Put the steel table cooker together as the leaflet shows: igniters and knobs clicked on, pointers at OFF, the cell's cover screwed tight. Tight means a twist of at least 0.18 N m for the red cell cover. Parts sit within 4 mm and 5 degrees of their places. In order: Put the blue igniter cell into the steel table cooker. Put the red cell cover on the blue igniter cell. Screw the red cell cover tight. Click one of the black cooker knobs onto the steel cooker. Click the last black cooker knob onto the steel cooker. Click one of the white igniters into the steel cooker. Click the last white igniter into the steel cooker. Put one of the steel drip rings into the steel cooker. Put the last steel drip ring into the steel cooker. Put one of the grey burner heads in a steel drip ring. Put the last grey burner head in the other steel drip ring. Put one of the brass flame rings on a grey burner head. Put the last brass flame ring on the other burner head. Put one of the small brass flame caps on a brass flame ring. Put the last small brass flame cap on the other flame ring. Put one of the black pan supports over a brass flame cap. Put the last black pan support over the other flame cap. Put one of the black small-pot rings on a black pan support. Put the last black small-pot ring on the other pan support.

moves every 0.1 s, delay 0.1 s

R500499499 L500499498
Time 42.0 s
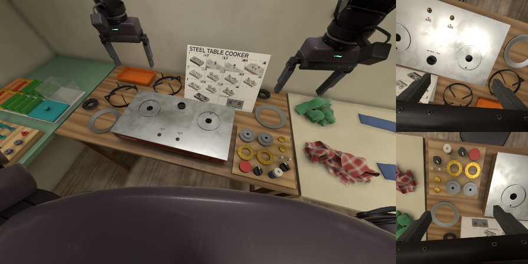C559 R571568324500600500400500507110e599492253 L443571364500600500400500507110e416501293 E503559

R500497499 L500498498
R500492498e499493503 L500492499e503494503
R499485498e499485503 L499485499e502486503
R499479498e498480503 L499479498e503481502
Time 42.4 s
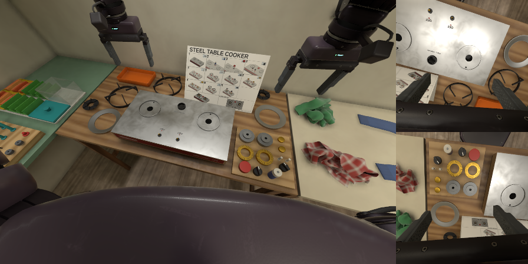C559 R571568324500600500400500507110e599492253 L443571364500600500400500507110e417501293 E503559

R500475498e496478502 L499475498e505480502
R500475499e496478503 L500475498e505480503
R500479499e498479504 L500479499e504481503
R499479499e498479504 L500479499e504481503
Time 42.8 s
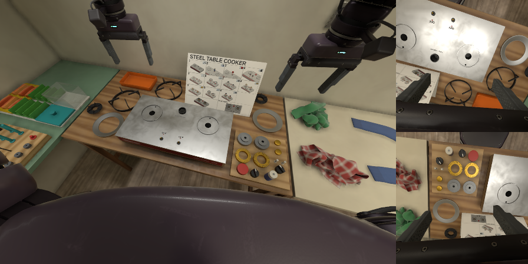C559 R571566324500600500400500507110e598492253 L443570364500600500400500507110e417500293 E503559

R499479499e498480503 L500479499e503481503
R500480499e499480503 L500480498e502481502
R500480498e499480503 L499480498e502481503
R500479498e498479503 L499479498e503481503
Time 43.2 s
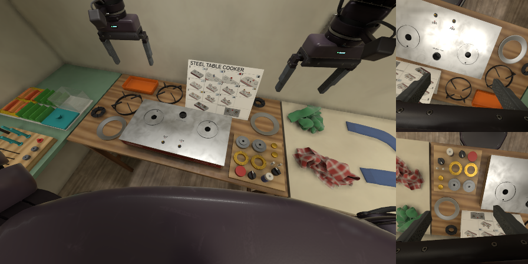C559 R571567324500600500400500507110e599492253 L443570364500600500400500507110e417500293 E503559

R500479499e498479503 L500479498e504481503
R499481499e499480504 L500481499e503481503
R499485499e501482505 L500486499e500483503
R500492499e501489505 L499493498e500490503
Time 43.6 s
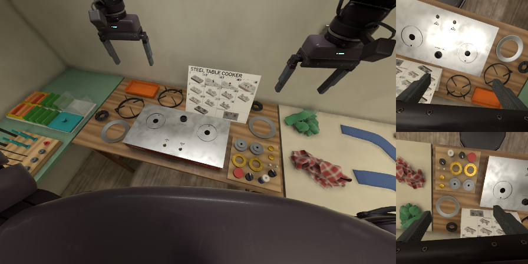C559 R571568324500600500400500507110e599492253 L443571364500600500400500507110e417501293 E503559

hold
hold
hold
hold
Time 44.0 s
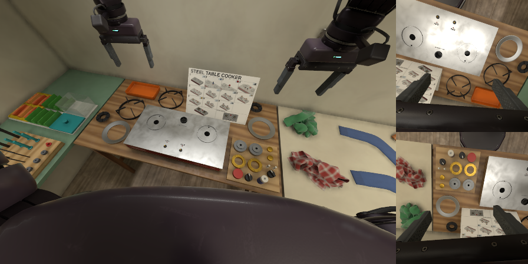C559 R571568324500600500400500507110e599493253 L443572364500600500400500507110e416501293 E503559

L500498498
B501504502
B505513506
B510525511
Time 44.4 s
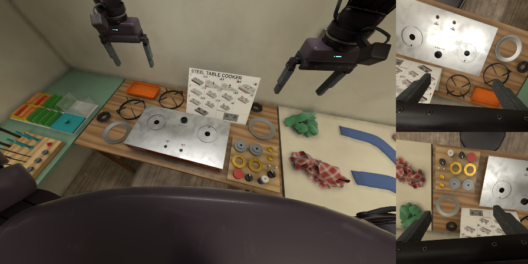C559 R571569325500600500400500507110e597493254 L443571364499600500400499507110e415501294 E503559

B515536516
B518545520
B520552523
B521555524
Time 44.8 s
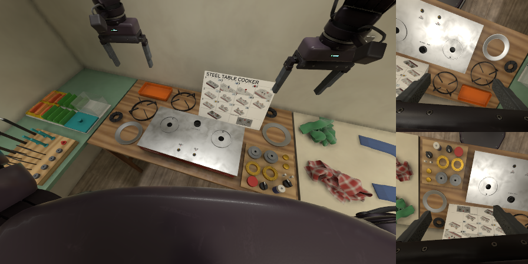C559 R570568325500600500400500507110e598492254 L442572364500600499400500507110e416501293 E503559

B522555525
L504497495 B520553524
B518547521
B515539517
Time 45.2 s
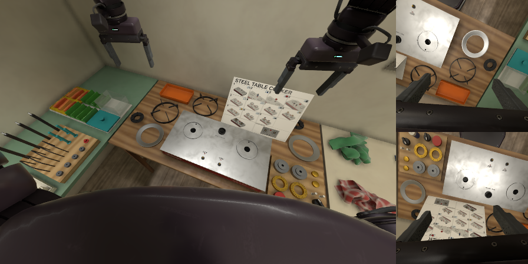C559 R571568324501600500400501507110e600493252 L443572363500600500400500507110e417501292 E503559

B512529513
R504500497 B507517508
hold
hold
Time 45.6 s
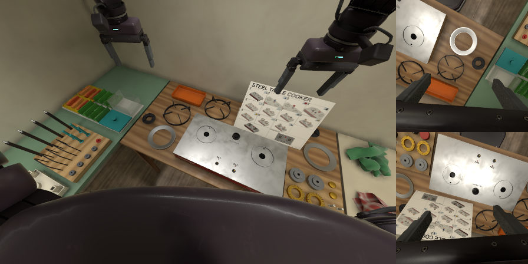C560 R572568323501600500400501507110e602493251 L444572363501600499400501507110e419500291 E503559

hold
hold
hold
hold
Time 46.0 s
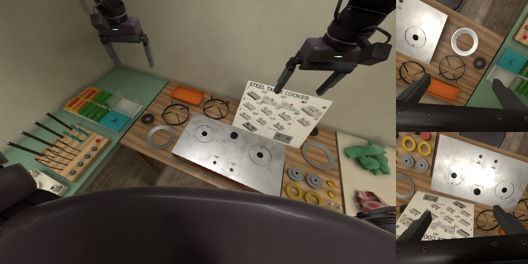C559 R571568324500600500400500507110e598493254 L443571364500600500400500507110e415501293 E503559

hold
hold
hold
hold
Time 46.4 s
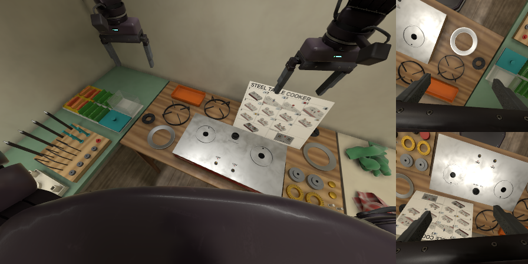C559 R571568324501600500400501507110e600493253 L443572363500600500400500507110e417501293 E503559

E496500
E477498
E451496
E431494
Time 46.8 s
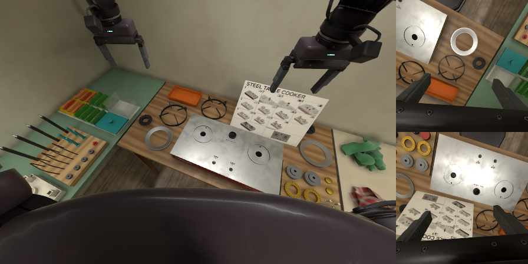C559 R563568330500600500400500498110e597493262 L432572358500600500400500499110e412501286 E498558

E431495
E451496
hold
hold
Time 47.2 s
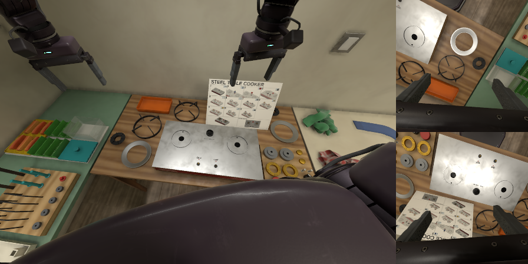C558 R538569342500600500403500474110e588493284 L404572339500600500403500475110e402501263 E485557

hold
hold
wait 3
R501500499
R503500500500499500500
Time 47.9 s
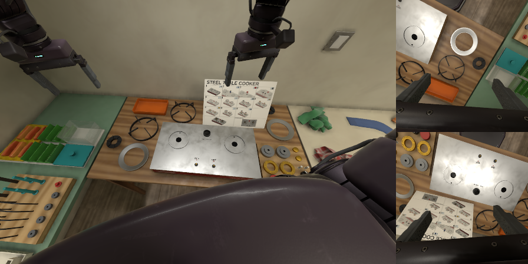C558 R537569343500600500404500473110e587493285 L403572338500600500404500474110e401501262 E484557

R507500501501498499500
R512500501501498499500
R516501502501497499500e501498496
R520502503502496498500e500497494
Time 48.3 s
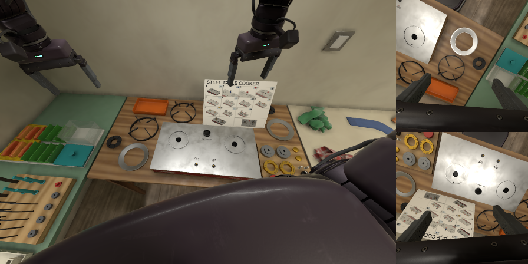C558 R541569344501600501404502470110e589493284 L403572338500600500404500474110e402501262 E484557

R524502503502495497500e502497493
R528502503502494498500e503498492
R532503503502493498500e504498491
R536504502502493497500e505499490
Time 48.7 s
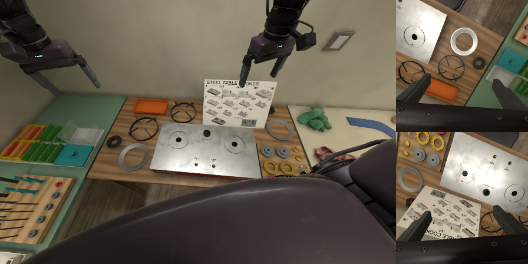C558 R552571346504600504407506462110e591492279 L403572338500600500404500474110e401501262 E484557

R539504501501492496500e505499490
R541506499501491496500e506499489
R544507496501491497500e507500486
R546508493500491497500e508501485
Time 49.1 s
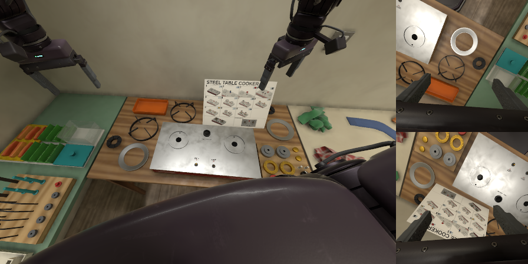C558 R570573346509599506414511451110e595493271 L403572338500600500404500473110e401501262 E484557

R547510490500490497500e509502485
R547512486499489497500e510503484
R547514483499488497500e510505484
R546517479498487498500e510506483
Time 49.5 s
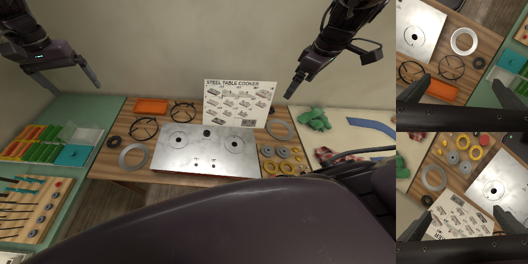C558 R591579342511599507423513437110e600494263 L403572338500600500404500474110e401501262 E484557

R544520476497487499500
R541523473497487500500
R537526470497486500500e512511483
R533529467497484501500e513513483
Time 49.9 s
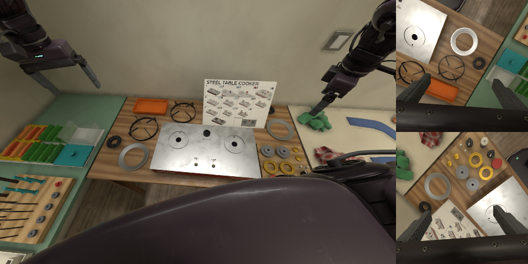C558 R610589331510599505438510422110e605498253 L403572338500600500404500474110e401501262 E484557

R529531467497481501500e512514483
R526532468497478501500e512515484
R523532470498476501500e512516485
R519530474499475500500e511516487
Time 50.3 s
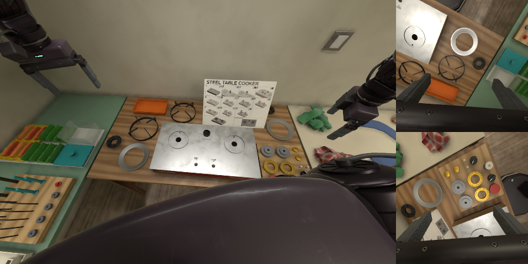C558 R623603317506600503465505406110e610505245 L403572338500600500404500474110e401501263 E484557

R515528476499475500500e509516489
R512527478499474500500e508516490
R510527479499474499500e508516491
R508527479499475499500e508516491
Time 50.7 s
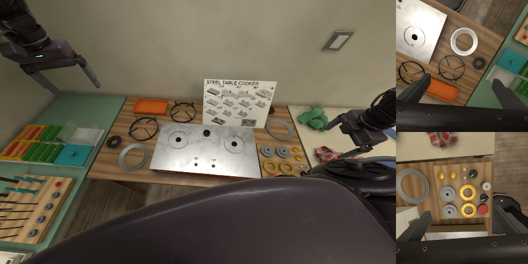C558 R630616307504600503504503400110e614512239 L403572338500600500404500474110e401501263 E484557

R505527479499476500500e508516492
R502527481499476500500e507515493
R500526481499477500500e506515494
R499524482499478501500e505514494
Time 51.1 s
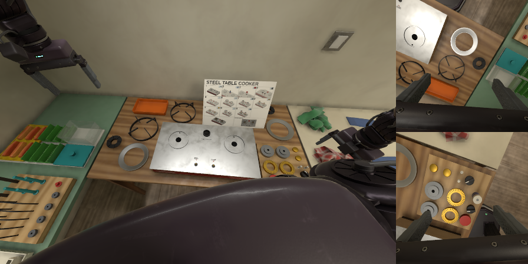C558 R632630299503600503541501409110e617519235 L403572338500600500404500474110e401501263 E484557

R498523483499479501500e505513496
R496521484499481500500e504513496
R496519486499482500500e504512496
R495517487499483500500e503510498
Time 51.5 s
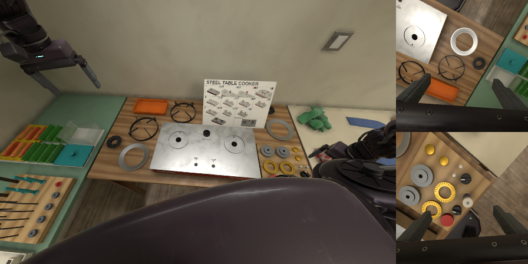C558 R631640292501600502567500426110e618524233 L403572338500600500404500474110e401501263 E484557

R495515488499486500500e503509498
R495514489500488501500e502508498
R496511491500489501500e502507499
R496508492499491500500e502507500
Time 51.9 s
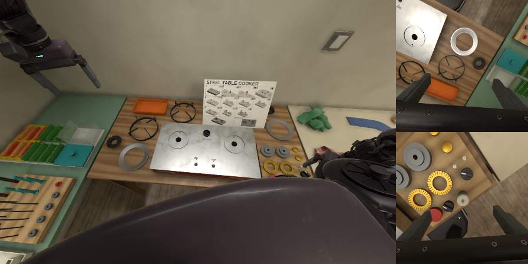C558 R629647287500600501582500442110e619528232 L403572338500600500404500474110e401501263 E484557

R497506494499493500500e502505500
R498504496500495500500e501503501
R499502497e501502501
R499500498500499500500
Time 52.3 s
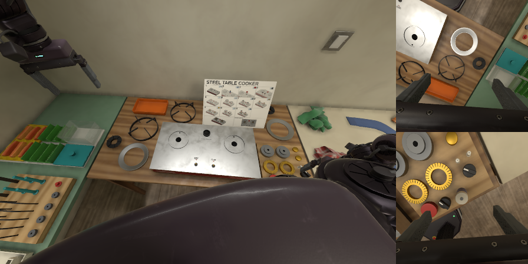C558 R628650285500600500587500450110e620529232 L403572338500600500404500474110e401501263 E484557

hold
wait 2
R499499499
R498499498
hold
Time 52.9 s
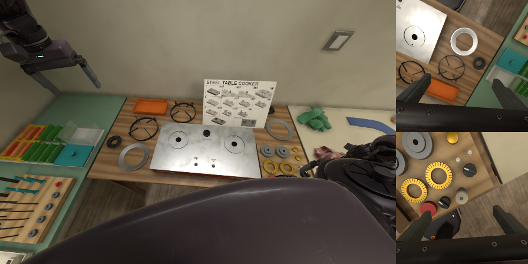C558 R628650285500600500587500451110e620529232 L403572338500600500404500473110e401501263 E484557

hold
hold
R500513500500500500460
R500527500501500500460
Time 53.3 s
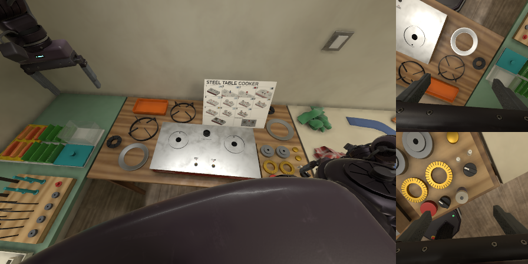C558 R628653285500600500587500451110e620530233 L403572338500600500404500474110e401501263 E484557

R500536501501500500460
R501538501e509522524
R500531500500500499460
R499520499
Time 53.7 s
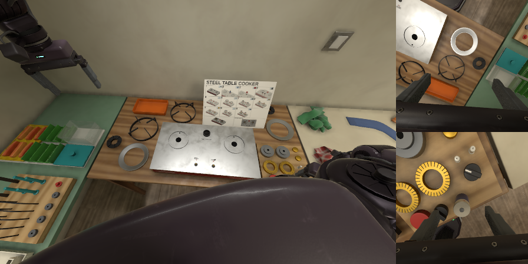C558 R628669286500600500587500451066e624538242 L403572338500600500404500473110e401502263 E484557

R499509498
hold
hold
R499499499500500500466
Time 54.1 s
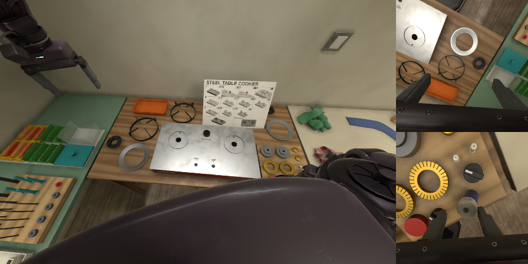C558 R628671286500600500587500451055e624539244 L403572338500600500404500473110e401502263 E484557

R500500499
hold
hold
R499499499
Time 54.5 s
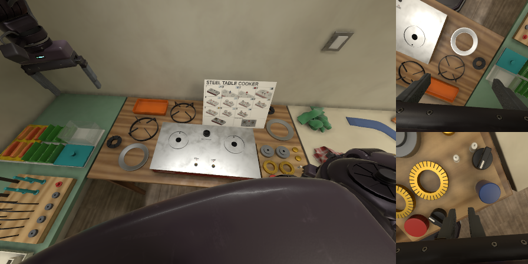C558 R628672286500600500587500451021e624539244 L403572338500600500404500474110e401502263 E484557

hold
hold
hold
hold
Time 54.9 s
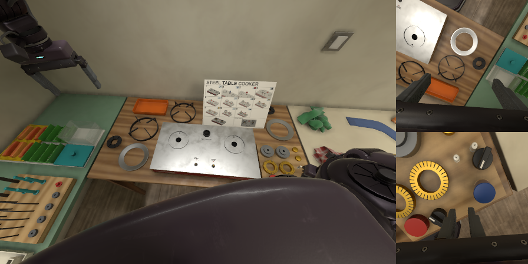C558 R628671286500600500587500451021e624539244 L403572338500600500404500473110e401502263 E484557

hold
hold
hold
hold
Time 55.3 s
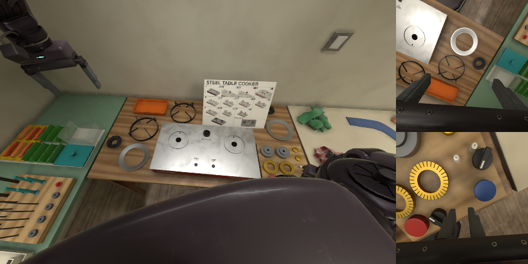C558 R628672286500600500587500451021e624539244 L403572338500600500404500473110e401502263 E484557

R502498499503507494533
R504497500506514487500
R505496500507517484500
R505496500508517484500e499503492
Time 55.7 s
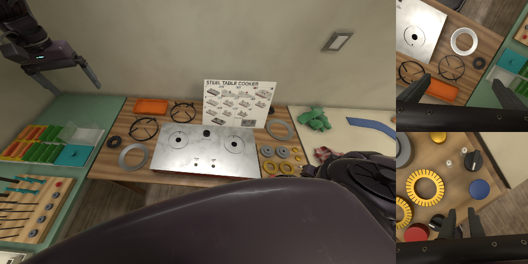C558 R630671286517598505576490436021e624539242 L403572338500600500404500474110e401502263 E484557

R505496500510516485500
R506496500510516485500
R506495501511516485500
R505495501513515485500e503503518
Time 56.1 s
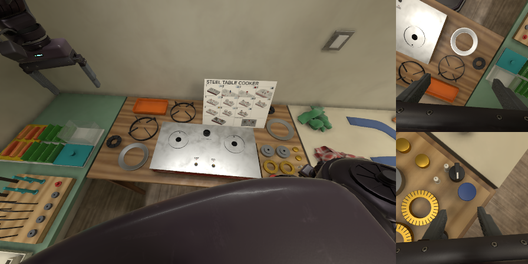C558 R633668287541590512555486417054e624540241 L403571338500600500404500474110e401501263 E484557

R505495500514515486500e503501528
R504495500514514486500e502504534
R504495500514512487500e501508532
R503495499513510489500e500509528
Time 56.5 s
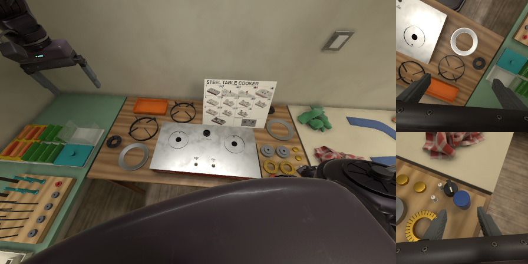C558 R635666287563576519533496406054e625541253 L403572338500600500404500474110e401501263 E484557

R501497498507506494500e500508517
R500499499502502498500
hold
hold
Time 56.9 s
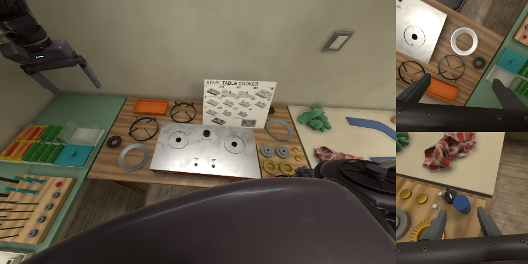C558 R636666287568571520528500404054e625543258 L403572338500600500404500473110e401501263 E484557

R506506499
R513514501e498507517
R515516502e497509522
R512515501
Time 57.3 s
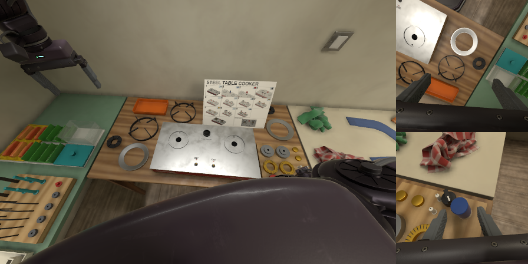C558 R640670288568571520528500404054e625545262 L403572338500600500404500474110e401501263 E484557

R510514501
R507511501500500500467
R504506499
hold
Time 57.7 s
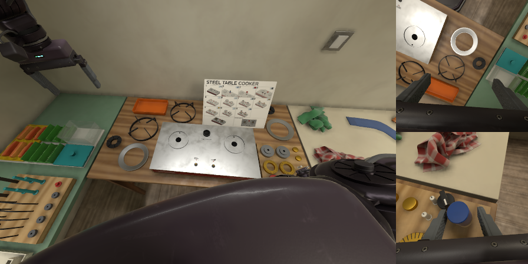C558 R644676289568571520528500404054e624550268 L403572338500600500404500473110e401501263 E484557

R499499499
hold
hold
R499496499
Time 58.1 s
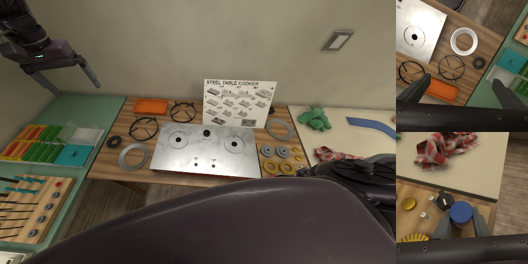C558 R644676289568571520528500404033e624550268 L403572338500600500404500474110e401501263 E484557

R499485499
R496474500499499501500
R486470501494498505500
R476472504490498509500
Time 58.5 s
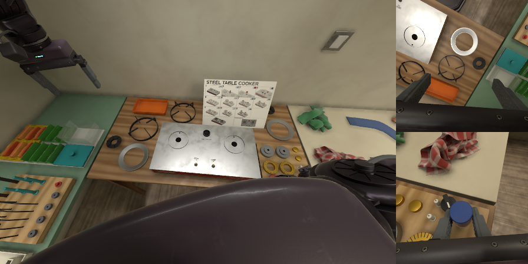C558 R641667290565574518530497405033e624541259 L403572338500600500404500474110e401501263 E484557

R466478508487497512500
R460484510484495515500
R457488510482495516500
R456492509482495517500
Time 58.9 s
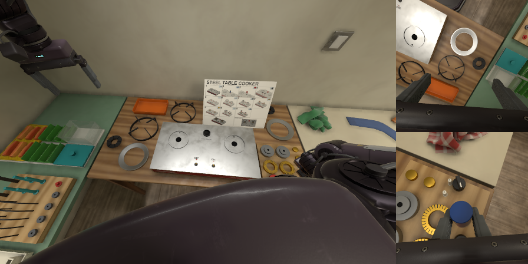C558 R624660294546589503538483409033e625540254 L403572338500600500404500474110e401501263 E484557

R456493509483494517500
R456494509484494518500
R454494509485494519500
R454494509485494519500
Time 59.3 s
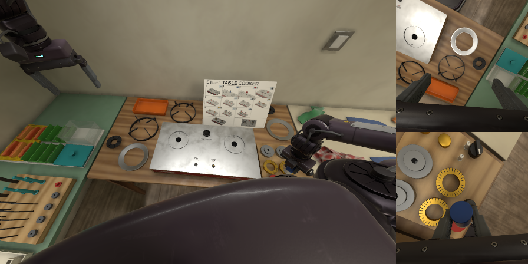C558 R605657299520596483552475419033e625545263 L403572338500600500404500473110e401501262 E484557

R454495510486494519500
R454497511487494520500
R454498511487494521500
R455498510487494521500
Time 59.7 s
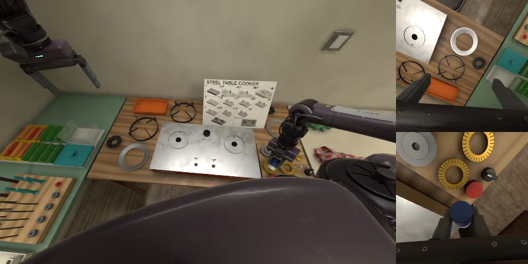C558 R585656304493593464567477430033e622552276 L403572338500600500404500473110e401501262 E484557

R455500509488494521500
R456502509489495521500
R457505509490496521500e478517535
R459507509492496520500e475515536
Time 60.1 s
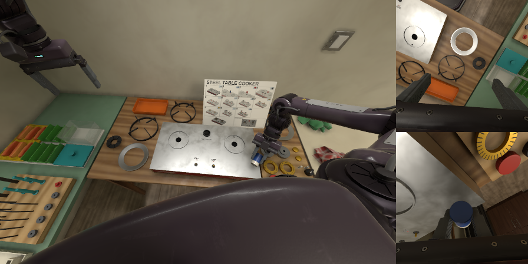C558 R566658308468579447578490439033e614560290 L403572338500600500404500474110e401501262 E484557

R469506508494497516500e477512529
R479505504496498510500e482509521
R489502501498499505500e489505512
R497500499e495502505
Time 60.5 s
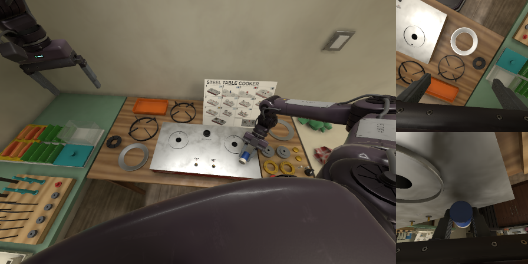C558 R556660311458568440581500442033e607564299 L403572337500600500404500473110e401501261 E484557

Re497500504
hold
hold
R499506498500501500500
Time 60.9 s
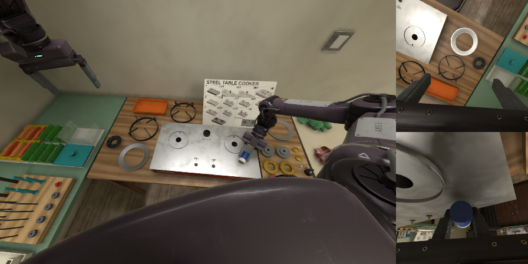C558 R556660312457568441581500442033e607563300 L403572338500600500404500474110e401501262 E484557

R499512498
R499511498500501500500
R499506499
R500502498
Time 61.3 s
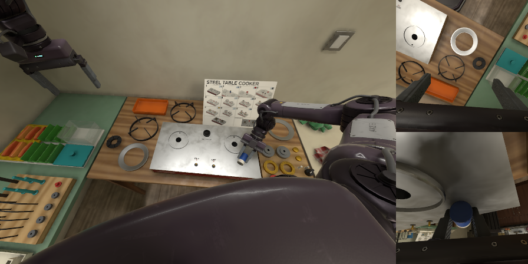C558 R556665311456568441580500441033e606565300 L403572338500600500404500474110e401501262 E484557

hold
hold
hold
R500501499500500500514
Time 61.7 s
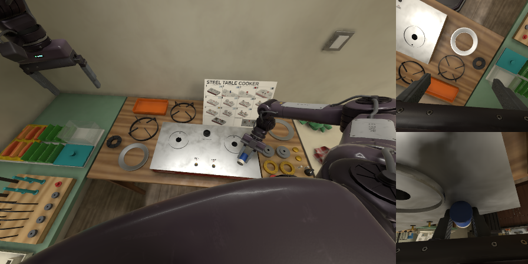C558 R556665311456568441580500440033e606565300 L403572338500600500404500474110e401501262 E484557

hold
hold
hold
hold
R499499498
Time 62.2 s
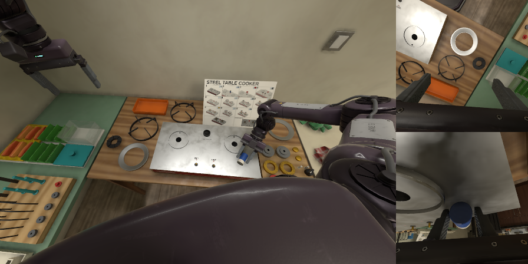C558 R556665311456568441580500440047e606566300 L403572338500600500404500474110e401501262 E484557

R499498497502500499500
R499495497508500494500
R499492498516500488500
R499494498520500486500
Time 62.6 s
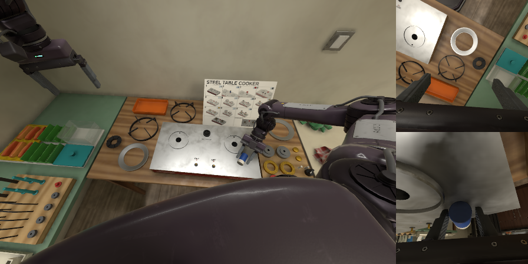C558 R556664311461576447581500441047e611562294 L403572337500600500404500474110e401501262 E484557

R499498497521500485500
R498499498522500484500
R498499499522500484500
R499500499522500485500
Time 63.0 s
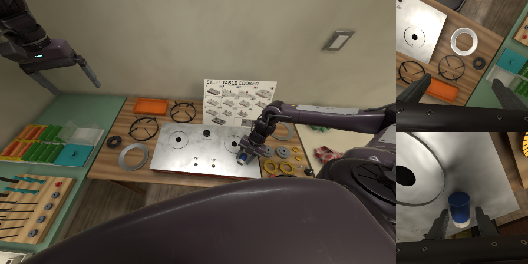C558 R555663311482595476581500441047e616558287 L403572338500600500404500474110e401501262 E484557

R499500498522499485500
R500500497522499484500
R500499497522500483500
R500499498522500483500
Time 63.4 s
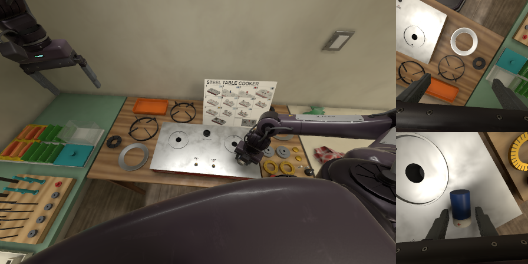C558 R555663310506599508581500441047e614561290 L403572338500600500404500474110e401501262 E484557

R500499498521500485500e466525536
R498499499516500489500
R496500499509499494500e467513529
R494502496505499497500e458494537
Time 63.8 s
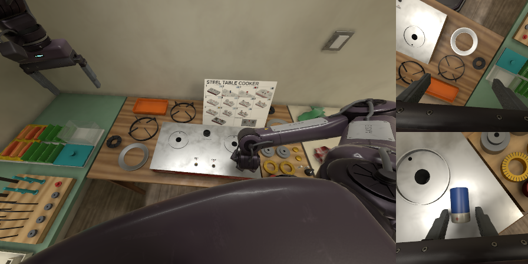C558 R554663309524591534581500441047e601569304 L403572338500600500404500474110e402501262 E484557

R499500498506500496500e442480548
R503498500506500494500e429477545
R504497501505501494500e437481533
R503497501503501497500e465489514
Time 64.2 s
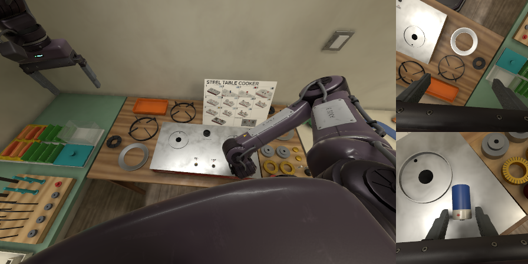C558 R554663309529586542582500442047e575561322 L403572338500600500404500473110e401501262 E484557

hold
R502500498
hold
hold
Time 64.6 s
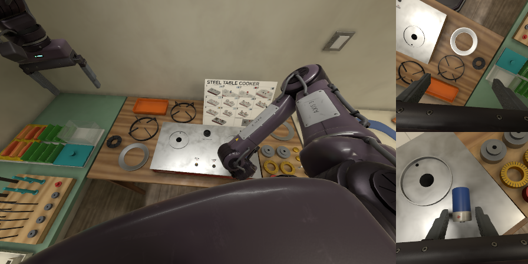C558 R555662309531585543581500442047e572560323 L403572338500600500404500474110e401501262 E484557

hold
hold
R499500500
hold
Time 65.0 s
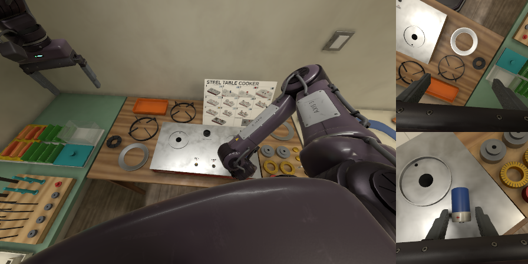C558 R555663309531585543581500442047e573560323 L403572338500600500404500474110e402501262 E484557

hold
R501503500500501500500
R501507501500502500474
R500505500
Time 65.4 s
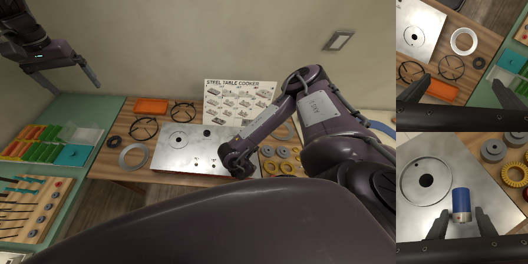C558 R555664310531585542581500441047e573560323 L403572338500600500404500474110e401501262 E484557

hold
hold
hold
hold
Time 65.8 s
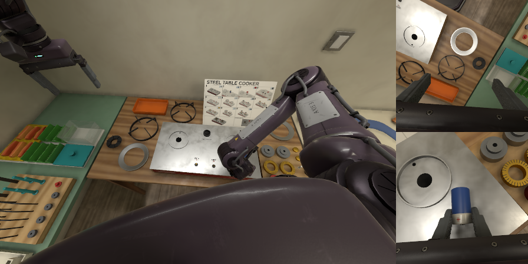C558 R555665310532585542580500440033e573561323 L403572338500600500404500474110e402501262 E484557

R501498499500501501500
R502491499498502506500
R501485498496503511500e562472477
R501486498494504514500e578474458
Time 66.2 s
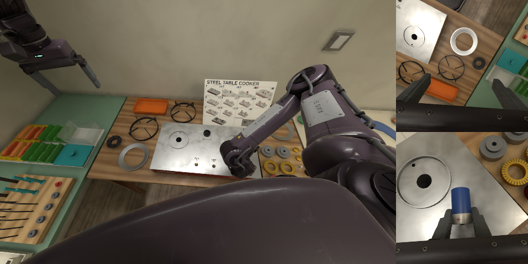C558 R556662310527588539579503438033e587554317 L403572338500600500404500473110e402501262 E484557

R501490498494504514500e574481445 Le503502504
R499493498494504515500 L501499498
R498493500494504516500
R497495500492505517500
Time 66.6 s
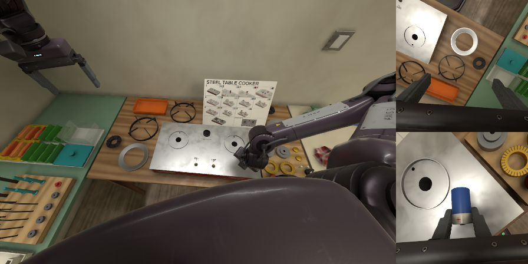C558 R555659310510595529572514432033e615550290 L403572338500600500404500474110e401501262 E484557

R497494499491505519500
R499494499489506521500e520512440
R501494498487508523500e509499461
R502495498485508523500e504493480
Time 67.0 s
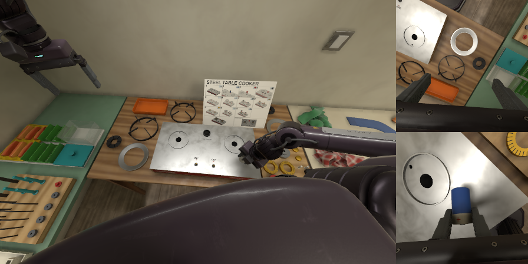C558 R554657310481597515560523423033e625554264 L403572338500600500404500474110e401501263 E484557

R500495500483508523500e502494494
R500495499482507523500e500497503
R500495498482507523500e499499509
R500495498481507523500e498499518
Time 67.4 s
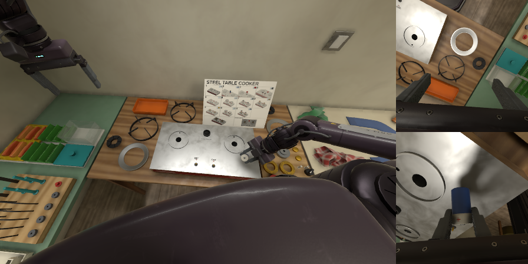C558 R555655310448585495542520411033e625552262 L403572338500600500404500474110e401501263 E484557

R500495498480506522500
R500495499481504520500
R500495500483503517500
R501496498488502511500
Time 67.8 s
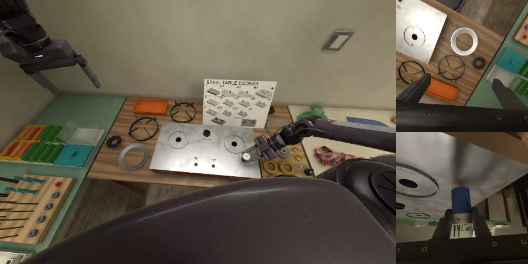C558 R555653311423560479530505405033e622553274 L403572338500600500404500474110e401501262 E484557

hold
hold
hold
R499499499
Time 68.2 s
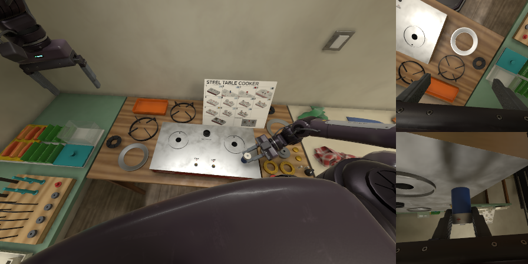C558 R556653310419554476528500404033e622553275 L403572338500600500404500473110e401501262 E484557

R499499499500500501500
R499501499500500500500
R498507499501500498500
R498511498501500497500
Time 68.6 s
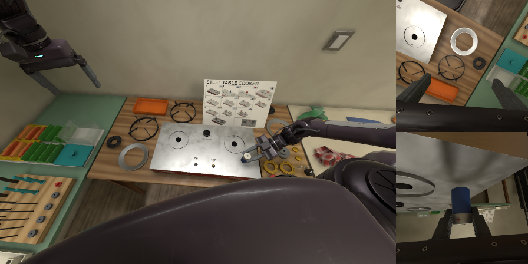C558 R555653310419554476528500404033e621553276 L403572338500600500404500474110e401501262 E484557

R499509498
R499505499501500499500
R499502499
hold
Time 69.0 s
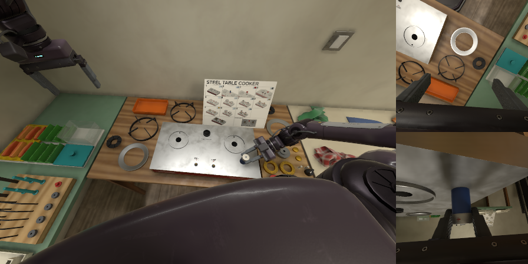C558 R555657310420555476529500404033e621554278 L403572338500600500404500473110e401501262 E484557

hold
R500502499500500499514
hold
hold
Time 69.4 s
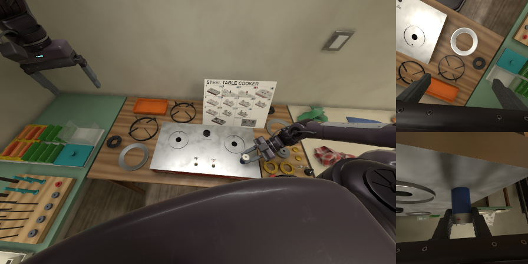C558 R555657310420555476529500404033e621554278 L403572338500600500404500474110e401501263 E484557

hold
hold
hold
hold
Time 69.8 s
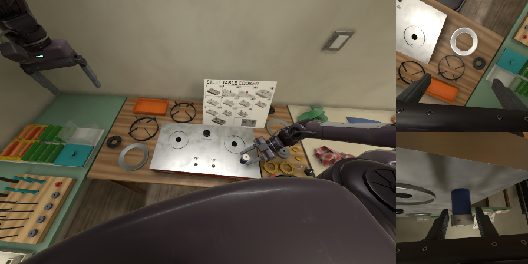C558 R555658310420556476529500404047e621554278 L403572338500600500404500474110e401501262 E484557

R499491498501500499500
R499479498502500499500
R499474499504498496500
R499477499507496493507
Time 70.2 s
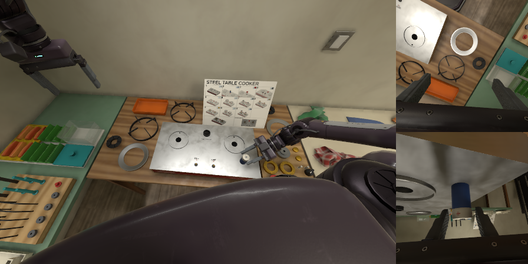C558 R555653310421557477529501404047e622553274 L403572338500600500404500473110e401501262 E484557

R500483499511494490500
R500489499513492487500
R500493499514490485500
R500495499514489484500
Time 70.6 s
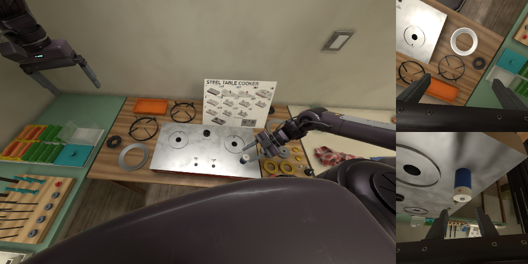C558 R555645310435574481540512409054e625551264 L403572338500600500404500474110e401501263 E484557

R500497499513489484500
R501499499512488484500
R501500499511488483500
R501500500511487483500
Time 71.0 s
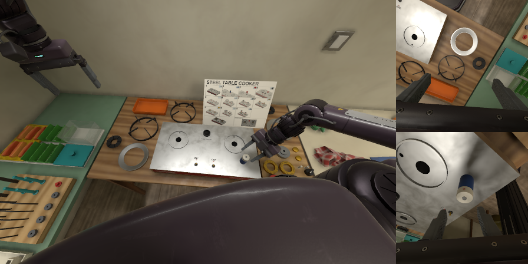C558 R556645310459591488559516421054e625551265 L403572338500600500404500473110e401501263 E484557

R501499500510487483500
R501499499509487482500
R501499499507487483500
R501499499506488484500
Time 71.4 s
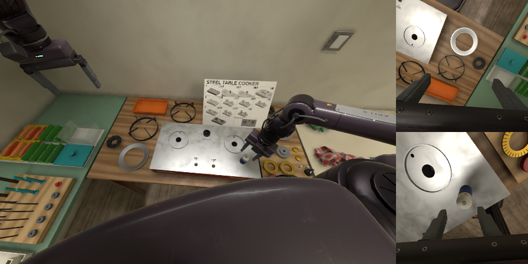C558 R557645311487599496577508437054e622551275 L403572338500600500404500474110e401501263 E484557

R500498499504492489500
hold
hold
hold
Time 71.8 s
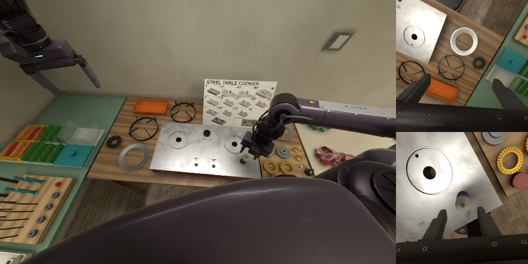C558 R557644311500600500583500445054e620552281 L403572338500600500404500473110e401501262 E484557

hold
hold
R500512499
R501524500
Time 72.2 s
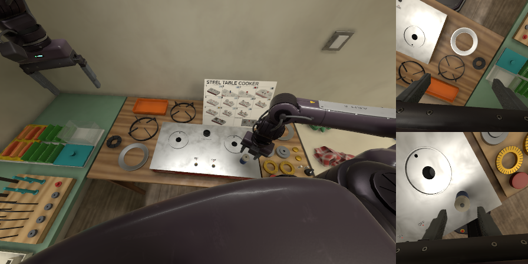C558 R557645311499600500583500445054e620552281 L403572338500600500404500474110e401501262 E484557

R500524500
R500518499
R500509498
hold
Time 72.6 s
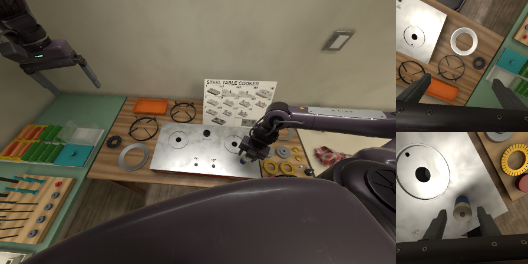C558 R557655311500600499583500445054e618554284 L403572338500600500404500474110e401501262 E484557

hold
R500499499501500499467
hold
R499500499500500500500
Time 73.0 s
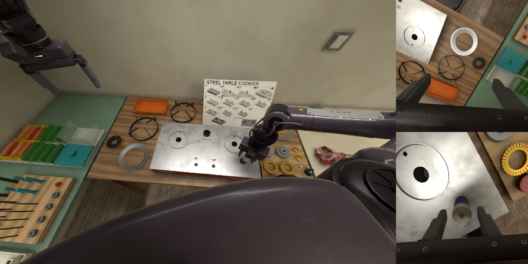C558 R558655311500600500583500445054e618554284 L403572338500600500404500473110e401501262 E484557

hold
hold
R500499499
hold
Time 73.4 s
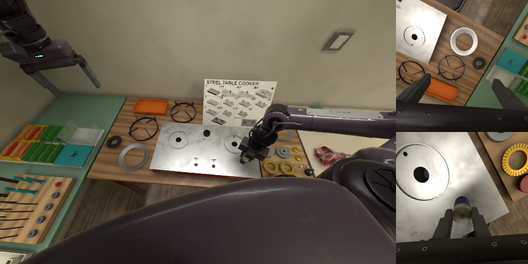C558 R558655311500600500583500445032e618554284 L403572338500600500404500474110e401501262 E484557

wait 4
R500498499
hold
hold
hold
R498486500
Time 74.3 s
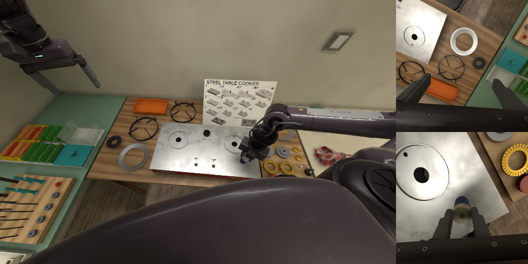C558 R558655311500600500583500445032e618554284 L403572338500600500404500474110e401501262 E484557

R494474504
R483474514
R472480524
R465490531e470498546
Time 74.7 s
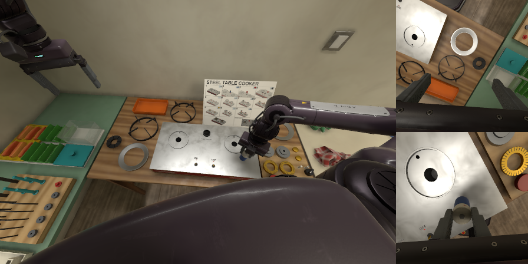C558 R552646316500600500583500445032e614553291 L403572338500600500404500473110e401501263 E484557

R461498535
R461502536
R461504534
R461503534e457499534
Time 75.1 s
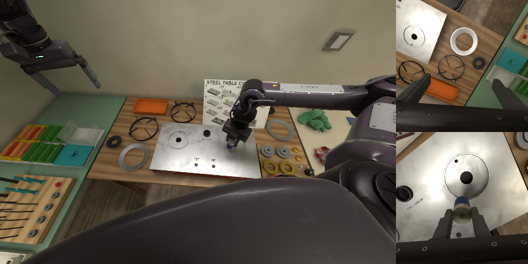C558 R536646332501600500583499445032e599554309 L403572338500600499404500473110e401501262 E484557

R462503534e456493530
R462502534e456496525
R465501532e458501520
R473500524e466502514
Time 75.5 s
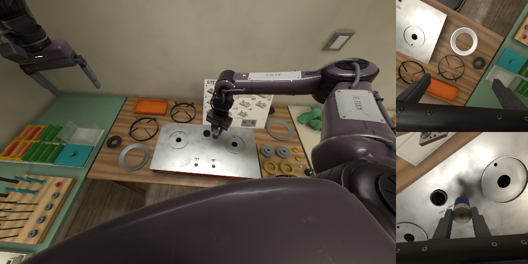C558 R519647348500600500583499445032e580552321 L403572337500600500404500474110e401501262 E484557

R482498516
R492498507
hold
hold
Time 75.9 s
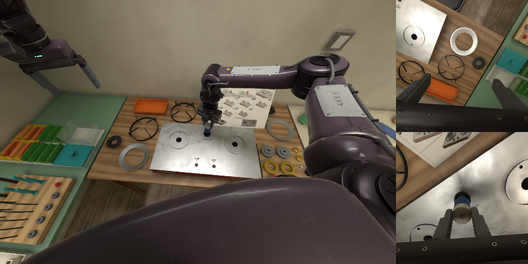C558 R513647354500600500583500445032e575552323 L403572337500600500404500474110e402501261 E484557

hold
hold
hold
hold
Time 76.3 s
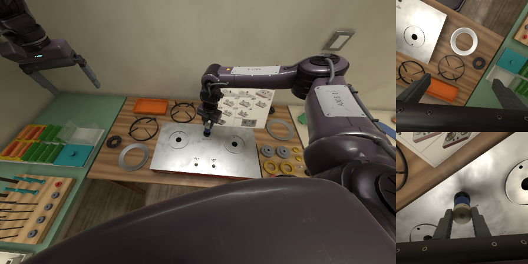C558 R513647354500600500583500445032e574552323 L403572337500600500404500474110e401501262 E484557

R501499499
hold
hold
hold
R500506498
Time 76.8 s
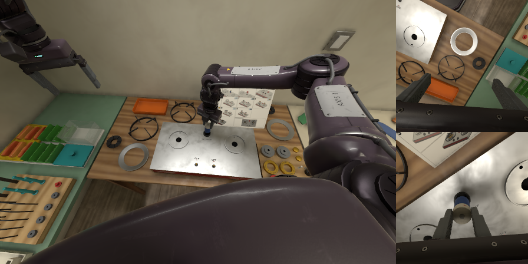C558 R513647354500600500583500445032e574552323 L403572337500600500404500474110e401501261 E484557

R500512497
R500511498
R500507499500500501500
R500509498
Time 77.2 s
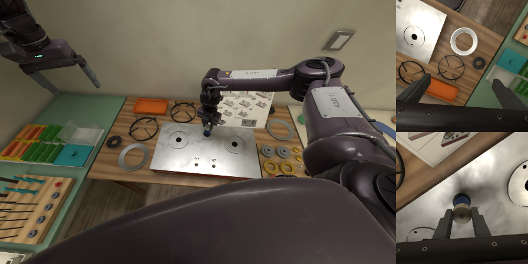C558 R513652354500600500583500445032e574555323 L403572337500600500404500474110e401501261 E484557

R501513498
R500517499
R500518499
R500517499
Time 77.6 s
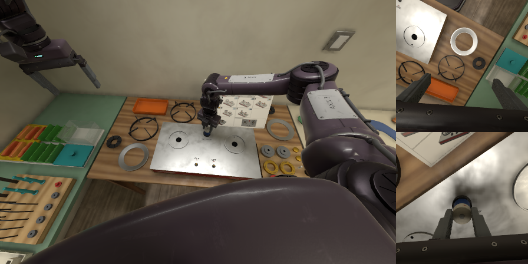C558 R513659354500600500583500445032e572559323 L403572337500600500404500474110e401501262 E484557

R500514499
R501507498
hold
R500499499
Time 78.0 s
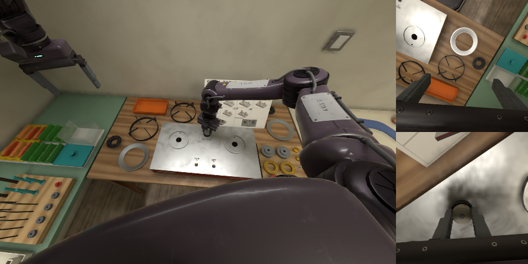C558 R513664354500600500583500445032e572561323 L403572337500600500404500474110e402501261 E484557

hold
R500499499500500500514
R500499499500500500512
hold
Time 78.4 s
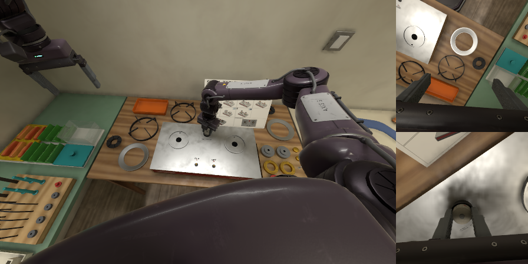C558 R513664354500600500583500445032e571561323 L403572337500600500404500474110e401501262 E484557

hold
R501498498
R502488497
R505478496500498500528
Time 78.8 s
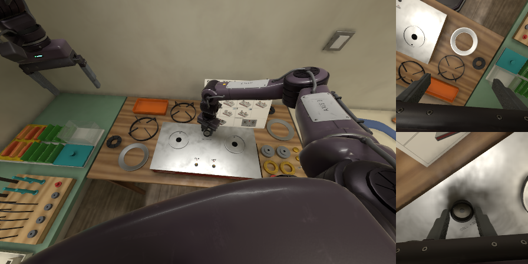C558 R513662353500600500583500445044e572560323 L403572337500600500404500474110e402501261 E484557

R515478489500494500500
R526485480500491500500
R535493474500488500500e531490488
R540499471500485500500
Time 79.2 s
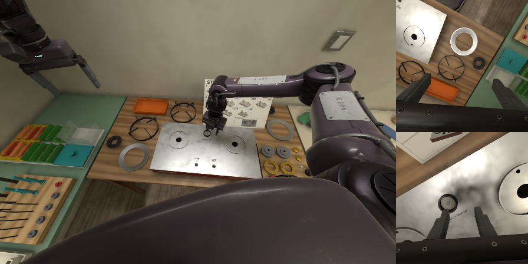C558 R523655346500600500590500456054e585555318 L403572337500600500404500474110e402501261 E484557

R541502470500484500500
R542504469500485500500
R541504469500485500500
R540504469500485500500
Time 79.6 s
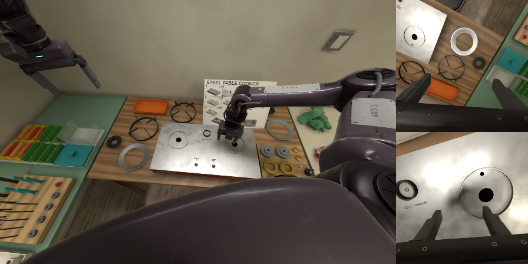C558 R541657333499600500598501479072e602554306 L403572337500600500404500474110e401501262 E484557

R540503469500485499500
R541503469500485499500
R541504469499485500500
R541504469499484500500
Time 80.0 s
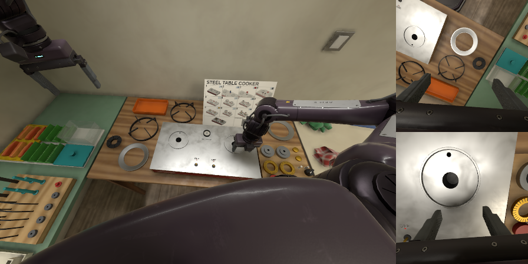C558 R559659319500600500600500503072e616553288 L403572338500600500404500474110e401501262 E484557

R540504469500484500500
R540503470500485500500
R540503469500485500500e514497445
R540503469500484500500e510497444
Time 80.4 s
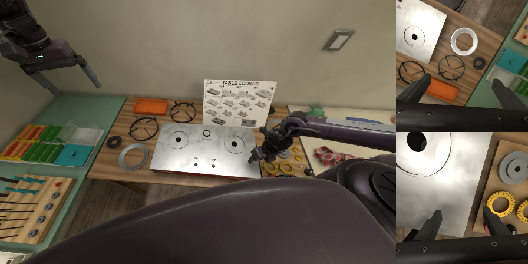C558 R578660305500600500596500526072e625551263 L403572338500600500404500474110e401501262 E484557

R540504470501484500500
R539506470500485499500
R534512474500487499500
R526518480500490500500e498494484
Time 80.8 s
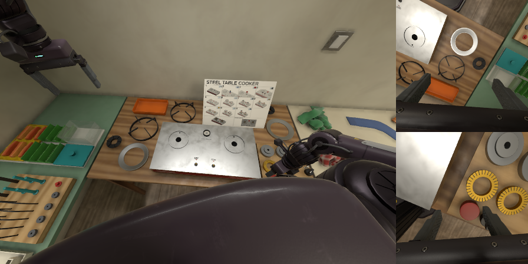C558 R594664293500600500588500547072e625547244 L403572338500600500404500474110e401501263 E484557

R515519488500494500500
R506517495
R501510498
hold
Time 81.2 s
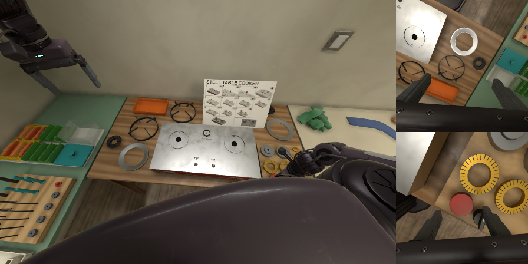C558 R598671290500600500585500552072e625547245 L403572338500600499404500474110e401501263 E484557

hold
hold
hold
hold
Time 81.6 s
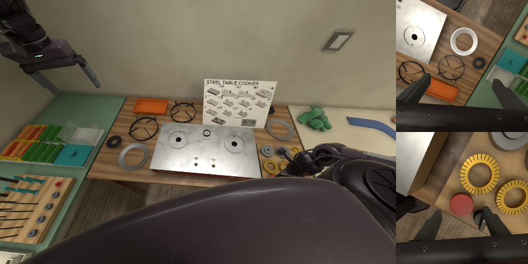C558 R599671290500600500586500552072e625547245 L403572338500600500404500473110e401501263 E484557

hold
hold
R499499499
hold
hold
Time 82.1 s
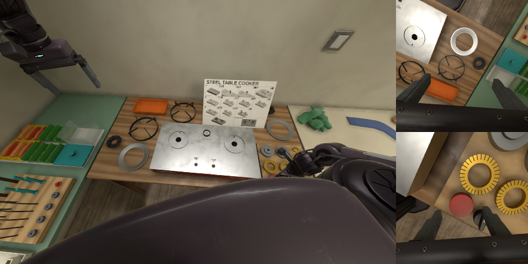C558 R598671290500600500586500552072e625547245 L403572338500600500404500474110e401501263 E484557

hold
R499513499e501498523
R499525499e500497539
R499525499500499500500e499503538
R499519499e498505527
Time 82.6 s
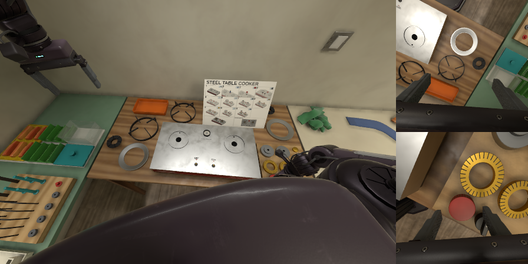C558 R598679290500600500585500552072e625548258 L403572338500600500404500473110e401501263 E484557

R499510498e498503515
hold
hold
R499498499501500500468
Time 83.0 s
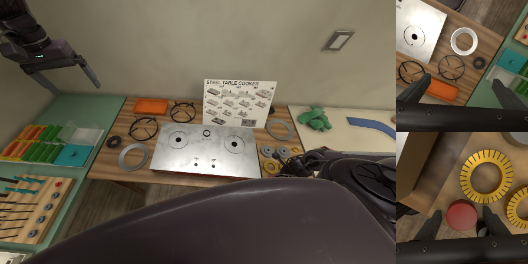C558 R598683290500600500585500552072e625548261 L403572338500600500404500473110e401501262 E484557

hold
R500500499
hold
hold
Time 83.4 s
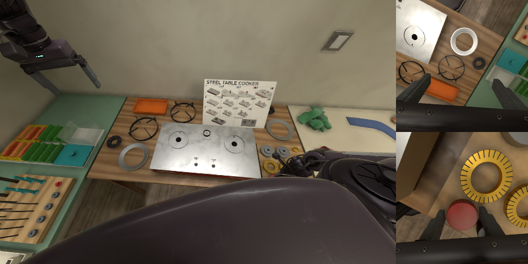C558 R598683290500600500585500552053e625548261 L403572338500600500404500474110e401501263 E484557

hold
hold
hold
hold
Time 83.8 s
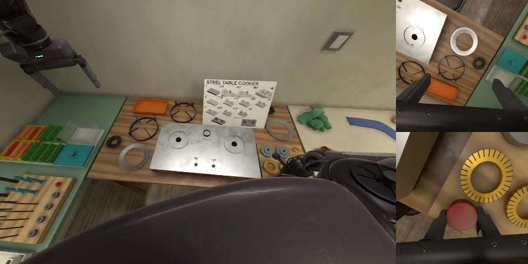C558 R598683290500600500585500552051e625548261 L403572338500600500404500474110e401501263 E484557

R498483500
R496467502500498500500
R488461507500493500500
R478462513499488500500
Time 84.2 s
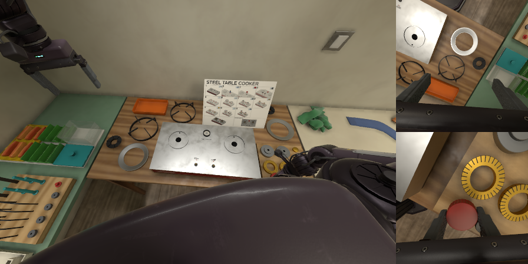C558 R596671292500600501582500557051e625544252 L403572338500600500404500474110e401501263 E484557

R469469521499481499500
R462479528500476499500
R457488532500474500500
R455493532500474500500
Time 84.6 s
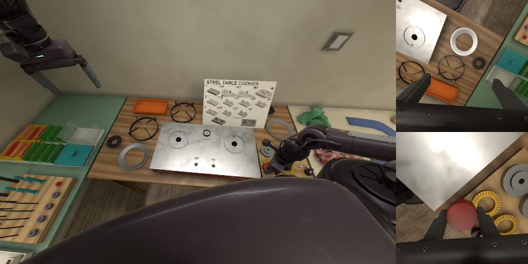C558 R580661304500600500559500581051e625548263 L403572338500600500404500474110e401501263 E484557

R455495531500474500500
R456496530500474500500
R456497530500473500500
R455497530500473500500
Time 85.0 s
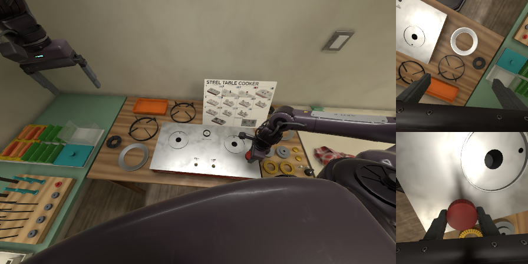C558 R561660318500600500521500598051e617556285 L403572338500600500404500473110e401501262 E484557

R455497531500474500500e467511549
R456497531501474500500e464507545
R456497531501473500500e462504541
R456498530500473500500
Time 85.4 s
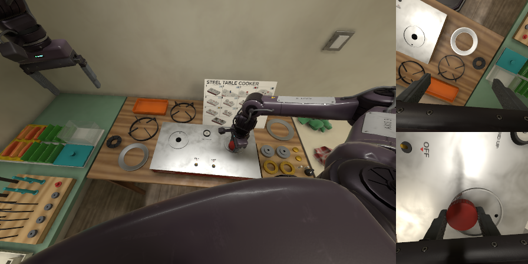C558 R541659332500600500480500598051e603559305 L403572338500600500404500474110e401501262 E484557

R456497530500474500500
R457497530501474500500
R458497530501475501500
R461497527500477501500
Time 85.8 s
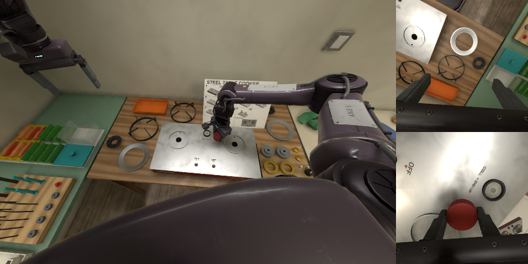C558 R522658347500600500443500582051e584560318 L403572337500600500404500474110e401501262 E484557

R470497521500482500500
R480498514501487500500
R491499506501493500500
R498499500
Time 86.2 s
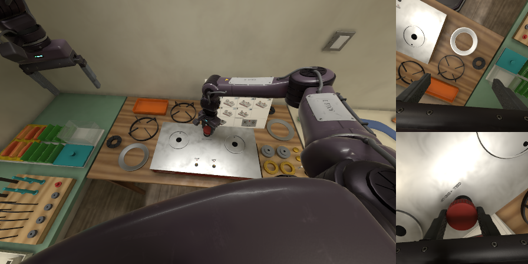C558 R513658354500600500427500568051e573560322 L403572337500600500404500474110e402501261 E484557

hold
hold
hold
hold
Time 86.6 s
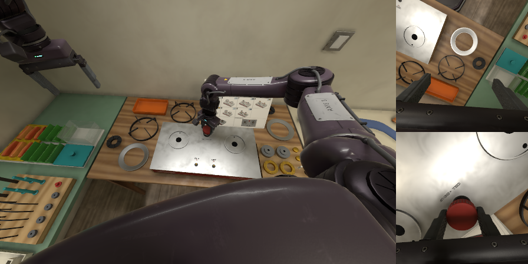C558 R513658354500600500427500568051e573560323 L403572337500600500404500474110e401501262 E484557

hold
R501499499
hold
hold
hold
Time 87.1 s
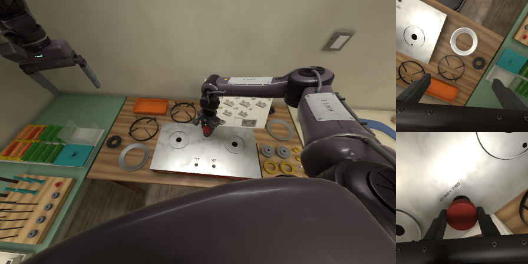C558 R513658354500600500427500568051e573560323 L403572337500600500404500474110e401501262 E484557

R500506498
R500513498
R500513499
R501509499
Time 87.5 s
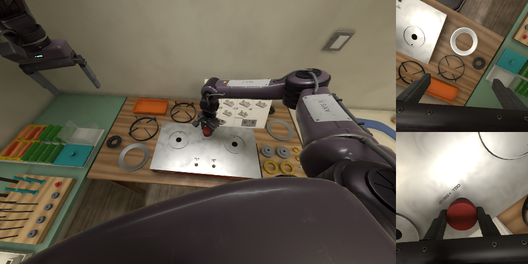C558 R513662354500600500427500568051e572562323 L403572337500600500404500474110e401501262 E484557

R501508499
R501507499500502500500
R500504499500512500500
R500502499500525500500
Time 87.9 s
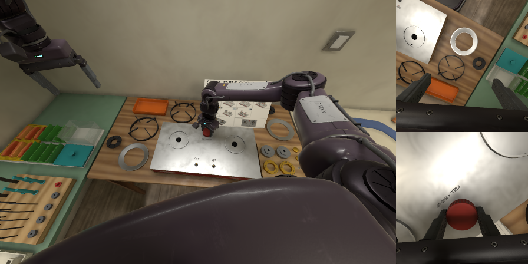C558 R513665354500600500433500574051e571564323 L403572337500600500404500474110e401501262 E484557

R500502499500540500500
R500502499500552500500
R500502499500556500500
R500502499500557500500
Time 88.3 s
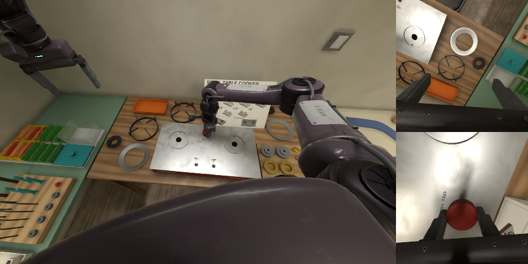C558 R513665354500600500498500600051e572568321 L403572338500600500404500474110e401501262 E484557

R500502499500558500500
R500502499500558500500
R500502499500557500500e497506499
R500502499500557500500e496501501
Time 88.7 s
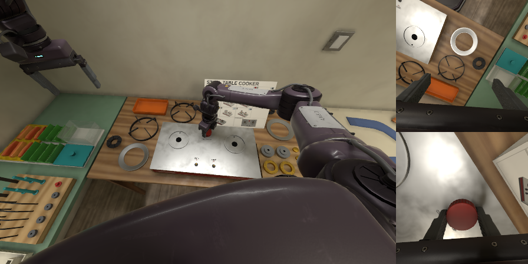C558 R513665354500600500576500565051e573572320 L403572338500600500404500474110e401501262 E484557

R500502499500557500500e497500501
R500502499500557500500e497500501
R500502499500558500500
R500501499500558500500e497502500
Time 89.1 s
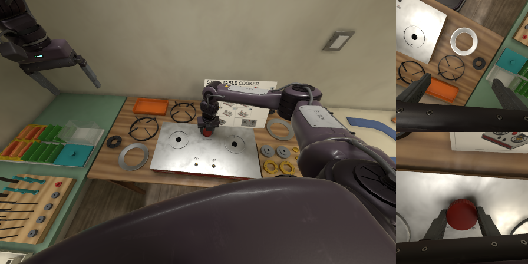C558 R513665354500600500600500495051e573572320 L403572338500600500404500474110e402501262 E484557

R500501499500557500500
R500501499500557500500e496501501
R500501499500558500500
R500501499500557500500e496498502
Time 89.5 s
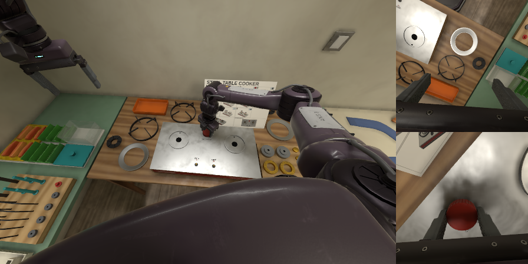C558 R513665354500600500560500420051e573572320 L403572338500600500404500474110e401501262 E484557

R500501499500557500500
R500501499500557500500e497500501
R500501499500558500500
R500501499500558500500e497499501
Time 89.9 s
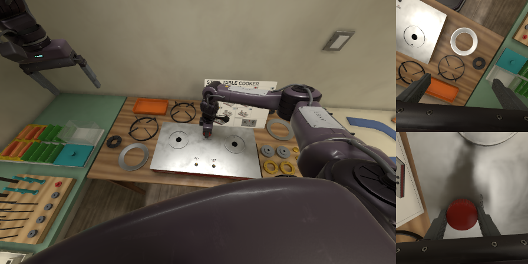C558 R513665354501600500466500406051e573573320 L403572338500600500404500474110e402501262 E484557

R500501499500557501500
R500501499500557500500e497502500
R500501499500557500500e496501501
R500501499500555501500
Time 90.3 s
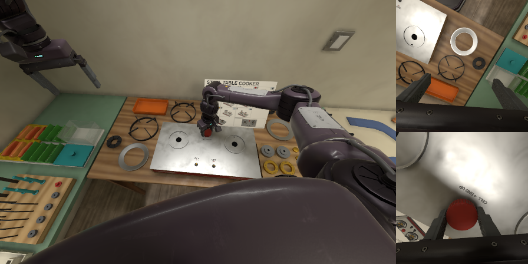C558 R513665354500600500406500466051e573573320 L403572338500600500404500474110e401501262 E484557

R500501499500545500500
R500501499500533500500
R500501499500518500500
hold
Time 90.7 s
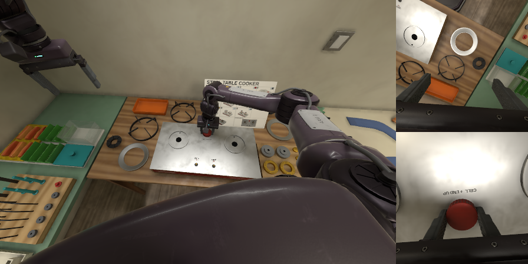C558 R513665354501600500401501516051e573575319 L403572338500600500404500474110e401501262 E484557

hold
R500501499500500500514
R500501499500500500511
hold
hold
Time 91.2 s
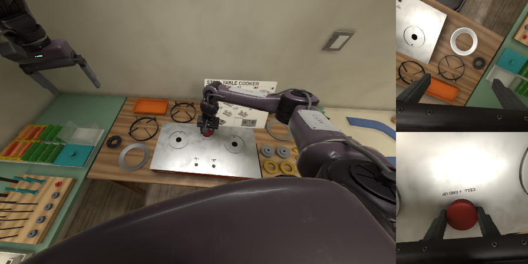C558 R513666354500600500401501517065e573576319 L403572338500600500404500474110e401501262 E484557

R500499499500497500500
R501498499500482501500
R501498499500464501500
R501499499501452500500e496489505
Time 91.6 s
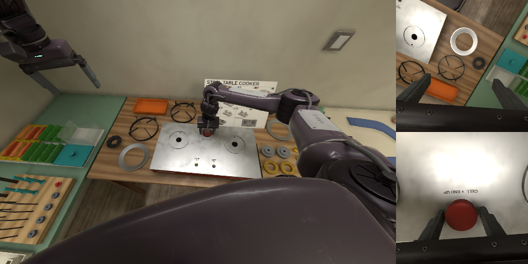C558 R513666354500600500401500488062e574574319 L403572337500600500404500474110e401501262 E484557

R500499498501446500500
R500499499500444500500
R500499499500443500500
R500499499500442500500e494488505
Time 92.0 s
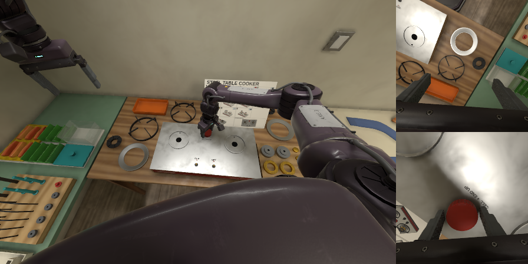C558 R513666354500600500444500417062e573570320 L403572337500600500404500474110e401501262 E484557

R501499499500442500500
R501499499500443500500
R500499498501443500500
R500499498501443500500e493486505
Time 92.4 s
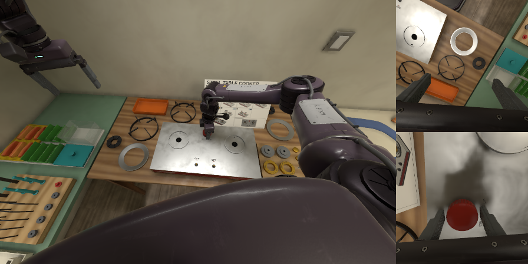C558 R513666354500600500529500404062e572565322 L403572337500600500404500474110e401501262 E484557

R500499499500443500500
R501498500500443500500
R501499499500444500500
R500499499500449500500
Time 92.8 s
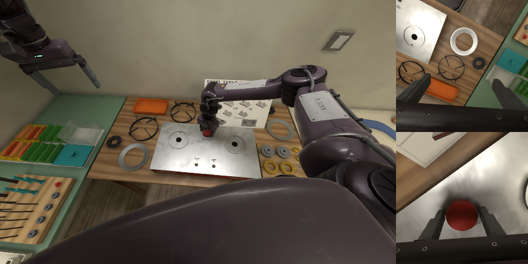C558 R513666354500600500592500462062e570559324 L403572337500600500404500474110e402501262 E484557

R500499499500457500477
R501499499500475500500
R500499498500492500500
hold
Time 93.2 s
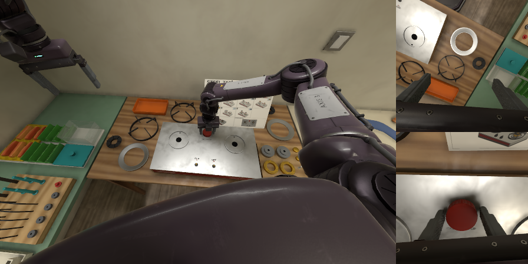C558 R513665354500600500600500502062e568556324 L403572337500600500404500474110e402501262 E484557

hold
hold
R501499499500503501500
R501500499500519501500
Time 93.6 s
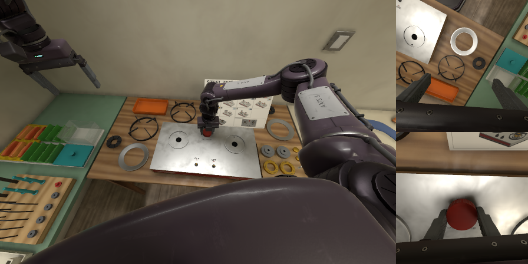C558 R513665354500600500600500500051e569556324 L403572337500600500404500474110e402501262 E484557

R500500499500536500500e500507499
R500500499500548500500
R500500499500555500500
R501500499500557500500
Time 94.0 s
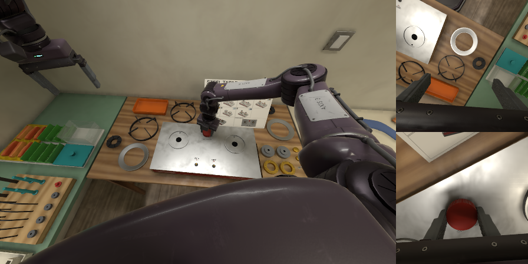C558 R513665354500600500577500437051e570561323 L403572337500600500404500474110e401501262 E484557

R501500499500557500500e502512497
R501500499500557500500
R501500499500558500500
R501500499500558500500
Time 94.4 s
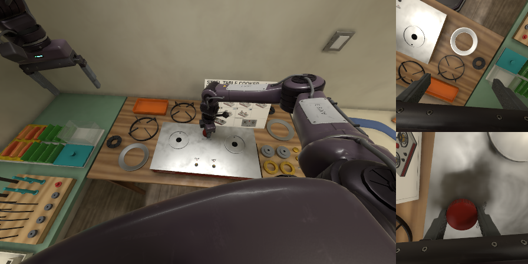C558 R513666354500600500500500400051e572567321 L403572337500600500404500474110e402501262 E484557

R501500499500557500500e498510498
R501500499500557500500
R501500499500557500500
R501500499500557500500
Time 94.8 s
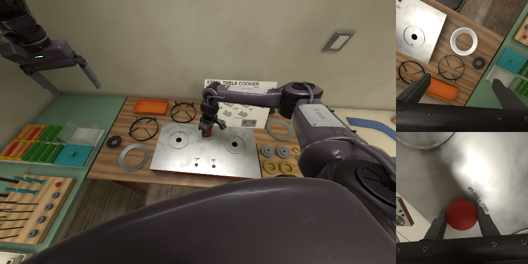C558 R513666354500600500422500437051e573572320 L403572337500600500404500474110e401501262 E484557

R501500498500556500500e498509498
R501500498500552500500
R500500498499543500515
R500500498500525500512
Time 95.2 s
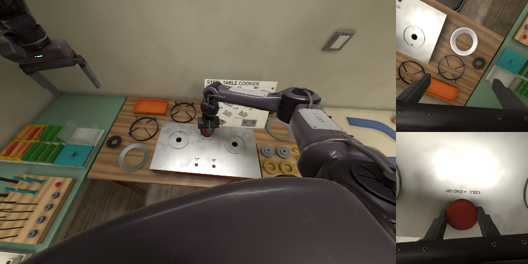C558 R513666354500600500401500510051e574575318 L403572337500600500404500474110e402501261 E484557

R500499498500508500500
hold
R500499499
hold
R500499499500497500500
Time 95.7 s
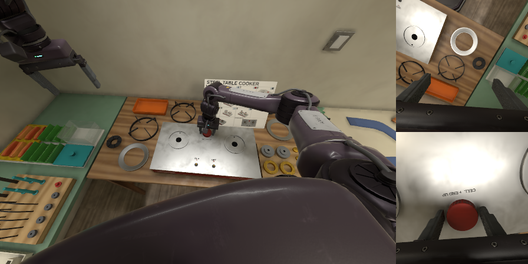C558 R513666354500600500401500517063e574576318 L403572337500600500404500474110e401501262 E484557

R500499499500482500500
R500499499500466500500
R500499499500454500500e495490505
R500499499500446500500
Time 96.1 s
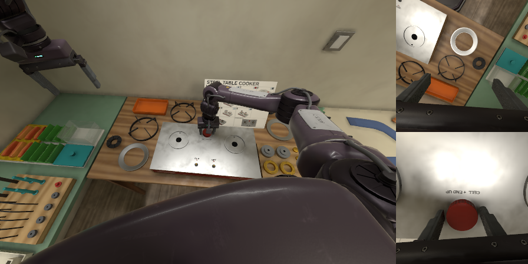C558 R513666354500600500402500481063e573573319 L403572337500600500404500474110e401501262 E484557

R500499499501443500500
R501499499500443500500
R501499499500443500500e495488505
R501499499500442501500
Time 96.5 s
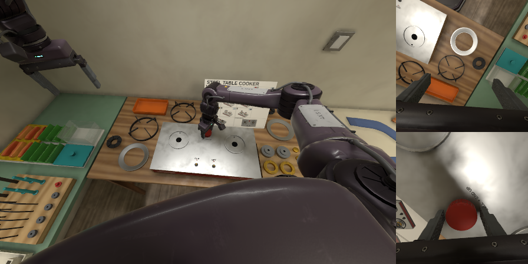C558 R513666354500600500452500412063e572568321 L403572337500600500404500474110e401501262 E484557

R501499499500442500500
R500499499500443500500
R500499499500443500500e493488504
R500499499501443500500
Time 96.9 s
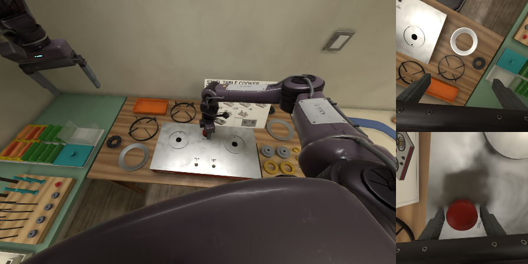C558 R513666354500600500538499408063e571563323 L403572337500600500404500473110e401501262 E484557

R500499499501443500500
R500500498500443500500e491488504
R500499499500443500500
R501499499500444500500
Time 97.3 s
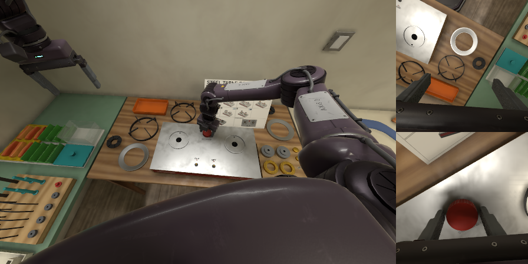C558 R513666354500600500596500471063e569558324 L403572337500600500404500474110e401501262 E484557

R501499499500450500500
R500499499500459500477e490490503
R500499499500476500500
hold
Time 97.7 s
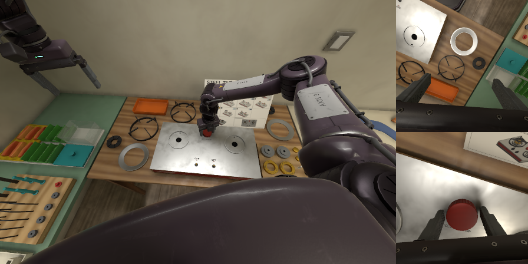C558 R513666354501600500594499535063e567554325 L403572337500600500404500474110e401501262 E484557

hold
hold
hold
R501499499500503500500
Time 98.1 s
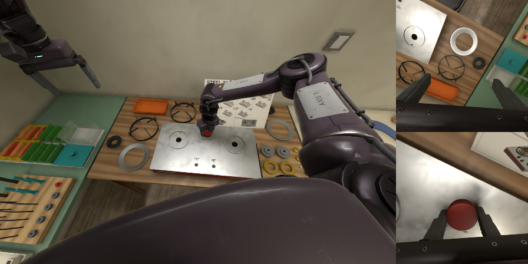C558 R513666354501600500591499541051e566553325 L403572337500600500404500474110e401501261 E484557

R501499499500517501500
R501499499500534500500
R500500499500547500500
R500500499500554501500
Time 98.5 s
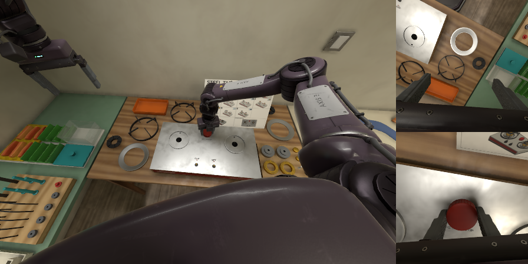C558 R513666354500600500600500496051e568557324 L403572337500600500404500474110e401501261 E484557

R500500499500557500500e504512497
R500500499500558500500
R500500499500557500500
R500500499500557500500
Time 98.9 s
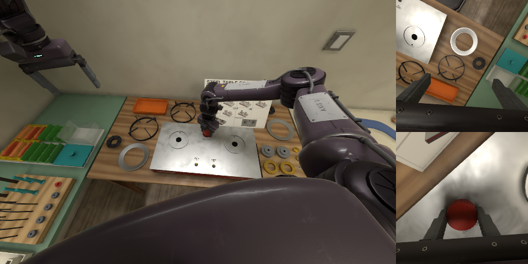C558 R513666354500600500560500420051e571563323 L403572337500600500404500474110e402501262 E484557

R500500499500557500500e501511497
R500500499500557500500
R500500499500558500500
R500499499500558500500
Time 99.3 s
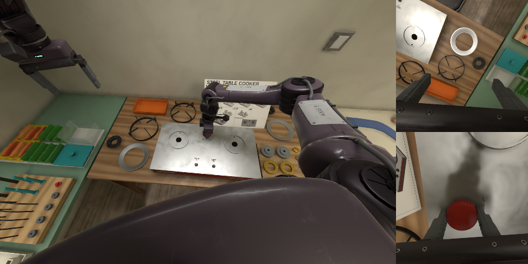C558 R513666354500600500476500403051e572568321 L403572337500600500404500474110e401501262 E484557

R500499499500557500500e498510498
R500499499500557500500
R500499499500557500500
R500499499500556500500
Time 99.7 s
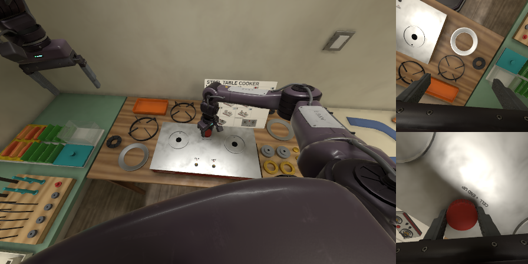C558 R513666354500600500410500457051e573573319 L403572337500600500404500474110e401501262 E484557

R500499499500551500500e497507498
R500499499500542500500
R500499499500527500500
R500499499500515500500
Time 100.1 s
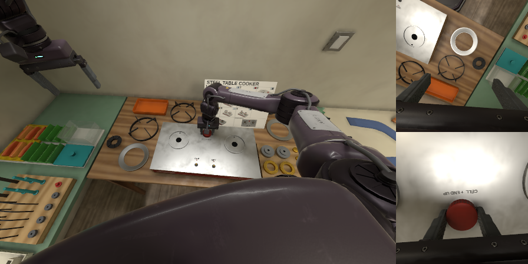C558 R513667354500600500401500512051e573576318 L403572337500600500404500474110e401501262 E484557

hold
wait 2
R500499498500504500500
R500499498500504500515
R500499498500504500513
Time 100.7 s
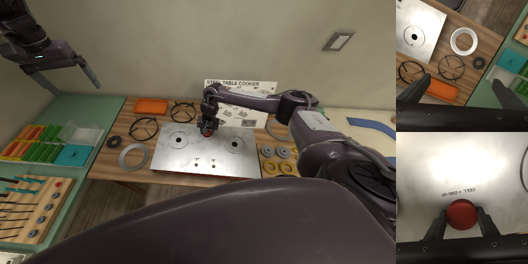C558 R513667354500600500402500519051e573576318 L403572337500600500404500474110e401501261 E484557

hold
hold
R501500499
hold
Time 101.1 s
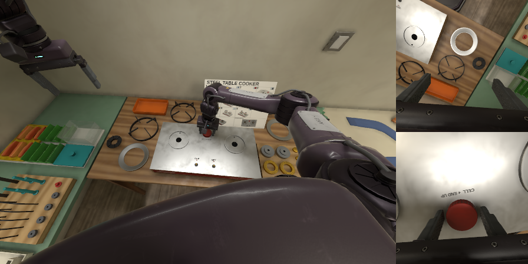C558 R513667354500600500402500522064e574576318 L403572337500600500404500474110e401501262 E484557

R501493499500499500500
R503481498500498500500e502486505
R508476494500492500500e510476505
R516480489500484500500e517476501
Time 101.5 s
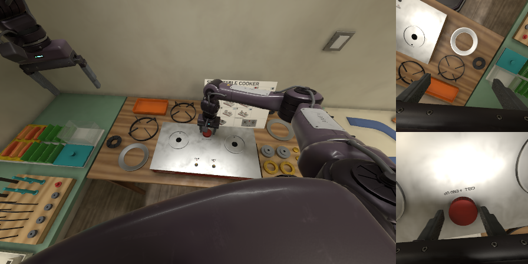C558 R515660353500600500401500516064e577570319 L403572337500600500404500474110e402501261 E484557

R523488484500477500466e522482496
R529494480500471500500
R532498479499468500500
R532500479499468500500
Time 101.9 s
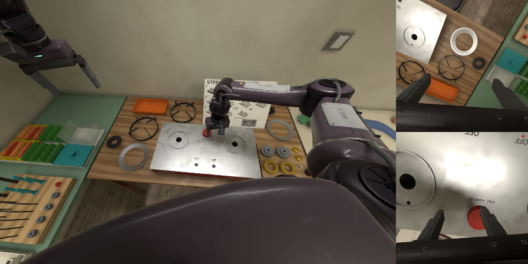C558 R526657345500600500404500474064e589564315 L403572337500600500404500474110e401501262 E484557

R531501478500468500500
R531501478500468500500
R531501479500467500500
R532501479500467500500
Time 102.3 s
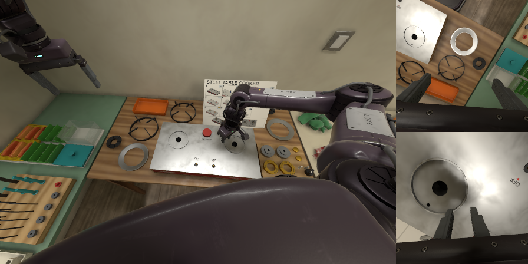C558 R540657335500600500428500430030e602561305 L403572337500600500404500474110e401501262 E484557

R532501479500468500500
R532501478500468499500
R531500478500467500500
R531500479500467500500
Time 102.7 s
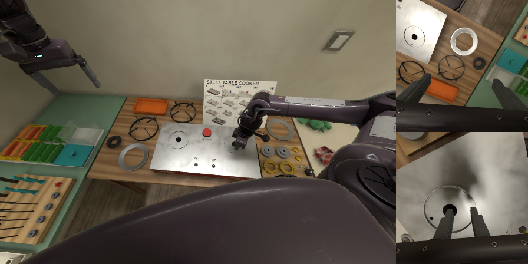C558 R554658326500600500471500404030e613558293 L403572338500600500404500474110e401501262 E484557

R531501479500468500500
R531502478500468500500
R530502478500467500500
R530502479500467500500
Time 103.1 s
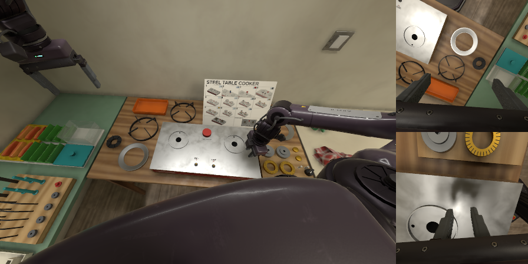C558 R568659317500600500521500402030e620553279 L403572338500600500404500474110e401501262 E484557

R531502479500467500500
R531503479501467500500
R531503478501468500500e508490469
R531503478500468500500e506492470
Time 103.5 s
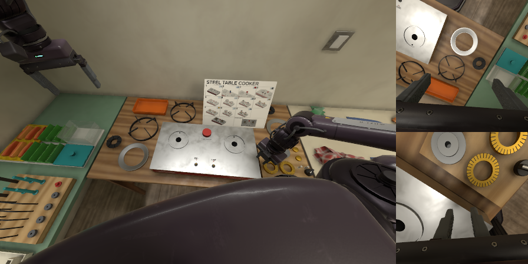C558 R582660308500600500565500424030e625548264 L403572338500600500404500474110e401501262 E484557

R530504479500467500500
R531505479501467500500
R531507478500467500500
R530507479500467500500
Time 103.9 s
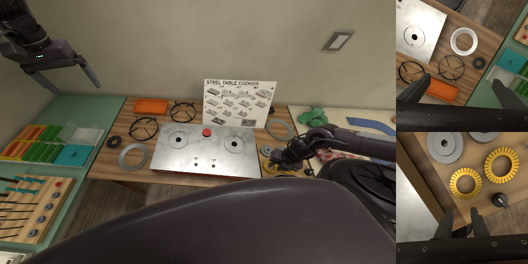C558 R596663298500600500594500465030e625542252 L403572338500600500404500474110e401501263 E484557

R531507479500467500500
R531508478500468500500e499490486
R527508480501471500500
R521507485501477500500
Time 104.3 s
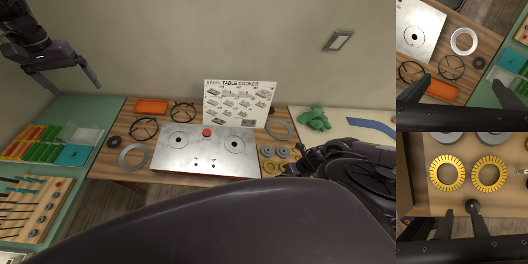C558 R609668290500600500599500513030e624538247 L403573338500600500404500473110e401502263 E484557

R514504489500485499500
R505501496500493499500
hold
R499499499
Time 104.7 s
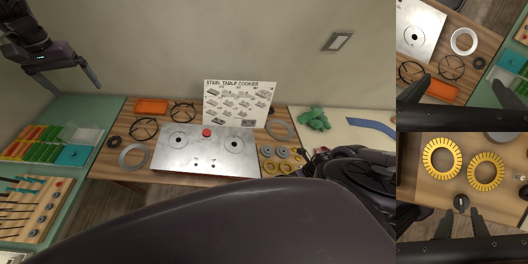C558 R613669287500600500596500527030e624537247 L403573338500600500404500473110e401502263 E484557

hold
hold
hold
R499499499
R498499499
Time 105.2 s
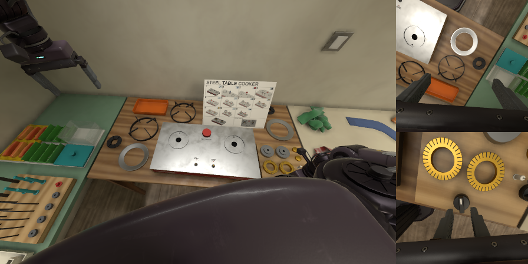C558 R613669287500600500596500527030e624537247 L403573338500600500404500473110e401502263 E484557

hold
hold
hold
R500511498500499500500
R500523498
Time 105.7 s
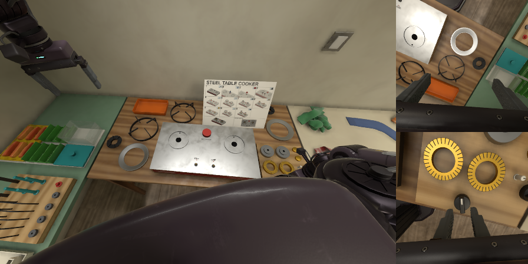C558 R613670287500600500596500527030e625538249 L403573338500600500404500474110e401502263 E484557

R500523499500499500500
R500517499
R499509498
R499502499501500500500
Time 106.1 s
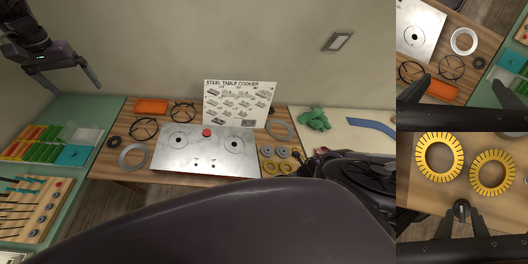C558 R613679287500600499596500528030e625542255 L403573338500600500404500474110e401502263 E484557

hold
R500499498500500500470
hold
hold
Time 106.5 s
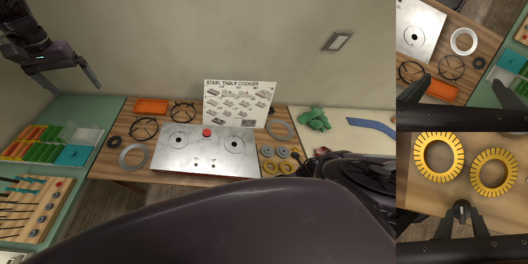C558 R613679287500600500596500528030e625542256 L403573338500600500404500473110e401502263 E484557

R499500500
hold
hold
hold
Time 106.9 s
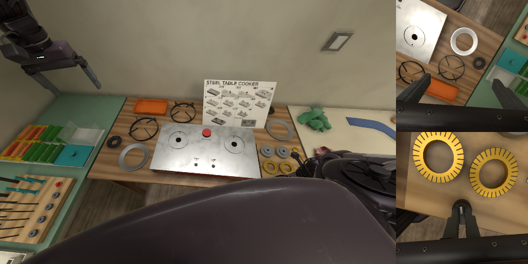C558 R613679287500600500596500528010e625542256 L403573338500600500404500474110e401502263 E484557

hold
R498484499e500495484
R494469500e499487472
R482463501500502500500e497486477
R470463502500503500500e497489484
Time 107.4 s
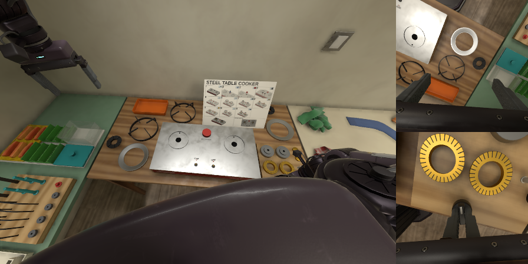C558 R610670287500600500596500528010e624537247 L403572338500600500404500474110e401502262 E484557

R460470505500504500500e499497494
R453480507500504500500e502505507
R449488507499504500500e503515522
R448492508500505500500
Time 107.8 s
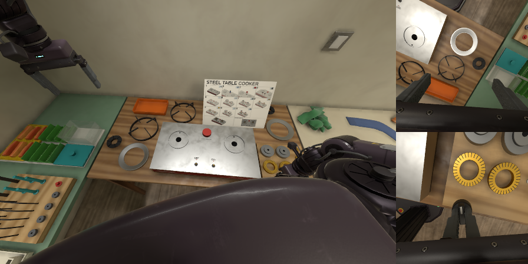C558 R592659291500600500598500522010e625539249 L403572338500600500404500474110e402502263 E484557

R447495508500505500500
R447495507500505500500
R447495506500505500500
R447496507500505500500
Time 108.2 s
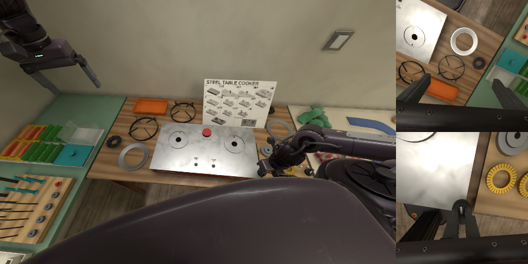C558 R569656295500600500599500514010e624548268 L403572338500600500404500474110e401501263 E484557

R447496508500505500500
R448496508500505500500e469526562
R448496507500505500500e462523560
R447496507500505500500
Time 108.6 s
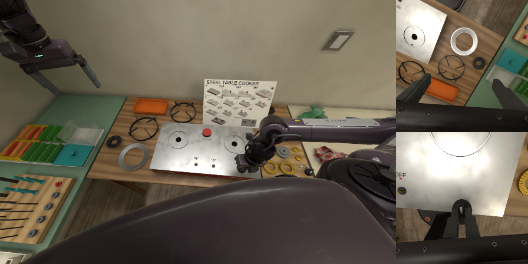C558 R546655299500600500600500507010e612560294 L403572338500600500404500473110e401501262 E484557

R447497505500506500500e449516552
R447497506500506500500e443503549
R447497507500505500500e439492544
R447497507500505500500e438485537
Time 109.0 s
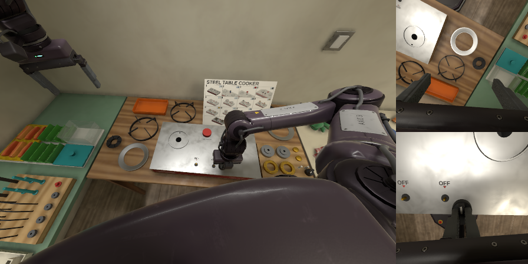C558 R522654303500600500600500499010e587563316 L403572338500600500404500473110e401501262 E484557

R450498506500505501500e439478528
R454498506500504501500e447482519
R465498505500503500500e461494510
R477499502500502500500e474501504
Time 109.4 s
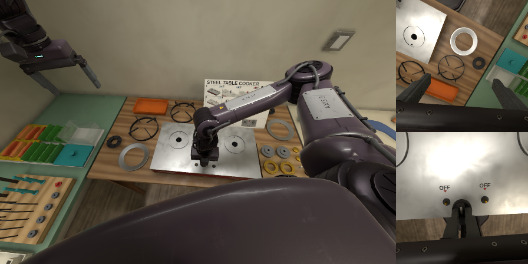C558 R501653306500600500600500492010e565556325 L403572337500600500404500473110e402501262 E484557

R489499501
hold
R501500499
hold
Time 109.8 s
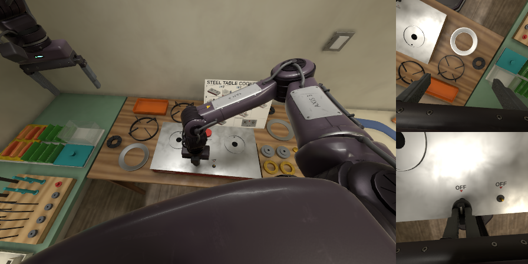C558 R497653307500600500600500490010e562557326 L403572337500600500404500474110e402501262 E484557

hold
hold
R502500499
hold
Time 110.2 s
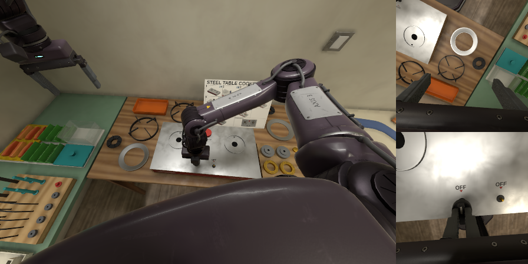C558 R497654307500600500600500490010e562557326 L403572338500600500404500474110e402501262 E484557

hold
hold
R501506500500501500500
R500512500499501501500
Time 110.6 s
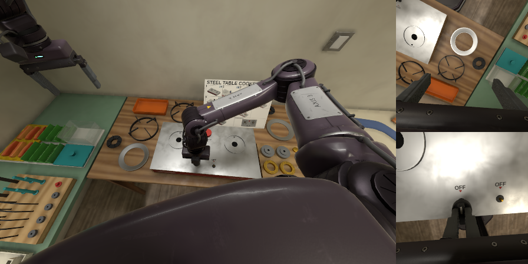C558 R497654307500600500600500490010e562558326 L403572338500600500404500474110e401501262 E484557

R500512499
R501509500
R501508499
R501509498
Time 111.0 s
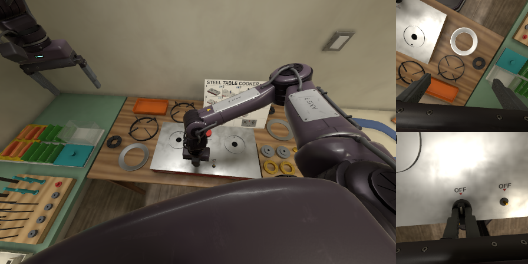C558 R497659307499600499599500490010e562560325 L403572338500600500404500474110e402501262 E484557

R501511498
R501514498
R501515498
hold
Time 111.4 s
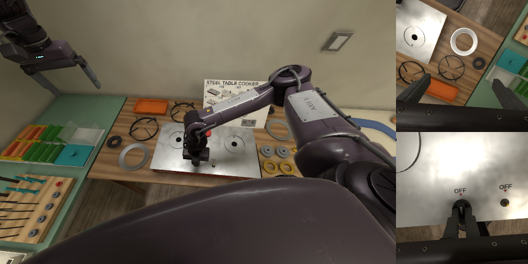C558 R497660308499600500599501490010e562561326 L403572338500600500404500473110e401502263 E484557

hold
hold
R501500500
R501499500
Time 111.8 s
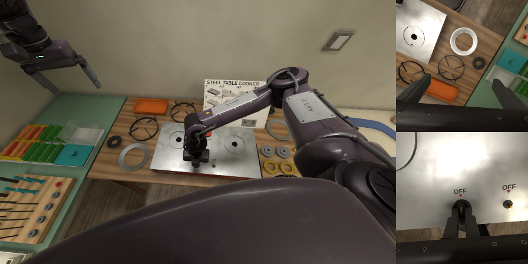C558 R497662307500600499599500490010e562562325 L403572338500600500404500474110e402501262 E484557

hold
R501498500
hold
hold
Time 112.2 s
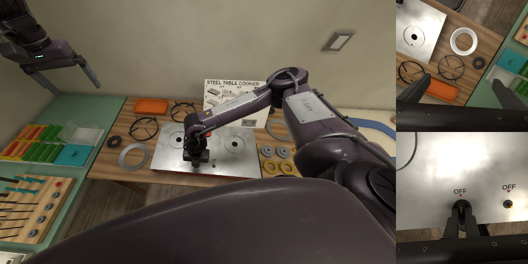C558 R497662307500600499599500490010e561562325 L403572338500600500404500473110e402501262 E484557

R501498500500501500515
R501498500500501500512
hold
hold
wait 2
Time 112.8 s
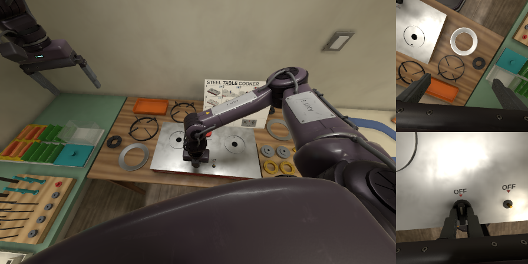C558 R497662307500600499599500489022e562562325 L403572338500600500404500474110e402501262 E484557

R502494499
R504482499500499500500
R512478499500498500533
R527482498500497500500
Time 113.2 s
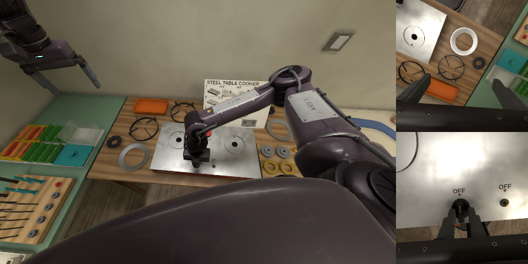C558 R498657307500600499600500490022e565558325 L403572337500600500404500474110e402501262 E484557

R540491497500495500500e539488492
R549499497500493500500e547491486
R552504498500493500500e552495480
R553506497500493500500e554496474
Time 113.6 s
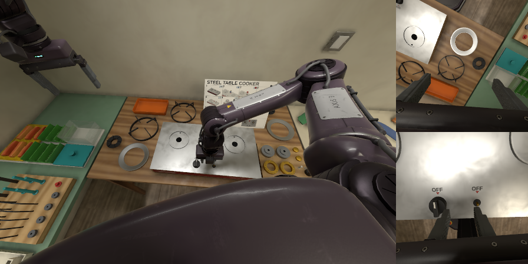C558 R516654306500600499600500499055e585555318 L403572337500600500404500474110e402501262 E484557

R553506497500493500500e552496467
R552505497500493500500
R552506496500493500500
R552506496501493500500
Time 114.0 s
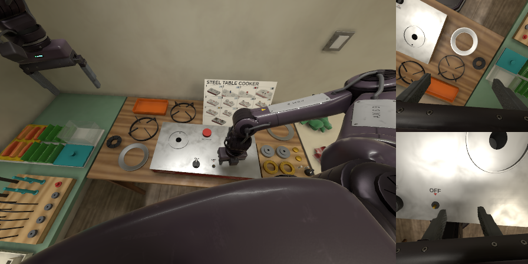C558 R540657305499600499600501509055e608553300 L403572338500600500404500474110e401501262 E484557

R552506497501493500500
R553505497500493499500
R553505497500493499500
R552506497500493500500
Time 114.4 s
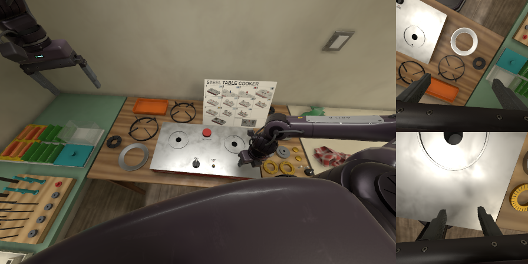C558 R563660304499600499598501520055e622553273 L403572338500600500404500474110e401501262 E484557

R551506497500493500500
R551505498501493499500
R552504497501492499500
R552505497500492500500
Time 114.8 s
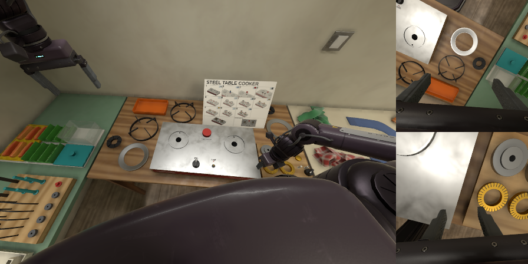C558 R586662303500600500595500530055e626550254 L403572338500600500404500474110e401501263 E484557

R551505497500493500500e500496479
R551505497501493499500e500498483
R551504498501493499500e500499489
R552504497500493500500e500498495
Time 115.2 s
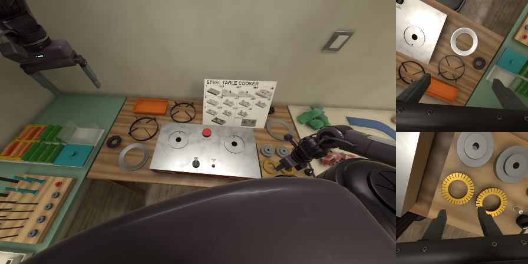C558 R610665302500600500591500541055e625548245 L403572338500600500404500474110e401501263 E484557

R551504497500493500500e500497500
R551504497501493500500e500498505
R550503497500493499500e501499506
R548502497500494499500
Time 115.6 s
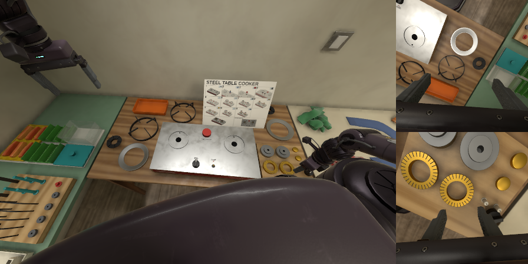C558 R633667300499600500586501551055e625548246 L403572338500600500404500474110e401501263 E484557

R540502497501495500500
R529501497500496500500
R517500499500497499500
R506500499
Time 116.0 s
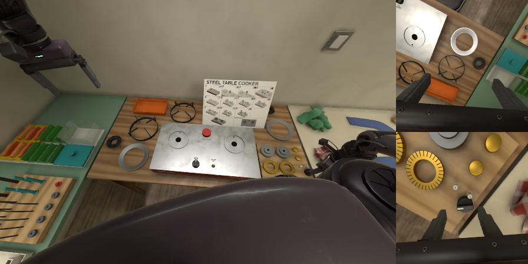C558 R649668300499600500582501557055e625547250 L402572338500600500404500474110e401501263 E484557

hold
hold
hold
hold
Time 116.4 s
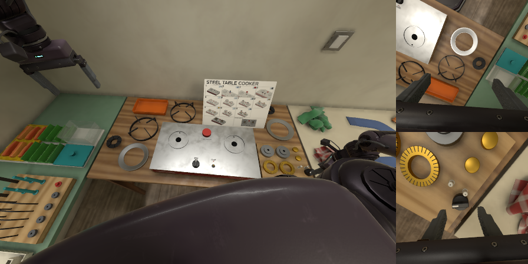C558 R650668300500600500582500557055e625547250 L402572338500600500404500473110e401501263 E484557

hold
R498499499
hold
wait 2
R499511498
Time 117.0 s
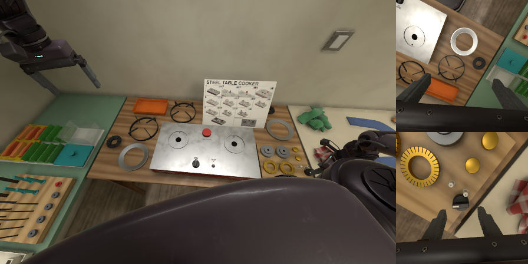C558 R650668300500600500582500557055e625547250 L403572338500600500404500474110e401501263 E484557

R498522498500499500500
R498522499
R499517499e499501520
R499509499
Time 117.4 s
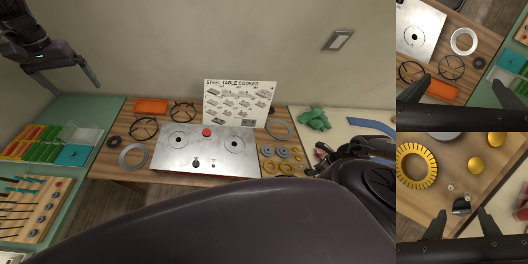C558 R649677299500600500581500558055e625549258 L403572338500600500404500474110e401501263 E484557

hold
hold
R500499498500500500469
hold
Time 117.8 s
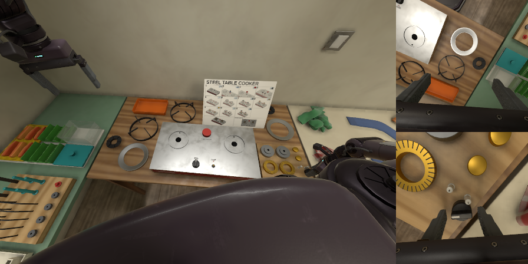C558 R649678299500600500581500558055e625549259 L402572338500600500404500473110e401501263 E484557

hold
hold
R499499499
hold
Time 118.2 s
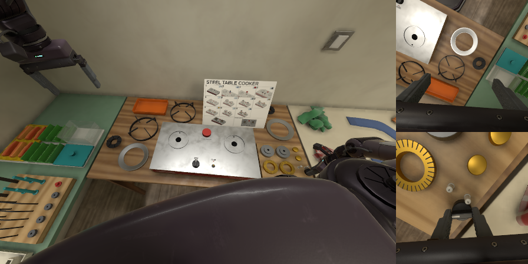C558 R649679299500600500581500558035e625549259 L403572338500600500404500474110e401501263 E484557

hold
hold
R498484499
R495468499501502500500
R486464498500507500500
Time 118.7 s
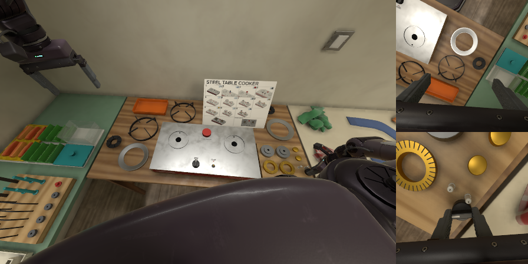C558 R648674299500600500582500558035e625546253 L402572338500600500404500474110e401501262 E484557

R474468499500513500500
R461478500500519500500
R451487501500524500500
R447492501500527500500
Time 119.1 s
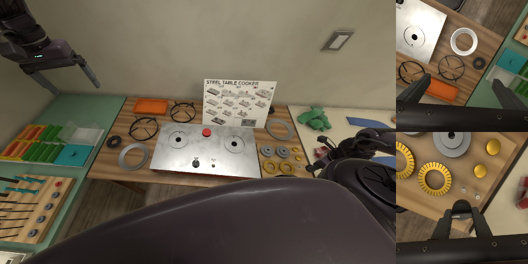C558 R635662300501600500593499537035e625543244 L402572338500600500404500473110e401501263 E484557

R446493502500527501500e500508497
R446494501500527501500e501510501
R446494500500527500500e501509507
R446494500500527500500e501507512
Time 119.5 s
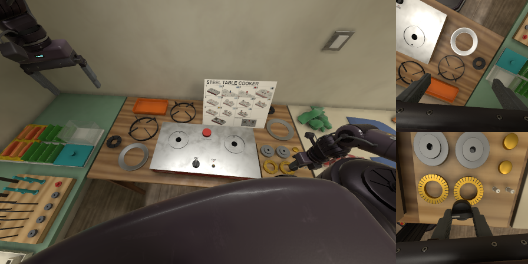C558 R611660301500600500600500496035e625547243 L403573338500600500404500473110e401502263 E484557

R446494500500527501500e502508519
R446493501500527501500e501507525
R446494500499527500500e501508535
R446494501500528500500e498508542
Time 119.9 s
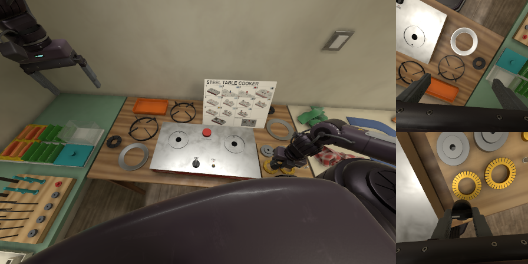C558 R587657302500600500590500456035e626550254 L403572338500600500404500474110e401501263 E484557

R446495501500528500500
R447495500500527500500
R446495500500527500500
R446495500500528500500
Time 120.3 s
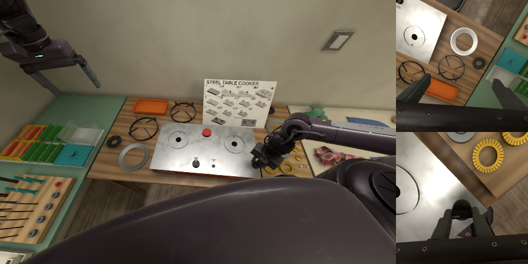C558 R564655303500600500564500423035e621553277 L403572338500600500404500474110e401501263 E484557

R445496501500528501500e466504565
R446497500500527501500
R446496501500527500500
R448497500499527500500
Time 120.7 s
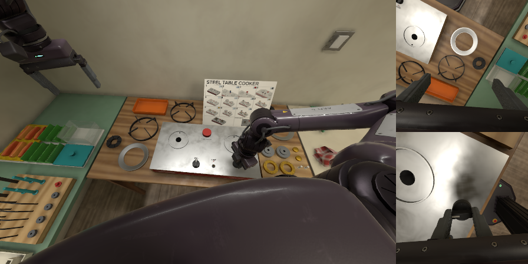C558 R540654304500600500527500404035e604555304 L403572338500600500404500473110e401501262 E484557

R451498499500525500500
R462499499500519500500
R475499499500513501500
R488500499500507501500
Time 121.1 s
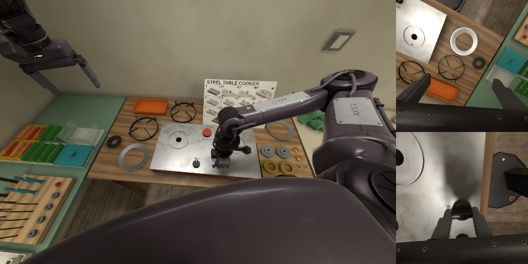C558 R521653305500600500495500400035e588558317 L403572338500600500404500473110e402501262 E484557

hold
hold
hold
hold
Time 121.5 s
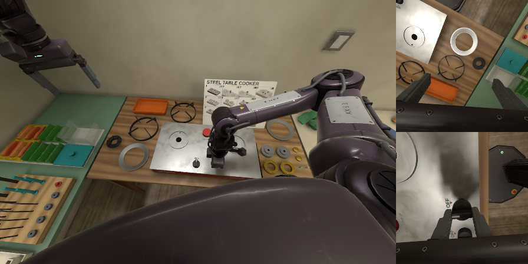C558 R519653305500600500491500400035e586559317 L403572338500600500404500474110e401501262 E484557

hold
R500506499501502500500
R500513499501503500500
R500513499
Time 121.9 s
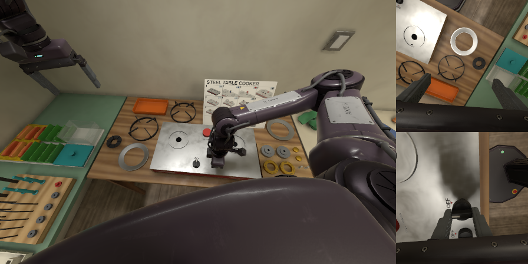C558 R519655305500600500489500401035e586560317 L403572338500600500404500474110e402501262 E484557

R500509499
R500509499e495500502
R500510499e495503501
R500509499e497505500
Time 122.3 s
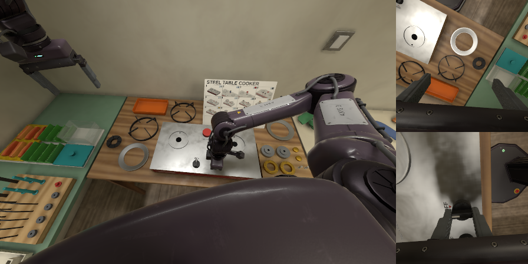C558 R519660305500600500488500401035e585562318 L403572338500600500404500474110e401501262 E484557

R500507499
R500505499
hold
hold
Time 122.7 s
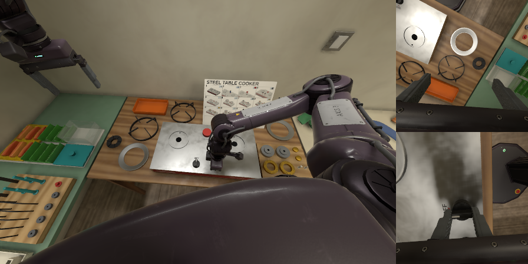C558 R519662305500600500488500401035e585562318 L403572338500600500404500474110e401501263 E484557

R500501500
R500499500
R500498500
hold
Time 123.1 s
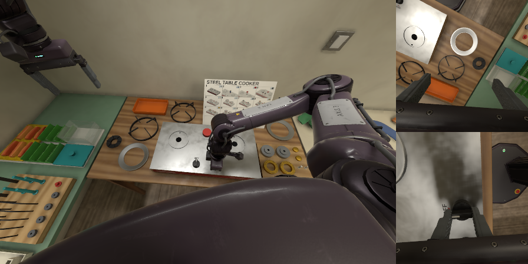C558 R519662305500600500488500401035e585562318 L403572338500600500404500474110e402501262 E484557

hold
hold
R500498500500500500514
R500498500500500500512
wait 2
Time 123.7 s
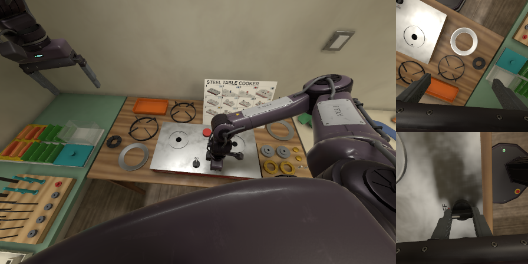C558 R519662305500600500488500401035e585562318 L403572338500600500404500474110e402501262 E484557

hold
hold
R501498498
R503488498
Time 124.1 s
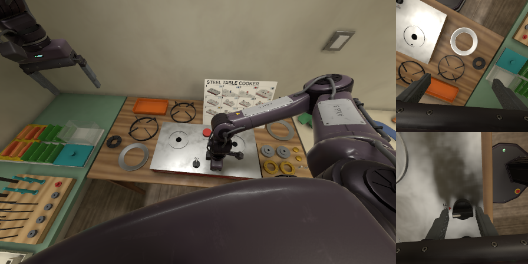C558 R519661305500600500488500401047e585562317 L403572338500600500404500474110e402501262 E484557

R507478499500499500479
R520480499500496500500
R534488499500494500500
R546498500500492500500
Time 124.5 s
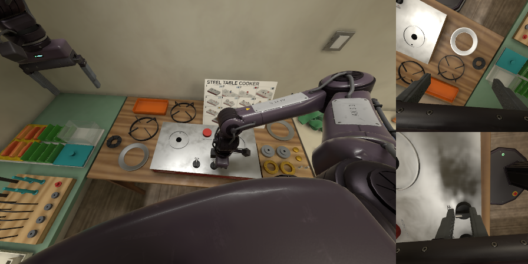C558 R528653305500600500493500400026e596557312 L403572338500600500404500473110e402501262 E484557

R552505500500490500500
R554508500500490500500
R553508500500490500500
R553508500500490499500
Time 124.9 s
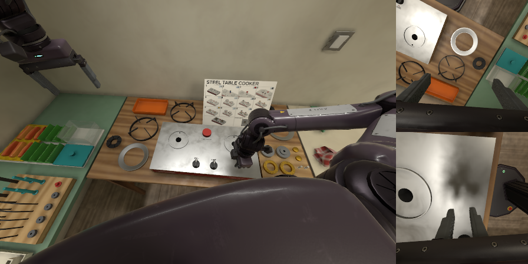C558 R550657305499600500508500400026e615555289 L403572338500600500404500474110e401501262 E484557

R553508500500490499500
R553508500500490500500
R552507500501490500500
R552507500501490500500e509495460 Le502500503
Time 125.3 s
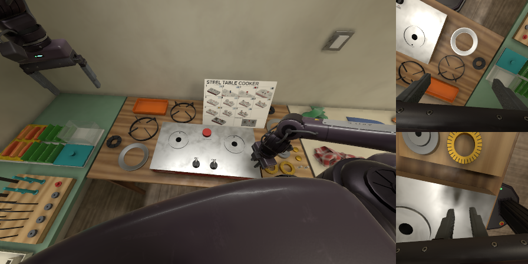C558 R572660306500600500521500402026e623552272 L403572338500600500404500474110e401501262 E484557

R553507501500490500500e506497466
R552507501500489500500
R552507500500489499500
R552507501501490499500
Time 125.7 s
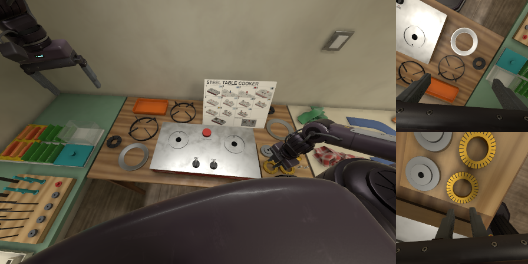C558 R598664306500600500539500408026e625549254 L403572338500600500404500473110e401501263 E484557

R552507500501490500500e501499490
R552507499500490500500
R552506500500490500500
R550506500500490499500
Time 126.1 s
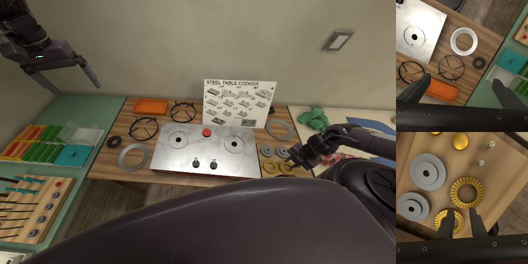C558 R622668306499600499552500415026e625548251 L403572338500600500404500473110e401501263 E484557

R546506501501491499500
R536504500501494500500e500504507
R523502499500496500500
R511500499
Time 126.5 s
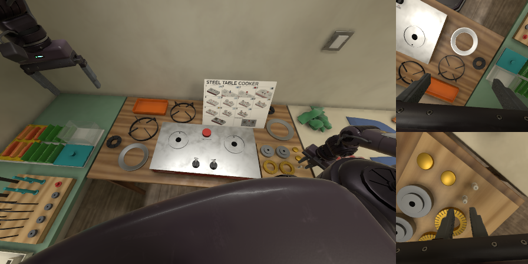C558 R638670306499600500561500421026e625548254 L403572338500600500404500474110e401501262 E484557

R503500499500499499500
hold
R499499499
R499501499
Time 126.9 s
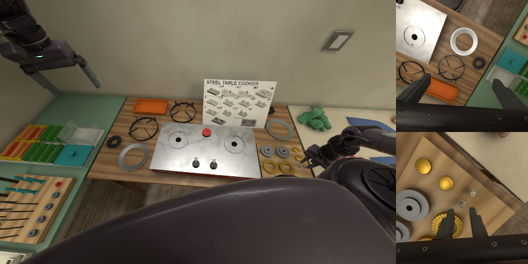C558 R639670306500600500562500421026e625548255 L402572338500600500404500473110e401501263 E484557

R500511499
R500522498
R500523499
R500519499e498503522
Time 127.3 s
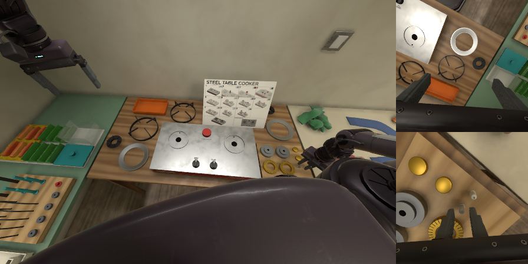C558 R639678306500600500562500421026e625550261 L403572338500600500404500474110e401501263 E484557

R499510499e498501515
Re499500506
hold
R500498498500500500474
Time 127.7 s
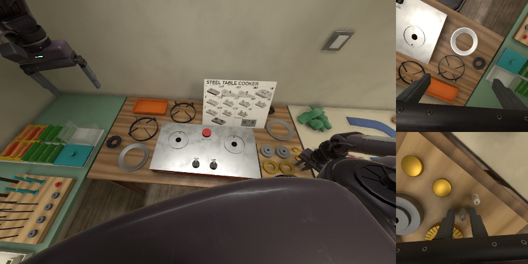C558 R639681306500600500562500421026e624550264 L402572338500600500404500473110e401501262 E484557

R500499498
R500500499
hold
R499499499
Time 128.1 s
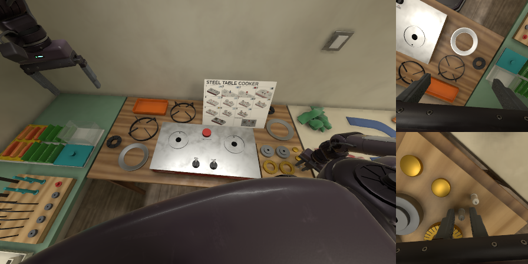C558 R640681306500600500562500421016e624550265 L403572338500600500404500474110e401501262 E484557

hold
hold
hold
hold
hold
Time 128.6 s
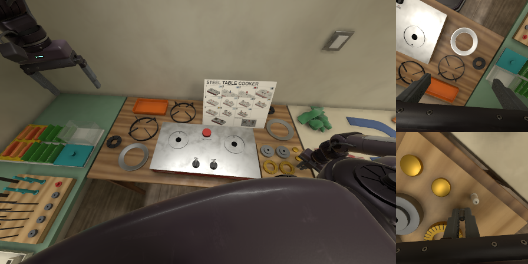C558 R639681306500600500562500421009e624550265 L403572338500600500404500473110e401501262 E484557

R499484499
R497468500
R489463501
R478465504
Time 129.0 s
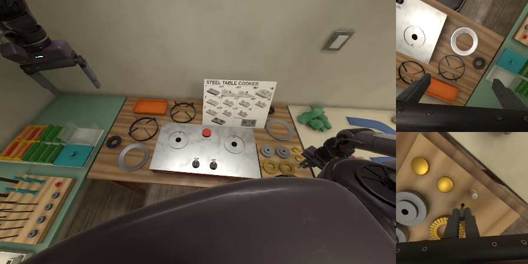C558 R637671307500600500562500421009e625547256 L402572338500600500404500474110e401501262 E484557

R464471509
R454479513500500500500
R450487514
R449491514
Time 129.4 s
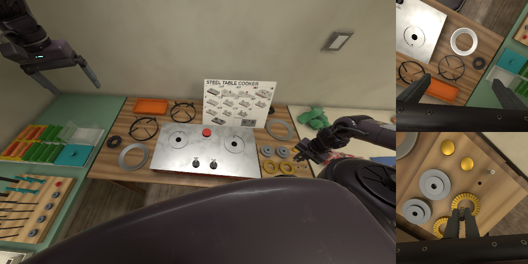C558 R619661313501600500562500421009e625545254 L403572338500600500404500474110e401501263 E484557

R448493513e499508519
R448493512e499511522
R448493513
R449493513
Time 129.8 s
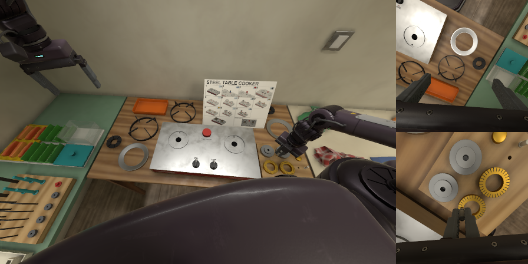C558 R596658319500600500562500421009e625549263 L403572338500600500404500473110e401501263 E484557

R449494513
R448494514
R448493513
R449493513
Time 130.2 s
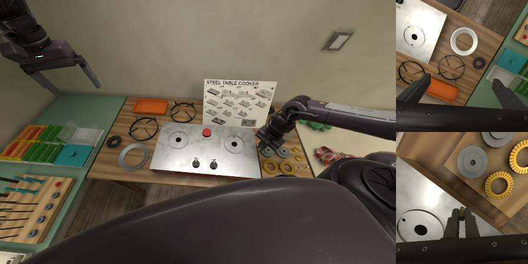C558 R574656326500600500562500421009e620553279 L403572338500600500404500474110e401501262 E484557

R449493513
R449493513
R449494513e469507543
R448495513e466503542
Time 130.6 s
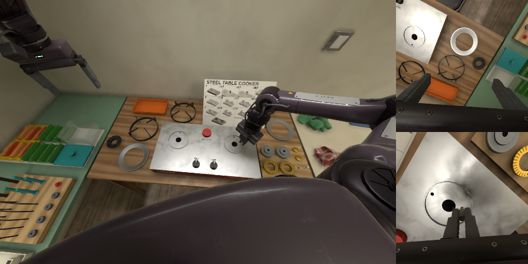C558 R551653333500600500562500421009e610556298 L403572338500600500404500473110e401501262 E484557

R449495513
R449495513
R449496513
R449498512e452502530
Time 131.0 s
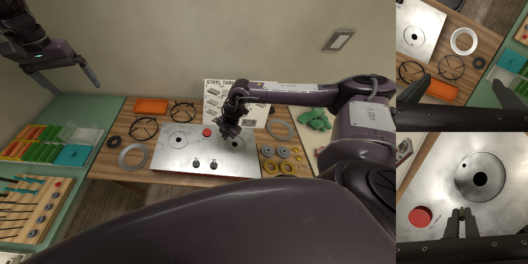C558 R529651339500600500562500421009e593558313 L403572338500600500404500474110e402501262 E484557

R449499512e450496527
R449499514e450497522
R449501514e449502517
R449503513
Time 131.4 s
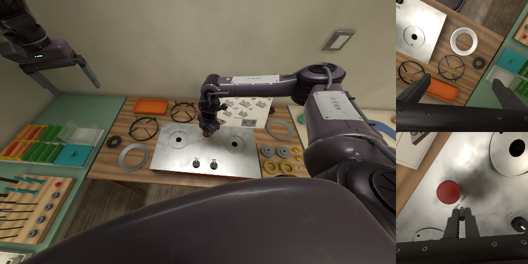C558 R506652346500600500562500421009e571558323 L403572337500600500404500473110e402501262 E484557

R450506513
R451507513
R452508512
R456508511
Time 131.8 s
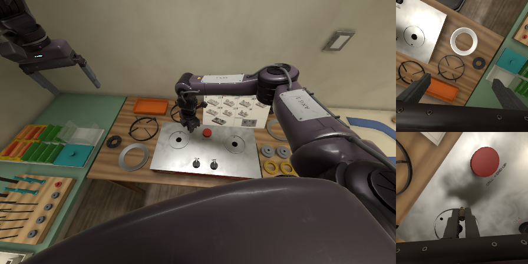C558 R484655353501600500562499421009e547561326 L403572337500600500404500474110e402501261 E484557

R467506508
R479504505
R491502503
R499500500
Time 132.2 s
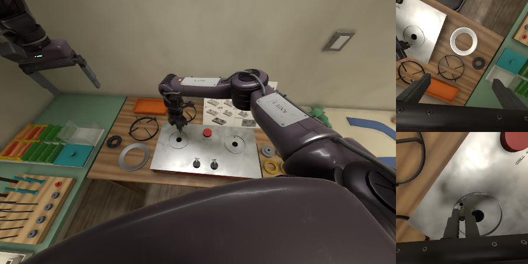C558 R473658356501600500562500421009e534563323 L403572337500600500404500473110e402501261 E484557

hold
hold
hold
hold
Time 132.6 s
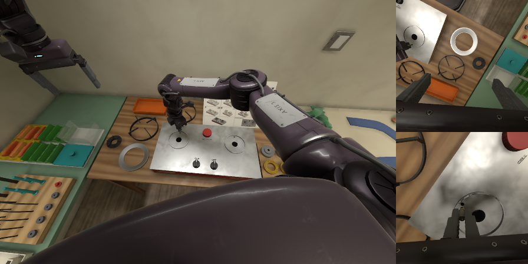C558 R473658356500600500562500421009e534563323 L403572337500600500404500474110e402501261 E484557

R502499498
R503499498
R503499499
hold
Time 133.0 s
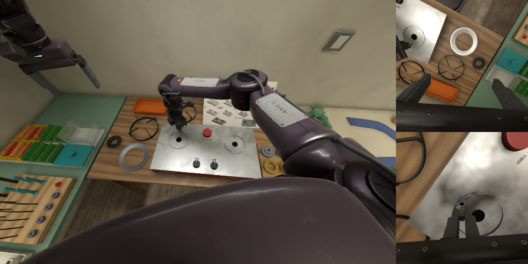C558 R473658356500600500562500421009e535563323 L403572337500600500404500474110e402501261 E484557

hold
hold
R502504499
R503509500
R503510500
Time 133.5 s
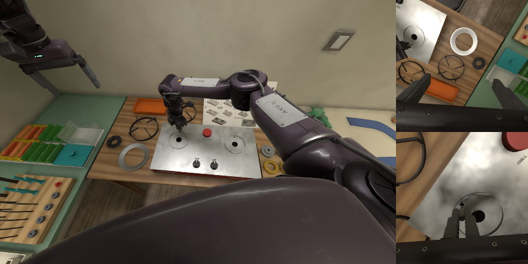C558 R473659356500600500562500421009e534564323 L403572337500600500404500474110e402501261 E484557

R501507499
R501508499
R501510499
R502510499
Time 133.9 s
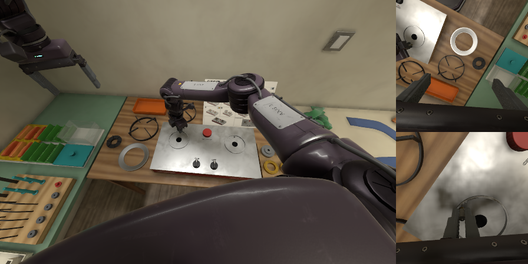C558 R473663356500600500562500421009e533566322 L403572337500600500404500474110e402501261 E484557

R502507499
R502504499
hold
hold
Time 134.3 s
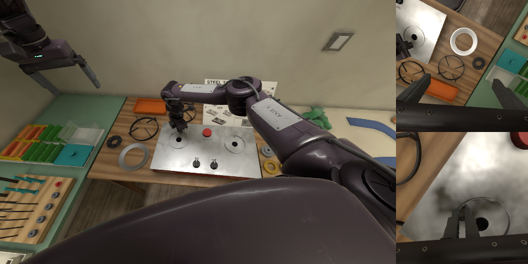C558 R473665357500600500562500421009e532567323 L403572338500600500404500474110e402501262 E484557

R502501499
R502499499
R502498499
hold
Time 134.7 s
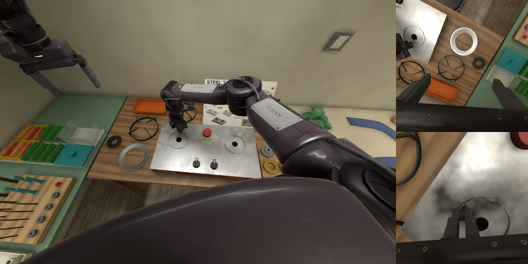C558 R473665356500600500562500421009e533567322 L403572338500600500404500474110e402501262 E484557

hold
R502498499500500500514
R502498499500500500512
hold
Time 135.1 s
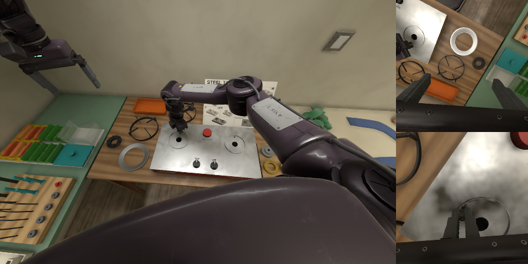C558 R473665356500600500562500421009e533567322 L403572337500600500404500474110e402501261 E484557

hold
hold
hold
R503492499
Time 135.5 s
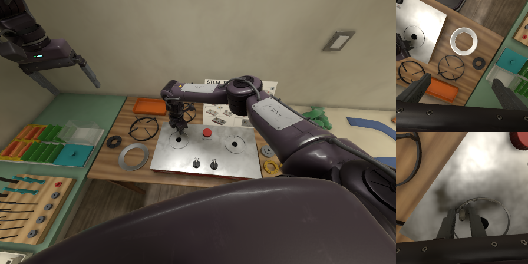C558 R473665356500600500562500421023e533566322 L403572337500600500404500474110e402501261 E484557

R505479498
R514471496e516479508
R528472491500499500500e532473509
R542478488500498500505e543477508
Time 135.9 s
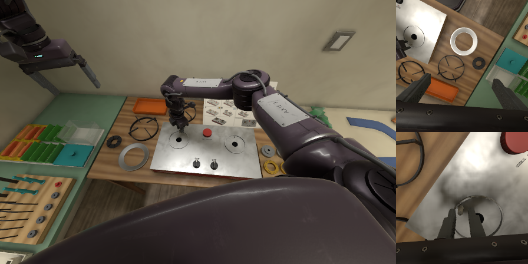C558 R478656355500600500562500422021e543558325 L403572337500600500404500474110e402501261 E484557

R550488485500497500500e548485504
R553496485499497500500
R553499485499497500500
R553500485500497500500
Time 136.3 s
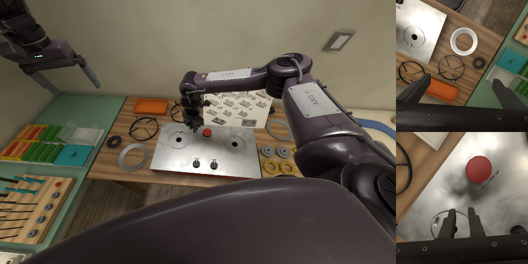C558 R499651349500600500565500424025e566553325 L403572337500600500404500474110e402501262 E484557

R553500484500497500500
R553501484500497500500
R553501485499497499500
R553501485499497499500e542494477
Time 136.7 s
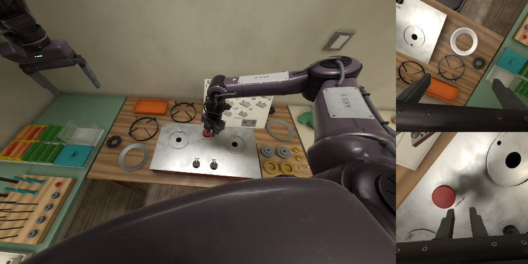C558 R522652342500600501569501427026e588552317 L403572337500600500404500474110e402501262 E484557

R552501485500497500500
R552502485500497500500
R552502484500497500500
R552503484500497499500
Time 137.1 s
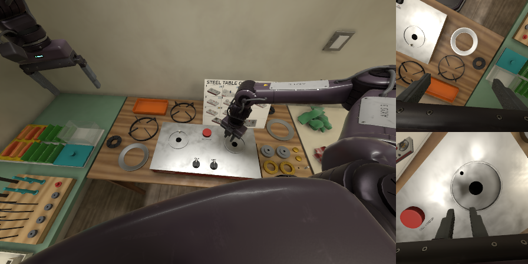C558 R546653335500600500572500431026e607551301 L403572337500600500404500473110e401501262 E484557

R552504485500497499500
R552504485500497500500
R552505485500497500500
R551507484500497500500
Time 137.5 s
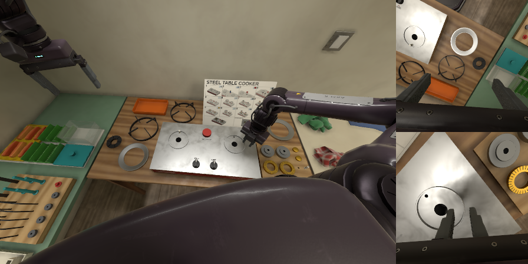C558 R569655329500600500575500434026e619552282 L403572338500600500404500473110e401501262 E484557

R551508484500497499500
R550508485500497499500
R550509485500497500500e507501467
R551510485500497500500e506501469
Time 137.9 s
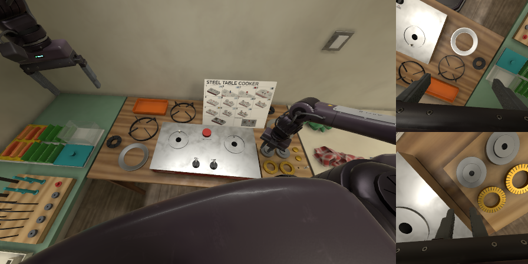C558 R589658323500600500578500437026e624552269 L403572338500600500404500474110e401501262 E484557

R550509485500497500500e503501476
R550509485500497500500e502499480
R551509485501497499500e501499484
R551509485501497499500e501497490
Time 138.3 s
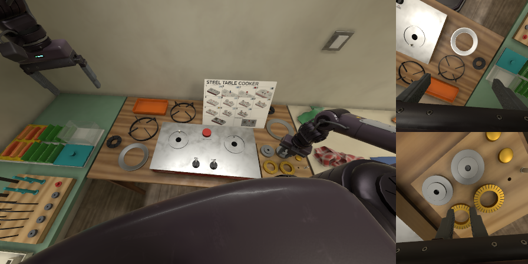C558 R615663315500600500581500442026e625552254 L403572338500600500404500474110e401501263 E484557

R550510485500497500500e499497495
R549509485500498500500e500500499
R547508486500498499500e499500502
R540507488500498499500e499500506
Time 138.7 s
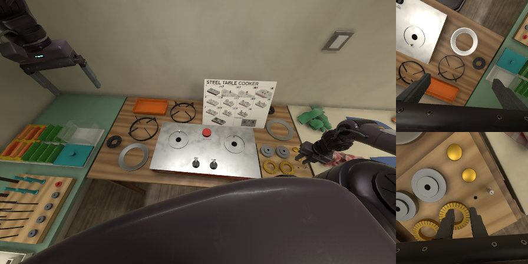C558 R637668309500600500583500445026e625551252 L403572338500600500404500474110e401501263 E484557

R529505491501498500500e501501507
R517502494
R506500497
hold
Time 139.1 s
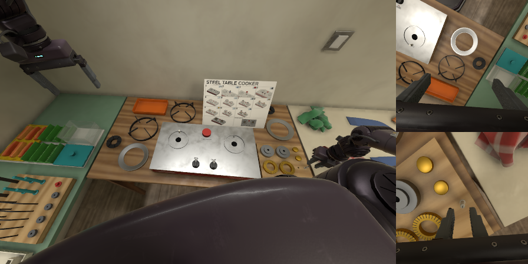C558 R649670306500600500585501447026e625551254 L402572338500600500404500474110e401501263 E484557

hold
hold
R500499499
R500501499
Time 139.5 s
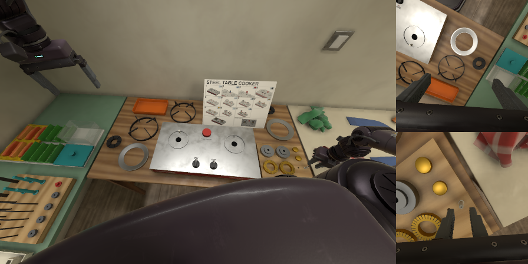C558 R649670306500600500585500447026e625551254 L402572338500600500404500473110e401501263 E484557

R499511499
R499522499e498498526
R500523500e497499531
R499519499e497501525
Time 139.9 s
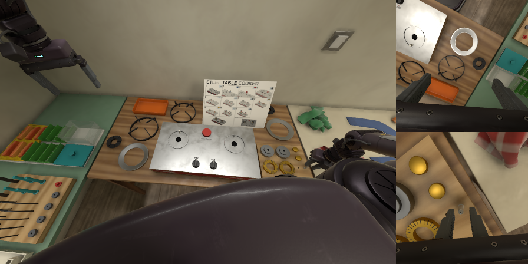C558 R649678306500600500585500447026e625551263 L403572338500600500404500473110e401501263 E484557

R499509500
R499502497
hold
R499498498500500500474
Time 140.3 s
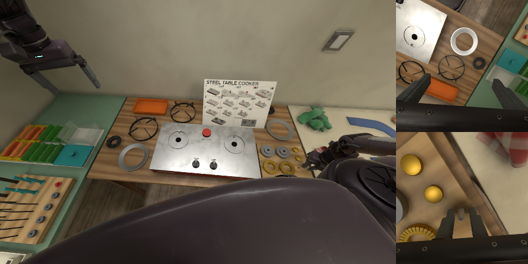C558 R649681305500600500585500447026e624551265 L402572338500600500404500474110e401501262 E484557

R499499500
hold
hold
hold
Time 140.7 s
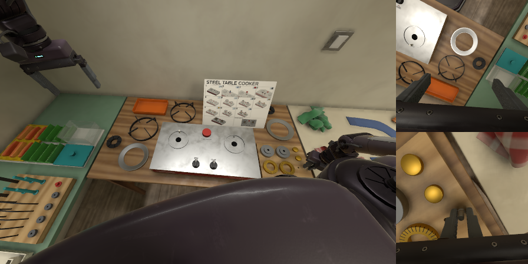C558 R648681306500600500585500447010e624551266 L403572338500600500404500474110e401501262 E484557

R500499498
hold
hold
hold
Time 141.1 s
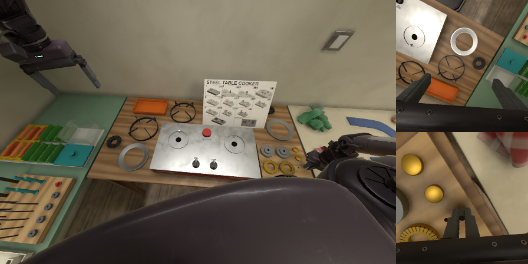C558 R649681306499600500585501447009e624551266 L403572338500600500404500473110e401501262 E484557

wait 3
R500483498e502493491 Le502501503
R498468499
R489462503
R476463509
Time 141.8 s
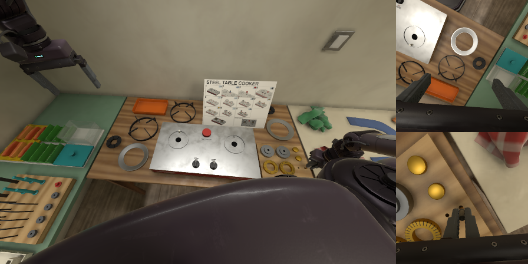C558 R648672306500600500585500447009e625547257 L403572338500600500404500474110e401501262 E484557

R464469514
R455478519
R451485521
R450490521
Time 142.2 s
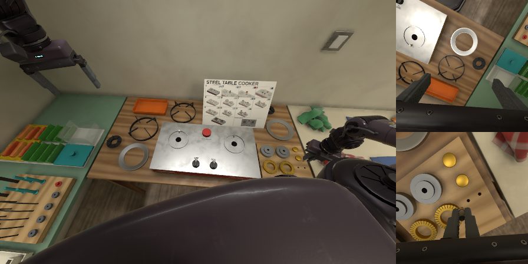C558 R632661313500600500585500447009e625545255 L403572338500600500404500474110e401501263 E484557

R450491520
R449491519
R450492519
R450492520
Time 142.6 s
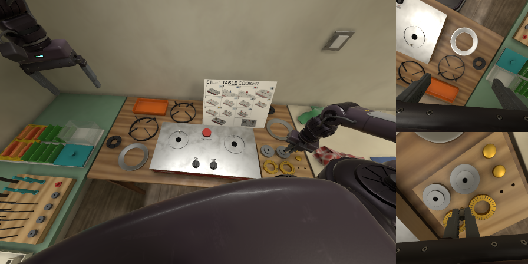C558 R610657323500600500585500447009e625548263 L403572338500600500404500473110e401501262 E484557

R450493520
R450495520
R450496520
R450497520
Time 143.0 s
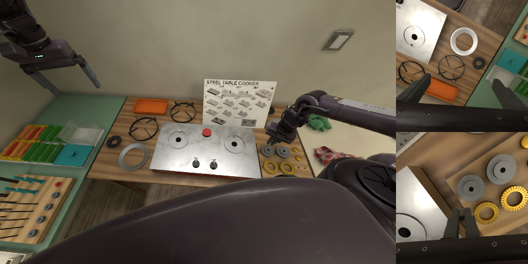C558 R588655333500600500585500447009e621552278 L403572338500600500404500473110e401501262 E484557

R450499520e479510543
R450501519e474506545
R452503519
R455506518
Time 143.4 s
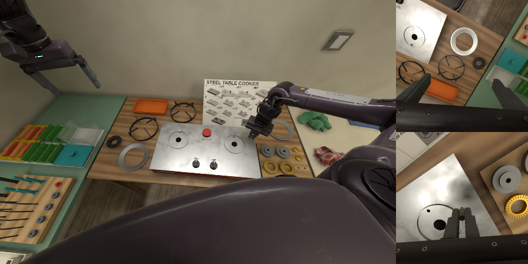C558 R566655342500600500585500447009e611556296 L403572338500600500404500473110e401501262 E484557

R466506513
R477504508
R489501503
hold
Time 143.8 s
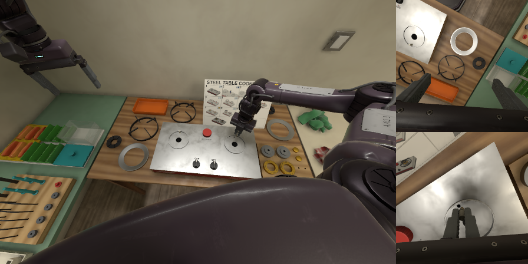C558 R553658348500600500585500447009e604558304 L403572337500600500404500474110e401501261 E484557

hold
hold
hold
hold
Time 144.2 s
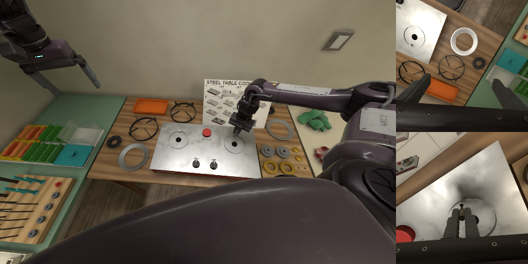C558 R552658348500600500585500447009e604558304 L403572338500600500404500473110e401501262 E484557

R498499499
R498499499
hold
hold
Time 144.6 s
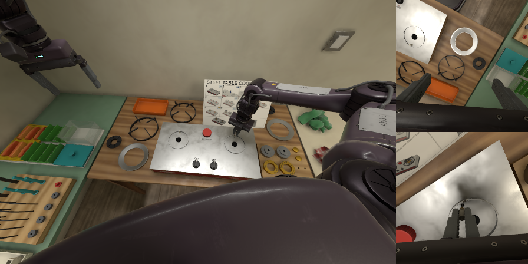C558 R552658348500600500585500447009e604558304 L403572337500600500404500474110e401501262 E484557

R500505499
R501510499
R501509499
R500507499
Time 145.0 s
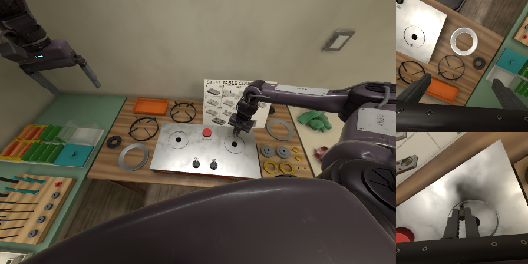C558 R553661348500600500585500447009e603560305 L403572338500600500404500473110e401501262 E484557

R500508499
R500510498
R500511499
R500508499
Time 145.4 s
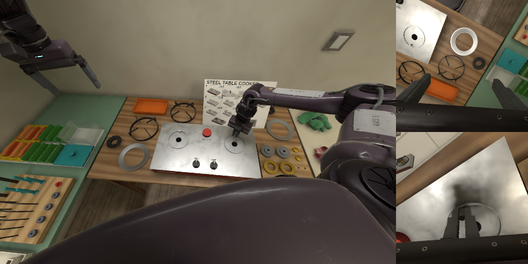C558 R553665348500600500585500447009e602561305 L403572338500600500404500474110e401501262 E484557

hold
hold
hold
R501501500
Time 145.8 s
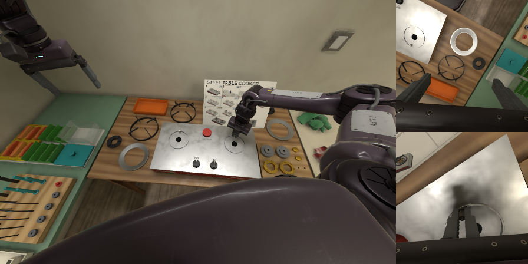C558 R552665349500600500585500447009e602561306 L403572338500600500404500473110e402501263 E484557

R501499500
R501498500
hold
hold
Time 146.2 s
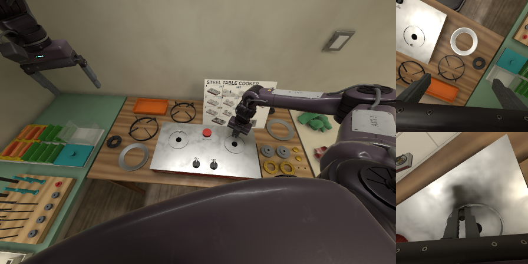C558 R552665348500600500585500447009e602561305 L403572338500600500404500474110e402501262 E484557

R500498500500500500515
R500498500500500500512
hold
hold
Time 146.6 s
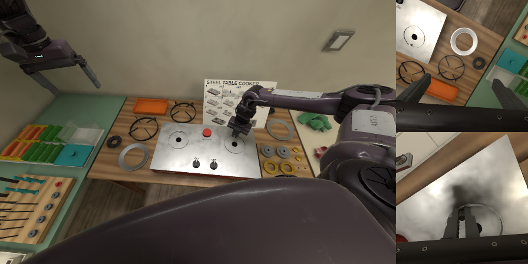C558 R552665348500600500585500447009e602561305 L403572338500600500404500474110e401501262 E484557

hold
hold
R501491498
R502477498
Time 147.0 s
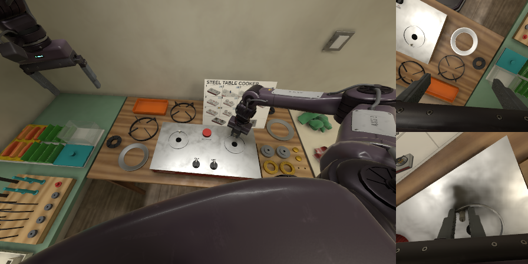C558 R553664348500600500585500447021e603561305 L403572337500600500404500474110e401501262 E484557

R508471499500502500525
R517476500500505499500
R529487502500507499500
R540500503500510500500
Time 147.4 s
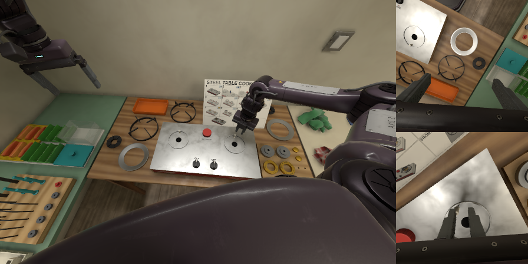C558 R560654349500600500581500441023e608557300 L403572338500600500404500473110e401501262 E484557

R548509503500512500500e512496486
R550513503500512500500
R550513503500512500500
R550512502500512500500
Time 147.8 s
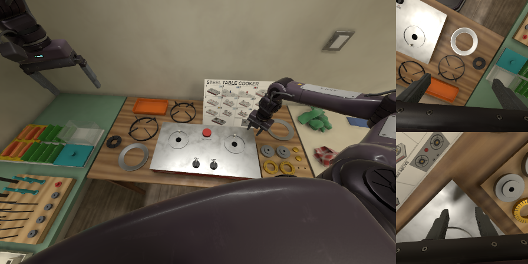C558 R579659350500600500570500429046e612556294 L403572338500600500404500474110e401501262 E484557

R550511503500512500500
R550511504500513500500
R550511503501513500500
R550510503501512499500
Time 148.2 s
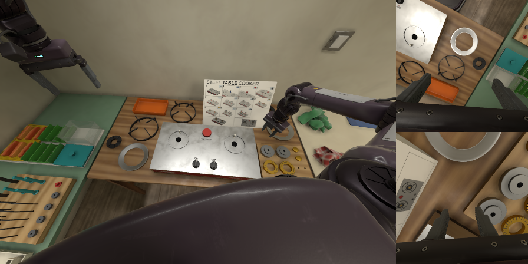C558 R605665352499600500553500415046e615557289 L403572338500600500404500474110e401501262 E484557

R550510503500512499500
R550510503500513500500
R548509503501512500500
R547508503501512499500
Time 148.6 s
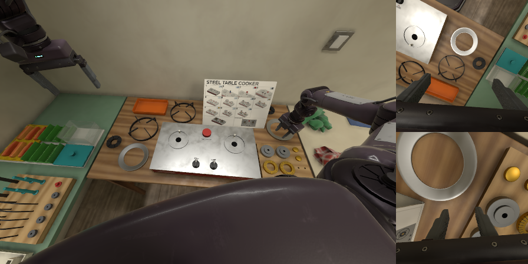C558 R628670354499600500536500407046e613560292 L403572338500600500404500474110e401501262 E484557

R539506502500510499500
R528504501500507500500
R517502500500504500500
hold
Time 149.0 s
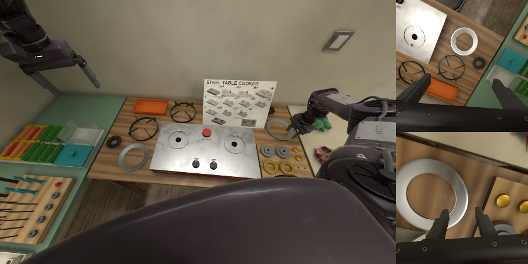C558 R641673355499600500525500403046e607566298 L403572338500600500404500474110e401501262 E484557

hold
hold
hold
hold
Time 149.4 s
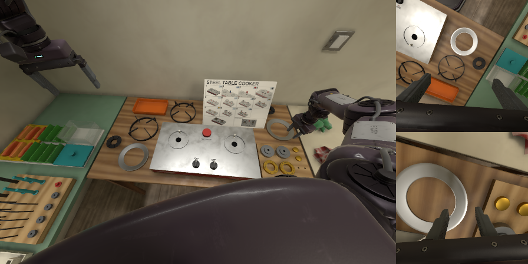C558 R642672355500600500525500403046e607566298 L403572338500600500404500473110e401501262 E484557

hold
R498498498
hold
hold
hold
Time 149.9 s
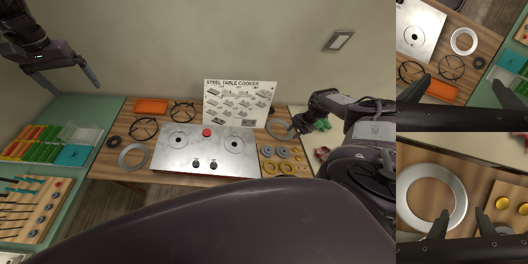C558 R642672355500600500525500403046e607566298 L403572338500600500404500474110e401501262 E484557

R498510498501503500500e494506505
R498521498501505500500
R497527499500506500500
R498529499500506499500
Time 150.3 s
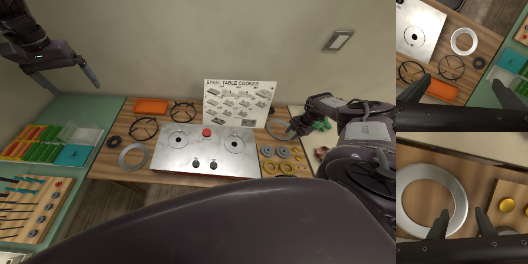C558 R641679355499600500520500402046e605568300 L403572338500600500404500473110e401501262 E484557

R498523498500503499500
R499514498e480522505
R499506498
hold
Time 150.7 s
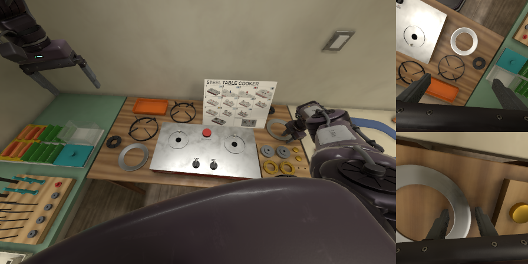C558 R642688355500600500516500401046e595581304 L403572337500600500404500473110e401501262 E484557

R499500497500500500470
hold
Re501499500
hold
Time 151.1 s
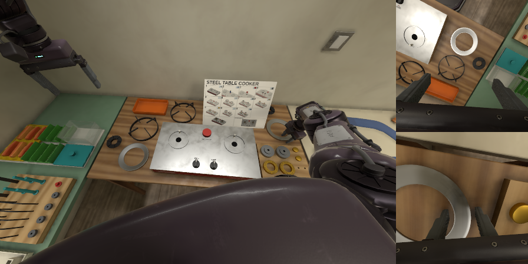C558 R642688356500600500516500401031e595581304 L403572338500600500404500474110e401501262 E484557

hold
hold
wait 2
R498488497 L498514495500510500460e496502499
R498475498 L497530491500520500460e488506495
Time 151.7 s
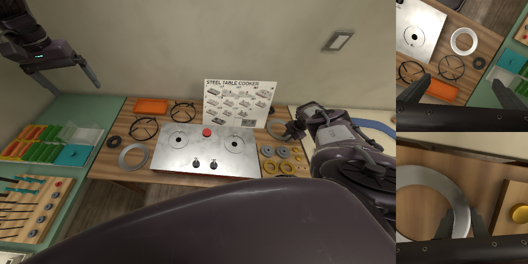C558 R641688355500600500516500401028e597578303 L403573338500600500403500476110e400501261 E484557

R499465498 L496540487500527500460e483512494
R498462497 L494547484501532500500e483514495
R497461497 L494549484501533499460e482518497
R496463497 L495549485500534499464e479526501
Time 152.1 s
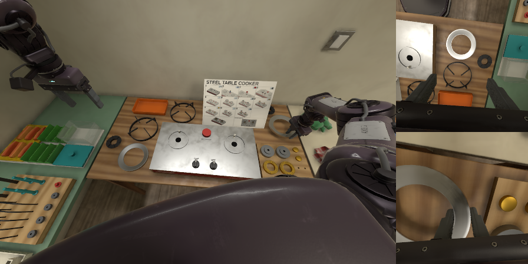C558 R641673355500600500516500401028e608563297 L401592332500600500402500520075e391507258 E484557

R493466496 L495550486500534500500e478532502
R487468494 L495550487500533500500e479536501
R478472490 L496549486501533500500e481537500
R470477485 L495548485501534500500e484535500
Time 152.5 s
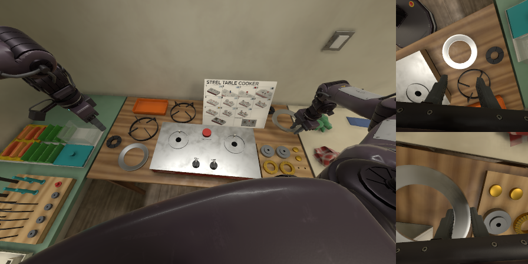C558 R637659353500600500516500401028e616555288 L399614327500600499425501566046e382522257 E484557

R461483481 L495548484500534500500e488532501
R454489479 L495549485500533500500e490533500
R451495478 L495550486501534500500e493532501
R450499479 L495549487501534500500e495530501
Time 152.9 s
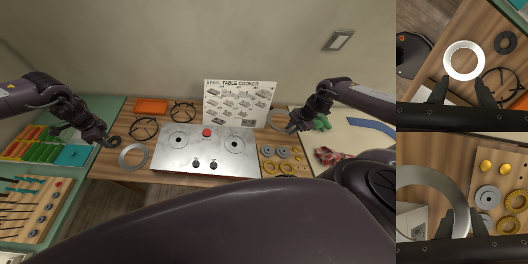C558 R619653346501600500516500401028e621552278 L397637321500600499468501595046e377537257 E484557

R450501478 L495549487500534500500e496530501
R451501477 L495549486500533500500e498527502
R451500478 L496546486501532500500e499525502
R451500478 L496542487501530500500e501523502
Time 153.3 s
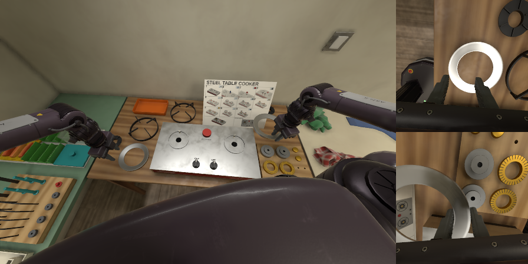C558 R597654336500600500516500401028e622552275 L395660315500600499520501598046e376550257 E484557

R451500478 L496533490501523500500e501521501
R451500478 L498522493501515500500e500517498
R451501478 L499510496500508500500e501509500
R452501478
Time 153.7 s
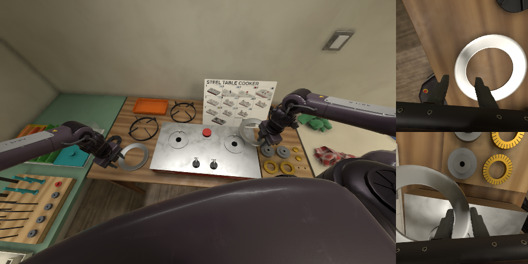C558 R575654327500600500516500401028e620552280 L394672312500600500549500587046e376556257 E484557

R455501479
R460502481
R472506487
R485509492
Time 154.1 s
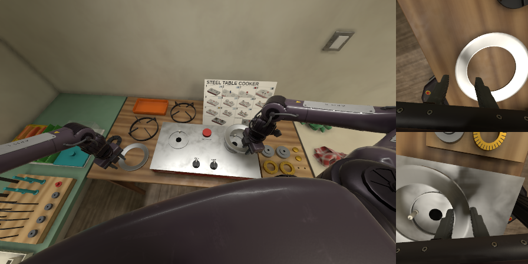C558 R556656319500600500516500401028e615556290 L394673312500600500550500587046e376556257 E484557

R494506496
hold
hold
hold
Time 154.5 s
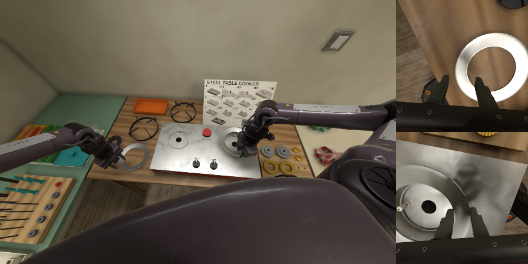C558 R554658318500600500516500401028e614556291 L394673312500600500550500587046e376556257 E484557

L500500499
hold
R501499500 L500500498
hold
R501500500
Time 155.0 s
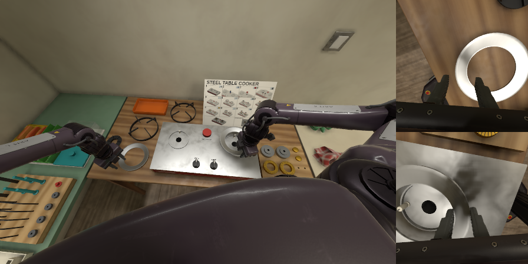C558 R554658318500600500516500401028e614556291 L394673312500600500550500587046e376556256 E484557

hold
hold
hold
R499504500496500499500
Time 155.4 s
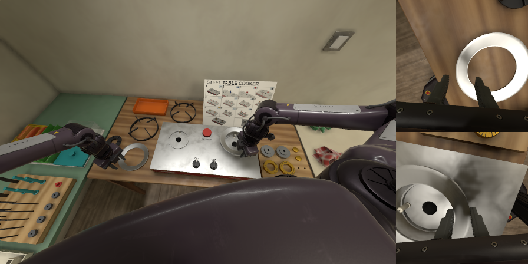C558 R554658319500600500516500401028e614556291 L394673312500600500550500587046e376556256 E484557

R499509501492500498500
R499511501494500498500
R500511500
R501506497
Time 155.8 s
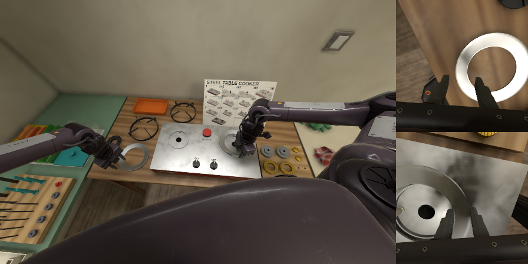C558 R554663319502600491516491402028e610559296 L394673311500600500550501587046e376556256 E484557

R501502494
R501502495501500501500
R500504498503500501500
hold
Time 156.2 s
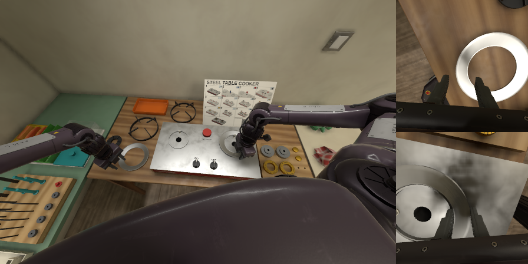C558 R554665318501600494516494401028e611559295 L394673312500600500550500587046e376556257 E484557

hold
hold
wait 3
R500500498
R500501498
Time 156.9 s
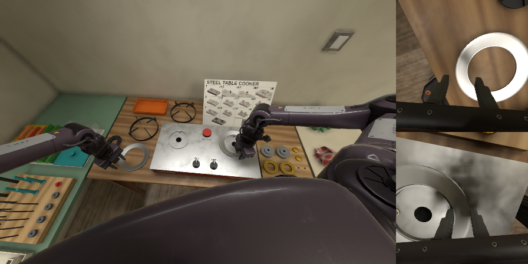C558 R554665318501600495516495401028e612559295 L394673312500600500550500587046e376556256 E484557

hold
R501500498
hold
L500499499
R501500498500500500515 L500505499
R501500498500500500511 L499515499
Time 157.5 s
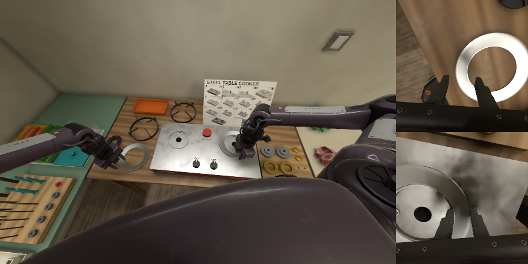C558 R554665318501600495516495401028e612559295 L394673312500600500550500587046e376557257 E484557

L499524498
L500529499
L500527499501500500500
R500501502 L500520499
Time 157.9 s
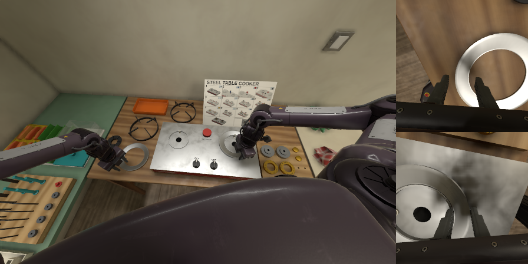C558 R554665318501600495516495401039e612559295 L394684312500600500550500587046e379563260 E484557

L500511500500500500470
L500504500
hold
hold
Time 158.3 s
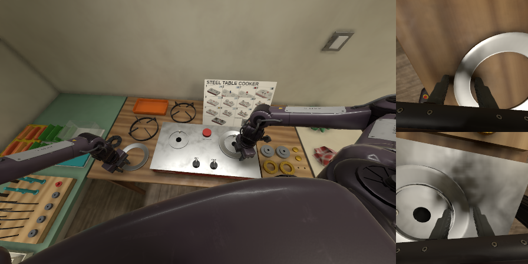C558 R554665318501600495516495401039e612559295 L394689312500600500550500587039e380565262 E484557

hold
hold
R500495500 L500501499501499500500
R502485500500499499500
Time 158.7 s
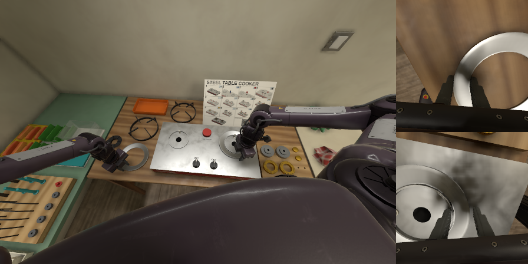C558 R554665318501600495516495401039e612559295 L394689312500600500550500587028e380565261 E484557

R508479502500496500500
R519481505500491501500
R531488507501485501525
R539496511501481501500
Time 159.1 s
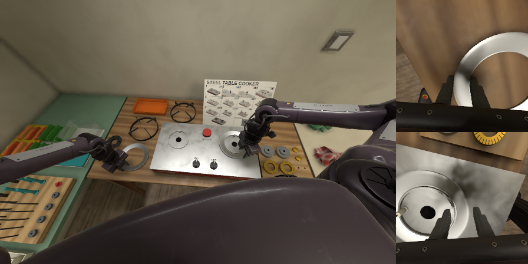C558 R560658320501600496526495404039e617555287 L394689312500600500549500587028e380565261 E484557

R544502512501480501500
R546505512501479501500
R545508512502479501500
R544510511502479501500
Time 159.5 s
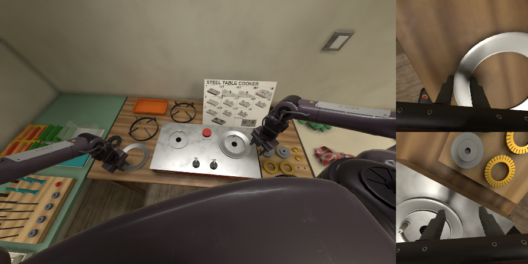C558 R580659325500600497555498416064e621552277 L394689312500600500549500587028e380565261 E484557

R541513510501480500500
R537516509501482500500
R530516507502485500500
R521512505502490500500
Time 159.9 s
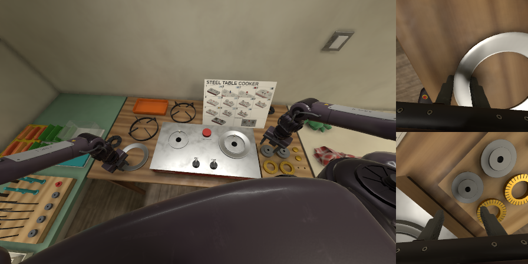C558 R598666330500600499576499435064e622552275 L393689312500600500549500587028e380565261 E484557

R511507502501494500500
R503502500
hold
hold
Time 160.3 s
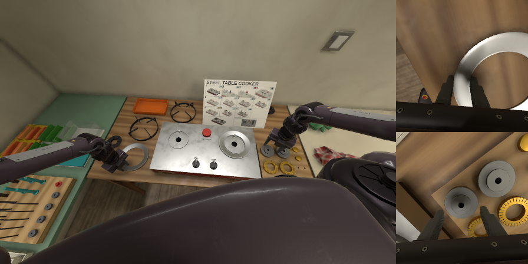C558 R602669331500600500581500442064e622553276 L393689312500600500549500587028e380565261 E484557

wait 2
R498499500
hold
R499498499
hold
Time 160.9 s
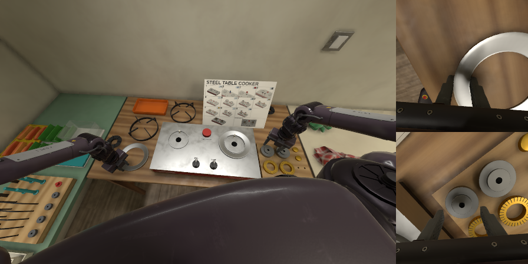C558 R602668331500600500581500442064e622553276 L393689312500600500549500587028e380565261 E484557

hold
L500489499
L501477499
L503470501
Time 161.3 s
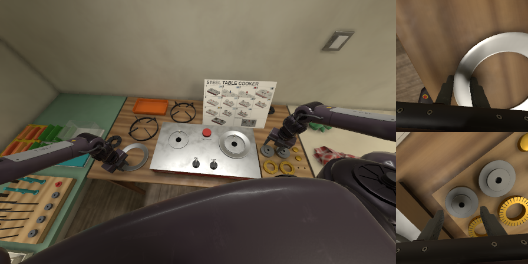C558 R602668331500600500581500441064e622552275 L394685312500600500549500587028e378563259 E484557

L506469500
L512470501e498484501
L517472503
L525473506
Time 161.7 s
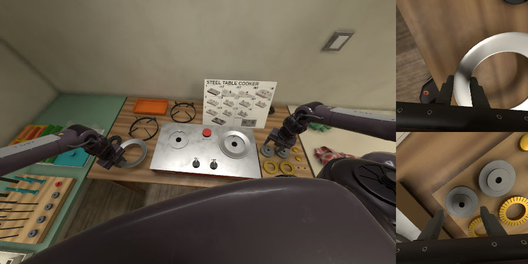C558 R602668331500600500581500441064e622552276 L397674312500600500549500587028e376557258 E484557

L532474508
L539477509
L543481510
L546484510
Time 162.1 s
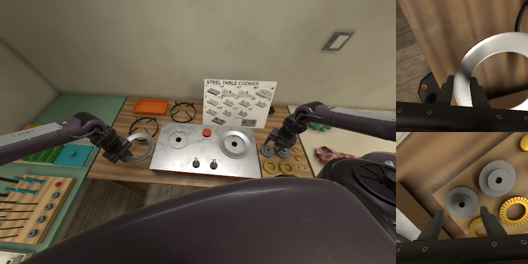C558 R602668331500600500581500441064e622552275 L413661316500600500549500587028e380553264 E484557

L546487510e520497527
L546489511
L546491511
R499499499 L546494511
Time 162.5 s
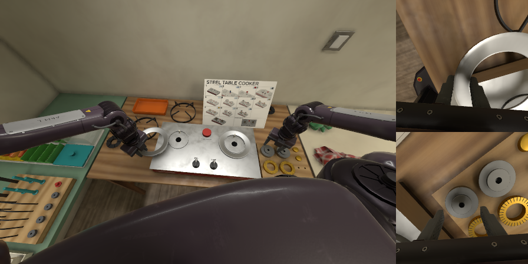C558 R602668331500600500581500442064e622552275 L434656322499600500549500587028e390552276 E484557

L546497511
L545502510
L540505509
L530505507501501499500e525504515
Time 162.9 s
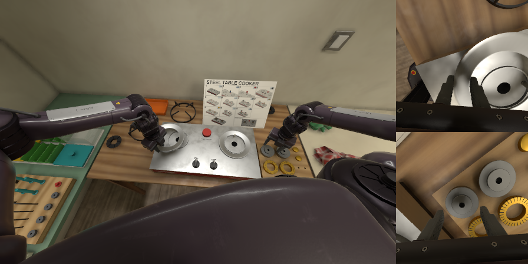C558 R601668331500600500581500441064e622552275 L455656326499600500549501587028e403556286 E484557

L519505503
L509502501
hold
L499499499
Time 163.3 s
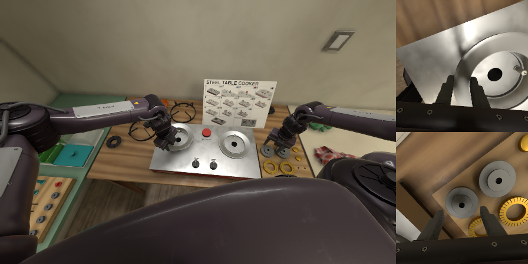C558 R601668331500600500581500442064e621552275 L462658328500600500550500587028e408557288 E484557

hold
L499500499499500500500
L499504500495500503500
L499508501491500505500e532501515
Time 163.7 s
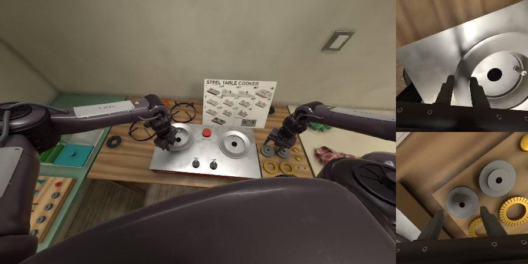C558 R601668331500600500581500441064e622552275 L462658328499600498550502587028e411557290 E484557

L500510500493500504500e527500511
L500510500e514500505
L498506497
L496502494501500500500
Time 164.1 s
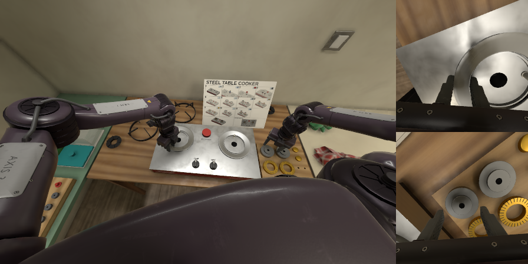C558 R601669331500600500581500441064e621552275 L462663329495599491549511586028e416557292 E484557

L497504496502500499500
L499506498503500498500
L499504498502500499500
hold
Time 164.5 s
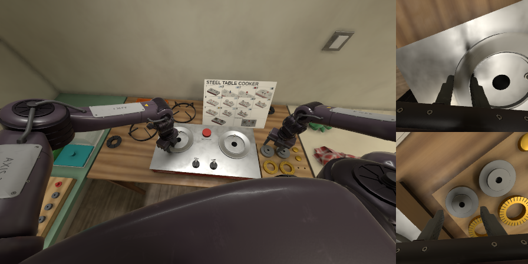C558 R601668331500600500581500441064e621553275 L461665328497600495549506587028e414558291 E484557

hold
R500511499 L499500498499500500515
R499523499 L499500498499500500511
R499523499
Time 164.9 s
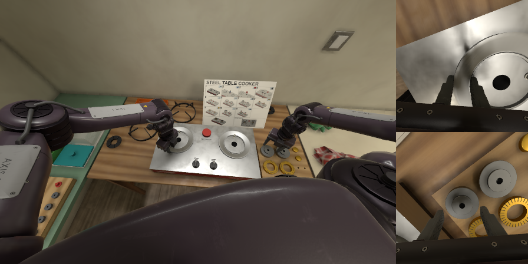C558 R601672331500600500581500442064e620554278 L461665328497600495549506587028e414558291 E484557

R499517500
R500509499
L500500499500500500500
hold
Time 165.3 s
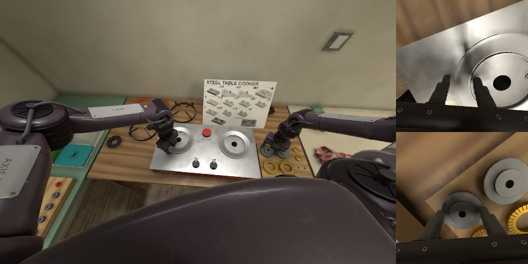C558 R601679331500600500581500441064e619556281 L461666328497600495549506587039e414558291 E484557

R499499499500500500468 L499499498
hold
hold
hold
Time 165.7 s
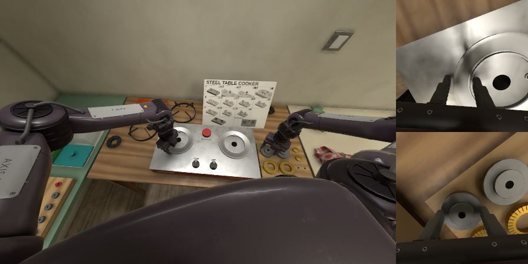C558 R601679331500600500581500441061e619556281 L461665328497600495549506587039e414558291 E484557

hold
hold
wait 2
L499497498
L498486498
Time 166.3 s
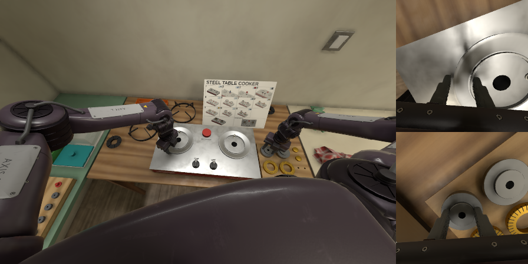C558 R601679331500600500581500442043e619556281 L461665328497600495549506587039e413558291 E484557

L495474496500499500500
L486468490500497500500
L476470483500495500500
L467476478501494500500
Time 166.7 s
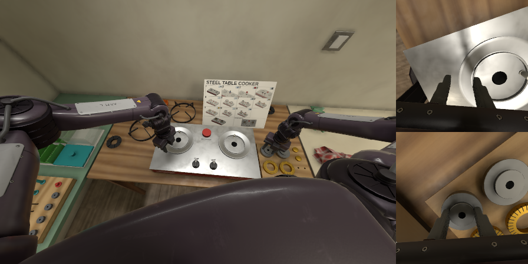C558 R601679331500600500581500442043e619556281 L457654325497600495546506588039e404551287 E484557

L461482475501493500500
L459487473501492500500e463489470
L459491472501492500500
L459492472501492500500
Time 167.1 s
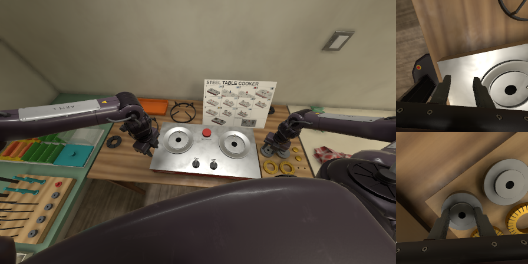C558 R602679331500600500581500442043e619556281 L440647314498600497536504593039e387546273 E484557

L458493471500492499500
L458492472500492499500
L458492472501492500500
L458492472501492500500
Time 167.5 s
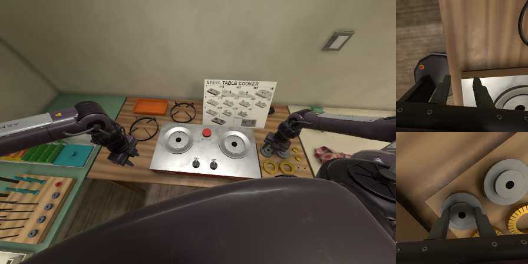C558 R602679331500600500581500442043e619556281 L422644303499600498524502597039e373545252 E484557

L458493472501492500500e485498453
L458493472501492500500
L459492472500492500500
L460493473500492500500
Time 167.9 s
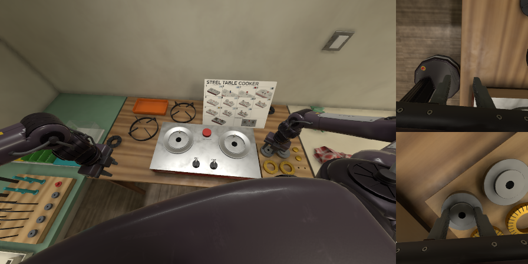C558 R602679331500600500581500442043e619556281 L403640291500600499512501599039e367546229 E484557

L463494476501493500500
L472495481501495500500
L481496487500496500500
L491498493
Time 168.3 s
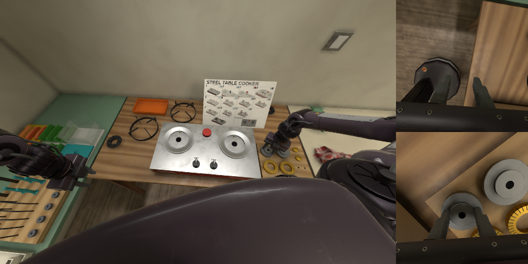C558 R602679332500600500581500442043e619556282 L389638282500600501502499600039e368549214 E484557

hold
L500500499
hold
R499496499
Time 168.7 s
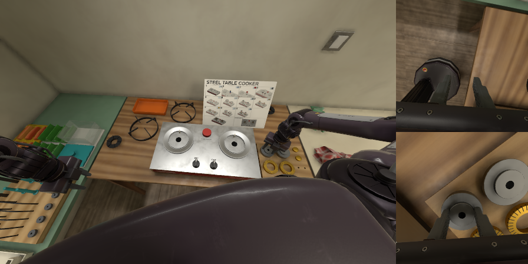C558 R602679331500600500581500442043e619556282 L387637281500600500501500600039e367549213 E484557

R499484499
R498469499
R491458499
R482454500
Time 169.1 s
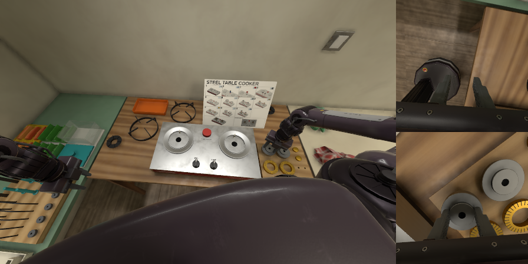C558 R601670331500600500581500441043e622553276 L387637281500600500501500600039e367549213 E484557

R471459502
R462467503
R454476504
R451483504
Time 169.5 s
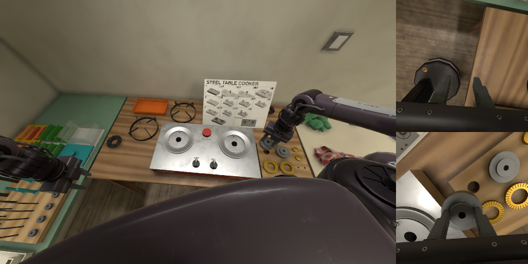C558 R587653333500600500581500441043e621552278 L387637281500600500501500600039e367549214 E484557

R450490504
R449496504
R451502503e479507536
R456506502e477507534
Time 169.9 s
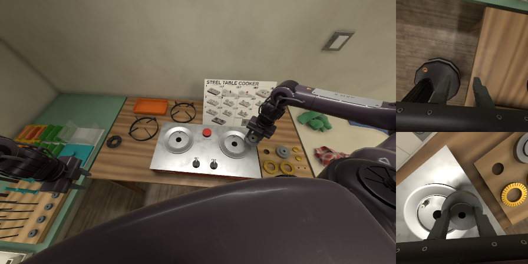C558 R564650335500600500581500441043e614556292 L387637281500600500501500600039e368549213 E484557

R466505503
R477504501
R489501500
hold
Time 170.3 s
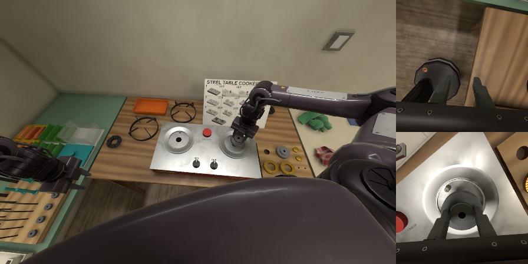C558 R551653337500600500581500442043e609558299 L388637281500600500501500600039e368549213 E484557

R501499498
hold
hold
hold
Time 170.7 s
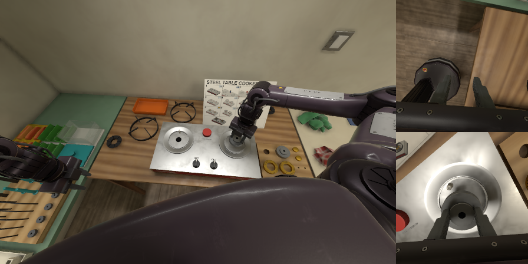C558 R551653337500600500581500441043e609558299 L387637281500600500501500600039e368549213 E484557

R501499499
R502499499
hold
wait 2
R501506499
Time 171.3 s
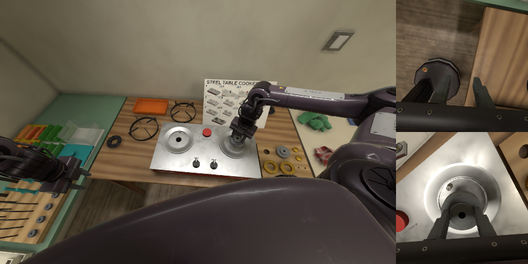C558 R551653337500600500581500441043e609558299 L387637281500600500501500600039e368549213 E484557

R501512499501500499500
R500512499
R500508499
R501507498
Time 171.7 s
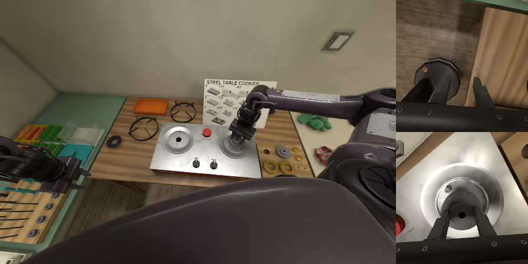C558 R551658337501600500581500441043e608560300 L387637281500600500501500600039e368549213 E484557

R500507499
R500508499
R501508499
R501505499
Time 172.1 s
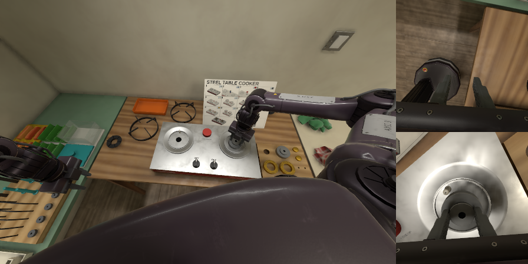C558 R551662337501600500581500441043e607561301 L387637281500600500501500600039e368549213 E484557

hold
hold
R500500499500500500514
R500500499500500500512
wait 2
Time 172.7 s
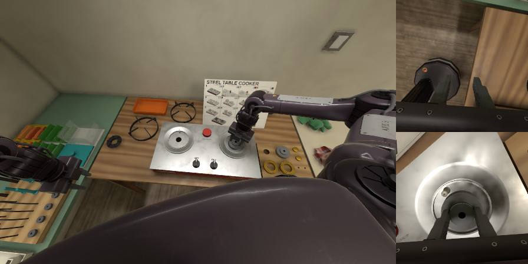C558 R551662337501600501581500441043e607561301 L387637281500600500501500600039e368549213 E484557

hold
hold
R502493499
R503482499
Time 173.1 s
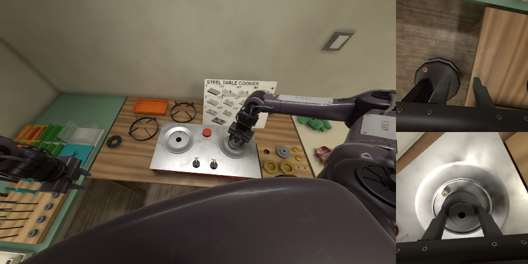C558 R552661337501600500581500442055e607561300 L387637281500600500501500600039e368549213 E484557

R509477499
R520479497
R532487496500499500509
R542498495500498500500
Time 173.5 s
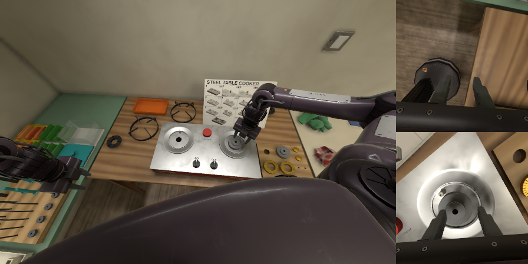C558 R560653336501600501582500442055e614557293 L388637281500600500501500600039e368549213 E484557

R547506495500498501500
R548511495
R547513495500499500500
R547513495500498499500
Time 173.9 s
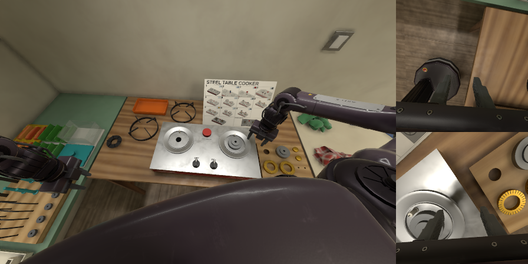C558 R580657334500600500583500444064e620554281 L387637281500600500501500600039e367549213 E484557

R547513495500498500500
R546512495
R547512495500499500500
R547511495500498500500
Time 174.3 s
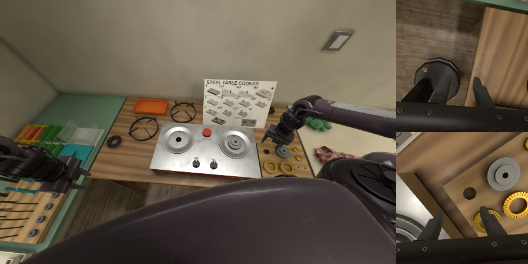C558 R601663332500600500584500446064e622551275 L387637281500600500501500600039e368549213 E484557

R546510495500498500500
R543508495
R535506496501499499500
R525504497
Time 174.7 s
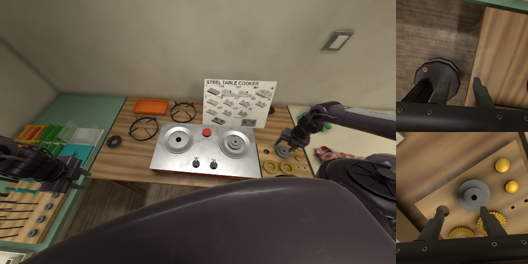C558 R620667330500600500586500448064e623551272 L387637281500600500501500600039e367549213 E484557

R515502497500499500500
R506500498
hold
hold
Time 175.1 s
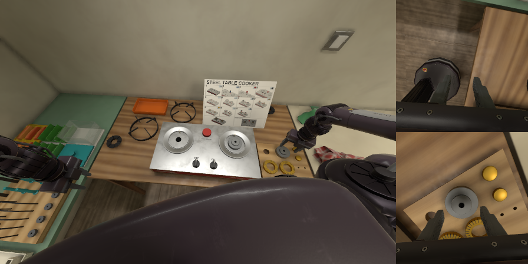C558 R624668329500600500586500449064e623551272 L387637281500600500501500600039e367549213 E484557

hold
hold
R499499499
hold
R499499499
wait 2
R500511499
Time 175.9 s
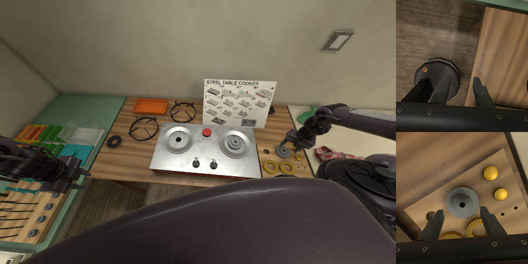C558 R624668329500600500586500449064e623551272 L387637281500600500501500600039e367549213 E484557

R501523499
R501523499
R500518499
R500509500
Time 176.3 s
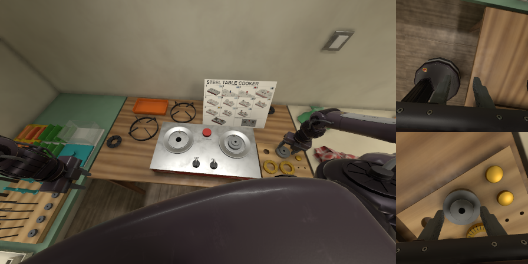C558 R624677329500600500586500449064e621554277 L387637281500600500501500600039e367549213 E484557

R500502499
hold
R499499498500500500468
hold
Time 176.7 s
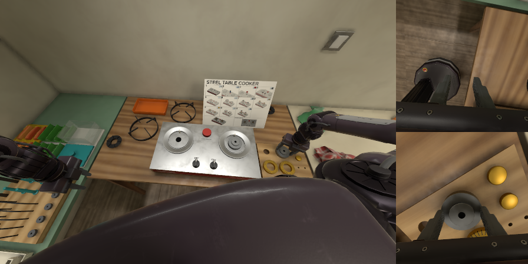C558 R624678330500600500586500449064e621555278 L387637281500600500501500600039e367549213 E484557

hold
hold
hold
hold
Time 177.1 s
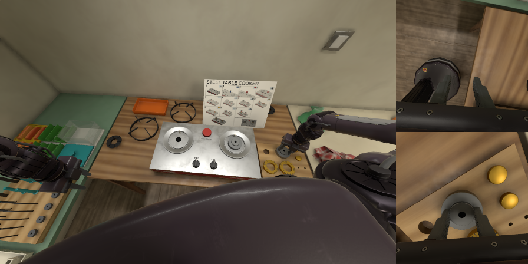C558 R624678329500600500586500449041e621555278 L387637281500600500501500600039e367549213 E484557

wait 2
R500484499
R497467500
R486460500
R474460501
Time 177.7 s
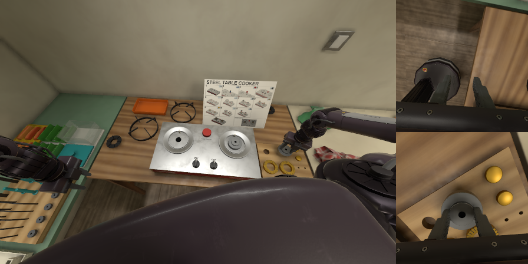C558 R623669329500600500586500449041e623550272 L387637281500600500501500600039e367549213 E484557

R462466502
R453473503
R449480504
R448484504
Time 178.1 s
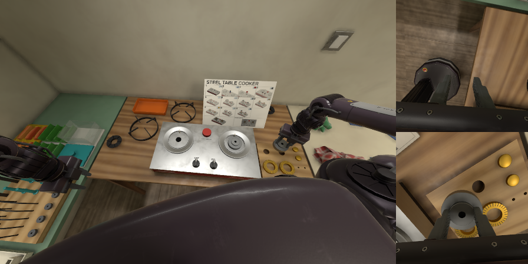C558 R605656331500600500586500449041e623549271 L387637281500600500501500600039e367549214 E484557

R447485504
R447485504
R447486503
R447487503e487506531 Le500501502
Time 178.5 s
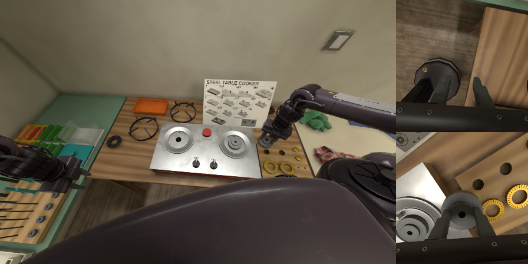C558 R582650334500600500586500449041e620553280 L387637281500600500501500600039e367549213 E484557

R447488504
R447488504
R447491502
R447492504e470506539
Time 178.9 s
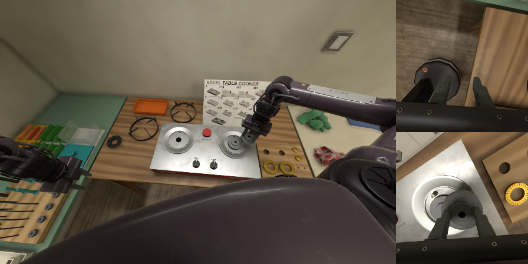C558 R558646336500600500586500449041e612556295 L387638281500600500501500600039e368550213 E484557

R446495503e466499540
R445497503e461491540
R446500504e456488538
R447503504e451487535
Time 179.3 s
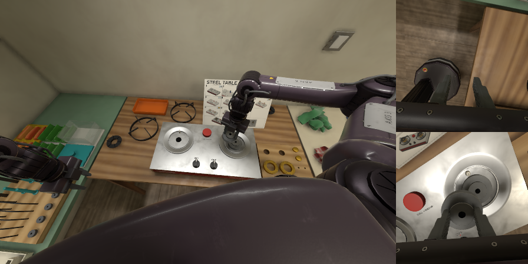C558 R537644338500600500586500449041e600554308 L387637281500600500501500600039e368550213 E484557

R447505503e449493530
R448506503e449502524
R448507503e449507519
R448507504e448507515
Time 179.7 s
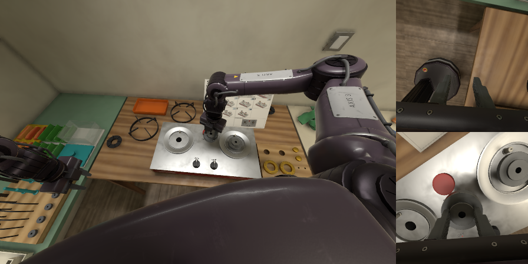C558 R510647341500600500586499449041e574553324 L388638281500600500501500600039e368550213 E484557

R448507503 Le500499502
R448506503
R449506503
R454506503e450505498
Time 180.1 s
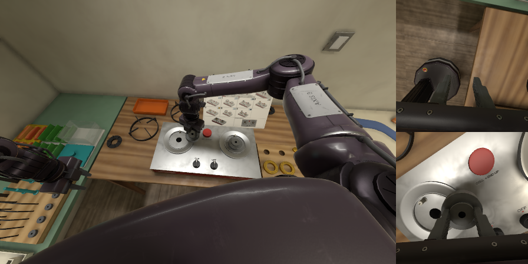C558 R486651343500600500586500449041e550556327 L388638281500600500501500600039e368550213 E484557

R465504502e457498497
R477502502e470498496
R490500501
R499499499
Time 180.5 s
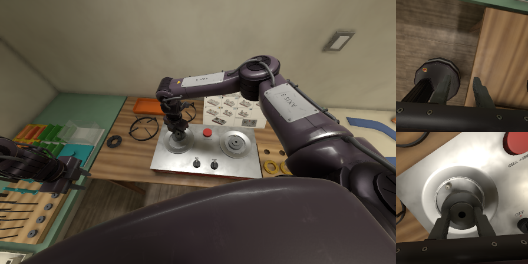C558 R472653344500600500586500449041e538555325 L388638281500600500501500600039e369550213 E484557

hold
hold
hold
hold
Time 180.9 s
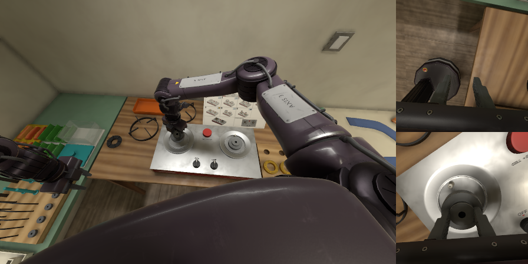C558 R472653344500600500586500449041e537555325 L388638281500600500501500600039e368550213 E484557

R502499499
R503499499
hold
hold
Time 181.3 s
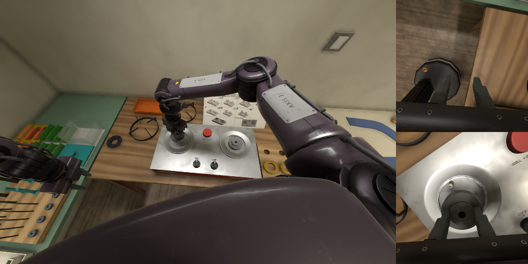C558 R472653344500600500586500449041e538555326 L388638281500600500501500600039e369550213 E484557

hold
hold
R502505500
R502511500
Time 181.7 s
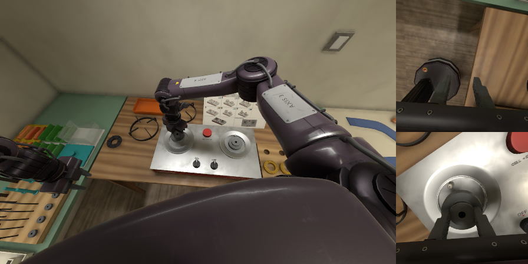C558 R472654345500600500586500449041e538556326 L388638281500600500501500600039e369550213 E484557

R502511499
R502507499
R501506499
R501507499
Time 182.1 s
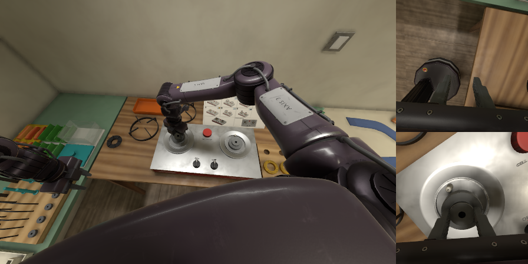C558 R472659344500600500586500449041e537559325 L388638281500600500501500600039e369550213 E484557

R501508499
R502508499
R502505499
hold
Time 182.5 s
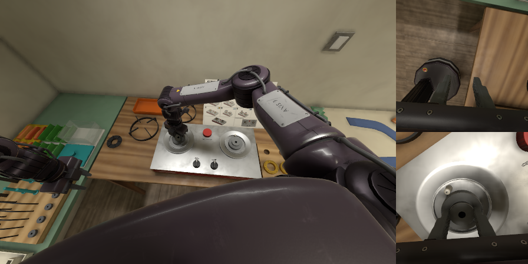C558 R473663345500600500586500449041e536561325 L388638281500600500501500600039e369550213 E484557

hold
R501499499500500500514
R501499499500500500512
hold
hold
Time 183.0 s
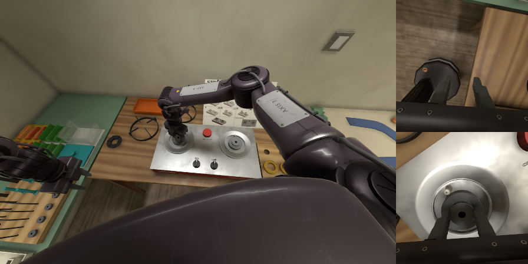C558 R472663345500600500586500449047e536561325 L388638281500600500501500600039e369550213 E484557

hold
hold
R502497499
R503486499
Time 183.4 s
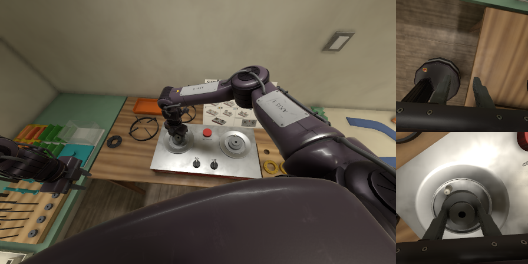C558 R472662345500600500586500449053e536561325 L388638281500600500501500600039e369550213 E484557

R507475498500501500500
R520473494
R533477490500502500540
R543486488500503500540
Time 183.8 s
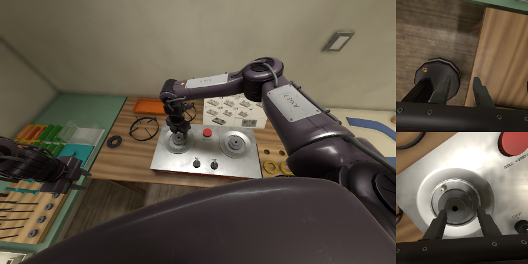C558 R480652342500600500585500447053e547555327 L388638281500600500501500600039e369550213 E484557

R550495486500503500540e546492500
R552500486500503500539
R551503486
R551505485499502500500
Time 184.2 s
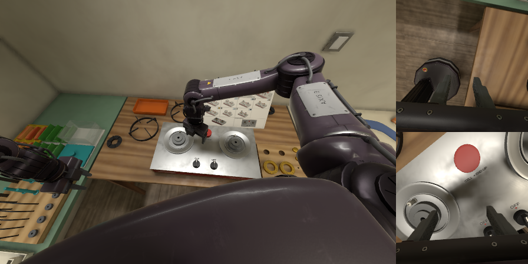C558 R502651336500600500583500444096e569553325 L388638281500600500501500600039e368550213 E484557

R551504485500503500500
R552504485500503500500
R552504485499503499500
R551504485500503499500
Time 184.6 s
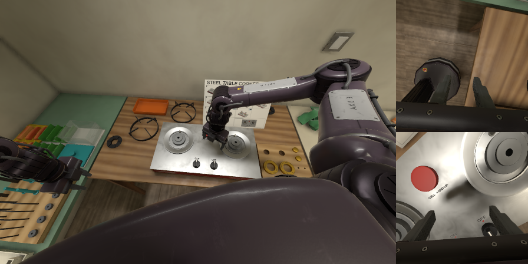C558 R524653329500600500580500440096e590553316 L388638281500600500501500600039e368550213 E484557

R551504486500503500500
R551504486500503500500
R552504485500503500500
R551504485500503500500
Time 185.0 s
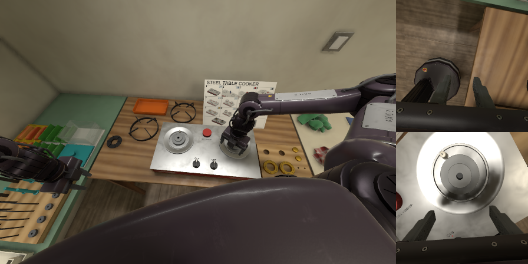C558 R547655323500600500577500436096e609553300 L387638281500600500501500600039e368550213 E484557

R551504486500503500500
R551505486500503500500
R550505485500503500500
R551504485500503499500e517500452
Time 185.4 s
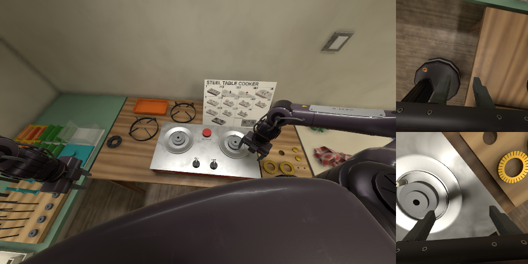C558 R569658317500600500574500433096e621552278 L387638281500600500501500600039e368550213 E484557

R551504486500503499500e512501452
R549506486500503500500e508502456
R547510487500503500500
R541519488500502500500
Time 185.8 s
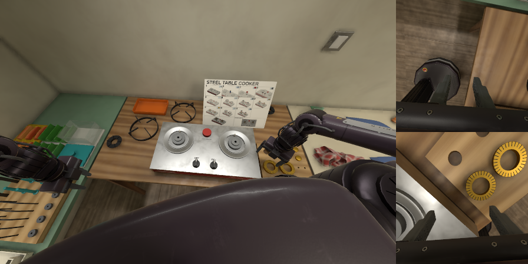C558 R591660311500600500571500429096e626552258 L387637281500600500501500600039e368550214 E484557

R530524491500502500500
R517524495
R506520498
R501511499
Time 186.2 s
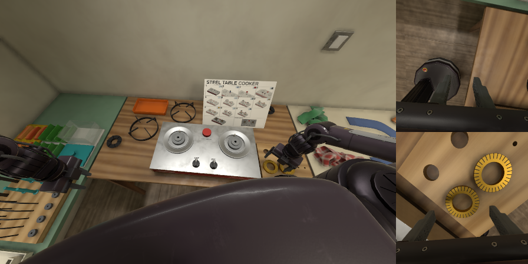C558 R600671308500600500570500428096e625551259 L387637282500600500501500600039e367550214 E484557

hold
hold
hold
hold
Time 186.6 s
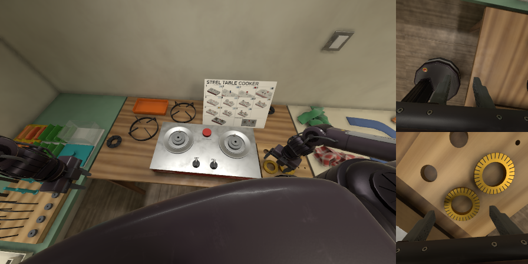C558 R600671308500600500570500428096e625551259 L387637281500600500501500600039e368550214 E484557

hold
R499500500
R499500500
hold
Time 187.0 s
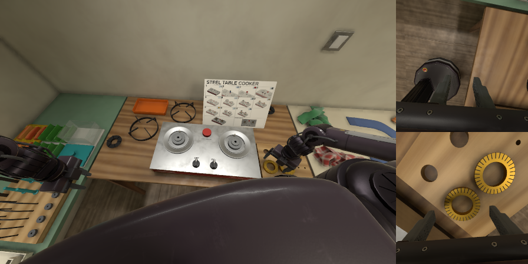C558 R600672308500600500570500428096e625551260 L387637281500600500501500600039e368550213 E484557

hold
R500512499e499498517
R500525499e496499529
R500526498e496503527
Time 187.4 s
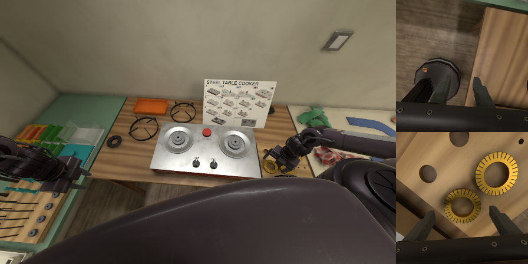C558 R600677308500600500570500428096e625551266 L387637282500600500501500600039e368550214 E484557

R500520499
R500511498
hold
hold
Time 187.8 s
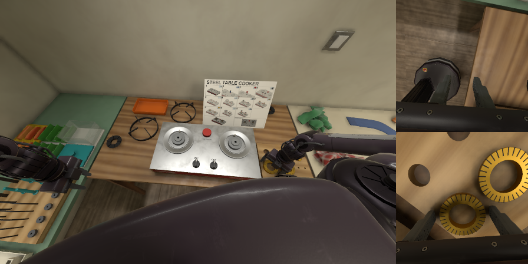C558 R600683308500600500570500428096e623552271 L387637281500600500501500600039e368550213 E484557

R500499499500500500470
hold
hold
hold
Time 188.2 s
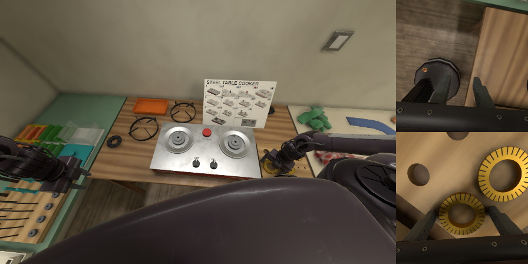C558 R600683308500600500570500428096e623552271 L387637281500600500501500600039e368550213 E484557

hold
hold
hold
hold
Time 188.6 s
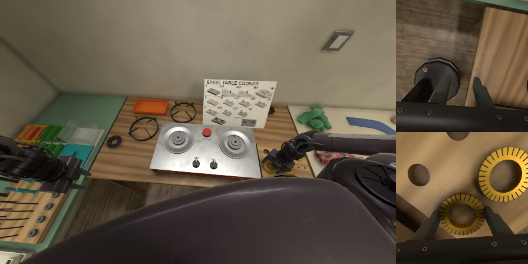C558 R600683308500600500570500428077e623552271 L387637281500600500501500600039e368550213 E484557

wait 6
R500484498
R499468499
R493458501
R485456502
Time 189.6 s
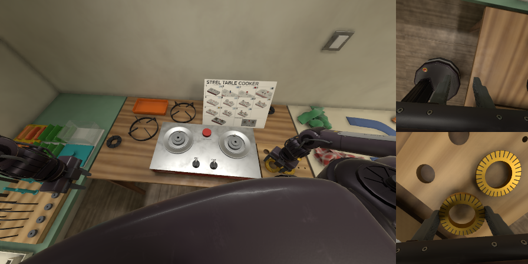C558 R598671308500600500570500428077e625549262 L387637281500600500501500600039e367550213 E484557

R473462506
R462471510
R454481513
R451489514
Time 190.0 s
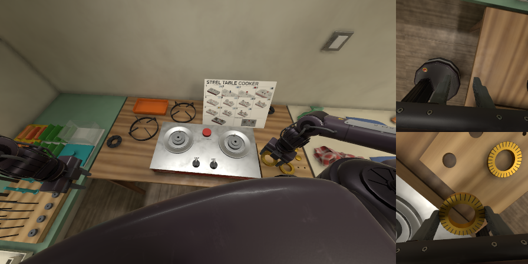C558 R583658313500600500570500428077e625550266 L387637282500600500501500600039e367550214 E484557

R450493513
R450495512
R450497512
R449497513e474507550
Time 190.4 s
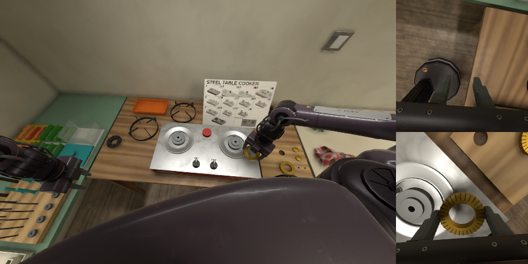C558 R561656319500600500570500428077e618554286 L387637281500600500501500600039e368550213 E484557

R449497513e468506549
R450497513e463506546
R450498512
R450497513
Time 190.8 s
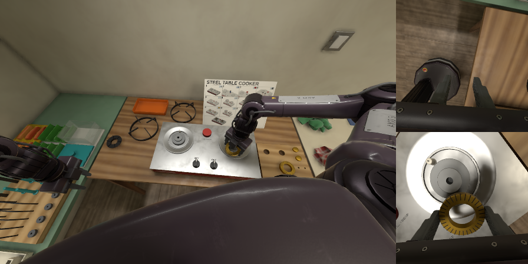C558 R538656325500600500570500428077e603557306 L387637281500600500501500600039e368550213 E484557

R451498512
R451498512
R450498512
R450498513
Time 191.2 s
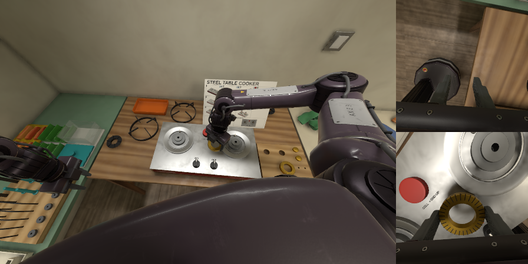C558 R516655332500600500569499428077e583560319 L388637281500600500501500600039e368550213 E484557

R451499513e449501518
R451499513e449499514
R451498513e446493511
R452498512e446493507
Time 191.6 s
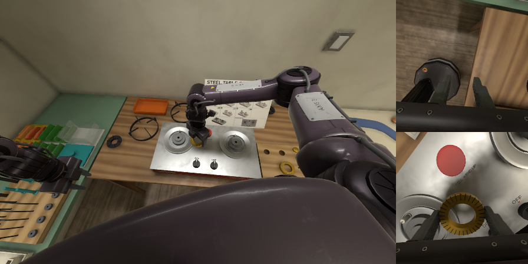C558 R496656337500600499570499428077e567561325 L388638281500600500501500600039e368550213 E484557

R454498513
R458499511
R467498508
R479498505
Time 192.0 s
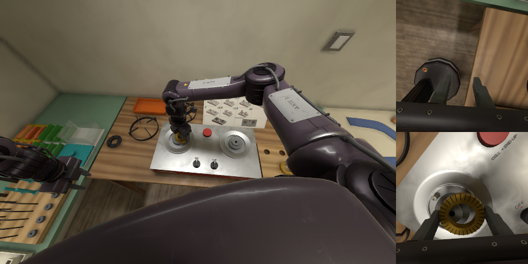C558 R475655343500600500570499428077e541560326 L388637281500600500501500600039e369550212 E484557

R491499502
hold
hold
hold
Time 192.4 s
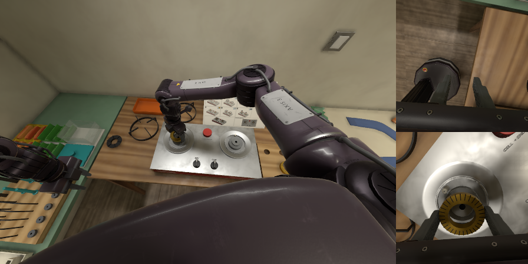C558 R472655344500600500570500428077e538560325 L388637281500600500501500600039e369550213 E484557

hold
hold
hold
R503498499
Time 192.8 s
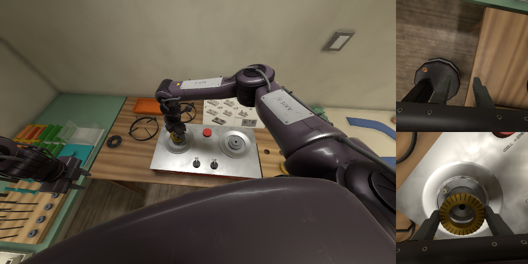C558 R472655344500600500570500428077e538560325 L388637281500600500501500600039e369550213 E484557

hold
R502499500
hold
hold
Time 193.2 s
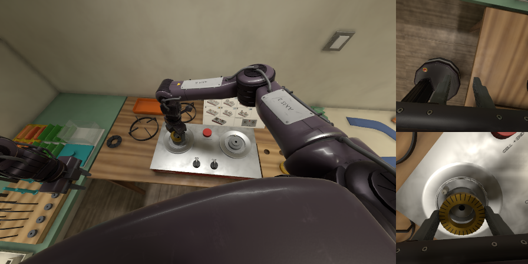C558 R472655345500600500570500428077e538560325 L388637281500600500501500600039e368550213 E484557

R501505499
R502511500
R502511500
R501507500
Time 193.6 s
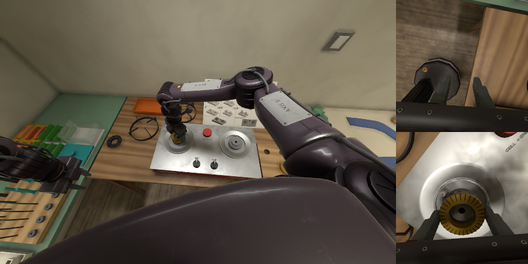C558 R472659345500600500570500428077e538562325 L388637281500600500501500600039e369550213 E484557

R501506499
R502506499
R502504499
R501500499
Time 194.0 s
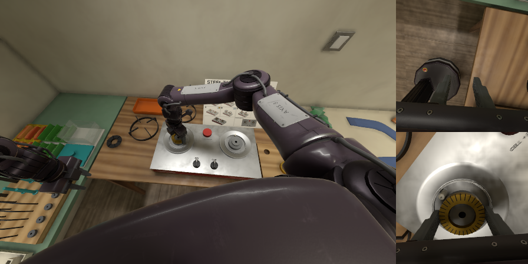C558 R472662345500600500570500428077e537564324 L388637281500600500501500600039e369550213 E484557

hold
hold
R501499499500500500514
R501499499500500500512
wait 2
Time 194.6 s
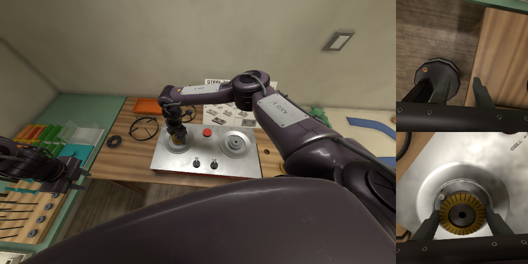C558 R472662345500600500570500428092e537564324 L388637281500600500501500600039e369550213 E484557

hold
hold
R503492499
R505480498
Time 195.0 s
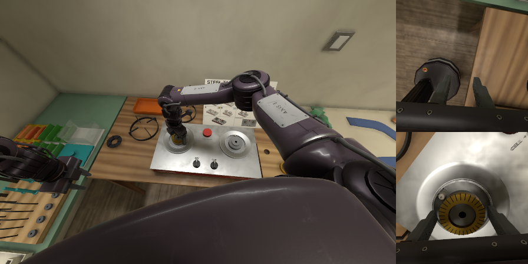C558 R473661345500600500570500428089e538563325 L388637281500600500501500600039e369550213 E484557

R514473496
R528474493500498500500e529482506
R541481490500498500507e539483505
R549490488500498500500e544489502
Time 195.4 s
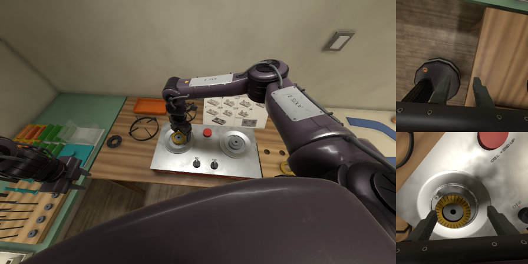C558 R484650342500600500571500429089e551556327 L388637281500600500501500600039e369550213 E484557

R553498487500497500500e548494498 Le500497503
R553501486499497500500
R552503486499497500500
R552504486
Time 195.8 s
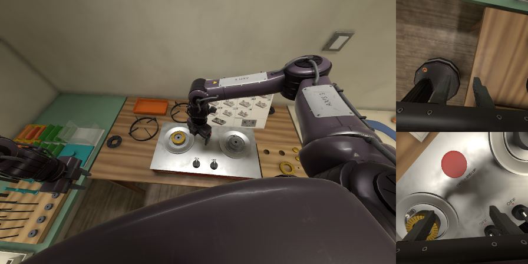C558 R506651336500600500574500433096e573554324 L388638281500600500501500600039e368549213 E484557

R553503486500498500500
R553504487500497499500
R553504487500497499500
R553503487500497500500e542494471
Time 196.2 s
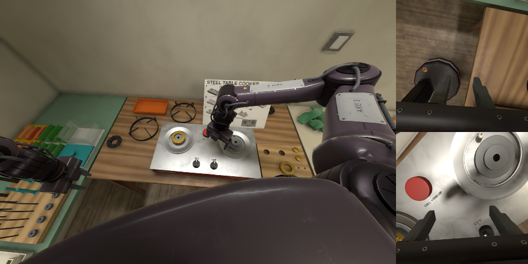C558 R529653330500600500577500436096e594554313 L388638281500600500501500600039e368550213 E484557

R553504486500498500500e541494467
R552504486500498500500
R553504487500497500500
R553505487500497500500
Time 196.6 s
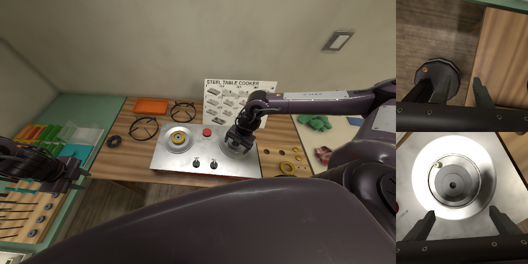C558 R552654324500600500579501439096e612552295 L387637281500600500501500600039e368549213 E484557

R552506486500498500500
R552506486500498499500
R552507487500497499500
R551509487500497500500
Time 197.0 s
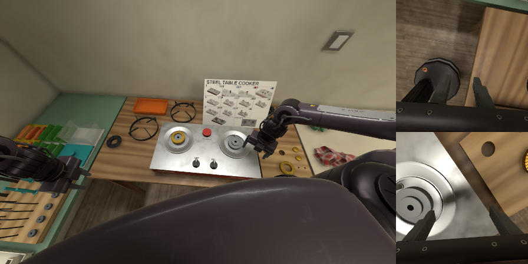C558 R575657318500600500581500442096e623552274 L387637281500600500501500600039e368549213 E484557

R551510486500498500500
R551511487500498500500
R550512488500497500500
R550514487500497499500e501498477
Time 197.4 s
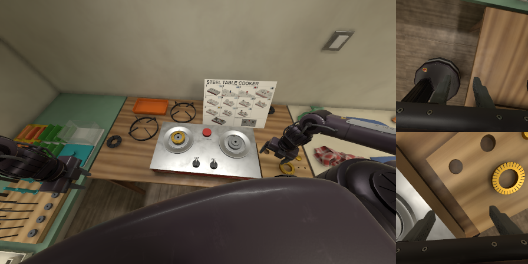C558 R598662312500600500584500445096e626550258 L387637281500600500501500600039e367549214 E484557

R548516487500498499500e501500483 Le500498501
R546516488500498500500e500499490
R539514490500498500500e500498496
R528511492
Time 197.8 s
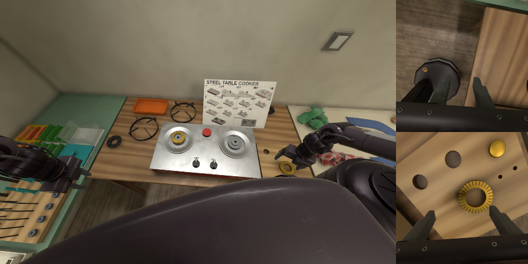C558 R618670307500600500585500448096e626550253 L387637282500600500501500600039e367549214 E484557

R516506495501499500500
hold
hold
R499499499
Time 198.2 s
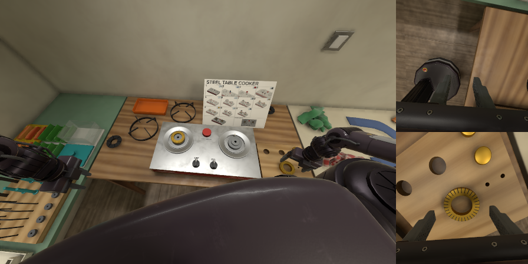C558 R622671306500600500586500449096e626550252 L387637282500600500501500600039e367549214 E484557

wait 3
R499499499
hold
R499499500
hold
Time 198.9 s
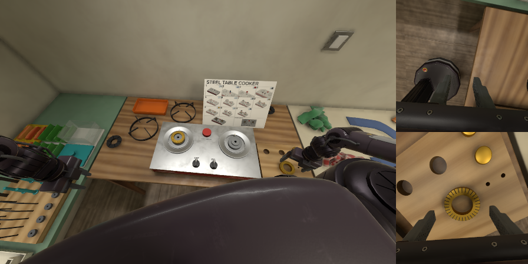C558 R622671306500600500586500449096e626550253 L387637282500600500501500600039e367549214 E484557

hold
R500513498
R501525498e499501526
R501526499e498500529
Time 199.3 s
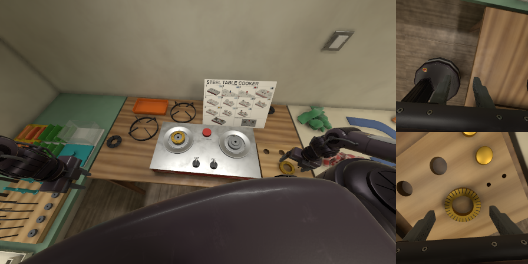C558 R622675306500600500586500449096e626550258 L387637282500600500501500600039e367549214 E484557

R500520499e498501524
R499511498
hold
hold
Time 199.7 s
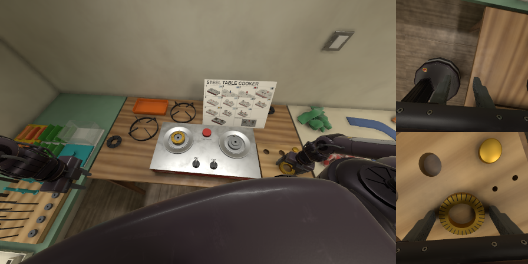C558 R622683306500600500586500449096e625551264 L387638281500600500501500600039e367549213 E484557

R500499499500500500470
hold
hold
hold
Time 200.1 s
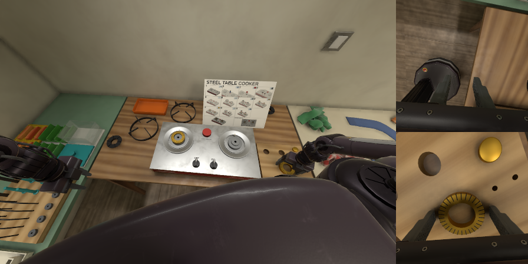C558 R622683306500600500586500449096e625551265 L387637282500600500501500600039e367549214 E484557

hold
hold
hold
hold
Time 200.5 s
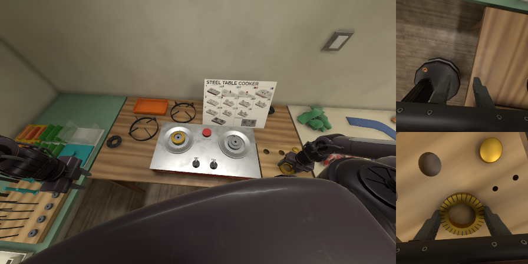C558 R622683306500600500586500449073e625551265 L387637281500600500501500600039e367549214 E484557

R497486500500500500493
R493472502500500500504
R483466506
R471466511
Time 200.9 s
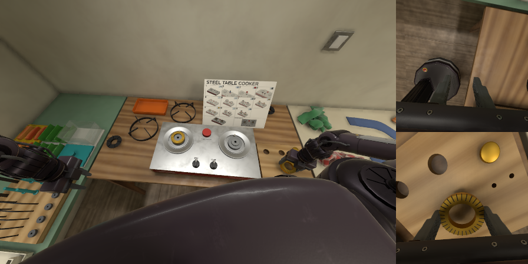C558 R618674307500600500586500449073e625548258 L387637281500600500501500600039e367549214 E484557

R462471515
R458477517
R457482518
R456484518
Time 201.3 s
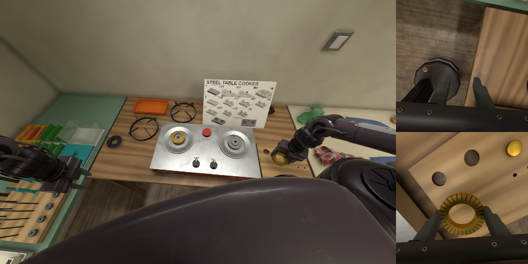C558 R601663315500600500586500449073e625549261 L387638282500600500501500600039e368549214 E484557

R455485518
R455486517
R455487517
R455488519
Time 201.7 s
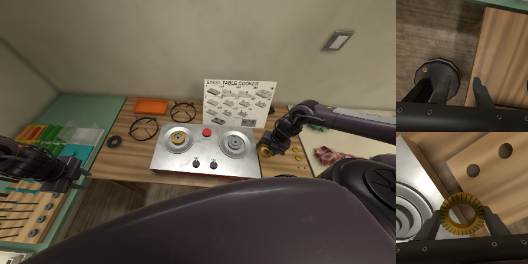C558 R581657324500600500586500449073e622552275 L387637281500600500501500600039e368549213 E484557

R454491519
R454494518
R457496517
R461499515
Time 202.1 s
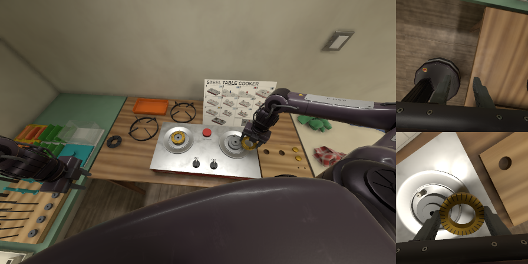C558 R561655333500600500586500449073e614555292 L387638281500600500501500600039e368549213 E484557

R469501512e478501530
R480502507e483499521
R491500504e492502509
hold
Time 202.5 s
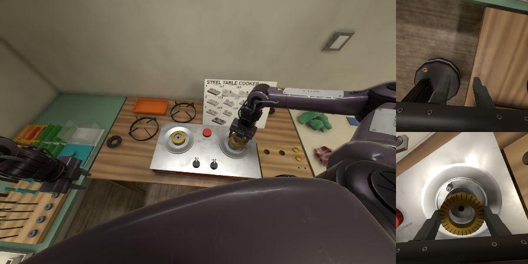C558 R551655337500600500586500449073e608556301 L388637281500600500501500600039e368549213 E484557

hold
hold
R500499499
hold
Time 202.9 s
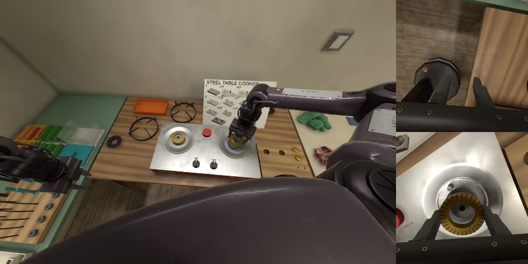C558 R551655337500600500586500449073e608556301 L387637281500600500501500600039e368549213 E484557

R500502499
R501509498501500500500
R501512498
R500509499501500500500
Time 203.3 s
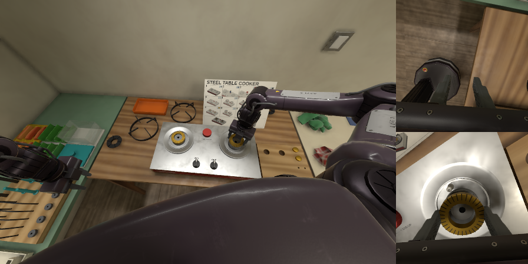C558 R551659337500600501586500449073e607557301 L387638281500600500501500600039e368549213 E484557

R500506500
R501507499
R500505499
R500502499
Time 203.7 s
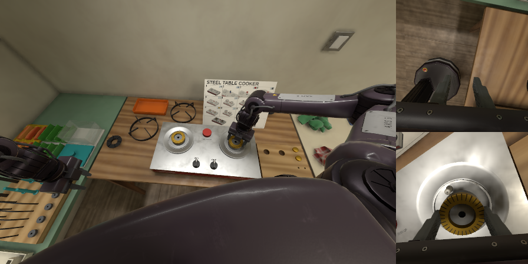C558 R551662337500600501586501449073e607558302 L387638281500600500501500600039e368549213 E484557

hold
hold
R501500499500500500514
R501500499500500500512
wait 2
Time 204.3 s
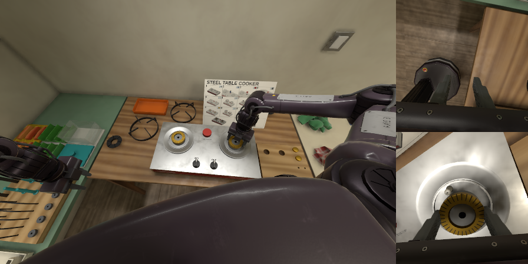C558 R551662337500600501586500449078e607558302 L388638281500600500501500600039e368549213 E484557

hold
R500499499
R501492499
R503479498
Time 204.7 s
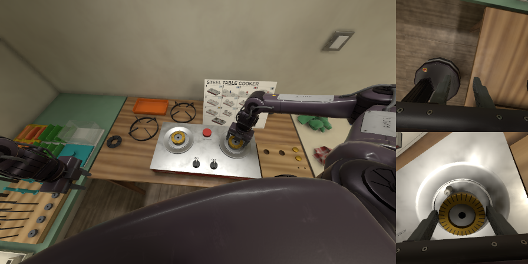C558 R551661337500600501586500449085e607558301 L387638281500600500501500600039e368549213 E484557

R512474497
R526479495
R539489493500500500463
R548499491
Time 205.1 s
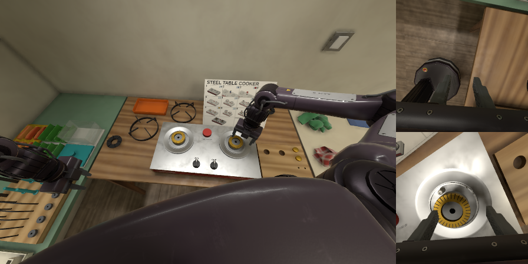C558 R562653335500600501586501449085e615554292 L388638281500600500501500600039e368549213 E484557

R552507491
R553511491
R552512491
R551513491
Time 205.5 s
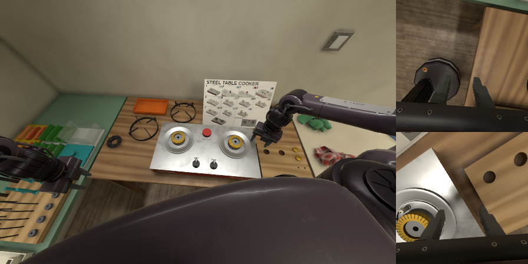C558 R585657331500600501586501449048e621552277 L387637281500600500501500600039e368549213 E484557

R551513491
R552512491
R552512490
R551512490e502500490
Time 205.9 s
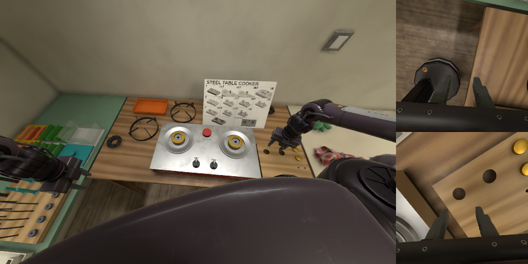C558 R608663327500600501586500449048e624550268 L387637281500600500501500600039e368549213 E484557

R551512491e501501494
R551512491499500500500e500501499
R550512491e499501503
R548512492e499503505 Le499496502
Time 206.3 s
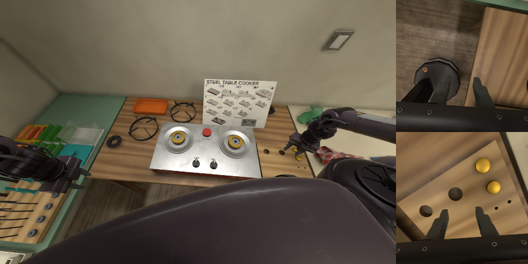C558 R631668323500600500586500449048e624549267 L387637281500600500501500600039e367549213 E484557

R540509493
R529506495
R518504494
hold
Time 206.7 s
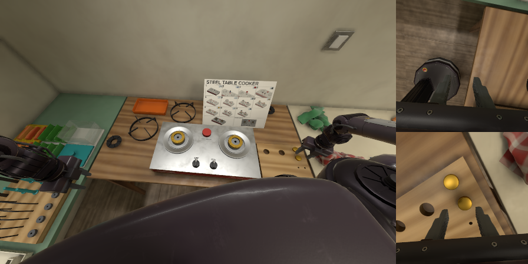C558 R644672320500600500586500449048e623551270 L387637281500600500501500600039e367549214 E484557

R500499499
hold
hold
R499511498
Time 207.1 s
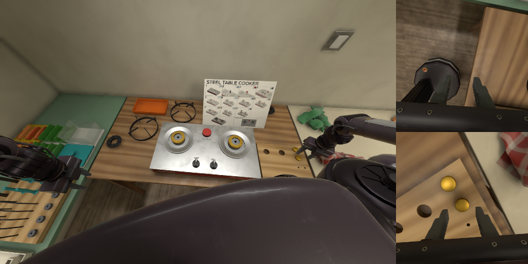C558 R645672321500600500586500449048e624551270 L387637281500600500501500600039e367549214 E484557

R500523498
R500523498
R499518499
R499510499
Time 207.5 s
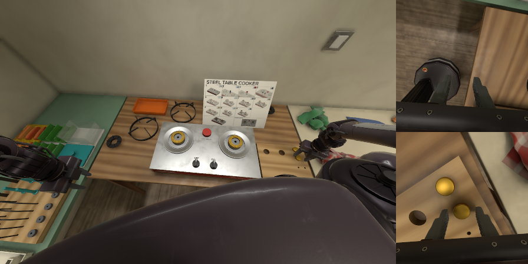C558 R645682320500600500586500449048e621555276 L387637281500600500501500600039e367549213 E484557

hold
hold
R499498499501500500471
R499499499
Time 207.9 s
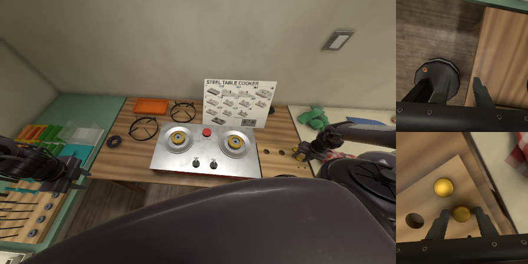C558 R645683320500600500586500449048e621555277 L387637281500600500501500600039e367549214 E484557

hold
hold
hold
hold
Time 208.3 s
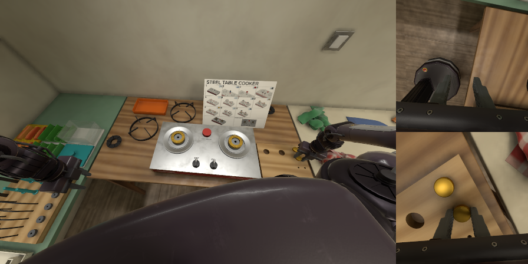C558 R645683320500600500586500449030e621555277 L387637281500600500501500600039e367549214 E484557

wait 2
R500484499
R497469500
R487462500
R474463501
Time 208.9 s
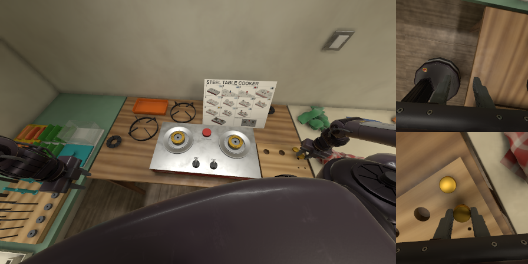C558 R642672320500600501586500449030e624550268 L387637281500600500501500600039e367549213 E484557

R462469503
R454477505499500500500
R450483507
R448487507
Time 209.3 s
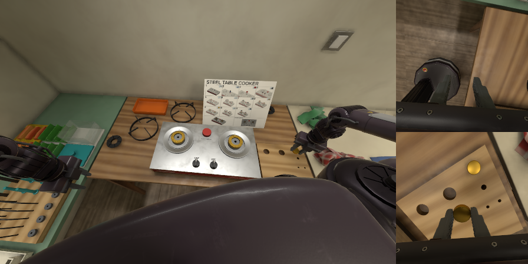C558 R623661324500600500586500449030e625548263 L387637282500600500501500600039e367549214 E484557

R447489505
R448489505
R448489505
R448489505
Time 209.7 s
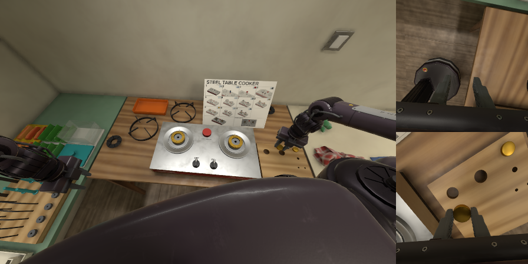C558 R600656327500600500586500449030e624549268 L387637281500600500501500600039e367549214 E484557

R448489506
R448489506
R448491506
R448491506e485505537
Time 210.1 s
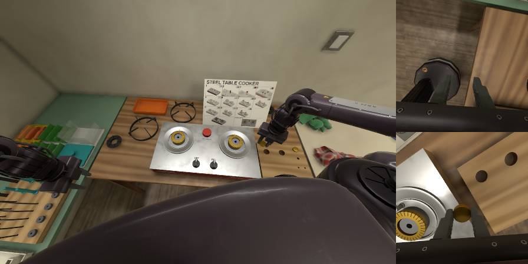C558 R577652330500600500586500449030e621552279 L387637281500600500501500600039e368549213 E484557

R448492505e481503539 Le499500501
R448493506
R448494505
R448495505
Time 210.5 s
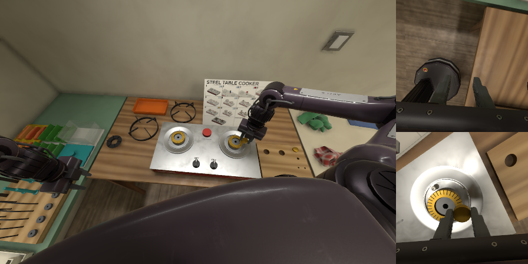C558 R553649333500600500586500449030e611554296 L387637281500600500501500600039e368549213 E484557

R448497506
R448498506
R447499505e458499535
R448501505e453494533
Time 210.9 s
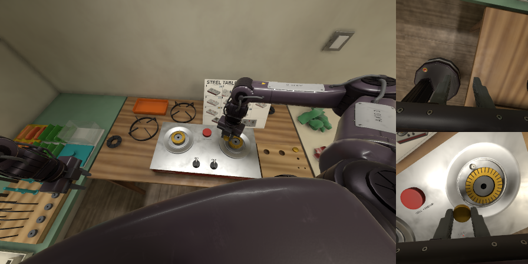C558 R530649336500600500586500449030e595556313 L387637281500600500501500600039e368549213 E484557

R448501506e450493529
R448501506e450493524
R448500506e449498519
R449500506
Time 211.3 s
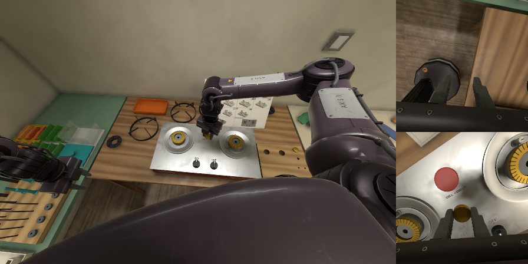C558 R506650340500600500586500449030e573554324 L388637281500600500501500600039e368549213 E484557

R449501506
R449501505
R451501505e448502502
R455501505e448495499
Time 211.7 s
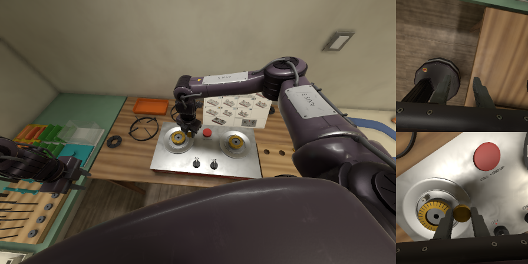C558 R483651343501600500586499449030e550556327 L388637281500600500501500600039e368549213 E484557

R466500504e459495497
R478499502e474499496
R490499501e487499497
R499499500e493499499
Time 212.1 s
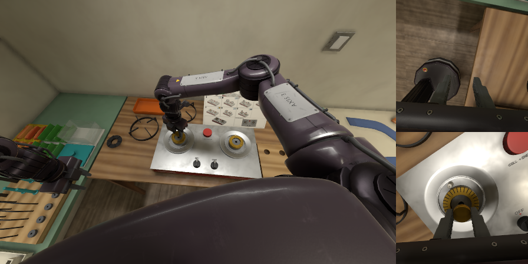C558 R472651345500600500586500449030e538554326 L388637281500600500501500600039e369549213 E484557

Re498501499
hold
hold
hold
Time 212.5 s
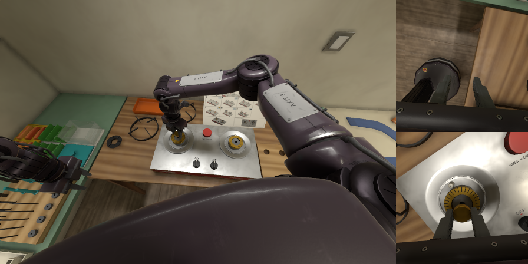C558 R472651344500600500586500449030e538554326 L388638281500600500501500600039e368549213 E484557

hold
R503499499
hold
hold
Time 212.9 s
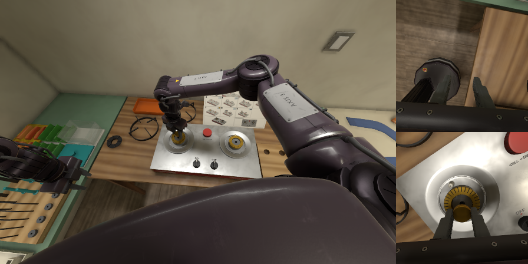C558 R472651344500600500586500449030e538554326 L388638281500600500501500600039e369549213 E484557

hold
hold
R501507499
R502515500
R502514500
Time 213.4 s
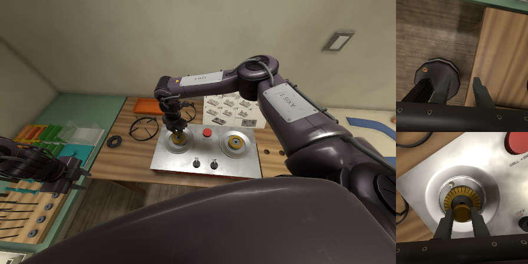C558 R472653345500600500586500449030e538556326 L388638281500600500501500600039e369549213 E484557

R501510499
R501508499
R502508499
hold
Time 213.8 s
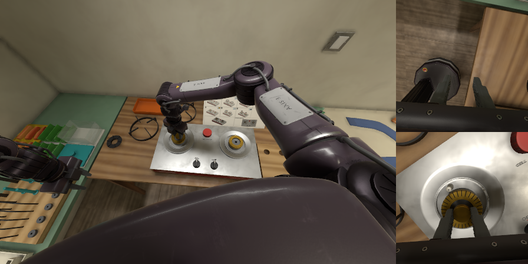C558 R472659345500600500586500449030e537559325 L388638281500600500501500600039e369549213 E484557

R501501499
R501499499
hold
R501499499500500500515
R501499499500500500512
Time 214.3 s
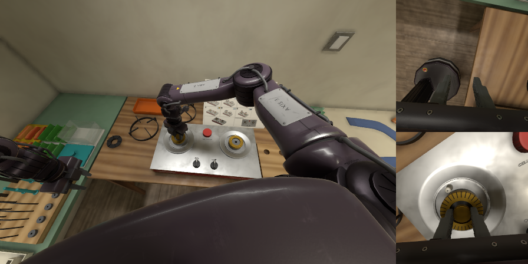C558 R472659345500600500586500449030e537559325 L388638281500600500501500600039e369549213 E484557

hold
hold
R502497499
R503487499
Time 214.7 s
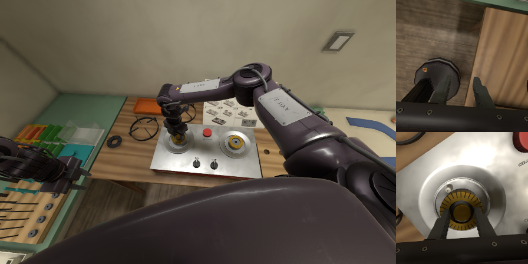C558 R472659345500600500586500449042e537559325 L388638281500600500501500600039e369549213 E484557

R507478499500500500506
R521478498
R535483497
R547491497
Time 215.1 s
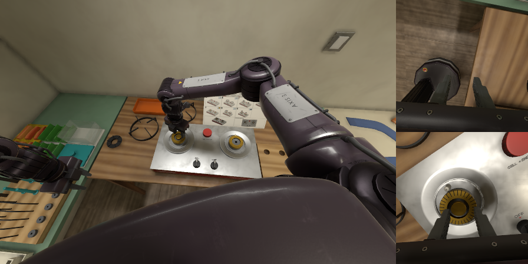C558 R479651344500600500586500449046e548554327 L388638281500600500501500600039e369549213 E484557

R552497498
R553500497e546493496
R553501496 Le500500503
R553501496
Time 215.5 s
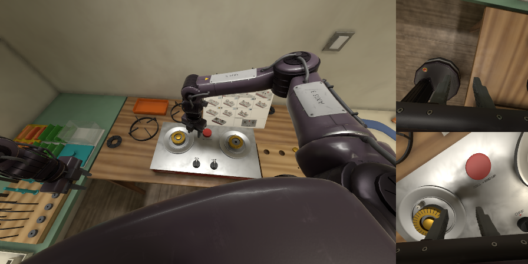C558 R498650343500600500586500449048e563552326 L388638281500600500501500600039e368549213 E484557

R553501496
R553501497
R554502496e541494481
R554502497
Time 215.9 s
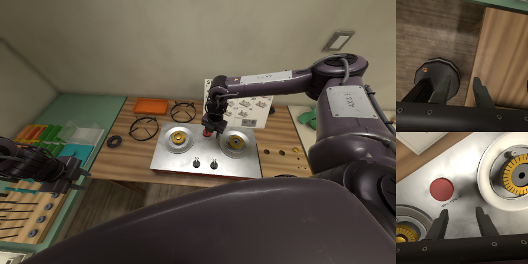C558 R524651341500600500586500449048e589550317 L388637281500600500501500600039e368549213 E484557

R552502497
R553503496
R553503497
R552504497
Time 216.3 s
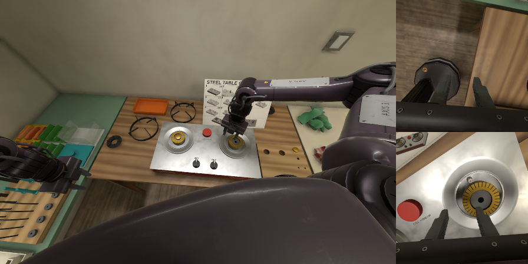C558 R547652340500600500586500449048e606550304 L388637281500600500501500600039e368549213 E484557

R552505497
R552507497
R552508496
R552509496
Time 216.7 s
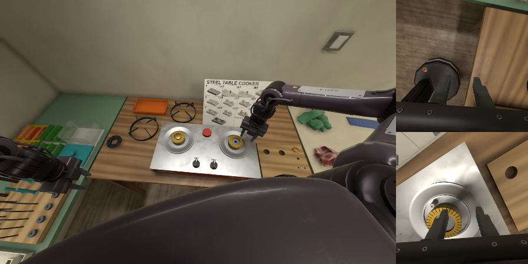C558 R570655339500600500586500449048e616551289 L387637281500600500501500600039e368549213 E484557

R552510496
R551511497
R550511497
R551511497
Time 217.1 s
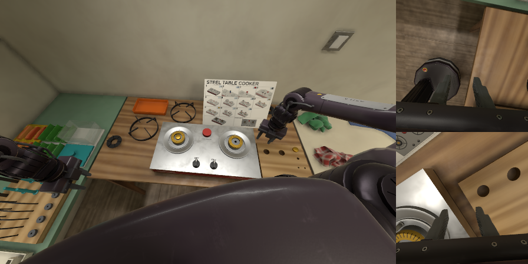C558 R593660337500600500586500449048e621552279 L387637281500600500501500600039e368549213 E484557

R551511496
R550511496
R550511497
R550511497
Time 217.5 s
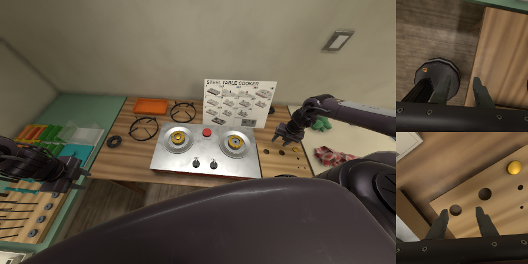C558 R616665335500600500586500449048e622552275 L387637281500600500501500600039e367549213 E484557

R550511496
R548511497
R544510497
R534507497
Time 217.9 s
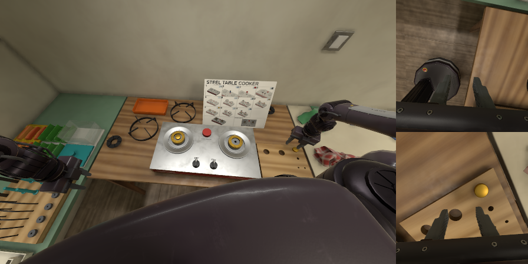C558 R638670334500600500586500449048e620554279 L387637281500600500501500600039e367549213 E484557

R522504498
R510501499
R503499498
hold
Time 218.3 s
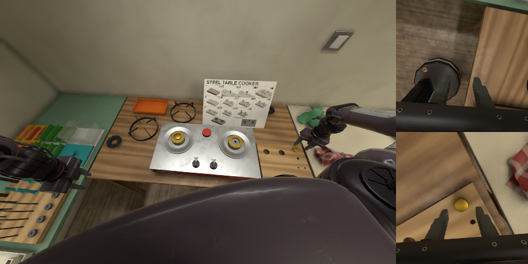C558 R647672334500600500586500449048e619555281 L387637281500600500501500600039e367549213 E484557

hold
hold
hold
R498499499
R497499499
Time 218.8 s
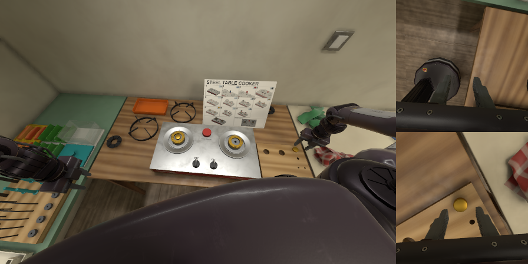C558 R647672333500600500586500449048e620555281 L387637281500600500501500600039e367549213 E484557

hold
hold
hold
R500511499
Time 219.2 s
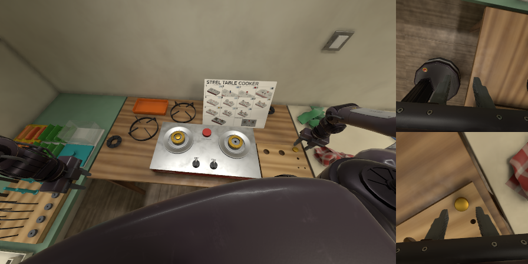C558 R646672334500600500586500449048e620555281 L387637281500600500501500600039e367549213 E484557

R499522499
R498523500
R499518499
R499510498
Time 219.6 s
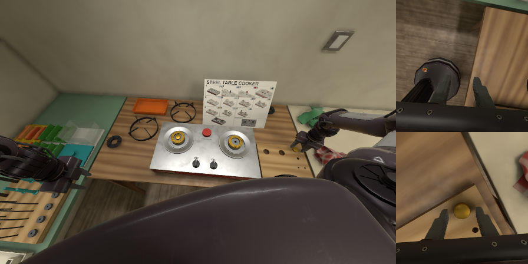C558 R646682334500600499586500449048e616559287 L387637281500600500501500600039e367549213 E484557

hold
hold
R500498499501500500471
hold
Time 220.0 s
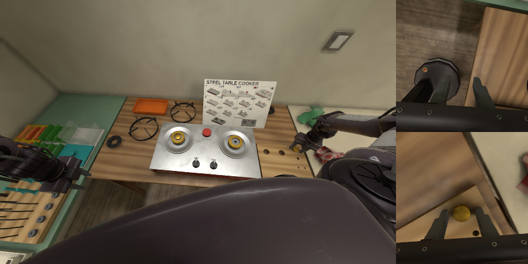C558 R646683334500600500586500449048e617560287 L387637281500600500501500600039e367549213 E484557

hold
hold
hold
hold
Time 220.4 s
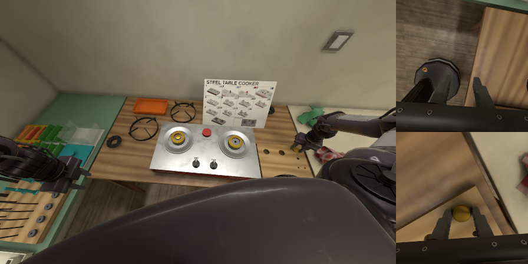C558 R646683334500600500586500449031e617559287 L387637281500600500501500600039e367549213 E484557

hold
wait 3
R499484499
R496468499
R485461499
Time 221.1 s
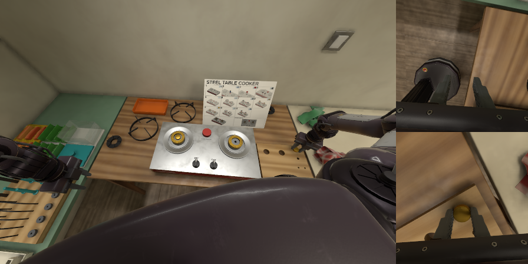C558 R646678333500600501586500449030e619556282 L387637281500600500501500600039e367549213 E484557

R472462499
R460469500
R452477500
R448483501
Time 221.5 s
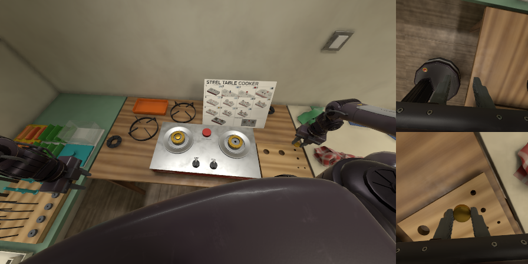C558 R635665334500600501586500449030e622552274 L387637281500600500501500600039e367549214 E484557

R446486501
R446488500
R446488499
R446488500
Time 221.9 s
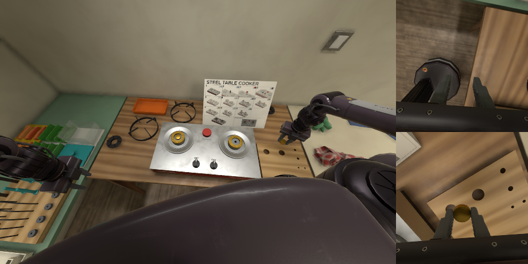C558 R608658335501600501586500449030e623551273 L387637281500600500501500600039e367549213 E484557

R446489500
R446490500
R446491500
R446492500
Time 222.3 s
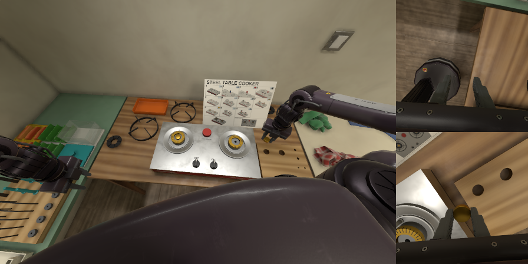C558 R584653336500600501586500449030e620552281 L387637281500600500501500600039e368549213 E484557

R446493500e483501534
R448495500
R452496501
R463498499
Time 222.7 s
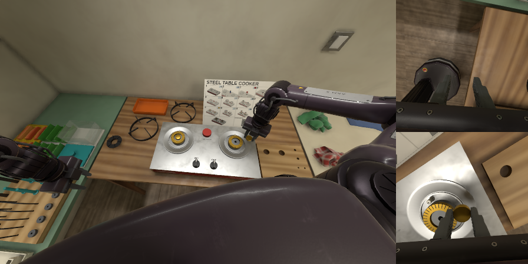C558 R561651337500600501586500449030e612554296 L387638281500600500501500600039e368549213 E484557

R475499499
R488499498
R497499499
hold
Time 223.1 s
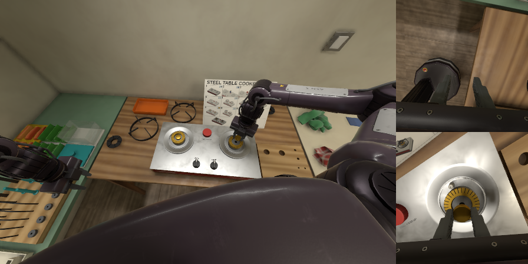C558 R551651337500600500586500449030e609554300 L388638281500600500501500600039e368549213 E484557

hold
hold
hold
hold
R501500499
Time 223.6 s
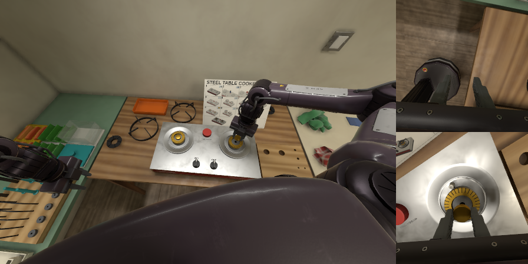C558 R551651337500600500586500449030e609554300 L387638281500600500501500600039e368549213 E484557

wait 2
R501499499
hold
R500503499
R500512498
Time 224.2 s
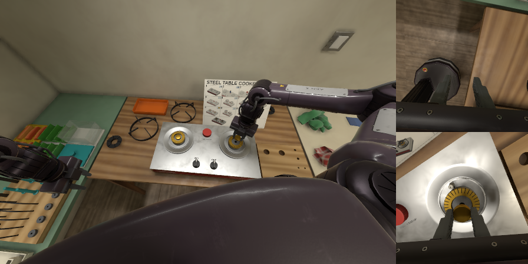C558 R551652337500600501586500449030e609555300 L387638281500600500501500600039e368549213 E484557

R500516498
R500512499
R500509499
R500509499
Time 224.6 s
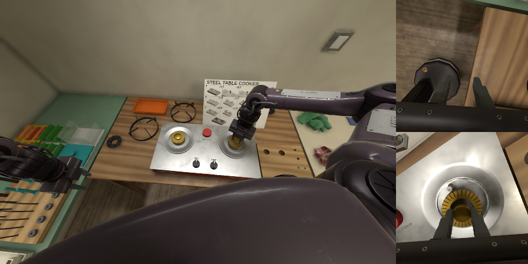C558 R551658337500600500586500449030e607557301 L387638281500600500501500600039e368549213 E484557

R501506499
hold
hold
hold
R500500499500500500514
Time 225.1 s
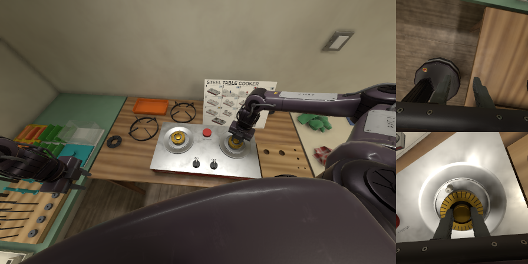C558 R551659337500600500586500449030e607557301 L387638281500600500501500600039e368549213 E484557

R500500499500500500512
hold
hold
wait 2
R500494498
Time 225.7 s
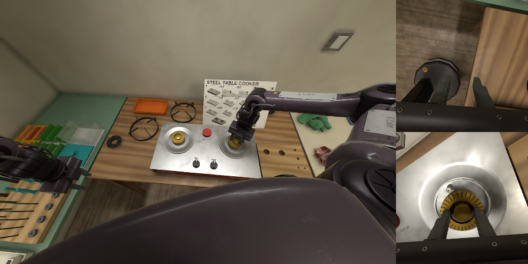C558 R551659337500600500586500449042e607557302 L387638281500600500501500600039e368549213 E484557

R500484497
R498475492e504490497
R495470485
R492472478
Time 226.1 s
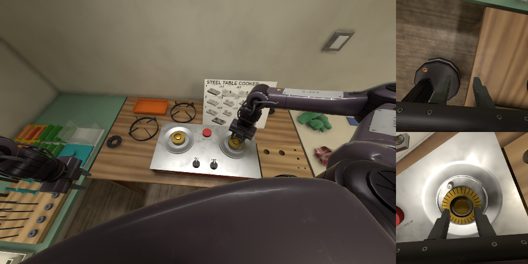C558 R550651334500600501586500449042e609554299 L387637281500600500501500600039e368549213 E484557

R490479475
R491486477
R494491482
R496495489
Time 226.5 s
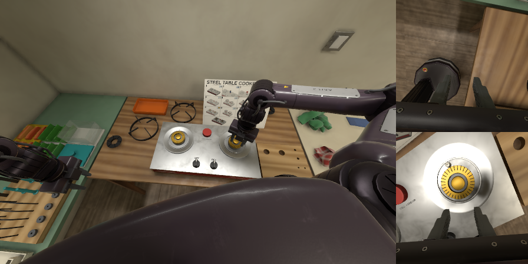C558 R546643325500600501586500449042e611552298 L387637281500600500501500600039e368549213 E484557

hold
hold
hold
B500501498
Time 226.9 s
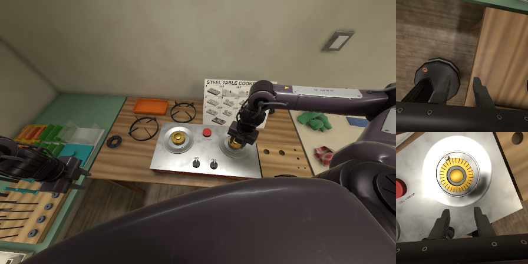C558 R545642323500600500586500449042e610552298 L387637281500600500501500600039e368549213 E484557

B500503492
B499505483
B499508473
B498511464
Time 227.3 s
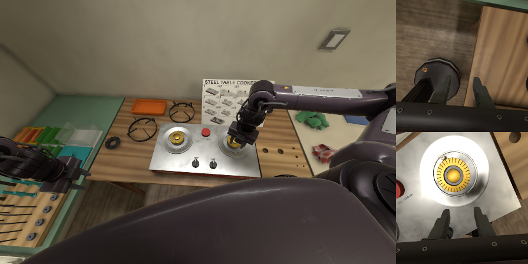C558 R545642323500600500586500449042e611552296 L387637281500600500501500600039e367549215 E484557

B498514456
B498516449
B498517442
B498519437
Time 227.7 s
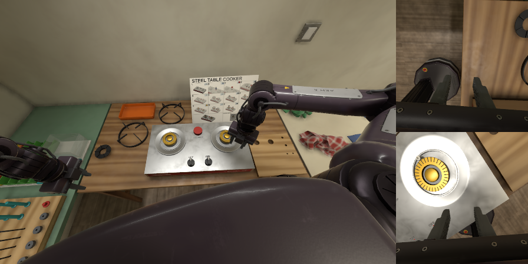C558 R545642323500600500586500449042e611552295 L387637281500600500501500600039e367549216 E484557

B498521432
B498522427
B498523423
B498524422
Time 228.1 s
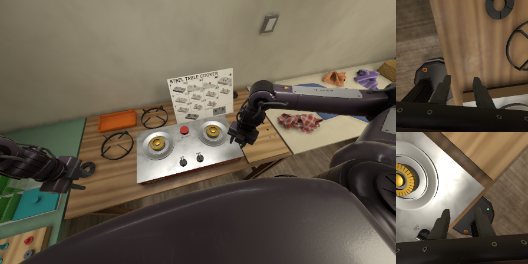C558 R545642323500600500586500449042e610552298 L387637281500600500501500600039e368549213 E484557

B498524422
B497524422
B497523423
B498523425
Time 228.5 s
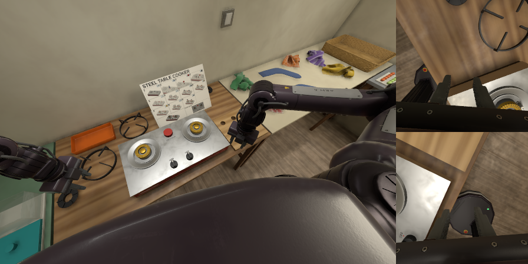C558 R545642323500600500586500449042e612552294 L387637281500600500501500600039e367549217 E484557

B498522428
B498520433
B498519438
B498517445
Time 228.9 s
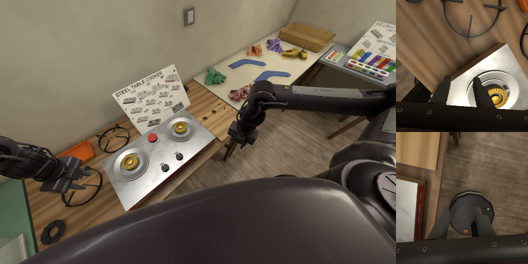C558 R545642323500600500586500449042e611552295 L388637281500600500501500600039e367549216 E484557

B498515452
B498512460
B499510467
B499507476
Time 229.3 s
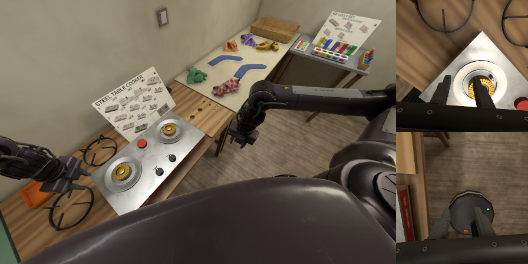C558 R545642323500600500586500449042e611552297 L388637281500600500501500600039e368549215 E484557

B499504485
hold
hold
hold
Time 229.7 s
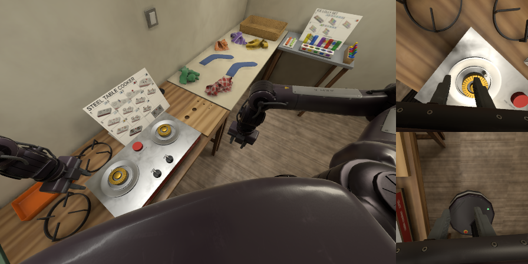C558 R545642323500600500586500449042e610552298 L388637281500600500501500600039e368549213 E484557

hold
hold
E509500
E533500
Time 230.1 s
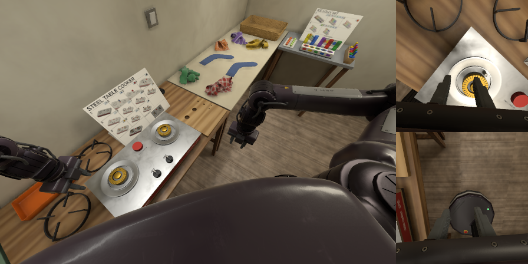C558 R546642323500600500586500448042e611552297 L388637282500600500502500600039e368549214 E484557

E565500
E591500
E601500
E591500
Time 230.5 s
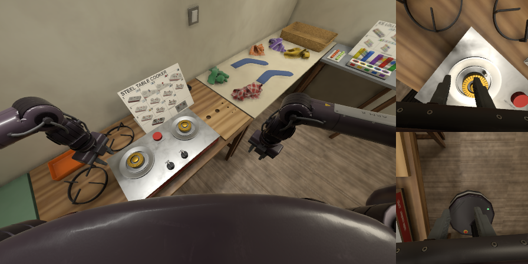C558 R573642302500600500564500423042e626552256 L410637316500600500535500594039e369549258 E504557

E561500
hold
hold
hold
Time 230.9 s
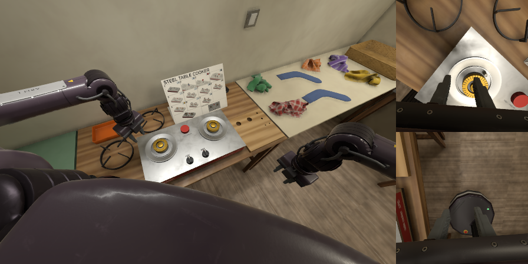C558 R585642285500600500546500411042e628552229 L429637332500600500553500585039e377549285 E516557

hold
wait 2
L489507498500499500489
L477515497500497500500
L468520496500496500500
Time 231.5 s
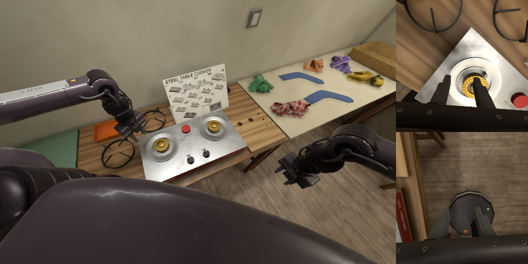C558 R585642284500600500546500411042e627552228 L426640332500600500553500585039e375550282 E516557

L463524495500496500500
L461526495500496500500
L462525496501496500500
L462525496501495500500
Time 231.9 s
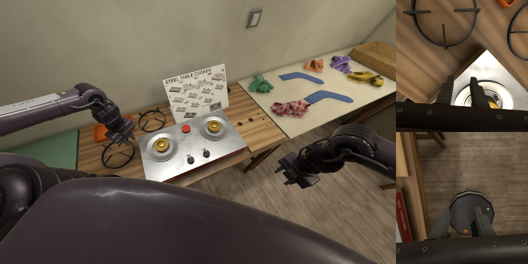C558 R585642284500600500546500411042e628552229 L410651331500600500547500588028e373552273 E516557

L462525496500495500500
L464523496500496501500
L468521496501496501500
L476516497501497500500
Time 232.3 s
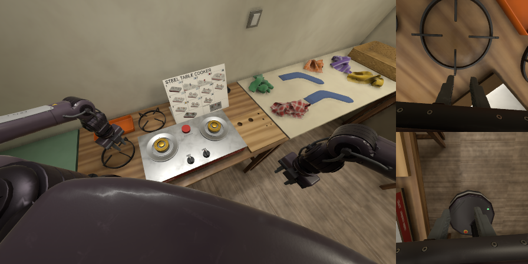C558 R585642284500600500546500411042e628552229 L393662330500600499541501591028e372553271 E516557

L484510497500498500500
L492504498
hold
hold
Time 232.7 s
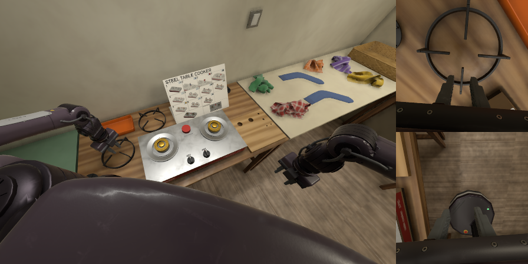C558 R585642284500600500546500411042e628552229 L387666329500600500538500592028e372553271 E516557

hold
hold
L501498499
L502498499
hold
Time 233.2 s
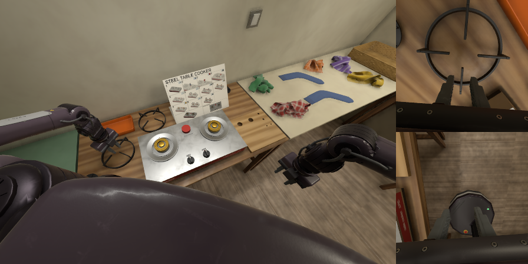C558 R585642284500600500546500411042e628552229 L388666329500600500539500592028e372553271 E516557

hold
L501499498
hold
L500502499
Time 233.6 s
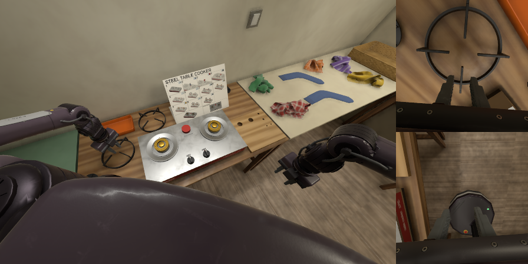C558 R585642284500600500546500411042e628552229 L388666329500600500539500592028e372553271 E516557

L500511499
L500519499500499500500
L501524499
L501523499
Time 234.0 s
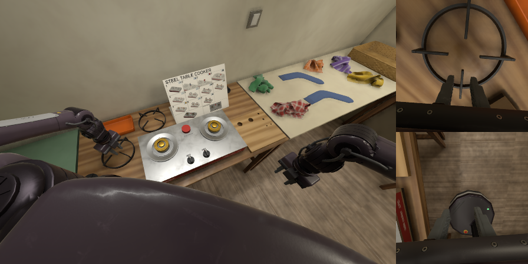C558 R585642284500600500546500411042e628552229 L388674329500600499538501593028e374553277 E516557

L501518498501500500500
L500511498
L500504499
hold
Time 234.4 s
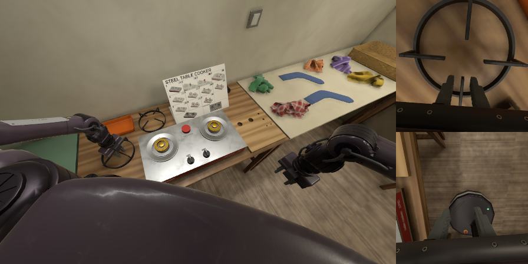C558 R585642284500600500546500411042e628552229 L388680329500600500538500593028e375554281 E516557

hold
L500499499500500500472
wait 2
L501499499
hold
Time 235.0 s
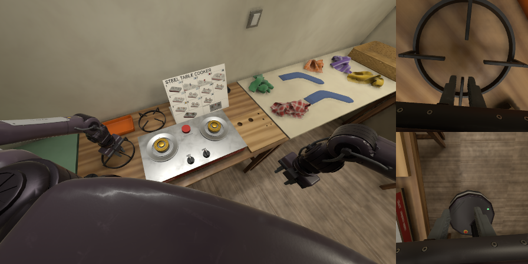C558 R585642284500600500546500411042e628552229 L388680329500600500538500593006e375554281 E516557

hold
hold
hold
L501484499
L501468499
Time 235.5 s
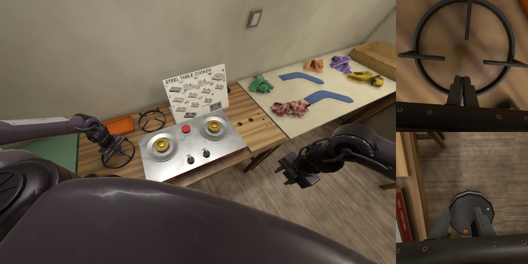C558 R585642284500600500546500411042e628552228 L388677329500600500538500593005e375553279 E516557

L503456500
L509450500
L520453503
L531460506
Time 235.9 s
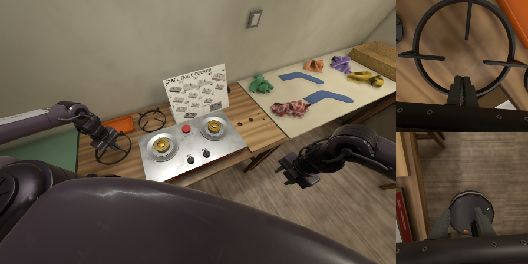C558 R586642284501600500546500411042e628552229 L393658330500600500538500593005e372552269 E516557

L540470509
L546478511
L549484510
L550488509
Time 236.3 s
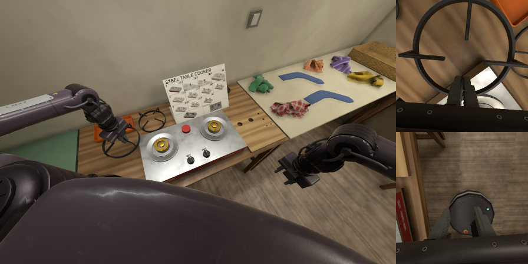C558 R585642284500600500546500411042e628552228 L412648334500600500537500593005e374551277 E516557

L550490509
L550491510
L550491510e522496541
L550491510e525494541
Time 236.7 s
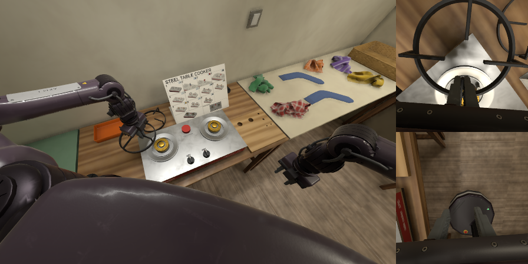C558 R585642284501600500546500411042e628552228 L434645338500600500537500593005e382551293 E516557

L550490510e529494539
L550490509e532495537
L550491510e536497536
L549492510e540496534
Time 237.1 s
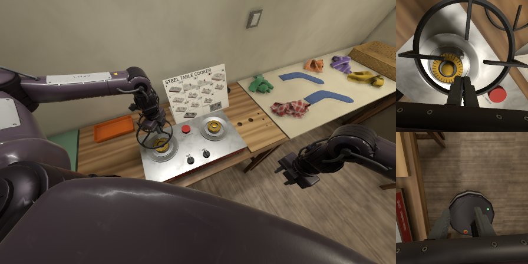C558 R585642284500600500546500411042e627552228 L456641343500600500537500593005e395548309 E516557

L550493510501501500500e542495531
L551494509e545490528
L550495509e549487525
L549496511e549491521
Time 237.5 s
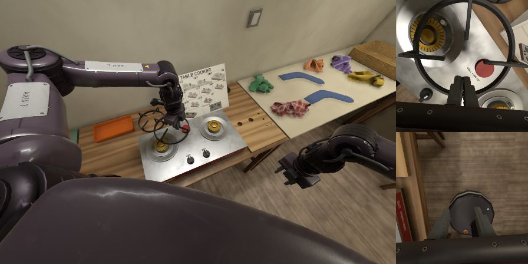C558 R585642284500600500546500411042e627552228 L479639348500600500538500592005e415544321 E516557

L549498510
L549500509
L549502510
L548505510
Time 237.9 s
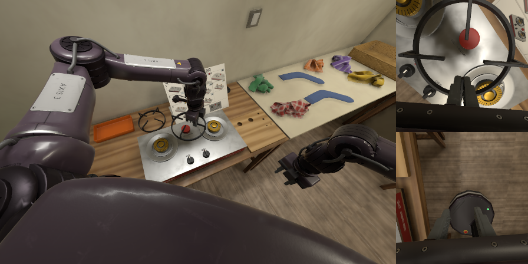C558 R585642284500600500546500411042e627552228 L501640352500600500538500592005e436545327 E516557

L547508509
L546511510
L544513509
L539514508
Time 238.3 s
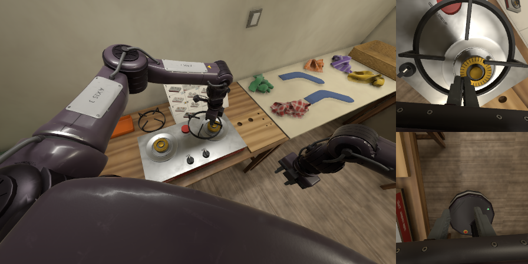C558 R585642284500600500546500411042e627552228 L523646357500600499538500592005e460551326 E516557

L529510506
L518506504
L507502502
hold
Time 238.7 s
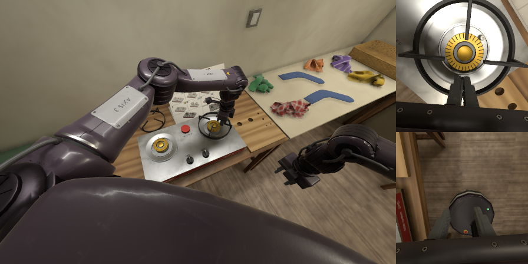C558 R584642284500600500546500411042e626552228 L532650359500600500538500592005e472555322 E516557

hold
hold
hold
hold
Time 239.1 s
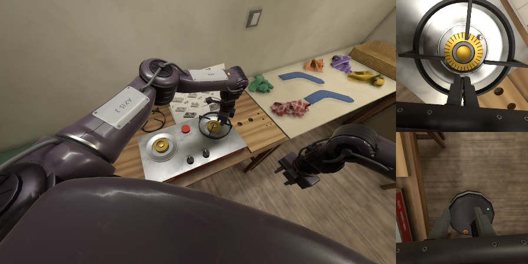C558 R585642284500600500546500411042e627552228 L533650359501600500538500592005e472555322 E516557

L497498498
L496499498500500501500
hold
L497498498
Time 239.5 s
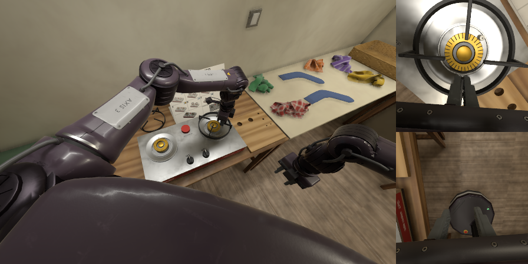C558 R585642284500600500546500411042e627552228 L532650359500600500538500592005e472555322 E516557

hold
hold
L498505498
L498511498
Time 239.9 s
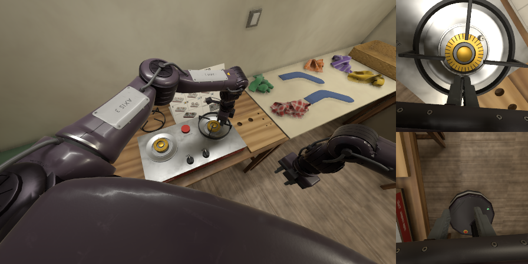C558 R585642284500600500546500411042e627552228 L532652359500600500538500592005e472556322 E516557

L498511498
L498507500
L498507499
L498508498
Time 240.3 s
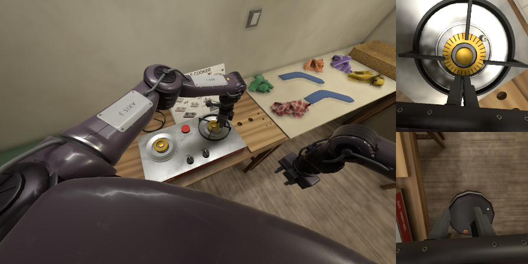C558 R585642284500600500546500411042e627552228 L532657359500600500538500592005e474559321 E516557

L498504498
hold
hold
hold
hold
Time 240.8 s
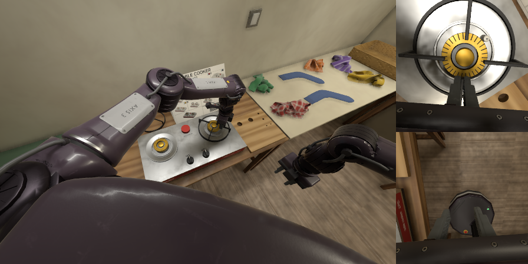C558 R585642284500600500546500411042e627552228 L532658359500600500538500592005e474560321 E516557

L498499498500501500514
hold
hold
L498499499
hold
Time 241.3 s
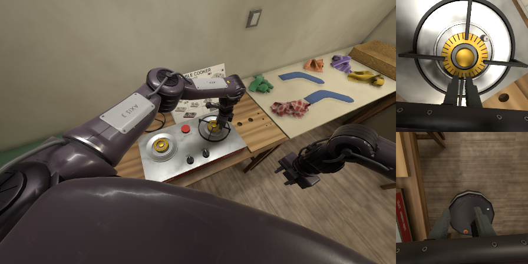C558 R585642284500600500546500411042e627552228 L532658359500600500539500592019e475560321 E516557

hold
L497497498
L496487499e498490501
L492477501501499500509
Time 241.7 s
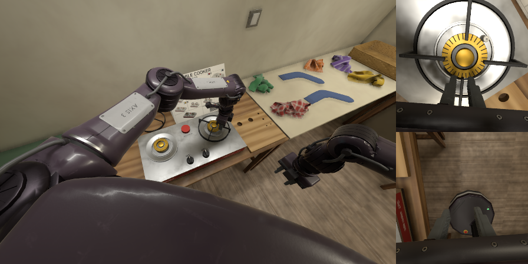C558 R585642284500600500546500411042e627552228 L532657359500600500539500592019e474560321 E516557

L478477504
L462484508500500500500
L452492512
L447498513
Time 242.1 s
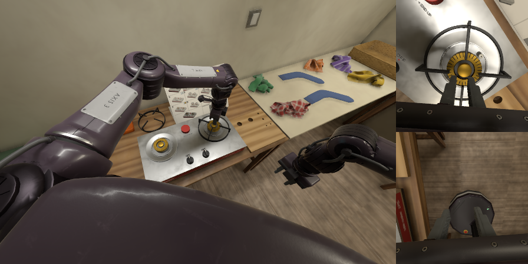C558 R585642284500600500546500411042e627552228 L517649363500600501539499592027e458552327 E516557

L446500513
L447501513
L447501513e467495501
L447501514e470495499
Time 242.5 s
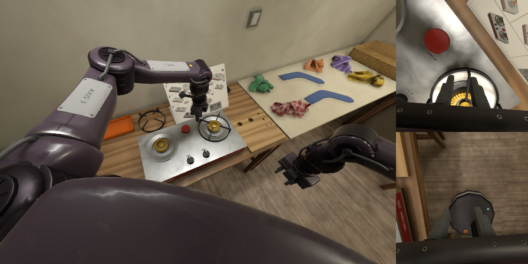C558 R585642284500600500546500411042e627552228 L494650370500600500539500592028e440549328 E516557

L447501514e471498498
L447504514e474500497
L447505514e477501496
L447506514e480502496
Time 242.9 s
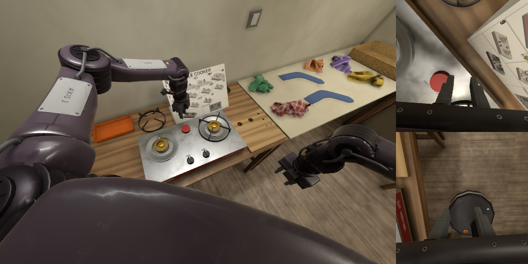C558 R585642284500600500546500411042e627552228 L471651377500600500539500592028e427549326 E516557

L448508514
L449510513
L449513512
L450515512
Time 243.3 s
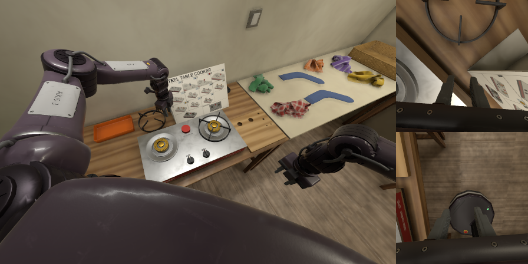C558 R585642284500600500546500411042e627552228 L448656384500600500539500592028e419551324 E516557

L452518513
L458519511
L468515508
L479510505
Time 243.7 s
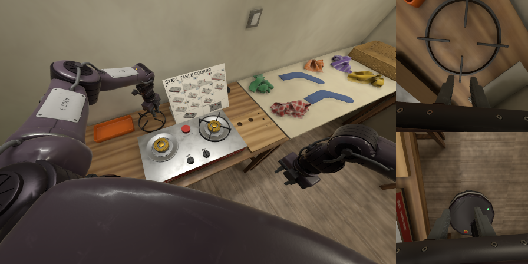C558 R585642284500600500546500411042e628552228 L430664389500600500539500592028e420557323 E516557

L489505501
hold
hold
hold
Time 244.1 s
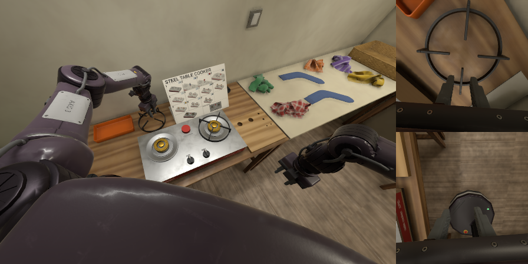C558 R585642284500600500546500411042e627552228 L427666390500600500539500592028e420559323 E516557

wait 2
L501499499
hold
L501499498
hold
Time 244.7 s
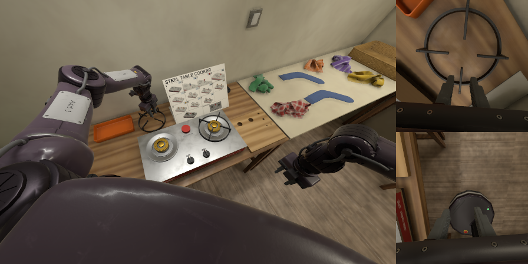C558 R585642284500600500546500411042e627552228 L428666390500600500539500592028e421559323 E516557

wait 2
L500508498
L500517497
L500523497
L500524498
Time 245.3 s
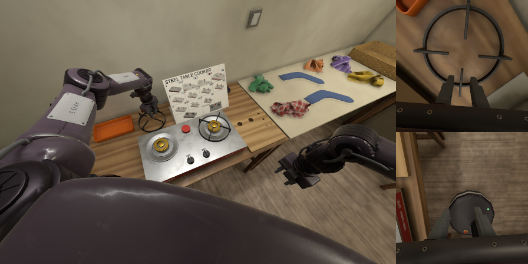C558 R585642284500600500546500411042e627552228 L428671390500600500539500592028e424564324 E516557

L500520498
L500513498
L500505498
L500500498
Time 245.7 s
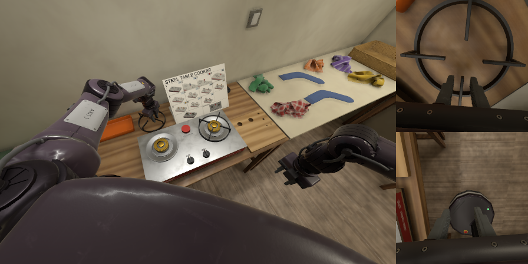C558 R585642284500600500546500411042e627552228 L428679390500600500539500592028e429570323 E516557

hold
L500499498500500500472
hold
hold
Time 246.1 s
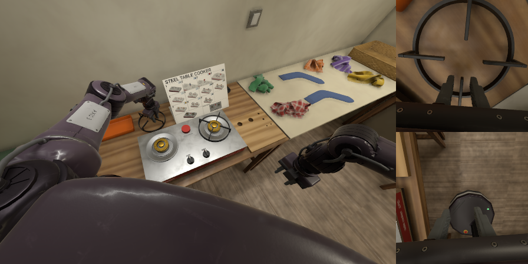C558 R585642284500600500546500411042e627552228 L428679390500600500539500592028e429571323 E516557

hold
L499499497
hold
hold
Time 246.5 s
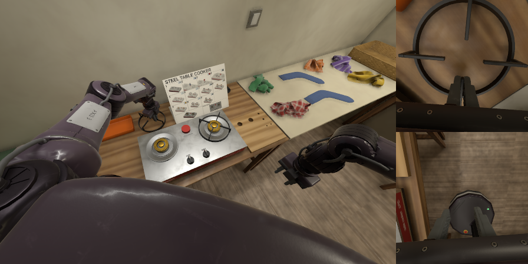C558 R585642284500600500546500411042e627552228 L428679390500600500539500592005e429571323 E516557

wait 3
L500484497
L501469495
L503456492
L507450484
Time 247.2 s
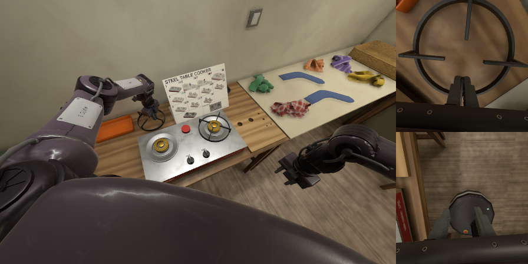C558 R585642284500600500546500411042e627552227 L428671388500600500539500592005e419560322 E516557

L511451477
L515457471
L518464466
L520470462
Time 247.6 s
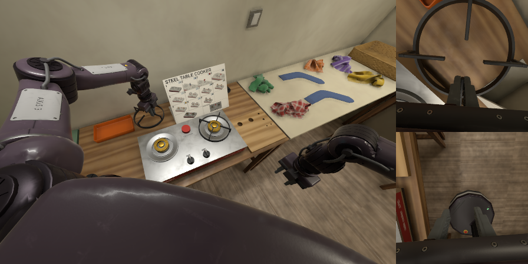C558 R585642284500600500546500411042e628552228 L433652378500600501539499592005e404548316 E516557

L522476459
L523482456
L524490455
L524497454e492498493
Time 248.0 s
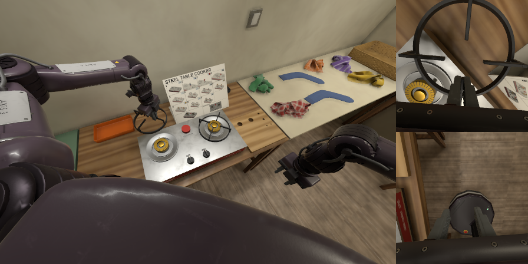C558 R585642284500600500546500411042e627552228 L443643360500600501538499592005e395546309 E516557

L524503454e497500497
L523507455e500503500
L521511457
L520511462
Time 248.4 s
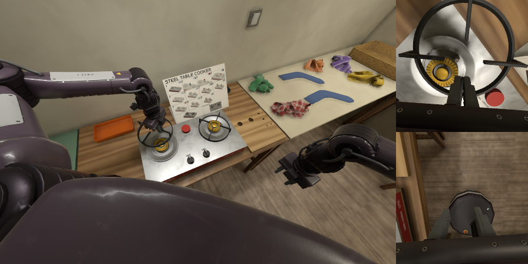C558 R585642284500600500546500411042e627552228 L453646340500600501538500592005e393547308 E516557

L515509470
L510506479
L504502489
hold
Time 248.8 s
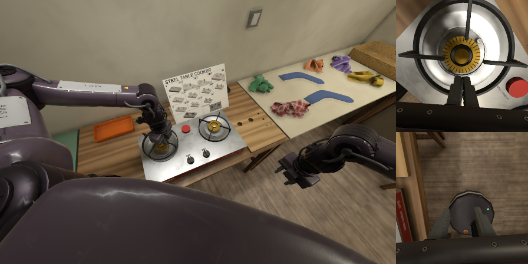C558 R585642284500600500546500411042e627552228 L459650329500600500539500592005e395549309 E516557

hold
hold
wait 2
L500499500
hold
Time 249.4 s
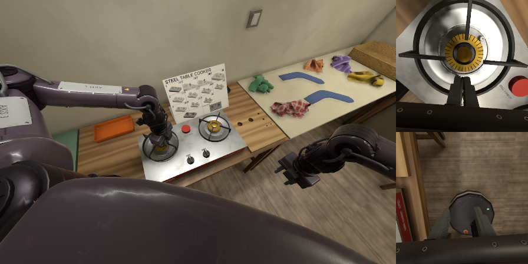C558 R585642284500600500546500411042e627552228 L459650329500600500539500592005e395549309 E516557

hold
L499498499
hold
L499499499
L500505498
L500511498
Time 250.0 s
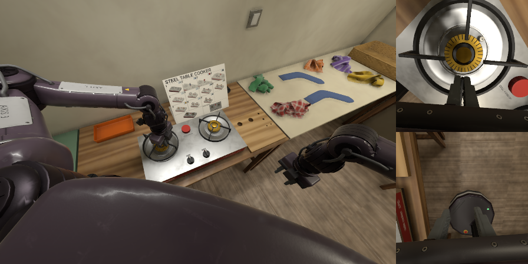C558 R585642284500600500546500411042e627552228 L459652329500600500539500592005e395550309 E516557

L500510499
L500507499
L499507499
L499507499
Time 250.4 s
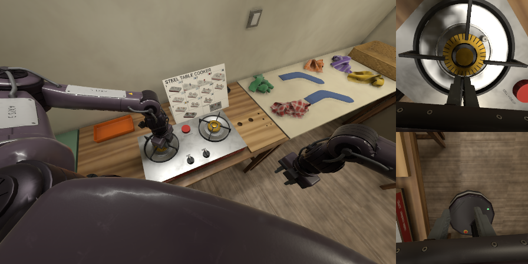C558 R585642284500600500546500411042e627552228 L458657329500600500539500592005e396552310 E516557

L500504499
hold
hold
hold
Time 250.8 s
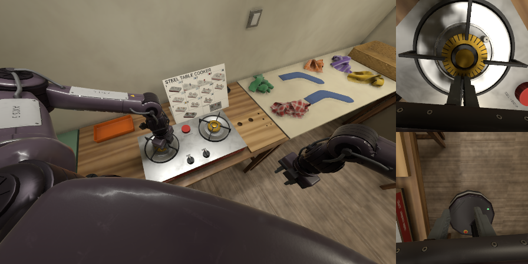C558 R585642284500600500546500411042e627552228 L459658329500600500539500592005e397552310 E516557

L500499499500500500515
L499499499500500500513
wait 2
L500500499
hold
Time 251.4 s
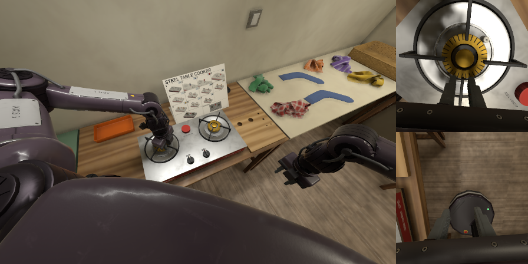C558 R585642284500600500546500411042e627552228 L458658329500600500539500592018e396552311 E516557

L499493498
L497480498
L489474495500502500500e488489490
L477478490500505500500e479491479
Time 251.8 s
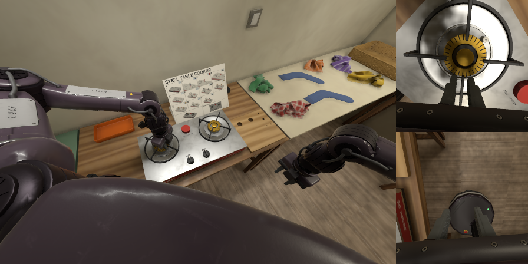C558 R585642284500600500546500411042e627552228 L457653329500600500539500592018e393550307 E516557

L465486486500507500540e472496468
L456495484500509500540
L452503481500510500540
L452508481500510500540
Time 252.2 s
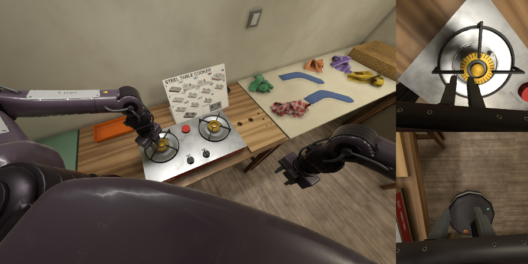C558 R585642284500600500546500411042e627552228 L441648323500600500550500587020e379550289 E516557

L452510481500510500540
L453510482500510501540
L453510482500510501540
L453511482500511500540
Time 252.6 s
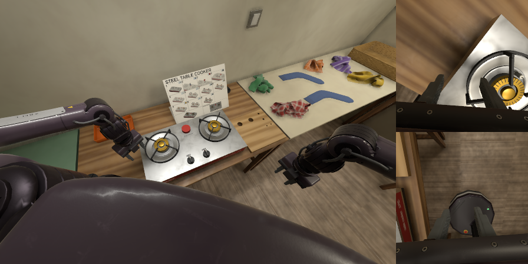C558 R585642284500600500546500411042e628552229 L420652315500600500563500578078e371553266 E516557

L453512482500511500500e496502456
L453512482500510501500e499503461
L453513482500510501500
L454513482500510500500
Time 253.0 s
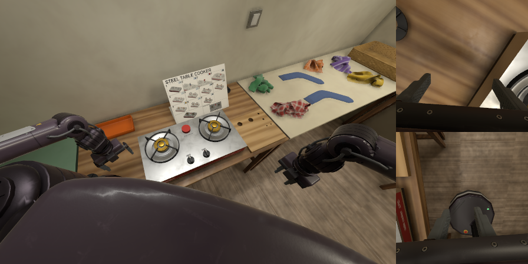C558 R585642285500600500546500411042e628552229 L399658308500600500574500567110e370553248 E516557

L454514482500510500500
L454514482501510500500e503496484
L454515482501510500500e503498488
L454515482500510501500e501497494
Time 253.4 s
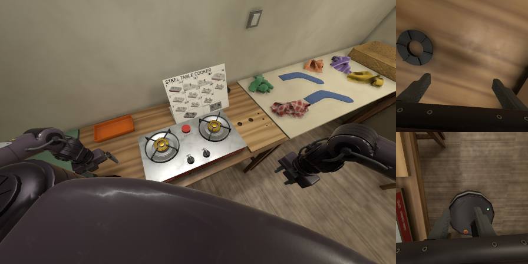C558 R585642285500600500546500411042e628552229 L378665300501600500584499555110e371551240 E516557

L455514483500510501500e501498499
L458514483500509500500
L464511486501508500500
L474507490501506501500
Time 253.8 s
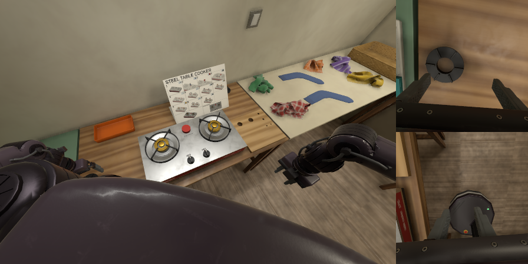C558 R585642285500600500546500411042e628552229 L358672293501600500591499542110e371551241 E516557

L485504493500503501500
hold
hold
hold
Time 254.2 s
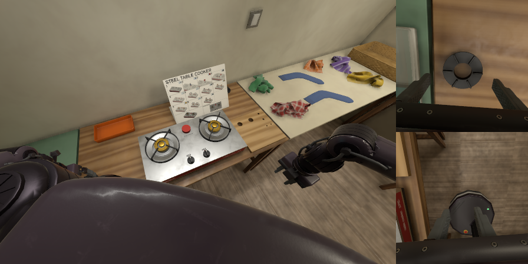C558 R586642285500600500546500411042e628552229 L352674291500600500593500538110e371550242 E516557

hold
hold
hold
L501499499
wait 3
L501509498
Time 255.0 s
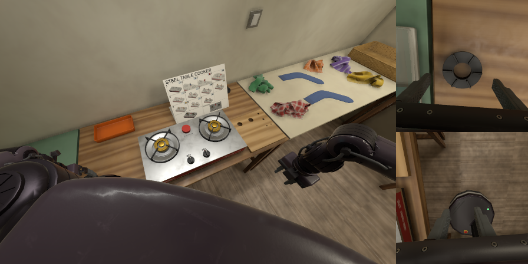C558 R585642285500600500546500411042e628552229 L352674291500600500592500538110e371550242 E516557

L501519498500499500500e499509511
L501525500e499512515
L500525500e499508520
L496518501501499501500e498495532
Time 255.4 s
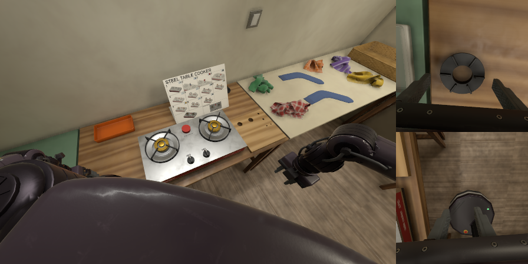C558 R585642285500600500546500411042e628552229 L353683291500600500592500539110e370554249 E516557

L500512500501500501500e499486541
L505508497500501499500e500492528
Le501497510
hold
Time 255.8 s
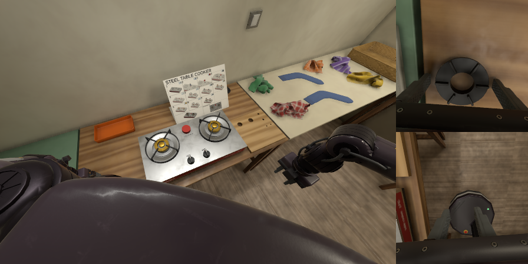C558 R586642284500600500546500411042e628552229 L353688291500600500592500539110e370551261 E516557

L501499499500500501470
hold
L501500500500500500500
L500499499
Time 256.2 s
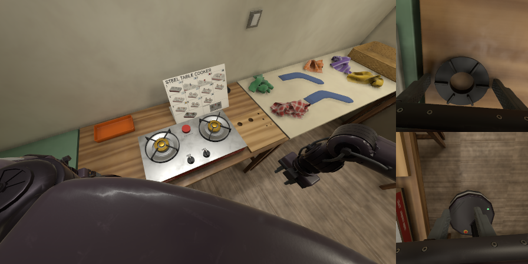C558 R586642285501600500546500411042e628552229 L353688291500600500592500539110e371551262 E516557

hold
hold
hold
hold
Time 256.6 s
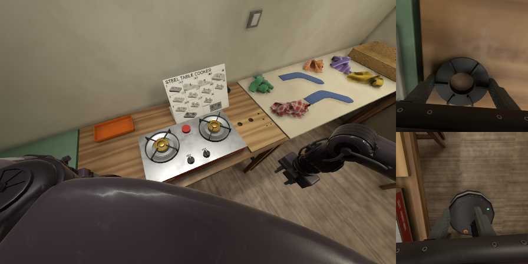C558 R586642285500600500546500411042e628552229 L353688291500600500592500539092e371551261 E516557

Re501500501 L504485500e499490491
L509470502e500481482
L519463507e500480479
L531463513e501484481
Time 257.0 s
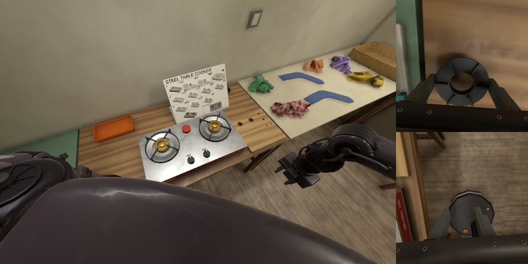C558 R586642284501600500546500411042e628552229 L357678293500600500592500539092e371545254 E516557

L540469518
L544476519
L545480520
L545481519
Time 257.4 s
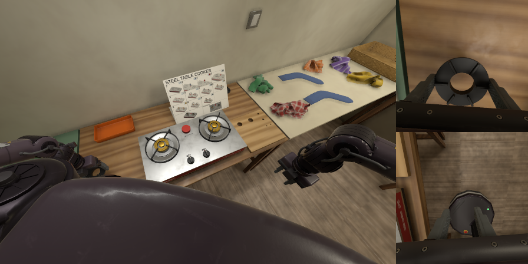C558 R585643285500600500546500411042e628552229 L376667301500600500592500539092e370542251 E516557

L546482519
L546482519e499510512
L547482520
L547482520
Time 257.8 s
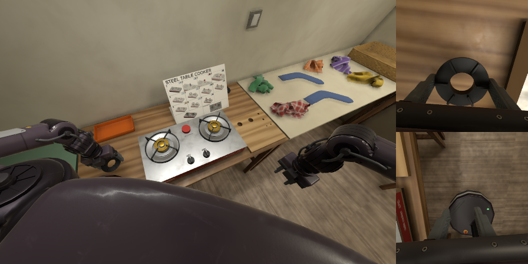C558 R585642285500600500546500411042e628552229 L396658310500600500592500539092e370545256 E516557

L547484520
L547486520
L547487520
L548488520
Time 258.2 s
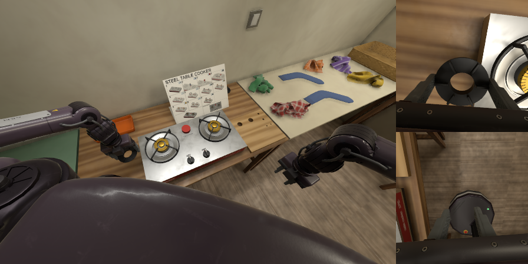C558 R585642284500600500546500411042e628552229 L417652319500600500592500539092e372549271 E516557

L548490520500501500500
L548493521
L547497520
L544499518e525507543
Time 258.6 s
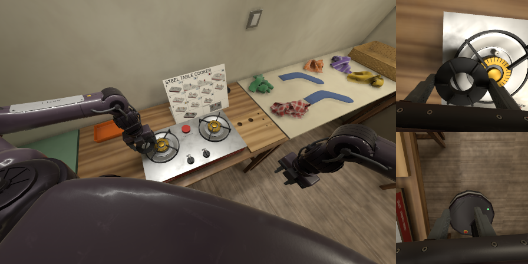C558 R585642284500600500546500411042e628552229 L439650328500600500592501538092e381555292 E516557

L533500513e521503532
L521500509
L510500503
L503499500
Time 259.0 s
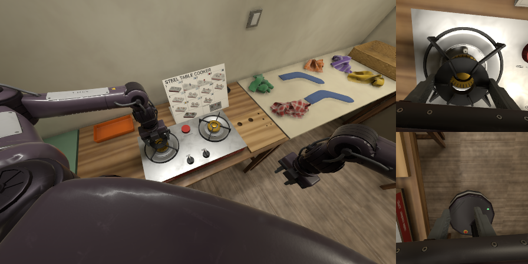C558 R585642284500600500546500411042e627552228 L449650333499600500592501538092e387556301 E516557

hold
hold
hold
hold
L499499499
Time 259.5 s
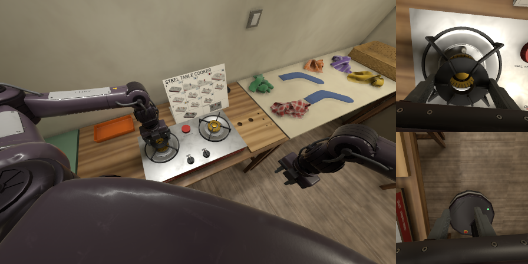C558 R585642284500600500546500411042e627552228 L449650333500600500592500538092e388556302 E516557

hold
hold
hold
L500506499
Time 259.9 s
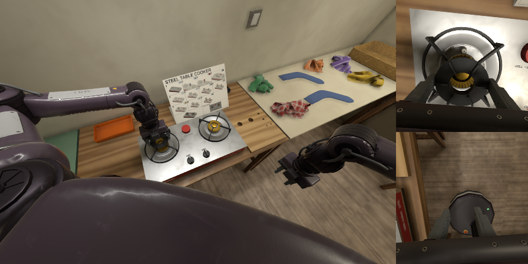C558 R585642284500600500546500411042e627552228 L449650333500600500592500538092e388556301 E516557

L500512499
L500513499
L499511498
L500506499
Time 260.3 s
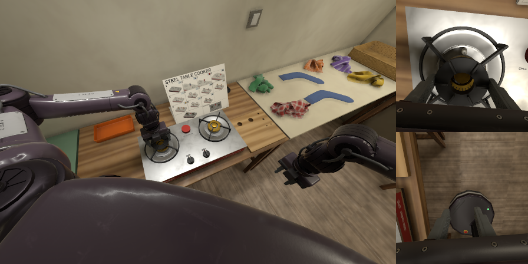C558 R585642284500600500546500411042e627552228 L449655333500600500592500538092e389558302 E516557

L500501499501501500500
hold
L499499499500500500500
hold
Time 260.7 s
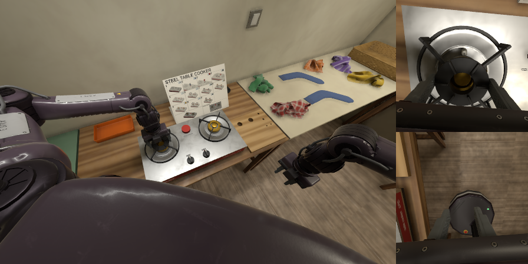C558 R585642284500600500546500411042e627552228 L449656333500600500593500537092e388558302 E516557

L500500499500500500514
hold
hold
hold
hold
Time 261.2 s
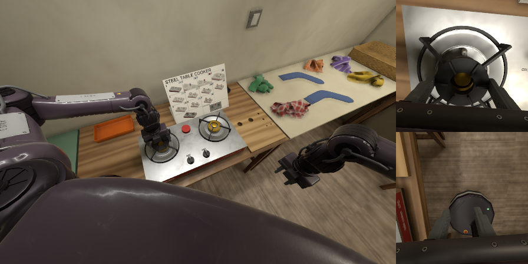C558 R585642284500600500546500411042e627552228 L449656333500600500593500538103e389558302 E516557

hold
L500497499
L500487498
L500477496
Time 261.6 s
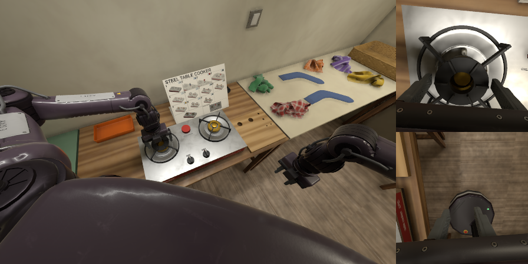C558 R585642284500600500546500411042e627552228 L449654333500600500593500538106e388558302 E516557

L504470489
L507467482
L509472476
L510480474e499491501
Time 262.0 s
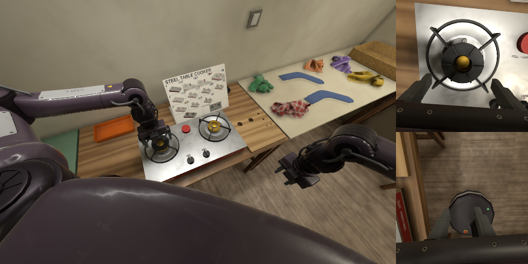C558 R585642284500600500546500411042e627552228 L451642327500600501593500538106e386555300 E516557

L509486478e502490504
L506491485e504492505
L503496492e503495504
hold
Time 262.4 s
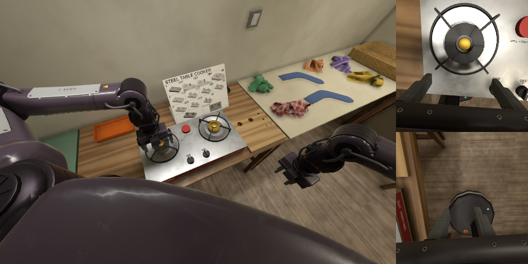C558 R585642284500600500546500411042e627552229 L455637319500600500593500538106e386551301 E516557

hold
hold
B500499501
B500496506
B499492513
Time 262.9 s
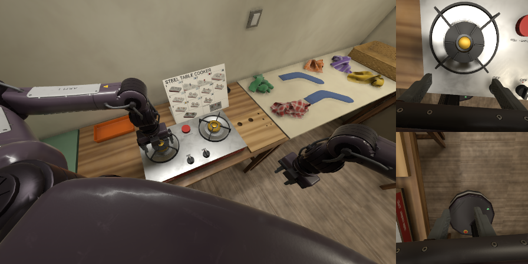C558 R585642284500600500546500411042e628552229 L455637319500600500593500538106e387551300 E516557

B499487520
B499482526
B499478532
B499475538
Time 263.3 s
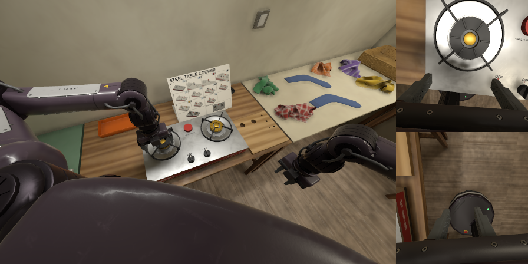C558 R585642284501600500546500411042e629552230 L455637319500600500593500538106e387551299 E516557

B499471544
B499467549
B500464555
B500461560
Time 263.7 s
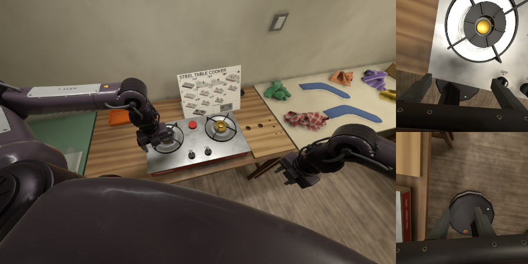C558 R585642284501600500546500411042e630552231 L455637319500600500593500538106e387551298 E516557

B499458564
B499455568
B500453571
B500451574
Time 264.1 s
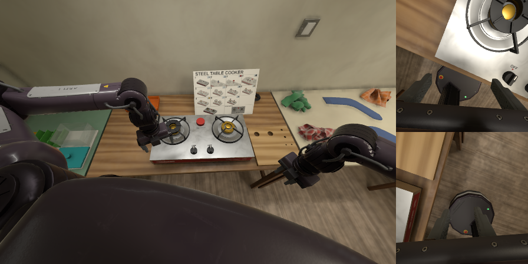C558 R585642284500600500546500411042e630552232 L455637319500600500593500538106e387551297 E516557

B500449577
B500448579
B500447580
B500446582
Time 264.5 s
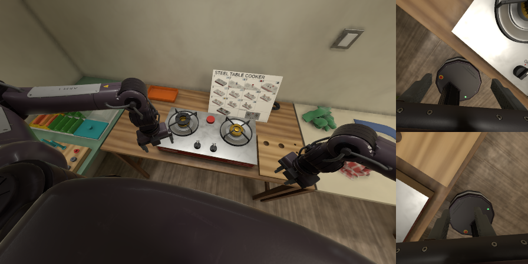C558 R585642285500600500546500411042e630552232 L455637319500600500593500538106e387551297 E516557

B501446582
B501446582
B500446581
B500447580
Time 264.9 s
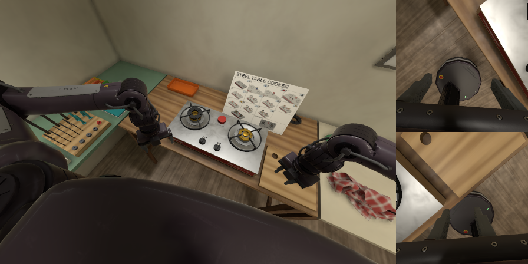C558 R585642285500600500546500411042e630552232 L455637319500600500593500538106e387551297 E516557

B500449578
B500451575
B500452573
B500454570
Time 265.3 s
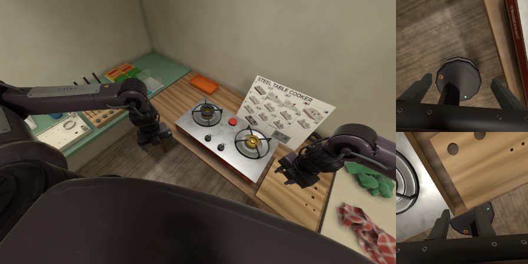C558 R585642285500600500546500411042e630552232 L455637319500600500593500538106e387551297 E516557

B499456566
B499459562
B499462557
B499466552
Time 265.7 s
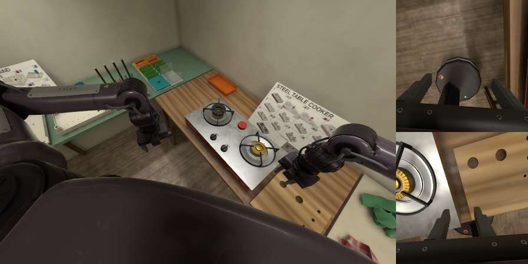C558 R585642284500600500546500411042e629552231 L455637319500600500593500538106e386551298 E516557

B499469547
B500473542
B500477535
B499481529
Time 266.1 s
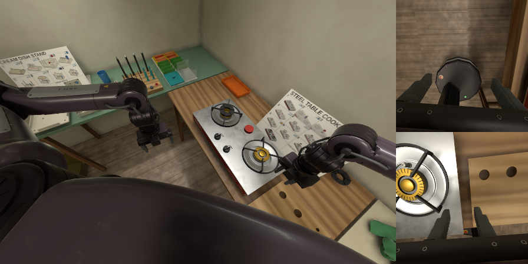C558 R585642284500600500546500411042e628552230 L455637319500600500593500538106e386551299 E516557

B499485523
B499489517
B499493510
hold
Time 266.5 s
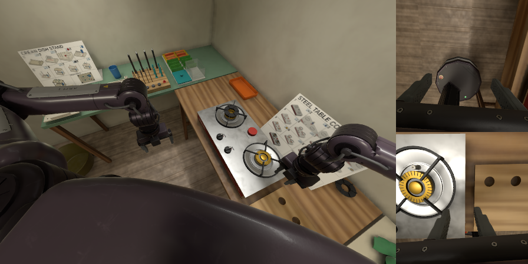C558 R585642284500600500546500411042e627552229 L455637319500600500593500538106e386551300 E516557

hold
hold
hold
hold
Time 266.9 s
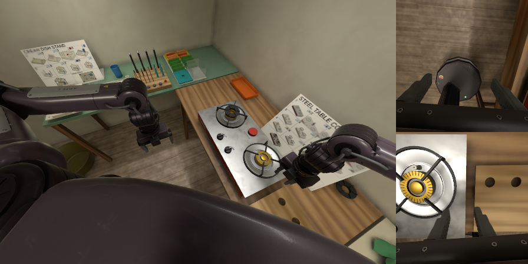C558 R585642284500600500546500411042e627552228 L455637319500600500593500538106e387551301 E516557

hold
E497500
E479500
E449500
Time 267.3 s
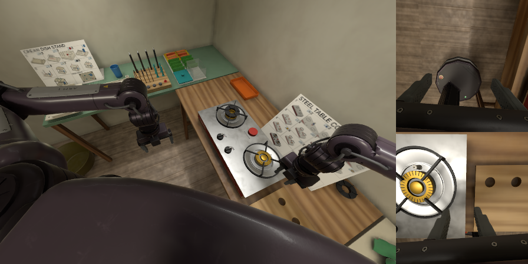C558 R585642285500600500547500412042e627552230 L454637319500600500592500538106e386551300 E515557

E418500
E400500
E400500
E420500
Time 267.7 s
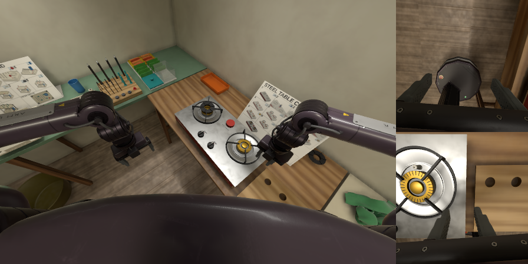C558 R562642312500600500574500433042e621552274 L428637299500600500574500568106e370551258 E496557

hold
hold
hold
hold
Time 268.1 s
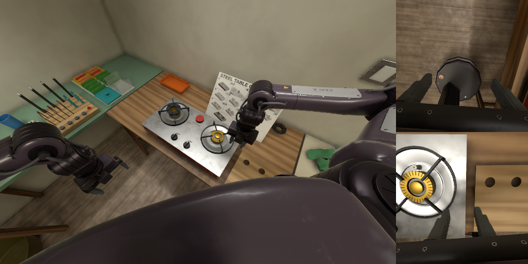C558 R544642324500600500587500450042e609552300 L415637282500600500558500582106e368551230 E483557

hold
hold
hold
R513504503502498500540
R528508507504496500540
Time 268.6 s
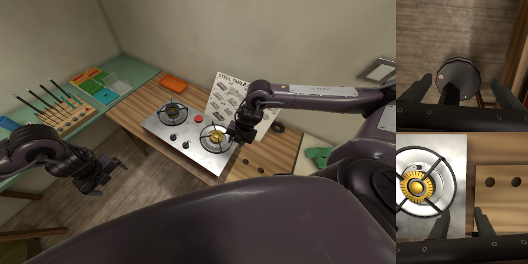C558 R546643325500600502587501452042e611552298 L415637282500600500557500582106e368551229 E483557

R539511510506495500540
R545513512507495500540
R547513513507495499540
R547513513507494499540
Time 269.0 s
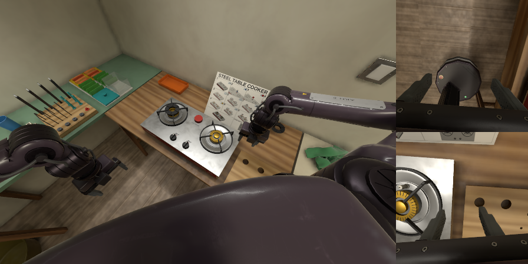C558 R564649330501599511591504459073e619552283 L415637282500600500557500582106e367551229 E483557

R546513513507494499531
R546513513507494499500
R546513513508494499500
R546513512508494499500
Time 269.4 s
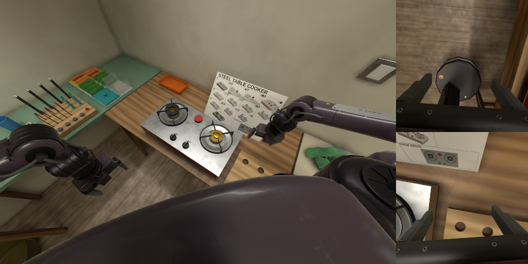C558 R585655336501598521594507468104e624550269 L415637282500600500557500582106e368551229 E483557

R546513512507494498500e504499483
R546513513507494498500e502500487
R545513514508494498500e501499493
R545512513508494498500e501498498
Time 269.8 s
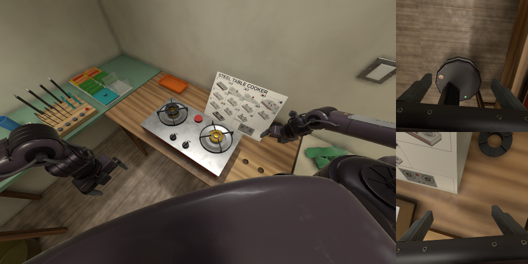C558 R606661342501595532597507478104e625549263 L415637282500600500557500582106e367551230 E483557

R545513514507495498500e500500504
R544513517507495498500e498502511
R540514523508494497500e495506519
R534514528509493496500
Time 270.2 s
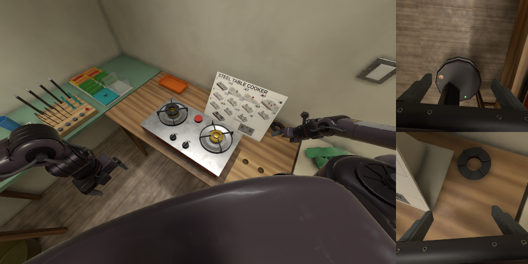C558 R626668350501591542599505487104e624550268 L415637282500600500557500582106e367551230 E483557

R526513534509493496500
R518511536509494497500
R510509530507496498500
R504506520504498498500
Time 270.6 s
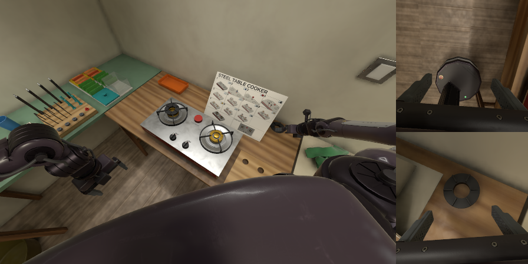C558 R635673363501585552600501496104e621554278 L415637282500600500557500582106e367551229 E483557

R500502509
R499499501501500499500
hold
hold
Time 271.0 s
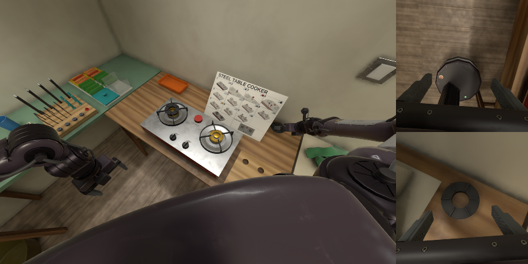C558 R636674368501584554600500498104e618557283 L415637282500600500557500582106e367551229 E483557

hold
hold
R498508509500501500500
R496516517
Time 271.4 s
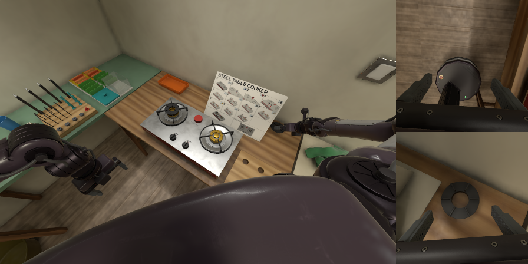C558 R636675369502584554600500497104e617558286 L415637282500600500557500582106e367551230 E483557

R496521518500501500500
R498521516
R499516512
R499510506
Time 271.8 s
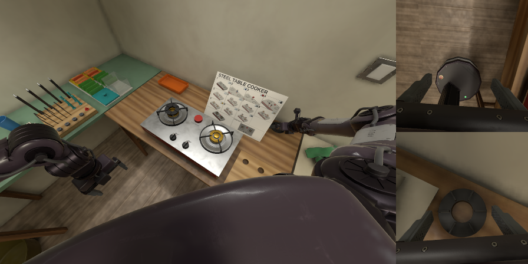C558 R635685377502584554600500497104e610568295 L415637282500600500557500582106e367551229 E483557

R500505502501501500500
hold
hold
R499499499500500500475
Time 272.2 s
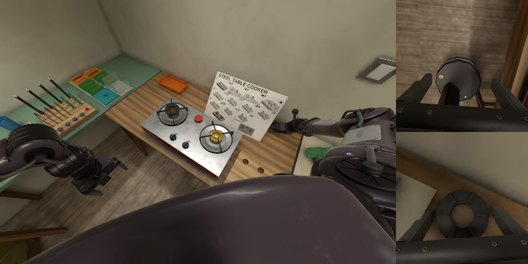C558 R635686378502584555600500496104e608571296 L415637282500600500557500582106e367551229 E483557

hold
R500499499
hold
hold
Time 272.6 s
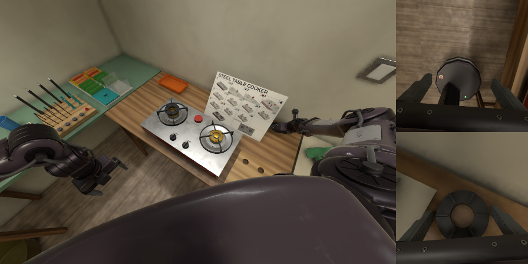C558 R636686378502584555600500496096e608571296 L415637282500600500557500582106e368551229 E483557

hold
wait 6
R498498499
hold
hold
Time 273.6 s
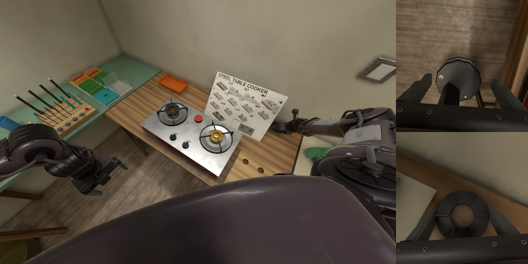C558 R635686378502584555600500496090e608570296 L415637282500600500557500582106e367551229 E483557

hold
R498486496
R495474491
R489468479500501500500
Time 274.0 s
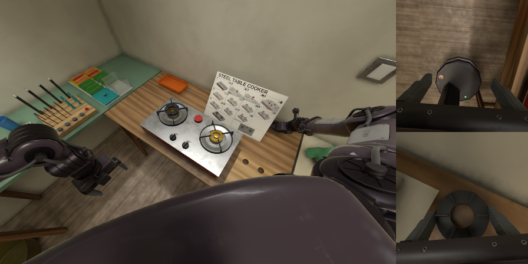C558 R634681376502584555600500496090e612564292 L415637282500600500557500582106e367551229 E483557

R482467468500502500500
R478466463500502500500
R476467463500502501500
R475468464500502501500
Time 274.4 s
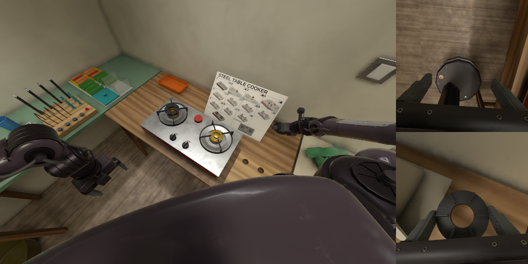C558 R625667361504584554600500492090e622552273 L415637282500600500557500582106e367551229 E483557

R473469465500502500500e508483460
R469471467499503500500
R464474471499504500500
R457479478500505500500
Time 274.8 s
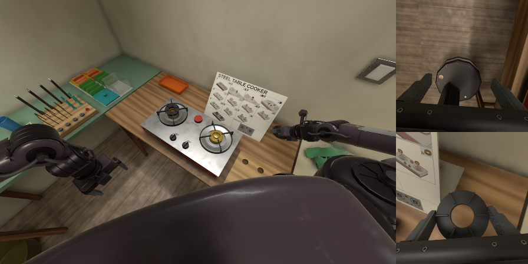C558 R611655347507584553599500487090e625546257 L415637282500600500557500582106e367551230 E483557

R452484484500506500500
R450490491499507501500
R448494497499507501500
R447497500500507500500
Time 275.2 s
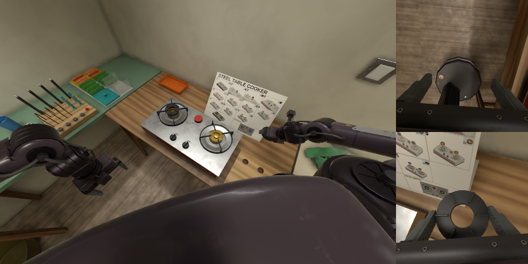C558 R589650344512585552597500477090e625547261 L415637282500600500557500582106e368551230 E483557

R447498501500507500500
R447498501500507500500
R448497501500508500500
R448497500500508500500e463519569
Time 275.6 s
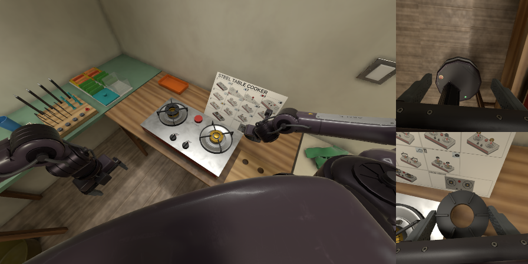C558 R566650344517585550594501466090e618554285 L415637282500600500557500582106e368551230 E483557

R448497501500507499500e451518571
R448496502500508499500e440516567
R447498500500508500500e430506560
R449498499500507499500e422486554
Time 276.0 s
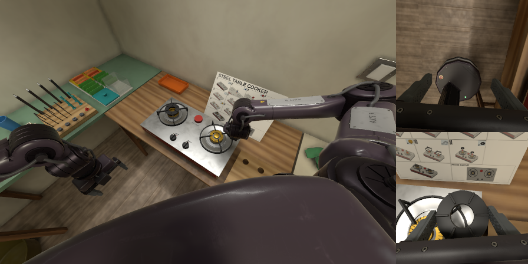C558 R542649345523585548590501456090e594560313 L415637282500600500557500582106e368551229 E483557

R455497500501507499500e422475541
R466496500501506499500e438478524
R477498499501504500500e460488512
R489499499e481494505
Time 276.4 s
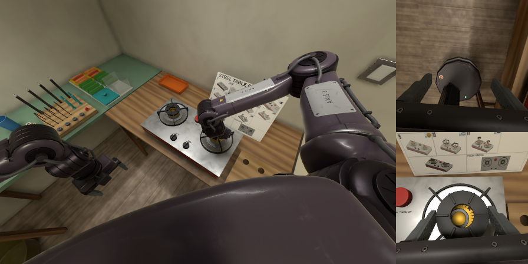C558 R527648346528584547586500449090e568551326 L415637282500600500557500582106e369551229 E483557

hold
hold
hold
R500499499
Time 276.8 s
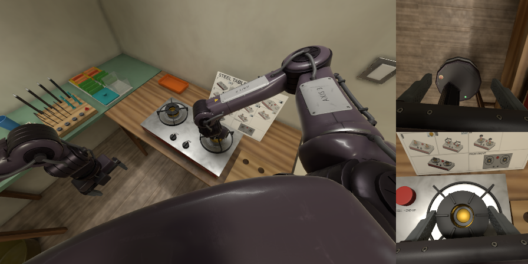C558 R526648346528584547586501449090e566550326 L415636282500600500557500582106e368551229 E483557

hold
R500503499
R501509499500501500500e491497503
R502513499e488496502
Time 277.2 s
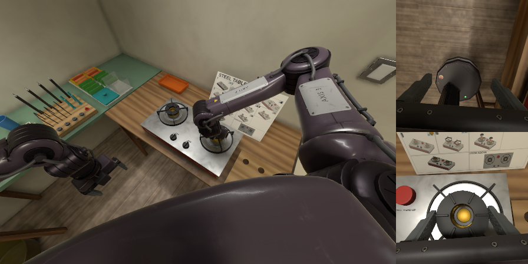C558 R526650346528584547586500448090e565550327 L415637282500600500557500582106e368551229 E483557

R501512499500501500500
R501509498
R501503499
R501500499
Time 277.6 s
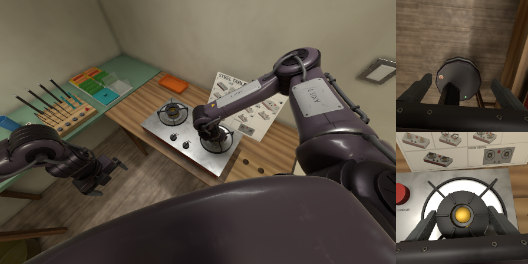C558 R526655346529584546585500447090e563551327 L415637282500600500557500582106e368551229 E483557

hold
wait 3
R502499499
hold
hold
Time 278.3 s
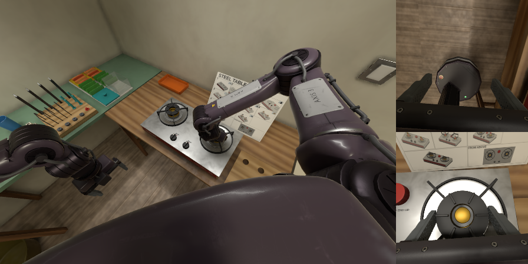C558 R526655346529584546585500447090e563552327 L415637282500600500557500582106e368551229 E483557

hold
R501499500500500500514
R500499500500500500512
R500499499
hold
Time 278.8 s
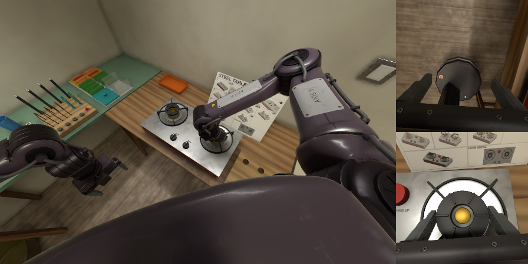C558 R526655347529584546585500447090e563551327 L415637282500600500557500582106e368551229 E483557

hold
hold
R501493499499500501500e501491501
R501480498497500502500e504476499
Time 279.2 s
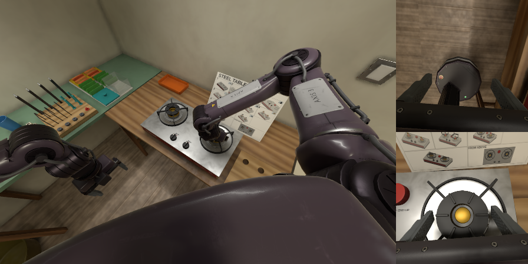C558 R526654346528584546585500447102e563550327 L415637282500600500557500582106e368551229 E483557

R504473494494500504500e517475496
R509475488491501506500e533480491
R517479480487502509500
R524482471483502511500
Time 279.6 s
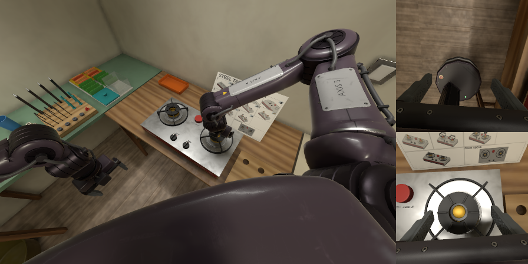C558 R530643341521592534584501446102e578540322 L415637282500600500557500582106e369551229 E483557

R527484466481502512500
R527485465481502512500
R521487470483502510500
R515490477487502507500
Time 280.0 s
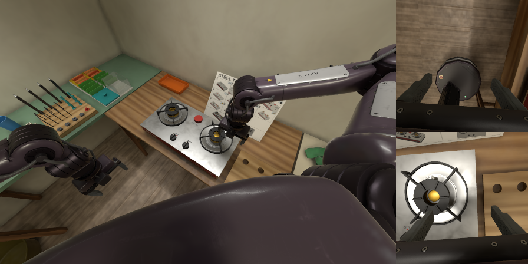C558 R539637328505599510583501444102e599540310 L415637282500600500557500582106e368551229 E483557

R509494486492501504500
hold
hold
R500499499
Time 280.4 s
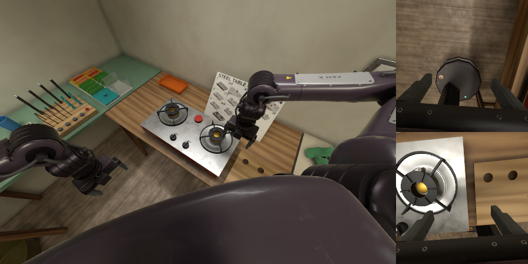C558 R542635324500600500582500443102e608542301 L415637282500600500557500582106e368551229 E483557

hold
hold
hold
hold
hold
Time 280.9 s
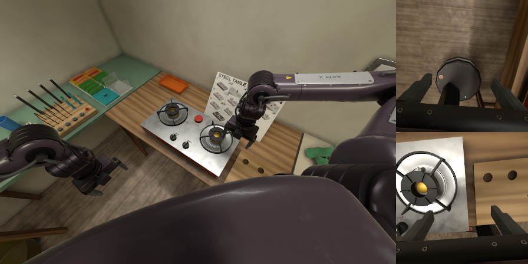C558 R542635324500600500582500443102e608542301 L415637282500600500557500582106e368551229 E483557

hold
hold
hold
hold
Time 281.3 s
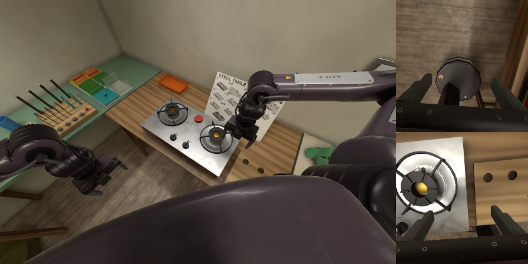C558 R542635324500600500582500443102e608542301 L415637282500600500557500582106e368551229 E483557

hold
hold
hold
hold
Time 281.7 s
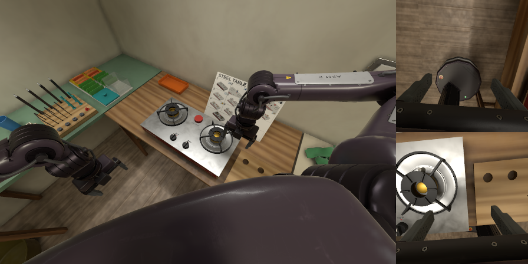C558 R542635324500600500582500443102e608542301 L415637282500600500557500582106e368551229 E483557

done
